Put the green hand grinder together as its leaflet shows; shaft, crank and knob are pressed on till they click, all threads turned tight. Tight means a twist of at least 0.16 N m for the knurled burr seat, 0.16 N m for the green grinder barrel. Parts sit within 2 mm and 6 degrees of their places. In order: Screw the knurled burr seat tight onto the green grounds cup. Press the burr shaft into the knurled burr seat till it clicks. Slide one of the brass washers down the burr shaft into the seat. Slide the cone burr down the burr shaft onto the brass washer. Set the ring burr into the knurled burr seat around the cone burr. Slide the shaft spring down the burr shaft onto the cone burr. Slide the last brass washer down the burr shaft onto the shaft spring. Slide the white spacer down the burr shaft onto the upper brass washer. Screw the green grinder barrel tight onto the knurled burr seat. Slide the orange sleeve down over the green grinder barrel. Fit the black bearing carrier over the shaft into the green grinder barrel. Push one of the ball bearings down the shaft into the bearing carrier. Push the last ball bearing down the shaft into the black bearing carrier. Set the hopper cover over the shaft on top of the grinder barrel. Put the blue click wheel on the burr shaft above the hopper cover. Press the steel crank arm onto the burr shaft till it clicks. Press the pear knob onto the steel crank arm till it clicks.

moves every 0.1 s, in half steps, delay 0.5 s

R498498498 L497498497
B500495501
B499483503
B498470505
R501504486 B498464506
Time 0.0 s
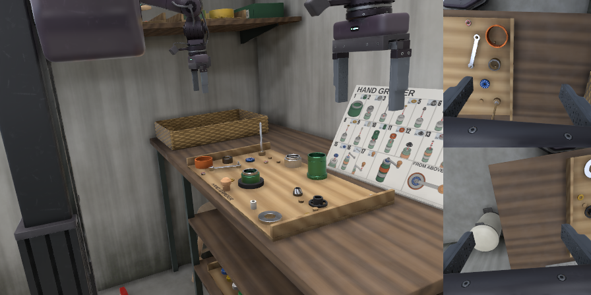C515 R554525386500600500468500595110e506419340 L478533571500600500468500595110e409439566

B498469504
B499483502
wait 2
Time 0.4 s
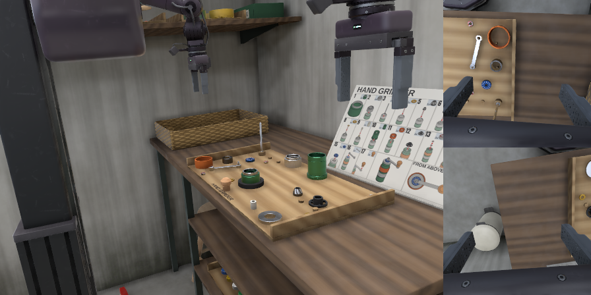C515 R555524384500600499467501594110e507419338 L478534569500600499467501594110e409439563

hold
hold
hold
hold
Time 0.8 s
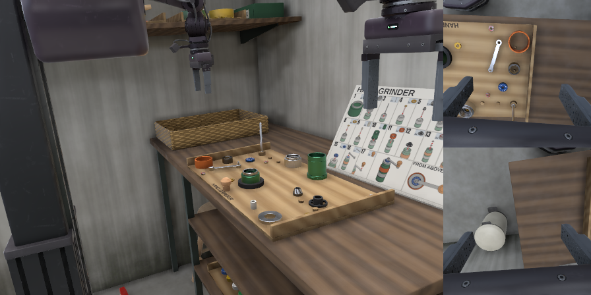C515 R560526369499600501467499594110e512419326 L482531553500600501466499594110e411439551

hold
hold
hold
hold
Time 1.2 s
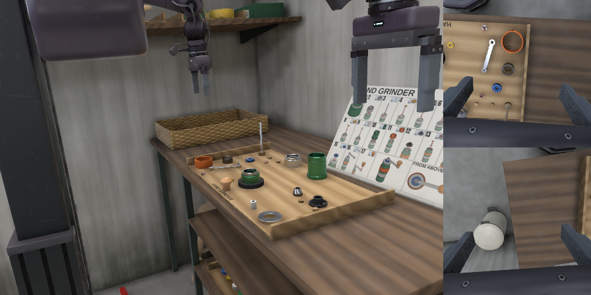C515 R559525376500600499466501594110e512419328 L480534560500600499466501594110e411439552

R498504502e503506505 L496506501e506502499
R498520498e503522503 L497518497e506516499
R497536493e503536503 L497532495e506530499
R499542494e503542503 L499538496e506536499
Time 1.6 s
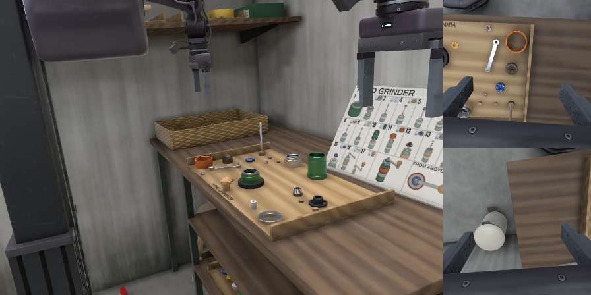C515 R559525372500600500466500594110e512419327 L481532557500600500466500594110e411439551

R498538498e503540505 L498536498e504536499
R498526500e503528505 L496526499e504524499
Le506506499
hold
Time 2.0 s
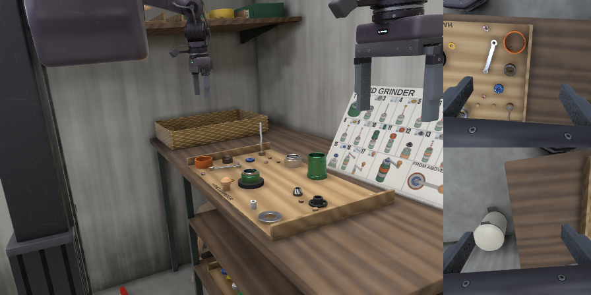C515 R559528374500600500466500594110e512421327 L480536558500600500466500594110e411441551

hold
hold
hold
hold
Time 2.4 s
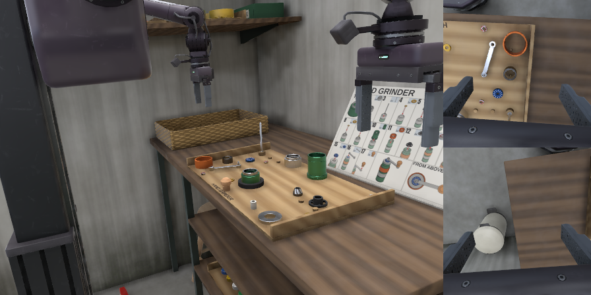C515 R559536373500600500466500594110e512430327 L480543557500600500466500594110e411449551

L498498500500502500500
L498500500500504498500
L500502500501508496500
L500504502503510497500
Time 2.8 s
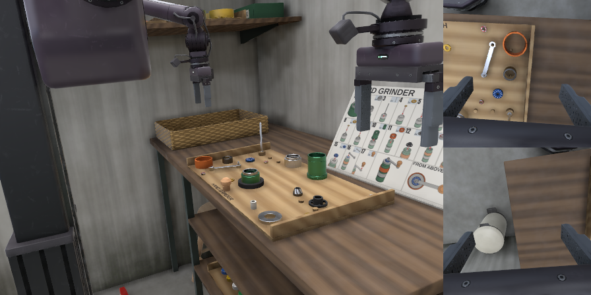C515 R559536373500600500466500594110e512430327 L480543557500600500466500594110e411449551

L501506504503514495500e498514502
L505506503504518493500
L505508505504520493500e496520501
L507510506504524493500e496520501
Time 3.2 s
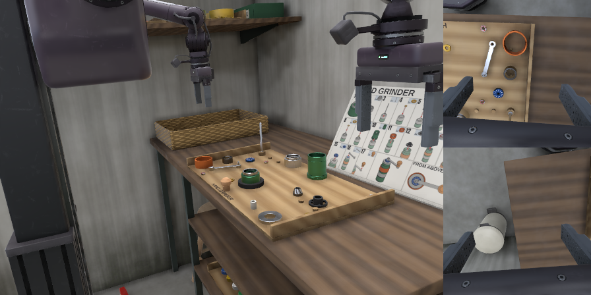C515 R559536373500600500466500594110e512430327 L481544558501600500468500595110e411449551

L507512506506528491500e490526500
L509512506508530491500e490526500
L511514504508532491500
L513516505510534490500
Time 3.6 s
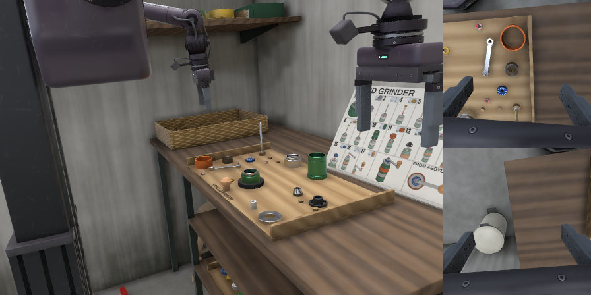C515 R559536373500600500466500594110e512430327 L482545559505600502480499598110e409453552

L515514507512536490500e483542494
L513516505512540490500e485540495
L513518505516542491500e485542493
L514520503518542494500e490548492
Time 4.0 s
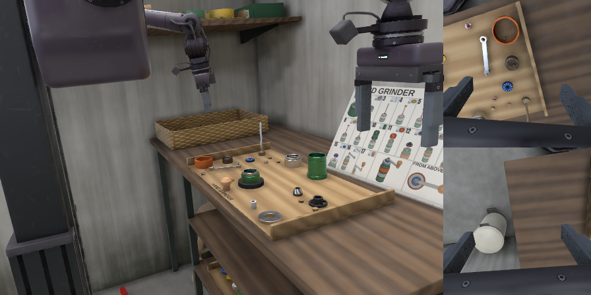C515 R559536373500600500466500594110e512430327 L485548560511599504502495600110e406460552

L520516500518542494500e494556489
L523518499520544494500e495556487
L521520498524546495500e496558483
L523518497523546497500e500564480
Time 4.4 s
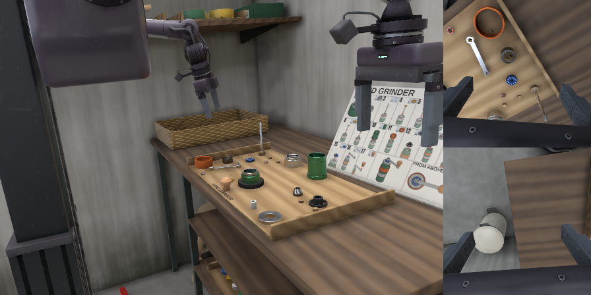C515 R559536373500600500466500594110e512430327 L489552562520598509530485594110e403469551

L528514496525544497500e503564478
L532512493527544498500e507564475
L535510491527544500500e510564471
L536508493529542500500e513564468
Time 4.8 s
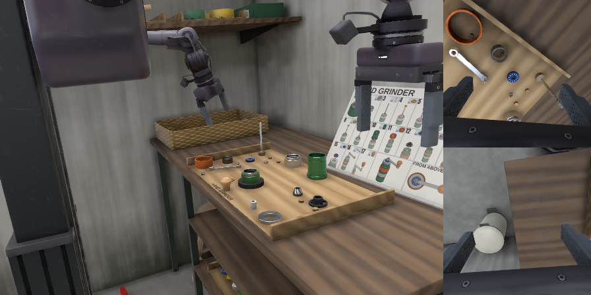C515 R559536373500600500466500594110e512430327 L494557563529595514558471576110e401481548

L538502494531540500500e515562466
L541496492531538500500e520560465
L542492495530534502500e524558462
L542490495530532504500e529558459
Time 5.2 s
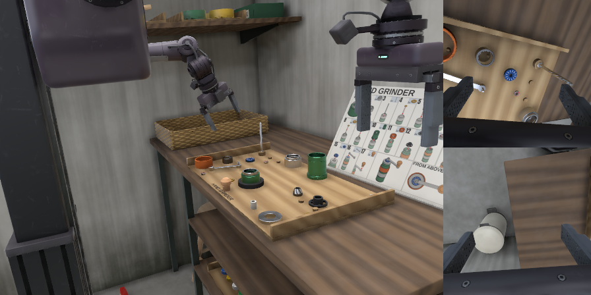C515 R559536373500600500466500594110e512430327 L501561562536591521578458546110e401495543

L540486496528530504500e530554457
L536484495527526506500e532550458
L532484495527524510500e535544458
L530482494524522511500e538540457
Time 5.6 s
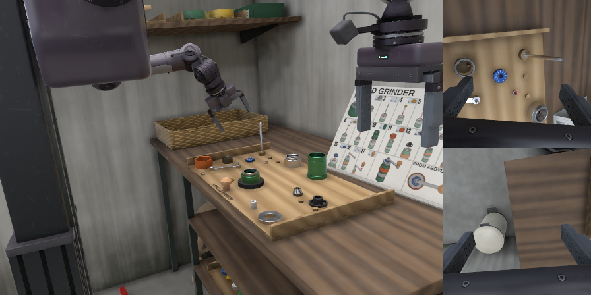C515 R559536373500600500466500594110e512430327 L510561561543586529587453511110e404508536

L524484493520520512500e538536457
L521488490517520514500e538532457
L517488487515520515500e537528459
L514490483513520517500e537524461
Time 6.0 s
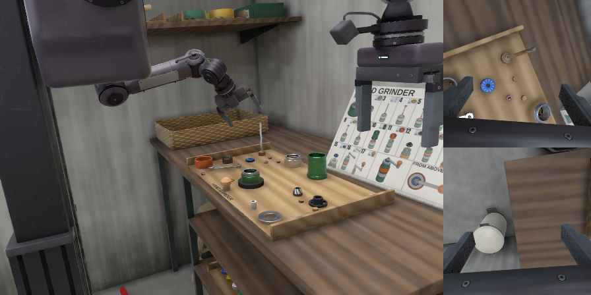C515 R559536373500600500466500594110e512430327 L519559560546581537589458482110e410520526

L512492480508520518500e537522463
L509496477506520518500e537516463
L507496475504520517500e534514464
L506496473503520517500e534512466
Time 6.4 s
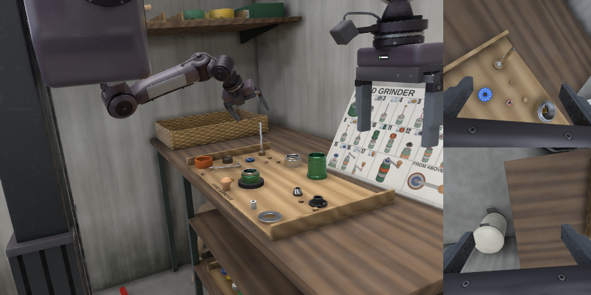C515 R559536373500600500466500594110e512430327 L525556558543580541588471463110e418528516

L506496473501520516500e533508468
L504498472499520514500e531506472
L504498472497520512500e528504473
L503498474497518512500e526504475
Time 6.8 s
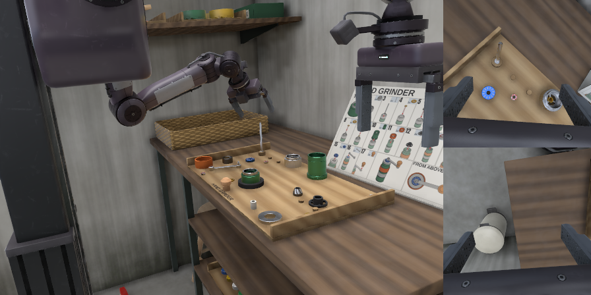C515 R559536373500600500466500594110e512430327 L528555553538583540585486449110e426533507

L503498474497516512500
L501498476498514510500
L500498480497514505500
L499498484497512505500
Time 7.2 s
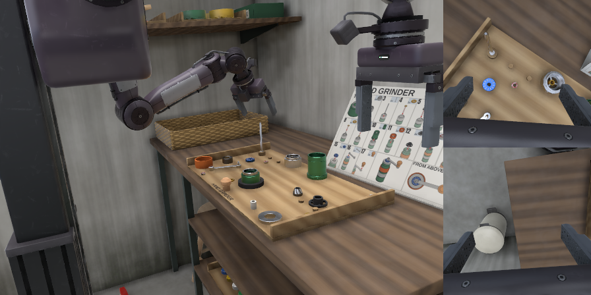C515 R559536373500600500466500594110e512430327 L529554547534588534577495436110e432536499

L499498487497508505500e510498492
L500498492497506503500
L499500494
hold
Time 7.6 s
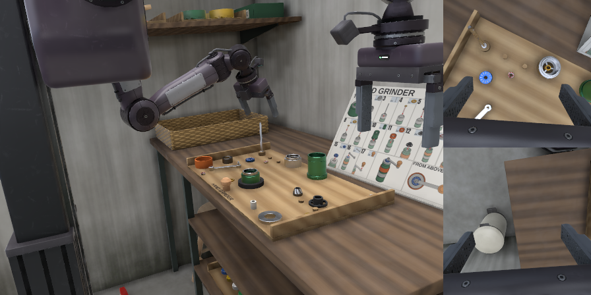C515 R559536373500600500466500594110e512430327 L531554542531591529569500427110e437536494

hold
hold
hold
L496498501
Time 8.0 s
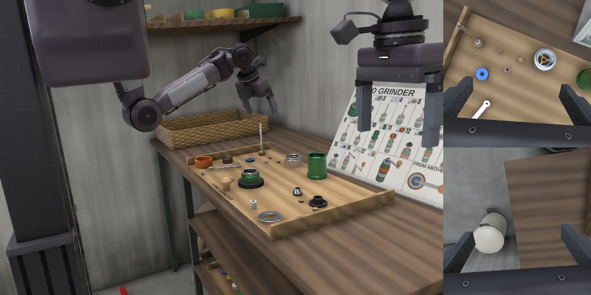C515 R559536373500600500466500594110e512430327 L531554539530592525564500423110e439536490

L494498501
hold
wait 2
B501505500
B502516502
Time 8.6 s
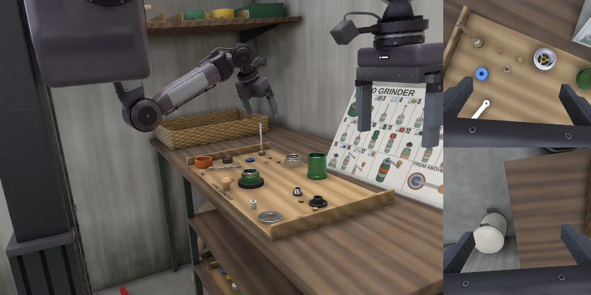C515 R559536373500600500466500594110e512430327 L531554539530592525564500423110e439536490

B504530505
B506543507
B508551508
B509555508
B508553508
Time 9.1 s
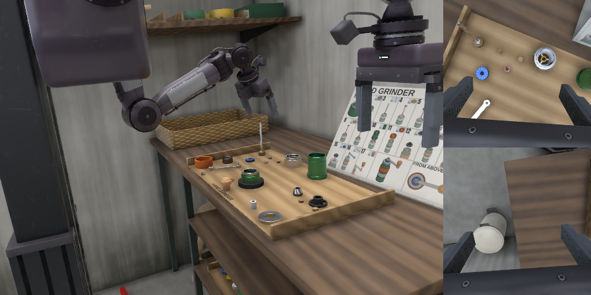C515 R559536373500600500466500594110e512430328 L531554539530592525564500423110e439536491

B507547507
B505537506
B503524504
B501510501
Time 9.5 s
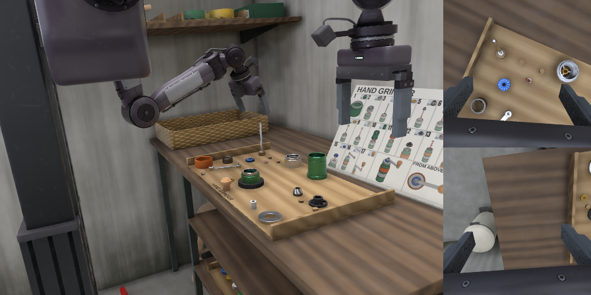C515 R556536393500600500465500594110e510429347 L525554558529592525566500425110e434536508

hold
hold
hold
hold
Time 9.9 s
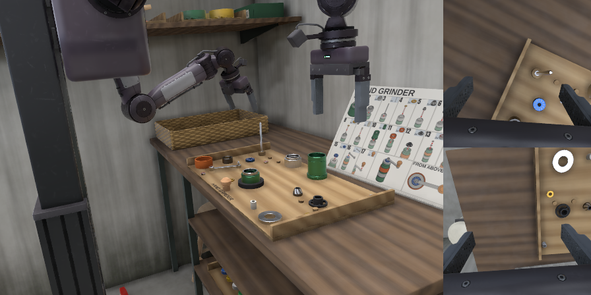C515 R553535418500600499462501593110e507430369 L517554582529592526567500426110e428536529

hold
hold
hold
hold
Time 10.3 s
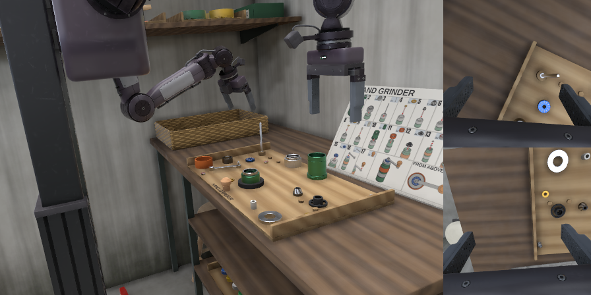C515 R552536419500600500462500593110e507430371 L517553583529592526567500426110e427536531

hold
hold
R498498502500498500500
R498500502500496498500
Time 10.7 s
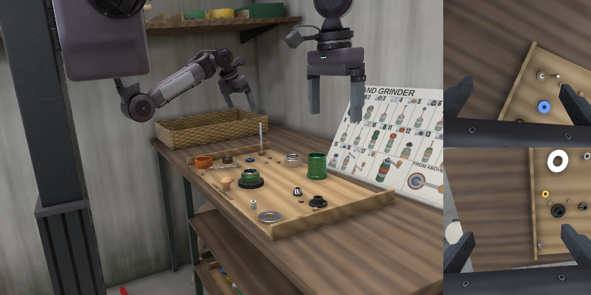C515 R552536420500600500462500593110e507429372 L517554584529592526567500426110e427536531

R500500498501494496500
R501502494503490497500
R503504495503486497500e500510492
R506504493501482494500
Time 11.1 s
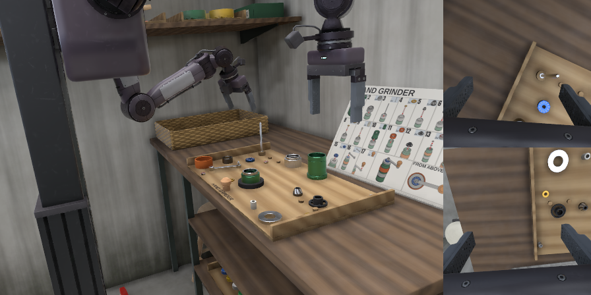C515 R552536419500600500462500593110e507430372 L517554584529592526567500426110e427536531

R508506493502480492500e498514489
R508506493502478492500e497518485
R508506491502476492500e496518483
R508508490502472490500e494518482
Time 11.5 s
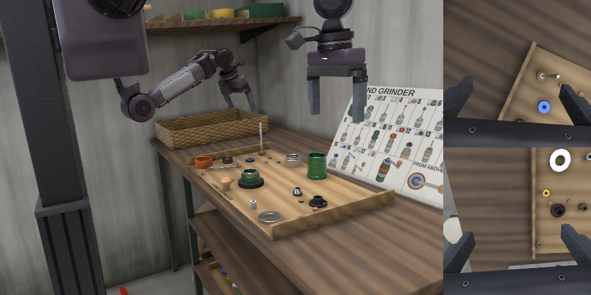C515 R553536419502600501458500591110e506430370 L517554584529592526567500426110e427536531

R509510488503470488500e490520479
R511510488501468486500e490524479
R511512488499466485500e490526479
R510514490499464485500e488528479
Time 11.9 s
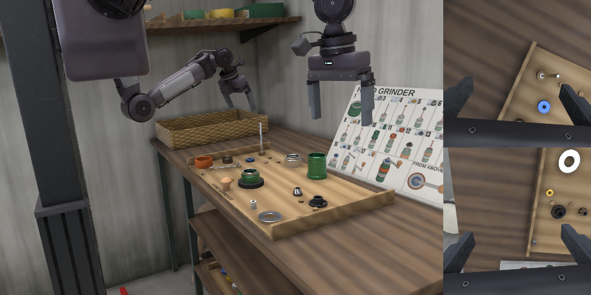C515 R555538418505600503446500584110e505433367 L517554584529592526567500426110e427537531

R510514490497462485500e488532479
R511514488496460483500e486534479
R509516488494458482500e484534478
R506516489492458480500e480536477
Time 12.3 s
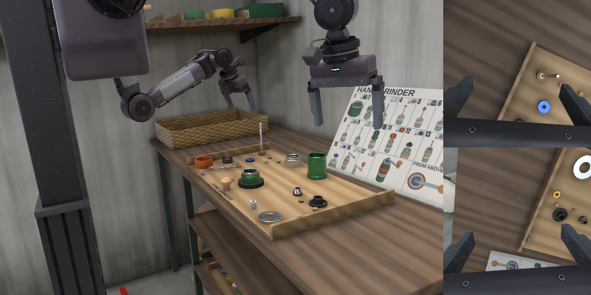C515 R558540415513599507427505568110e502438362 L517554584529592526567500426110e427536531

R506518489490458479500e483540482
R506518489486456481500e481540482
R504518489484456480500e481544484
R504518491484456480500e479544485
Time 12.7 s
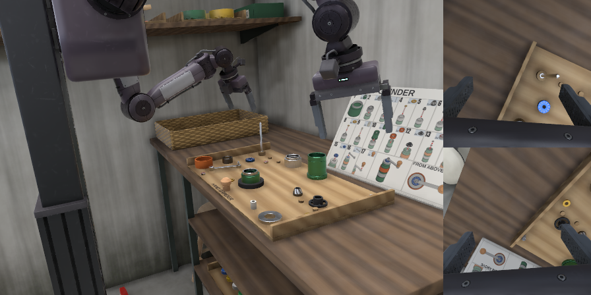C515 R561544412522597510412516544110e499446356 L517554584529592526567500426110e427536531

R502520492481456482500
R499518496479456481500e478548489
R498518498477458481500e472556488
R498516502478460479500e469558493
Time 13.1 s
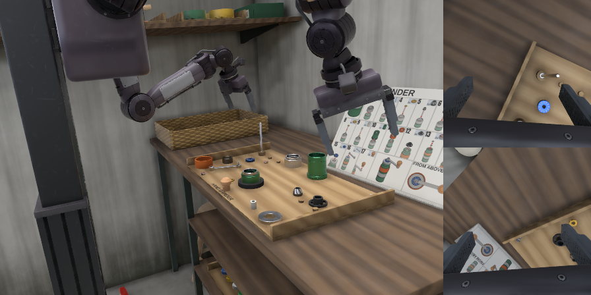C515 R563549410532594512406531512110e494456351 L517554584529592526567500426110e427536531

R500512508478462479500e468564497
R503508513480464479500e465572503
R508500520482470478500e459582510
R506498520482474480500e457586517
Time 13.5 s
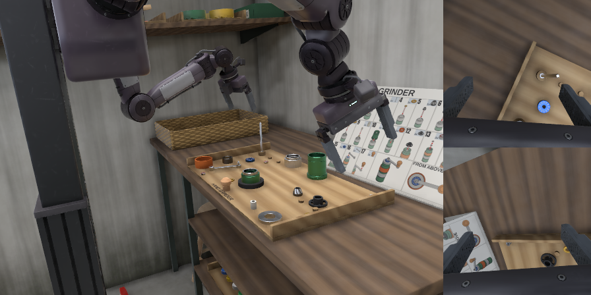C515 R565553408542590511413543476110e488467347 L517554584529592526567500426110e427537531

R504498517479476481500e458586526
R503498515479478483500e456584532
R499500514476480487500e459582538
R495500513475484491500e462578545
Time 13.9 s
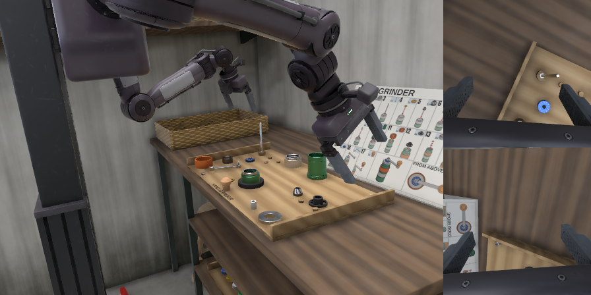C515 R566557410552585511432549445110e480482347 L517554584529592526567500426110e427536531

R491500512477484493500e462572551
R489502512476484497500e464566554
R485504513477484501500e469562559
R483506515479484504500e471554561
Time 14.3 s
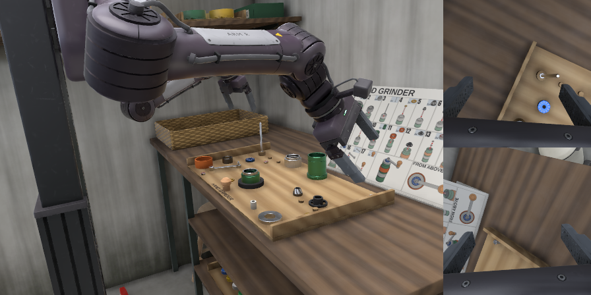C515 R568557414561578509450547427110e470500351 L517554584529592526567500426110e427536531

R481506514480486506500e471550559
R476506515480484508500e474544562
R474506515482484508500e476538562
R474508517485484511500e479532561
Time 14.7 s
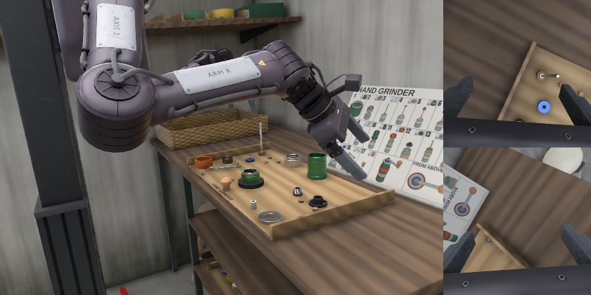C515 R566558416564577503462535414110e461516362 L517554584529592526567500426110e427536531

R474508517487484512500e483528562
R473506519489484512500e484522558
R473506519491484512500e486518556
R475506519491484512500e489514551
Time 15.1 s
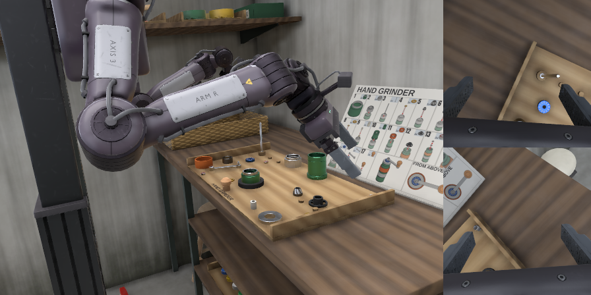C515 R562559419561580498472519406110e454527376 L517554584529592526567500426110e427536532

R475506519493484513500e490514547
R475504519496486511500e490510545
R478502516496486509500
R481502514498488508500
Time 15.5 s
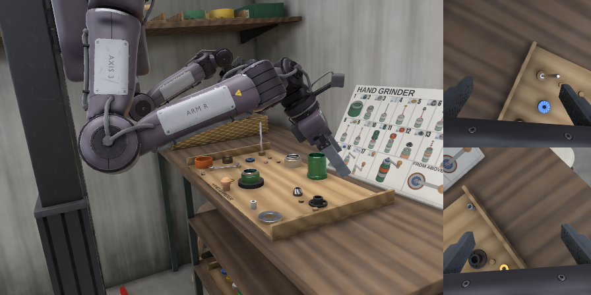C515 R557561423553585497482508402110e449534389 L517554584529592526567500426110e427536531

R483502513498490508500
R485502511499490506500
R488500510499492504500e497502516
R491500506499496504500e498502510
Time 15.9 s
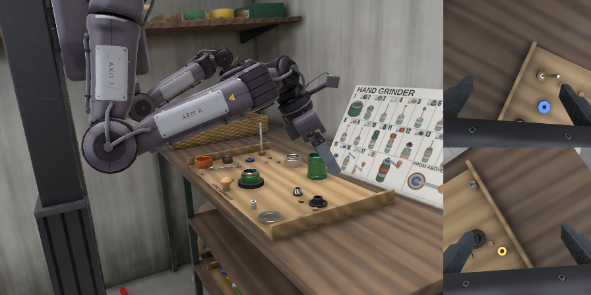C515 R552563428546589499494502400110e446536400 L517554584529592526567500426110e427536532

R493500503500498502500e501502506
Re503500503
R498498500500500500500
hold
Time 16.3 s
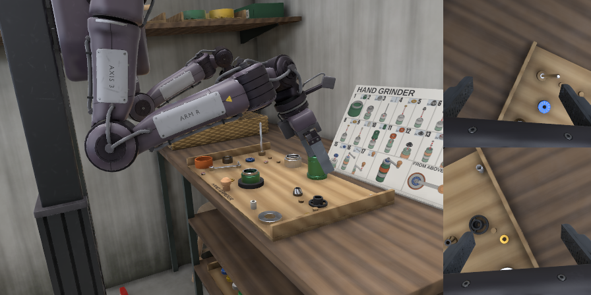C515 R549563431541591501502500400110e444537407 L517554584529592526567500426110e427536532

hold
hold
hold
hold
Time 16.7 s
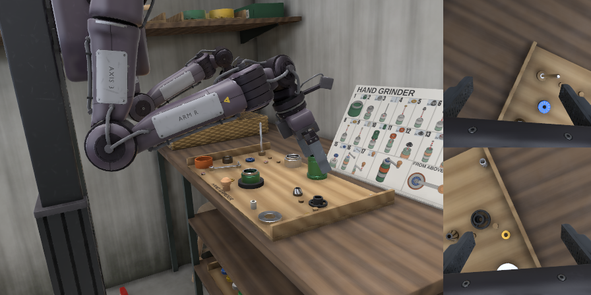C515 R547563432539592502505500400110e444537409 L517554584529592526567500426110e427536531

R497498497
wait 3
L514502481497502503500
L532506458494504507500
L546514436492506509500
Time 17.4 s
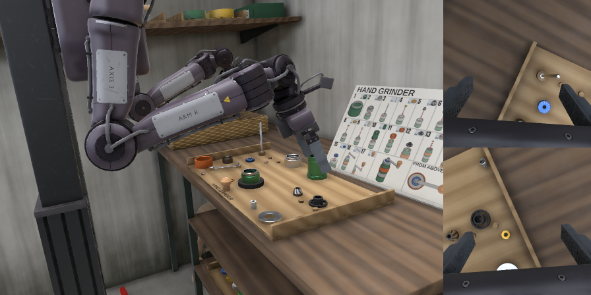C515 R547563432539592502505500400110e444537409 L517554584529592526567500426110e427536531

L557524424490506510466
L560532421489508512500
L558540420489508514500
L556546422489508512500
L555548426489508512500
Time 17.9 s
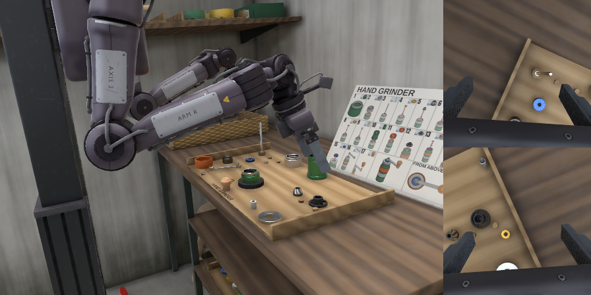C515 R547563432539592502505500400110e443537409 L520555580527593524566500425110e430536532

L552552427489508512500
L552556429491508512500
L549560433491508512500
L546562438491508512500
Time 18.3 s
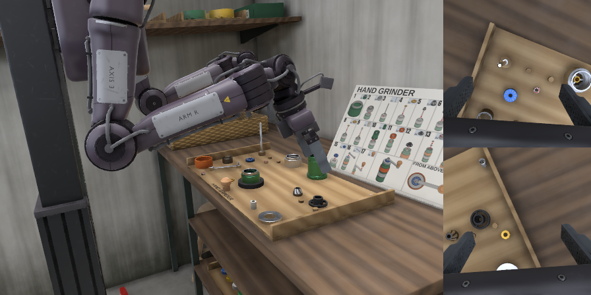C515 R547563432539592502505500400110e443537409 L533562563518597515562500422108e440533531

L533556452492506510500
L519544467492504507500
L508524483
hold
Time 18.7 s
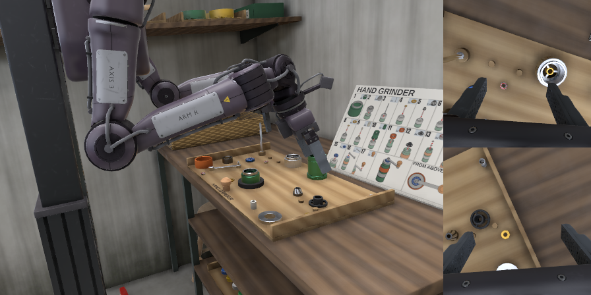C515 R547563432539592502505500400110e443537409 L546574547509599507557500418076e452527530

hold
R498498502
hold
hold
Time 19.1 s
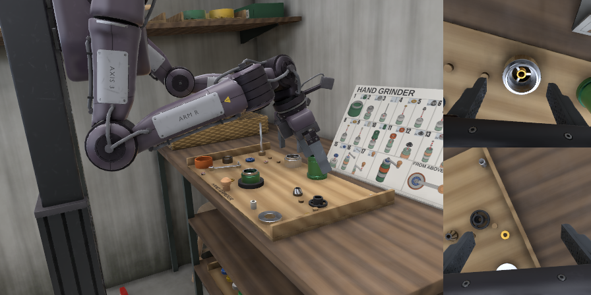C515 R547563432539592502505500400110e443537409 L554587536500600500553500415076e465518529

L500498502
hold
hold
hold
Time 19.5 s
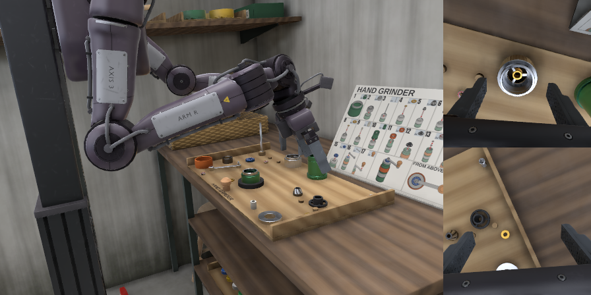C515 R547563432539592502505500400110e443537409 L554588535500600500553500415076e465517529

L496512499
L496524499
L496528501500502502500
L496526501
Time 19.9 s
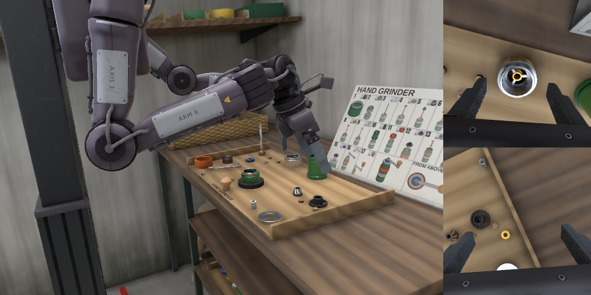C515 R547563432539592502505500400110e443537409 L555588535500600500553500415076e466517529

L496522499
L496518499
L498512502
L496508501
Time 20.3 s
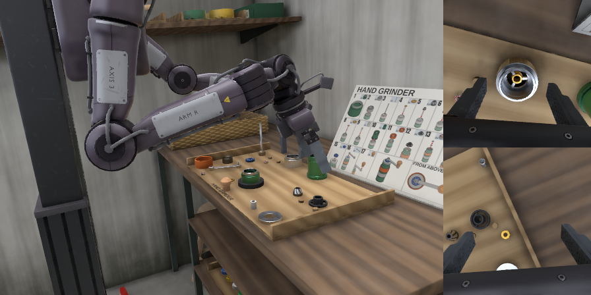C515 R547563432539592502505500400110e443537409 L554591535500600500553500415076e466517529

hold
hold
L496498499500500498470
hold
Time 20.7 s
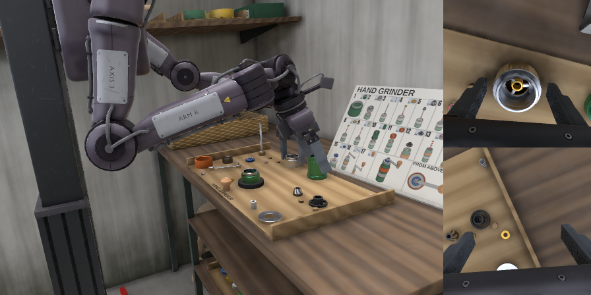C515 R547563432539592502505500400110e443537409 L554596535499600500553500415076e468514529

L496500501
hold
hold
hold
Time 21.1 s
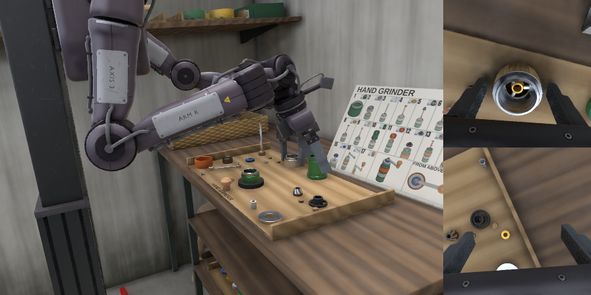C515 R547563432539592502505500400110e443537409 L554597535500600500553500415076e469513529

hold
hold
hold
L490486492500492500500
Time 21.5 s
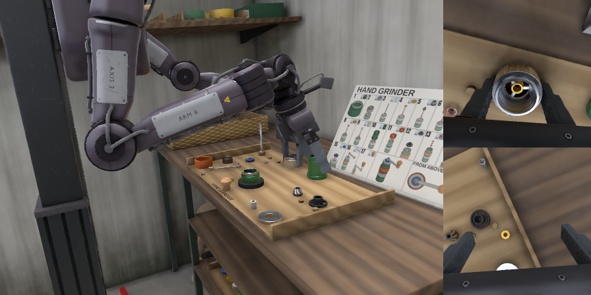C515 R547563432539592502505500400110e443537409 L554598535500600500553500415057e469514529

L477472483500482500500
L463464472500472500500
L451462461500466500500
L446464454500466502500
L446470454500466502500
L447474452500464500500
L447476452500464500500
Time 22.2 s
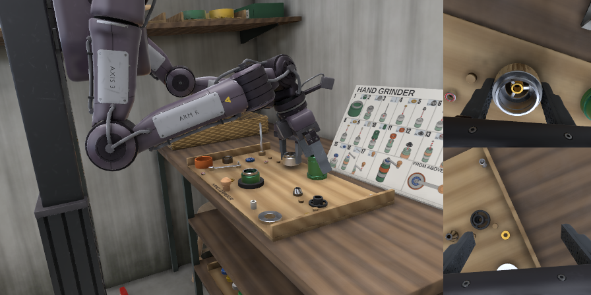C515 R548563432539592502505500400110e443537409 L552594533500600500560500420057e464518528

L445478453500464502500
L445480453500464502500
L445484453500464500500
L445488453500466500500
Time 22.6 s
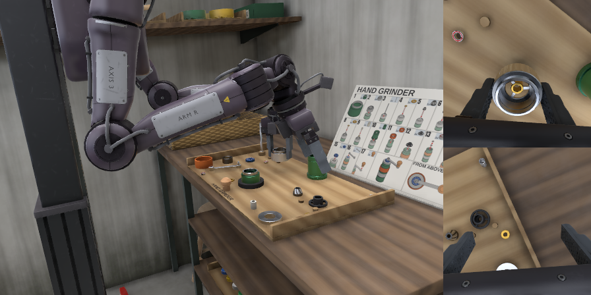C515 R547563432539592502505500400110e443537409 L540587523500600500579500439057e451529522

L443492451500466500500e460512506
L445498453500466500500
L455508462500472502500
L469512475500480502500
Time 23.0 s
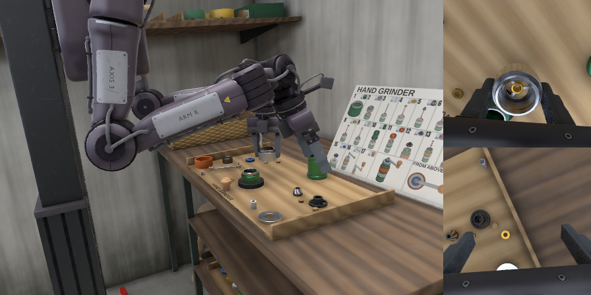C515 R547563432539592502505500400110e443537409 L529582512500600500593500464057e440534518

L482508488500488500500
hold
hold
hold
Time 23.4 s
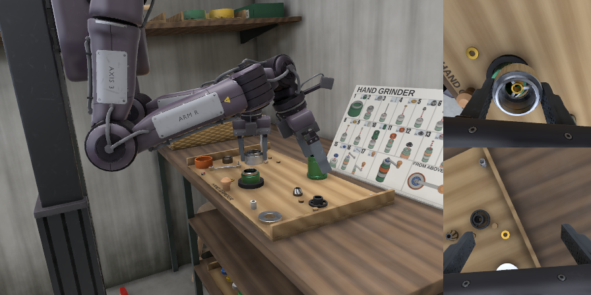C515 R547563432539592502505500400110e444537409 L517582501500600500599500489057e429537519

L500510500
L500518500498502500500
L500518500
L498512502500492498500
L498506502500458498500
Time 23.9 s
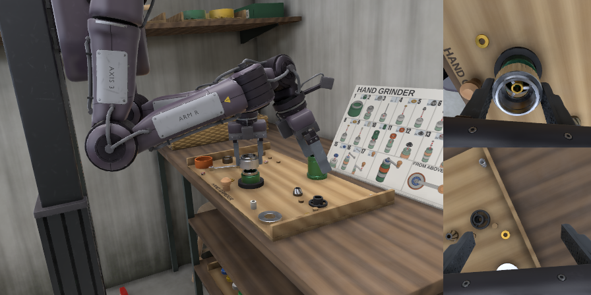C515 R547563432539592502505500400110e444537409 L514583499500600500600500496057e426538519

L498502502500422500500
L498498502500404500500
L498496502500402500500
L498496500500402500500
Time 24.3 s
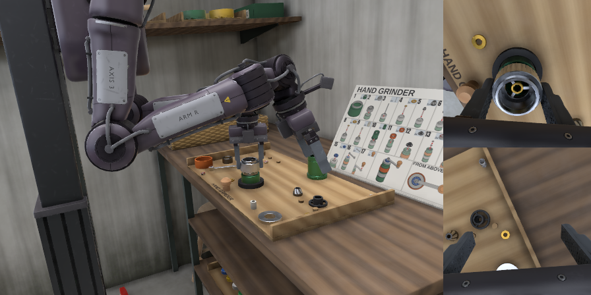C515 R547563432539592502505500400110e444537409 L514586499500600499600500495057e426538518

L500498500500404500500
L498498502500416500500
L498498500500434500500
L498498502500462500500
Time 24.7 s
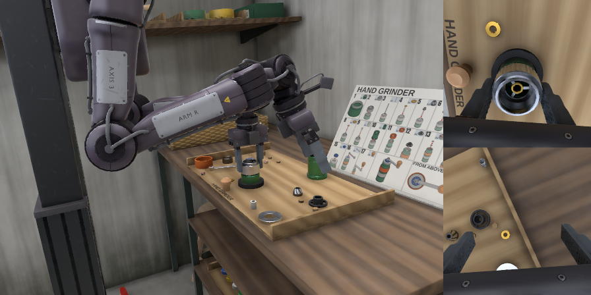C515 R547563432539592502505500400110e444537409 L514588499500600500590500544057e427537519

hold
hold
hold
hold
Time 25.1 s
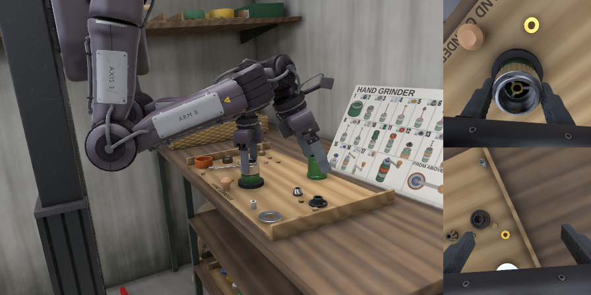C515 R547563432539592502505500400110e444537409 L514587499500600500539500592057e430537520

L498506500
L498514500500506500500
L498514500500542500500
L498514502500578500500
L498514502500594500500
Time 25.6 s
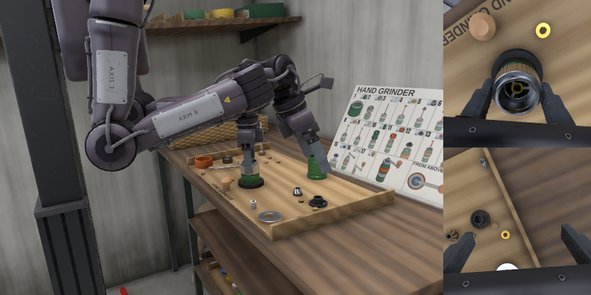C515 R547563432539592502505500400110e444537409 L514587499500600500523500597057e431537520

L498514502500598500500
L498514502500600500500
L498514502500600500500
L498514502500598500500
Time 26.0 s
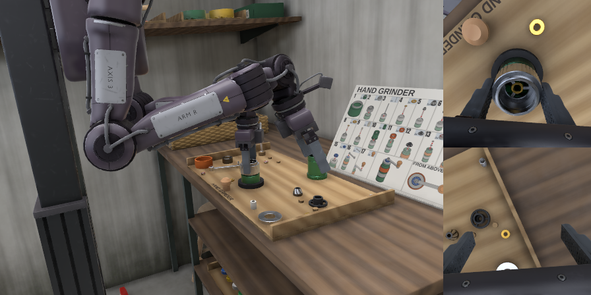C515 R547563432539592502505500400110e444537409 L514588499500600500543500590057e430537520

L498514502500598500500
L498514502500600500500
L498514502500600500500
L498514502500598500500
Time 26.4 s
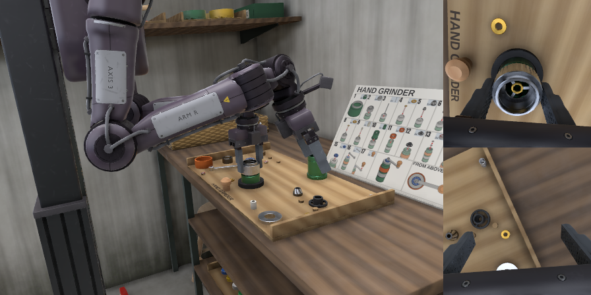C515 R547563432539592502505500400110e444537409 L514588499500600500592500538057e427537519

L498512502500598500500
L498512502500600500500
L498512502500600500500e500500502
L498512500500598500500
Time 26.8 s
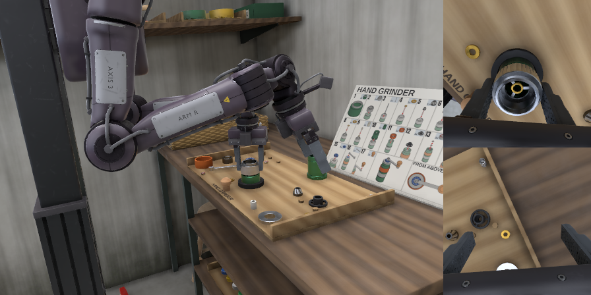C515 R547563432539592502505500400110e444537409 L514588499500600500594500465057e426538517

L498512500500596500500
L498512500500584500500
L498512500500568500511
L498506500500540500500
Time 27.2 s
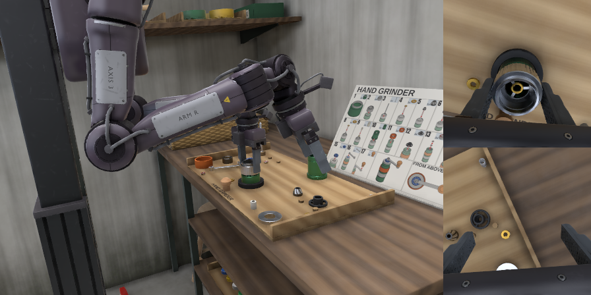C515 R547563432539592502505500400110e444537409 L514588499499600500546500411057e427537515

L498502500
L498500500
hold
hold
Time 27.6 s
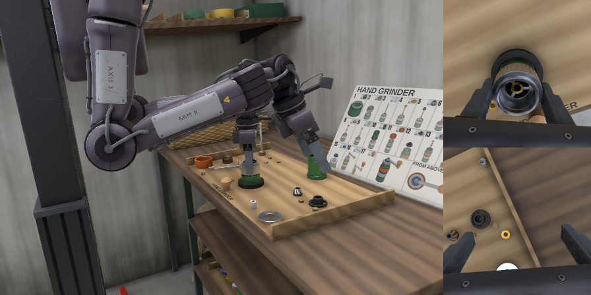C515 R547563432539592502505500400110e444537409 L514588499499600500482500402057e428537514

hold
hold
hold
L498498502500460500500
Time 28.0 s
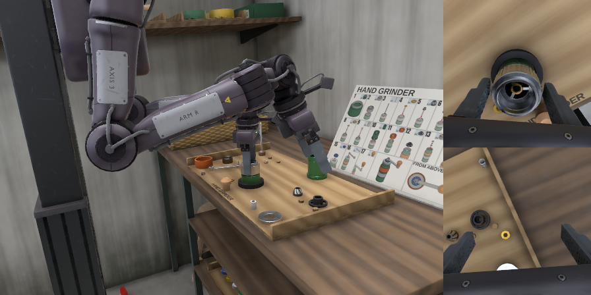C515 R547563432539592502505500400110e444537409 L514588499499600500471500404067e428537513

L498498502500418500500
L498500500500404500500
L498500500500404498500
L498500502500404498500
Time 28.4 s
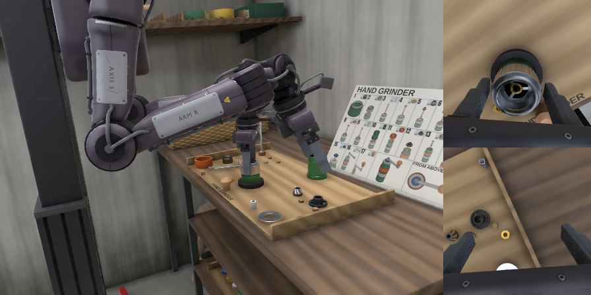C515 R547563432539592502505500400110e444537409 L514588499499600500471500404068e428537514

L498500502500404500500
L498498502500404500500
L498498502500404500500
L498500500500404500500
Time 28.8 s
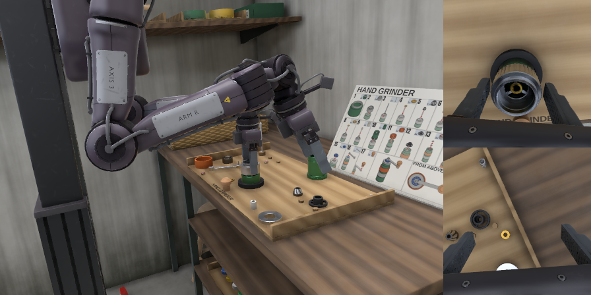C515 R547563432539592502505500400110e444537409 L514588499499600500529500404068e427537514

L498500500500404500500
L498498502500404500500
L498498502500404500500
L498498502500404500500
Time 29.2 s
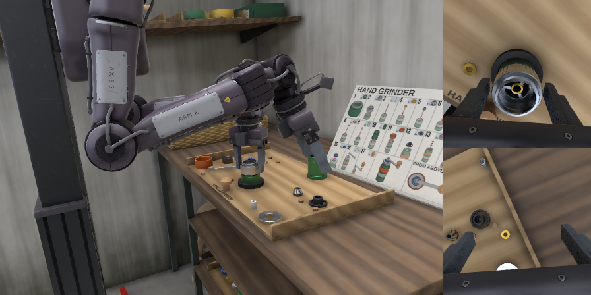C515 R547563432539592502505500400110e444537409 L514588499500600500586500449068e426538516

L498500502500402500500
L498500500500404500500
L498498500500408500500
L498498502500418500500
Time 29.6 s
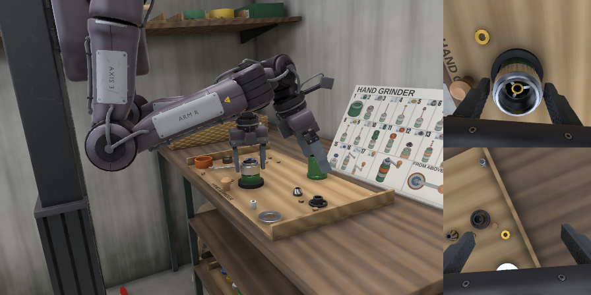C515 R547563432539592502505500400110e444537409 L514588499500600499598500520068e426538518

L498500502500434500500
L498500502500464500500e516496501
L498498500
hold
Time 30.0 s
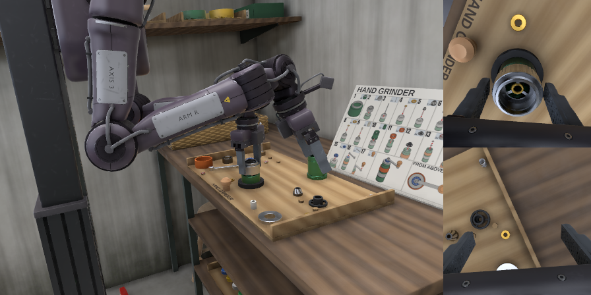C515 R547563432539592502505500400110e444537409 L514588499500600499559500581068e427537519

L496498499500500500478
hold
L498500502
hold
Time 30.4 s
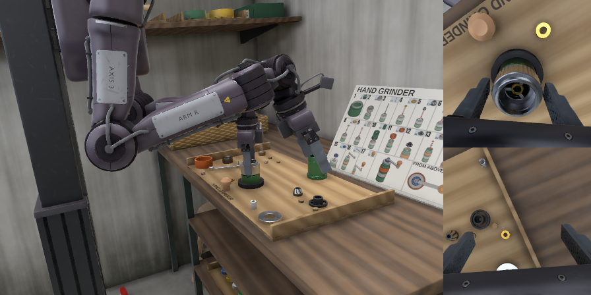C515 R547563432539592502505500400110e444537409 L514588499501600500523500597068e430537520

hold
hold
hold
L498506502
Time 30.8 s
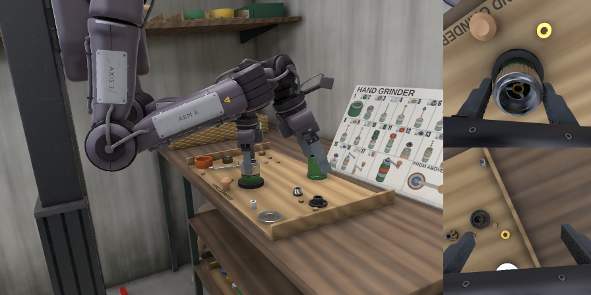C515 R547563432539592502505500400110e444537409 L514588499500600500523500597063e430537520

L498512502502508500500
L498514502502542500500
L498514502500578500500
L498514502500594500500
L498514502500598500500
L498514502500598500500
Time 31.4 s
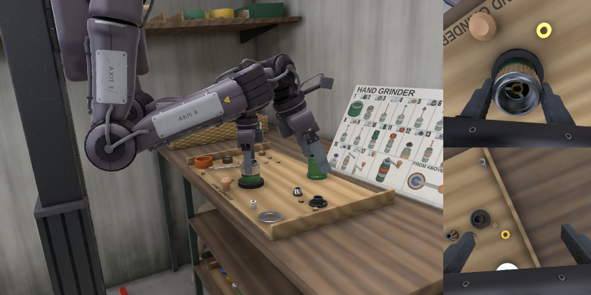C515 R547563432539592502505500400110e444537409 L514588499500600500524500597057e431537519

L498514502502598500500
L498514502500598500500
L498514502500598500500
L496514501500598498500
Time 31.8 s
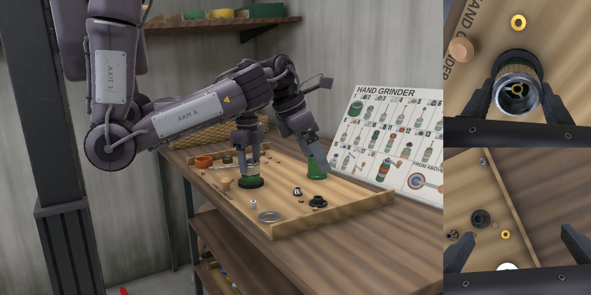C515 R547563432539592502505500400110e444537409 L514588499500600499572500569057e428537519

L496512501500600500500
L496512501500598500500
L496512501500598500500
L496512501500598500500
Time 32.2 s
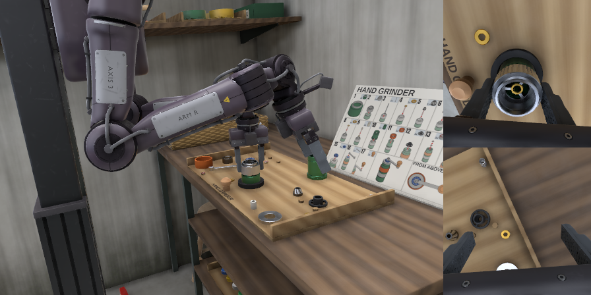C515 R547563432539592502505500400110e444537409 L514588499500600499600500502057e427537517

L496512501500600500500
L496512501500600500500
L496512501500596502500
L496512501500584502500e506498501
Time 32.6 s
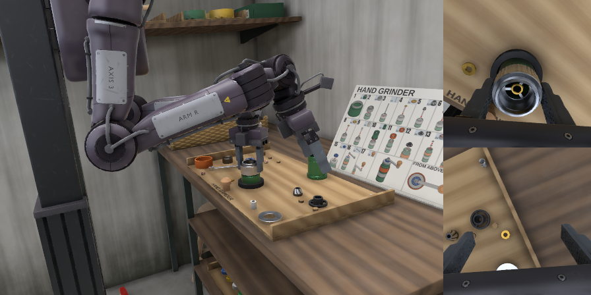C515 R547563432539592502505500400110e444537409 L514588499500600500575500434057e426538516

L496512501500566500511e503500505
L496506501500538500500e502500500
L496500501500514502500
hold
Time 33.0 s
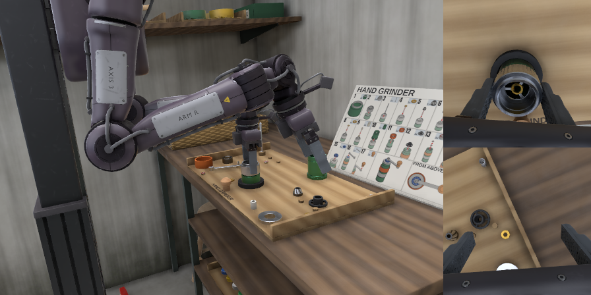C515 R547563432539592502505500400110e444537409 L515588499500600500511500401057e428537514

hold
L496496501
hold
hold
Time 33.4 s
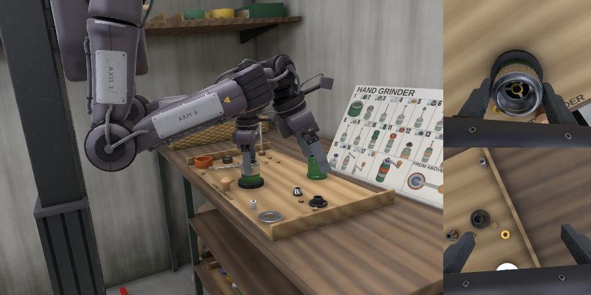C515 R547563432539592502505500400110e444537409 L514589499499600500471500404067e429537513

hold
L500500500500458500500
L500500500500418498500
L498498502500404498500
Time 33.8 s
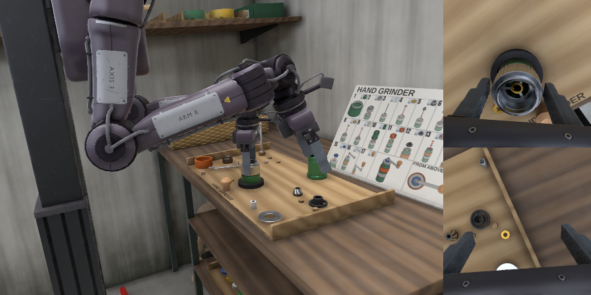C515 R547563432539592502505500400110e444537409 L514588499499600500471500404068e428537513

L496498501500404500500
L496500501500404500500
L498500500500404500500
L498498500500402500500
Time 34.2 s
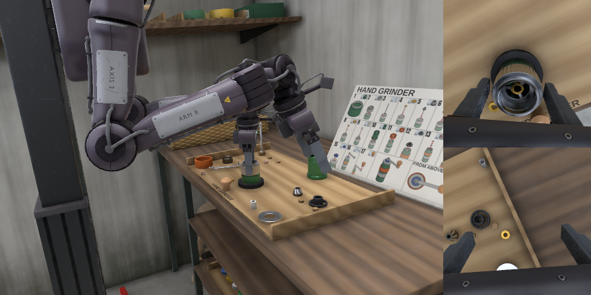C515 R547563432539592502505500400110e444537409 L514588499499600500492500400068e428537513

L498498502500404500500
L498500502500404500500
L498500502500404500500
L498498500500404500500
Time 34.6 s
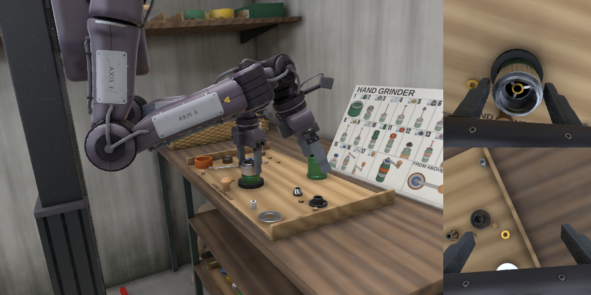C515 R547563432539592502505500400110e444537409 L514588499500600500561500421068e426537515

L498498500500404500500
L498500502500404500500
L498500502500404500500
L498498502500404500500
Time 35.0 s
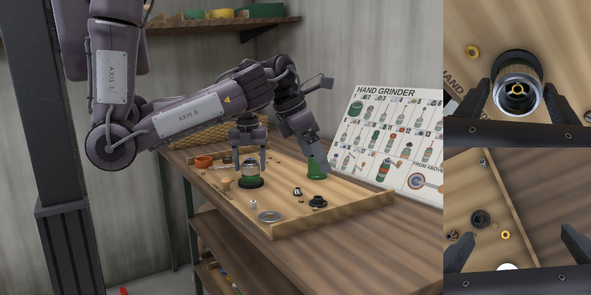C515 R547563432539592502505500400110e444537409 L514588499500600499599500483068e425538517

L498498502500406500500
L498500502502418500500e523496505
L498500500500436500500
L498498500500464500500
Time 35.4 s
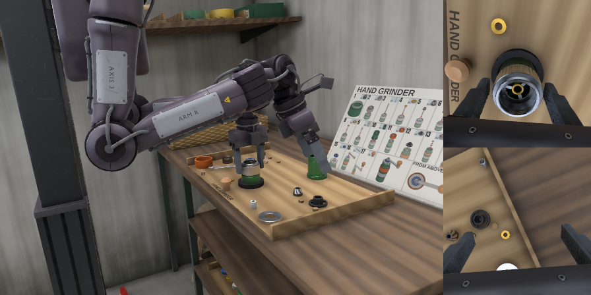C515 R547563432539592502505500400110e444537409 L514588499500600499584500554068e426538518

L498498502500488500500
hold
L498498502500502500478
L498498500
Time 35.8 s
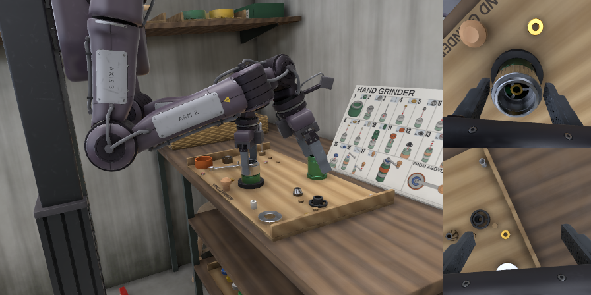C515 R547563432539592502505500400110e444537409 L514588499500600500533500594068e429537520

L498500500500500500500
hold
hold
hold
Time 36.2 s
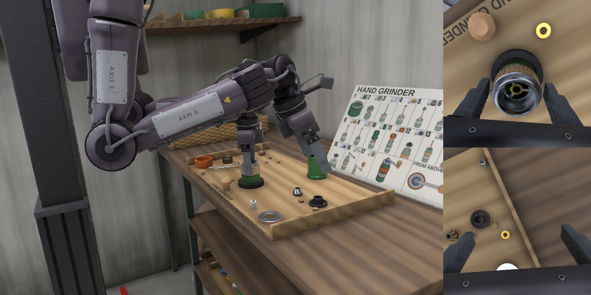C515 R547563432539592502505500400110e444537409 L514588499500600500523500597068e430537520

hold
L498506502
L498512502500506500500
L498512502500542500500
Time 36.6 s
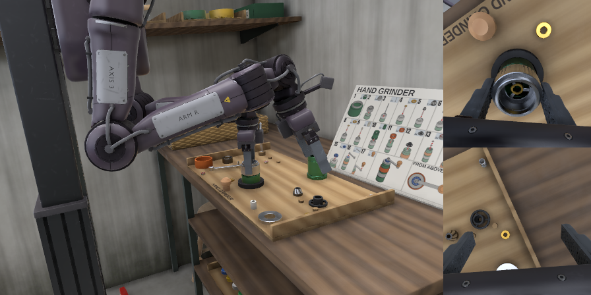C515 R547563432539592502505500400110e444537409 L514588499500600500523500597057e430537520

L498512502500578500500
L498512502500594500500
L496512501500598500500
L496512501500600500500
L496512501500600500500
L496512501500598500500
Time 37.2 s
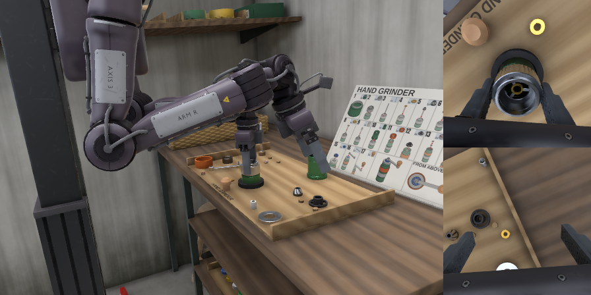C515 R547563432539592502505500400110e444537409 L514588499500600500543500590057e430537519

L496512501500598500500
L496512501500598500500
L496512501500598500500
L496512501500600500500
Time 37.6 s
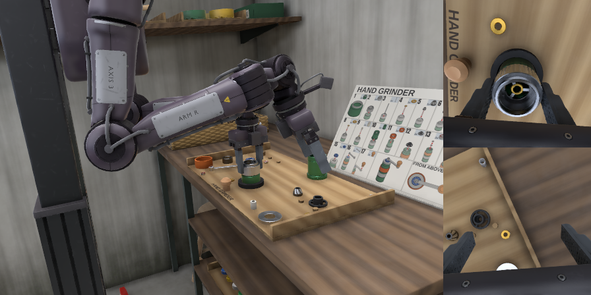C515 R547563432539592502505500400110e444537409 L514588499500600499593500538057e427537518

L496512501500600500500
L496512501500598500500
L496512501500598500500
L496512501500598500500
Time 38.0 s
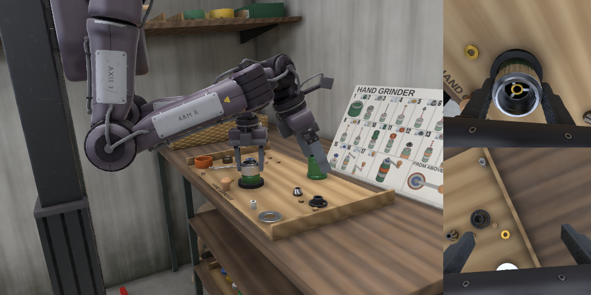C515 R547563432539592502505500400110e444537409 L514588499500600499594500466057e426538517

L496512501500596500500e506500501
L496512501500586500500e505500503
L496510501500568500511e505498503
L496504501500538500500e504498501
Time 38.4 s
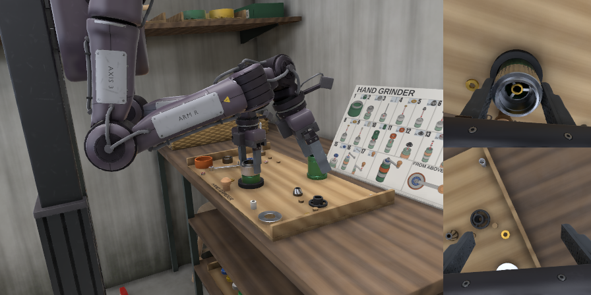C515 R547563432539592502505500400110e444537409 L514588499500600500546500411057e427537515

L496500501
L496498501
L498494502500502500500
hold
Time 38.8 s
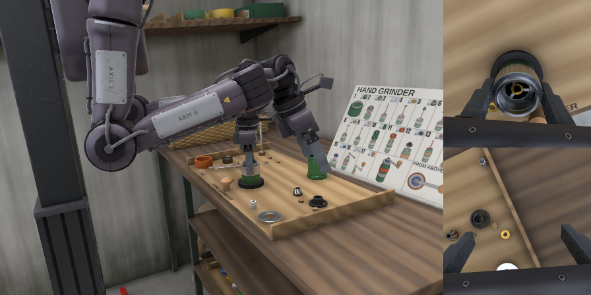C515 R547563432539592502505500400110e444537409 L514588499500600500482500402057e429537514

hold
hold
hold
L498500500500458500500
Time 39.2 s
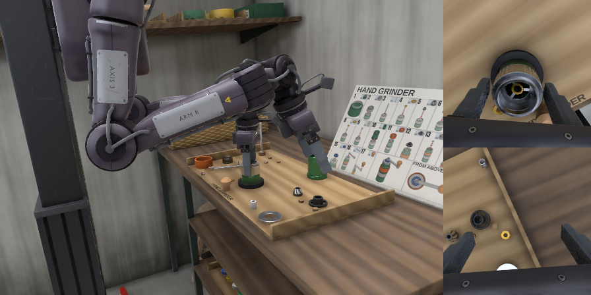C515 R547563432539592502505500400110e444537409 L514589499500600500471500404068e429537513

L498500500500416500500
L496500501500404500500
L496498501500404500500
L498498502500404500500
L498500502500404500500
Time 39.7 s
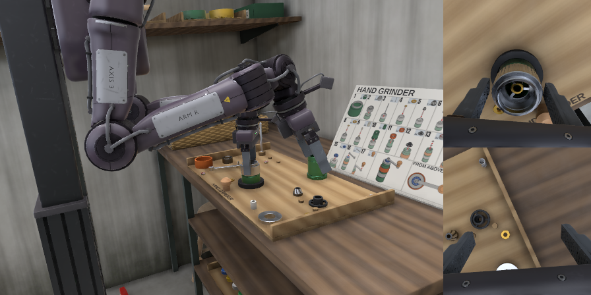C515 R547563432539592502505500400110e444537409 L514588499499600500470500404068e429537513

L498500500500404500500
L498500500502404500500
L498498502502404500500
L498498502500404498500
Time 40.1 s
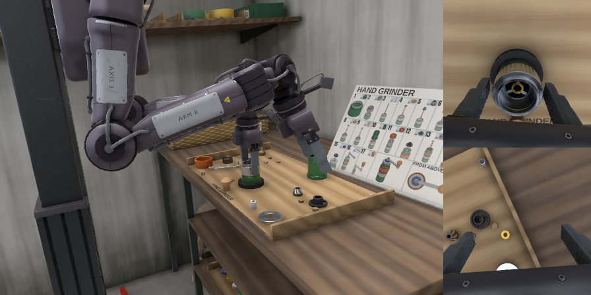C515 R547563432539592502505500400110e444537409 L514588499499600499537500407068e427537514

L498498500500404498500
L498500500500404500500
L498500502500404500500
L498498502500404500500
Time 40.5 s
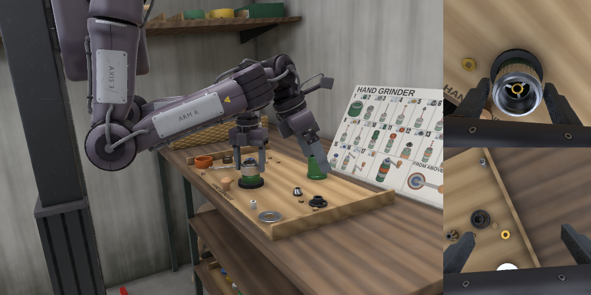C515 R547563432539592502505500400110e444537409 L514588499499600499590500457068e426537516

L498498502500404500500
L498500500500406500500e520498504
L498500502500418500500
L498498502500436500500
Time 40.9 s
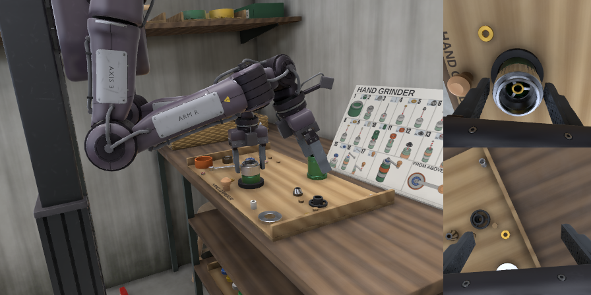C515 R547563432539592502505500400110e444537409 L514588499500600500598500520068e426537518

L498498500500464500500
hold
L498498502
L498498502500500500478
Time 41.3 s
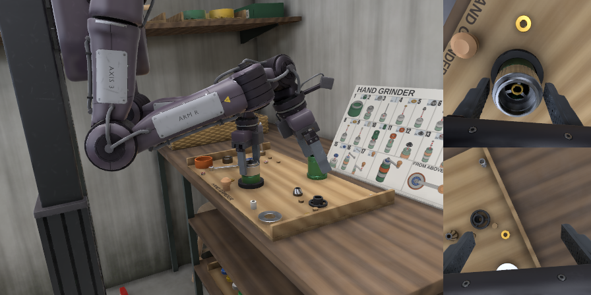C515 R547563432539592502505500400110e444537409 L514588499500600500551500586068e428537519

L498500502
hold
hold
hold
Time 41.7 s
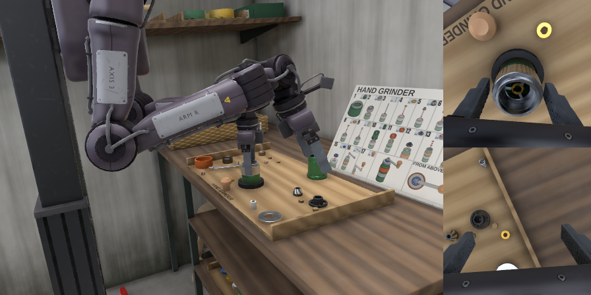C515 R547563432539592502505500400110e444537409 L514588499500600500523500597068e430537520

hold
hold
L498506502
L498514502500508500500
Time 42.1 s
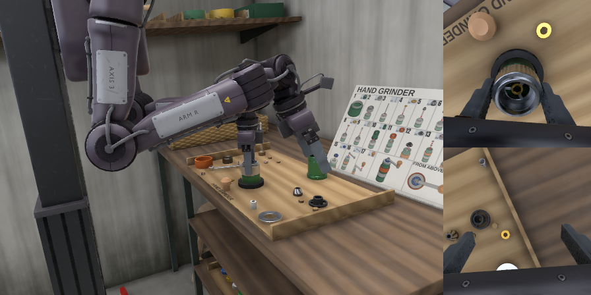C515 R547563432539592502505500400110e444537409 L514588499500600500523500597057e430537520

L498516502500542500500
L498516502500578500500
L498516502500594500500
L496516501500598500500
L496514501500598500500
L496514501500598500500
L496514501500598500500
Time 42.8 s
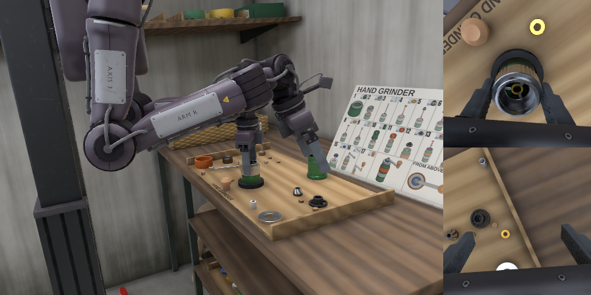C515 R547563432539592502505500400110e444537409 L514588499500600500543500590057e429537519

L496514499500600500500
L496514499500600500500
L496514499500598500500
L496514501500598500500
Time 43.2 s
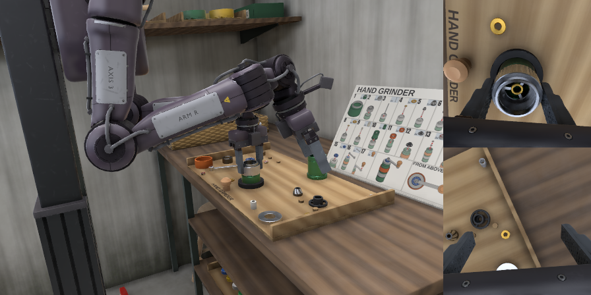C515 R547563432539592502505500400110e444537409 L514589499500600499592500538057e427538518

L496514501500600500500
L496514501500598500500
L496514501500598500500
L496514501500598500500e503500503
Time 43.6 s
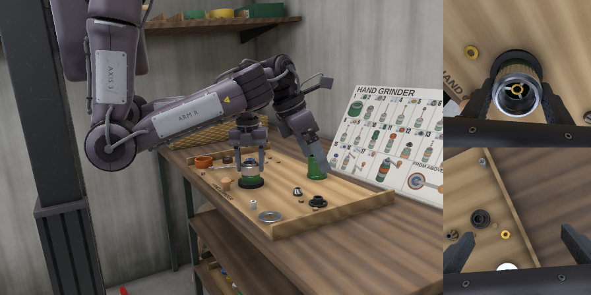C515 R547563432539592502505500400110e444537409 L515589499500600499594500466057e426538516

L496514501500596500500
L496514501500586500500
L496514501500568500500
L496512501500540500500
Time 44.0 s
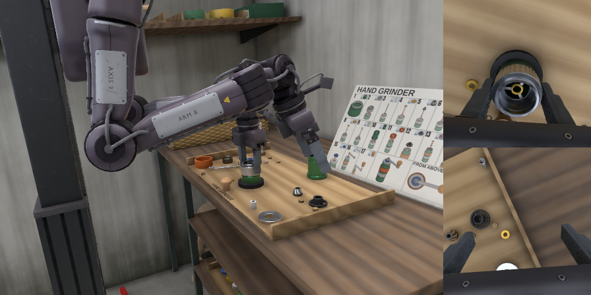C515 R547563432539592502505500400110e444537409 L515589499500600500546500411057e427537515

L496512501500516502500
hold
hold
L494502501500502500511
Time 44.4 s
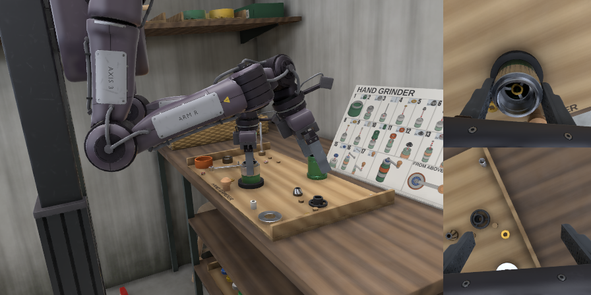C515 R547563432539592502505500400110e444537409 L515589499500600500483500402058e429537514

L494496501
hold
hold
hold
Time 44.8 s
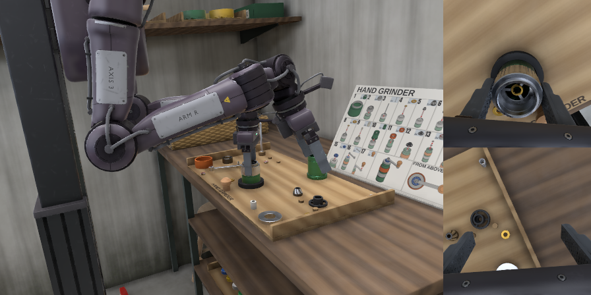C515 R547563432539592502505500400110e444537409 L515589499500600500472500404057e430537513

L498498500
hold
hold
hold
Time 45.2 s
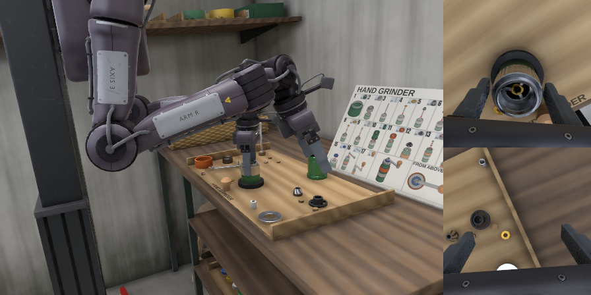C515 R547563432539592502505500400110e444537409 L514589499499600500471500404068e429537513

hold
L498498502500468500500
L498498502500434500500
L498500502500422500500
L498500500500422500500
L498498500500432500500
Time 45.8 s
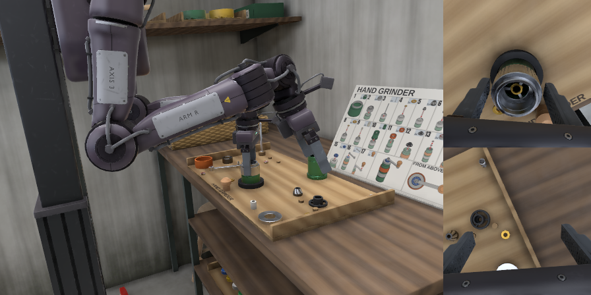C515 R547563432539592502505500400110e444537409 L514589499499600500471500404068e429537513

L498498502500448498500
L498500502500472498500
L496500501500492500500
hold
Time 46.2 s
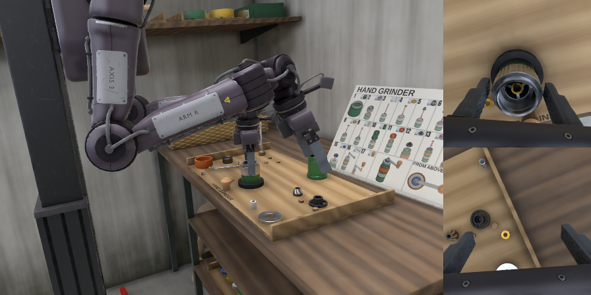C515 R547563432539592502505500400110e444537409 L514589499499600500510500401068e428537514

L498498500500500500478
hold
hold
hold
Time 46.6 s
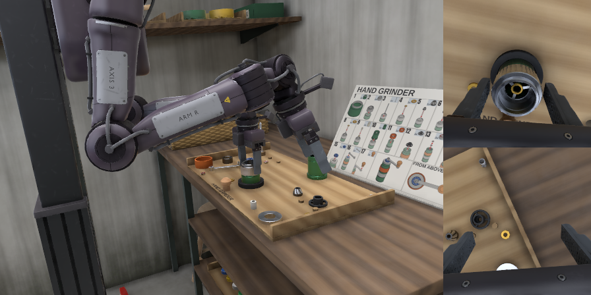C515 R547563432539592502505500400110e444537409 L514589499500600500548500412068e426537515

hold
hold
L498502502
L498512502
L498522502500506500500
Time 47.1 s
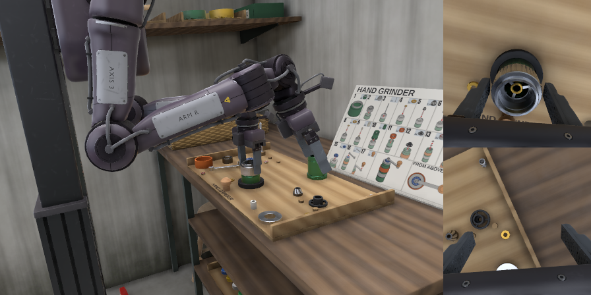C515 R547563432539592502505500400110e444537409 L514588499500600500548500412060e426537515

L498524502500534500500
L498522502500562502500
L498516500500578502500
L496516499500580500500
L496512499500572500500
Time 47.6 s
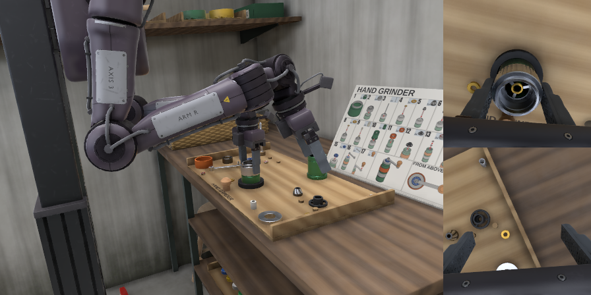C515 R547563432539592502505500400110e444537409 L514589499500600500548500412057e427537515

L496512499500558500500
L496512499500534500500
L496510499500514500500
hold
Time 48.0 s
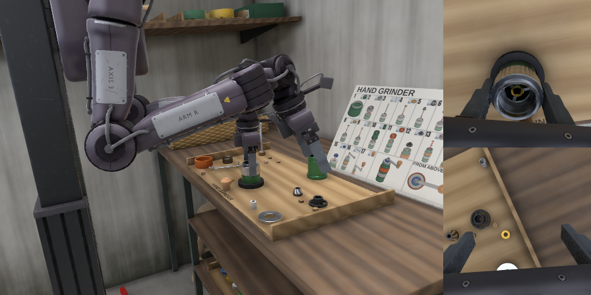C515 R547563432539592502505500400110e444537409 L514590499499600500505500400057e429537515

hold
L496498499500502500511
L496488499
L498486502500502500500
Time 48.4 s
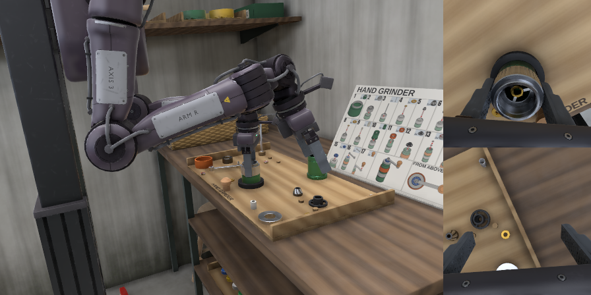C515 R547563432539592502505500400110e444537409 L515590499500600500473500404057e430537514

L496492501500496500500
L496496499498468500500
L498498502500438500500
L498500502500424500500
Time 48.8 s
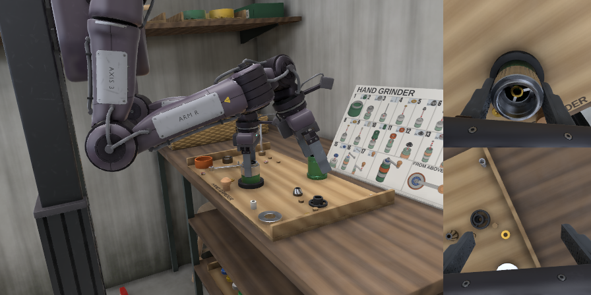C515 R547563432539592502505500400110e444537409 L514590499499600500472500404057e430537514

L498500502500422498500
L498500500500432498500
L498498500500448500500
L498498502500472500500
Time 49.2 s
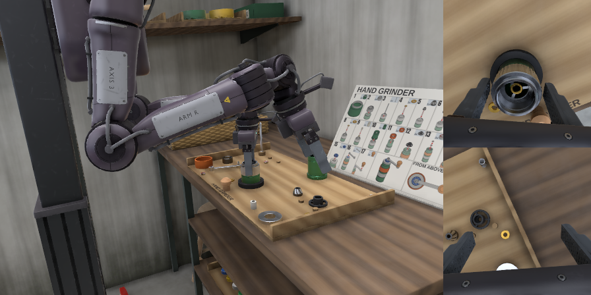C515 R547563432539592502505500400110e444537409 L514588499499600500481500402068e430537513

L498500502500492500500
L498500502
L498498502500500500500
L498494502
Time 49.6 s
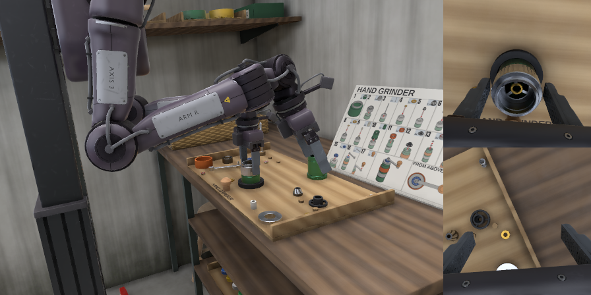C515 R547563432539592502505500400110e444537409 L514589499500600500541500409068e427537514

L498476502500498500500
L498456508500494500500e499498494
L506442530500482500500
L511438555500472500500
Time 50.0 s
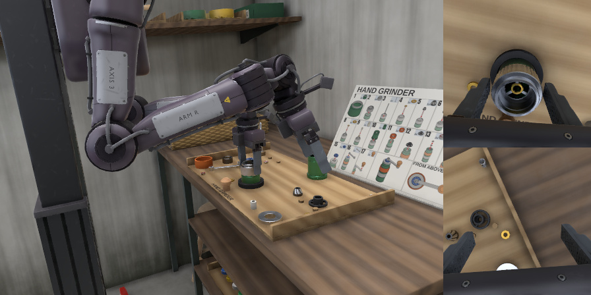C515 R547563432539592502505500400110e444537409 L514589499499600500548500412068e427537514

L517446575500468500500
L518460586500468500460
L519468592500466500460
L519474592500466500460
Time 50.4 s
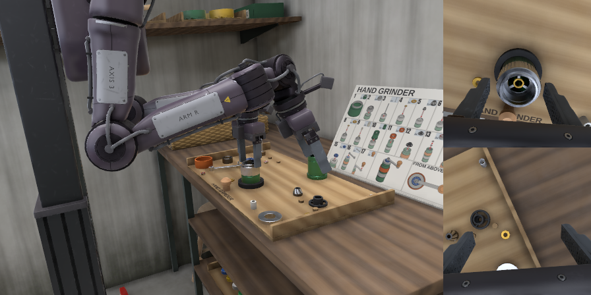C515 R547563432539592502505500400110e444537409 L515582500499600500552500414068e427537513

L519478592502468500462
L519480592502468498500
L519482594500468498500
L519486594500468500500
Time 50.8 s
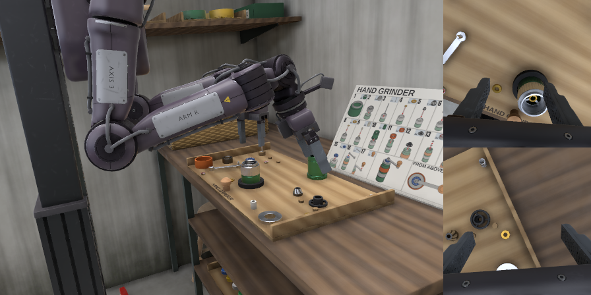C515 R547563432539592502505500400110e444537409 L519571517499600499571500430068e431536513

L521488594500468500500
L521488594502466498500
L521490594502466498500
L517494592500468500500
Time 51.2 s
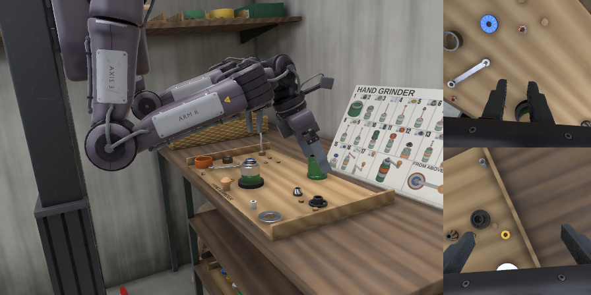C515 R547563432539592502505500400110e444537409 L524567538500600499587500450026e437535519

L515496575500474500500
L511496555502482498500
L504496529502490498500
hold
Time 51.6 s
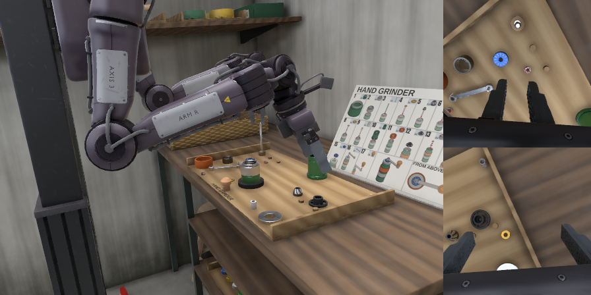C515 R547563432539592502505500400110e443537409 L529564559500600500596500473026e445531527

L498498498500500500500
hold
L498500498
hold
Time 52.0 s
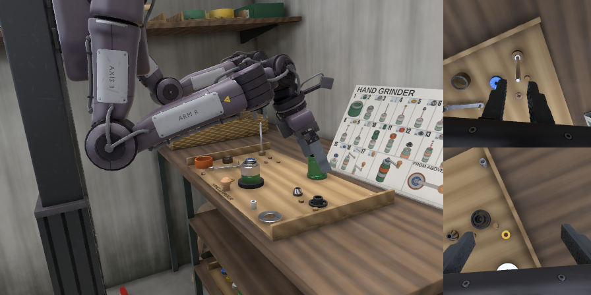C515 R547563432539592502505500400110e443537409 L532564574500600500600500491026e451527535

hold
hold
L497500497
hold
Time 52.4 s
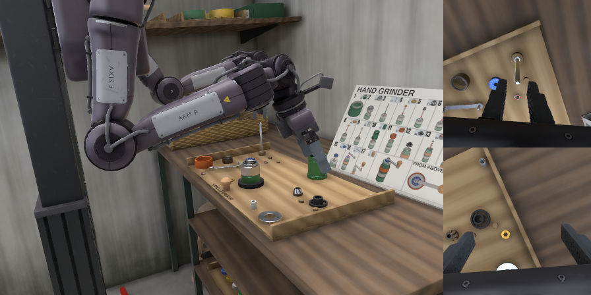C515 R547563432539592502505500400110e443537409 L532564574500600500600500491026e452526536

L498498498
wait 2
L498530500
L498562500
L498580502
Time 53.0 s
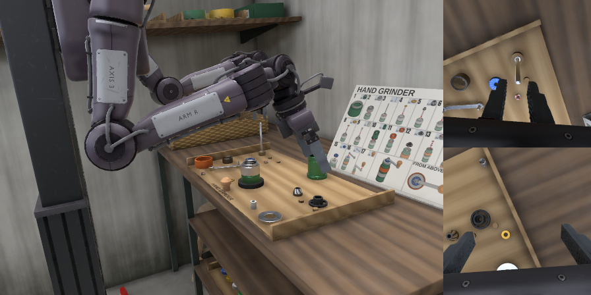C515 R547563432539592502505500400110e443537409 L532564574500600500600500491026e451526536

L498578502
L498564500
L498544500502498498474
L498524500
L496514499500500500500
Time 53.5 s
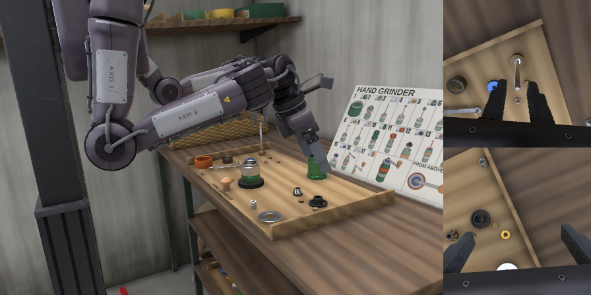C515 R547563432539592502505500400110e443537409 L532571574500600499600500491026e451527536

L498506500
hold
hold
hold
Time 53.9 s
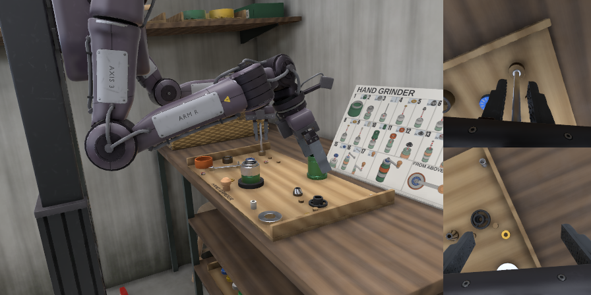C515 R547563432539592502505500400110e443537409 L532585574500600500600500492026e449527537

hold
hold
hold
hold
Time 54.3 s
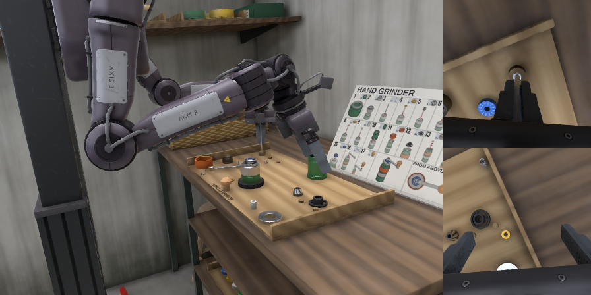C515 R547563432539592502505500400110e443537409 L532587574500600500600500492008e449527537

hold
L498496500
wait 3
R496514511500492498500 L496476491500498500500
R495534525501486496460 L492456478500496500500
R494556529501480494460e496492442 L485450446500492500500
R493574525502474492460e499486430 L477452417500486500500
R493584521502472490460 L474458400500482500500
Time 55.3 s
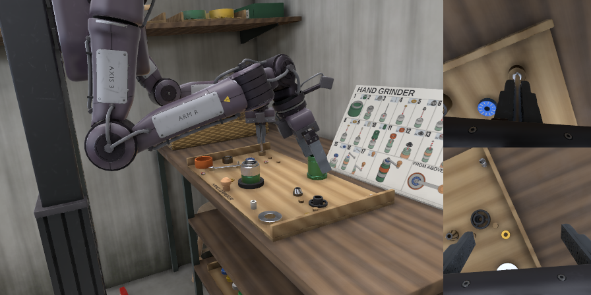C515 R547563432539592502505500400110e443537409 L532587574500600500600500492007e449527537

R497584516504472491460 L475464398500482500500
R498570510504476493460 L474470400500484502500
R498550508503484495468e507494485 L474474402498484502500e471512482
R497526505500492498500 L472478400498482502500
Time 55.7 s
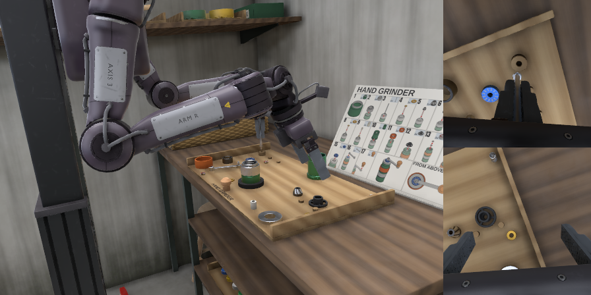C515 R547570437541591506514500401107e442536401 L531580569500600500600500495007e447529534

R495508503 L472480400500482500500
L472480400500482500500
L473484398498484500500
L473490396498484500500
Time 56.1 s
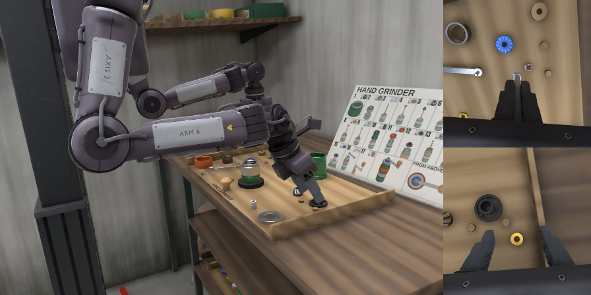C515 R546588440544588516534500406050e445532387 L526572546500600501600500508007e439534525

L474496400500484502500
L478506420500486502500
L484512441498490500500
L490508469498494500500
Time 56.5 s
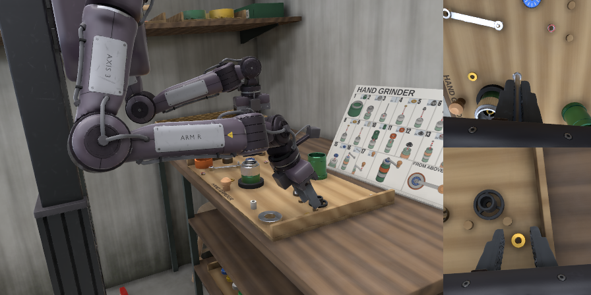C515 R546592441544588517537500407032e445532386 L520567524500600501598500522007e432536523

hold
hold
hold
hold
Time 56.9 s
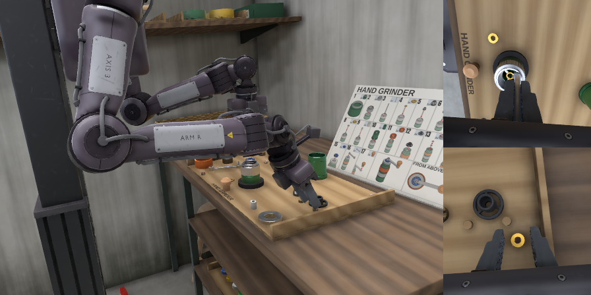C515 R546592441544588518537500407032e445532386 L515567503500600501594500533007e430537521

R498498500
L498500502
L497500503
hold
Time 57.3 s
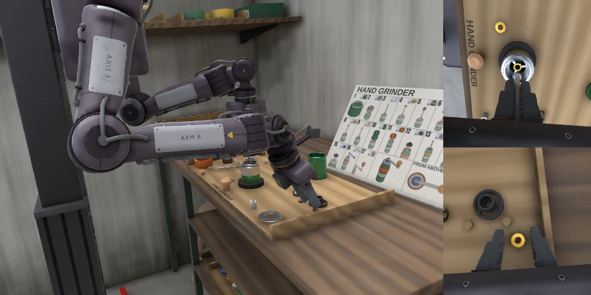C515 R546592441544588518537500407032e445532386 L514568499500600500593500536007e430537520

hold
hold
L498518500
L498536500
L498534500
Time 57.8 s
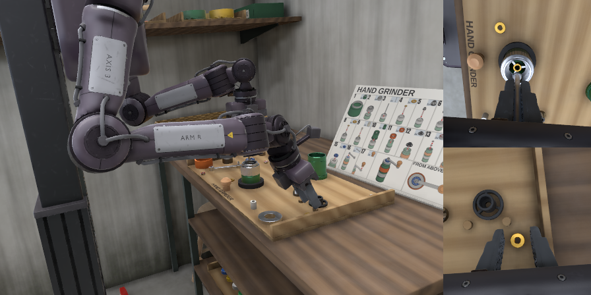C515 R546592440544588518537500407032e445532386 L514568499500600500593500536007e430537520

L498522500
L498514500
L498510502
L498510502
L498512502
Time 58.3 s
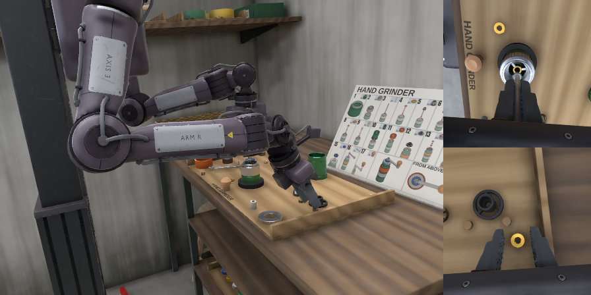C515 R546592441544588518537500407032e445532386 L514572499500600500593500536007e429537520

L496512501
L496512501
L496516501
L493520503
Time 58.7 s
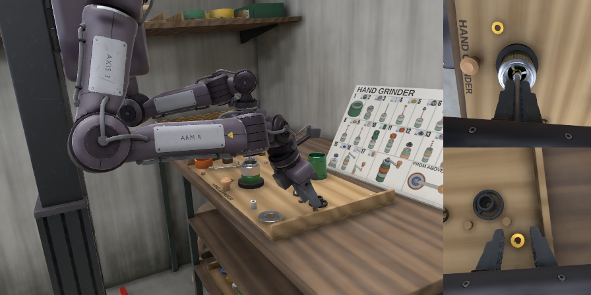C515 R546592441544588518537500407032e445532386 L514576499500600500593500536007e428537519

L493524503500500500500
L491528502
hold
hold
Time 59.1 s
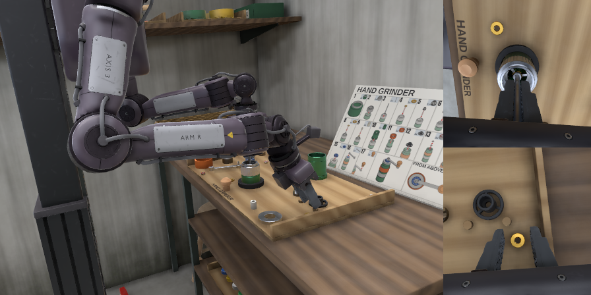C515 R546592441544588518537500407032e445532386 L514578499500600500593500536007e427537519

L493518503
L495510503
L496500501
L498494502
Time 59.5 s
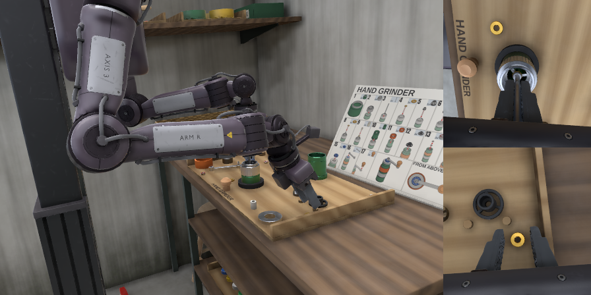C515 R546592440544588518537500407032e445532386 L514579499501600500593499536007e427537519

L498488502
L498486502
hold
hold
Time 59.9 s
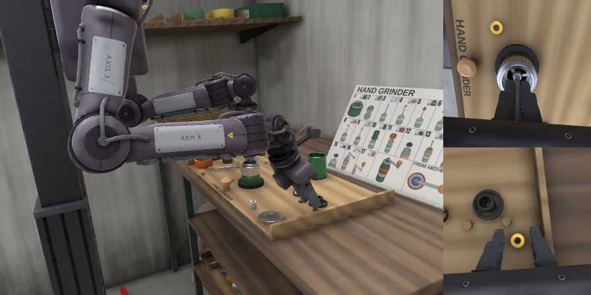C515 R546592441544588518537500407032e445532387 L514579499500600500593500536007e427537519

hold
R498518502500498498500 L498504502
R495534503e514494484 L498508502500500500511
R494530501e513496486 L496508499
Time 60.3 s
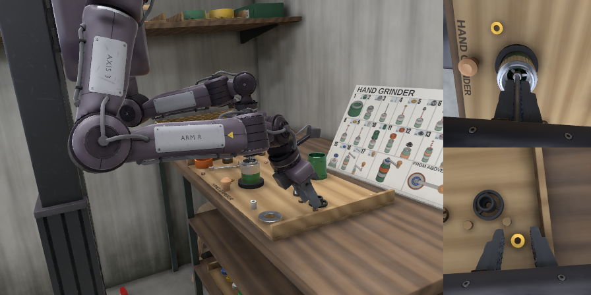C515 R546592441544588518537500407032e445532386 L514577499500600500593500536007e427537519

R498516500500500500483
R498508502 L498500502
hold
R498500502
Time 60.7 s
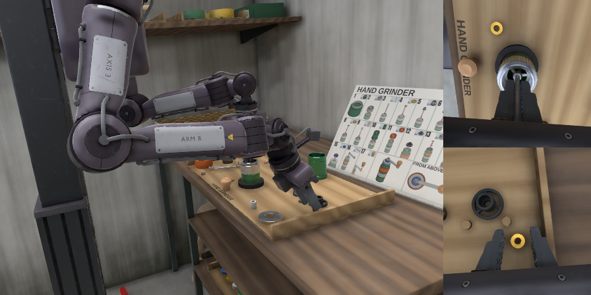C515 R546595441544588518538500407032e445532386 L514578499500600500593500536007e427537519

hold
hold
hold
hold
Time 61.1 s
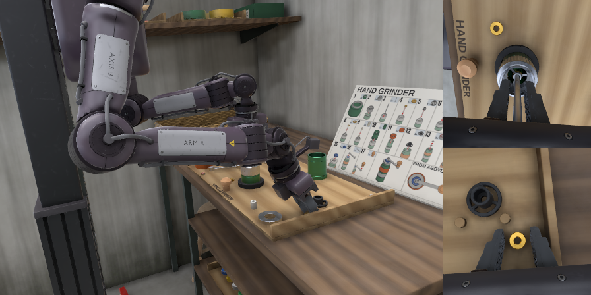C515 R546598441544588518538500407030e447531384 L514579499500600500593500536018e427537519

R498500502500500500490
hold
R497500503
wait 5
R494478511 L491488523504506501500
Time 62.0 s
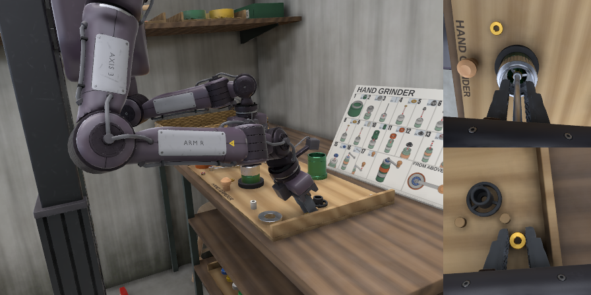C515 R546598441544588518538500407021e447531384 L514579499500600500593500536018e427537519

R487452522 L484476548510510502500
R479432539 L475474577515514505500
R469424557e496504509 L467480599519518506540
R463426568e507504508 L465486607522518505500
R462430574e527502500 L467492607522518505500e473494562
R463434576e549502492 L469496608520518504500e471490561
R463438576e567502494 L469498608520518504500e464488556
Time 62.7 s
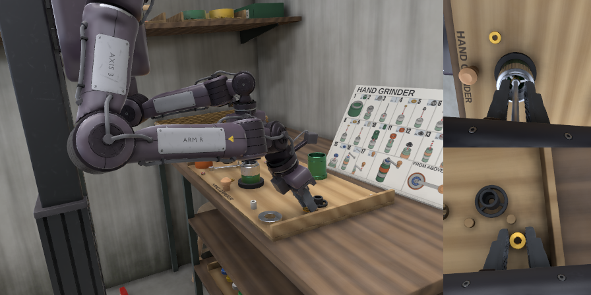C515 R545593443544588518538500407021e446531384 L513576504499600504595499532018e426538522

R459442577e579500503 L469498606522520503500
R456444581 L467498605522520501500
R456446583 L467498607522518501500
R453450584e581504550 L470500604522518501500
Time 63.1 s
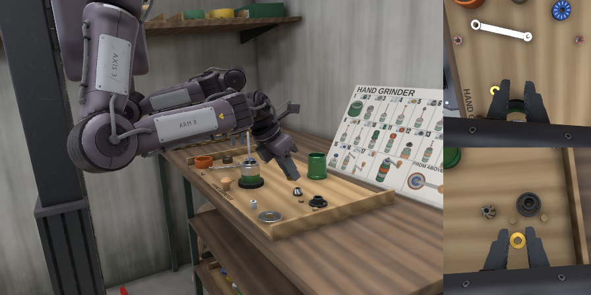C515 R537577457544588518538500407021e448531384 L506573527497598519598499519024e421537535

R453456586e576504565 L476498585518516500500
R455466585e561504577 L482498564513510499500
R462480572e541504568 L491498533506506499500
R471496551e522502550 L496498507
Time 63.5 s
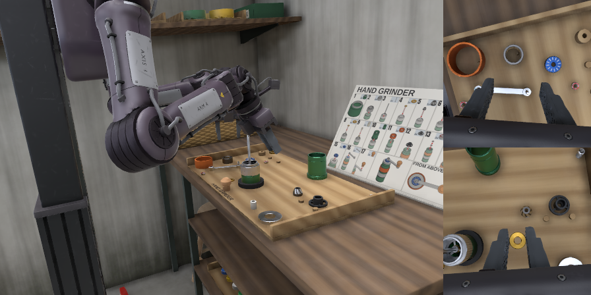C515 R529565474545588518537500407021e466531384 L500573550499594535600500504058e412533547

R482502525e509502526
Re500502508
hold
hold
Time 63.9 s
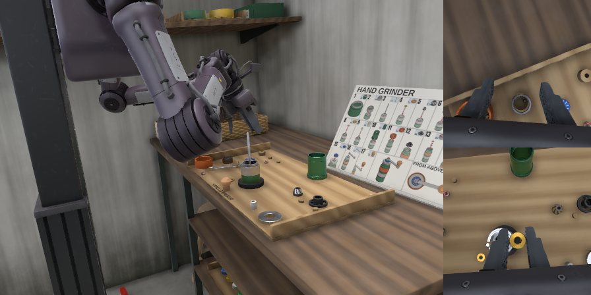C515 R520555493545588518537500407021e483531397 L494573570504588547600500492058e403529556

hold
hold
hold
R501498496 L499498496
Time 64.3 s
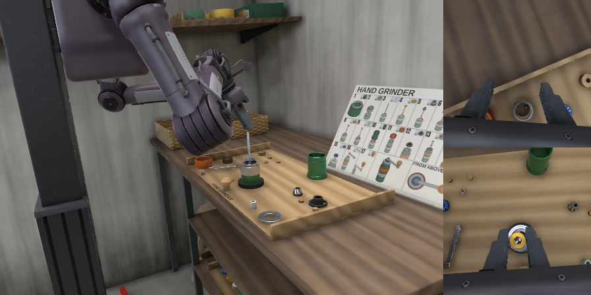C515 R516555500544588518538500407021e487531403 L494573571504588547600500491058e402528556

hold
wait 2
R499506496
R499512496500502498500
R499512496
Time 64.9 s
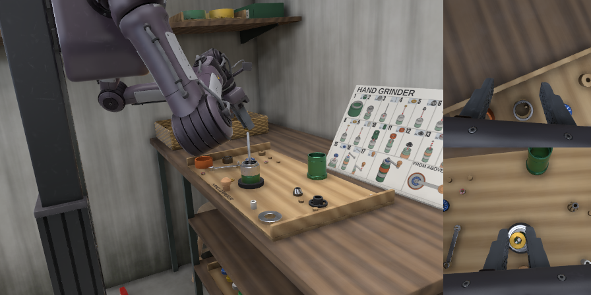C515 R516555500544588518538500407021e487531403 L494573571504588547600500491058e402528556

R498510498
R498516498
R498522498
R498538498
R498554498
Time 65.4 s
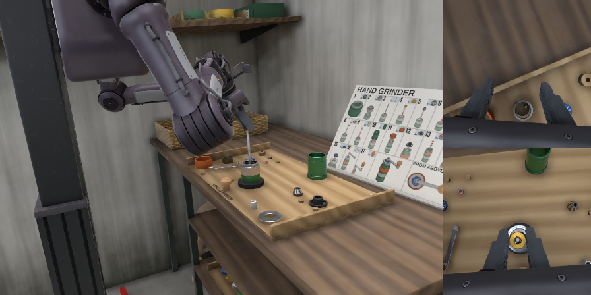C515 R516556500545587518537500407021e487531402 L494573571504588547600500491058e402528556

R498564498
R498566498
R498554498
R498536498
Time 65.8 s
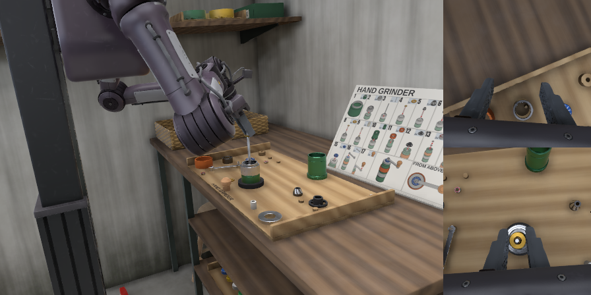C515 R516561500545587518537500407021e488530401 L494573571504588547600500491058e402528556

R498520498
R498512498500500500511
R498506498
hold
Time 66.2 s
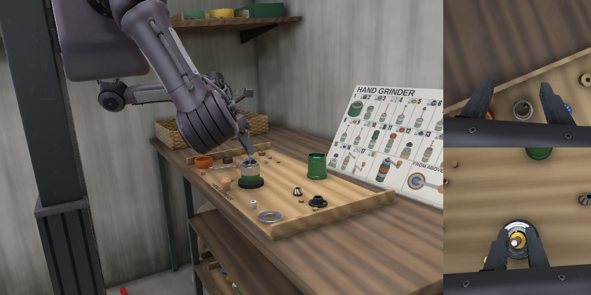C515 R516575500545587518537500407021e489529400 L494573571504588547600500491058e402528556

hold
hold
hold
hold
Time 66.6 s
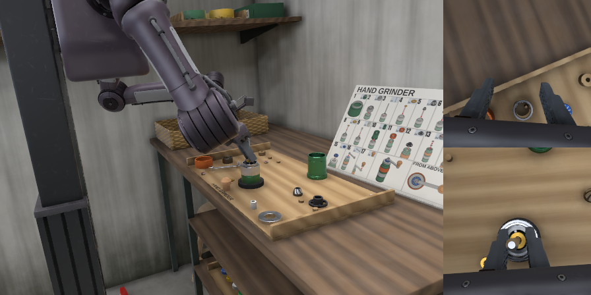C515 R516580500545587518537500407021e490529399 L494573571504588547600500491058e402528556

R498476500
R498450500
R498424498
R501408496500498500513
R509414488500494500500
R523438476500488500500
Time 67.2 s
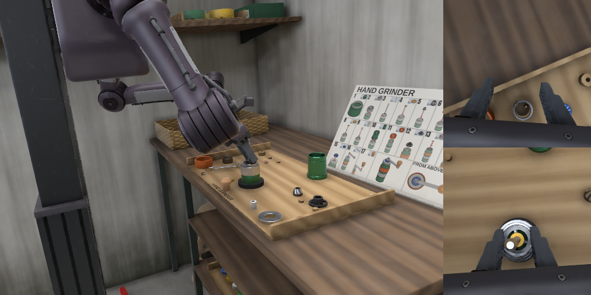C515 R516580500545587518537500407032e490529399 L494573571504588547600500491058e402528556

R539490461500482500500
R551540452500478500500
R554564450500478500500
R551568452500478498500
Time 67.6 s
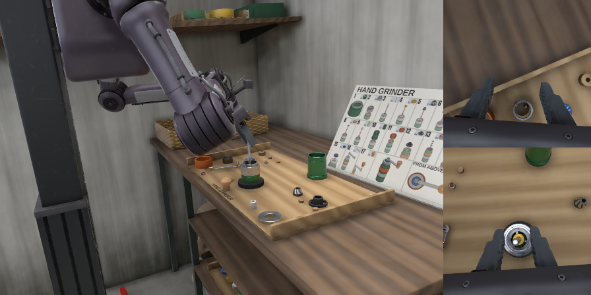C515 R516564500545587518538500407032e487530400 L494573571504588547600500491058e402528556

R549570453500478498500
R549572453500476498500e469502504
R549572453500476500500e501498496 L500500498
R549568451500478500500
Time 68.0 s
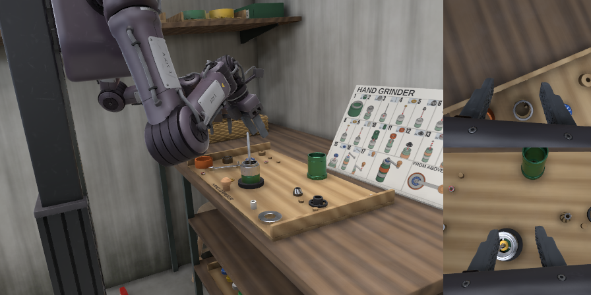C515 R525561493542588524549500413045e473534396 L494573571504588547600500491058e402528556

R539552459500482500500
R529536469500486500500e526496491
R516518483e522496492
hold
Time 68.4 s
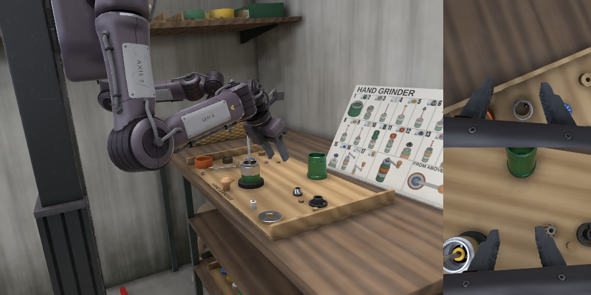C515 R536577483537587531564500423045e460536396 L494573571504588547600500491058e402528556

hold
hold
hold
hold
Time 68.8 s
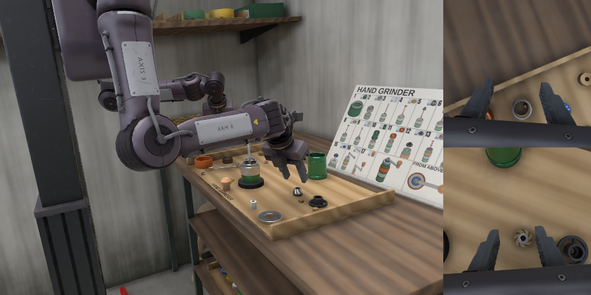C515 R545589474532588536574500433045e464535394 L495573570504588547600500491058e402528556

R500516500
R500532502
R500530502500498500500
R498522500e514496493
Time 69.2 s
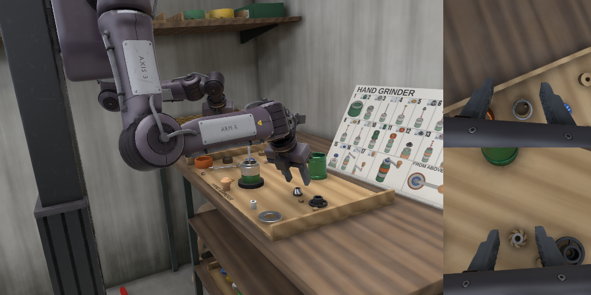C515 R546590473532588536575500433045e465535393 L494573570504588547600500491058e402528556

R498514498e517494489
R498508498500500500475e514494491
R498504498
R498502500
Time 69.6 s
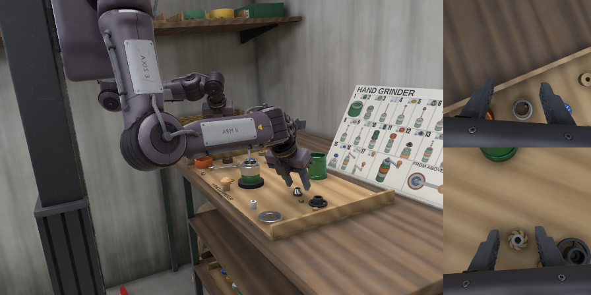C515 R546595474532588536575500434045e466535393 L494573570504588548600500491058e402528556

R498500500
hold
hold
hold
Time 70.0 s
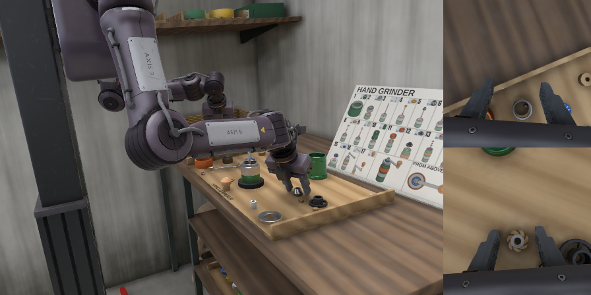C515 R546598474532588536575500434045e468533391 L494573570504588547600500491058e402528556

R498500500500500500494
hold
hold
R498476500500502500500 L503512486500504500500
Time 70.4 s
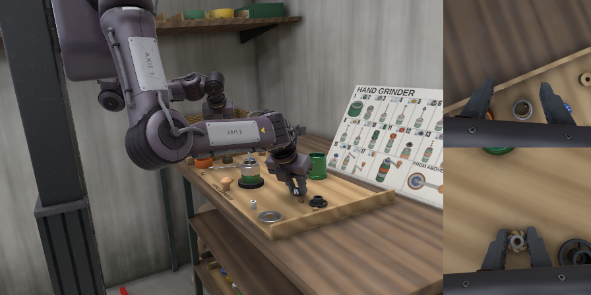C515 R546598474532588536575500434024e469533391 L494573570504588548600500491058e402528556

R496452501500506500500 L510530473500508500500
R488430510500516500500 L513552468500514500500
R475418521500524500500e478510518 L513568466500518498500
R465416529500526500500e477510522 L508564471500516498500
R458420536500526500500e490506516 L507546479500512500500
R455424539500526500500e512502511 L503524486
R452430541500528500500e533498507
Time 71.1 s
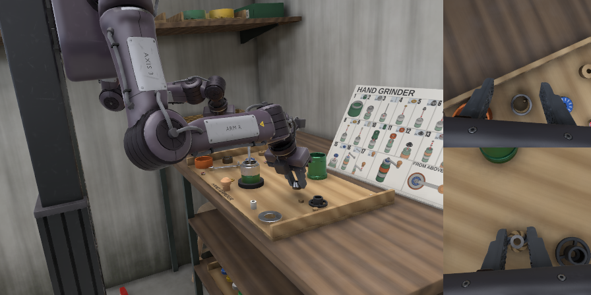C515 R545591474533588535572500431024e468533390 L496578567506588547599500487058e403528557

R450434544500528500500e553496511
R445438546500526500500e562494524
R443442547500526500500e565494539
R442450549500526500500e560494554
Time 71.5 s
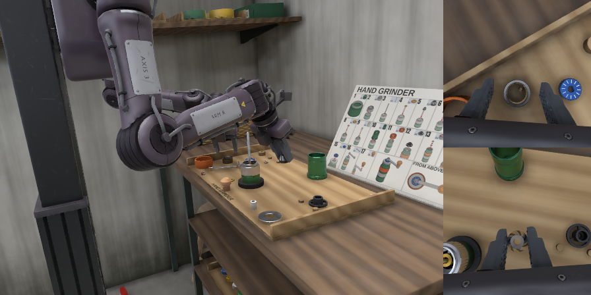C515 R537573481539588528557500418024e464535394 L498590561511588547597501476058e406526560

R450472542500520500500
R461492530500514500500
R478500516500508500500
hold
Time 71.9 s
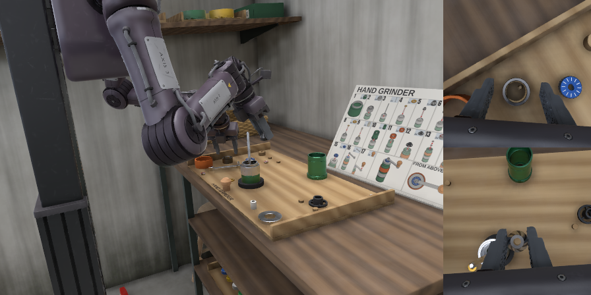C515 R526559491544588519539500408024e475534396 L498590561511588547597500476058e406527560

hold
hold
R498506498502500500500 L500512498
R498512498 L500524500500500498475
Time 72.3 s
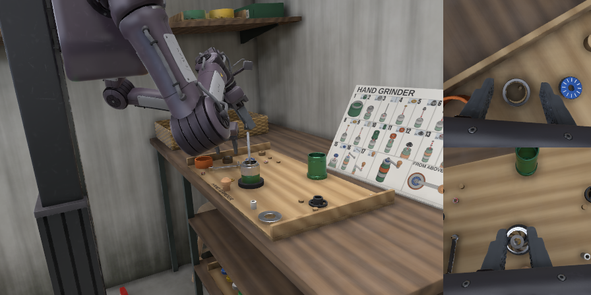C515 R516554500547587512525500403024e486532406 L498590561511588546597500476058e406527559

R498512498 L500522500
R498510498 L500514498
R498514498 L498506498
R499522496
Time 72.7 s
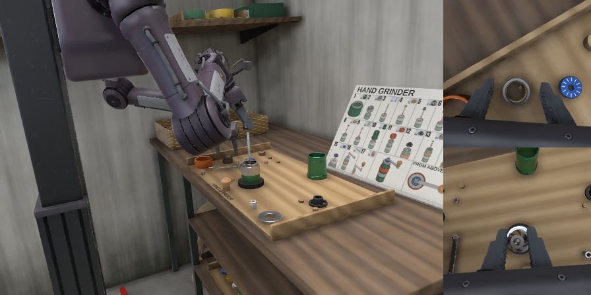C515 R516554500547588512525500403024e486532407 L498591561511588547597500476058e406527560

R498538498
R498554498
R498566498
R498568498
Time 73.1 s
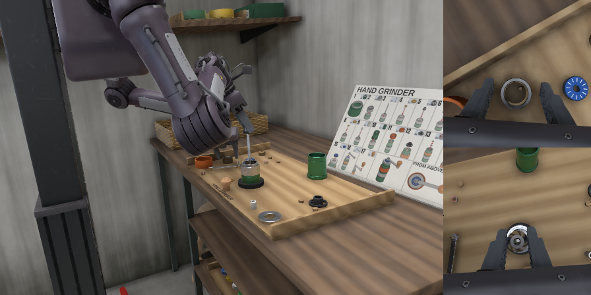C515 R516557500547588512525500403024e486532406 L499595561512588547597500477056e407526560

R498554498 L498498498500500500490
R498536498
R497520497
R497512497500500502513
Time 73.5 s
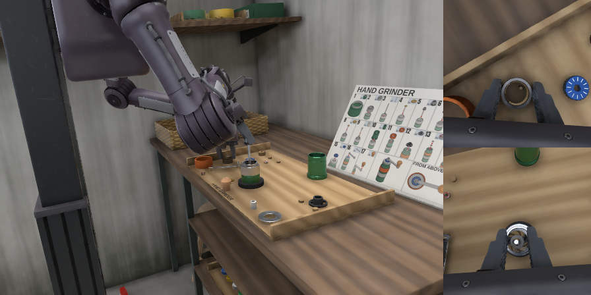C515 R516567500547588512525500403024e488530404 L498595561512588547597499476039e407526560

R498506498
hold
R498500498
hold
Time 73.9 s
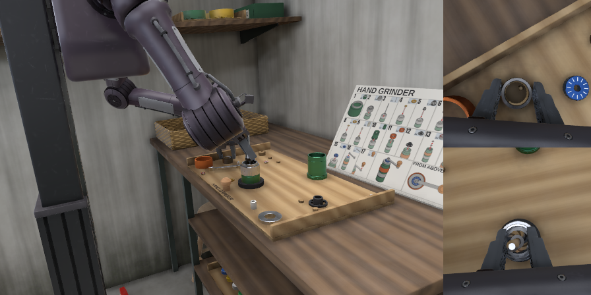C515 R517578500547588512525500403024e492528402 L498595561512588547597500476039e407526560

hold
hold
hold
hold
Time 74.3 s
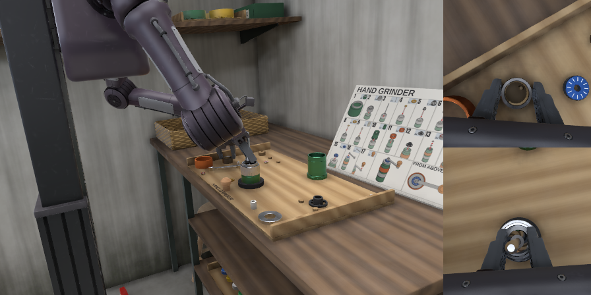C515 R516580500546588512525500403025e491529403 L498595561512588547597500476039e407526560

R498474500
R500448498500502498500 L500494498
R511434488500514498500 L502476492500504500500
R525432477500526500500 L503454484500508500500
R544446466500534500500 L508436463500516500500
R562466458500536500500 L515430440500526500500
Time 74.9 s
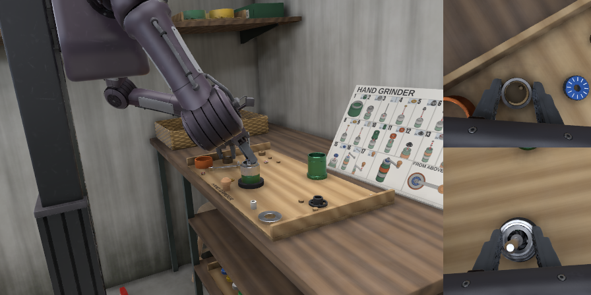C515 R516579499546588512525500403037e491529403 L498595561512588547597500476039e407526560

R570486451500536500500 L522430427502530500500
R572498450500534500496 L525432421502530500500
R572504450500534500500 L523436419500530500500
R570508450500536498500 L521438419500530500500
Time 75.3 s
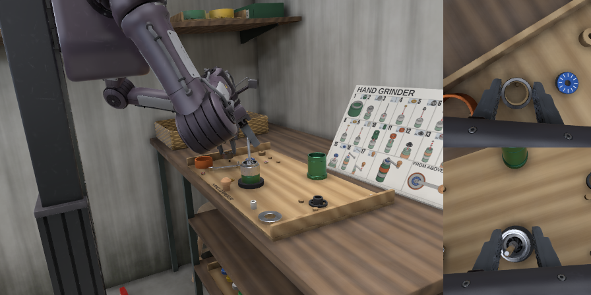C515 R521565497547588506512501401037e488530404 L499589559514588546596499472039e406526560

R568512451500536498500 L522438417500530500500
R568516451500536500500 L522442415500530500500
R567518453500534500500 L522446415500530500500e542514468
R567520455500534498500 L523448413500532500500e544514464
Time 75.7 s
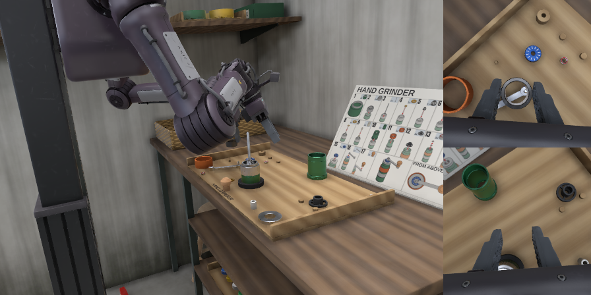C515 R536563487547588493485500401037e488531404 L504574543524588542587500451039e409527559

R565524455500536498500 L524452409500532500500e548514457
R563526454500536500500 L523460411498530500500e546512455
R561530456500534500500 L518478424498524500500e539506463
R560532458498534500500 L514494444500518500500e528502475
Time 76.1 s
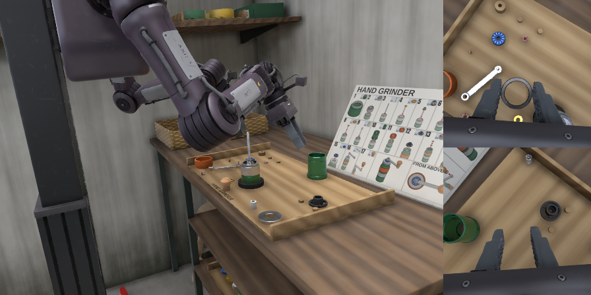C515 R552566476543588481458500409033e490530405 L509561525533588535574500432039e416530554

R560534460498534498500 L506500471500510500500e515500487
R557536461500534498500 L500500492e503502495
R553542462500534500500 Le498502498
R548546467500534500500
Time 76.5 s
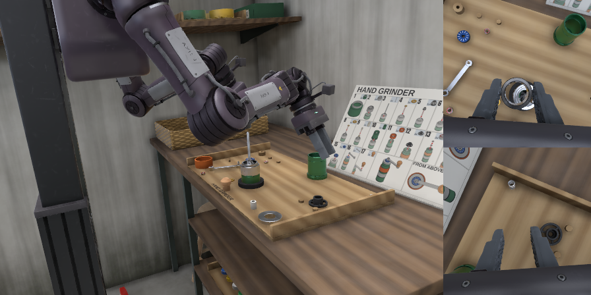C515 R567572466536588470435500424033e494528408 L515551505540588527556500417039e426533546

R534544475500528498500
R517538485500520498500
R504520493500512498500
R498504500
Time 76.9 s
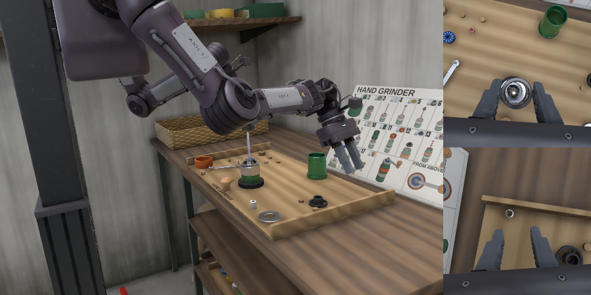C515 R580581457527588461417500444033e499525414 L517551500541588524551500414039e430533542

hold
hold
R496498499
hold
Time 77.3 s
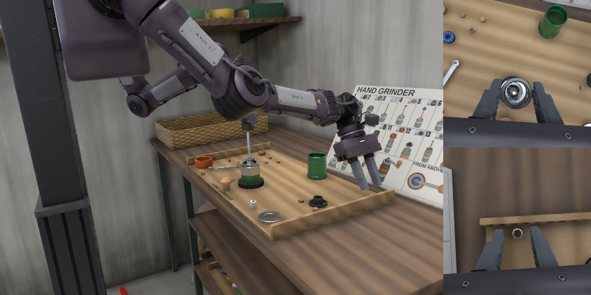C515 R587591452519588456408500461033e505520424 L517551500541588524551500414039e430533542

hold
L498498502
hold
hold
hold
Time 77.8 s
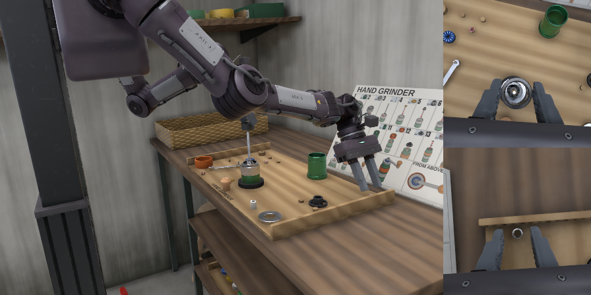C515 R587591452519588456408501461033e505520425 L516551500541588524551500414039e430533542

R498506500 L496530501500500498500
R498516500500498502500 L493564503
R498520502 L495582505
R497518503 L498584502
R498514502 L496572499
R498510498 L496554499
R497508497 L496534499
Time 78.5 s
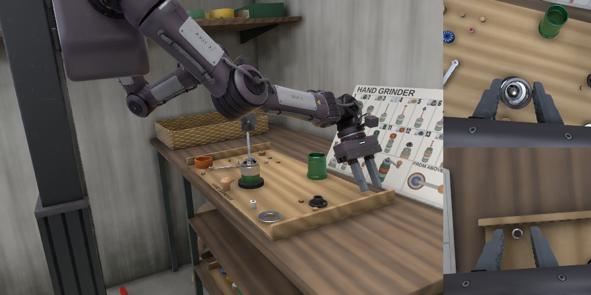C515 R587591452519588456408501461033e505520425 L516554500542588524551500414039e430533544

R496506499500500500476 L498518500
L498512500
L498512500
R496498499 L498510500
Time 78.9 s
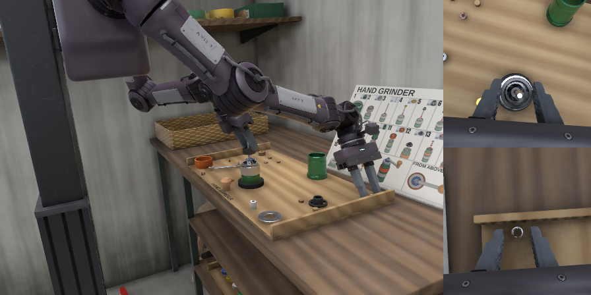C515 R587596452519588456408500460033e506519428 L516572500542587525551500414039e430530551

L498510500500500500511
hold
L498502500
R496498499500500500494
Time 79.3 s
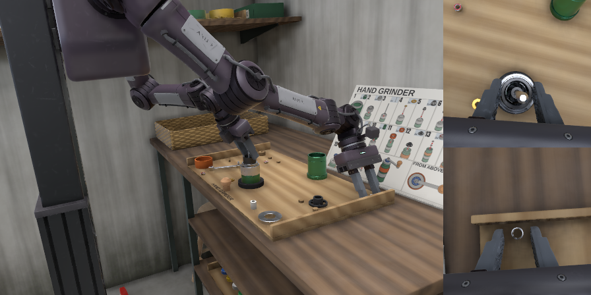C515 R587598452519588456408500460033e506518429 L516578500542588524551500414039e431528553

hold
hold
hold
hold
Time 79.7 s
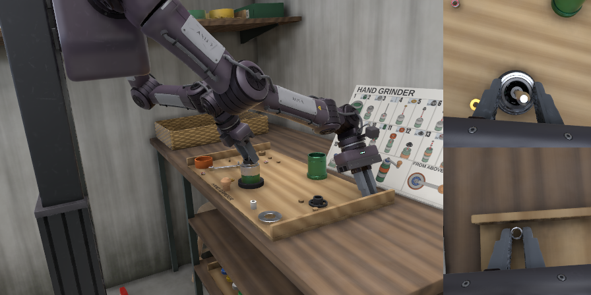C515 R587598452519588456408500460014e506518429 L516580500542588524551500414045e432528553

R486484507500492500500 L498474502
R472468515500482500500 L498446500
R456452523500474500500 L497422497
R444446531500468500500 L494406501500498500500
R439446536500464500500 L488410516500490502500
R438450540500462500500 L483428533499480504533
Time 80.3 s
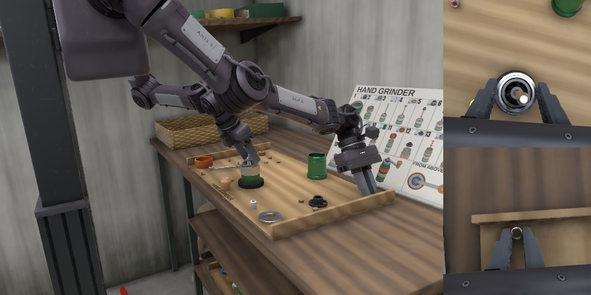C515 R587597452519588456408499460014e506518429 L516580500542588524551500414050e432528553

R438452542500464500500 L472462555497472503500
R438452542500464500500 L462492574497466503500e464500517
R436454542498464500500 L458510583497464505500e456496525
R434456543498464500500 L458518581497464505500e453496519
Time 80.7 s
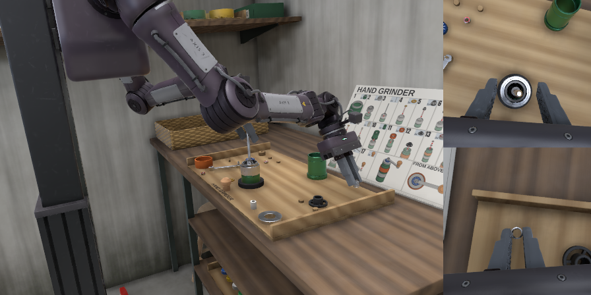C515 R579589457527588460417500444014e499525417 L516564501542588524551499414050e429531548

R434456541500464500500 L457524577497464503500
R432456541500464502500e488504487 L457526575495464503500
R434458541500464500500e494504491 L459526575495466503500
R432460543500464500500e491504496 L459526575495466503500
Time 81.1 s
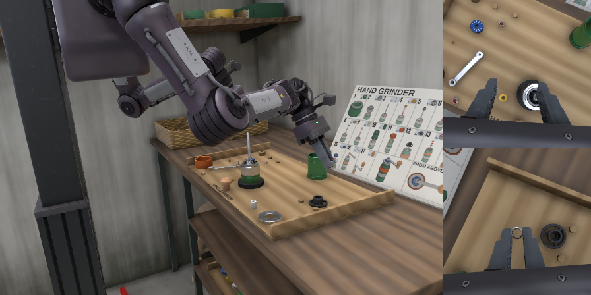C515 R564577467538588471439500421014e494528408 L509555514532590531570499428057e422533546

R432462543500464500500e489506502 L459526575495466503500
R431462545500464500500e491506506 L459528575496466501500
R429464544500464502500e490506510 L460528573496464501500
R427466544500464502500e489506512 L460526573496464501500
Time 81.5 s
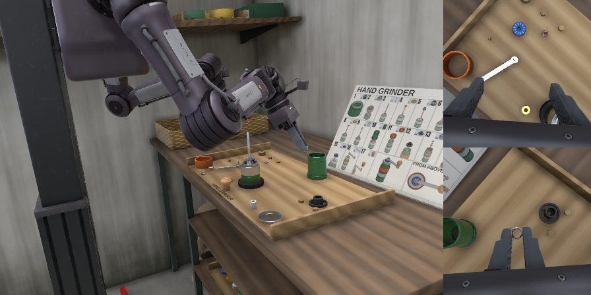C515 R549567477545588482464500407014e491529404 L500561531520592534586499450083e411532549

R427472544500464500500 L462524574494466501500
R430478542502466500500 L463522570494466501500
R439490536502472500500 L467516558496472501500
R454500525500478500500 L474510544498480502500
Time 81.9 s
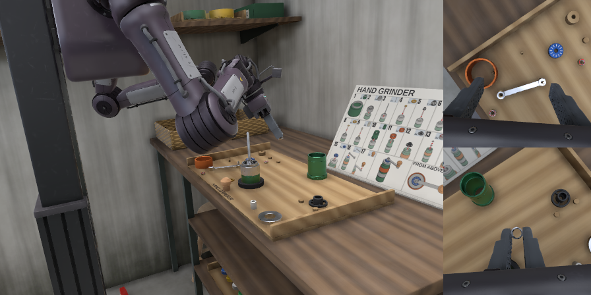C515 R534559487548587495491499400014e489530403 L491567548510594534597499474083e400532548

R477502513500488500500 L487504522500490500500
hold
R498500498
hold
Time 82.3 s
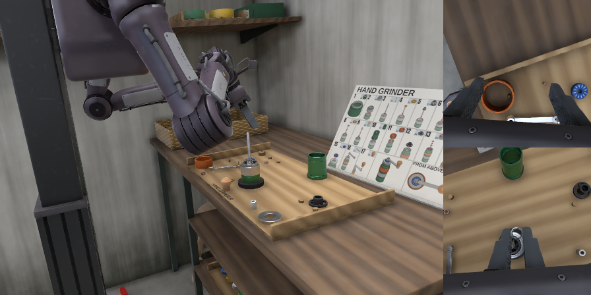C515 R518553497547588508517500402014e487531405 L483572564500595530600500500083e394532541

hold
hold
L499498496
hold
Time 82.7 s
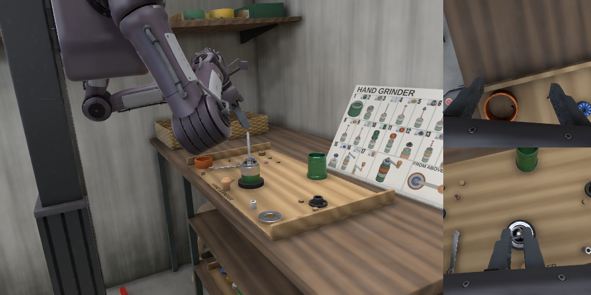C515 R514554500547588512525500403014e486532407 L481574569498596530600500507083e393533539

hold
hold
R499506496
R499512496
R499514496
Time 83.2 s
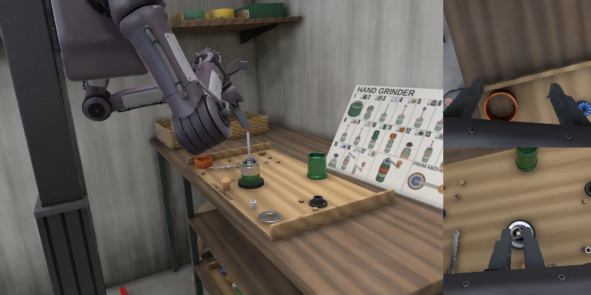C515 R514554499547588512525500403014e486532406 L481573569498595530600500507083e393533539

R501512496
R498514498
R498520500
R498534498
R498548498
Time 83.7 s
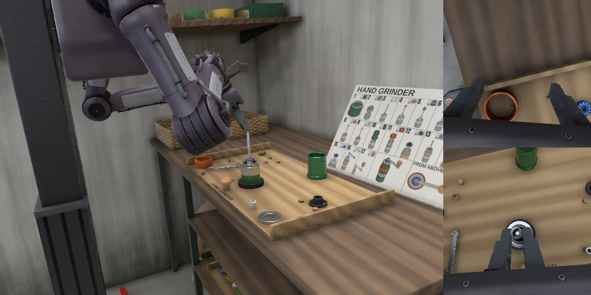C515 R514556499547588512525500403014e486531406 L481573569498595530600500507083e393533539

R498562498
R498566498
R498554498
R498536498 L498498498
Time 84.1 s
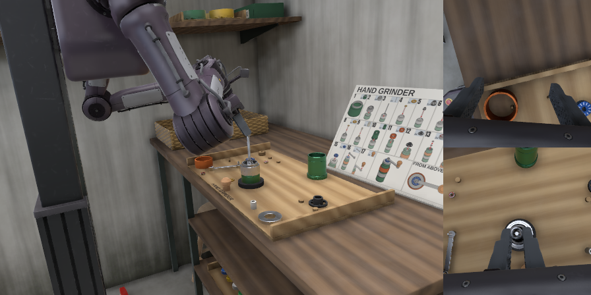C515 R514560499547588512525500403014e487531405 L481573569498595530600500507083e393533539

R498520498
R497512497500498500511 L498498498
hold
R500502500
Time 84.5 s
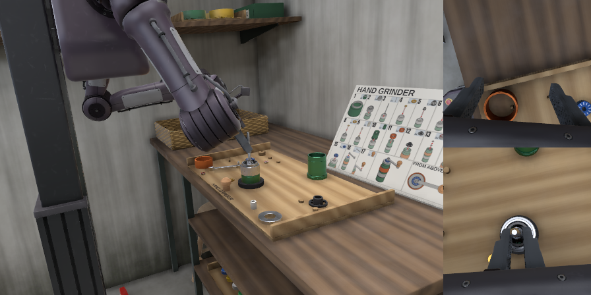C515 R514574499547588511525499403014e490529403 L481573569498595530600500507083e393533539

hold
hold
R498498498
hold
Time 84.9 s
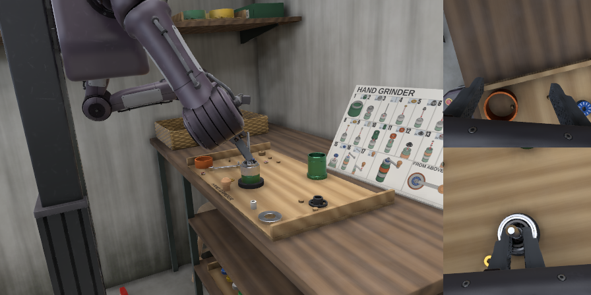C515 R514578499547588512525500403014e492528402 L481573568498595530600500507083e393533539

hold
hold
R498474498
R498446498
R496422499
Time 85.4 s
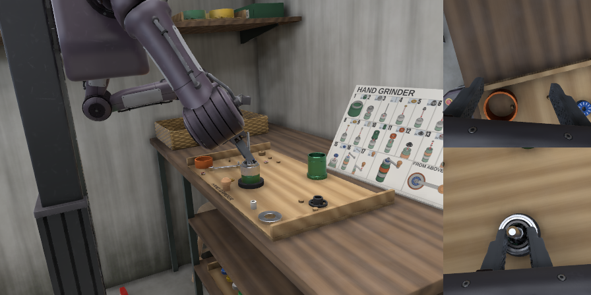C515 R514578499547588512525500403025e492528402 L481573569498595530600500507083e393533539

R496408501500502500515
R481416512500508500500
R466444527500512500500e508504557
R457500538500516500500
R455554539500520500500
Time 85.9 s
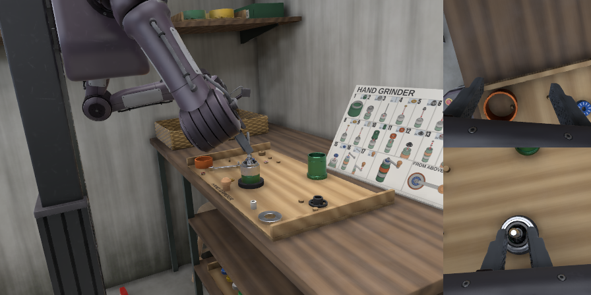C515 R514571499547588512525500403025e490529402 L481573569498595530600500507083e393533539

R463584529500522500500
R474596517500520500500
R484600509500520500500
R489598504502520500500
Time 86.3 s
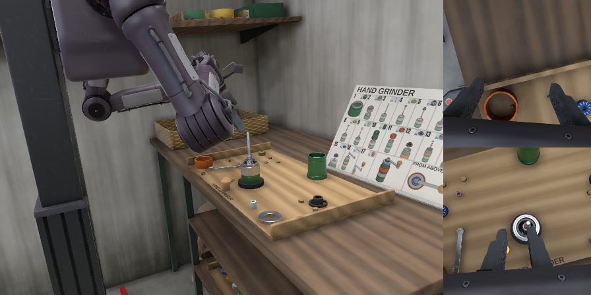C515 R509556504547588509519500402030e488531410 L481573568498595530600500507083e393533539

R494582501502516500500
R497560497500510500500
R497530497500506500500
R497508497
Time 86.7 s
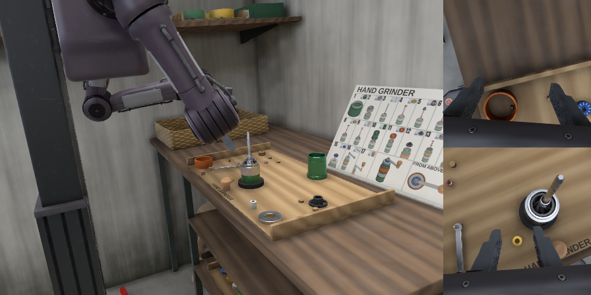C515 R502575510548588501503499400040e491530419 L481573569498595530600500507083e393533540

hold
hold
R500498498
hold
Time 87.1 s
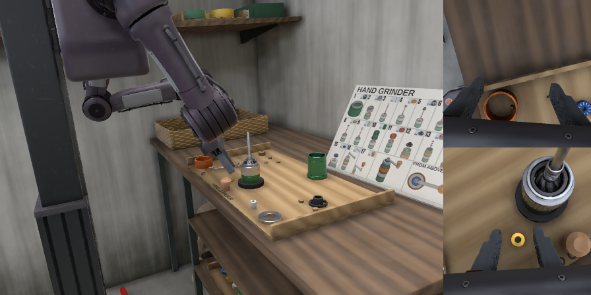C515 R501592510548588496492499400040e490530424 L481573569498595530600500507083e393533540

R500498498
hold
hold
R501516496
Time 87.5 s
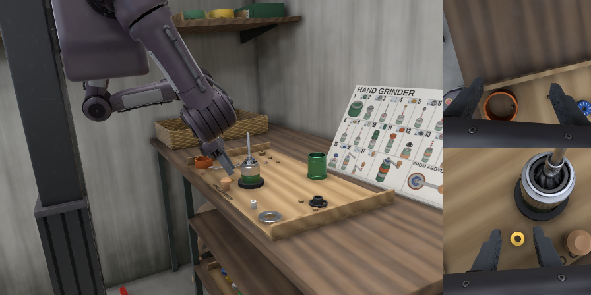C515 R501592510548588496492500400040e490530424 L481573569498595530600500507083e393533540

R500532498502500500500
R498528500
R498516498500500500475
R498508498500500500500
R498504498
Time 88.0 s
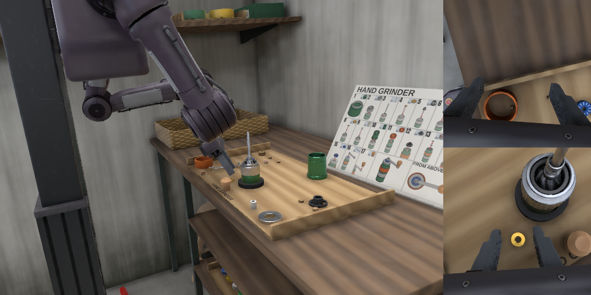C515 R501592510548588496492500400040e490530424 L481573569498595530600500507083e393533540

hold
hold
hold
hold
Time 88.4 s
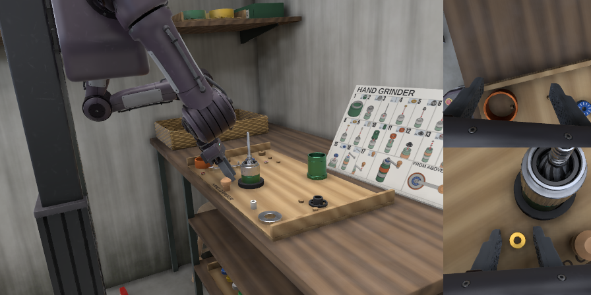C515 R501598510548588496492500400040e489530425 L481573569498595530600500507083e393533540

hold
R500500498500500500491
hold
hold
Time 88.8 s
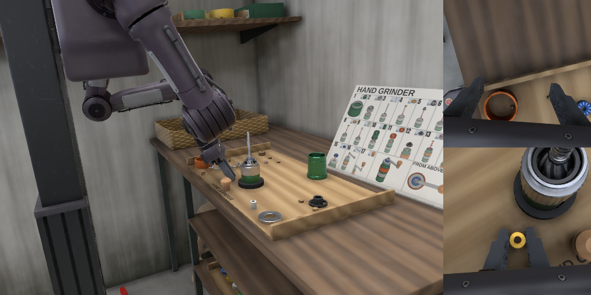C515 R501598510548588496492500400021e489530425 L481573569498595530600500507083e393533540

R500476498500498500500
R500448498500496500500
R501424496500490500500
R503408495500484500500
R508400491500482500500
R513400488500482498500
R520404484500482498500e501500476
R527408479500482500500e495502476
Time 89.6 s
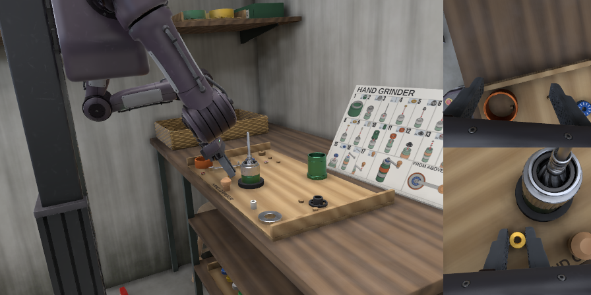C515 R501593510547588497493500400021e490530424 L481573569498595530600500507083e393533540

R537416469500482500500
R547432461500484500500
R544468464500486498500
R533502470500490498500
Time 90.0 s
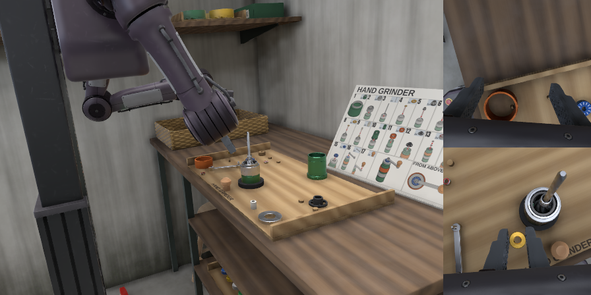C515 R503572509548588503506500400021e490531418 L481573569498595530600500507083e393533539

R518510483
R506504493500498500500
hold
R498500500
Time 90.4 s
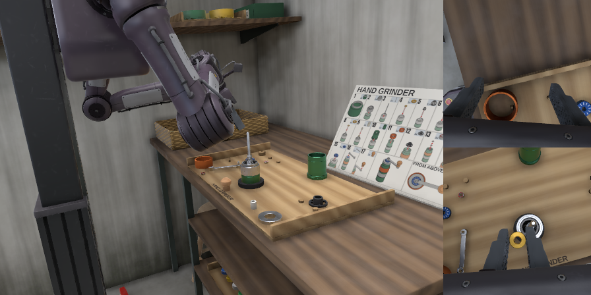C515 R511554503546588510520501402021e487532411 L481573569498595530600500507083e393533539

R498500500
R498506500
R496514501498500500500
R496514499
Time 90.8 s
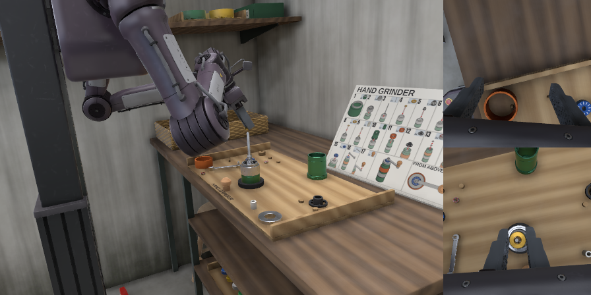C515 R516554499546588512525501403021e485532406 L481573568498595530600500507083e393533539

R498512500
R500518498
R498528498
R498544498
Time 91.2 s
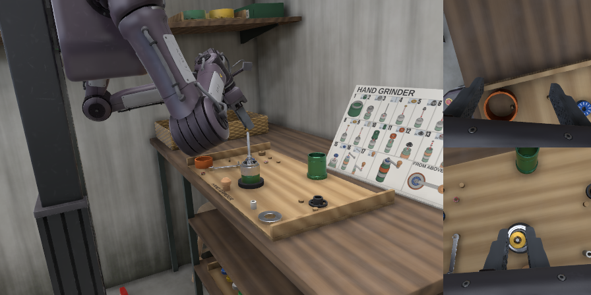C515 R516555500546588512525500403021e485532406 L481573569498595530600500507083e393533539

R498558498
R498556498
R498542498
R498526500
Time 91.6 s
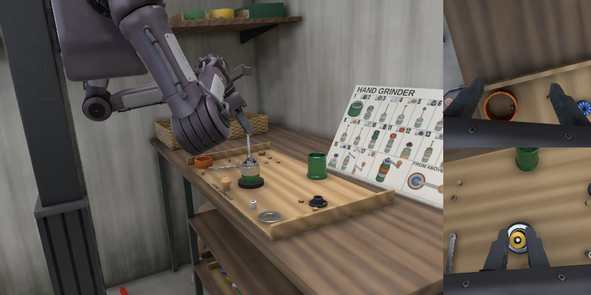C515 R516559500546588511525499403021e486532406 L481573569498595530600500507083e393533539

R498514500502500500511
R498506498
hold
hold
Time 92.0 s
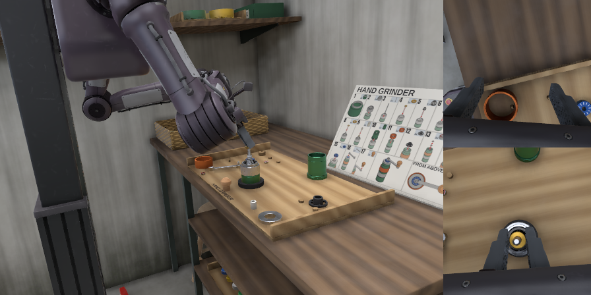C515 R516570500546588511525499403021e489530404 L481573569498595530600500507083e393533539

hold
R498500498
hold
hold
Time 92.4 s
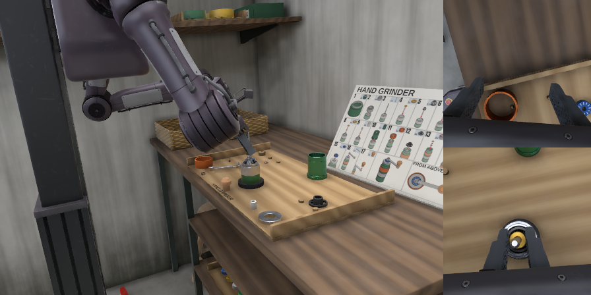C515 R516574500546588512525500403021e490529403 L481573568498595530600500507083e393533539

hold
hold
hold
R496498499
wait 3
R498476498
R498448498
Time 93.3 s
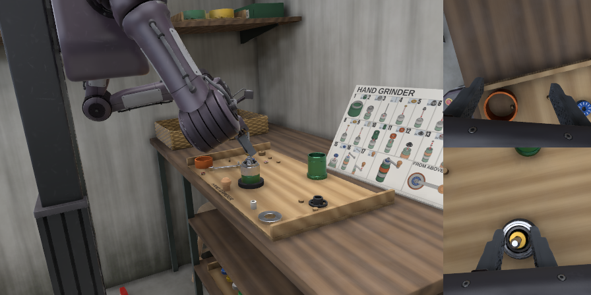C515 R516574500546588512525500403032e490529403 L481573569498595530600500507083e393533539

R499422496500498500500
R498410489498494502503
R496430462497488505500
R494460431496484507500e432514455
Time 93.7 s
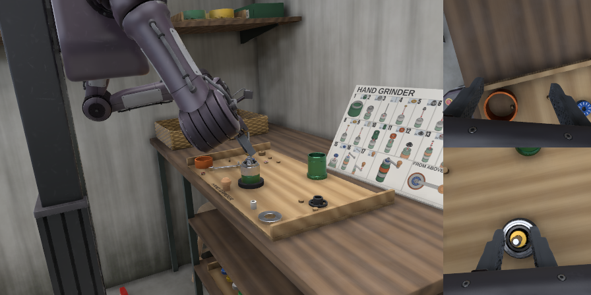C515 R516574500546588512525500403032e490529403 L481573569498595530600500507083e393533539

R494502413496482507500e423504428
R495536409496480507500e410498422
R494556413496480507500e402492430
R494564421496482507500e398486450
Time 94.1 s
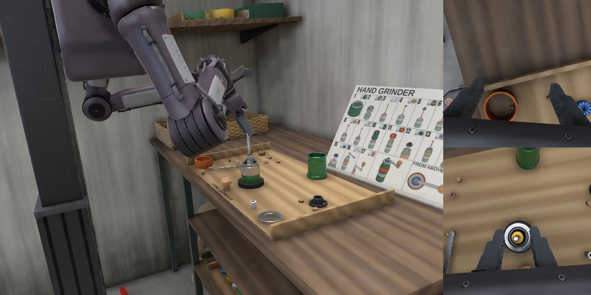C515 R516557498545589513528500404032e484532405 L481573569498595530600500507083e393533539

R495570429496482507500e400484470
R494576433495480505500e406484490
R493582435495480505500e424488502
R494582443494482507500e453490502
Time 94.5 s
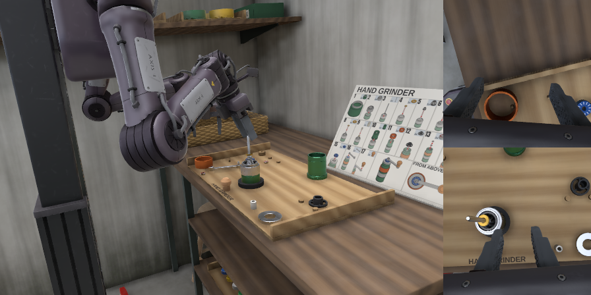C515 R515560480536592517542500409035e466534392 L481573568498595530600500507083e393533539

R496572460495484505500e491494496
R497556477497488503500e510498490
R498530489e509500494
Re504500501
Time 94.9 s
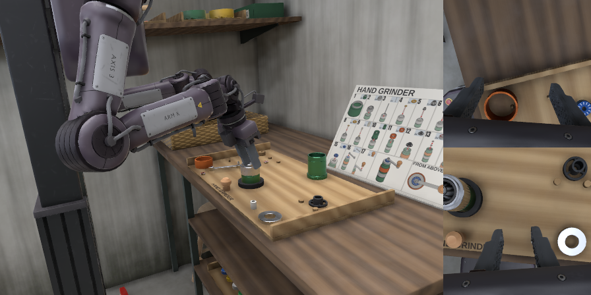C515 R514576465529594519555500416035e444531384 L481573568498595530600500507083e393533539

R498498500500500500500
R498498500
R498502500
R500518500
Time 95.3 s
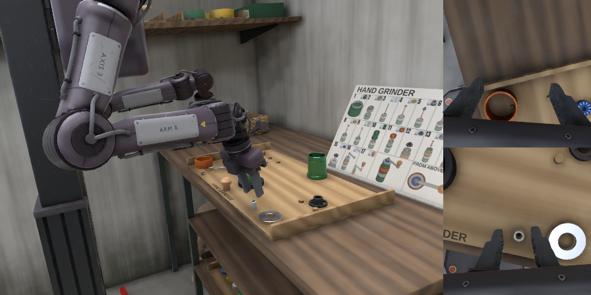C515 R513590457523595519563500423035e439529383 L481573568498595530600500507083e393533539

R502532500500500500475
R500530500
R500518500500500500500
R498508500
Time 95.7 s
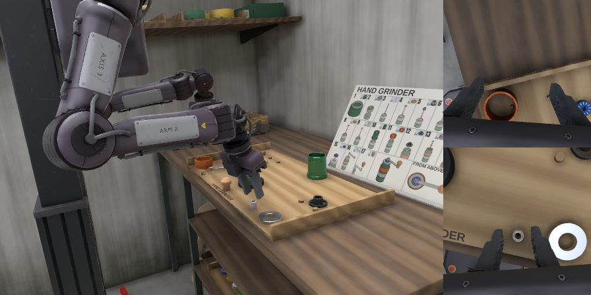C515 R513591457523595519563500423035e439529383 L481573568498595530600500507083e393533539

hold
hold
hold
hold
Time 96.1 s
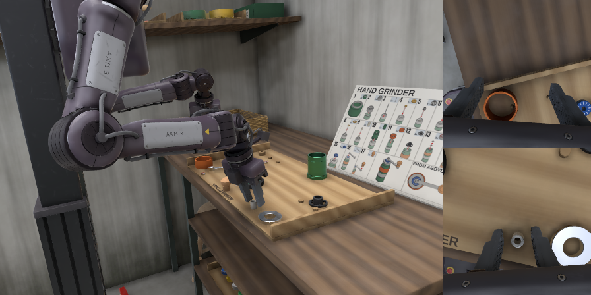C515 R513596457523596519564500423035e442529381 L481573568498595530600500507083e393533539

R498478508500504500500
R500456520500508500490
R502436537500514500500
R501422551500518500500
R502418558500518500500
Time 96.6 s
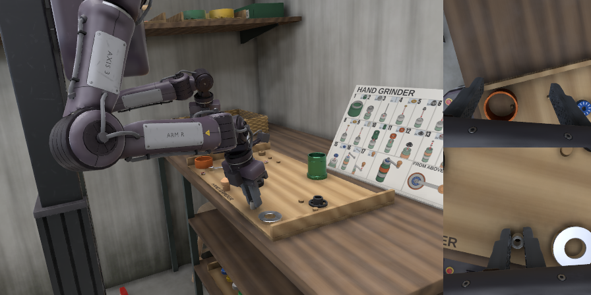C515 R513597457523596519564500423015e443529381 L481573568498595530600500507083e393533539

R504420558500518500500
R504422560500518500500
R503424562500518500500e560518556
R503426564500520500500
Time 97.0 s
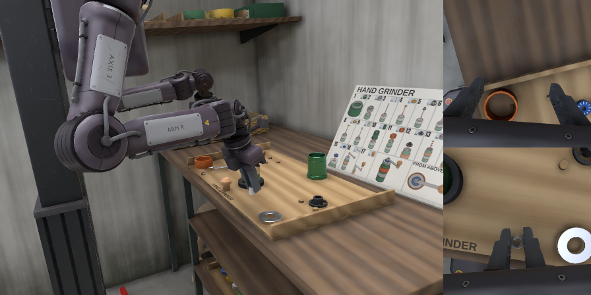C515 R514586463524596517557500418015e443531384 L481573568498595530600500507083e393533540

R502428568500520500500
R503432570500518500500
R503442570500518500500
R500474557500514500500
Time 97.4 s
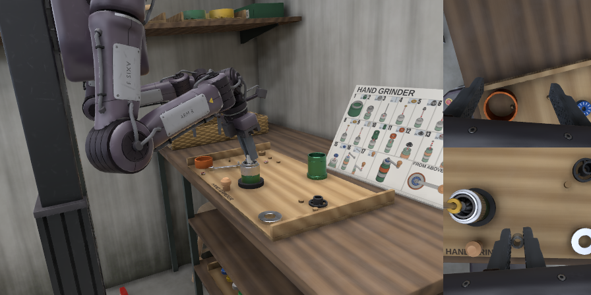C515 R515569477526596513545500411015e451536395 L481573568498595530600500507083e393533540

R500504539502510500500
R501510516502506500500
hold
hold
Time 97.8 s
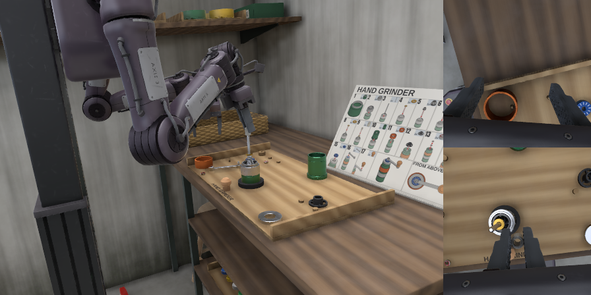C515 R516554492528596509531500405015e465538410 L481573569498595530600500507083e393533540

R498500498
R498502498
R498508498
R499514496
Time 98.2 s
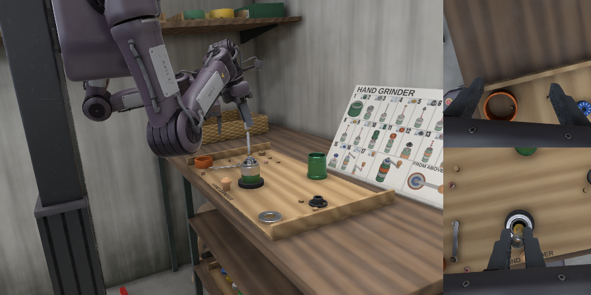C515 R516553500528596507525500403015e472537419 L481573569498595530600500507083e393533540

R499514496
R498512498
R498516498
R498524498
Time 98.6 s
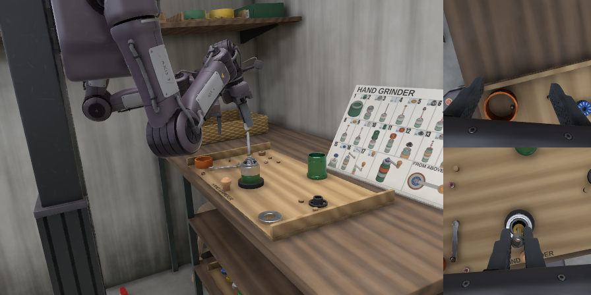C515 R516554500528596507525500403015e471537419 L481573569498595530600500507083e393533539

R498540498
R498554498
R498552498
R499540496
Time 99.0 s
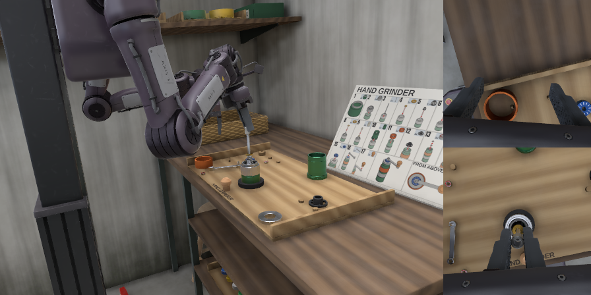C515 R516557500528596507525500403015e471537417 L481573569498595530600500507083e393533539

R498524498
R498514498500500500511
hold
R498502498
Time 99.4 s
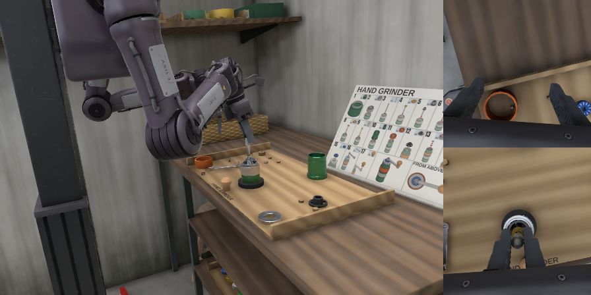C515 R516567500529596507525499403015e472537414 L481573569498595530600500507083e393533539

hold
hold
hold
hold
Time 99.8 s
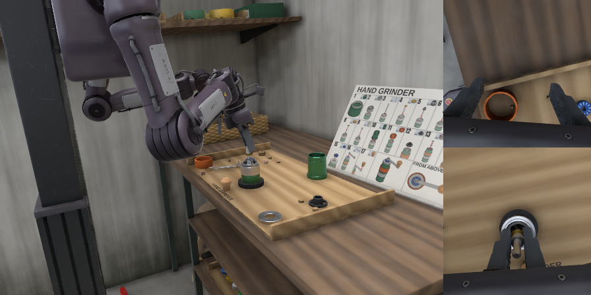C515 R516572500528596507525500403015e472537412 L481573569498595530600500507083e393533539

hold
R507478497
R520462500500498502500
R553472503498496508500
R583494505497494514540
R595512506497494516540
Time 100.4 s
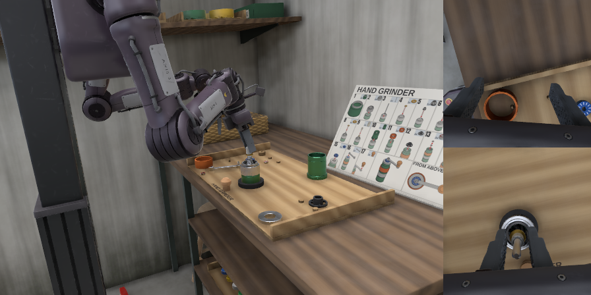C515 R516572500528596507525500403026e472537412 L481573569498595530600500507083e393533539

R595524506495492515540
R595528506495492515540
R595528506495494515538
R595526504495494513500
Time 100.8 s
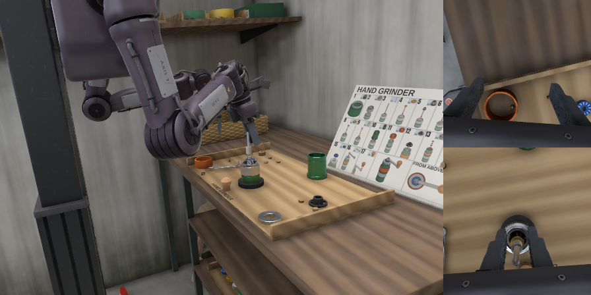C515 R522567500526596507526500404026e471537418 L481573568498595530600500507083e393533539

R593524504495492513500
R577518504498494510500
R557512502499496506500
R531504498
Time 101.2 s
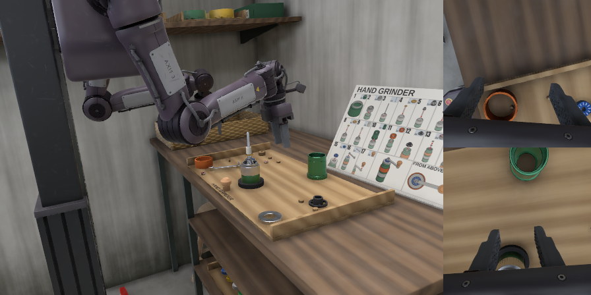C515 R543572502513599504532500405050e477533434 L481573569498595530600500507083e393533540

R509498496500500500500
hold
hold
hold
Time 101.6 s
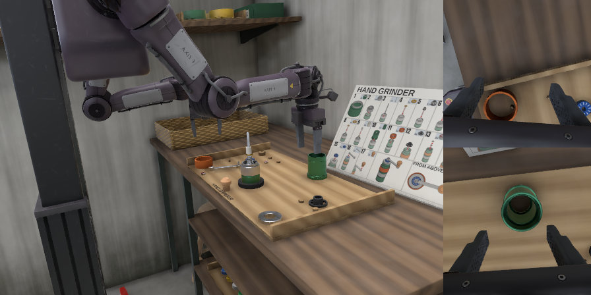C515 R562578504501600501536500407073e494522444 L481573569498595530600500507083e393533539

hold
hold
R501514496
R503532495
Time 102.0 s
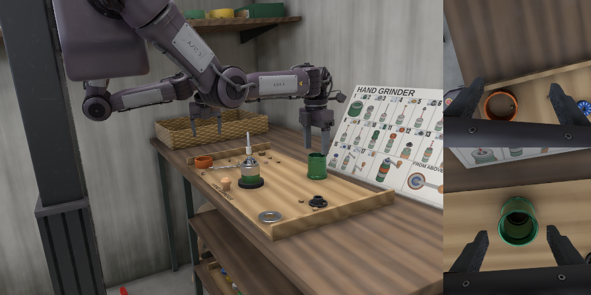C515 R566579504500600500537500407073e498518446 L481573569498595530600500507083e392533539

R501538494498500500500
R499534496
R498532498
R498528498
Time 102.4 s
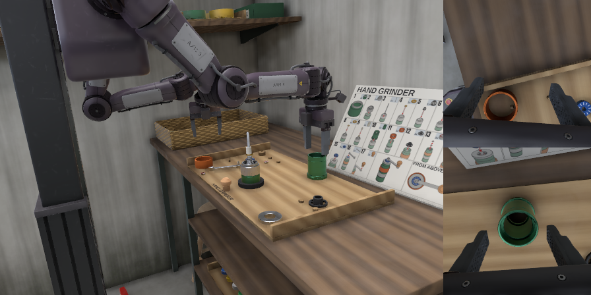C515 R566579504500600500537500407073e498518446 L481573569498595530600500507083e393533539

R498524498
R497522495
R497516497
R498510498e500494508
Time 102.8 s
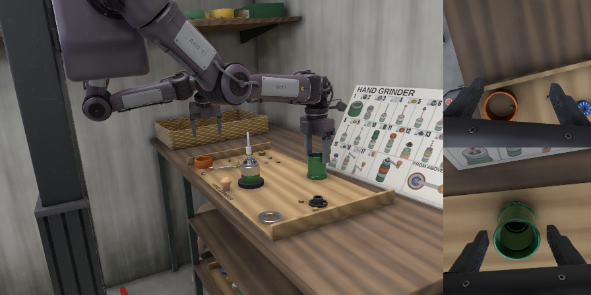C515 R567586504500600499537499407073e500517446 L481573569498595530600500507083e393533539

Re498496508
hold
hold
R497498497500500500470
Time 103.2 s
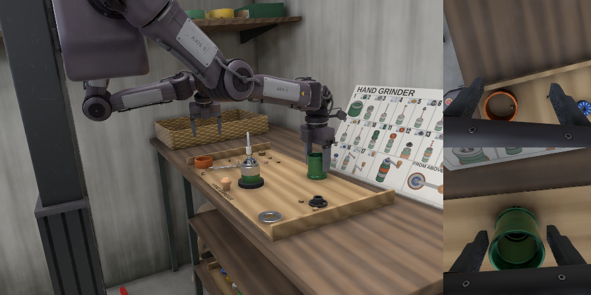C515 R567593504500600499537499407073e501515446 L481573569498595530600500507083e393533539

hold
R498500498
hold
hold
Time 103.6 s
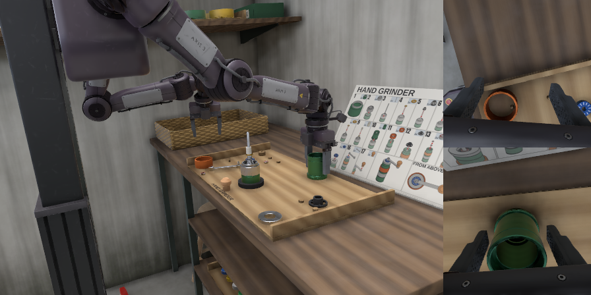C515 R567594504500600499537499407073e501515447 L481573569498595530600500507083e393533539

hold
hold
hold
hold
hold
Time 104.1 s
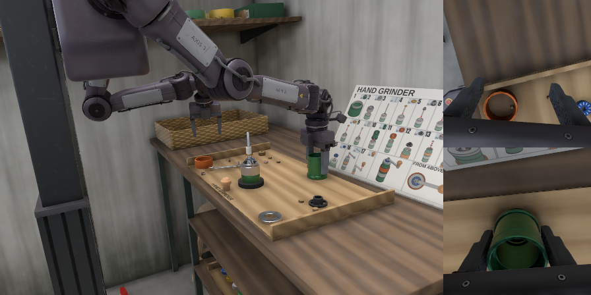C515 R567595504500600499537499407056e501515447 L481573569498595530600500507083e393533539

hold
R497496495
hold
R497496495
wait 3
R486476497503500495500 L492508482
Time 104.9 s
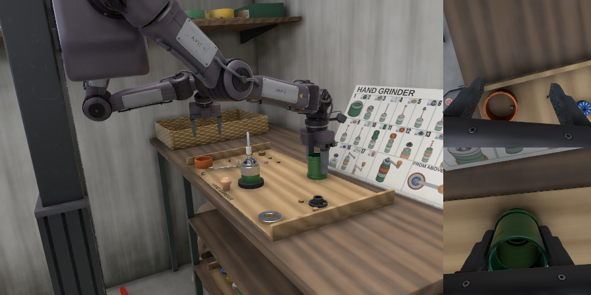C515 R567594504500600499537499407056e501515447 L481573569498595530600500507083e393533539

R472452496506500491500 L485522464
R455434490507500487500 L479540453
R443422490506500483500 L478554450
R437418491506500483500 L481554457
R434418492508500483500 L484544468
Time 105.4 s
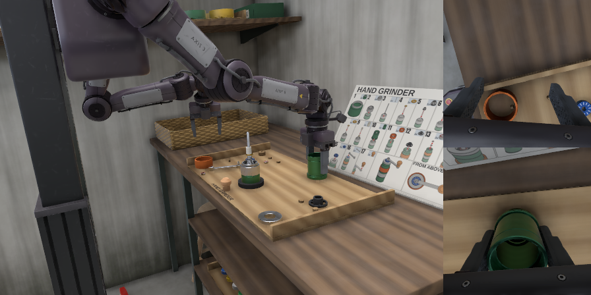C515 R567594504501600499537499407056e500516447 L481574568498595530600500507083e393533539

R432420494508500481500 L492524480
R430422491506500481500
R428424491506500483500
R426424490508500483500
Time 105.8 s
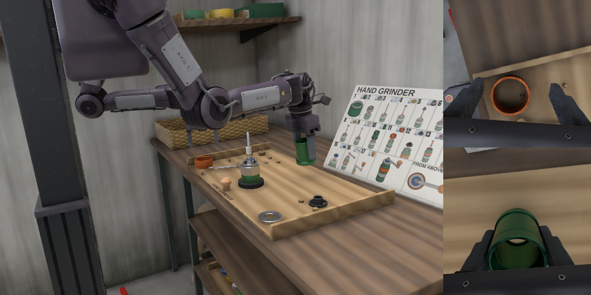C515 R556579502512599504537500407056e487528438 L477584559498595530600500507083e387530542

R422428492508500481500
R420434491508500481500
R416448490508500481500
R412466489506500483500
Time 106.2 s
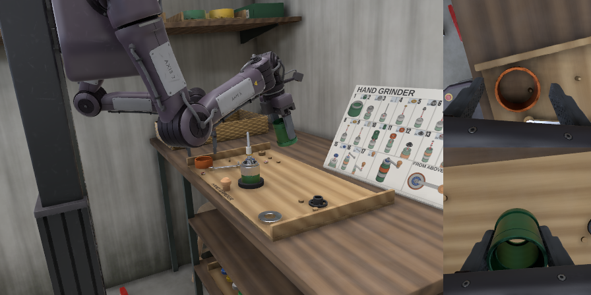C515 R541562501526596510537499407056e476535428 L475588556498595530600500507083e386529544

R434500492505500485500
R468532495504500491500
R492544498499500506500
R502540500491500523500
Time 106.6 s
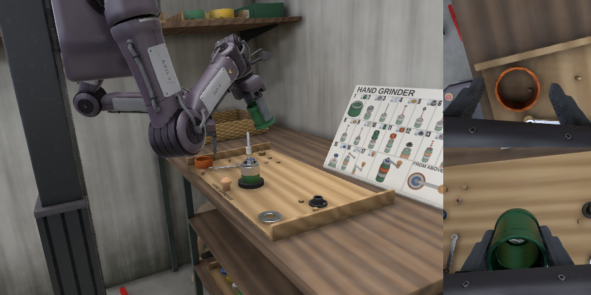C515 R524547499539591516537500407056e473537416 L475588555498595530600500507083e386529543

R502538502487500532500
R502540500487500534500
R504542501487500534500
R506542499487500532500
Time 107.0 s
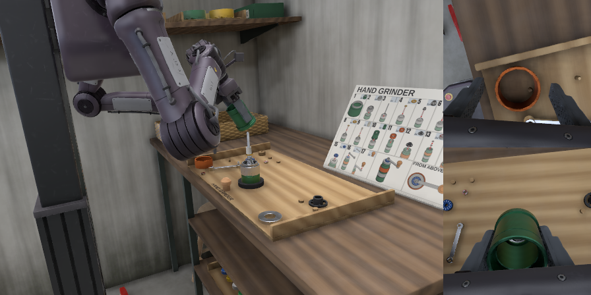C515 R512549498547586518537499407056e481534405 L475588555498595530600500507083e386529543

R506540499487500532500
R506536499487500530500
R502520500492500519500
R498504498
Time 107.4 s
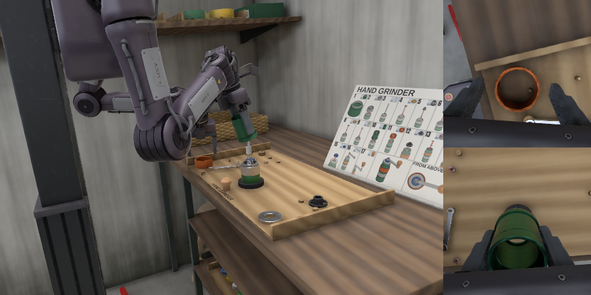C515 R513559498524597510537500407056e466538415 L475588556498595530600500507083e386529543

hold
hold
R500520498
R502540500502500500500
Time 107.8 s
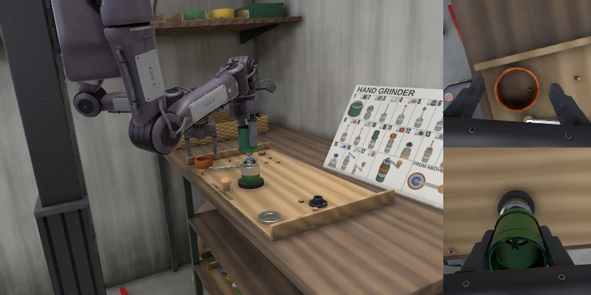C515 R515567499501600500537500407056e460537430 L475588556498595530600500507083e386529543

R502538500
R500524500
R498514498
R498510498500494500500
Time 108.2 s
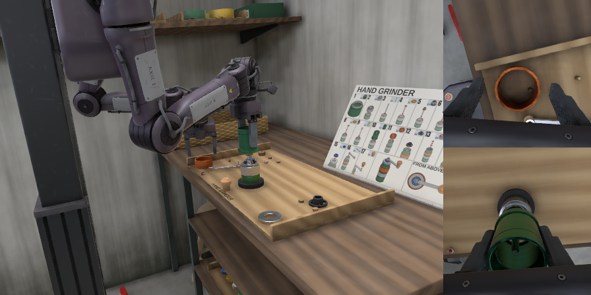C515 R514568499500600500537500407056e460537431 L475588555498595530600500507083e386529543

R498504498500464500500
R498500498500434500500
R498498498502430500500
R498498498502444500500e500498502
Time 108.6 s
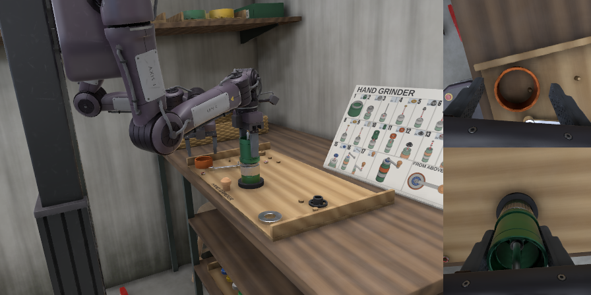C515 R515576499500600500537500407056e460537429 L475588556498595530600500507083e386529543

R498498498500468500500
hold
hold
hold
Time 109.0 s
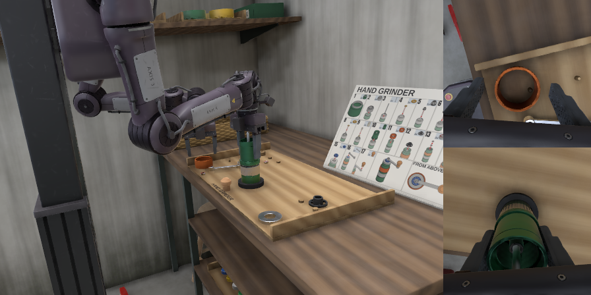C515 R515577499500600500566500424056e460537431 L475588555498595530600500507083e386529543

hold
hold
hold
R500498498
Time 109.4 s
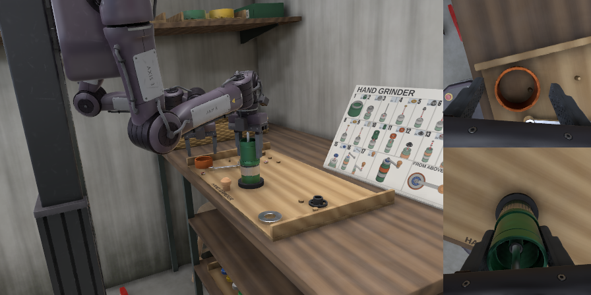C515 R515577499500600500579501439056e460537431 L475588555498595530600500507083e386529543

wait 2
R498508498
R498516498500506498500
R501512496500542498500
R501512496500582500500
R501512496500598500500
R501512496500602500500
R500512498500602498500
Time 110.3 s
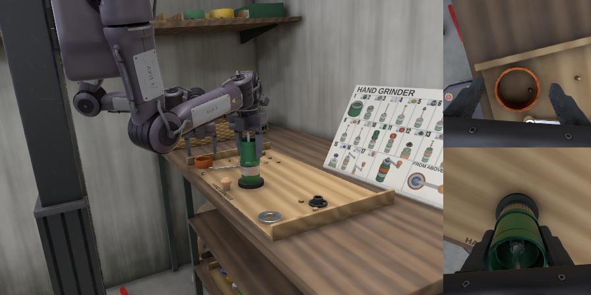C515 R515577499499600500579501439056e460537431 L475588555498595530600500507083e386529543

R498512498500602498500
R500512498502602498500
R500512498500602498500
R500512498500604498500
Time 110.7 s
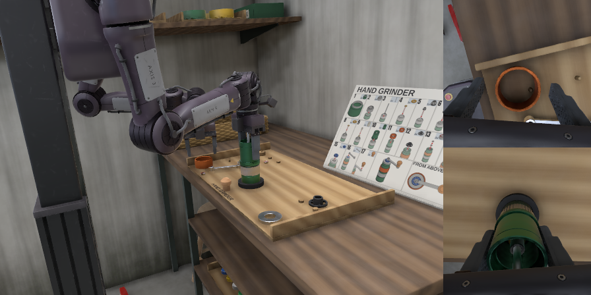C515 R515578499500600500540500409056e461537429 L475588555498595530600500507083e386529543

R500512498500604498500
R500512498500602498500e522498494
R500512498500600498500e521498496
R500512498500588498500e516498499
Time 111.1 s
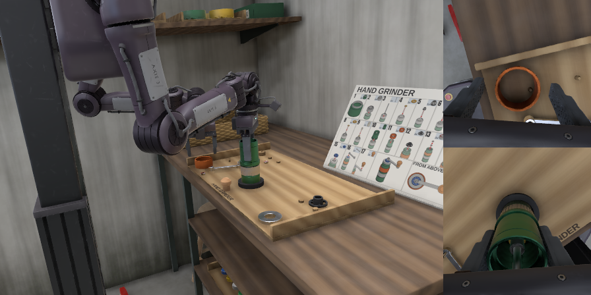C515 R515578499500600500465500406056e464537426 L475588555498595530600500507083e386529543

R500512500500570498510e512498501
R502506498500540498500
R502500498
hold
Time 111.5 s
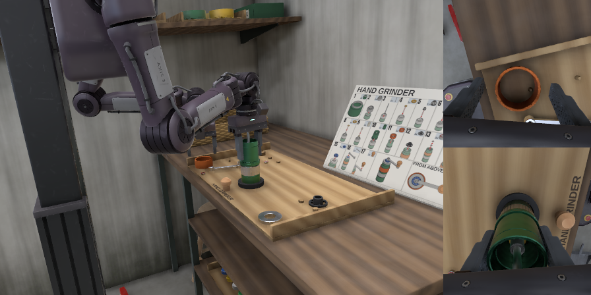C515 R515578499500600499410500457056e468537425 L475588555498595530600500507083e386529543

hold
R497498497
hold
hold
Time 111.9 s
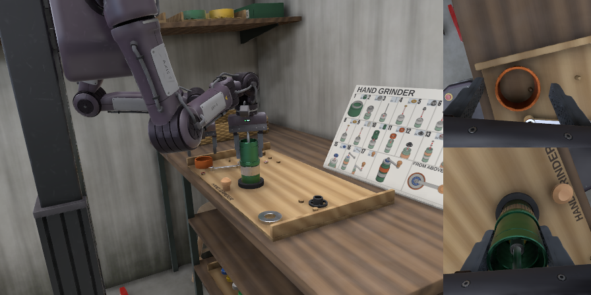C515 R515578499500600499400500506056e472536424 L475588555498595530600500507083e386529543

hold
hold
R500498498500458500500
R498498498500416500500
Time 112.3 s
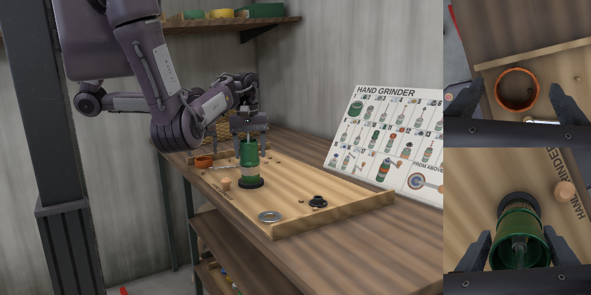C515 R515578499500600499400500507066e472536424 L475588556498595530600500507083e386529543

R497500497502400500500
R498498498502398500500
R500498498500400500500
R500500498500400500500
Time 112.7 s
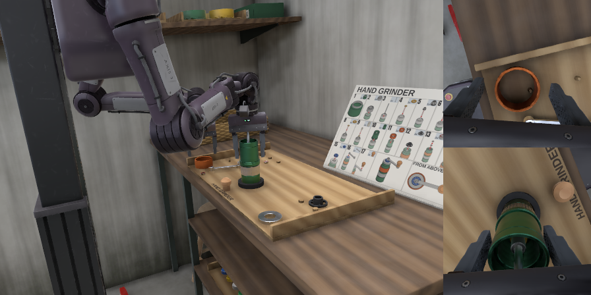C515 R515578499501600499400501503066e472536424 L475588556498595530600500507083e386529543

R498500498500400500500
R498498498500400500500
R499500496500400500500
R498500498502400500500e492500509
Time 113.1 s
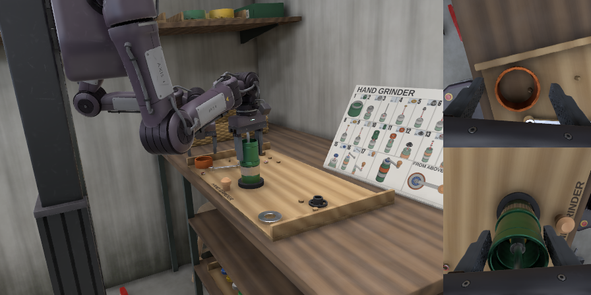C515 R515577499500600500425500433066e467537424 L475588555498595530600500507083e386529543

R498498498502400500500
R498498498500402500500
R498500498500414500500
R498500498500432500500
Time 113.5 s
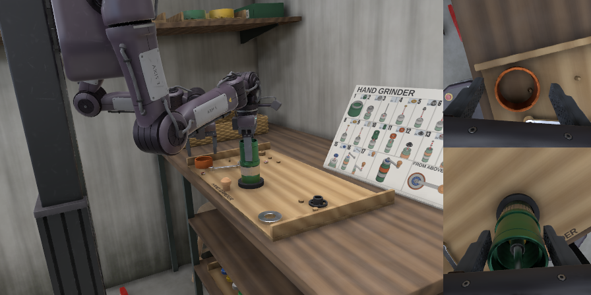C515 R515578499500600500493500400066e463537426 L475588555498595530600500507083e386529543

R498498498500462500500
hold
hold
R501500496502500500478
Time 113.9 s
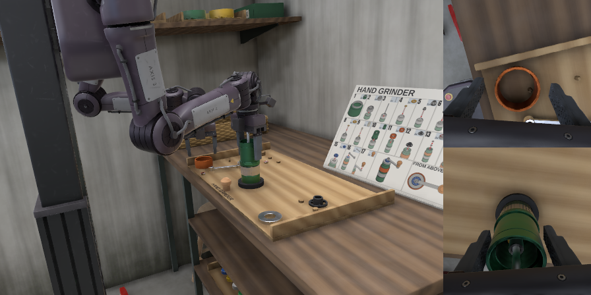C515 R515578499500600500556500417066e461537429 L475588555498595530600500507083e386529543

hold
R498498498
hold
hold
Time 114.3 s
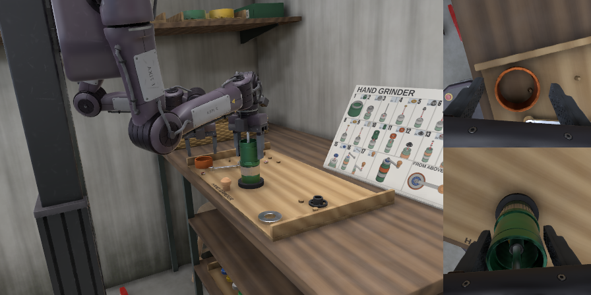C515 R515578499500600500580500439066e460537430 L475588555498595530600500507083e386529543

hold
hold
R500506498
R500512498500508500500
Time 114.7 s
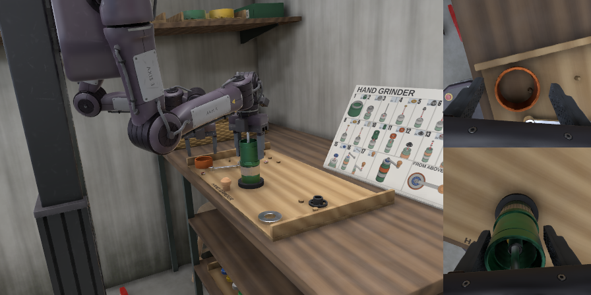C515 R515578499499600501580501440062e460537430 L475588555498595530600500507083e386529543

R498514498500544500500
R501514496500582500500
R501514496500598500500
R501514496500602500500
R500514498500602500500
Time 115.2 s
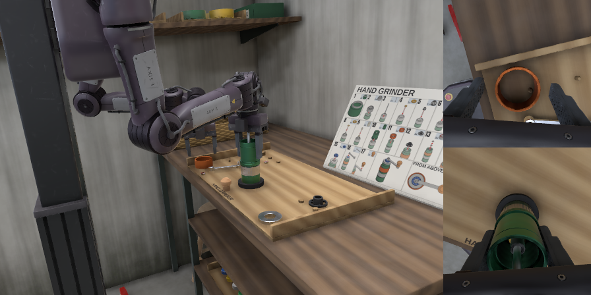C515 R515578499500600500579500439055e460537430 L475588555498595530600500507083e386529543

R500514498500602498500
R500514498500602498500
R500514498500604500500
R500512498500604498500
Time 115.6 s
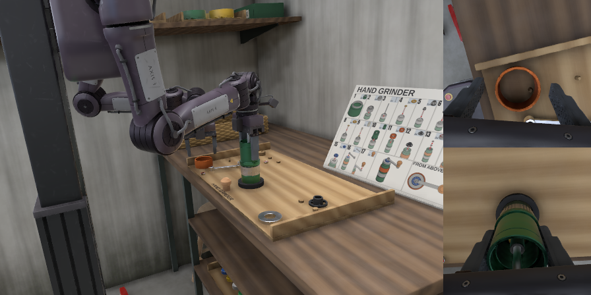C515 R515578499500600500531500405055e462537428 L475588555498595530600500507083e386529543

R500512498500602498500
R500512498500602498500e520498494
R500512498500600498500e521496496
R500512498500588498500e516496499
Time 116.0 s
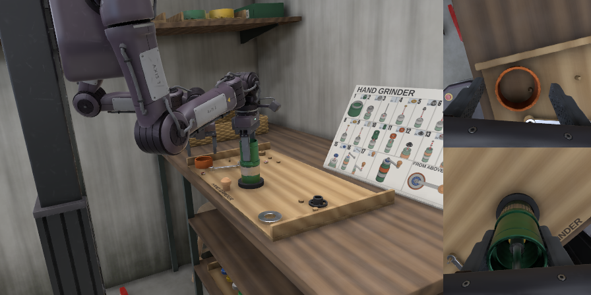C515 R515578499500600500456500410055e465537426 L475588555498595530600500507083e386529543

R500512498500570498511e512498501
R500506498500540498500
R502500498500514498500
hold
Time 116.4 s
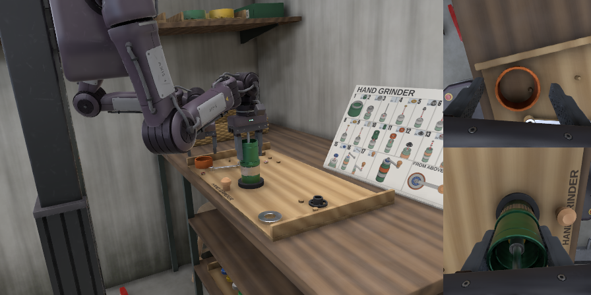C515 R515578499500600499406500466055e469537425 L475588555498595530600500507083e386529543

R498498498 L498498498
hold
hold
hold
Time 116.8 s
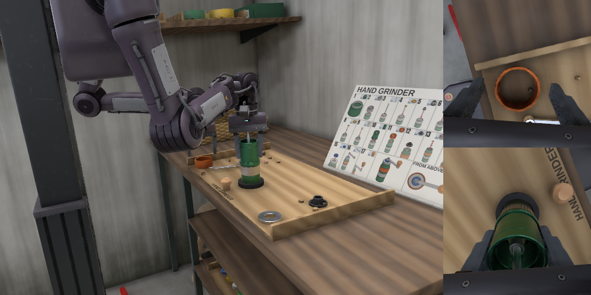C515 R515578499500600499400500507059e472536424 L475588555498595530600500507083e386529543

hold
R500500498500458500500
R500498498500416500500
R497498497500400500500
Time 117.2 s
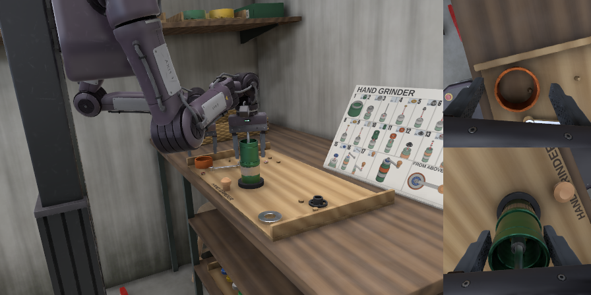C515 R515578499500600499400501507066e472536424 L475588556498595530600500507083e386529543

R498498498502398500500
R498500498502398500500
R498500500500400500500
R498500498500400500500
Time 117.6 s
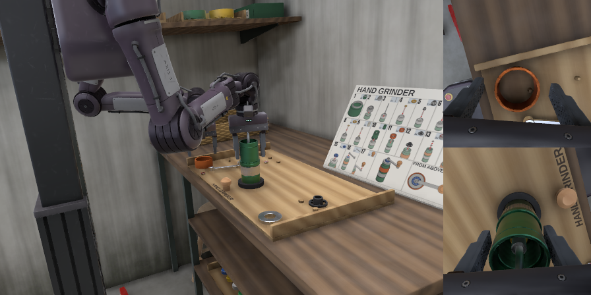C515 R515578499501600499401500485066e472537424 L475588556498595530600500507083e386529543

R500498498500400500500
R498498498500400500500
R498500498500400500500e492500509
R498500498500400500500
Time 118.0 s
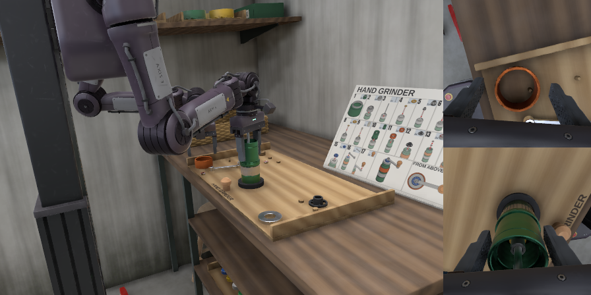C515 R515578499500600500432500426066e466537424 L475588555498595530600500507083e386529543

R499498496500402500500
R498498498502414500500
R498500498502434500500
R498500498500462500500
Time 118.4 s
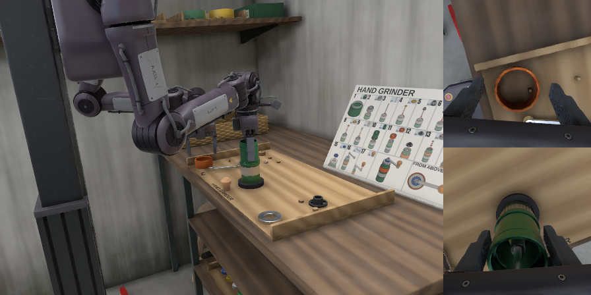C515 R515578499500600500512500401066e463537427 L475588555498595530600500507083e386529543

hold
hold
R500498498500502500478
hold
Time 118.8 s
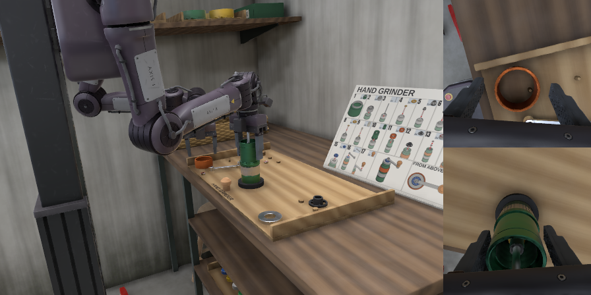C515 R515578499500600500573500431066e460537429 L475588555498595530600500507083e386529543

hold
hold
hold
hold
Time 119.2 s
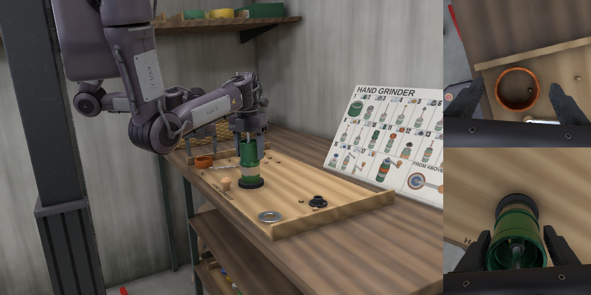C515 R515578499500600500580500440066e460537430 L475588555498595530600500507083e386529543

R499502496
R499508496
R499512496500506500500
R499514496500542500500
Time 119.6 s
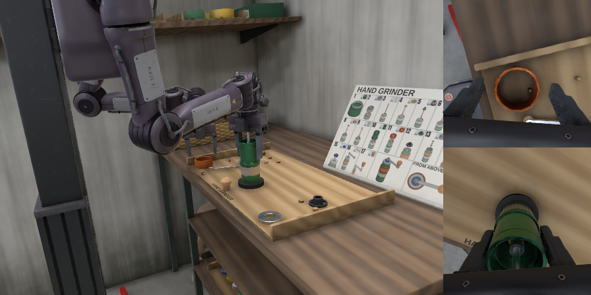C515 R515578500500600500579500439056e460537430 L475588556498595530600500507083e386529543

R501514496500582500500
R499514496500598500500
R499514496500602500500
R499514496500602500500
R498514498500602500500
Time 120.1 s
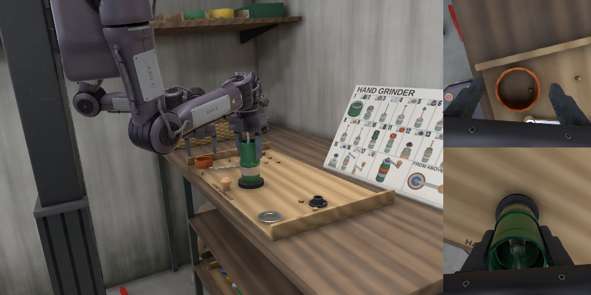C515 R515578500500600500576500435056e460537430 L475588555498595530600500507083e386529543

R498514498500602498500
R498514498500602498500
R500514498500602500500
R500514498500602500500
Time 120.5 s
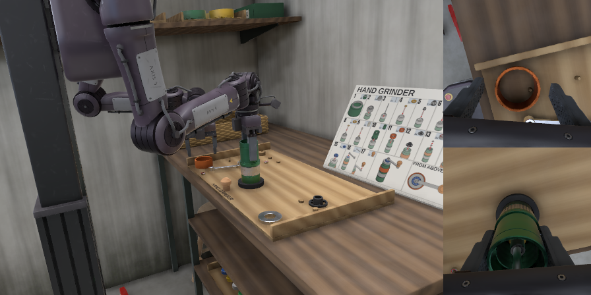C515 R515578499500600500512500401056e462537428 L475588555498595530600500507083e386529543

R500514498500602498500
R500514500500600498500
R500514500500588498500
R500512500500570498510
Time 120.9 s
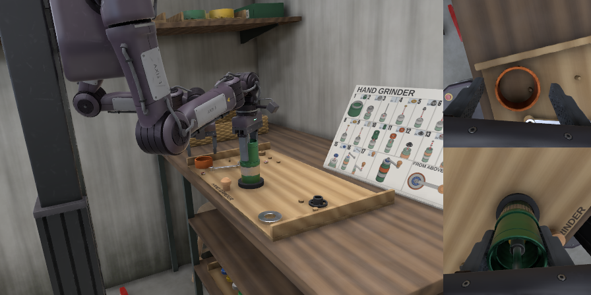C515 R515578499500600500440500420056e465537425 L475588555498595530600500507083e386529543

R500506500500540498500
R502502498500514498500
R502500498
hold
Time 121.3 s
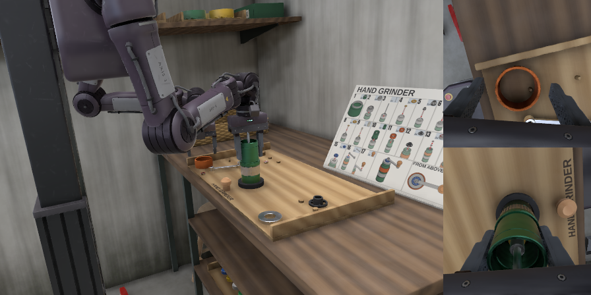C515 R515578499500600499402500482056e469537425 L475588555498595530600500507083e386529543

hold
hold
hold
hold
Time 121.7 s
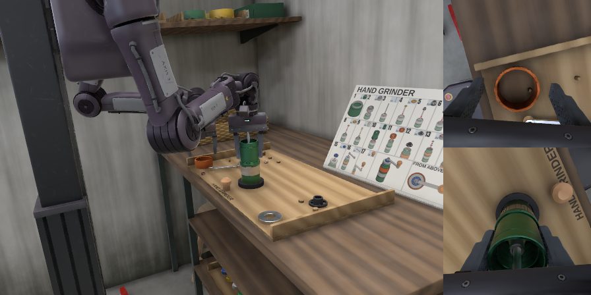C515 R515578499500600499400500507056e471537424 L475588555498595530600500507083e386530543

hold
hold
hold
R498498498500458500500
R498500498500414500500
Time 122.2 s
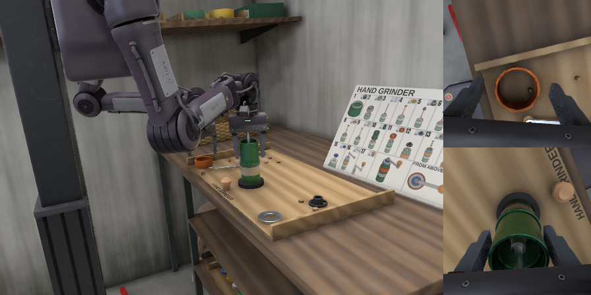C515 R515578499500600499400500507066e471537424 L475588556498595530600500507083e386529543

R498500500502400500500
R498498500502400500500e485502505
R498498498500400500500
R499500496500400500500
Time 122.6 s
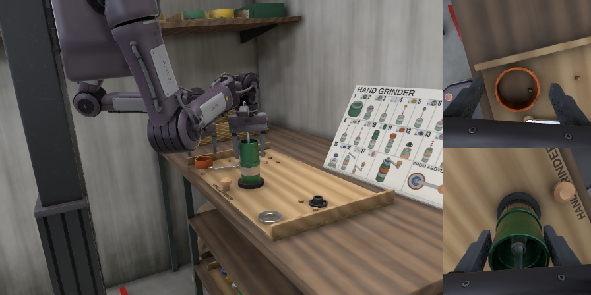C515 R515578499501600499400501503066e471537424 L475588555498595530600500507083e386529543

R498500498500400500500
R498498500500398500500
R498500498500400500500
R498500498500400500500
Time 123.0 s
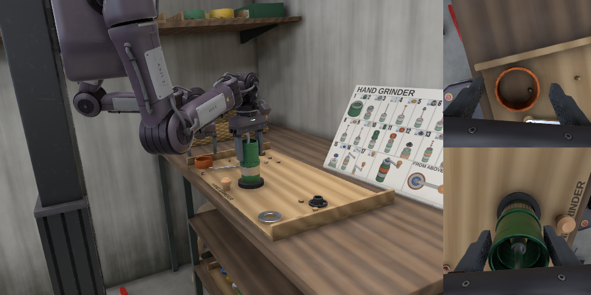C515 R515578499500600500425500434066e467537424 L475588555498595530600500507083e386529543

R498498498502400500500
R498498498502402500500
R498500498500414500500
R500500498500432500500
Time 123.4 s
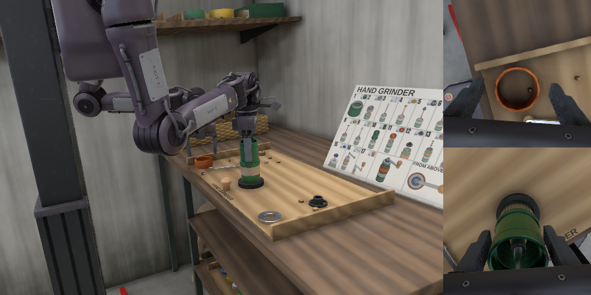C515 R515578499500600500493500400066e463538426 L475588555498595530600500507083e386529543

R501498496500462500500
hold
hold
R498498498500500500478
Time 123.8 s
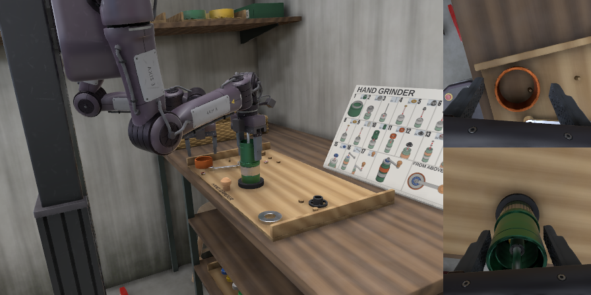C515 R515578499500600500563500422066e460537430 L475588555498595530600500507083e386529543

hold
hold
hold
hold
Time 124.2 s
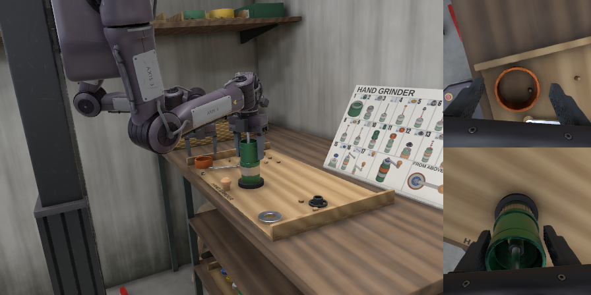C515 R515578499500600500580500439066e459537432 L475588555498595530600500507083e386529543

hold
R500502498
R500508498
R500512498502508500500
R500514498502544500500
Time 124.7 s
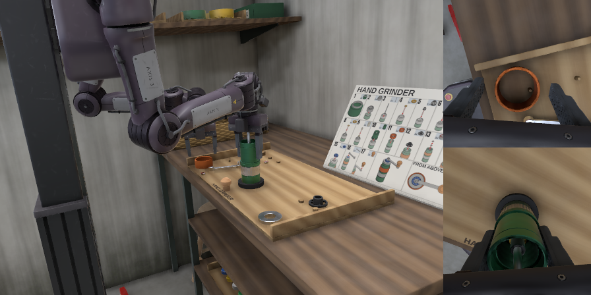C515 R515578499500600500580500440055e459537432 L475588556498595530600500507083e386529543

R500514498500582500500
R501514496500598500500
R501514496500602498500e514504472
R498514498500604498500e516504473
R500514498500602498500e514502481
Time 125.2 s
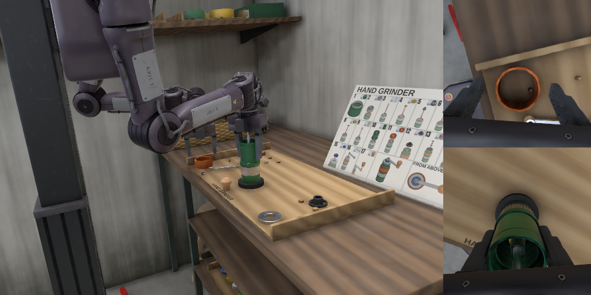C515 R515578499500600500578500438055e460537432 L475588555498595530600500507083e386529543

R500514498500602500500e514500484
R500514498502604498500
R500514498500602498500
R500514498500602500500
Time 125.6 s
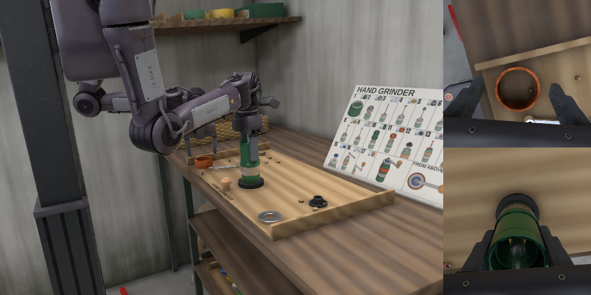C515 R515578499500600500522500402055e462537428 L475588555498595530600500507083e386529543

R500514498500602498500
R500514498500600498500
R500512498500588498500
R500512498500570498511
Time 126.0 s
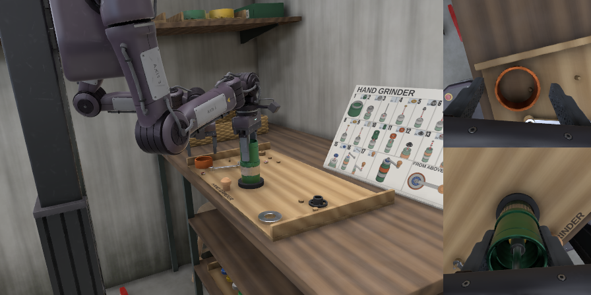C515 R515578499500600500447500415055e465537425 L475588555498595530600500507083e386529543

R500506498500540500500
R500500498500514500500
R500500498
R500500498
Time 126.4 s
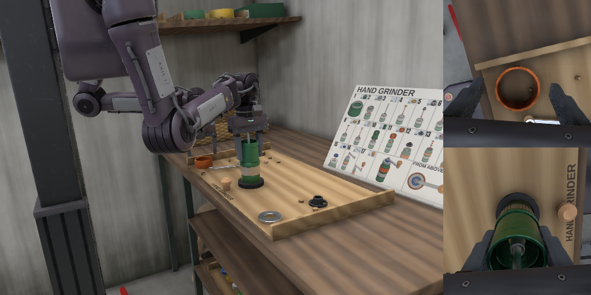C515 R515578499500600500403500474055e469537425 L475588555498595530600500507083e386529543

hold
hold
hold
hold
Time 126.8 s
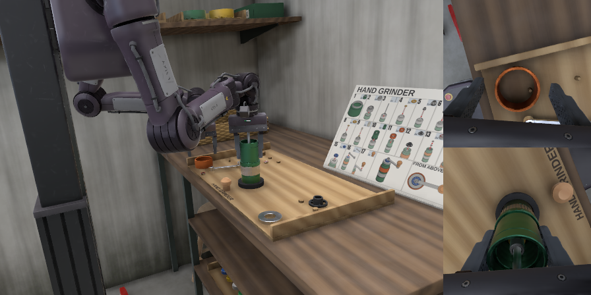C515 R515578499499600499400499507055e471537424 L475588556498595530600500507083e386529543

R498498498500458498500
R498498498500414498500
R498500498500400500500
R498500498502400500500
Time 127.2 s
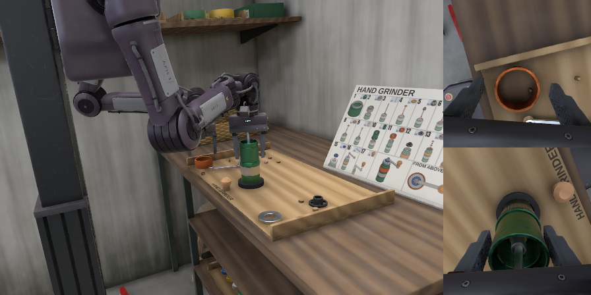C515 R515578499500600499400500507066e471537424 L475588556498595530600500507083e386529543

R500498498502400500500e487502505
R498500498500400500500
R500500498500400500500
R498498498500400500500
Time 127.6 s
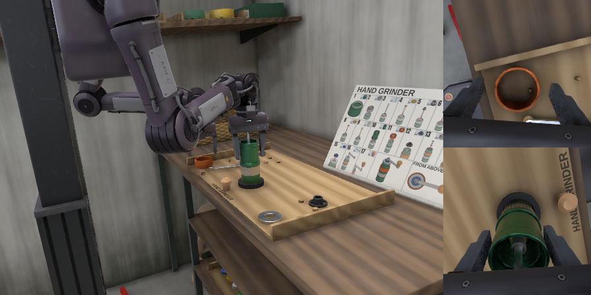C515 R515578499501600499403500476066e469537424 L475588556498595530600500507083e386529543

R498498498500400500500
R498500498500400500500
R498500498500400500500
R498500498500402500500
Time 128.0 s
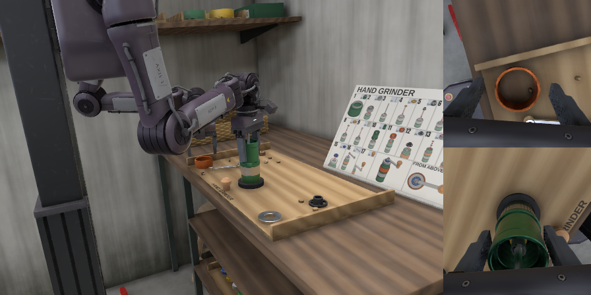C515 R515578499500600500447500415066e465537425 L475588555498595530600500507083e386529543

R498498498502414500500
R498498498502432500500
R498498498500462500500
R498500498500488500500
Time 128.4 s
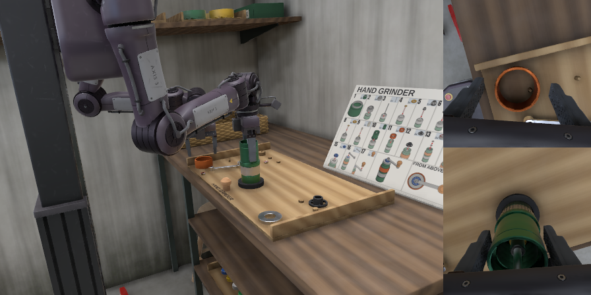C515 R515578499500600500521500402066e462537427 L475588555498595530600500507083e386529543

hold
R500498498500500500478
hold
hold
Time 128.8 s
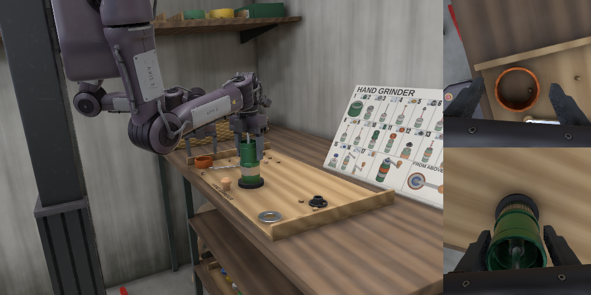C515 R515578499500600501576500435066e460537431 L475588555498595530600500507083e386529543

hold
hold
R499500496
R499502496
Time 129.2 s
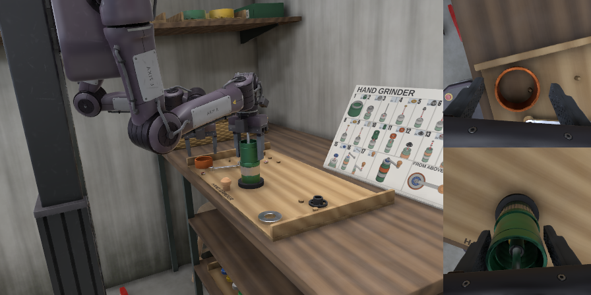C515 R515578499500600500580500440066e460537431 L475588555498595530600500507083e386529543

R499508496
R499516496500508500500
R499516496500544500500
R499516496500582500500
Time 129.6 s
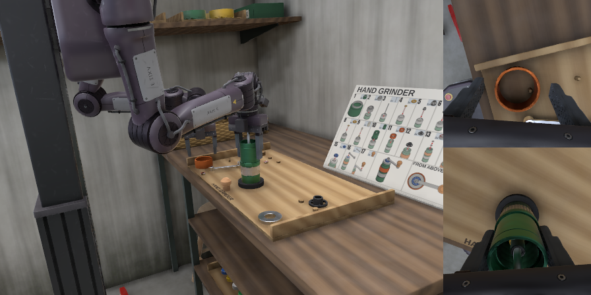C515 R515578500500600500580500440056e460537431 L475588556498595530600500507083e386529543

R499516496500598500500
R499516496500602500500
R499516496500602500500
R498516498500602500500
R498516498500602500500e516502481
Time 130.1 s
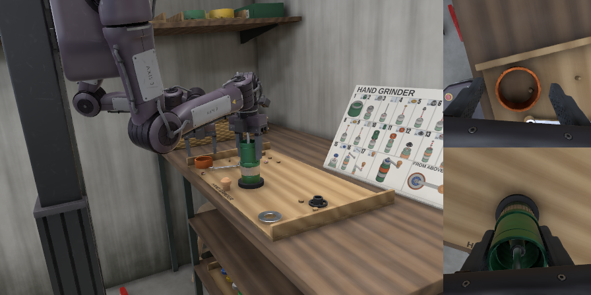C515 R515578500500600500570500429056e460537430 L475588555498595530600500507083e386529543

R498516498502602500500e518500483
R498516498500602498500e515500489
R498516500500602498500e511500494
R498516500500604500500e513498497
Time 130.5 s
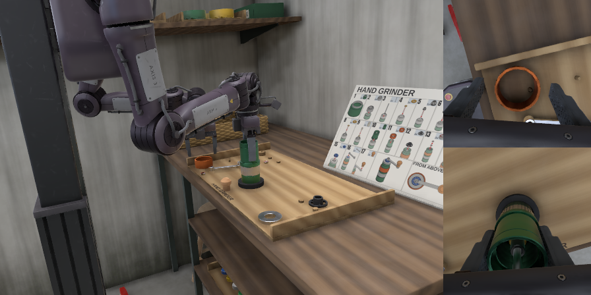C515 R515578499500600500503500400056e462537427 L475588555498595530600500507083e386529543

R500516500500600498500e515498497
R500516498500588498500e511498498
R500516498500572498500e508498500
R502516498500544498500e504500501
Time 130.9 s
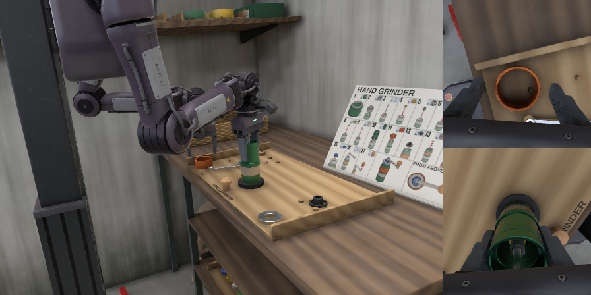C515 R515578499500600499433500426056e467537425 L475588555498595530600500507083e386529543

hold
hold
hold
R504506499500504498510 L504502501500498500500
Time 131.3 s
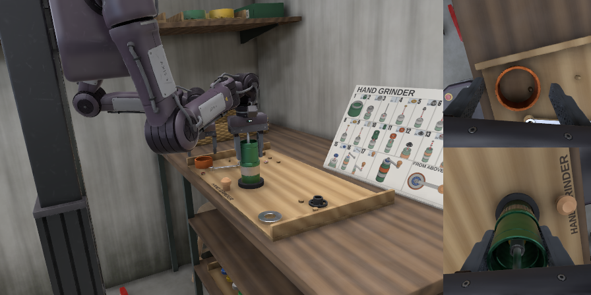C515 R514578499500600499401500488056e470537425 L475588555498595530600500507083e386529543

R504500499 L506508501
L504518499
R502500498500496498500 L500526498
R500498498500468498500 L498526498500500500500
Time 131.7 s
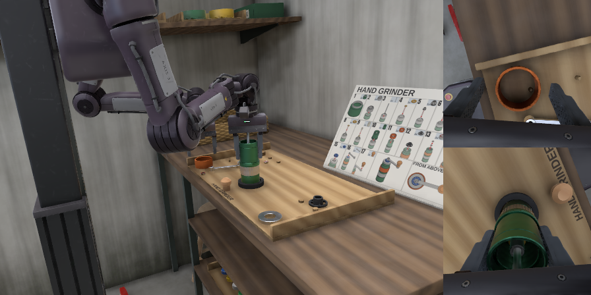C515 R514578499499600500400499506056e471537425 L475588555498595530600500507083e386529543

R498498498500438498500 L497522495500500500475
R498498498500424498500 L497514495
R498498498500424498500 L498508498
R498500498500434500500 L500504500
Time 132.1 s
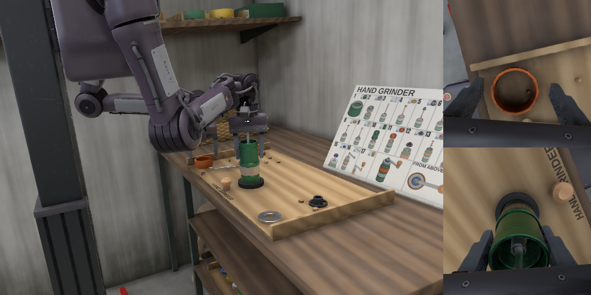C515 R515578499499600500400499506065e471537425 L476591556498595530600500508083e387530543

R498500498502448500500
R498500498502470500500
hold
hold
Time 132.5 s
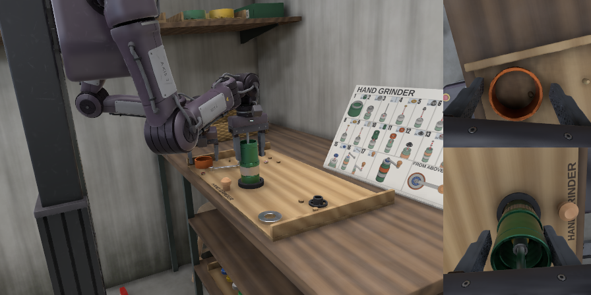C515 R515578499500600499408500461066e469537424 L476596556498595530600500508083e388530543

L498498498500500500492
hold
hold
R504478493498500498500 L501480494500502500500
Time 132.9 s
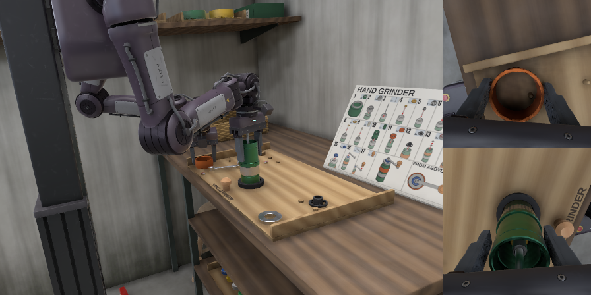C515 R515578499500600500425500434066e466537424 L476596556498595530600500508064e388530543

R512462482497498495500 L504460489500508500500
R534476458491496492500 L515450477500520500500
R555500434486494489477 L524448464500530500500
R563516424483494486500 L529450459500532500500
R563526424483494484500 L532452456500534500500
R563530426485494483500 L532454454500534500500
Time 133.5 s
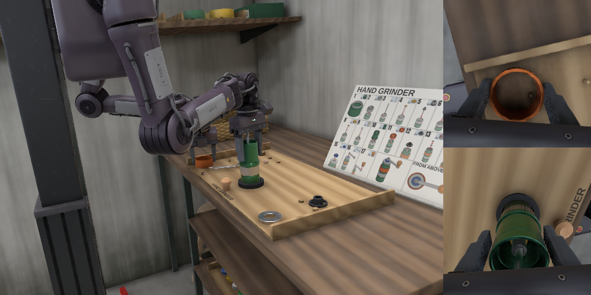C515 R515577499501600500425500434066e467537424 L476594555498596529600500507064e388530543

R563532427485494483500 L532454454500534500500e530508504
R561532427483494482500 L530456453500534500500e531508498
R560532429483494482500 L532456454500534500500
R560534429485494485500 L533458452500534500500
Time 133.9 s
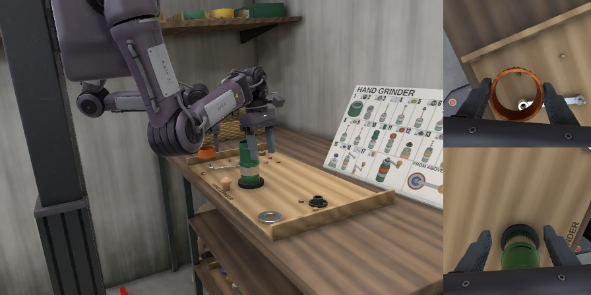C515 R526575487509599490428500431066e473537417 L481583549504596529599500488064e389530544

R560530431487494485500 L533460452500534500500
R549522441489494485500 L533460450500534500500
R536516457492496488500 L533460450500534500500
R517508477495498495500 L533460450500534500500
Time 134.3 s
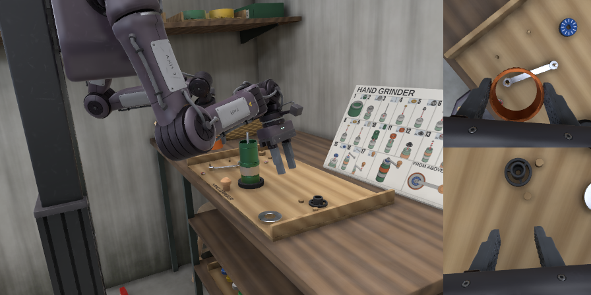C515 R540582471522595479431500428043e479534406 L488574539511596527593500462064e395532545

R504500493 L533462450498532500500
L533464452498532498500
R498498502 L533466450500534498500
L534468448500534500500
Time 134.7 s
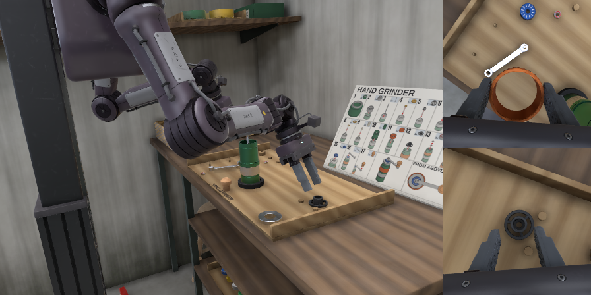C515 R553589456534589470434500424043e485530397 L496565529517596524579501439064e402535540

L534470446500534500500
L536476444498534500500
L534486446500534500500
L525502460500528498500
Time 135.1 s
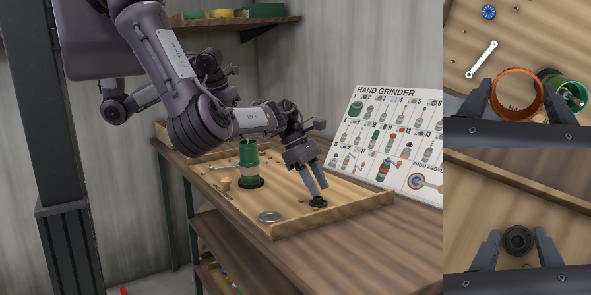C515 R555590453536588469435500424043e486530396 L504556518523596518562500421064e411537533

L513516476498520498500
L504514491498510500500
hold
hold
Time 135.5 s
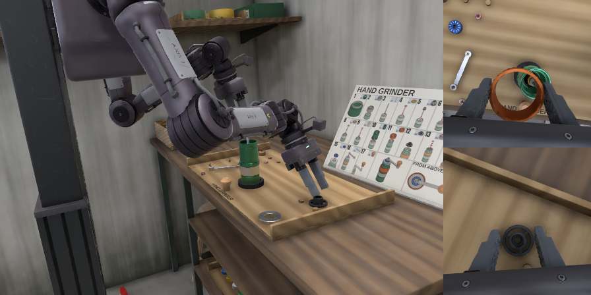C515 R555590453536588469435500424043e486530396 L512550506527596511539500408064e421538525

hold
hold
hold
R497498503
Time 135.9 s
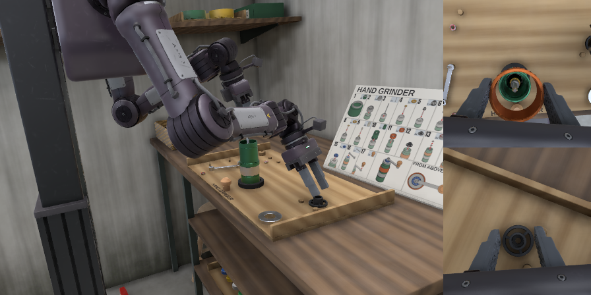C515 R555590453536588469435500424043e486530396 L517552499529596507523500403064e423538521

L495500503
hold
R498498502
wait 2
R496510499500500498500 L496522501
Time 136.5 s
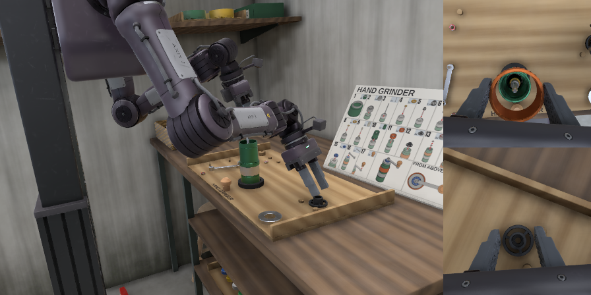C515 R555590454536588469435500424043e486530396 L517552500529596507524500403064e423538521

R496522499500500498475 L496542501500502500500
R498520500 L496540501
R498512502 L496528499
L498518500
L498512500
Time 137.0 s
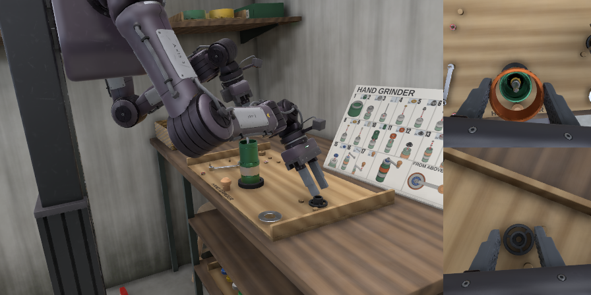C515 R555590454536588469435500424043e486530396 L516552500529596507524500403064e423538521

R498500500 L498514502
L498520502
L498534500
R498500500500500500492 L498546500
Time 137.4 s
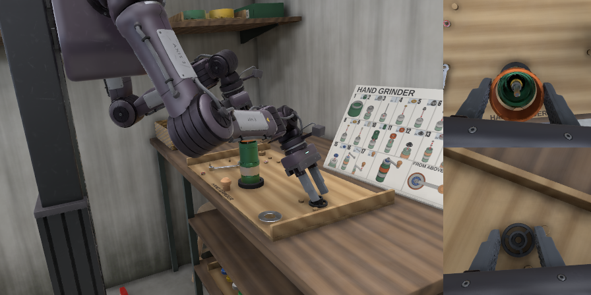C515 R555594454537588469435500424043e486530396 L516561500529596507523500403064e420538525

L498546502
L498538502
L498526500
L498516500500500500511
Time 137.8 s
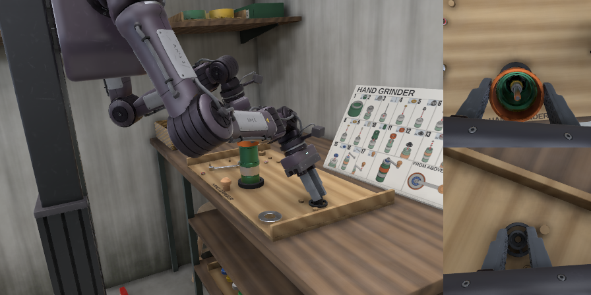C515 R555595454537588469435500424023e486530396 L516564500529596507523500403064e420538526

L498506500
L498502500
hold
hold
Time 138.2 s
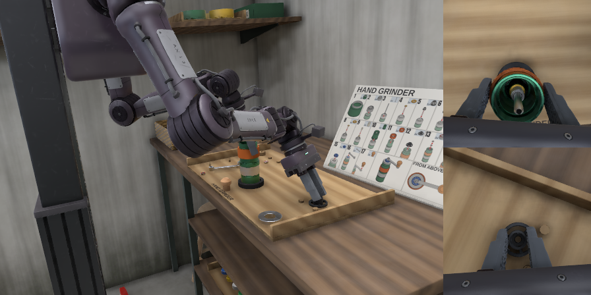C515 R555595454537588469435500424023e486530396 L516574500529596507523500403064e419538530

hold
hold
hold
hold
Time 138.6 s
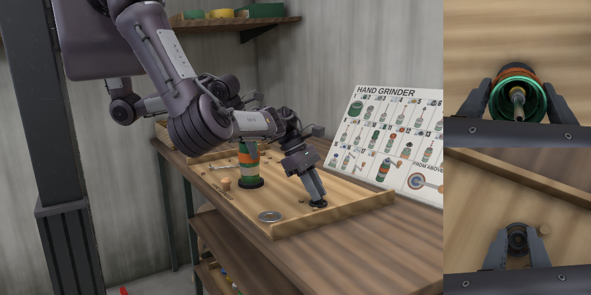C515 R555595454537588469435500424023e486530396 L516577500529596507523500403064e419537531

L498476500
R498496502500498500500 L496450501
R494478507500492500500 L489430506
R489454514500484500500 L476424517502500500460e490504479
R476436528500474500500 L451452537e458502495
R463426541500468500500 L429488554e424498502
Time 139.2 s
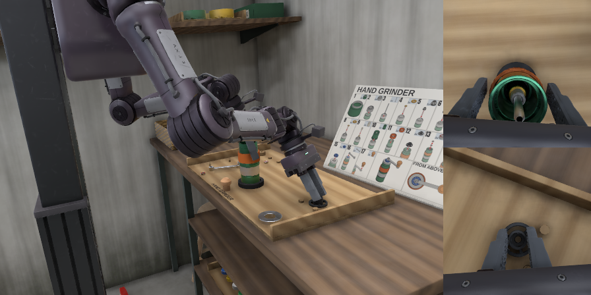C515 R555595454537588469435500424023e486530396 L516577500529596507523500403075e419537531

R454424552500466500500 L421514563500498500500
R451430557500466500500 L421526563
R451436559500464500500e511498506 L425536562
R450438561500464500500e512500511 L431544557
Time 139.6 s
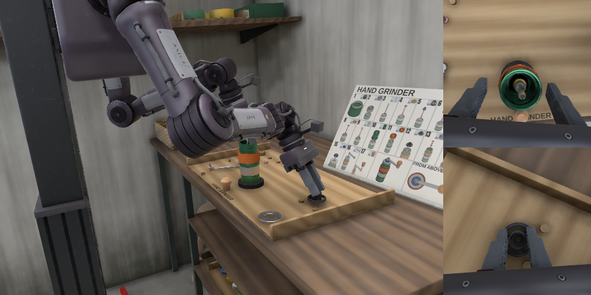C515 R554590455539588471440500420023e486529395 L514563501529596507523500403075e417538526

R448440561500466500500 L434554551
R446442562500466500500 L439562548
R443446564500466500500 L448572542
R441450565500466500500 L458578532500498498500
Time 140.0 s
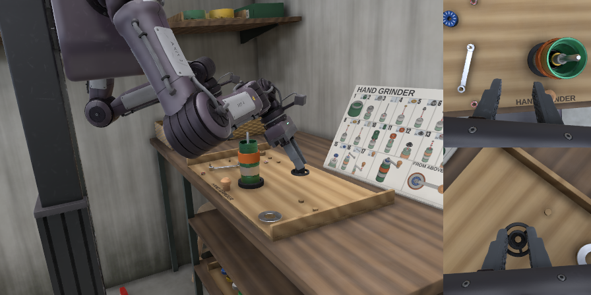C515 R545574466545588482462501407023e485529392 L498564514529596507524500403035e398536527

R441456567500466500500 L473570521
R441464567500466500500 L486556509e497490534
R449480555500472500500 L496530501e504498511
R461496539502478500500 L498508498
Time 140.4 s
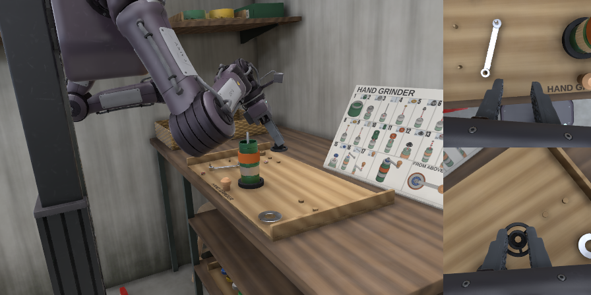C515 R534561479548588495489500401023e487529396 L484576526528596507524500403035e379530527

R478500518502488500500
R491500502
hold
hold
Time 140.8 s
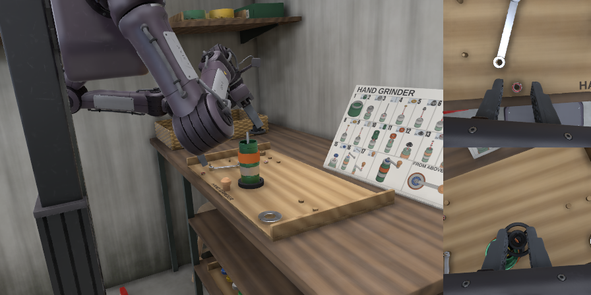C515 R521551495548587507515500401023e487531405 L477591531529595507524500403035e373525536

hold
hold
L499498496
R501500494 L499498494
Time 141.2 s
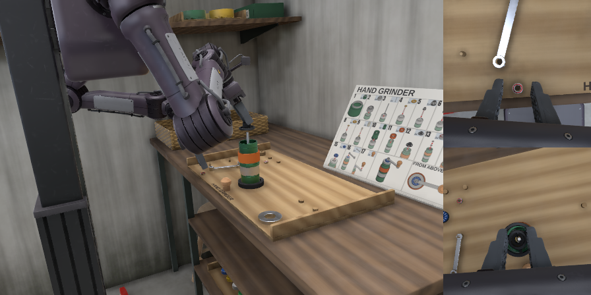C515 R516551500547587512525500403023e487531408 L477593531529595507524500403035e373524537

hold
R498498498
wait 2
R498506498
R498512500498500500500
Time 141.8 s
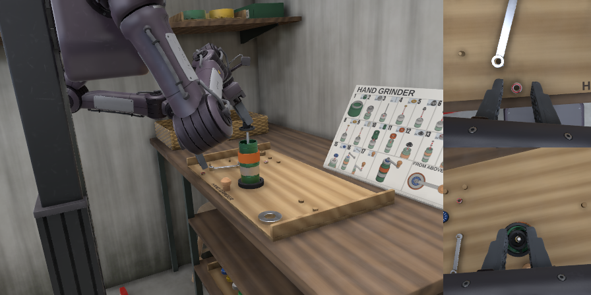C515 R516551500547588512525500403023e487532407 L477592531529595507524500403035e373524537

R498514500
R498512500
R498514498
R499518496
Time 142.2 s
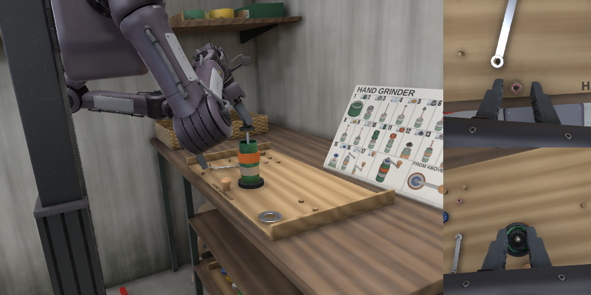C515 R516551500547588512525501403023e487532407 L477592531529595507524500403035e373524537

R499524496
R498524498
R498518500
R498512500
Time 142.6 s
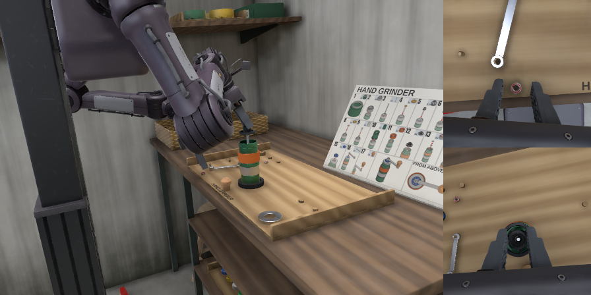C515 R516554500547588511525499403023e487531407 L477592531529595507524500403035e373524537

R498510498
R498512498
R498512498
R498508498500500500512
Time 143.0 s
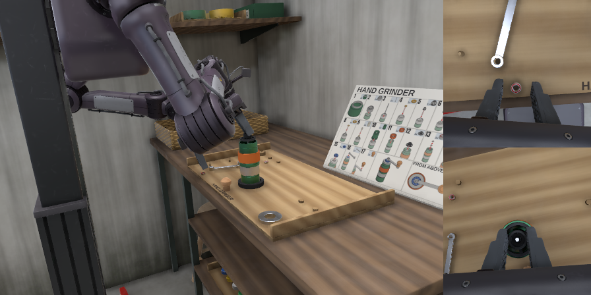C515 R516559500547588511525499403023e488531405 L477592531529595507524500403035e373524537

R498504498
R498502498
hold
hold
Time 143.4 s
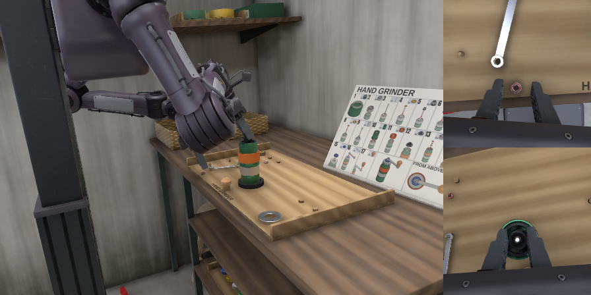C515 R516562500547588511525499403023e489530405 L477592531529595507524500403035e373524537

hold
hold
L500500498
R498490500e498492500 Le505494503
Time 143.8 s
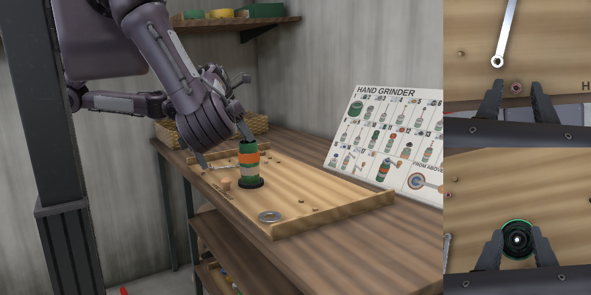C515 R516563500547588511525499403035e489530404 L477592531529595507524500403035e373524537

R498480500e498480500 Le507482508
R498472498e500472500 L498500500e508474510
R498468498e500468498 Le510472510
R500466498e500466500 Le510470508
R500468498e498468500 Le511472506
R498472498e498472500 L498498498e509476504
R498480498e498480500 Le507484504
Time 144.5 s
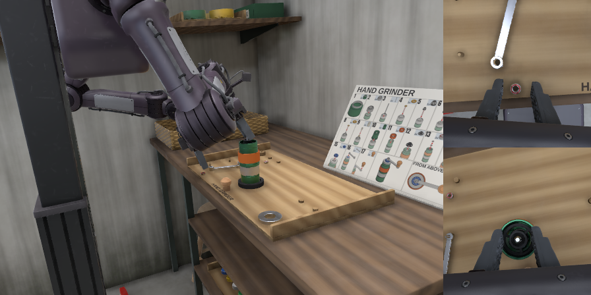C515 R516561500547588512525500403035e489528404 L478592531529595507524500403035e374522538

R498488498e498490500
Re500498500
hold
hold
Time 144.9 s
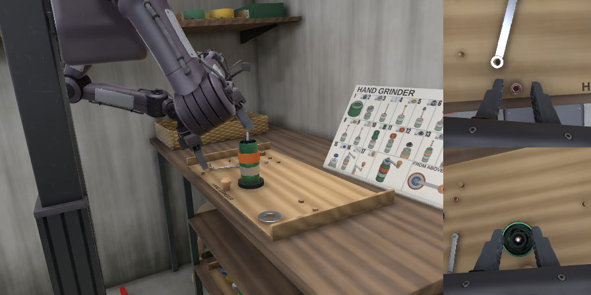C515 R516554500547588511525499403035e489521404 L478593531529595507524500403035e376516540

hold
R499500496502498500540 L498500500
R501502478502494502500 L498516500500500502500
R501506455499490504500 L498530500
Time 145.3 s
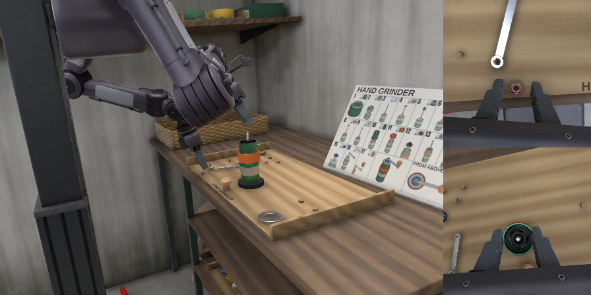C515 R516552500547588511525499403035e489518404 L477593531529595507524500403035e376513541

R504518433499484506500 L498524498
R507530420499480506500 L499514496502500500472
R505540417499478506500 L498506498
R507548422498478508500 L500502500
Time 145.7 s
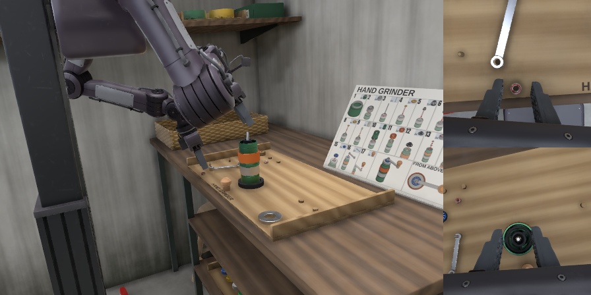C515 R516552500547588512525500403035e488518404 L477593531529595507524500403035e376513541

R508554426496480507500
R507558430495480505500e412494481 L498500500
R507560430495478505500e424494490
R505560429495478505500e444494494
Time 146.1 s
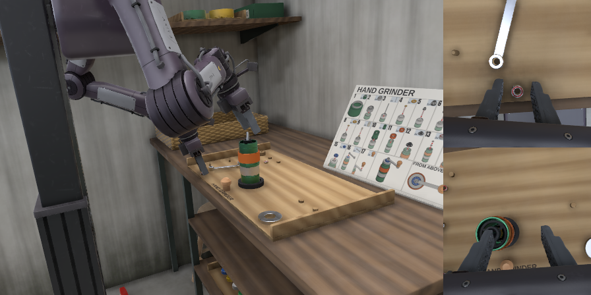C515 R517556487541590516536500407067e477519390 L477598531528596507524500403035e378514541

R505560429495480505500
R505560429497480505500
R505560427497478505500
R505556429495478505500e509490479
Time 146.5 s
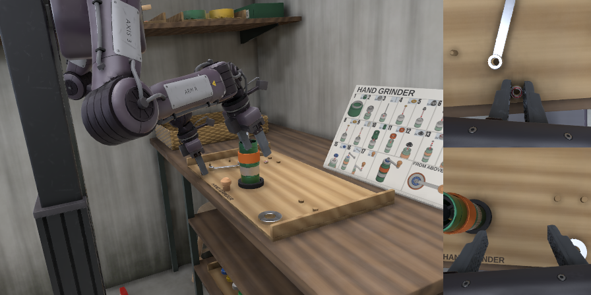C515 R519567470533592521551501414075e455519382 L477598531528596508524501403015e379514541

R505546440495484505500e512492484
R503532456495488503500e511492486
R503516476
R499502494500498500500
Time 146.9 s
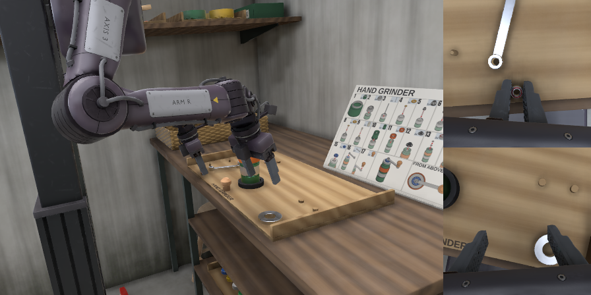C515 R520581455526594523565501424075e446517379 L477598531528596508524501403014e379514541

R498498500
hold
hold
hold
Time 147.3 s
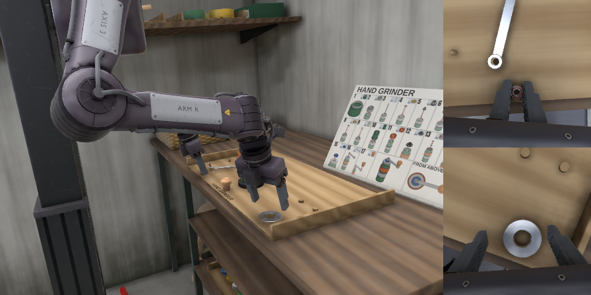C515 R521592442519596522574501433075e448514375 L477598531528596508524501403014e379514542

R500498502
L498500502
R498498502
hold
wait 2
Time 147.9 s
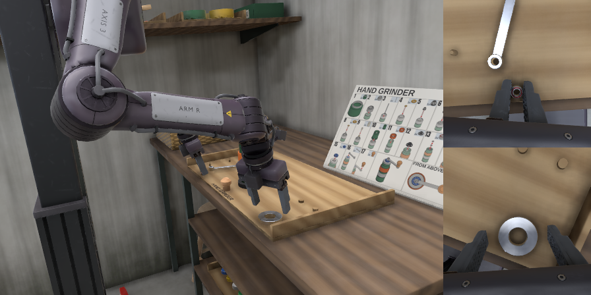C515 R522592441519596522575501434075e448514375 L477598531528596508524501403014e379514541

L502480498500492500500
L508458493500484500500
L520440484500476500500
L530430474500470500500
L540428468500468500500
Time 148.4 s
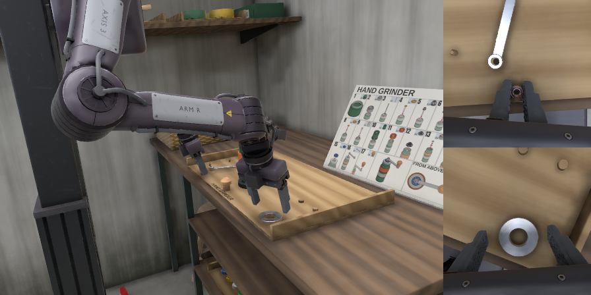C515 R522592441519596523575501434075e449514375 L477598531528596508524501403014e379514541

L542430466500468500500
L544434464500468500500
L547438461500468500500
L548440459500468500500
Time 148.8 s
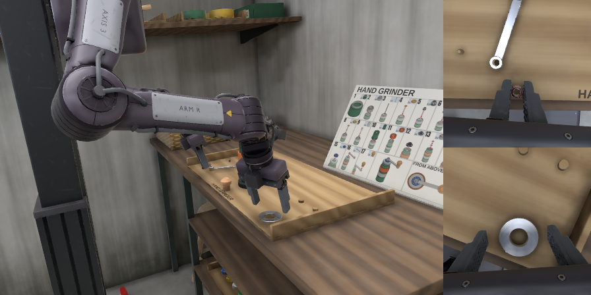C515 R522592441519596522575501434075e449514375 L480591529527596511535500406014e379515541

L548442457500468500500
L550444456500468500500e606508492
L552448456500468500500
L555452454498468500500
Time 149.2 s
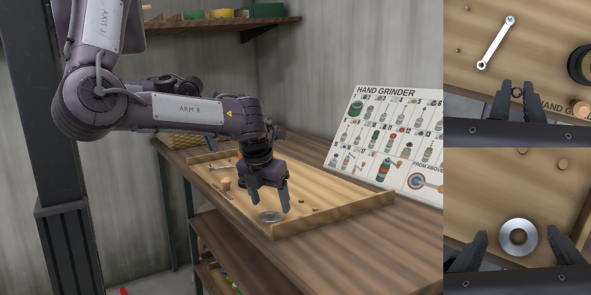C515 R522592441519596522575501434075e449514375 L489575522524596517557501418014e393518547

L553460452498468500500
L546478459500474500500
L533494470500482498500
L515500487500490498500
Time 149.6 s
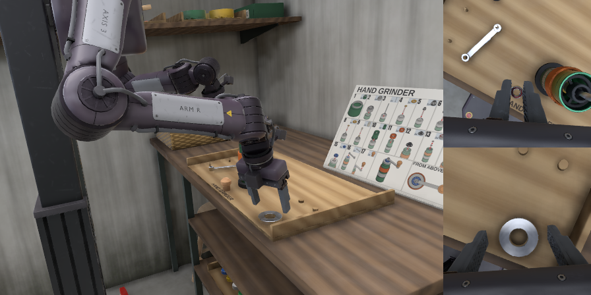C515 R522592441519596522575501434075e448514375 L500563513519596523576501434014e416521549

L502498498
L497500503498500500500
L496500501
hold
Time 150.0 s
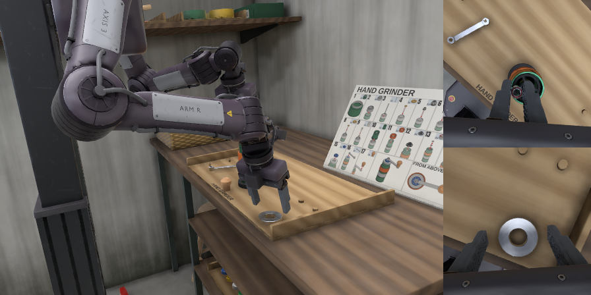C515 R522592441519596523575501434075e448514375 L512555503513596526589501454014e435520541

L498500500
L500506502
L498512502502500498500
L498514502
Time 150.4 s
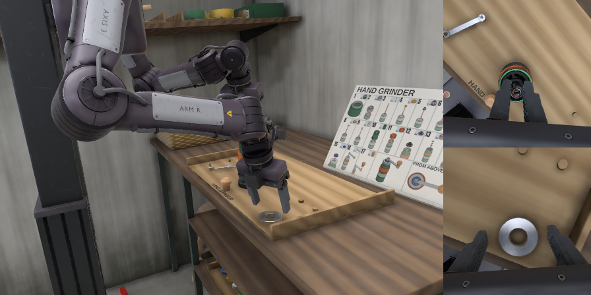C515 R522592441519596523575501434075e448514375 L515555501512596527591500458014e438520539

L498512502
L495514503
L495518503
L495526503
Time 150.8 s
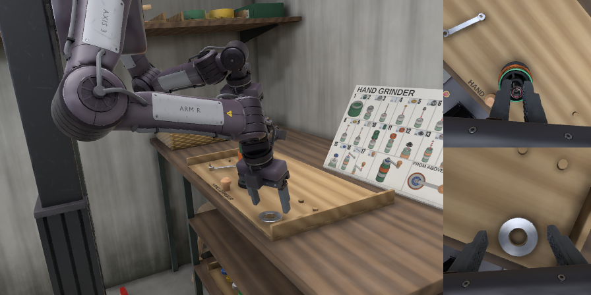C515 R522592441519596523575501434075e448514375 L515555501512596526591500458014e438520539

R500500502 L495528505
L495532505
L495534505
L495534505
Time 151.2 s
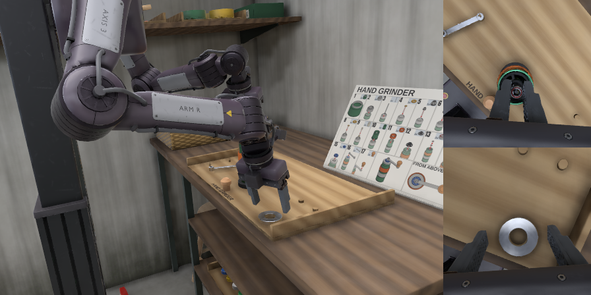C515 R522592441519596523575501434075e448514375 L515558501513595527591500458014e437520539

L495532505
L493528505
hold
L495516505
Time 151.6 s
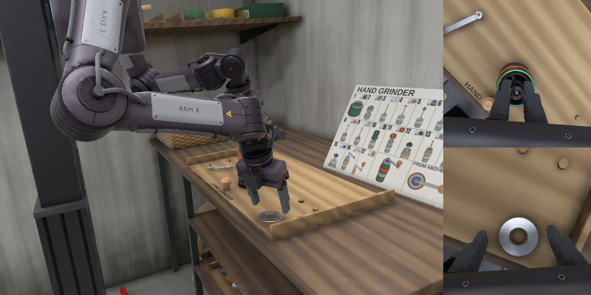C515 R522592441519596523575501434075e449514375 L515560501514595527591499458015e437520539

L497510505
L497504503500500502500
L496500501500500502510
L496500501
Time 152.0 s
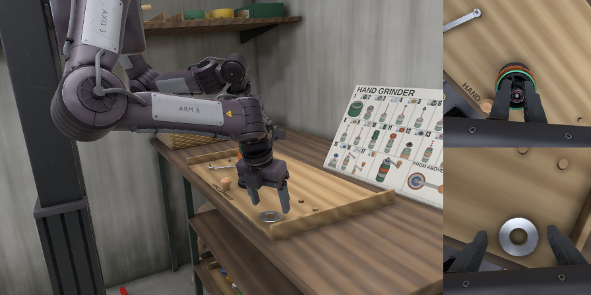C515 R522592441519596523575501434075e449514375 L515563501514595527591499458014e436521538

hold
hold
hold
hold
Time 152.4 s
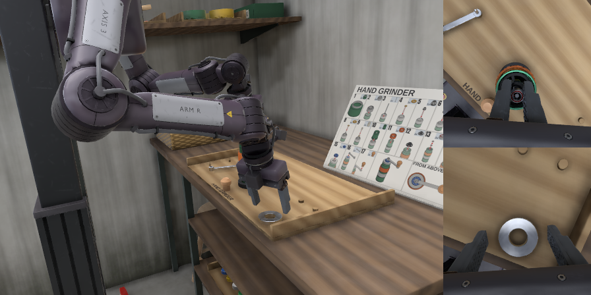C515 R522592441519596523575501434075e449514375 L515563501513595527591500458014e436521538

hold
hold
hold
hold
hold
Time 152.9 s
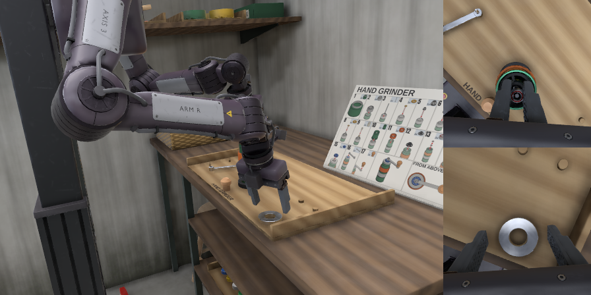C515 R522592441519596523575501434075e448514375 L515563501513595527591500458014e436521538

hold
hold
L498498502
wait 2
L498480502489500504500
L496464499480500508500
L495466497477500511500
L495476495477500511500e494510460
L495488495478500510500
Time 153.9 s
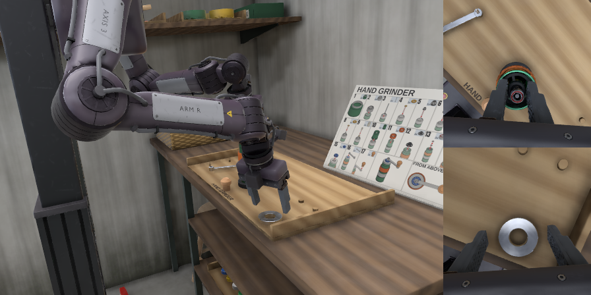C515 R522592441519596523575501434075e448514375 L515563501512595527591500458024e436521538

L495498495478500510500
L495500497486500507500
L496500499
hold
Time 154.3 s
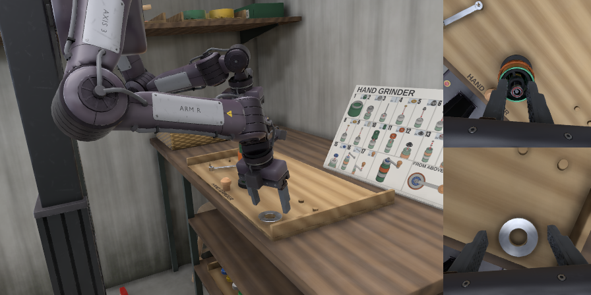C515 R522592441519596523575501434075e448514375 L515558501508598517591500458024e433523532

L498500502500500498486
hold
hold
L498498502
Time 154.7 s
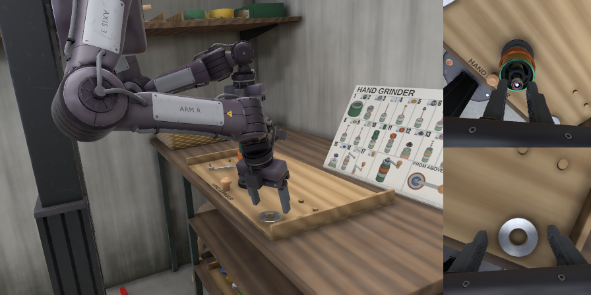C515 R522592441519596523575501434075e448514375 L514556499500600500591500457024e431525524

hold
hold
hold
hold
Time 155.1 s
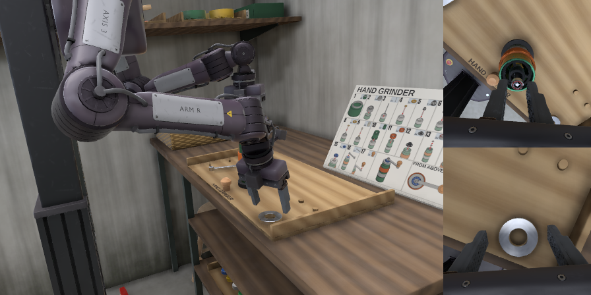C515 R522592441519596523575501434075e448514375 L514557499500600500590500457024e431525524

L496506501
L496512501
L498514502500500502500
L498514502
L496520501
L496526501
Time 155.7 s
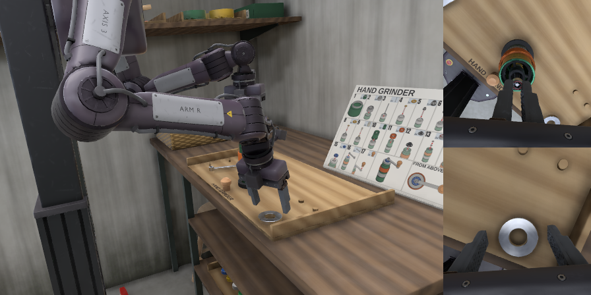C515 R522592441519596523575501434075e448514375 L514556499500600500590500457010e431525524

L495530503
L495536503
L493538503500500502500
L493536503
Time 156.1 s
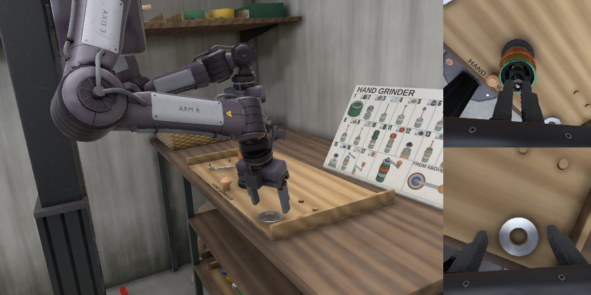C515 R521592441519596523575501434075e448514375 L514558499500600500591500457010e431525524

L493536503
L491538502
L491538502
L491536502
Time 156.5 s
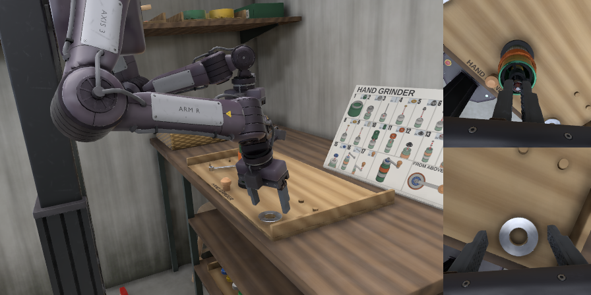C515 R521592441519596523575501434075e449514375 L514560499500600500591500458010e430525523

L491530502
hold
L493522503
L493514503
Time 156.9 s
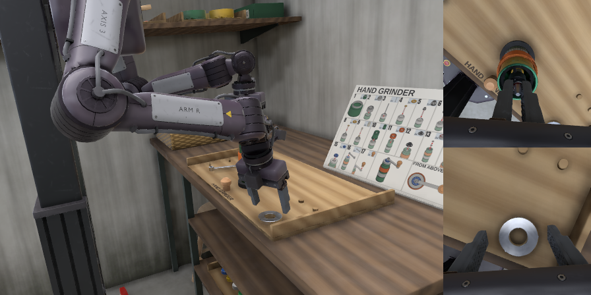C515 R522592441519596523575501434075e449515375 L514563499501600500591499458010e429525522

L496508501
L498502502
hold
hold
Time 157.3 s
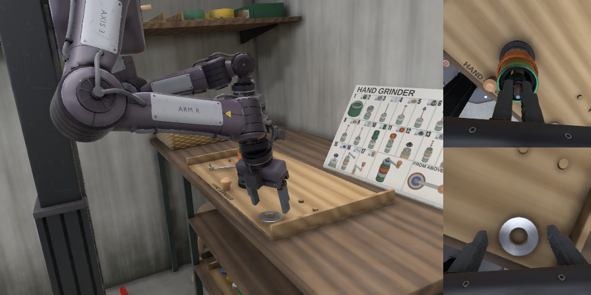C515 R521592441519596523575501434075e449514375 L514564499501600500591499458010e429525522

hold
hold
L499476504502502498500
L502454511505506497500
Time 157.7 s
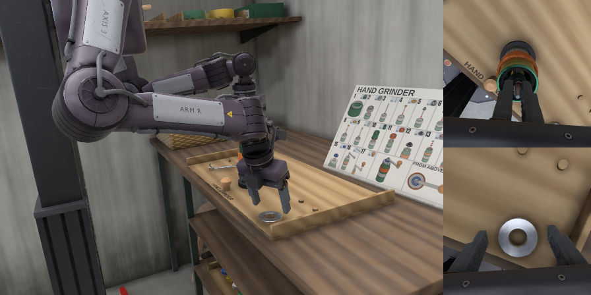C515 R522592441519596523575501434075e449515375 L514564499500600500591500458010e429525522

L514472542511514494500
L523510574516522491524
L528538588519526488500
L529556586519526488500
L528564582517526485500
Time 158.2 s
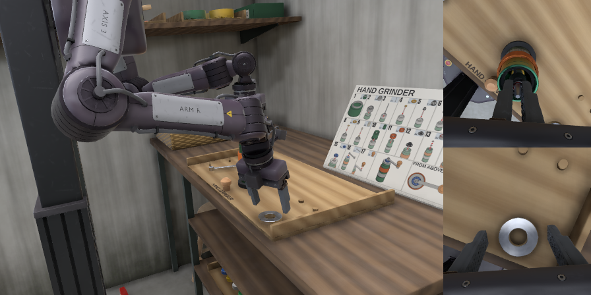C515 R522592441519596523575501434075e448514375 L514562500500600501590500457010e429525523

L528564578516526483500
L529564576516526483500
L529564576516526483500e486498517
L529564576516526483500e488498516
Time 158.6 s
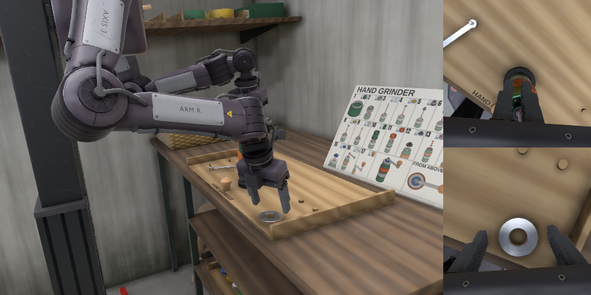C515 R522592441519596523575501434075e448514375 L519562513507599511583500444010e429524529

L529562576514526481500
L524548562510522484500
L517534547507516487500
L509516524
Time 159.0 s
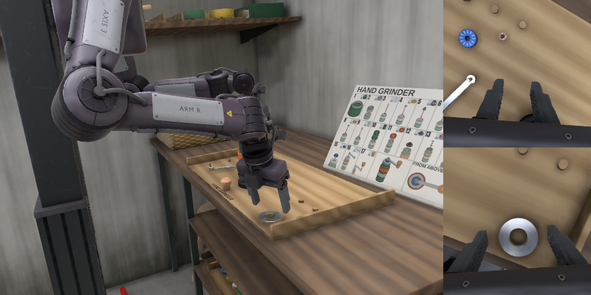C515 R522592441519596523575501434075e448514375 L526577530521595521571500429034e425524535

L500504508503502497500
hold
hold
hold
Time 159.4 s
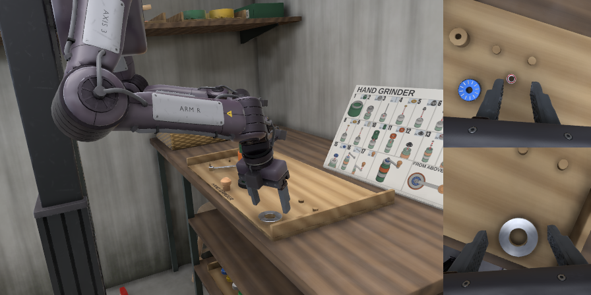C515 R522592441519596522575501434075e448514375 L532590546536590525556500417034e423524539

hold
L500502498498500500500
L502508498
L502518498
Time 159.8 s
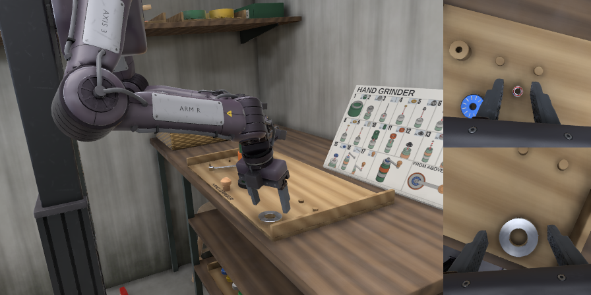C515 R522592441519596523575501434075e448514375 L534592549541588526553500415034e423523540

L500526500
L498522502
L498514500500500500473
L498506500
L498502500
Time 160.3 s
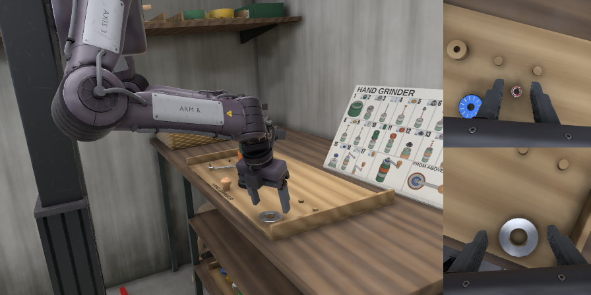C515 R522592441519596522575501434075e448514375 L534593549541588525553500415034e424523540

hold
L498500500
hold
hold
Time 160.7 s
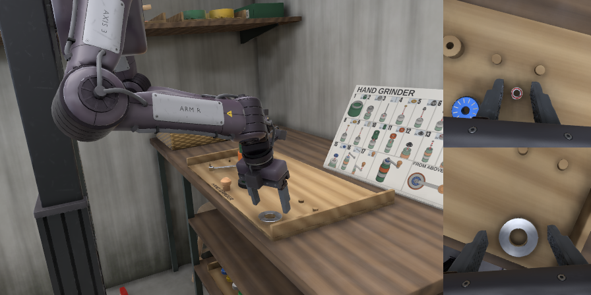C515 R522592441519596523575501434075e448514375 L534597549541588525553500415034e425523539

hold
hold
L492480490
L489460477
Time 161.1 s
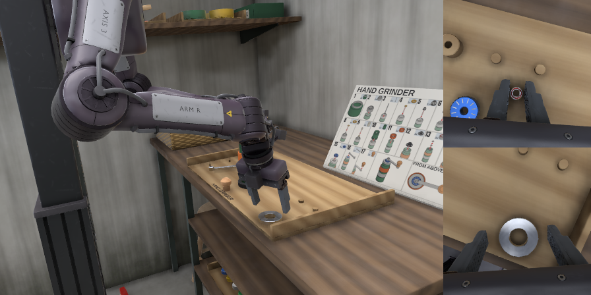C515 R522592441519596523575501434075e448514375 L534598549540588525553500415016e425523539

L483442464e478502497
L477432452
L475428444
L476430442
L476432442
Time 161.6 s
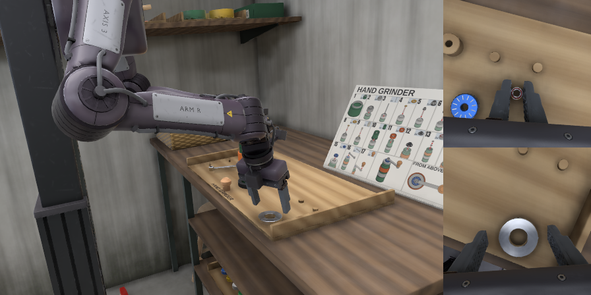C515 R522592441519596522575501434075e448514375 L534595547541588525553500415015e425523540

L476434440
L475434437
L475436437
L475438435
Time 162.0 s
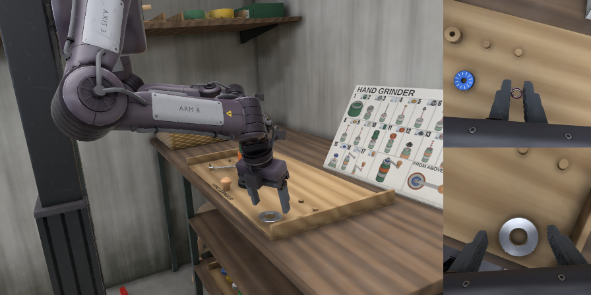C515 R522592441519596523575501434075e448514375 L529581536541588525553500415015e419523541

L473440433
L470446430
L470458430
L477484444
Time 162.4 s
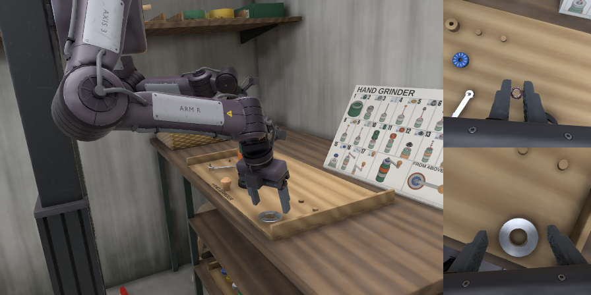C515 R522592441519596523575501434075e449514375 L524566522541588525553500415015e420521547

L484508462
L492512482
hold
hold
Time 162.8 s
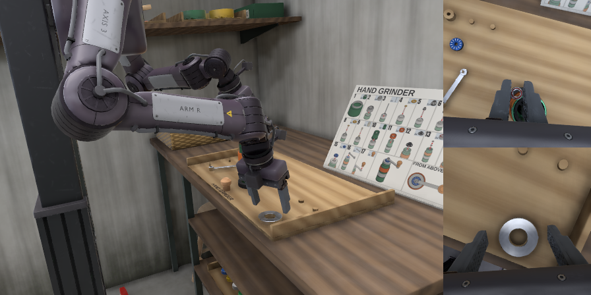C515 R522592441519596523575501434075e449514375 L518554507541588525553500415015e429517553

hold
L496506499
L498514500
L498516500
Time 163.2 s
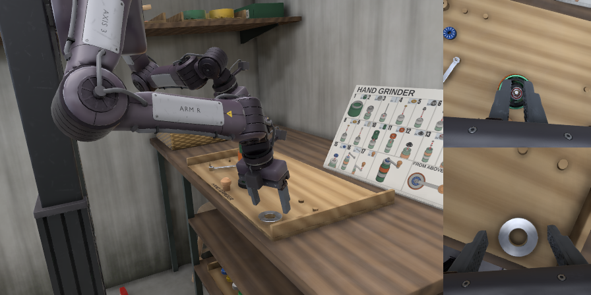C515 R522592441519596523575501434075e448514375 L516554500541588525553500415015e435515553

L498514500
L498514502
L497518503
L497516503500500500500
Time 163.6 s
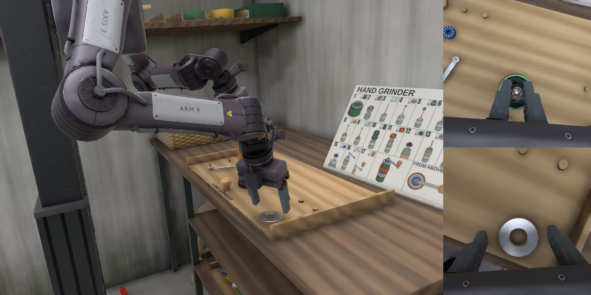C515 R522592441519596523575501434075e448514375 L515556500540588525553500415015e434515553

L497512503
L497506503
L496504501500500502510
L496502501500500500509
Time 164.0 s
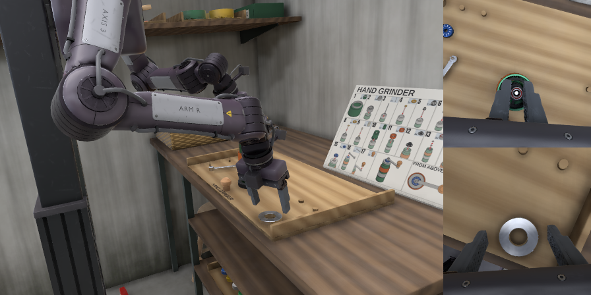C515 R522592441519596523575501434075e448514375 L516558500541588525553499415015e434516553

hold
hold
hold
hold
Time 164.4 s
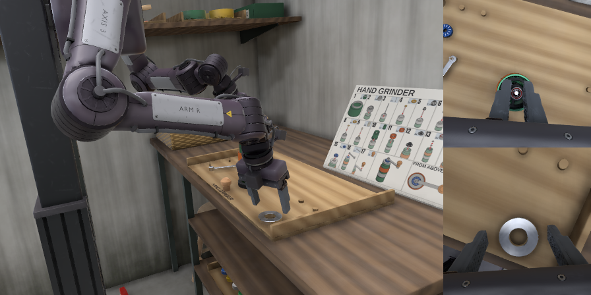C515 R522592441519596523575501434075e449514375 L516559500541588525553499415015e434516553

hold
hold
L498492500493500513500
L496486499487500524500
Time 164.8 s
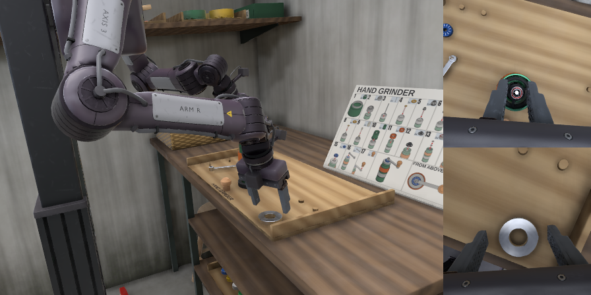C515 R522592441519596523575501434075e448514375 L516559500541588525553499415024e434516553

L492488498484500527500e476536423
L494488499482500527500e491526427
L494492499482500527500e499518428
L494500499484500527500
L492502498484500527500
L492502498484500525500
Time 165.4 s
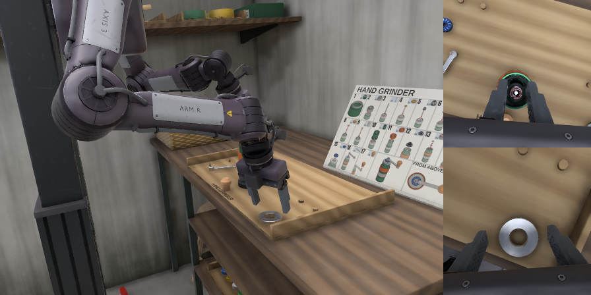C515 R522592441519596522575501434075e448514375 L516558500535591522553500415024e430520546

L494500499490500516500
hold
hold
L498498502500500498486
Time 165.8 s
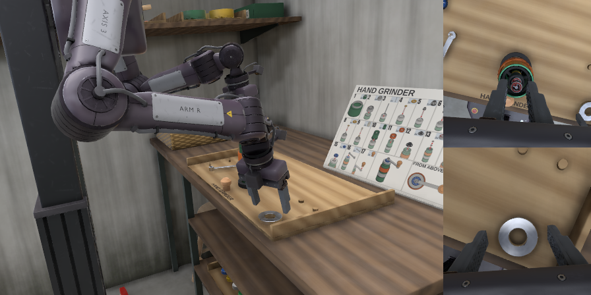C515 R522592441519596523575501434075e448514375 L515556499513599508553500415024e429524530

L498498502
hold
hold
hold
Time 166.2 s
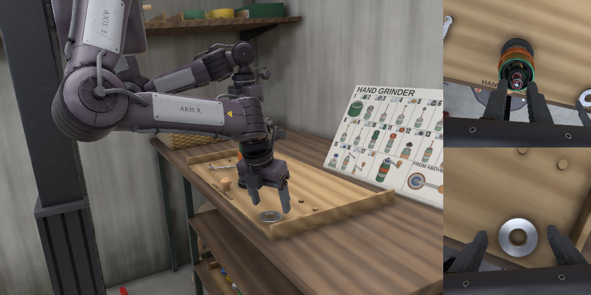C515 R522592441519596523575501434075e448514375 L514557499500600500553500415024e431525523

hold
hold
hold
L498506502
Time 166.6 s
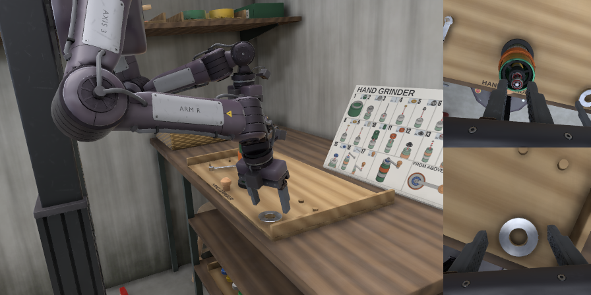C515 R522592441519596523575501434075e448514375 L514557499500600500553500415023e431525523

L498512502
L496514501
L496512501
L495518503
L495524503500500502500
L496526501
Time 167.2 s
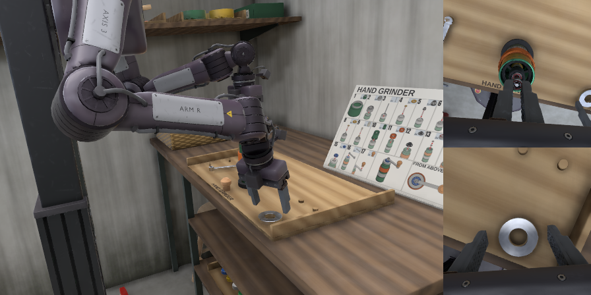C515 R522592441519596523575501434075e448514375 L514557499500600500553500415010e430525523

L496526501
L493528503
L493528503
L493526503
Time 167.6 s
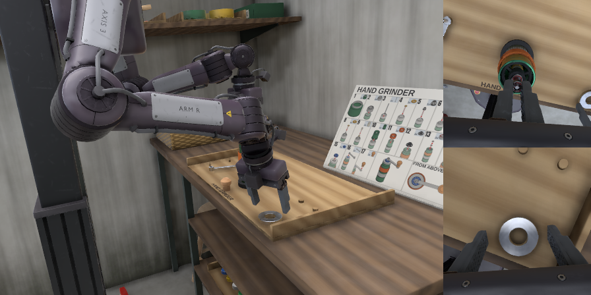C515 R521592441519596523575501434075e449514375 L514559499501600500553499415010e430525523

L491532504
L491538504
L491544504
L489548504
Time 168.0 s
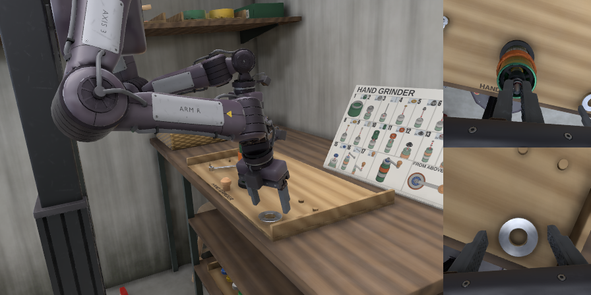C515 R522592441519596523575501434075e449514375 L514562499501600500553499415010e429525522

L489550504
L487552505
L487554505
L487556505
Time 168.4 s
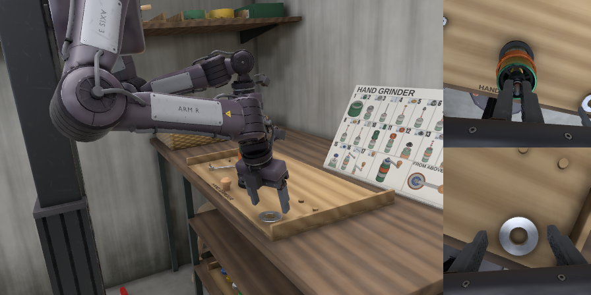C515 R521592441519596523575501434075e449514375 L514562499502600499553499415010e429525522

L489554506
R503502503 L503502503500500500500
hold
hold
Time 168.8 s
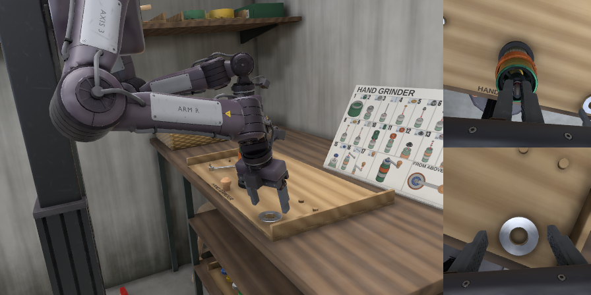C515 R521592441519596523575501434075e449514375 L514564499502600499553498415010e428525521

hold
hold
hold
hold
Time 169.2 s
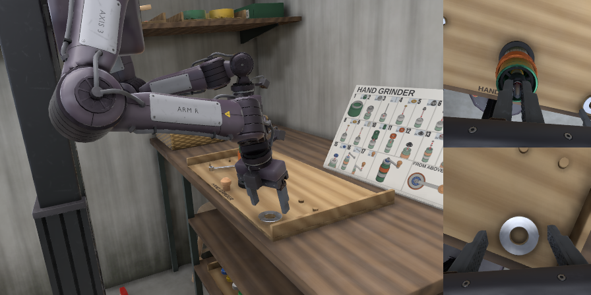C515 R521593441519596523575501434075e449515375 L514564499502600500553499415010e428525522

R498518500 L494480501500500502500
R498532498498500498500 L491458506501498504500
R498528498 L494454538505492497500
R496516501500500500476 L497468571508482490540
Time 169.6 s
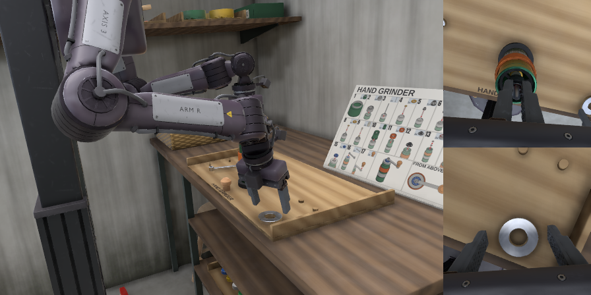C515 R522592441519596523575501434075e449514375 L515564499503600500553498415010e428525522

R495508503500500500500 L499492592509476486540
L499514598512476484540
R498500502 L501526598514476484540
R498500500 L501530598515474485540
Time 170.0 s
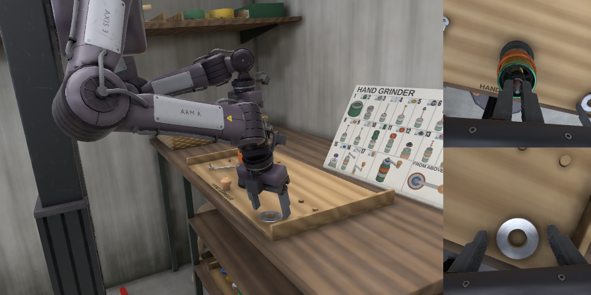C515 R522596441519596522575500434075e449514374 L514560500501600500554500416010e429525523

L502530597515476487530
L499532598517476487500
R498500500500500500493 L498532596517474487500
R498500500500500500504 L499532598517474487500
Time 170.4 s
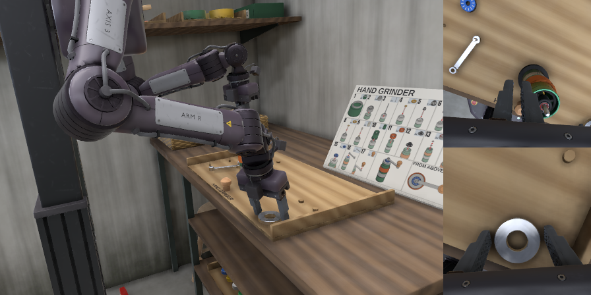C515 R522599441520596522575500434060e450514374 L514557518510599508566500425010e424525532

L499530598517476489500
L498528594519476490500e503490525
L497522579516480491500
L496514558511486494500
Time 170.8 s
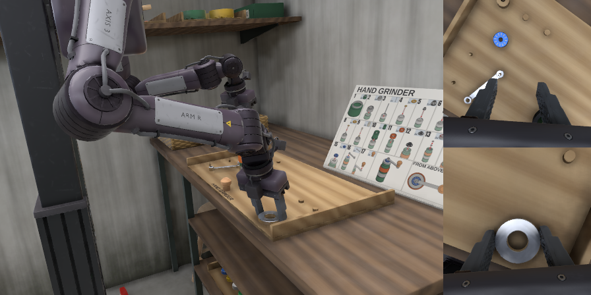C515 R522599441520596522575500434056e450514374 L515564539517596522579500439050e418524540

L498504530507492497500
L498500508
hold
hold
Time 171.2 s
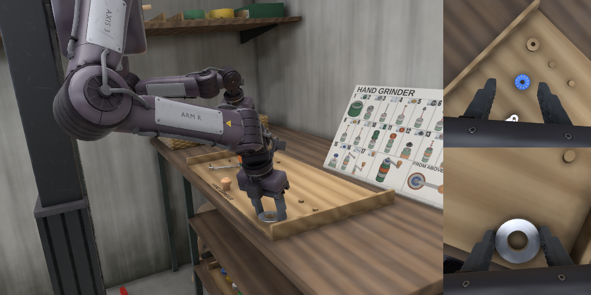C515 R522599441520596522575500434056e450514374 L515571561519590538590500455052e416521547

hold
hold
L498500498
R498502500
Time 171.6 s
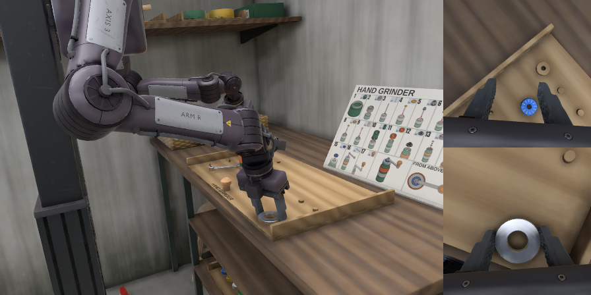C515 R522599441520596522575500434056e450514374 L515573569519588544592500462052e417520549

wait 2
R497478505500506500500 L505516485500504500500
R496454518500512500500e483506513 L510536471500510500500
R496434538500516500500e482516529 L511558468500514500500
R493424554500520500500e485522544 L511574468500516500500
R492420566500522500500e488528555 L510570471500516500500
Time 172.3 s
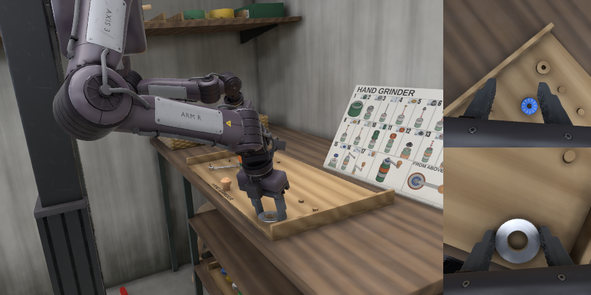C515 R522599441520596522575500434056e450514374 L515573569519588544592500462052e417520549

R493424572500522500500e495528562 L507550479498512498500
R492430576500520500500e505526560 L503526488498506498500
R491434580500520500500e519524555
R491436580500522500500
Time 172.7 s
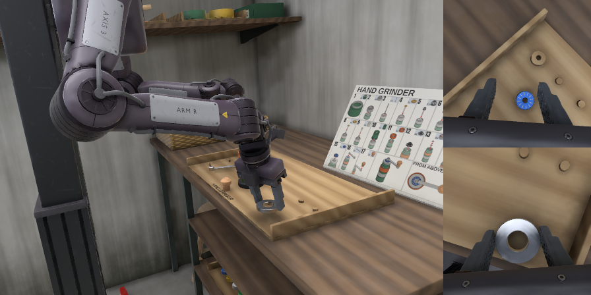C515 R521590445521596521570500428056e447515377 L517581564521588543590500456052e418522546

R491438580500522500500
R490442584500522500500
R490448586500520500500
R489454590500520500500
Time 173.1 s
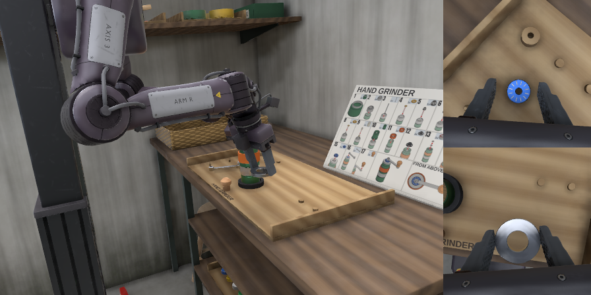C515 R520573461524596517557500418056e445521389 L519593559525588541586500448052e419523540

R487464587500520500500
R491488570500518500500
R495512544502514500500
R496514520
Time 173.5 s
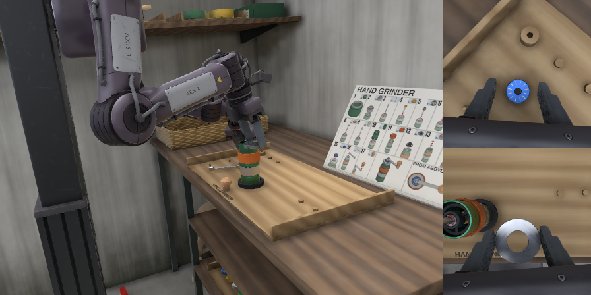C515 R518560479527596512542500409056e454525401 L519593559525588541586499448052e419523540

hold
hold
hold
hold
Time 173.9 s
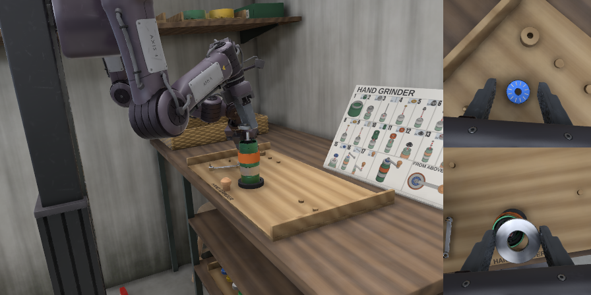C515 R516553497528596507528499404056e467526414 L519593559525588541586499448052e419523541

hold
hold
L500498500
hold
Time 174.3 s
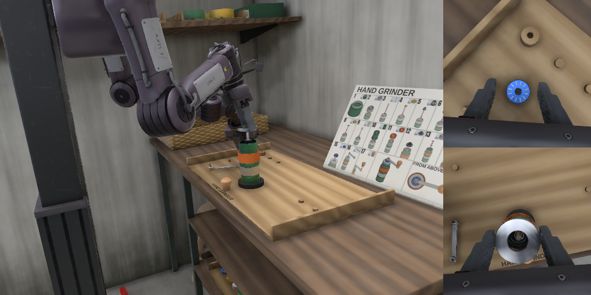C515 R516555500528596508525500403056e469525415 L519593559525588541586499448052e419523541

hold
L498498498
hold
R498510498 L500500498
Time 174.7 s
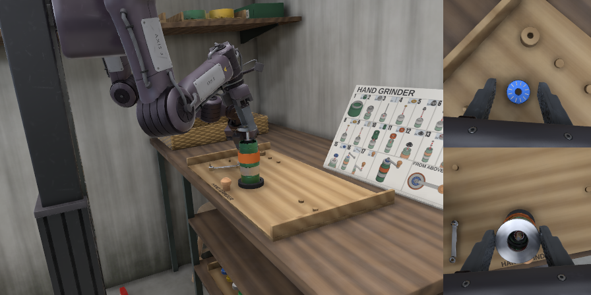C515 R516555500528596508525500403056e469525415 L519593559525588541586499448052e419523541

R498526498498502498500 L503502497502502502500
R498532498 L503510495
R500528498 L501520496
R498520498 L498522498
R497512497 L498516498
R496508499 L498510498500500500475
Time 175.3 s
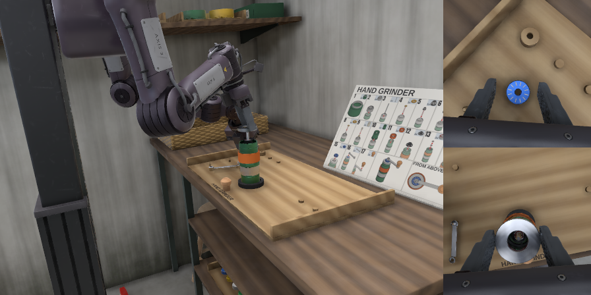C515 R516556500528596507525500403056e469525415 L519593560525588541586499448052e419523540

R498506500
R500504498500500500512 L498500500
R498504498
R498502498
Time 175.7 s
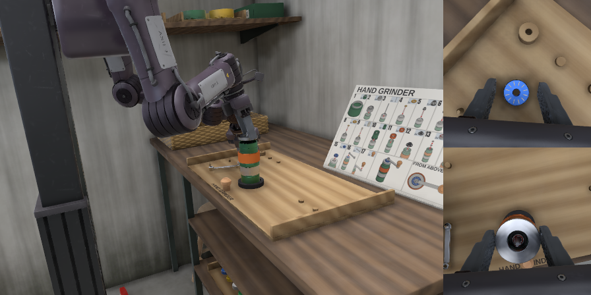C515 R516562500529595506524499403056e472525413 L520597559525588541585501447052e421523540

hold
hold
L498498498500500498492
hold
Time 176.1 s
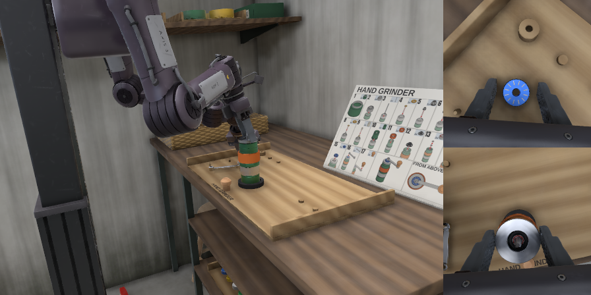C515 R516564500529595507524499403056e473525412 L520598559525588541585501447044e421524539

L498498498500500500500
hold
hold
hold
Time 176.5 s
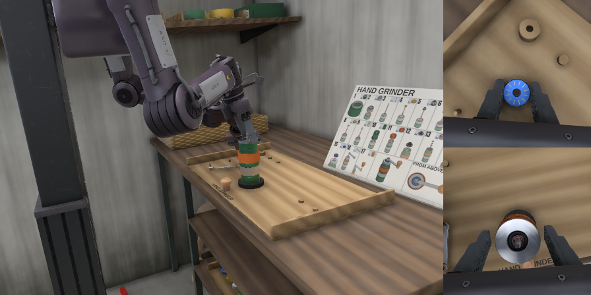C515 R516564500529595507524499403068e473524412 L520598559525588541585501447033e421524539

hold
R498498498
hold
R498498498
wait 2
R501474496 L498476491500504500500
R504450489 L496454481500508500500
R522448464502504498500 L496436462500514500500
R542456437501508496540 L495426446500518500500e486496517
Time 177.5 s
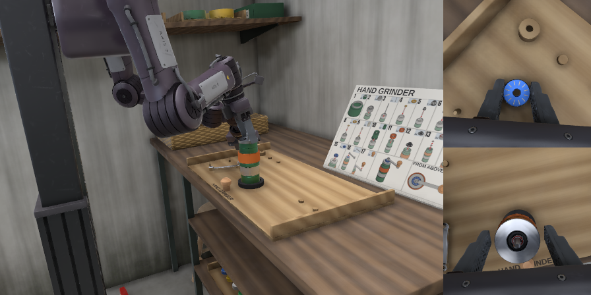C515 R516564500529595506524499403068e473525412 L520598559525588541585500447032e421524539

R554474420501508496540 L494426433500518500500e493494521
R562490413501508496540 L495430427500516500500e502490527
R562500413501508496540 L495434425502518500500e514488530
R561504415501508496538 L496438423500518500500e522486529
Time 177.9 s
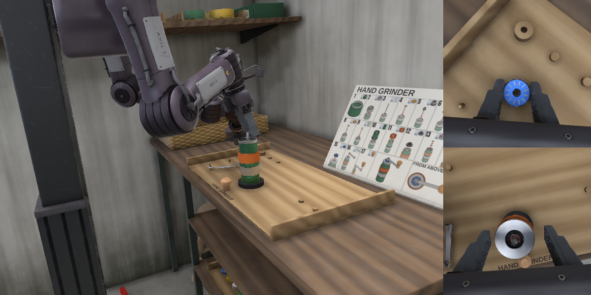C515 R517557498529595507524500403068e471525413 L520592556527588540583500444032e419523541

R561506415499508494500 L494442423500518500500e529486529
R559508414499508494500 L492442421500518500500
R559508414499508496500 L491446416500518500500
R559508414501508496500 L492448414500516500500
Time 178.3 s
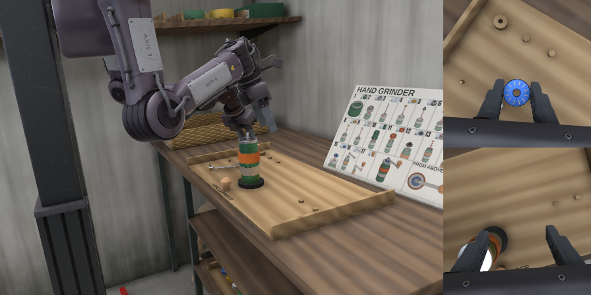C515 R530553480532594506518500402079e464526408 L519576542532588536574500433032e416521547

R559508414501508496500 L492454412500518502500
R556506418499508496500 L492462412500518502500
R547504432499506496500 L494478423498514500500
R535500450501504496500 L494494443498510500500
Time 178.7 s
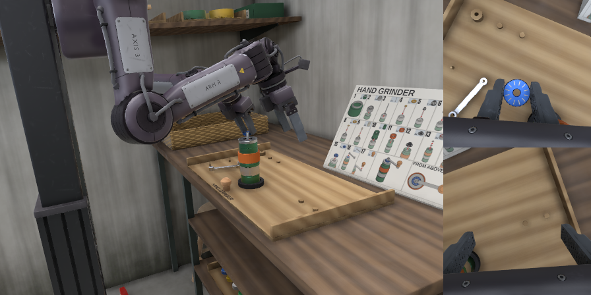C515 R544555462536593504512500401110e460526403 L517563524537587531564500423032e422518554

R518498473 L494502470500506500500
hold
hold
hold
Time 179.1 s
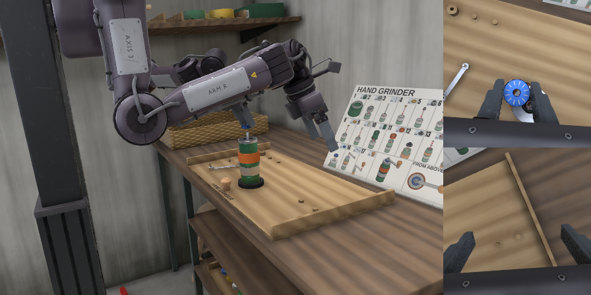C515 R557557444538592502506500400110e458526405 L516554505540588526554501416032e433514556

hold
hold
hold
R498498502 L496500501
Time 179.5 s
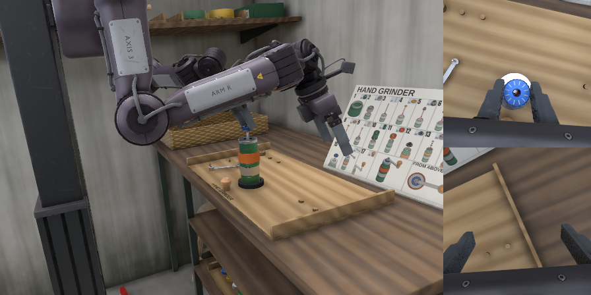C515 R561557438539592502505500400110e459526406 L516554500541588525550501414032e437514554

hold
hold
R496498501 L498498502
hold
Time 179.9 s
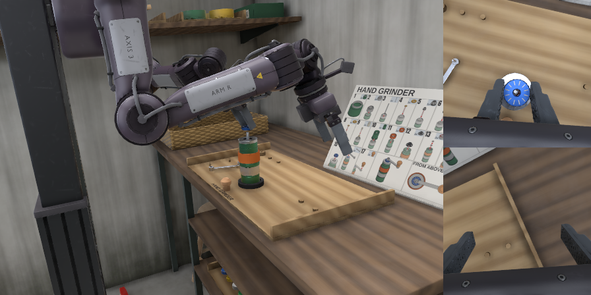C515 R561557438539592502505500400110e459526405 L516554500541588525550501414032e437515553

L498502500
L498508502498500500500
L500512502
L500512502
L498514500
L496518499
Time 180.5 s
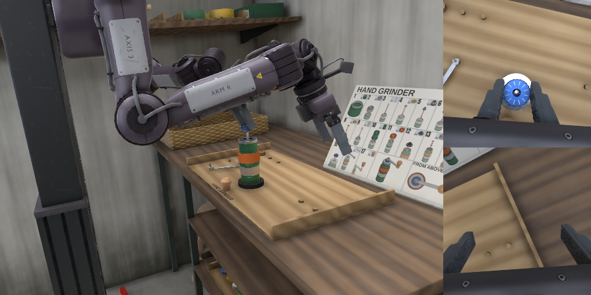C515 R560557439539592502505500400110e459526405 L516554500541588525551501414032e436515554

L496518499
L498512502
L498506502500500498512
L498504500
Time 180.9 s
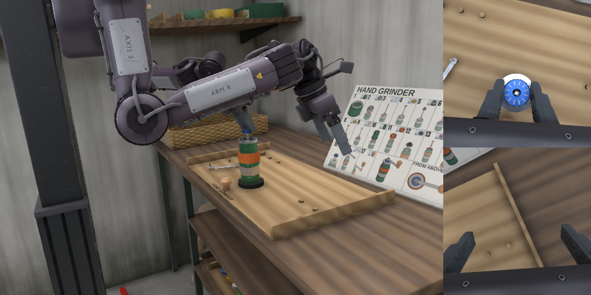C515 R560557439539592502505500400110e459526405 L516557500541588524551500414032e435516553

hold
hold
hold
hold
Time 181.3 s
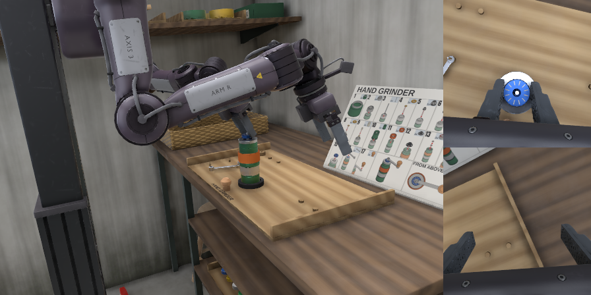C515 R560557439539592502505500400110e459526405 L516561500541588524551500414032e434516552

hold
hold
L492476507500494502500
L484456517497486503500
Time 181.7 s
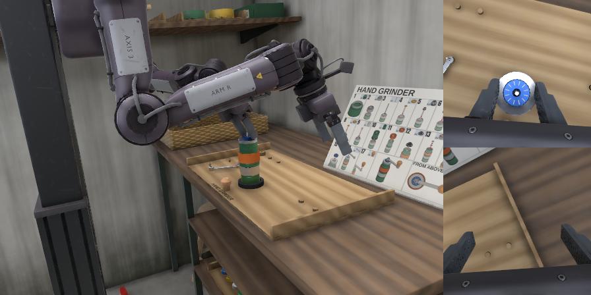C515 R560557439539592502505500400110e459526405 L516561500542588524551500414044e434516552

L464462543495478505500e492488527
L444484570494474507492
L436512580494474507500
L436536580494472507500
L439550577495472505500
L442558569495472505500
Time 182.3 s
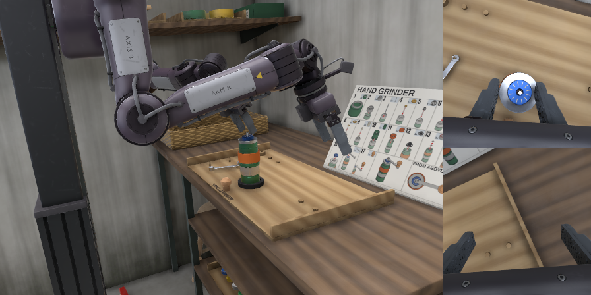C515 R560557439539592502505500400110e459526405 L514557502539588525555500416044e435515554

L447566564495472505500
L450570561495474505500
L453576557495474505500
L459580550495474505500e435528400
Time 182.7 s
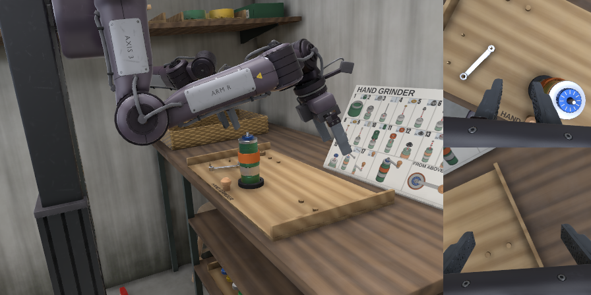C515 R560557439539592502505500400110e459526405 L502559518529591528571499429036e422513561

L468572534495478503500e459524403
L482556519496482501500
L494532507
hold
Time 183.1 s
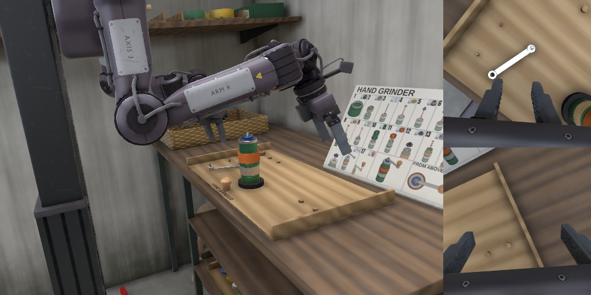C515 R560557439539592502505500400110e459526405 L490573533519594529584499446036e403517555

hold
hold
hold
hold
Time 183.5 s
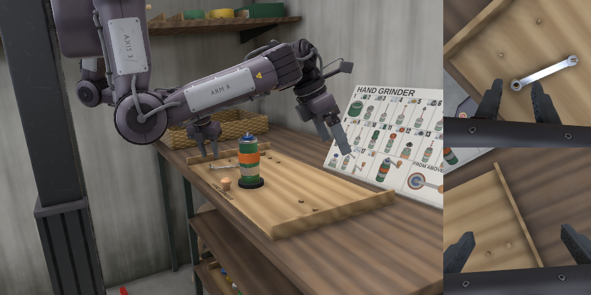C515 R560557439539592502505500400110e459526405 L483588541512596527592500461036e392521536

L498498498
hold
hold
L500518500500498500500
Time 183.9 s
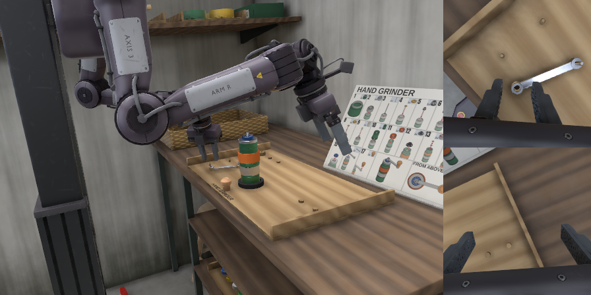C515 R560557439539592502505500400110e460526405 L483590542512596527592500461036e392522535

L502536498500498502472
L498534498
L498520500
L498510500
R498498500
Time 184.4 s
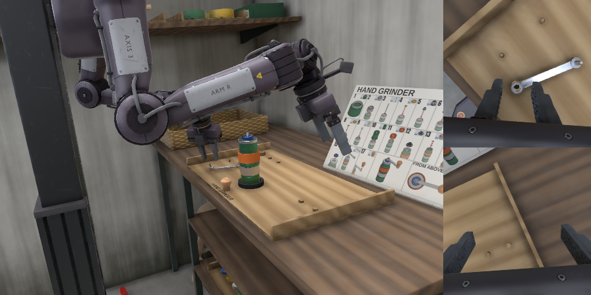C515 R560557439539592502505500400110e460526405 L483590541512596527592500461036e392522535

hold
hold
hold
hold
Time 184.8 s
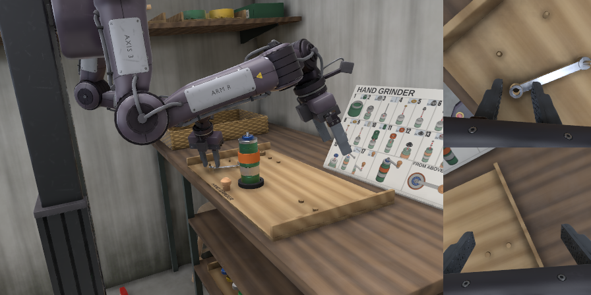C515 R560557439539592502505500400110e460526405 L484596541511596527593500462031e393523530

hold
hold
L498498502
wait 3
L498476498500508498500
L501450496500518498500
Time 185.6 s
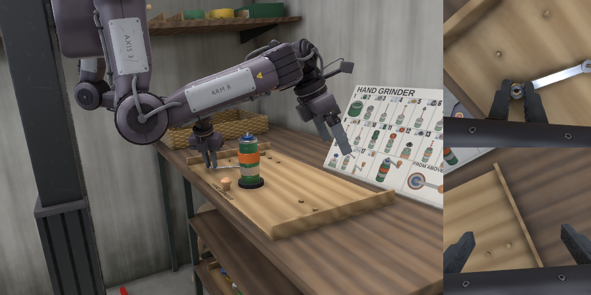C515 R560557439539592502505500400110e460526405 L484597541511596527593500462016e393523530

L506428489500526500500
L512414480500532502500
L522408472500534500500
L528412463500534500500
L534418454500534500500
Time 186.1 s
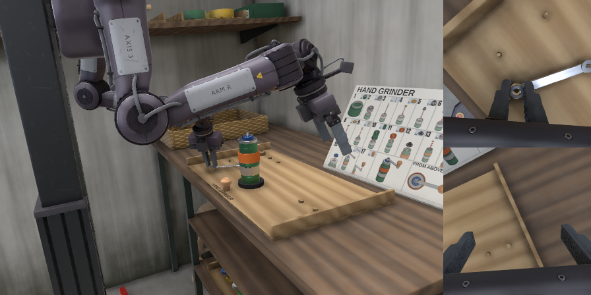C515 R560557439539592502505500400110e460526405 L484595541512596527592500460016e392522531

L540426447500534500500e554504524
L546434438500534500500e563510509
L549442433500534500500e565514491
L552450429498536500500e565516475
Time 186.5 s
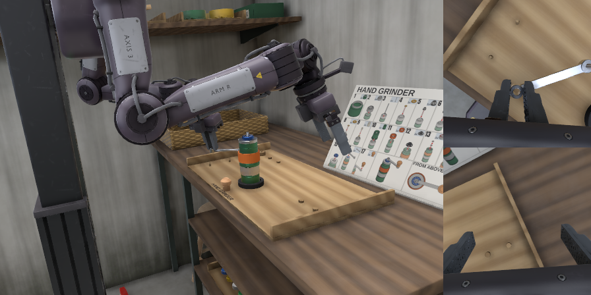C515 R560557439539592502505500400110e460526405 L487577537518596524580500440016e392519543

L553460425498536500500e565516463
L556472422500534500500e558518449
L555482424500532498500
L544498438498528498500
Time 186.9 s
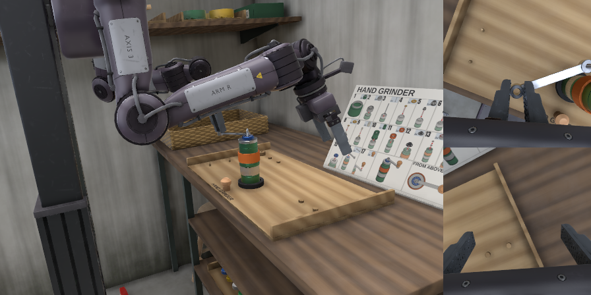C515 R560557439539592502505500400110e460526405 L496561526523596519562501421016e403519550

L530510455498522500500
L515510479e503508468
L501502494
hold
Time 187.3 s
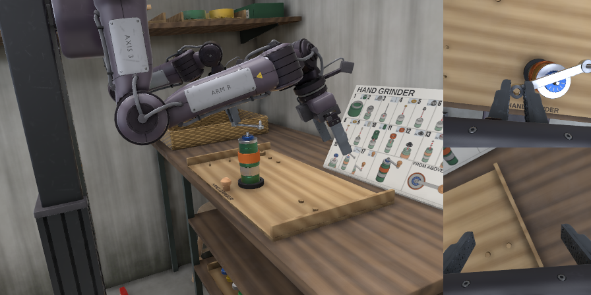C515 R560557439539592502505500400110e459526405 L508552510526596512539501408016e417523543

hold
L498500502
hold
L498500502
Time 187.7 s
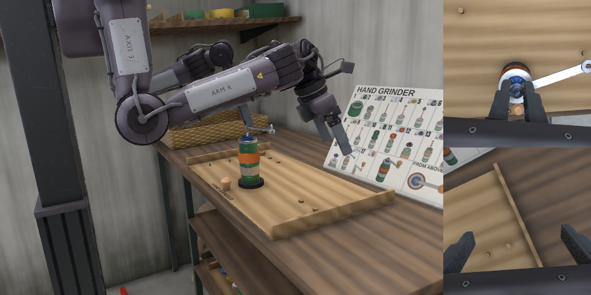C515 R560557439539592502505500400110e459526405 L516553500528596508524501403016e423525534

hold
hold
hold
L496506501500502498500
L496512499
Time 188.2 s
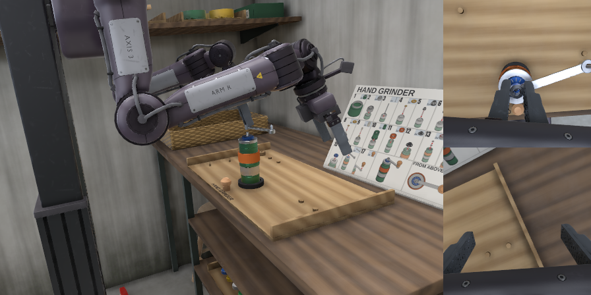C515 R560557439539592502505500400110e459526405 L516553500528596507524500403016e422525534

L496512499
L496510501498500500500
L496512501
L498512500
L498512502
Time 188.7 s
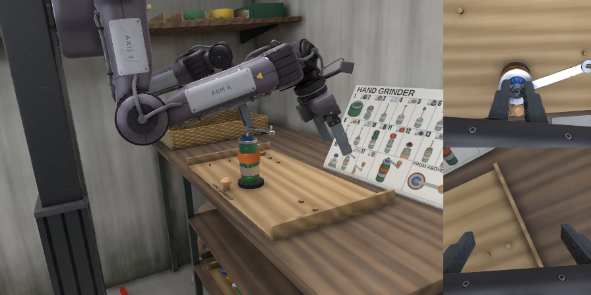C515 R560557439539592502505500400110e459526405 L516554500529595507523500403016e422525534

L498512502
L496516501
L496522501
L495526503
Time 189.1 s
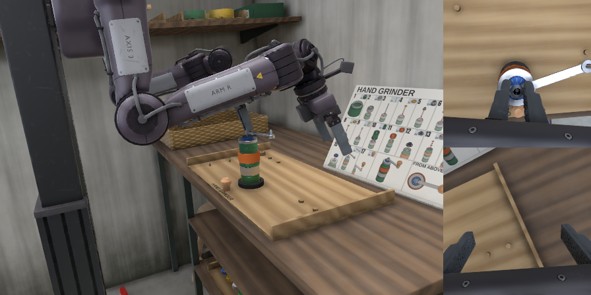C515 R560557439539592502505500400110e459526405 L515557500529595506523500403016e420525534

L495530503
hold
L495526505
L495520505
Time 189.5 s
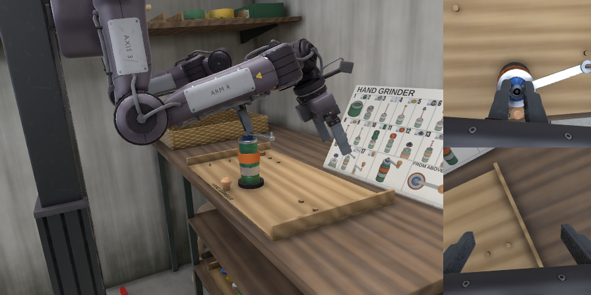C515 R560557439539592502505500400110e459526405 L516558500530595506523499403016e420525534

L495512503
L496502501
L496494501
L498488502
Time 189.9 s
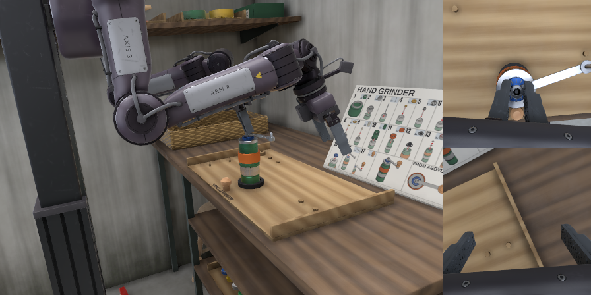C515 R560557439539592502505500400110e460526405 L516558499531595506523498403016e419525533

L498486502
L496486501
hold
hold
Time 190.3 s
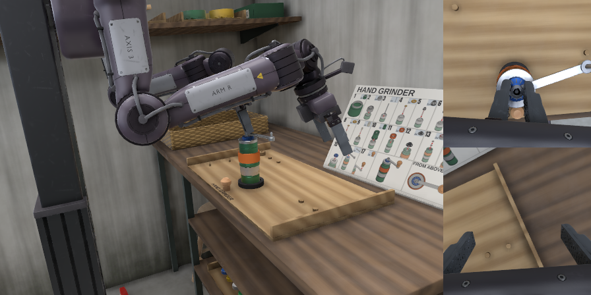C515 R561557439539592502505500400110e460526405 L516558500529595506523499403016e419525533

hold
L498500500
L498506500500500500512
L498504502
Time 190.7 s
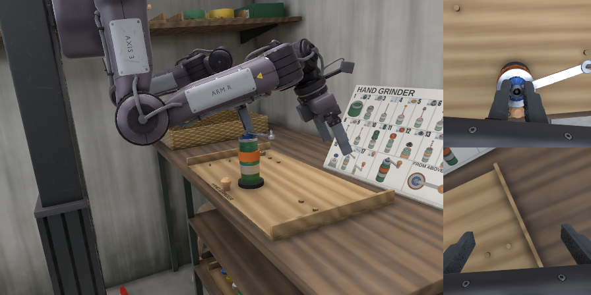C515 R560557439539592502505500400110e459526405 L516557500529596506523499403016e420525533

L496500501
hold
hold
hold
hold
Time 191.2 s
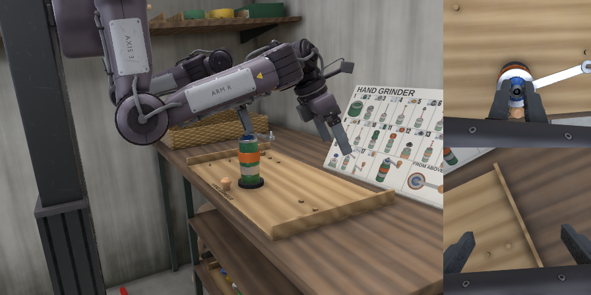C515 R560557439539592502505500400110e459526405 L516558500529596506523499403016e420525533

hold
hold
hold
L498498500
hold
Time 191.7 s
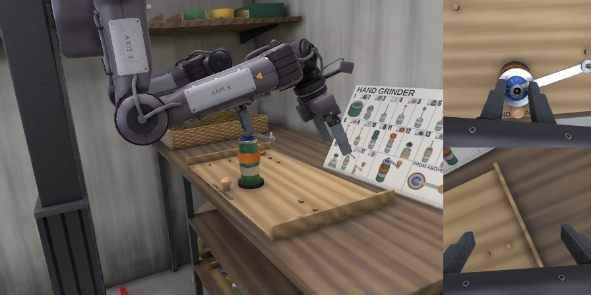C515 R560557439539592502505500400110e459526405 L515558500529596506523499403028e419525533

L496498499
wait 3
L483490494501496496500
L464486486504490493522
L447510480504484491500
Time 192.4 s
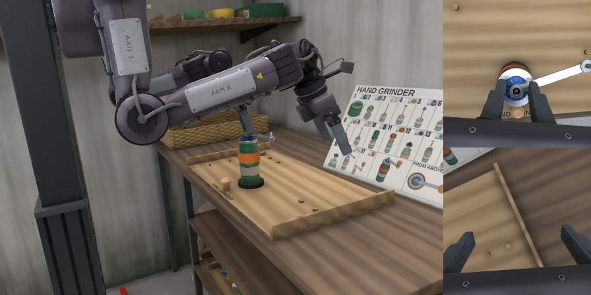C515 R560557439539592502505500400110e459526405 L515558499529596506523499403028e420525533

L438540476503482488500
L440562477503480488500
L451574481504480489500
L464584486504480489500
L473586490504480491500
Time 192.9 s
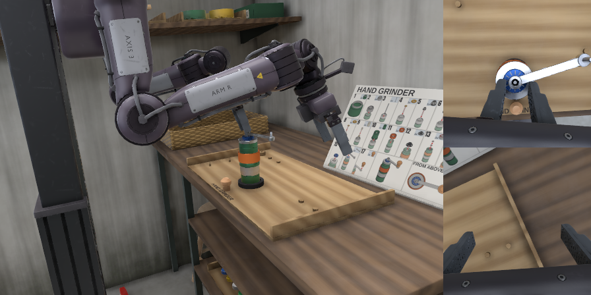C515 R560557439539592502505500400110e459526405 L512556498531595509526500404028e419524539

L481572494504484493500
L488552497503488495500
L494528501
L496508499500498500500
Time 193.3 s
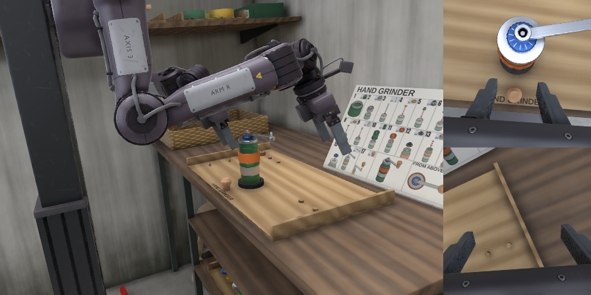C515 R560557439539592502505500400110e459526405 L500569493538591517540500409050e425517555

hold
hold
L500518502
L500534502
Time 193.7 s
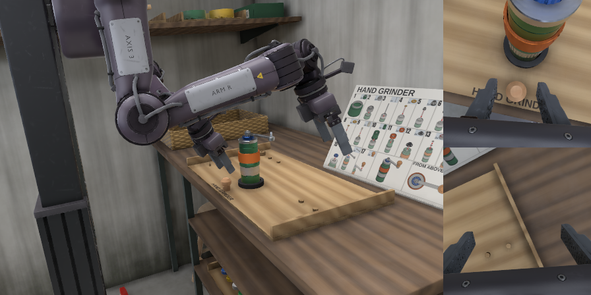C515 R560557439539592502505500400110e459526405 L497585492541588525552500414050e434515555

L498532500
L498524498500500500470
L498518500
L498510500
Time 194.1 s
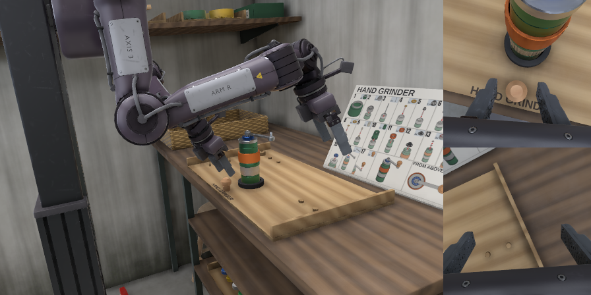C515 R560557439539592502505500400110e459526405 L496586492541588525553500415050e434515554

L498504502
hold
hold
hold
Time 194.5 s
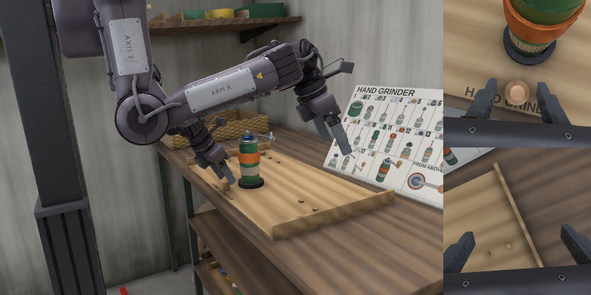C515 R560557439539592502505500400110e459526405 L497593492541588526553500415050e433517552

hold
hold
L502474498
L507448495
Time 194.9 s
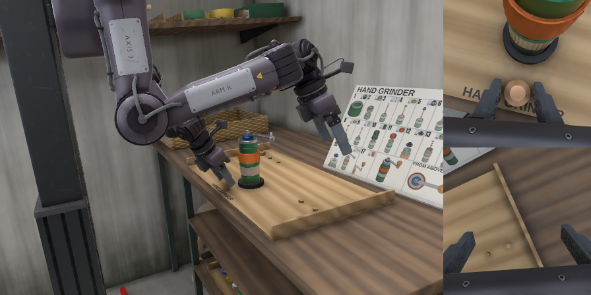C515 R560557439539592502505500400110e459526405 L497594492541588525553500415033e432517551

L516424491
L526410485
L537404479
L542406474
L547412473
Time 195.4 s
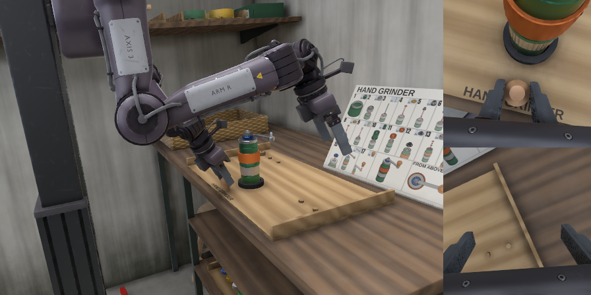C515 R560557439539592502505500400110e459526405 L497592492541588525553500415031e433517552

L551416472e543498462
L558420467
L562428466
L555450471
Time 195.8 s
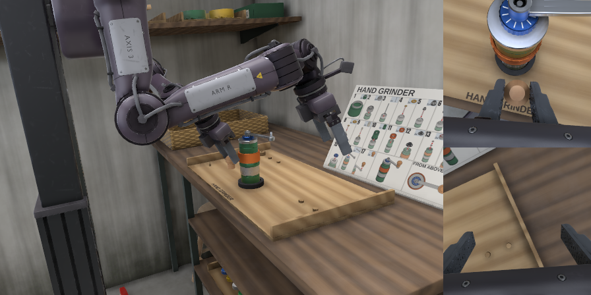C515 R560557439539592502505500400110e459526405 L503574489541588525553500415031e437515552

L544470477
L523486487
hold
hold
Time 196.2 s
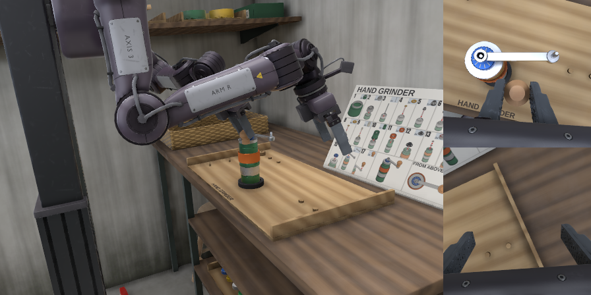C515 R560557439539592502505500400110e459526405 L515555483540588525553500415031e446515544

hold
L512500511
L528500520
L525502518498500498500
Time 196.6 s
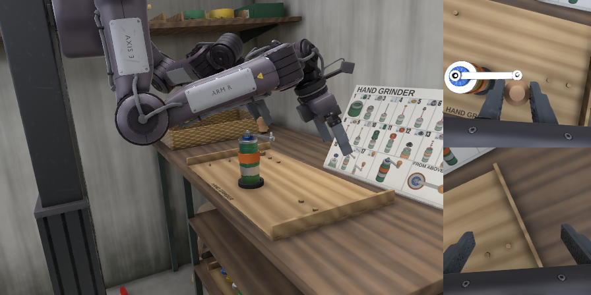C515 R561557439539592502505500400110e459526405 L525547477540588526553501415031e452514536

L512504511
L505506507
L499506504
L496510501
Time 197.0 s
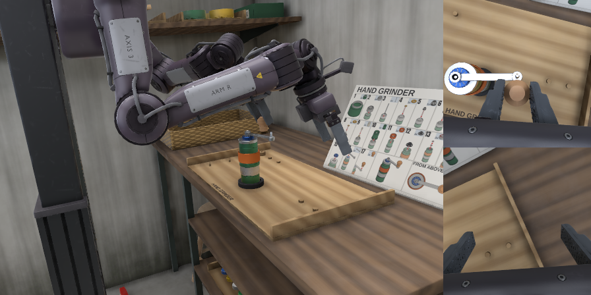C515 R560557439539592502505500400110e459526405 L526547478541588526553500415031e452514536

L496512501
L498512502
L498514502
L495514503
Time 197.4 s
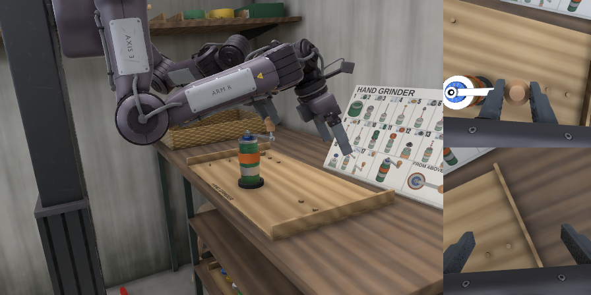C515 R561557439539592502505500400110e459526405 L530549481541588525553499415031e451515535

L495512503
L494514507
L494518511
L493522513
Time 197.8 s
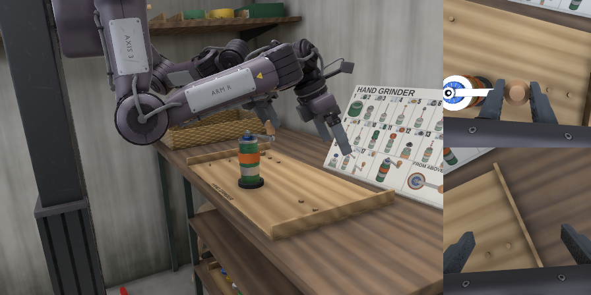C515 R560557439539592502505500400110e459526405 L530551481541587525553499415031e451515535

L493524515
L491524514503498505500
L491522514
L493514513
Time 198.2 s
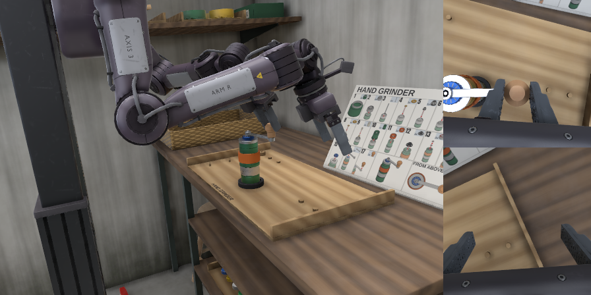C515 R560557438539592502505500400110e459526405 L531553480542587524552498415031e450515535

L494508509
L495500505
L495492503
L495488503
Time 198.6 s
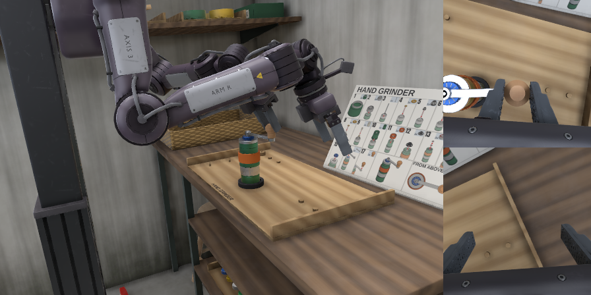C515 R560557438539592502505500400110e460526405 L531553480543587524552497415031e449515536

L496486501
hold
hold
L497492497
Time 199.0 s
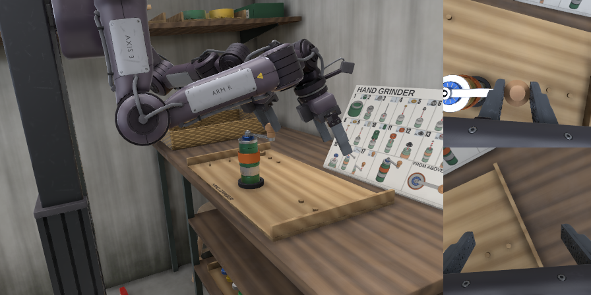C515 R561557439539592502505500400110e460526405 L531553481542587524553498415031e450515535

hold
hold
L496500499
L496506499500500500512
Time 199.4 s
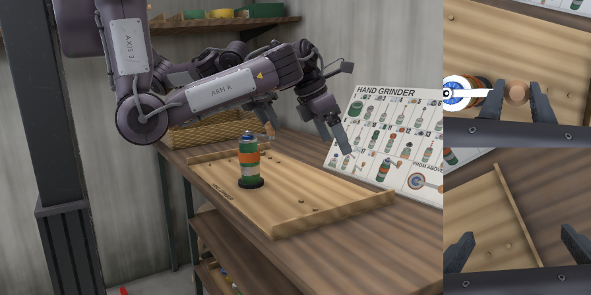C515 R560557439539592502505500400110e459526405 L530552481541588525553499415030e450515536

hold
L496502501
hold
L497502503
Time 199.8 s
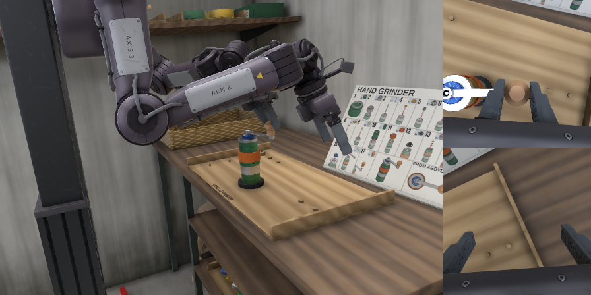C515 R560557439539592502505500400110e459526405 L530552481541588525553499415030e450515535

hold
hold
hold
hold
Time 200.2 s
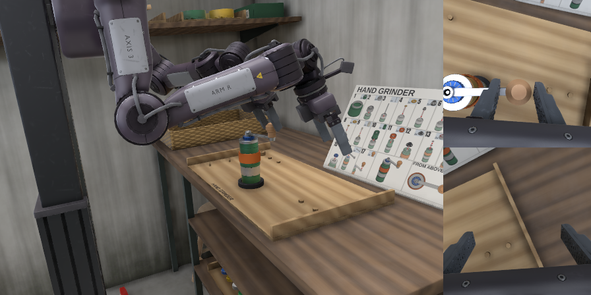C515 R560557438539592502505500400110e459526405 L530553481541588525553499415042e450515535

L496476501
L494452507
L487448534
L476458564500500500540
L468476585500500500540e461502557
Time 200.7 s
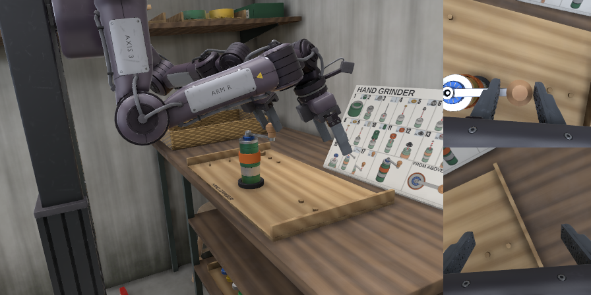C515 R560557439539592502505500400110e459526405 L530553481541588525553499415042e450515535

L463490594502500500540
L465500595500500500540
L466504593500500500540
L464506592502498500540
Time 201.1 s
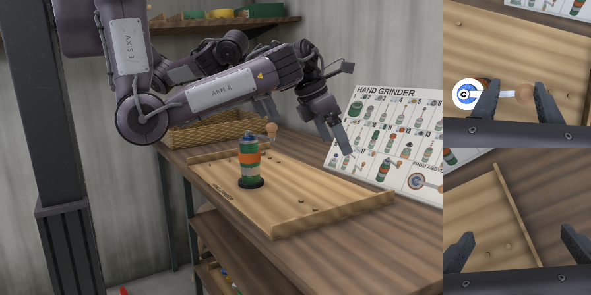C515 R561557438539592502505500400110e459526405 L529544485541588525553499415042e450515538

L464506592502498500529
L466508593
L466508593
L466506593
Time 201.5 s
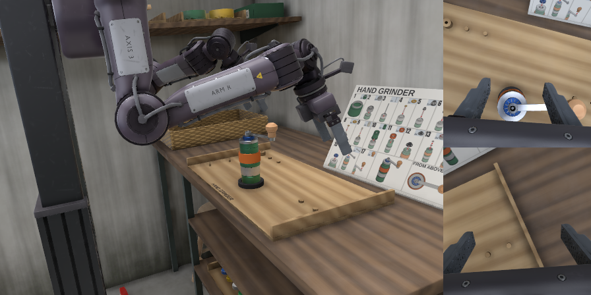C515 R560557439539592502505500400110e459526405 L522542506541588524553499415074e438516551

L466504591500500498500
L472504576
L478502555
L490500529
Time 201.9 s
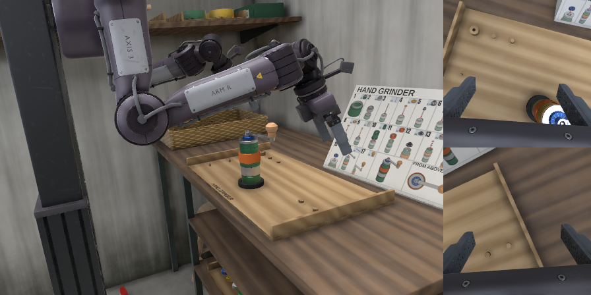C515 R560557439539592502505500400110e459526405 L514544527541588525553499415110e419517556

hold
hold
hold
hold
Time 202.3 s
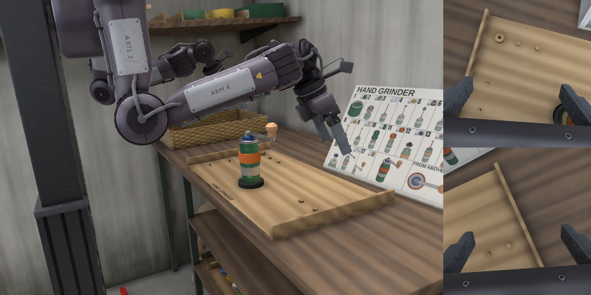C515 R560557439539592502505500400110e459526405 L508545545541588525553499415110e401521546

L496498499
hold
hold
hold
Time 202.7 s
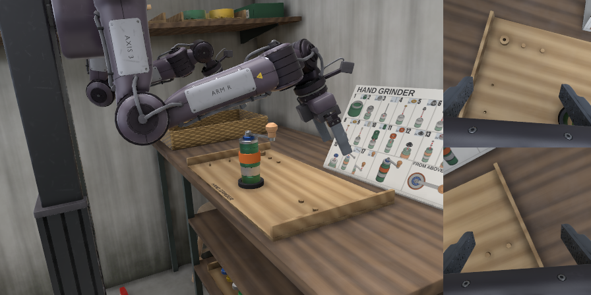C515 R560557439539592502505500400110e460526405 L507545547541587525553499415110e398521542

hold
hold
hold
hold
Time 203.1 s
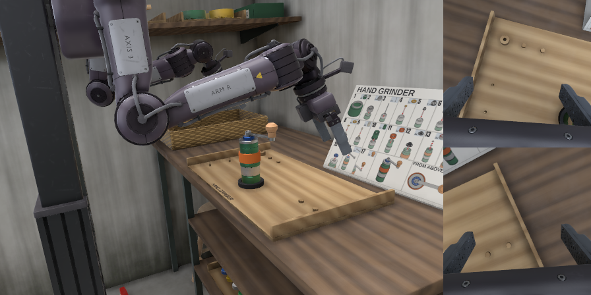C515 R560557439539592502505500400110e459526405 L507545547542587525553499415110e398521543

hold
hold
hold
hold
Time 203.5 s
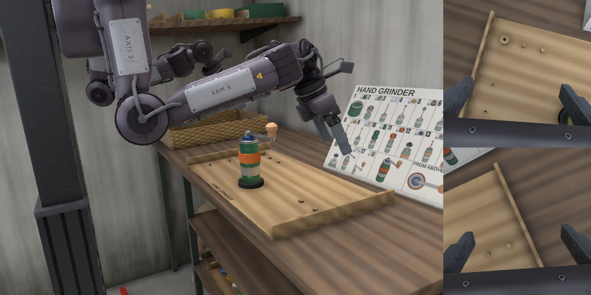C515 R560557439539592502505500400110e459526405 L507545547541587525553499415110e398521543

hold
hold
hold
hold
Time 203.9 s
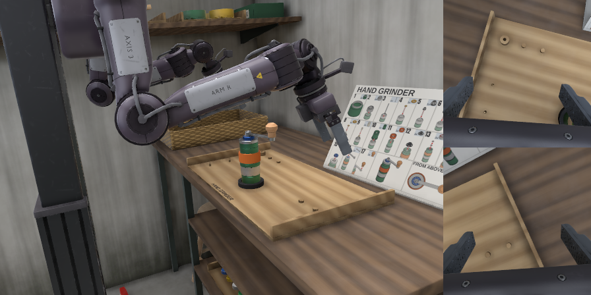C515 R560557439539592502505500400110e459526405 L507545547541587525553499415110e398521543

done
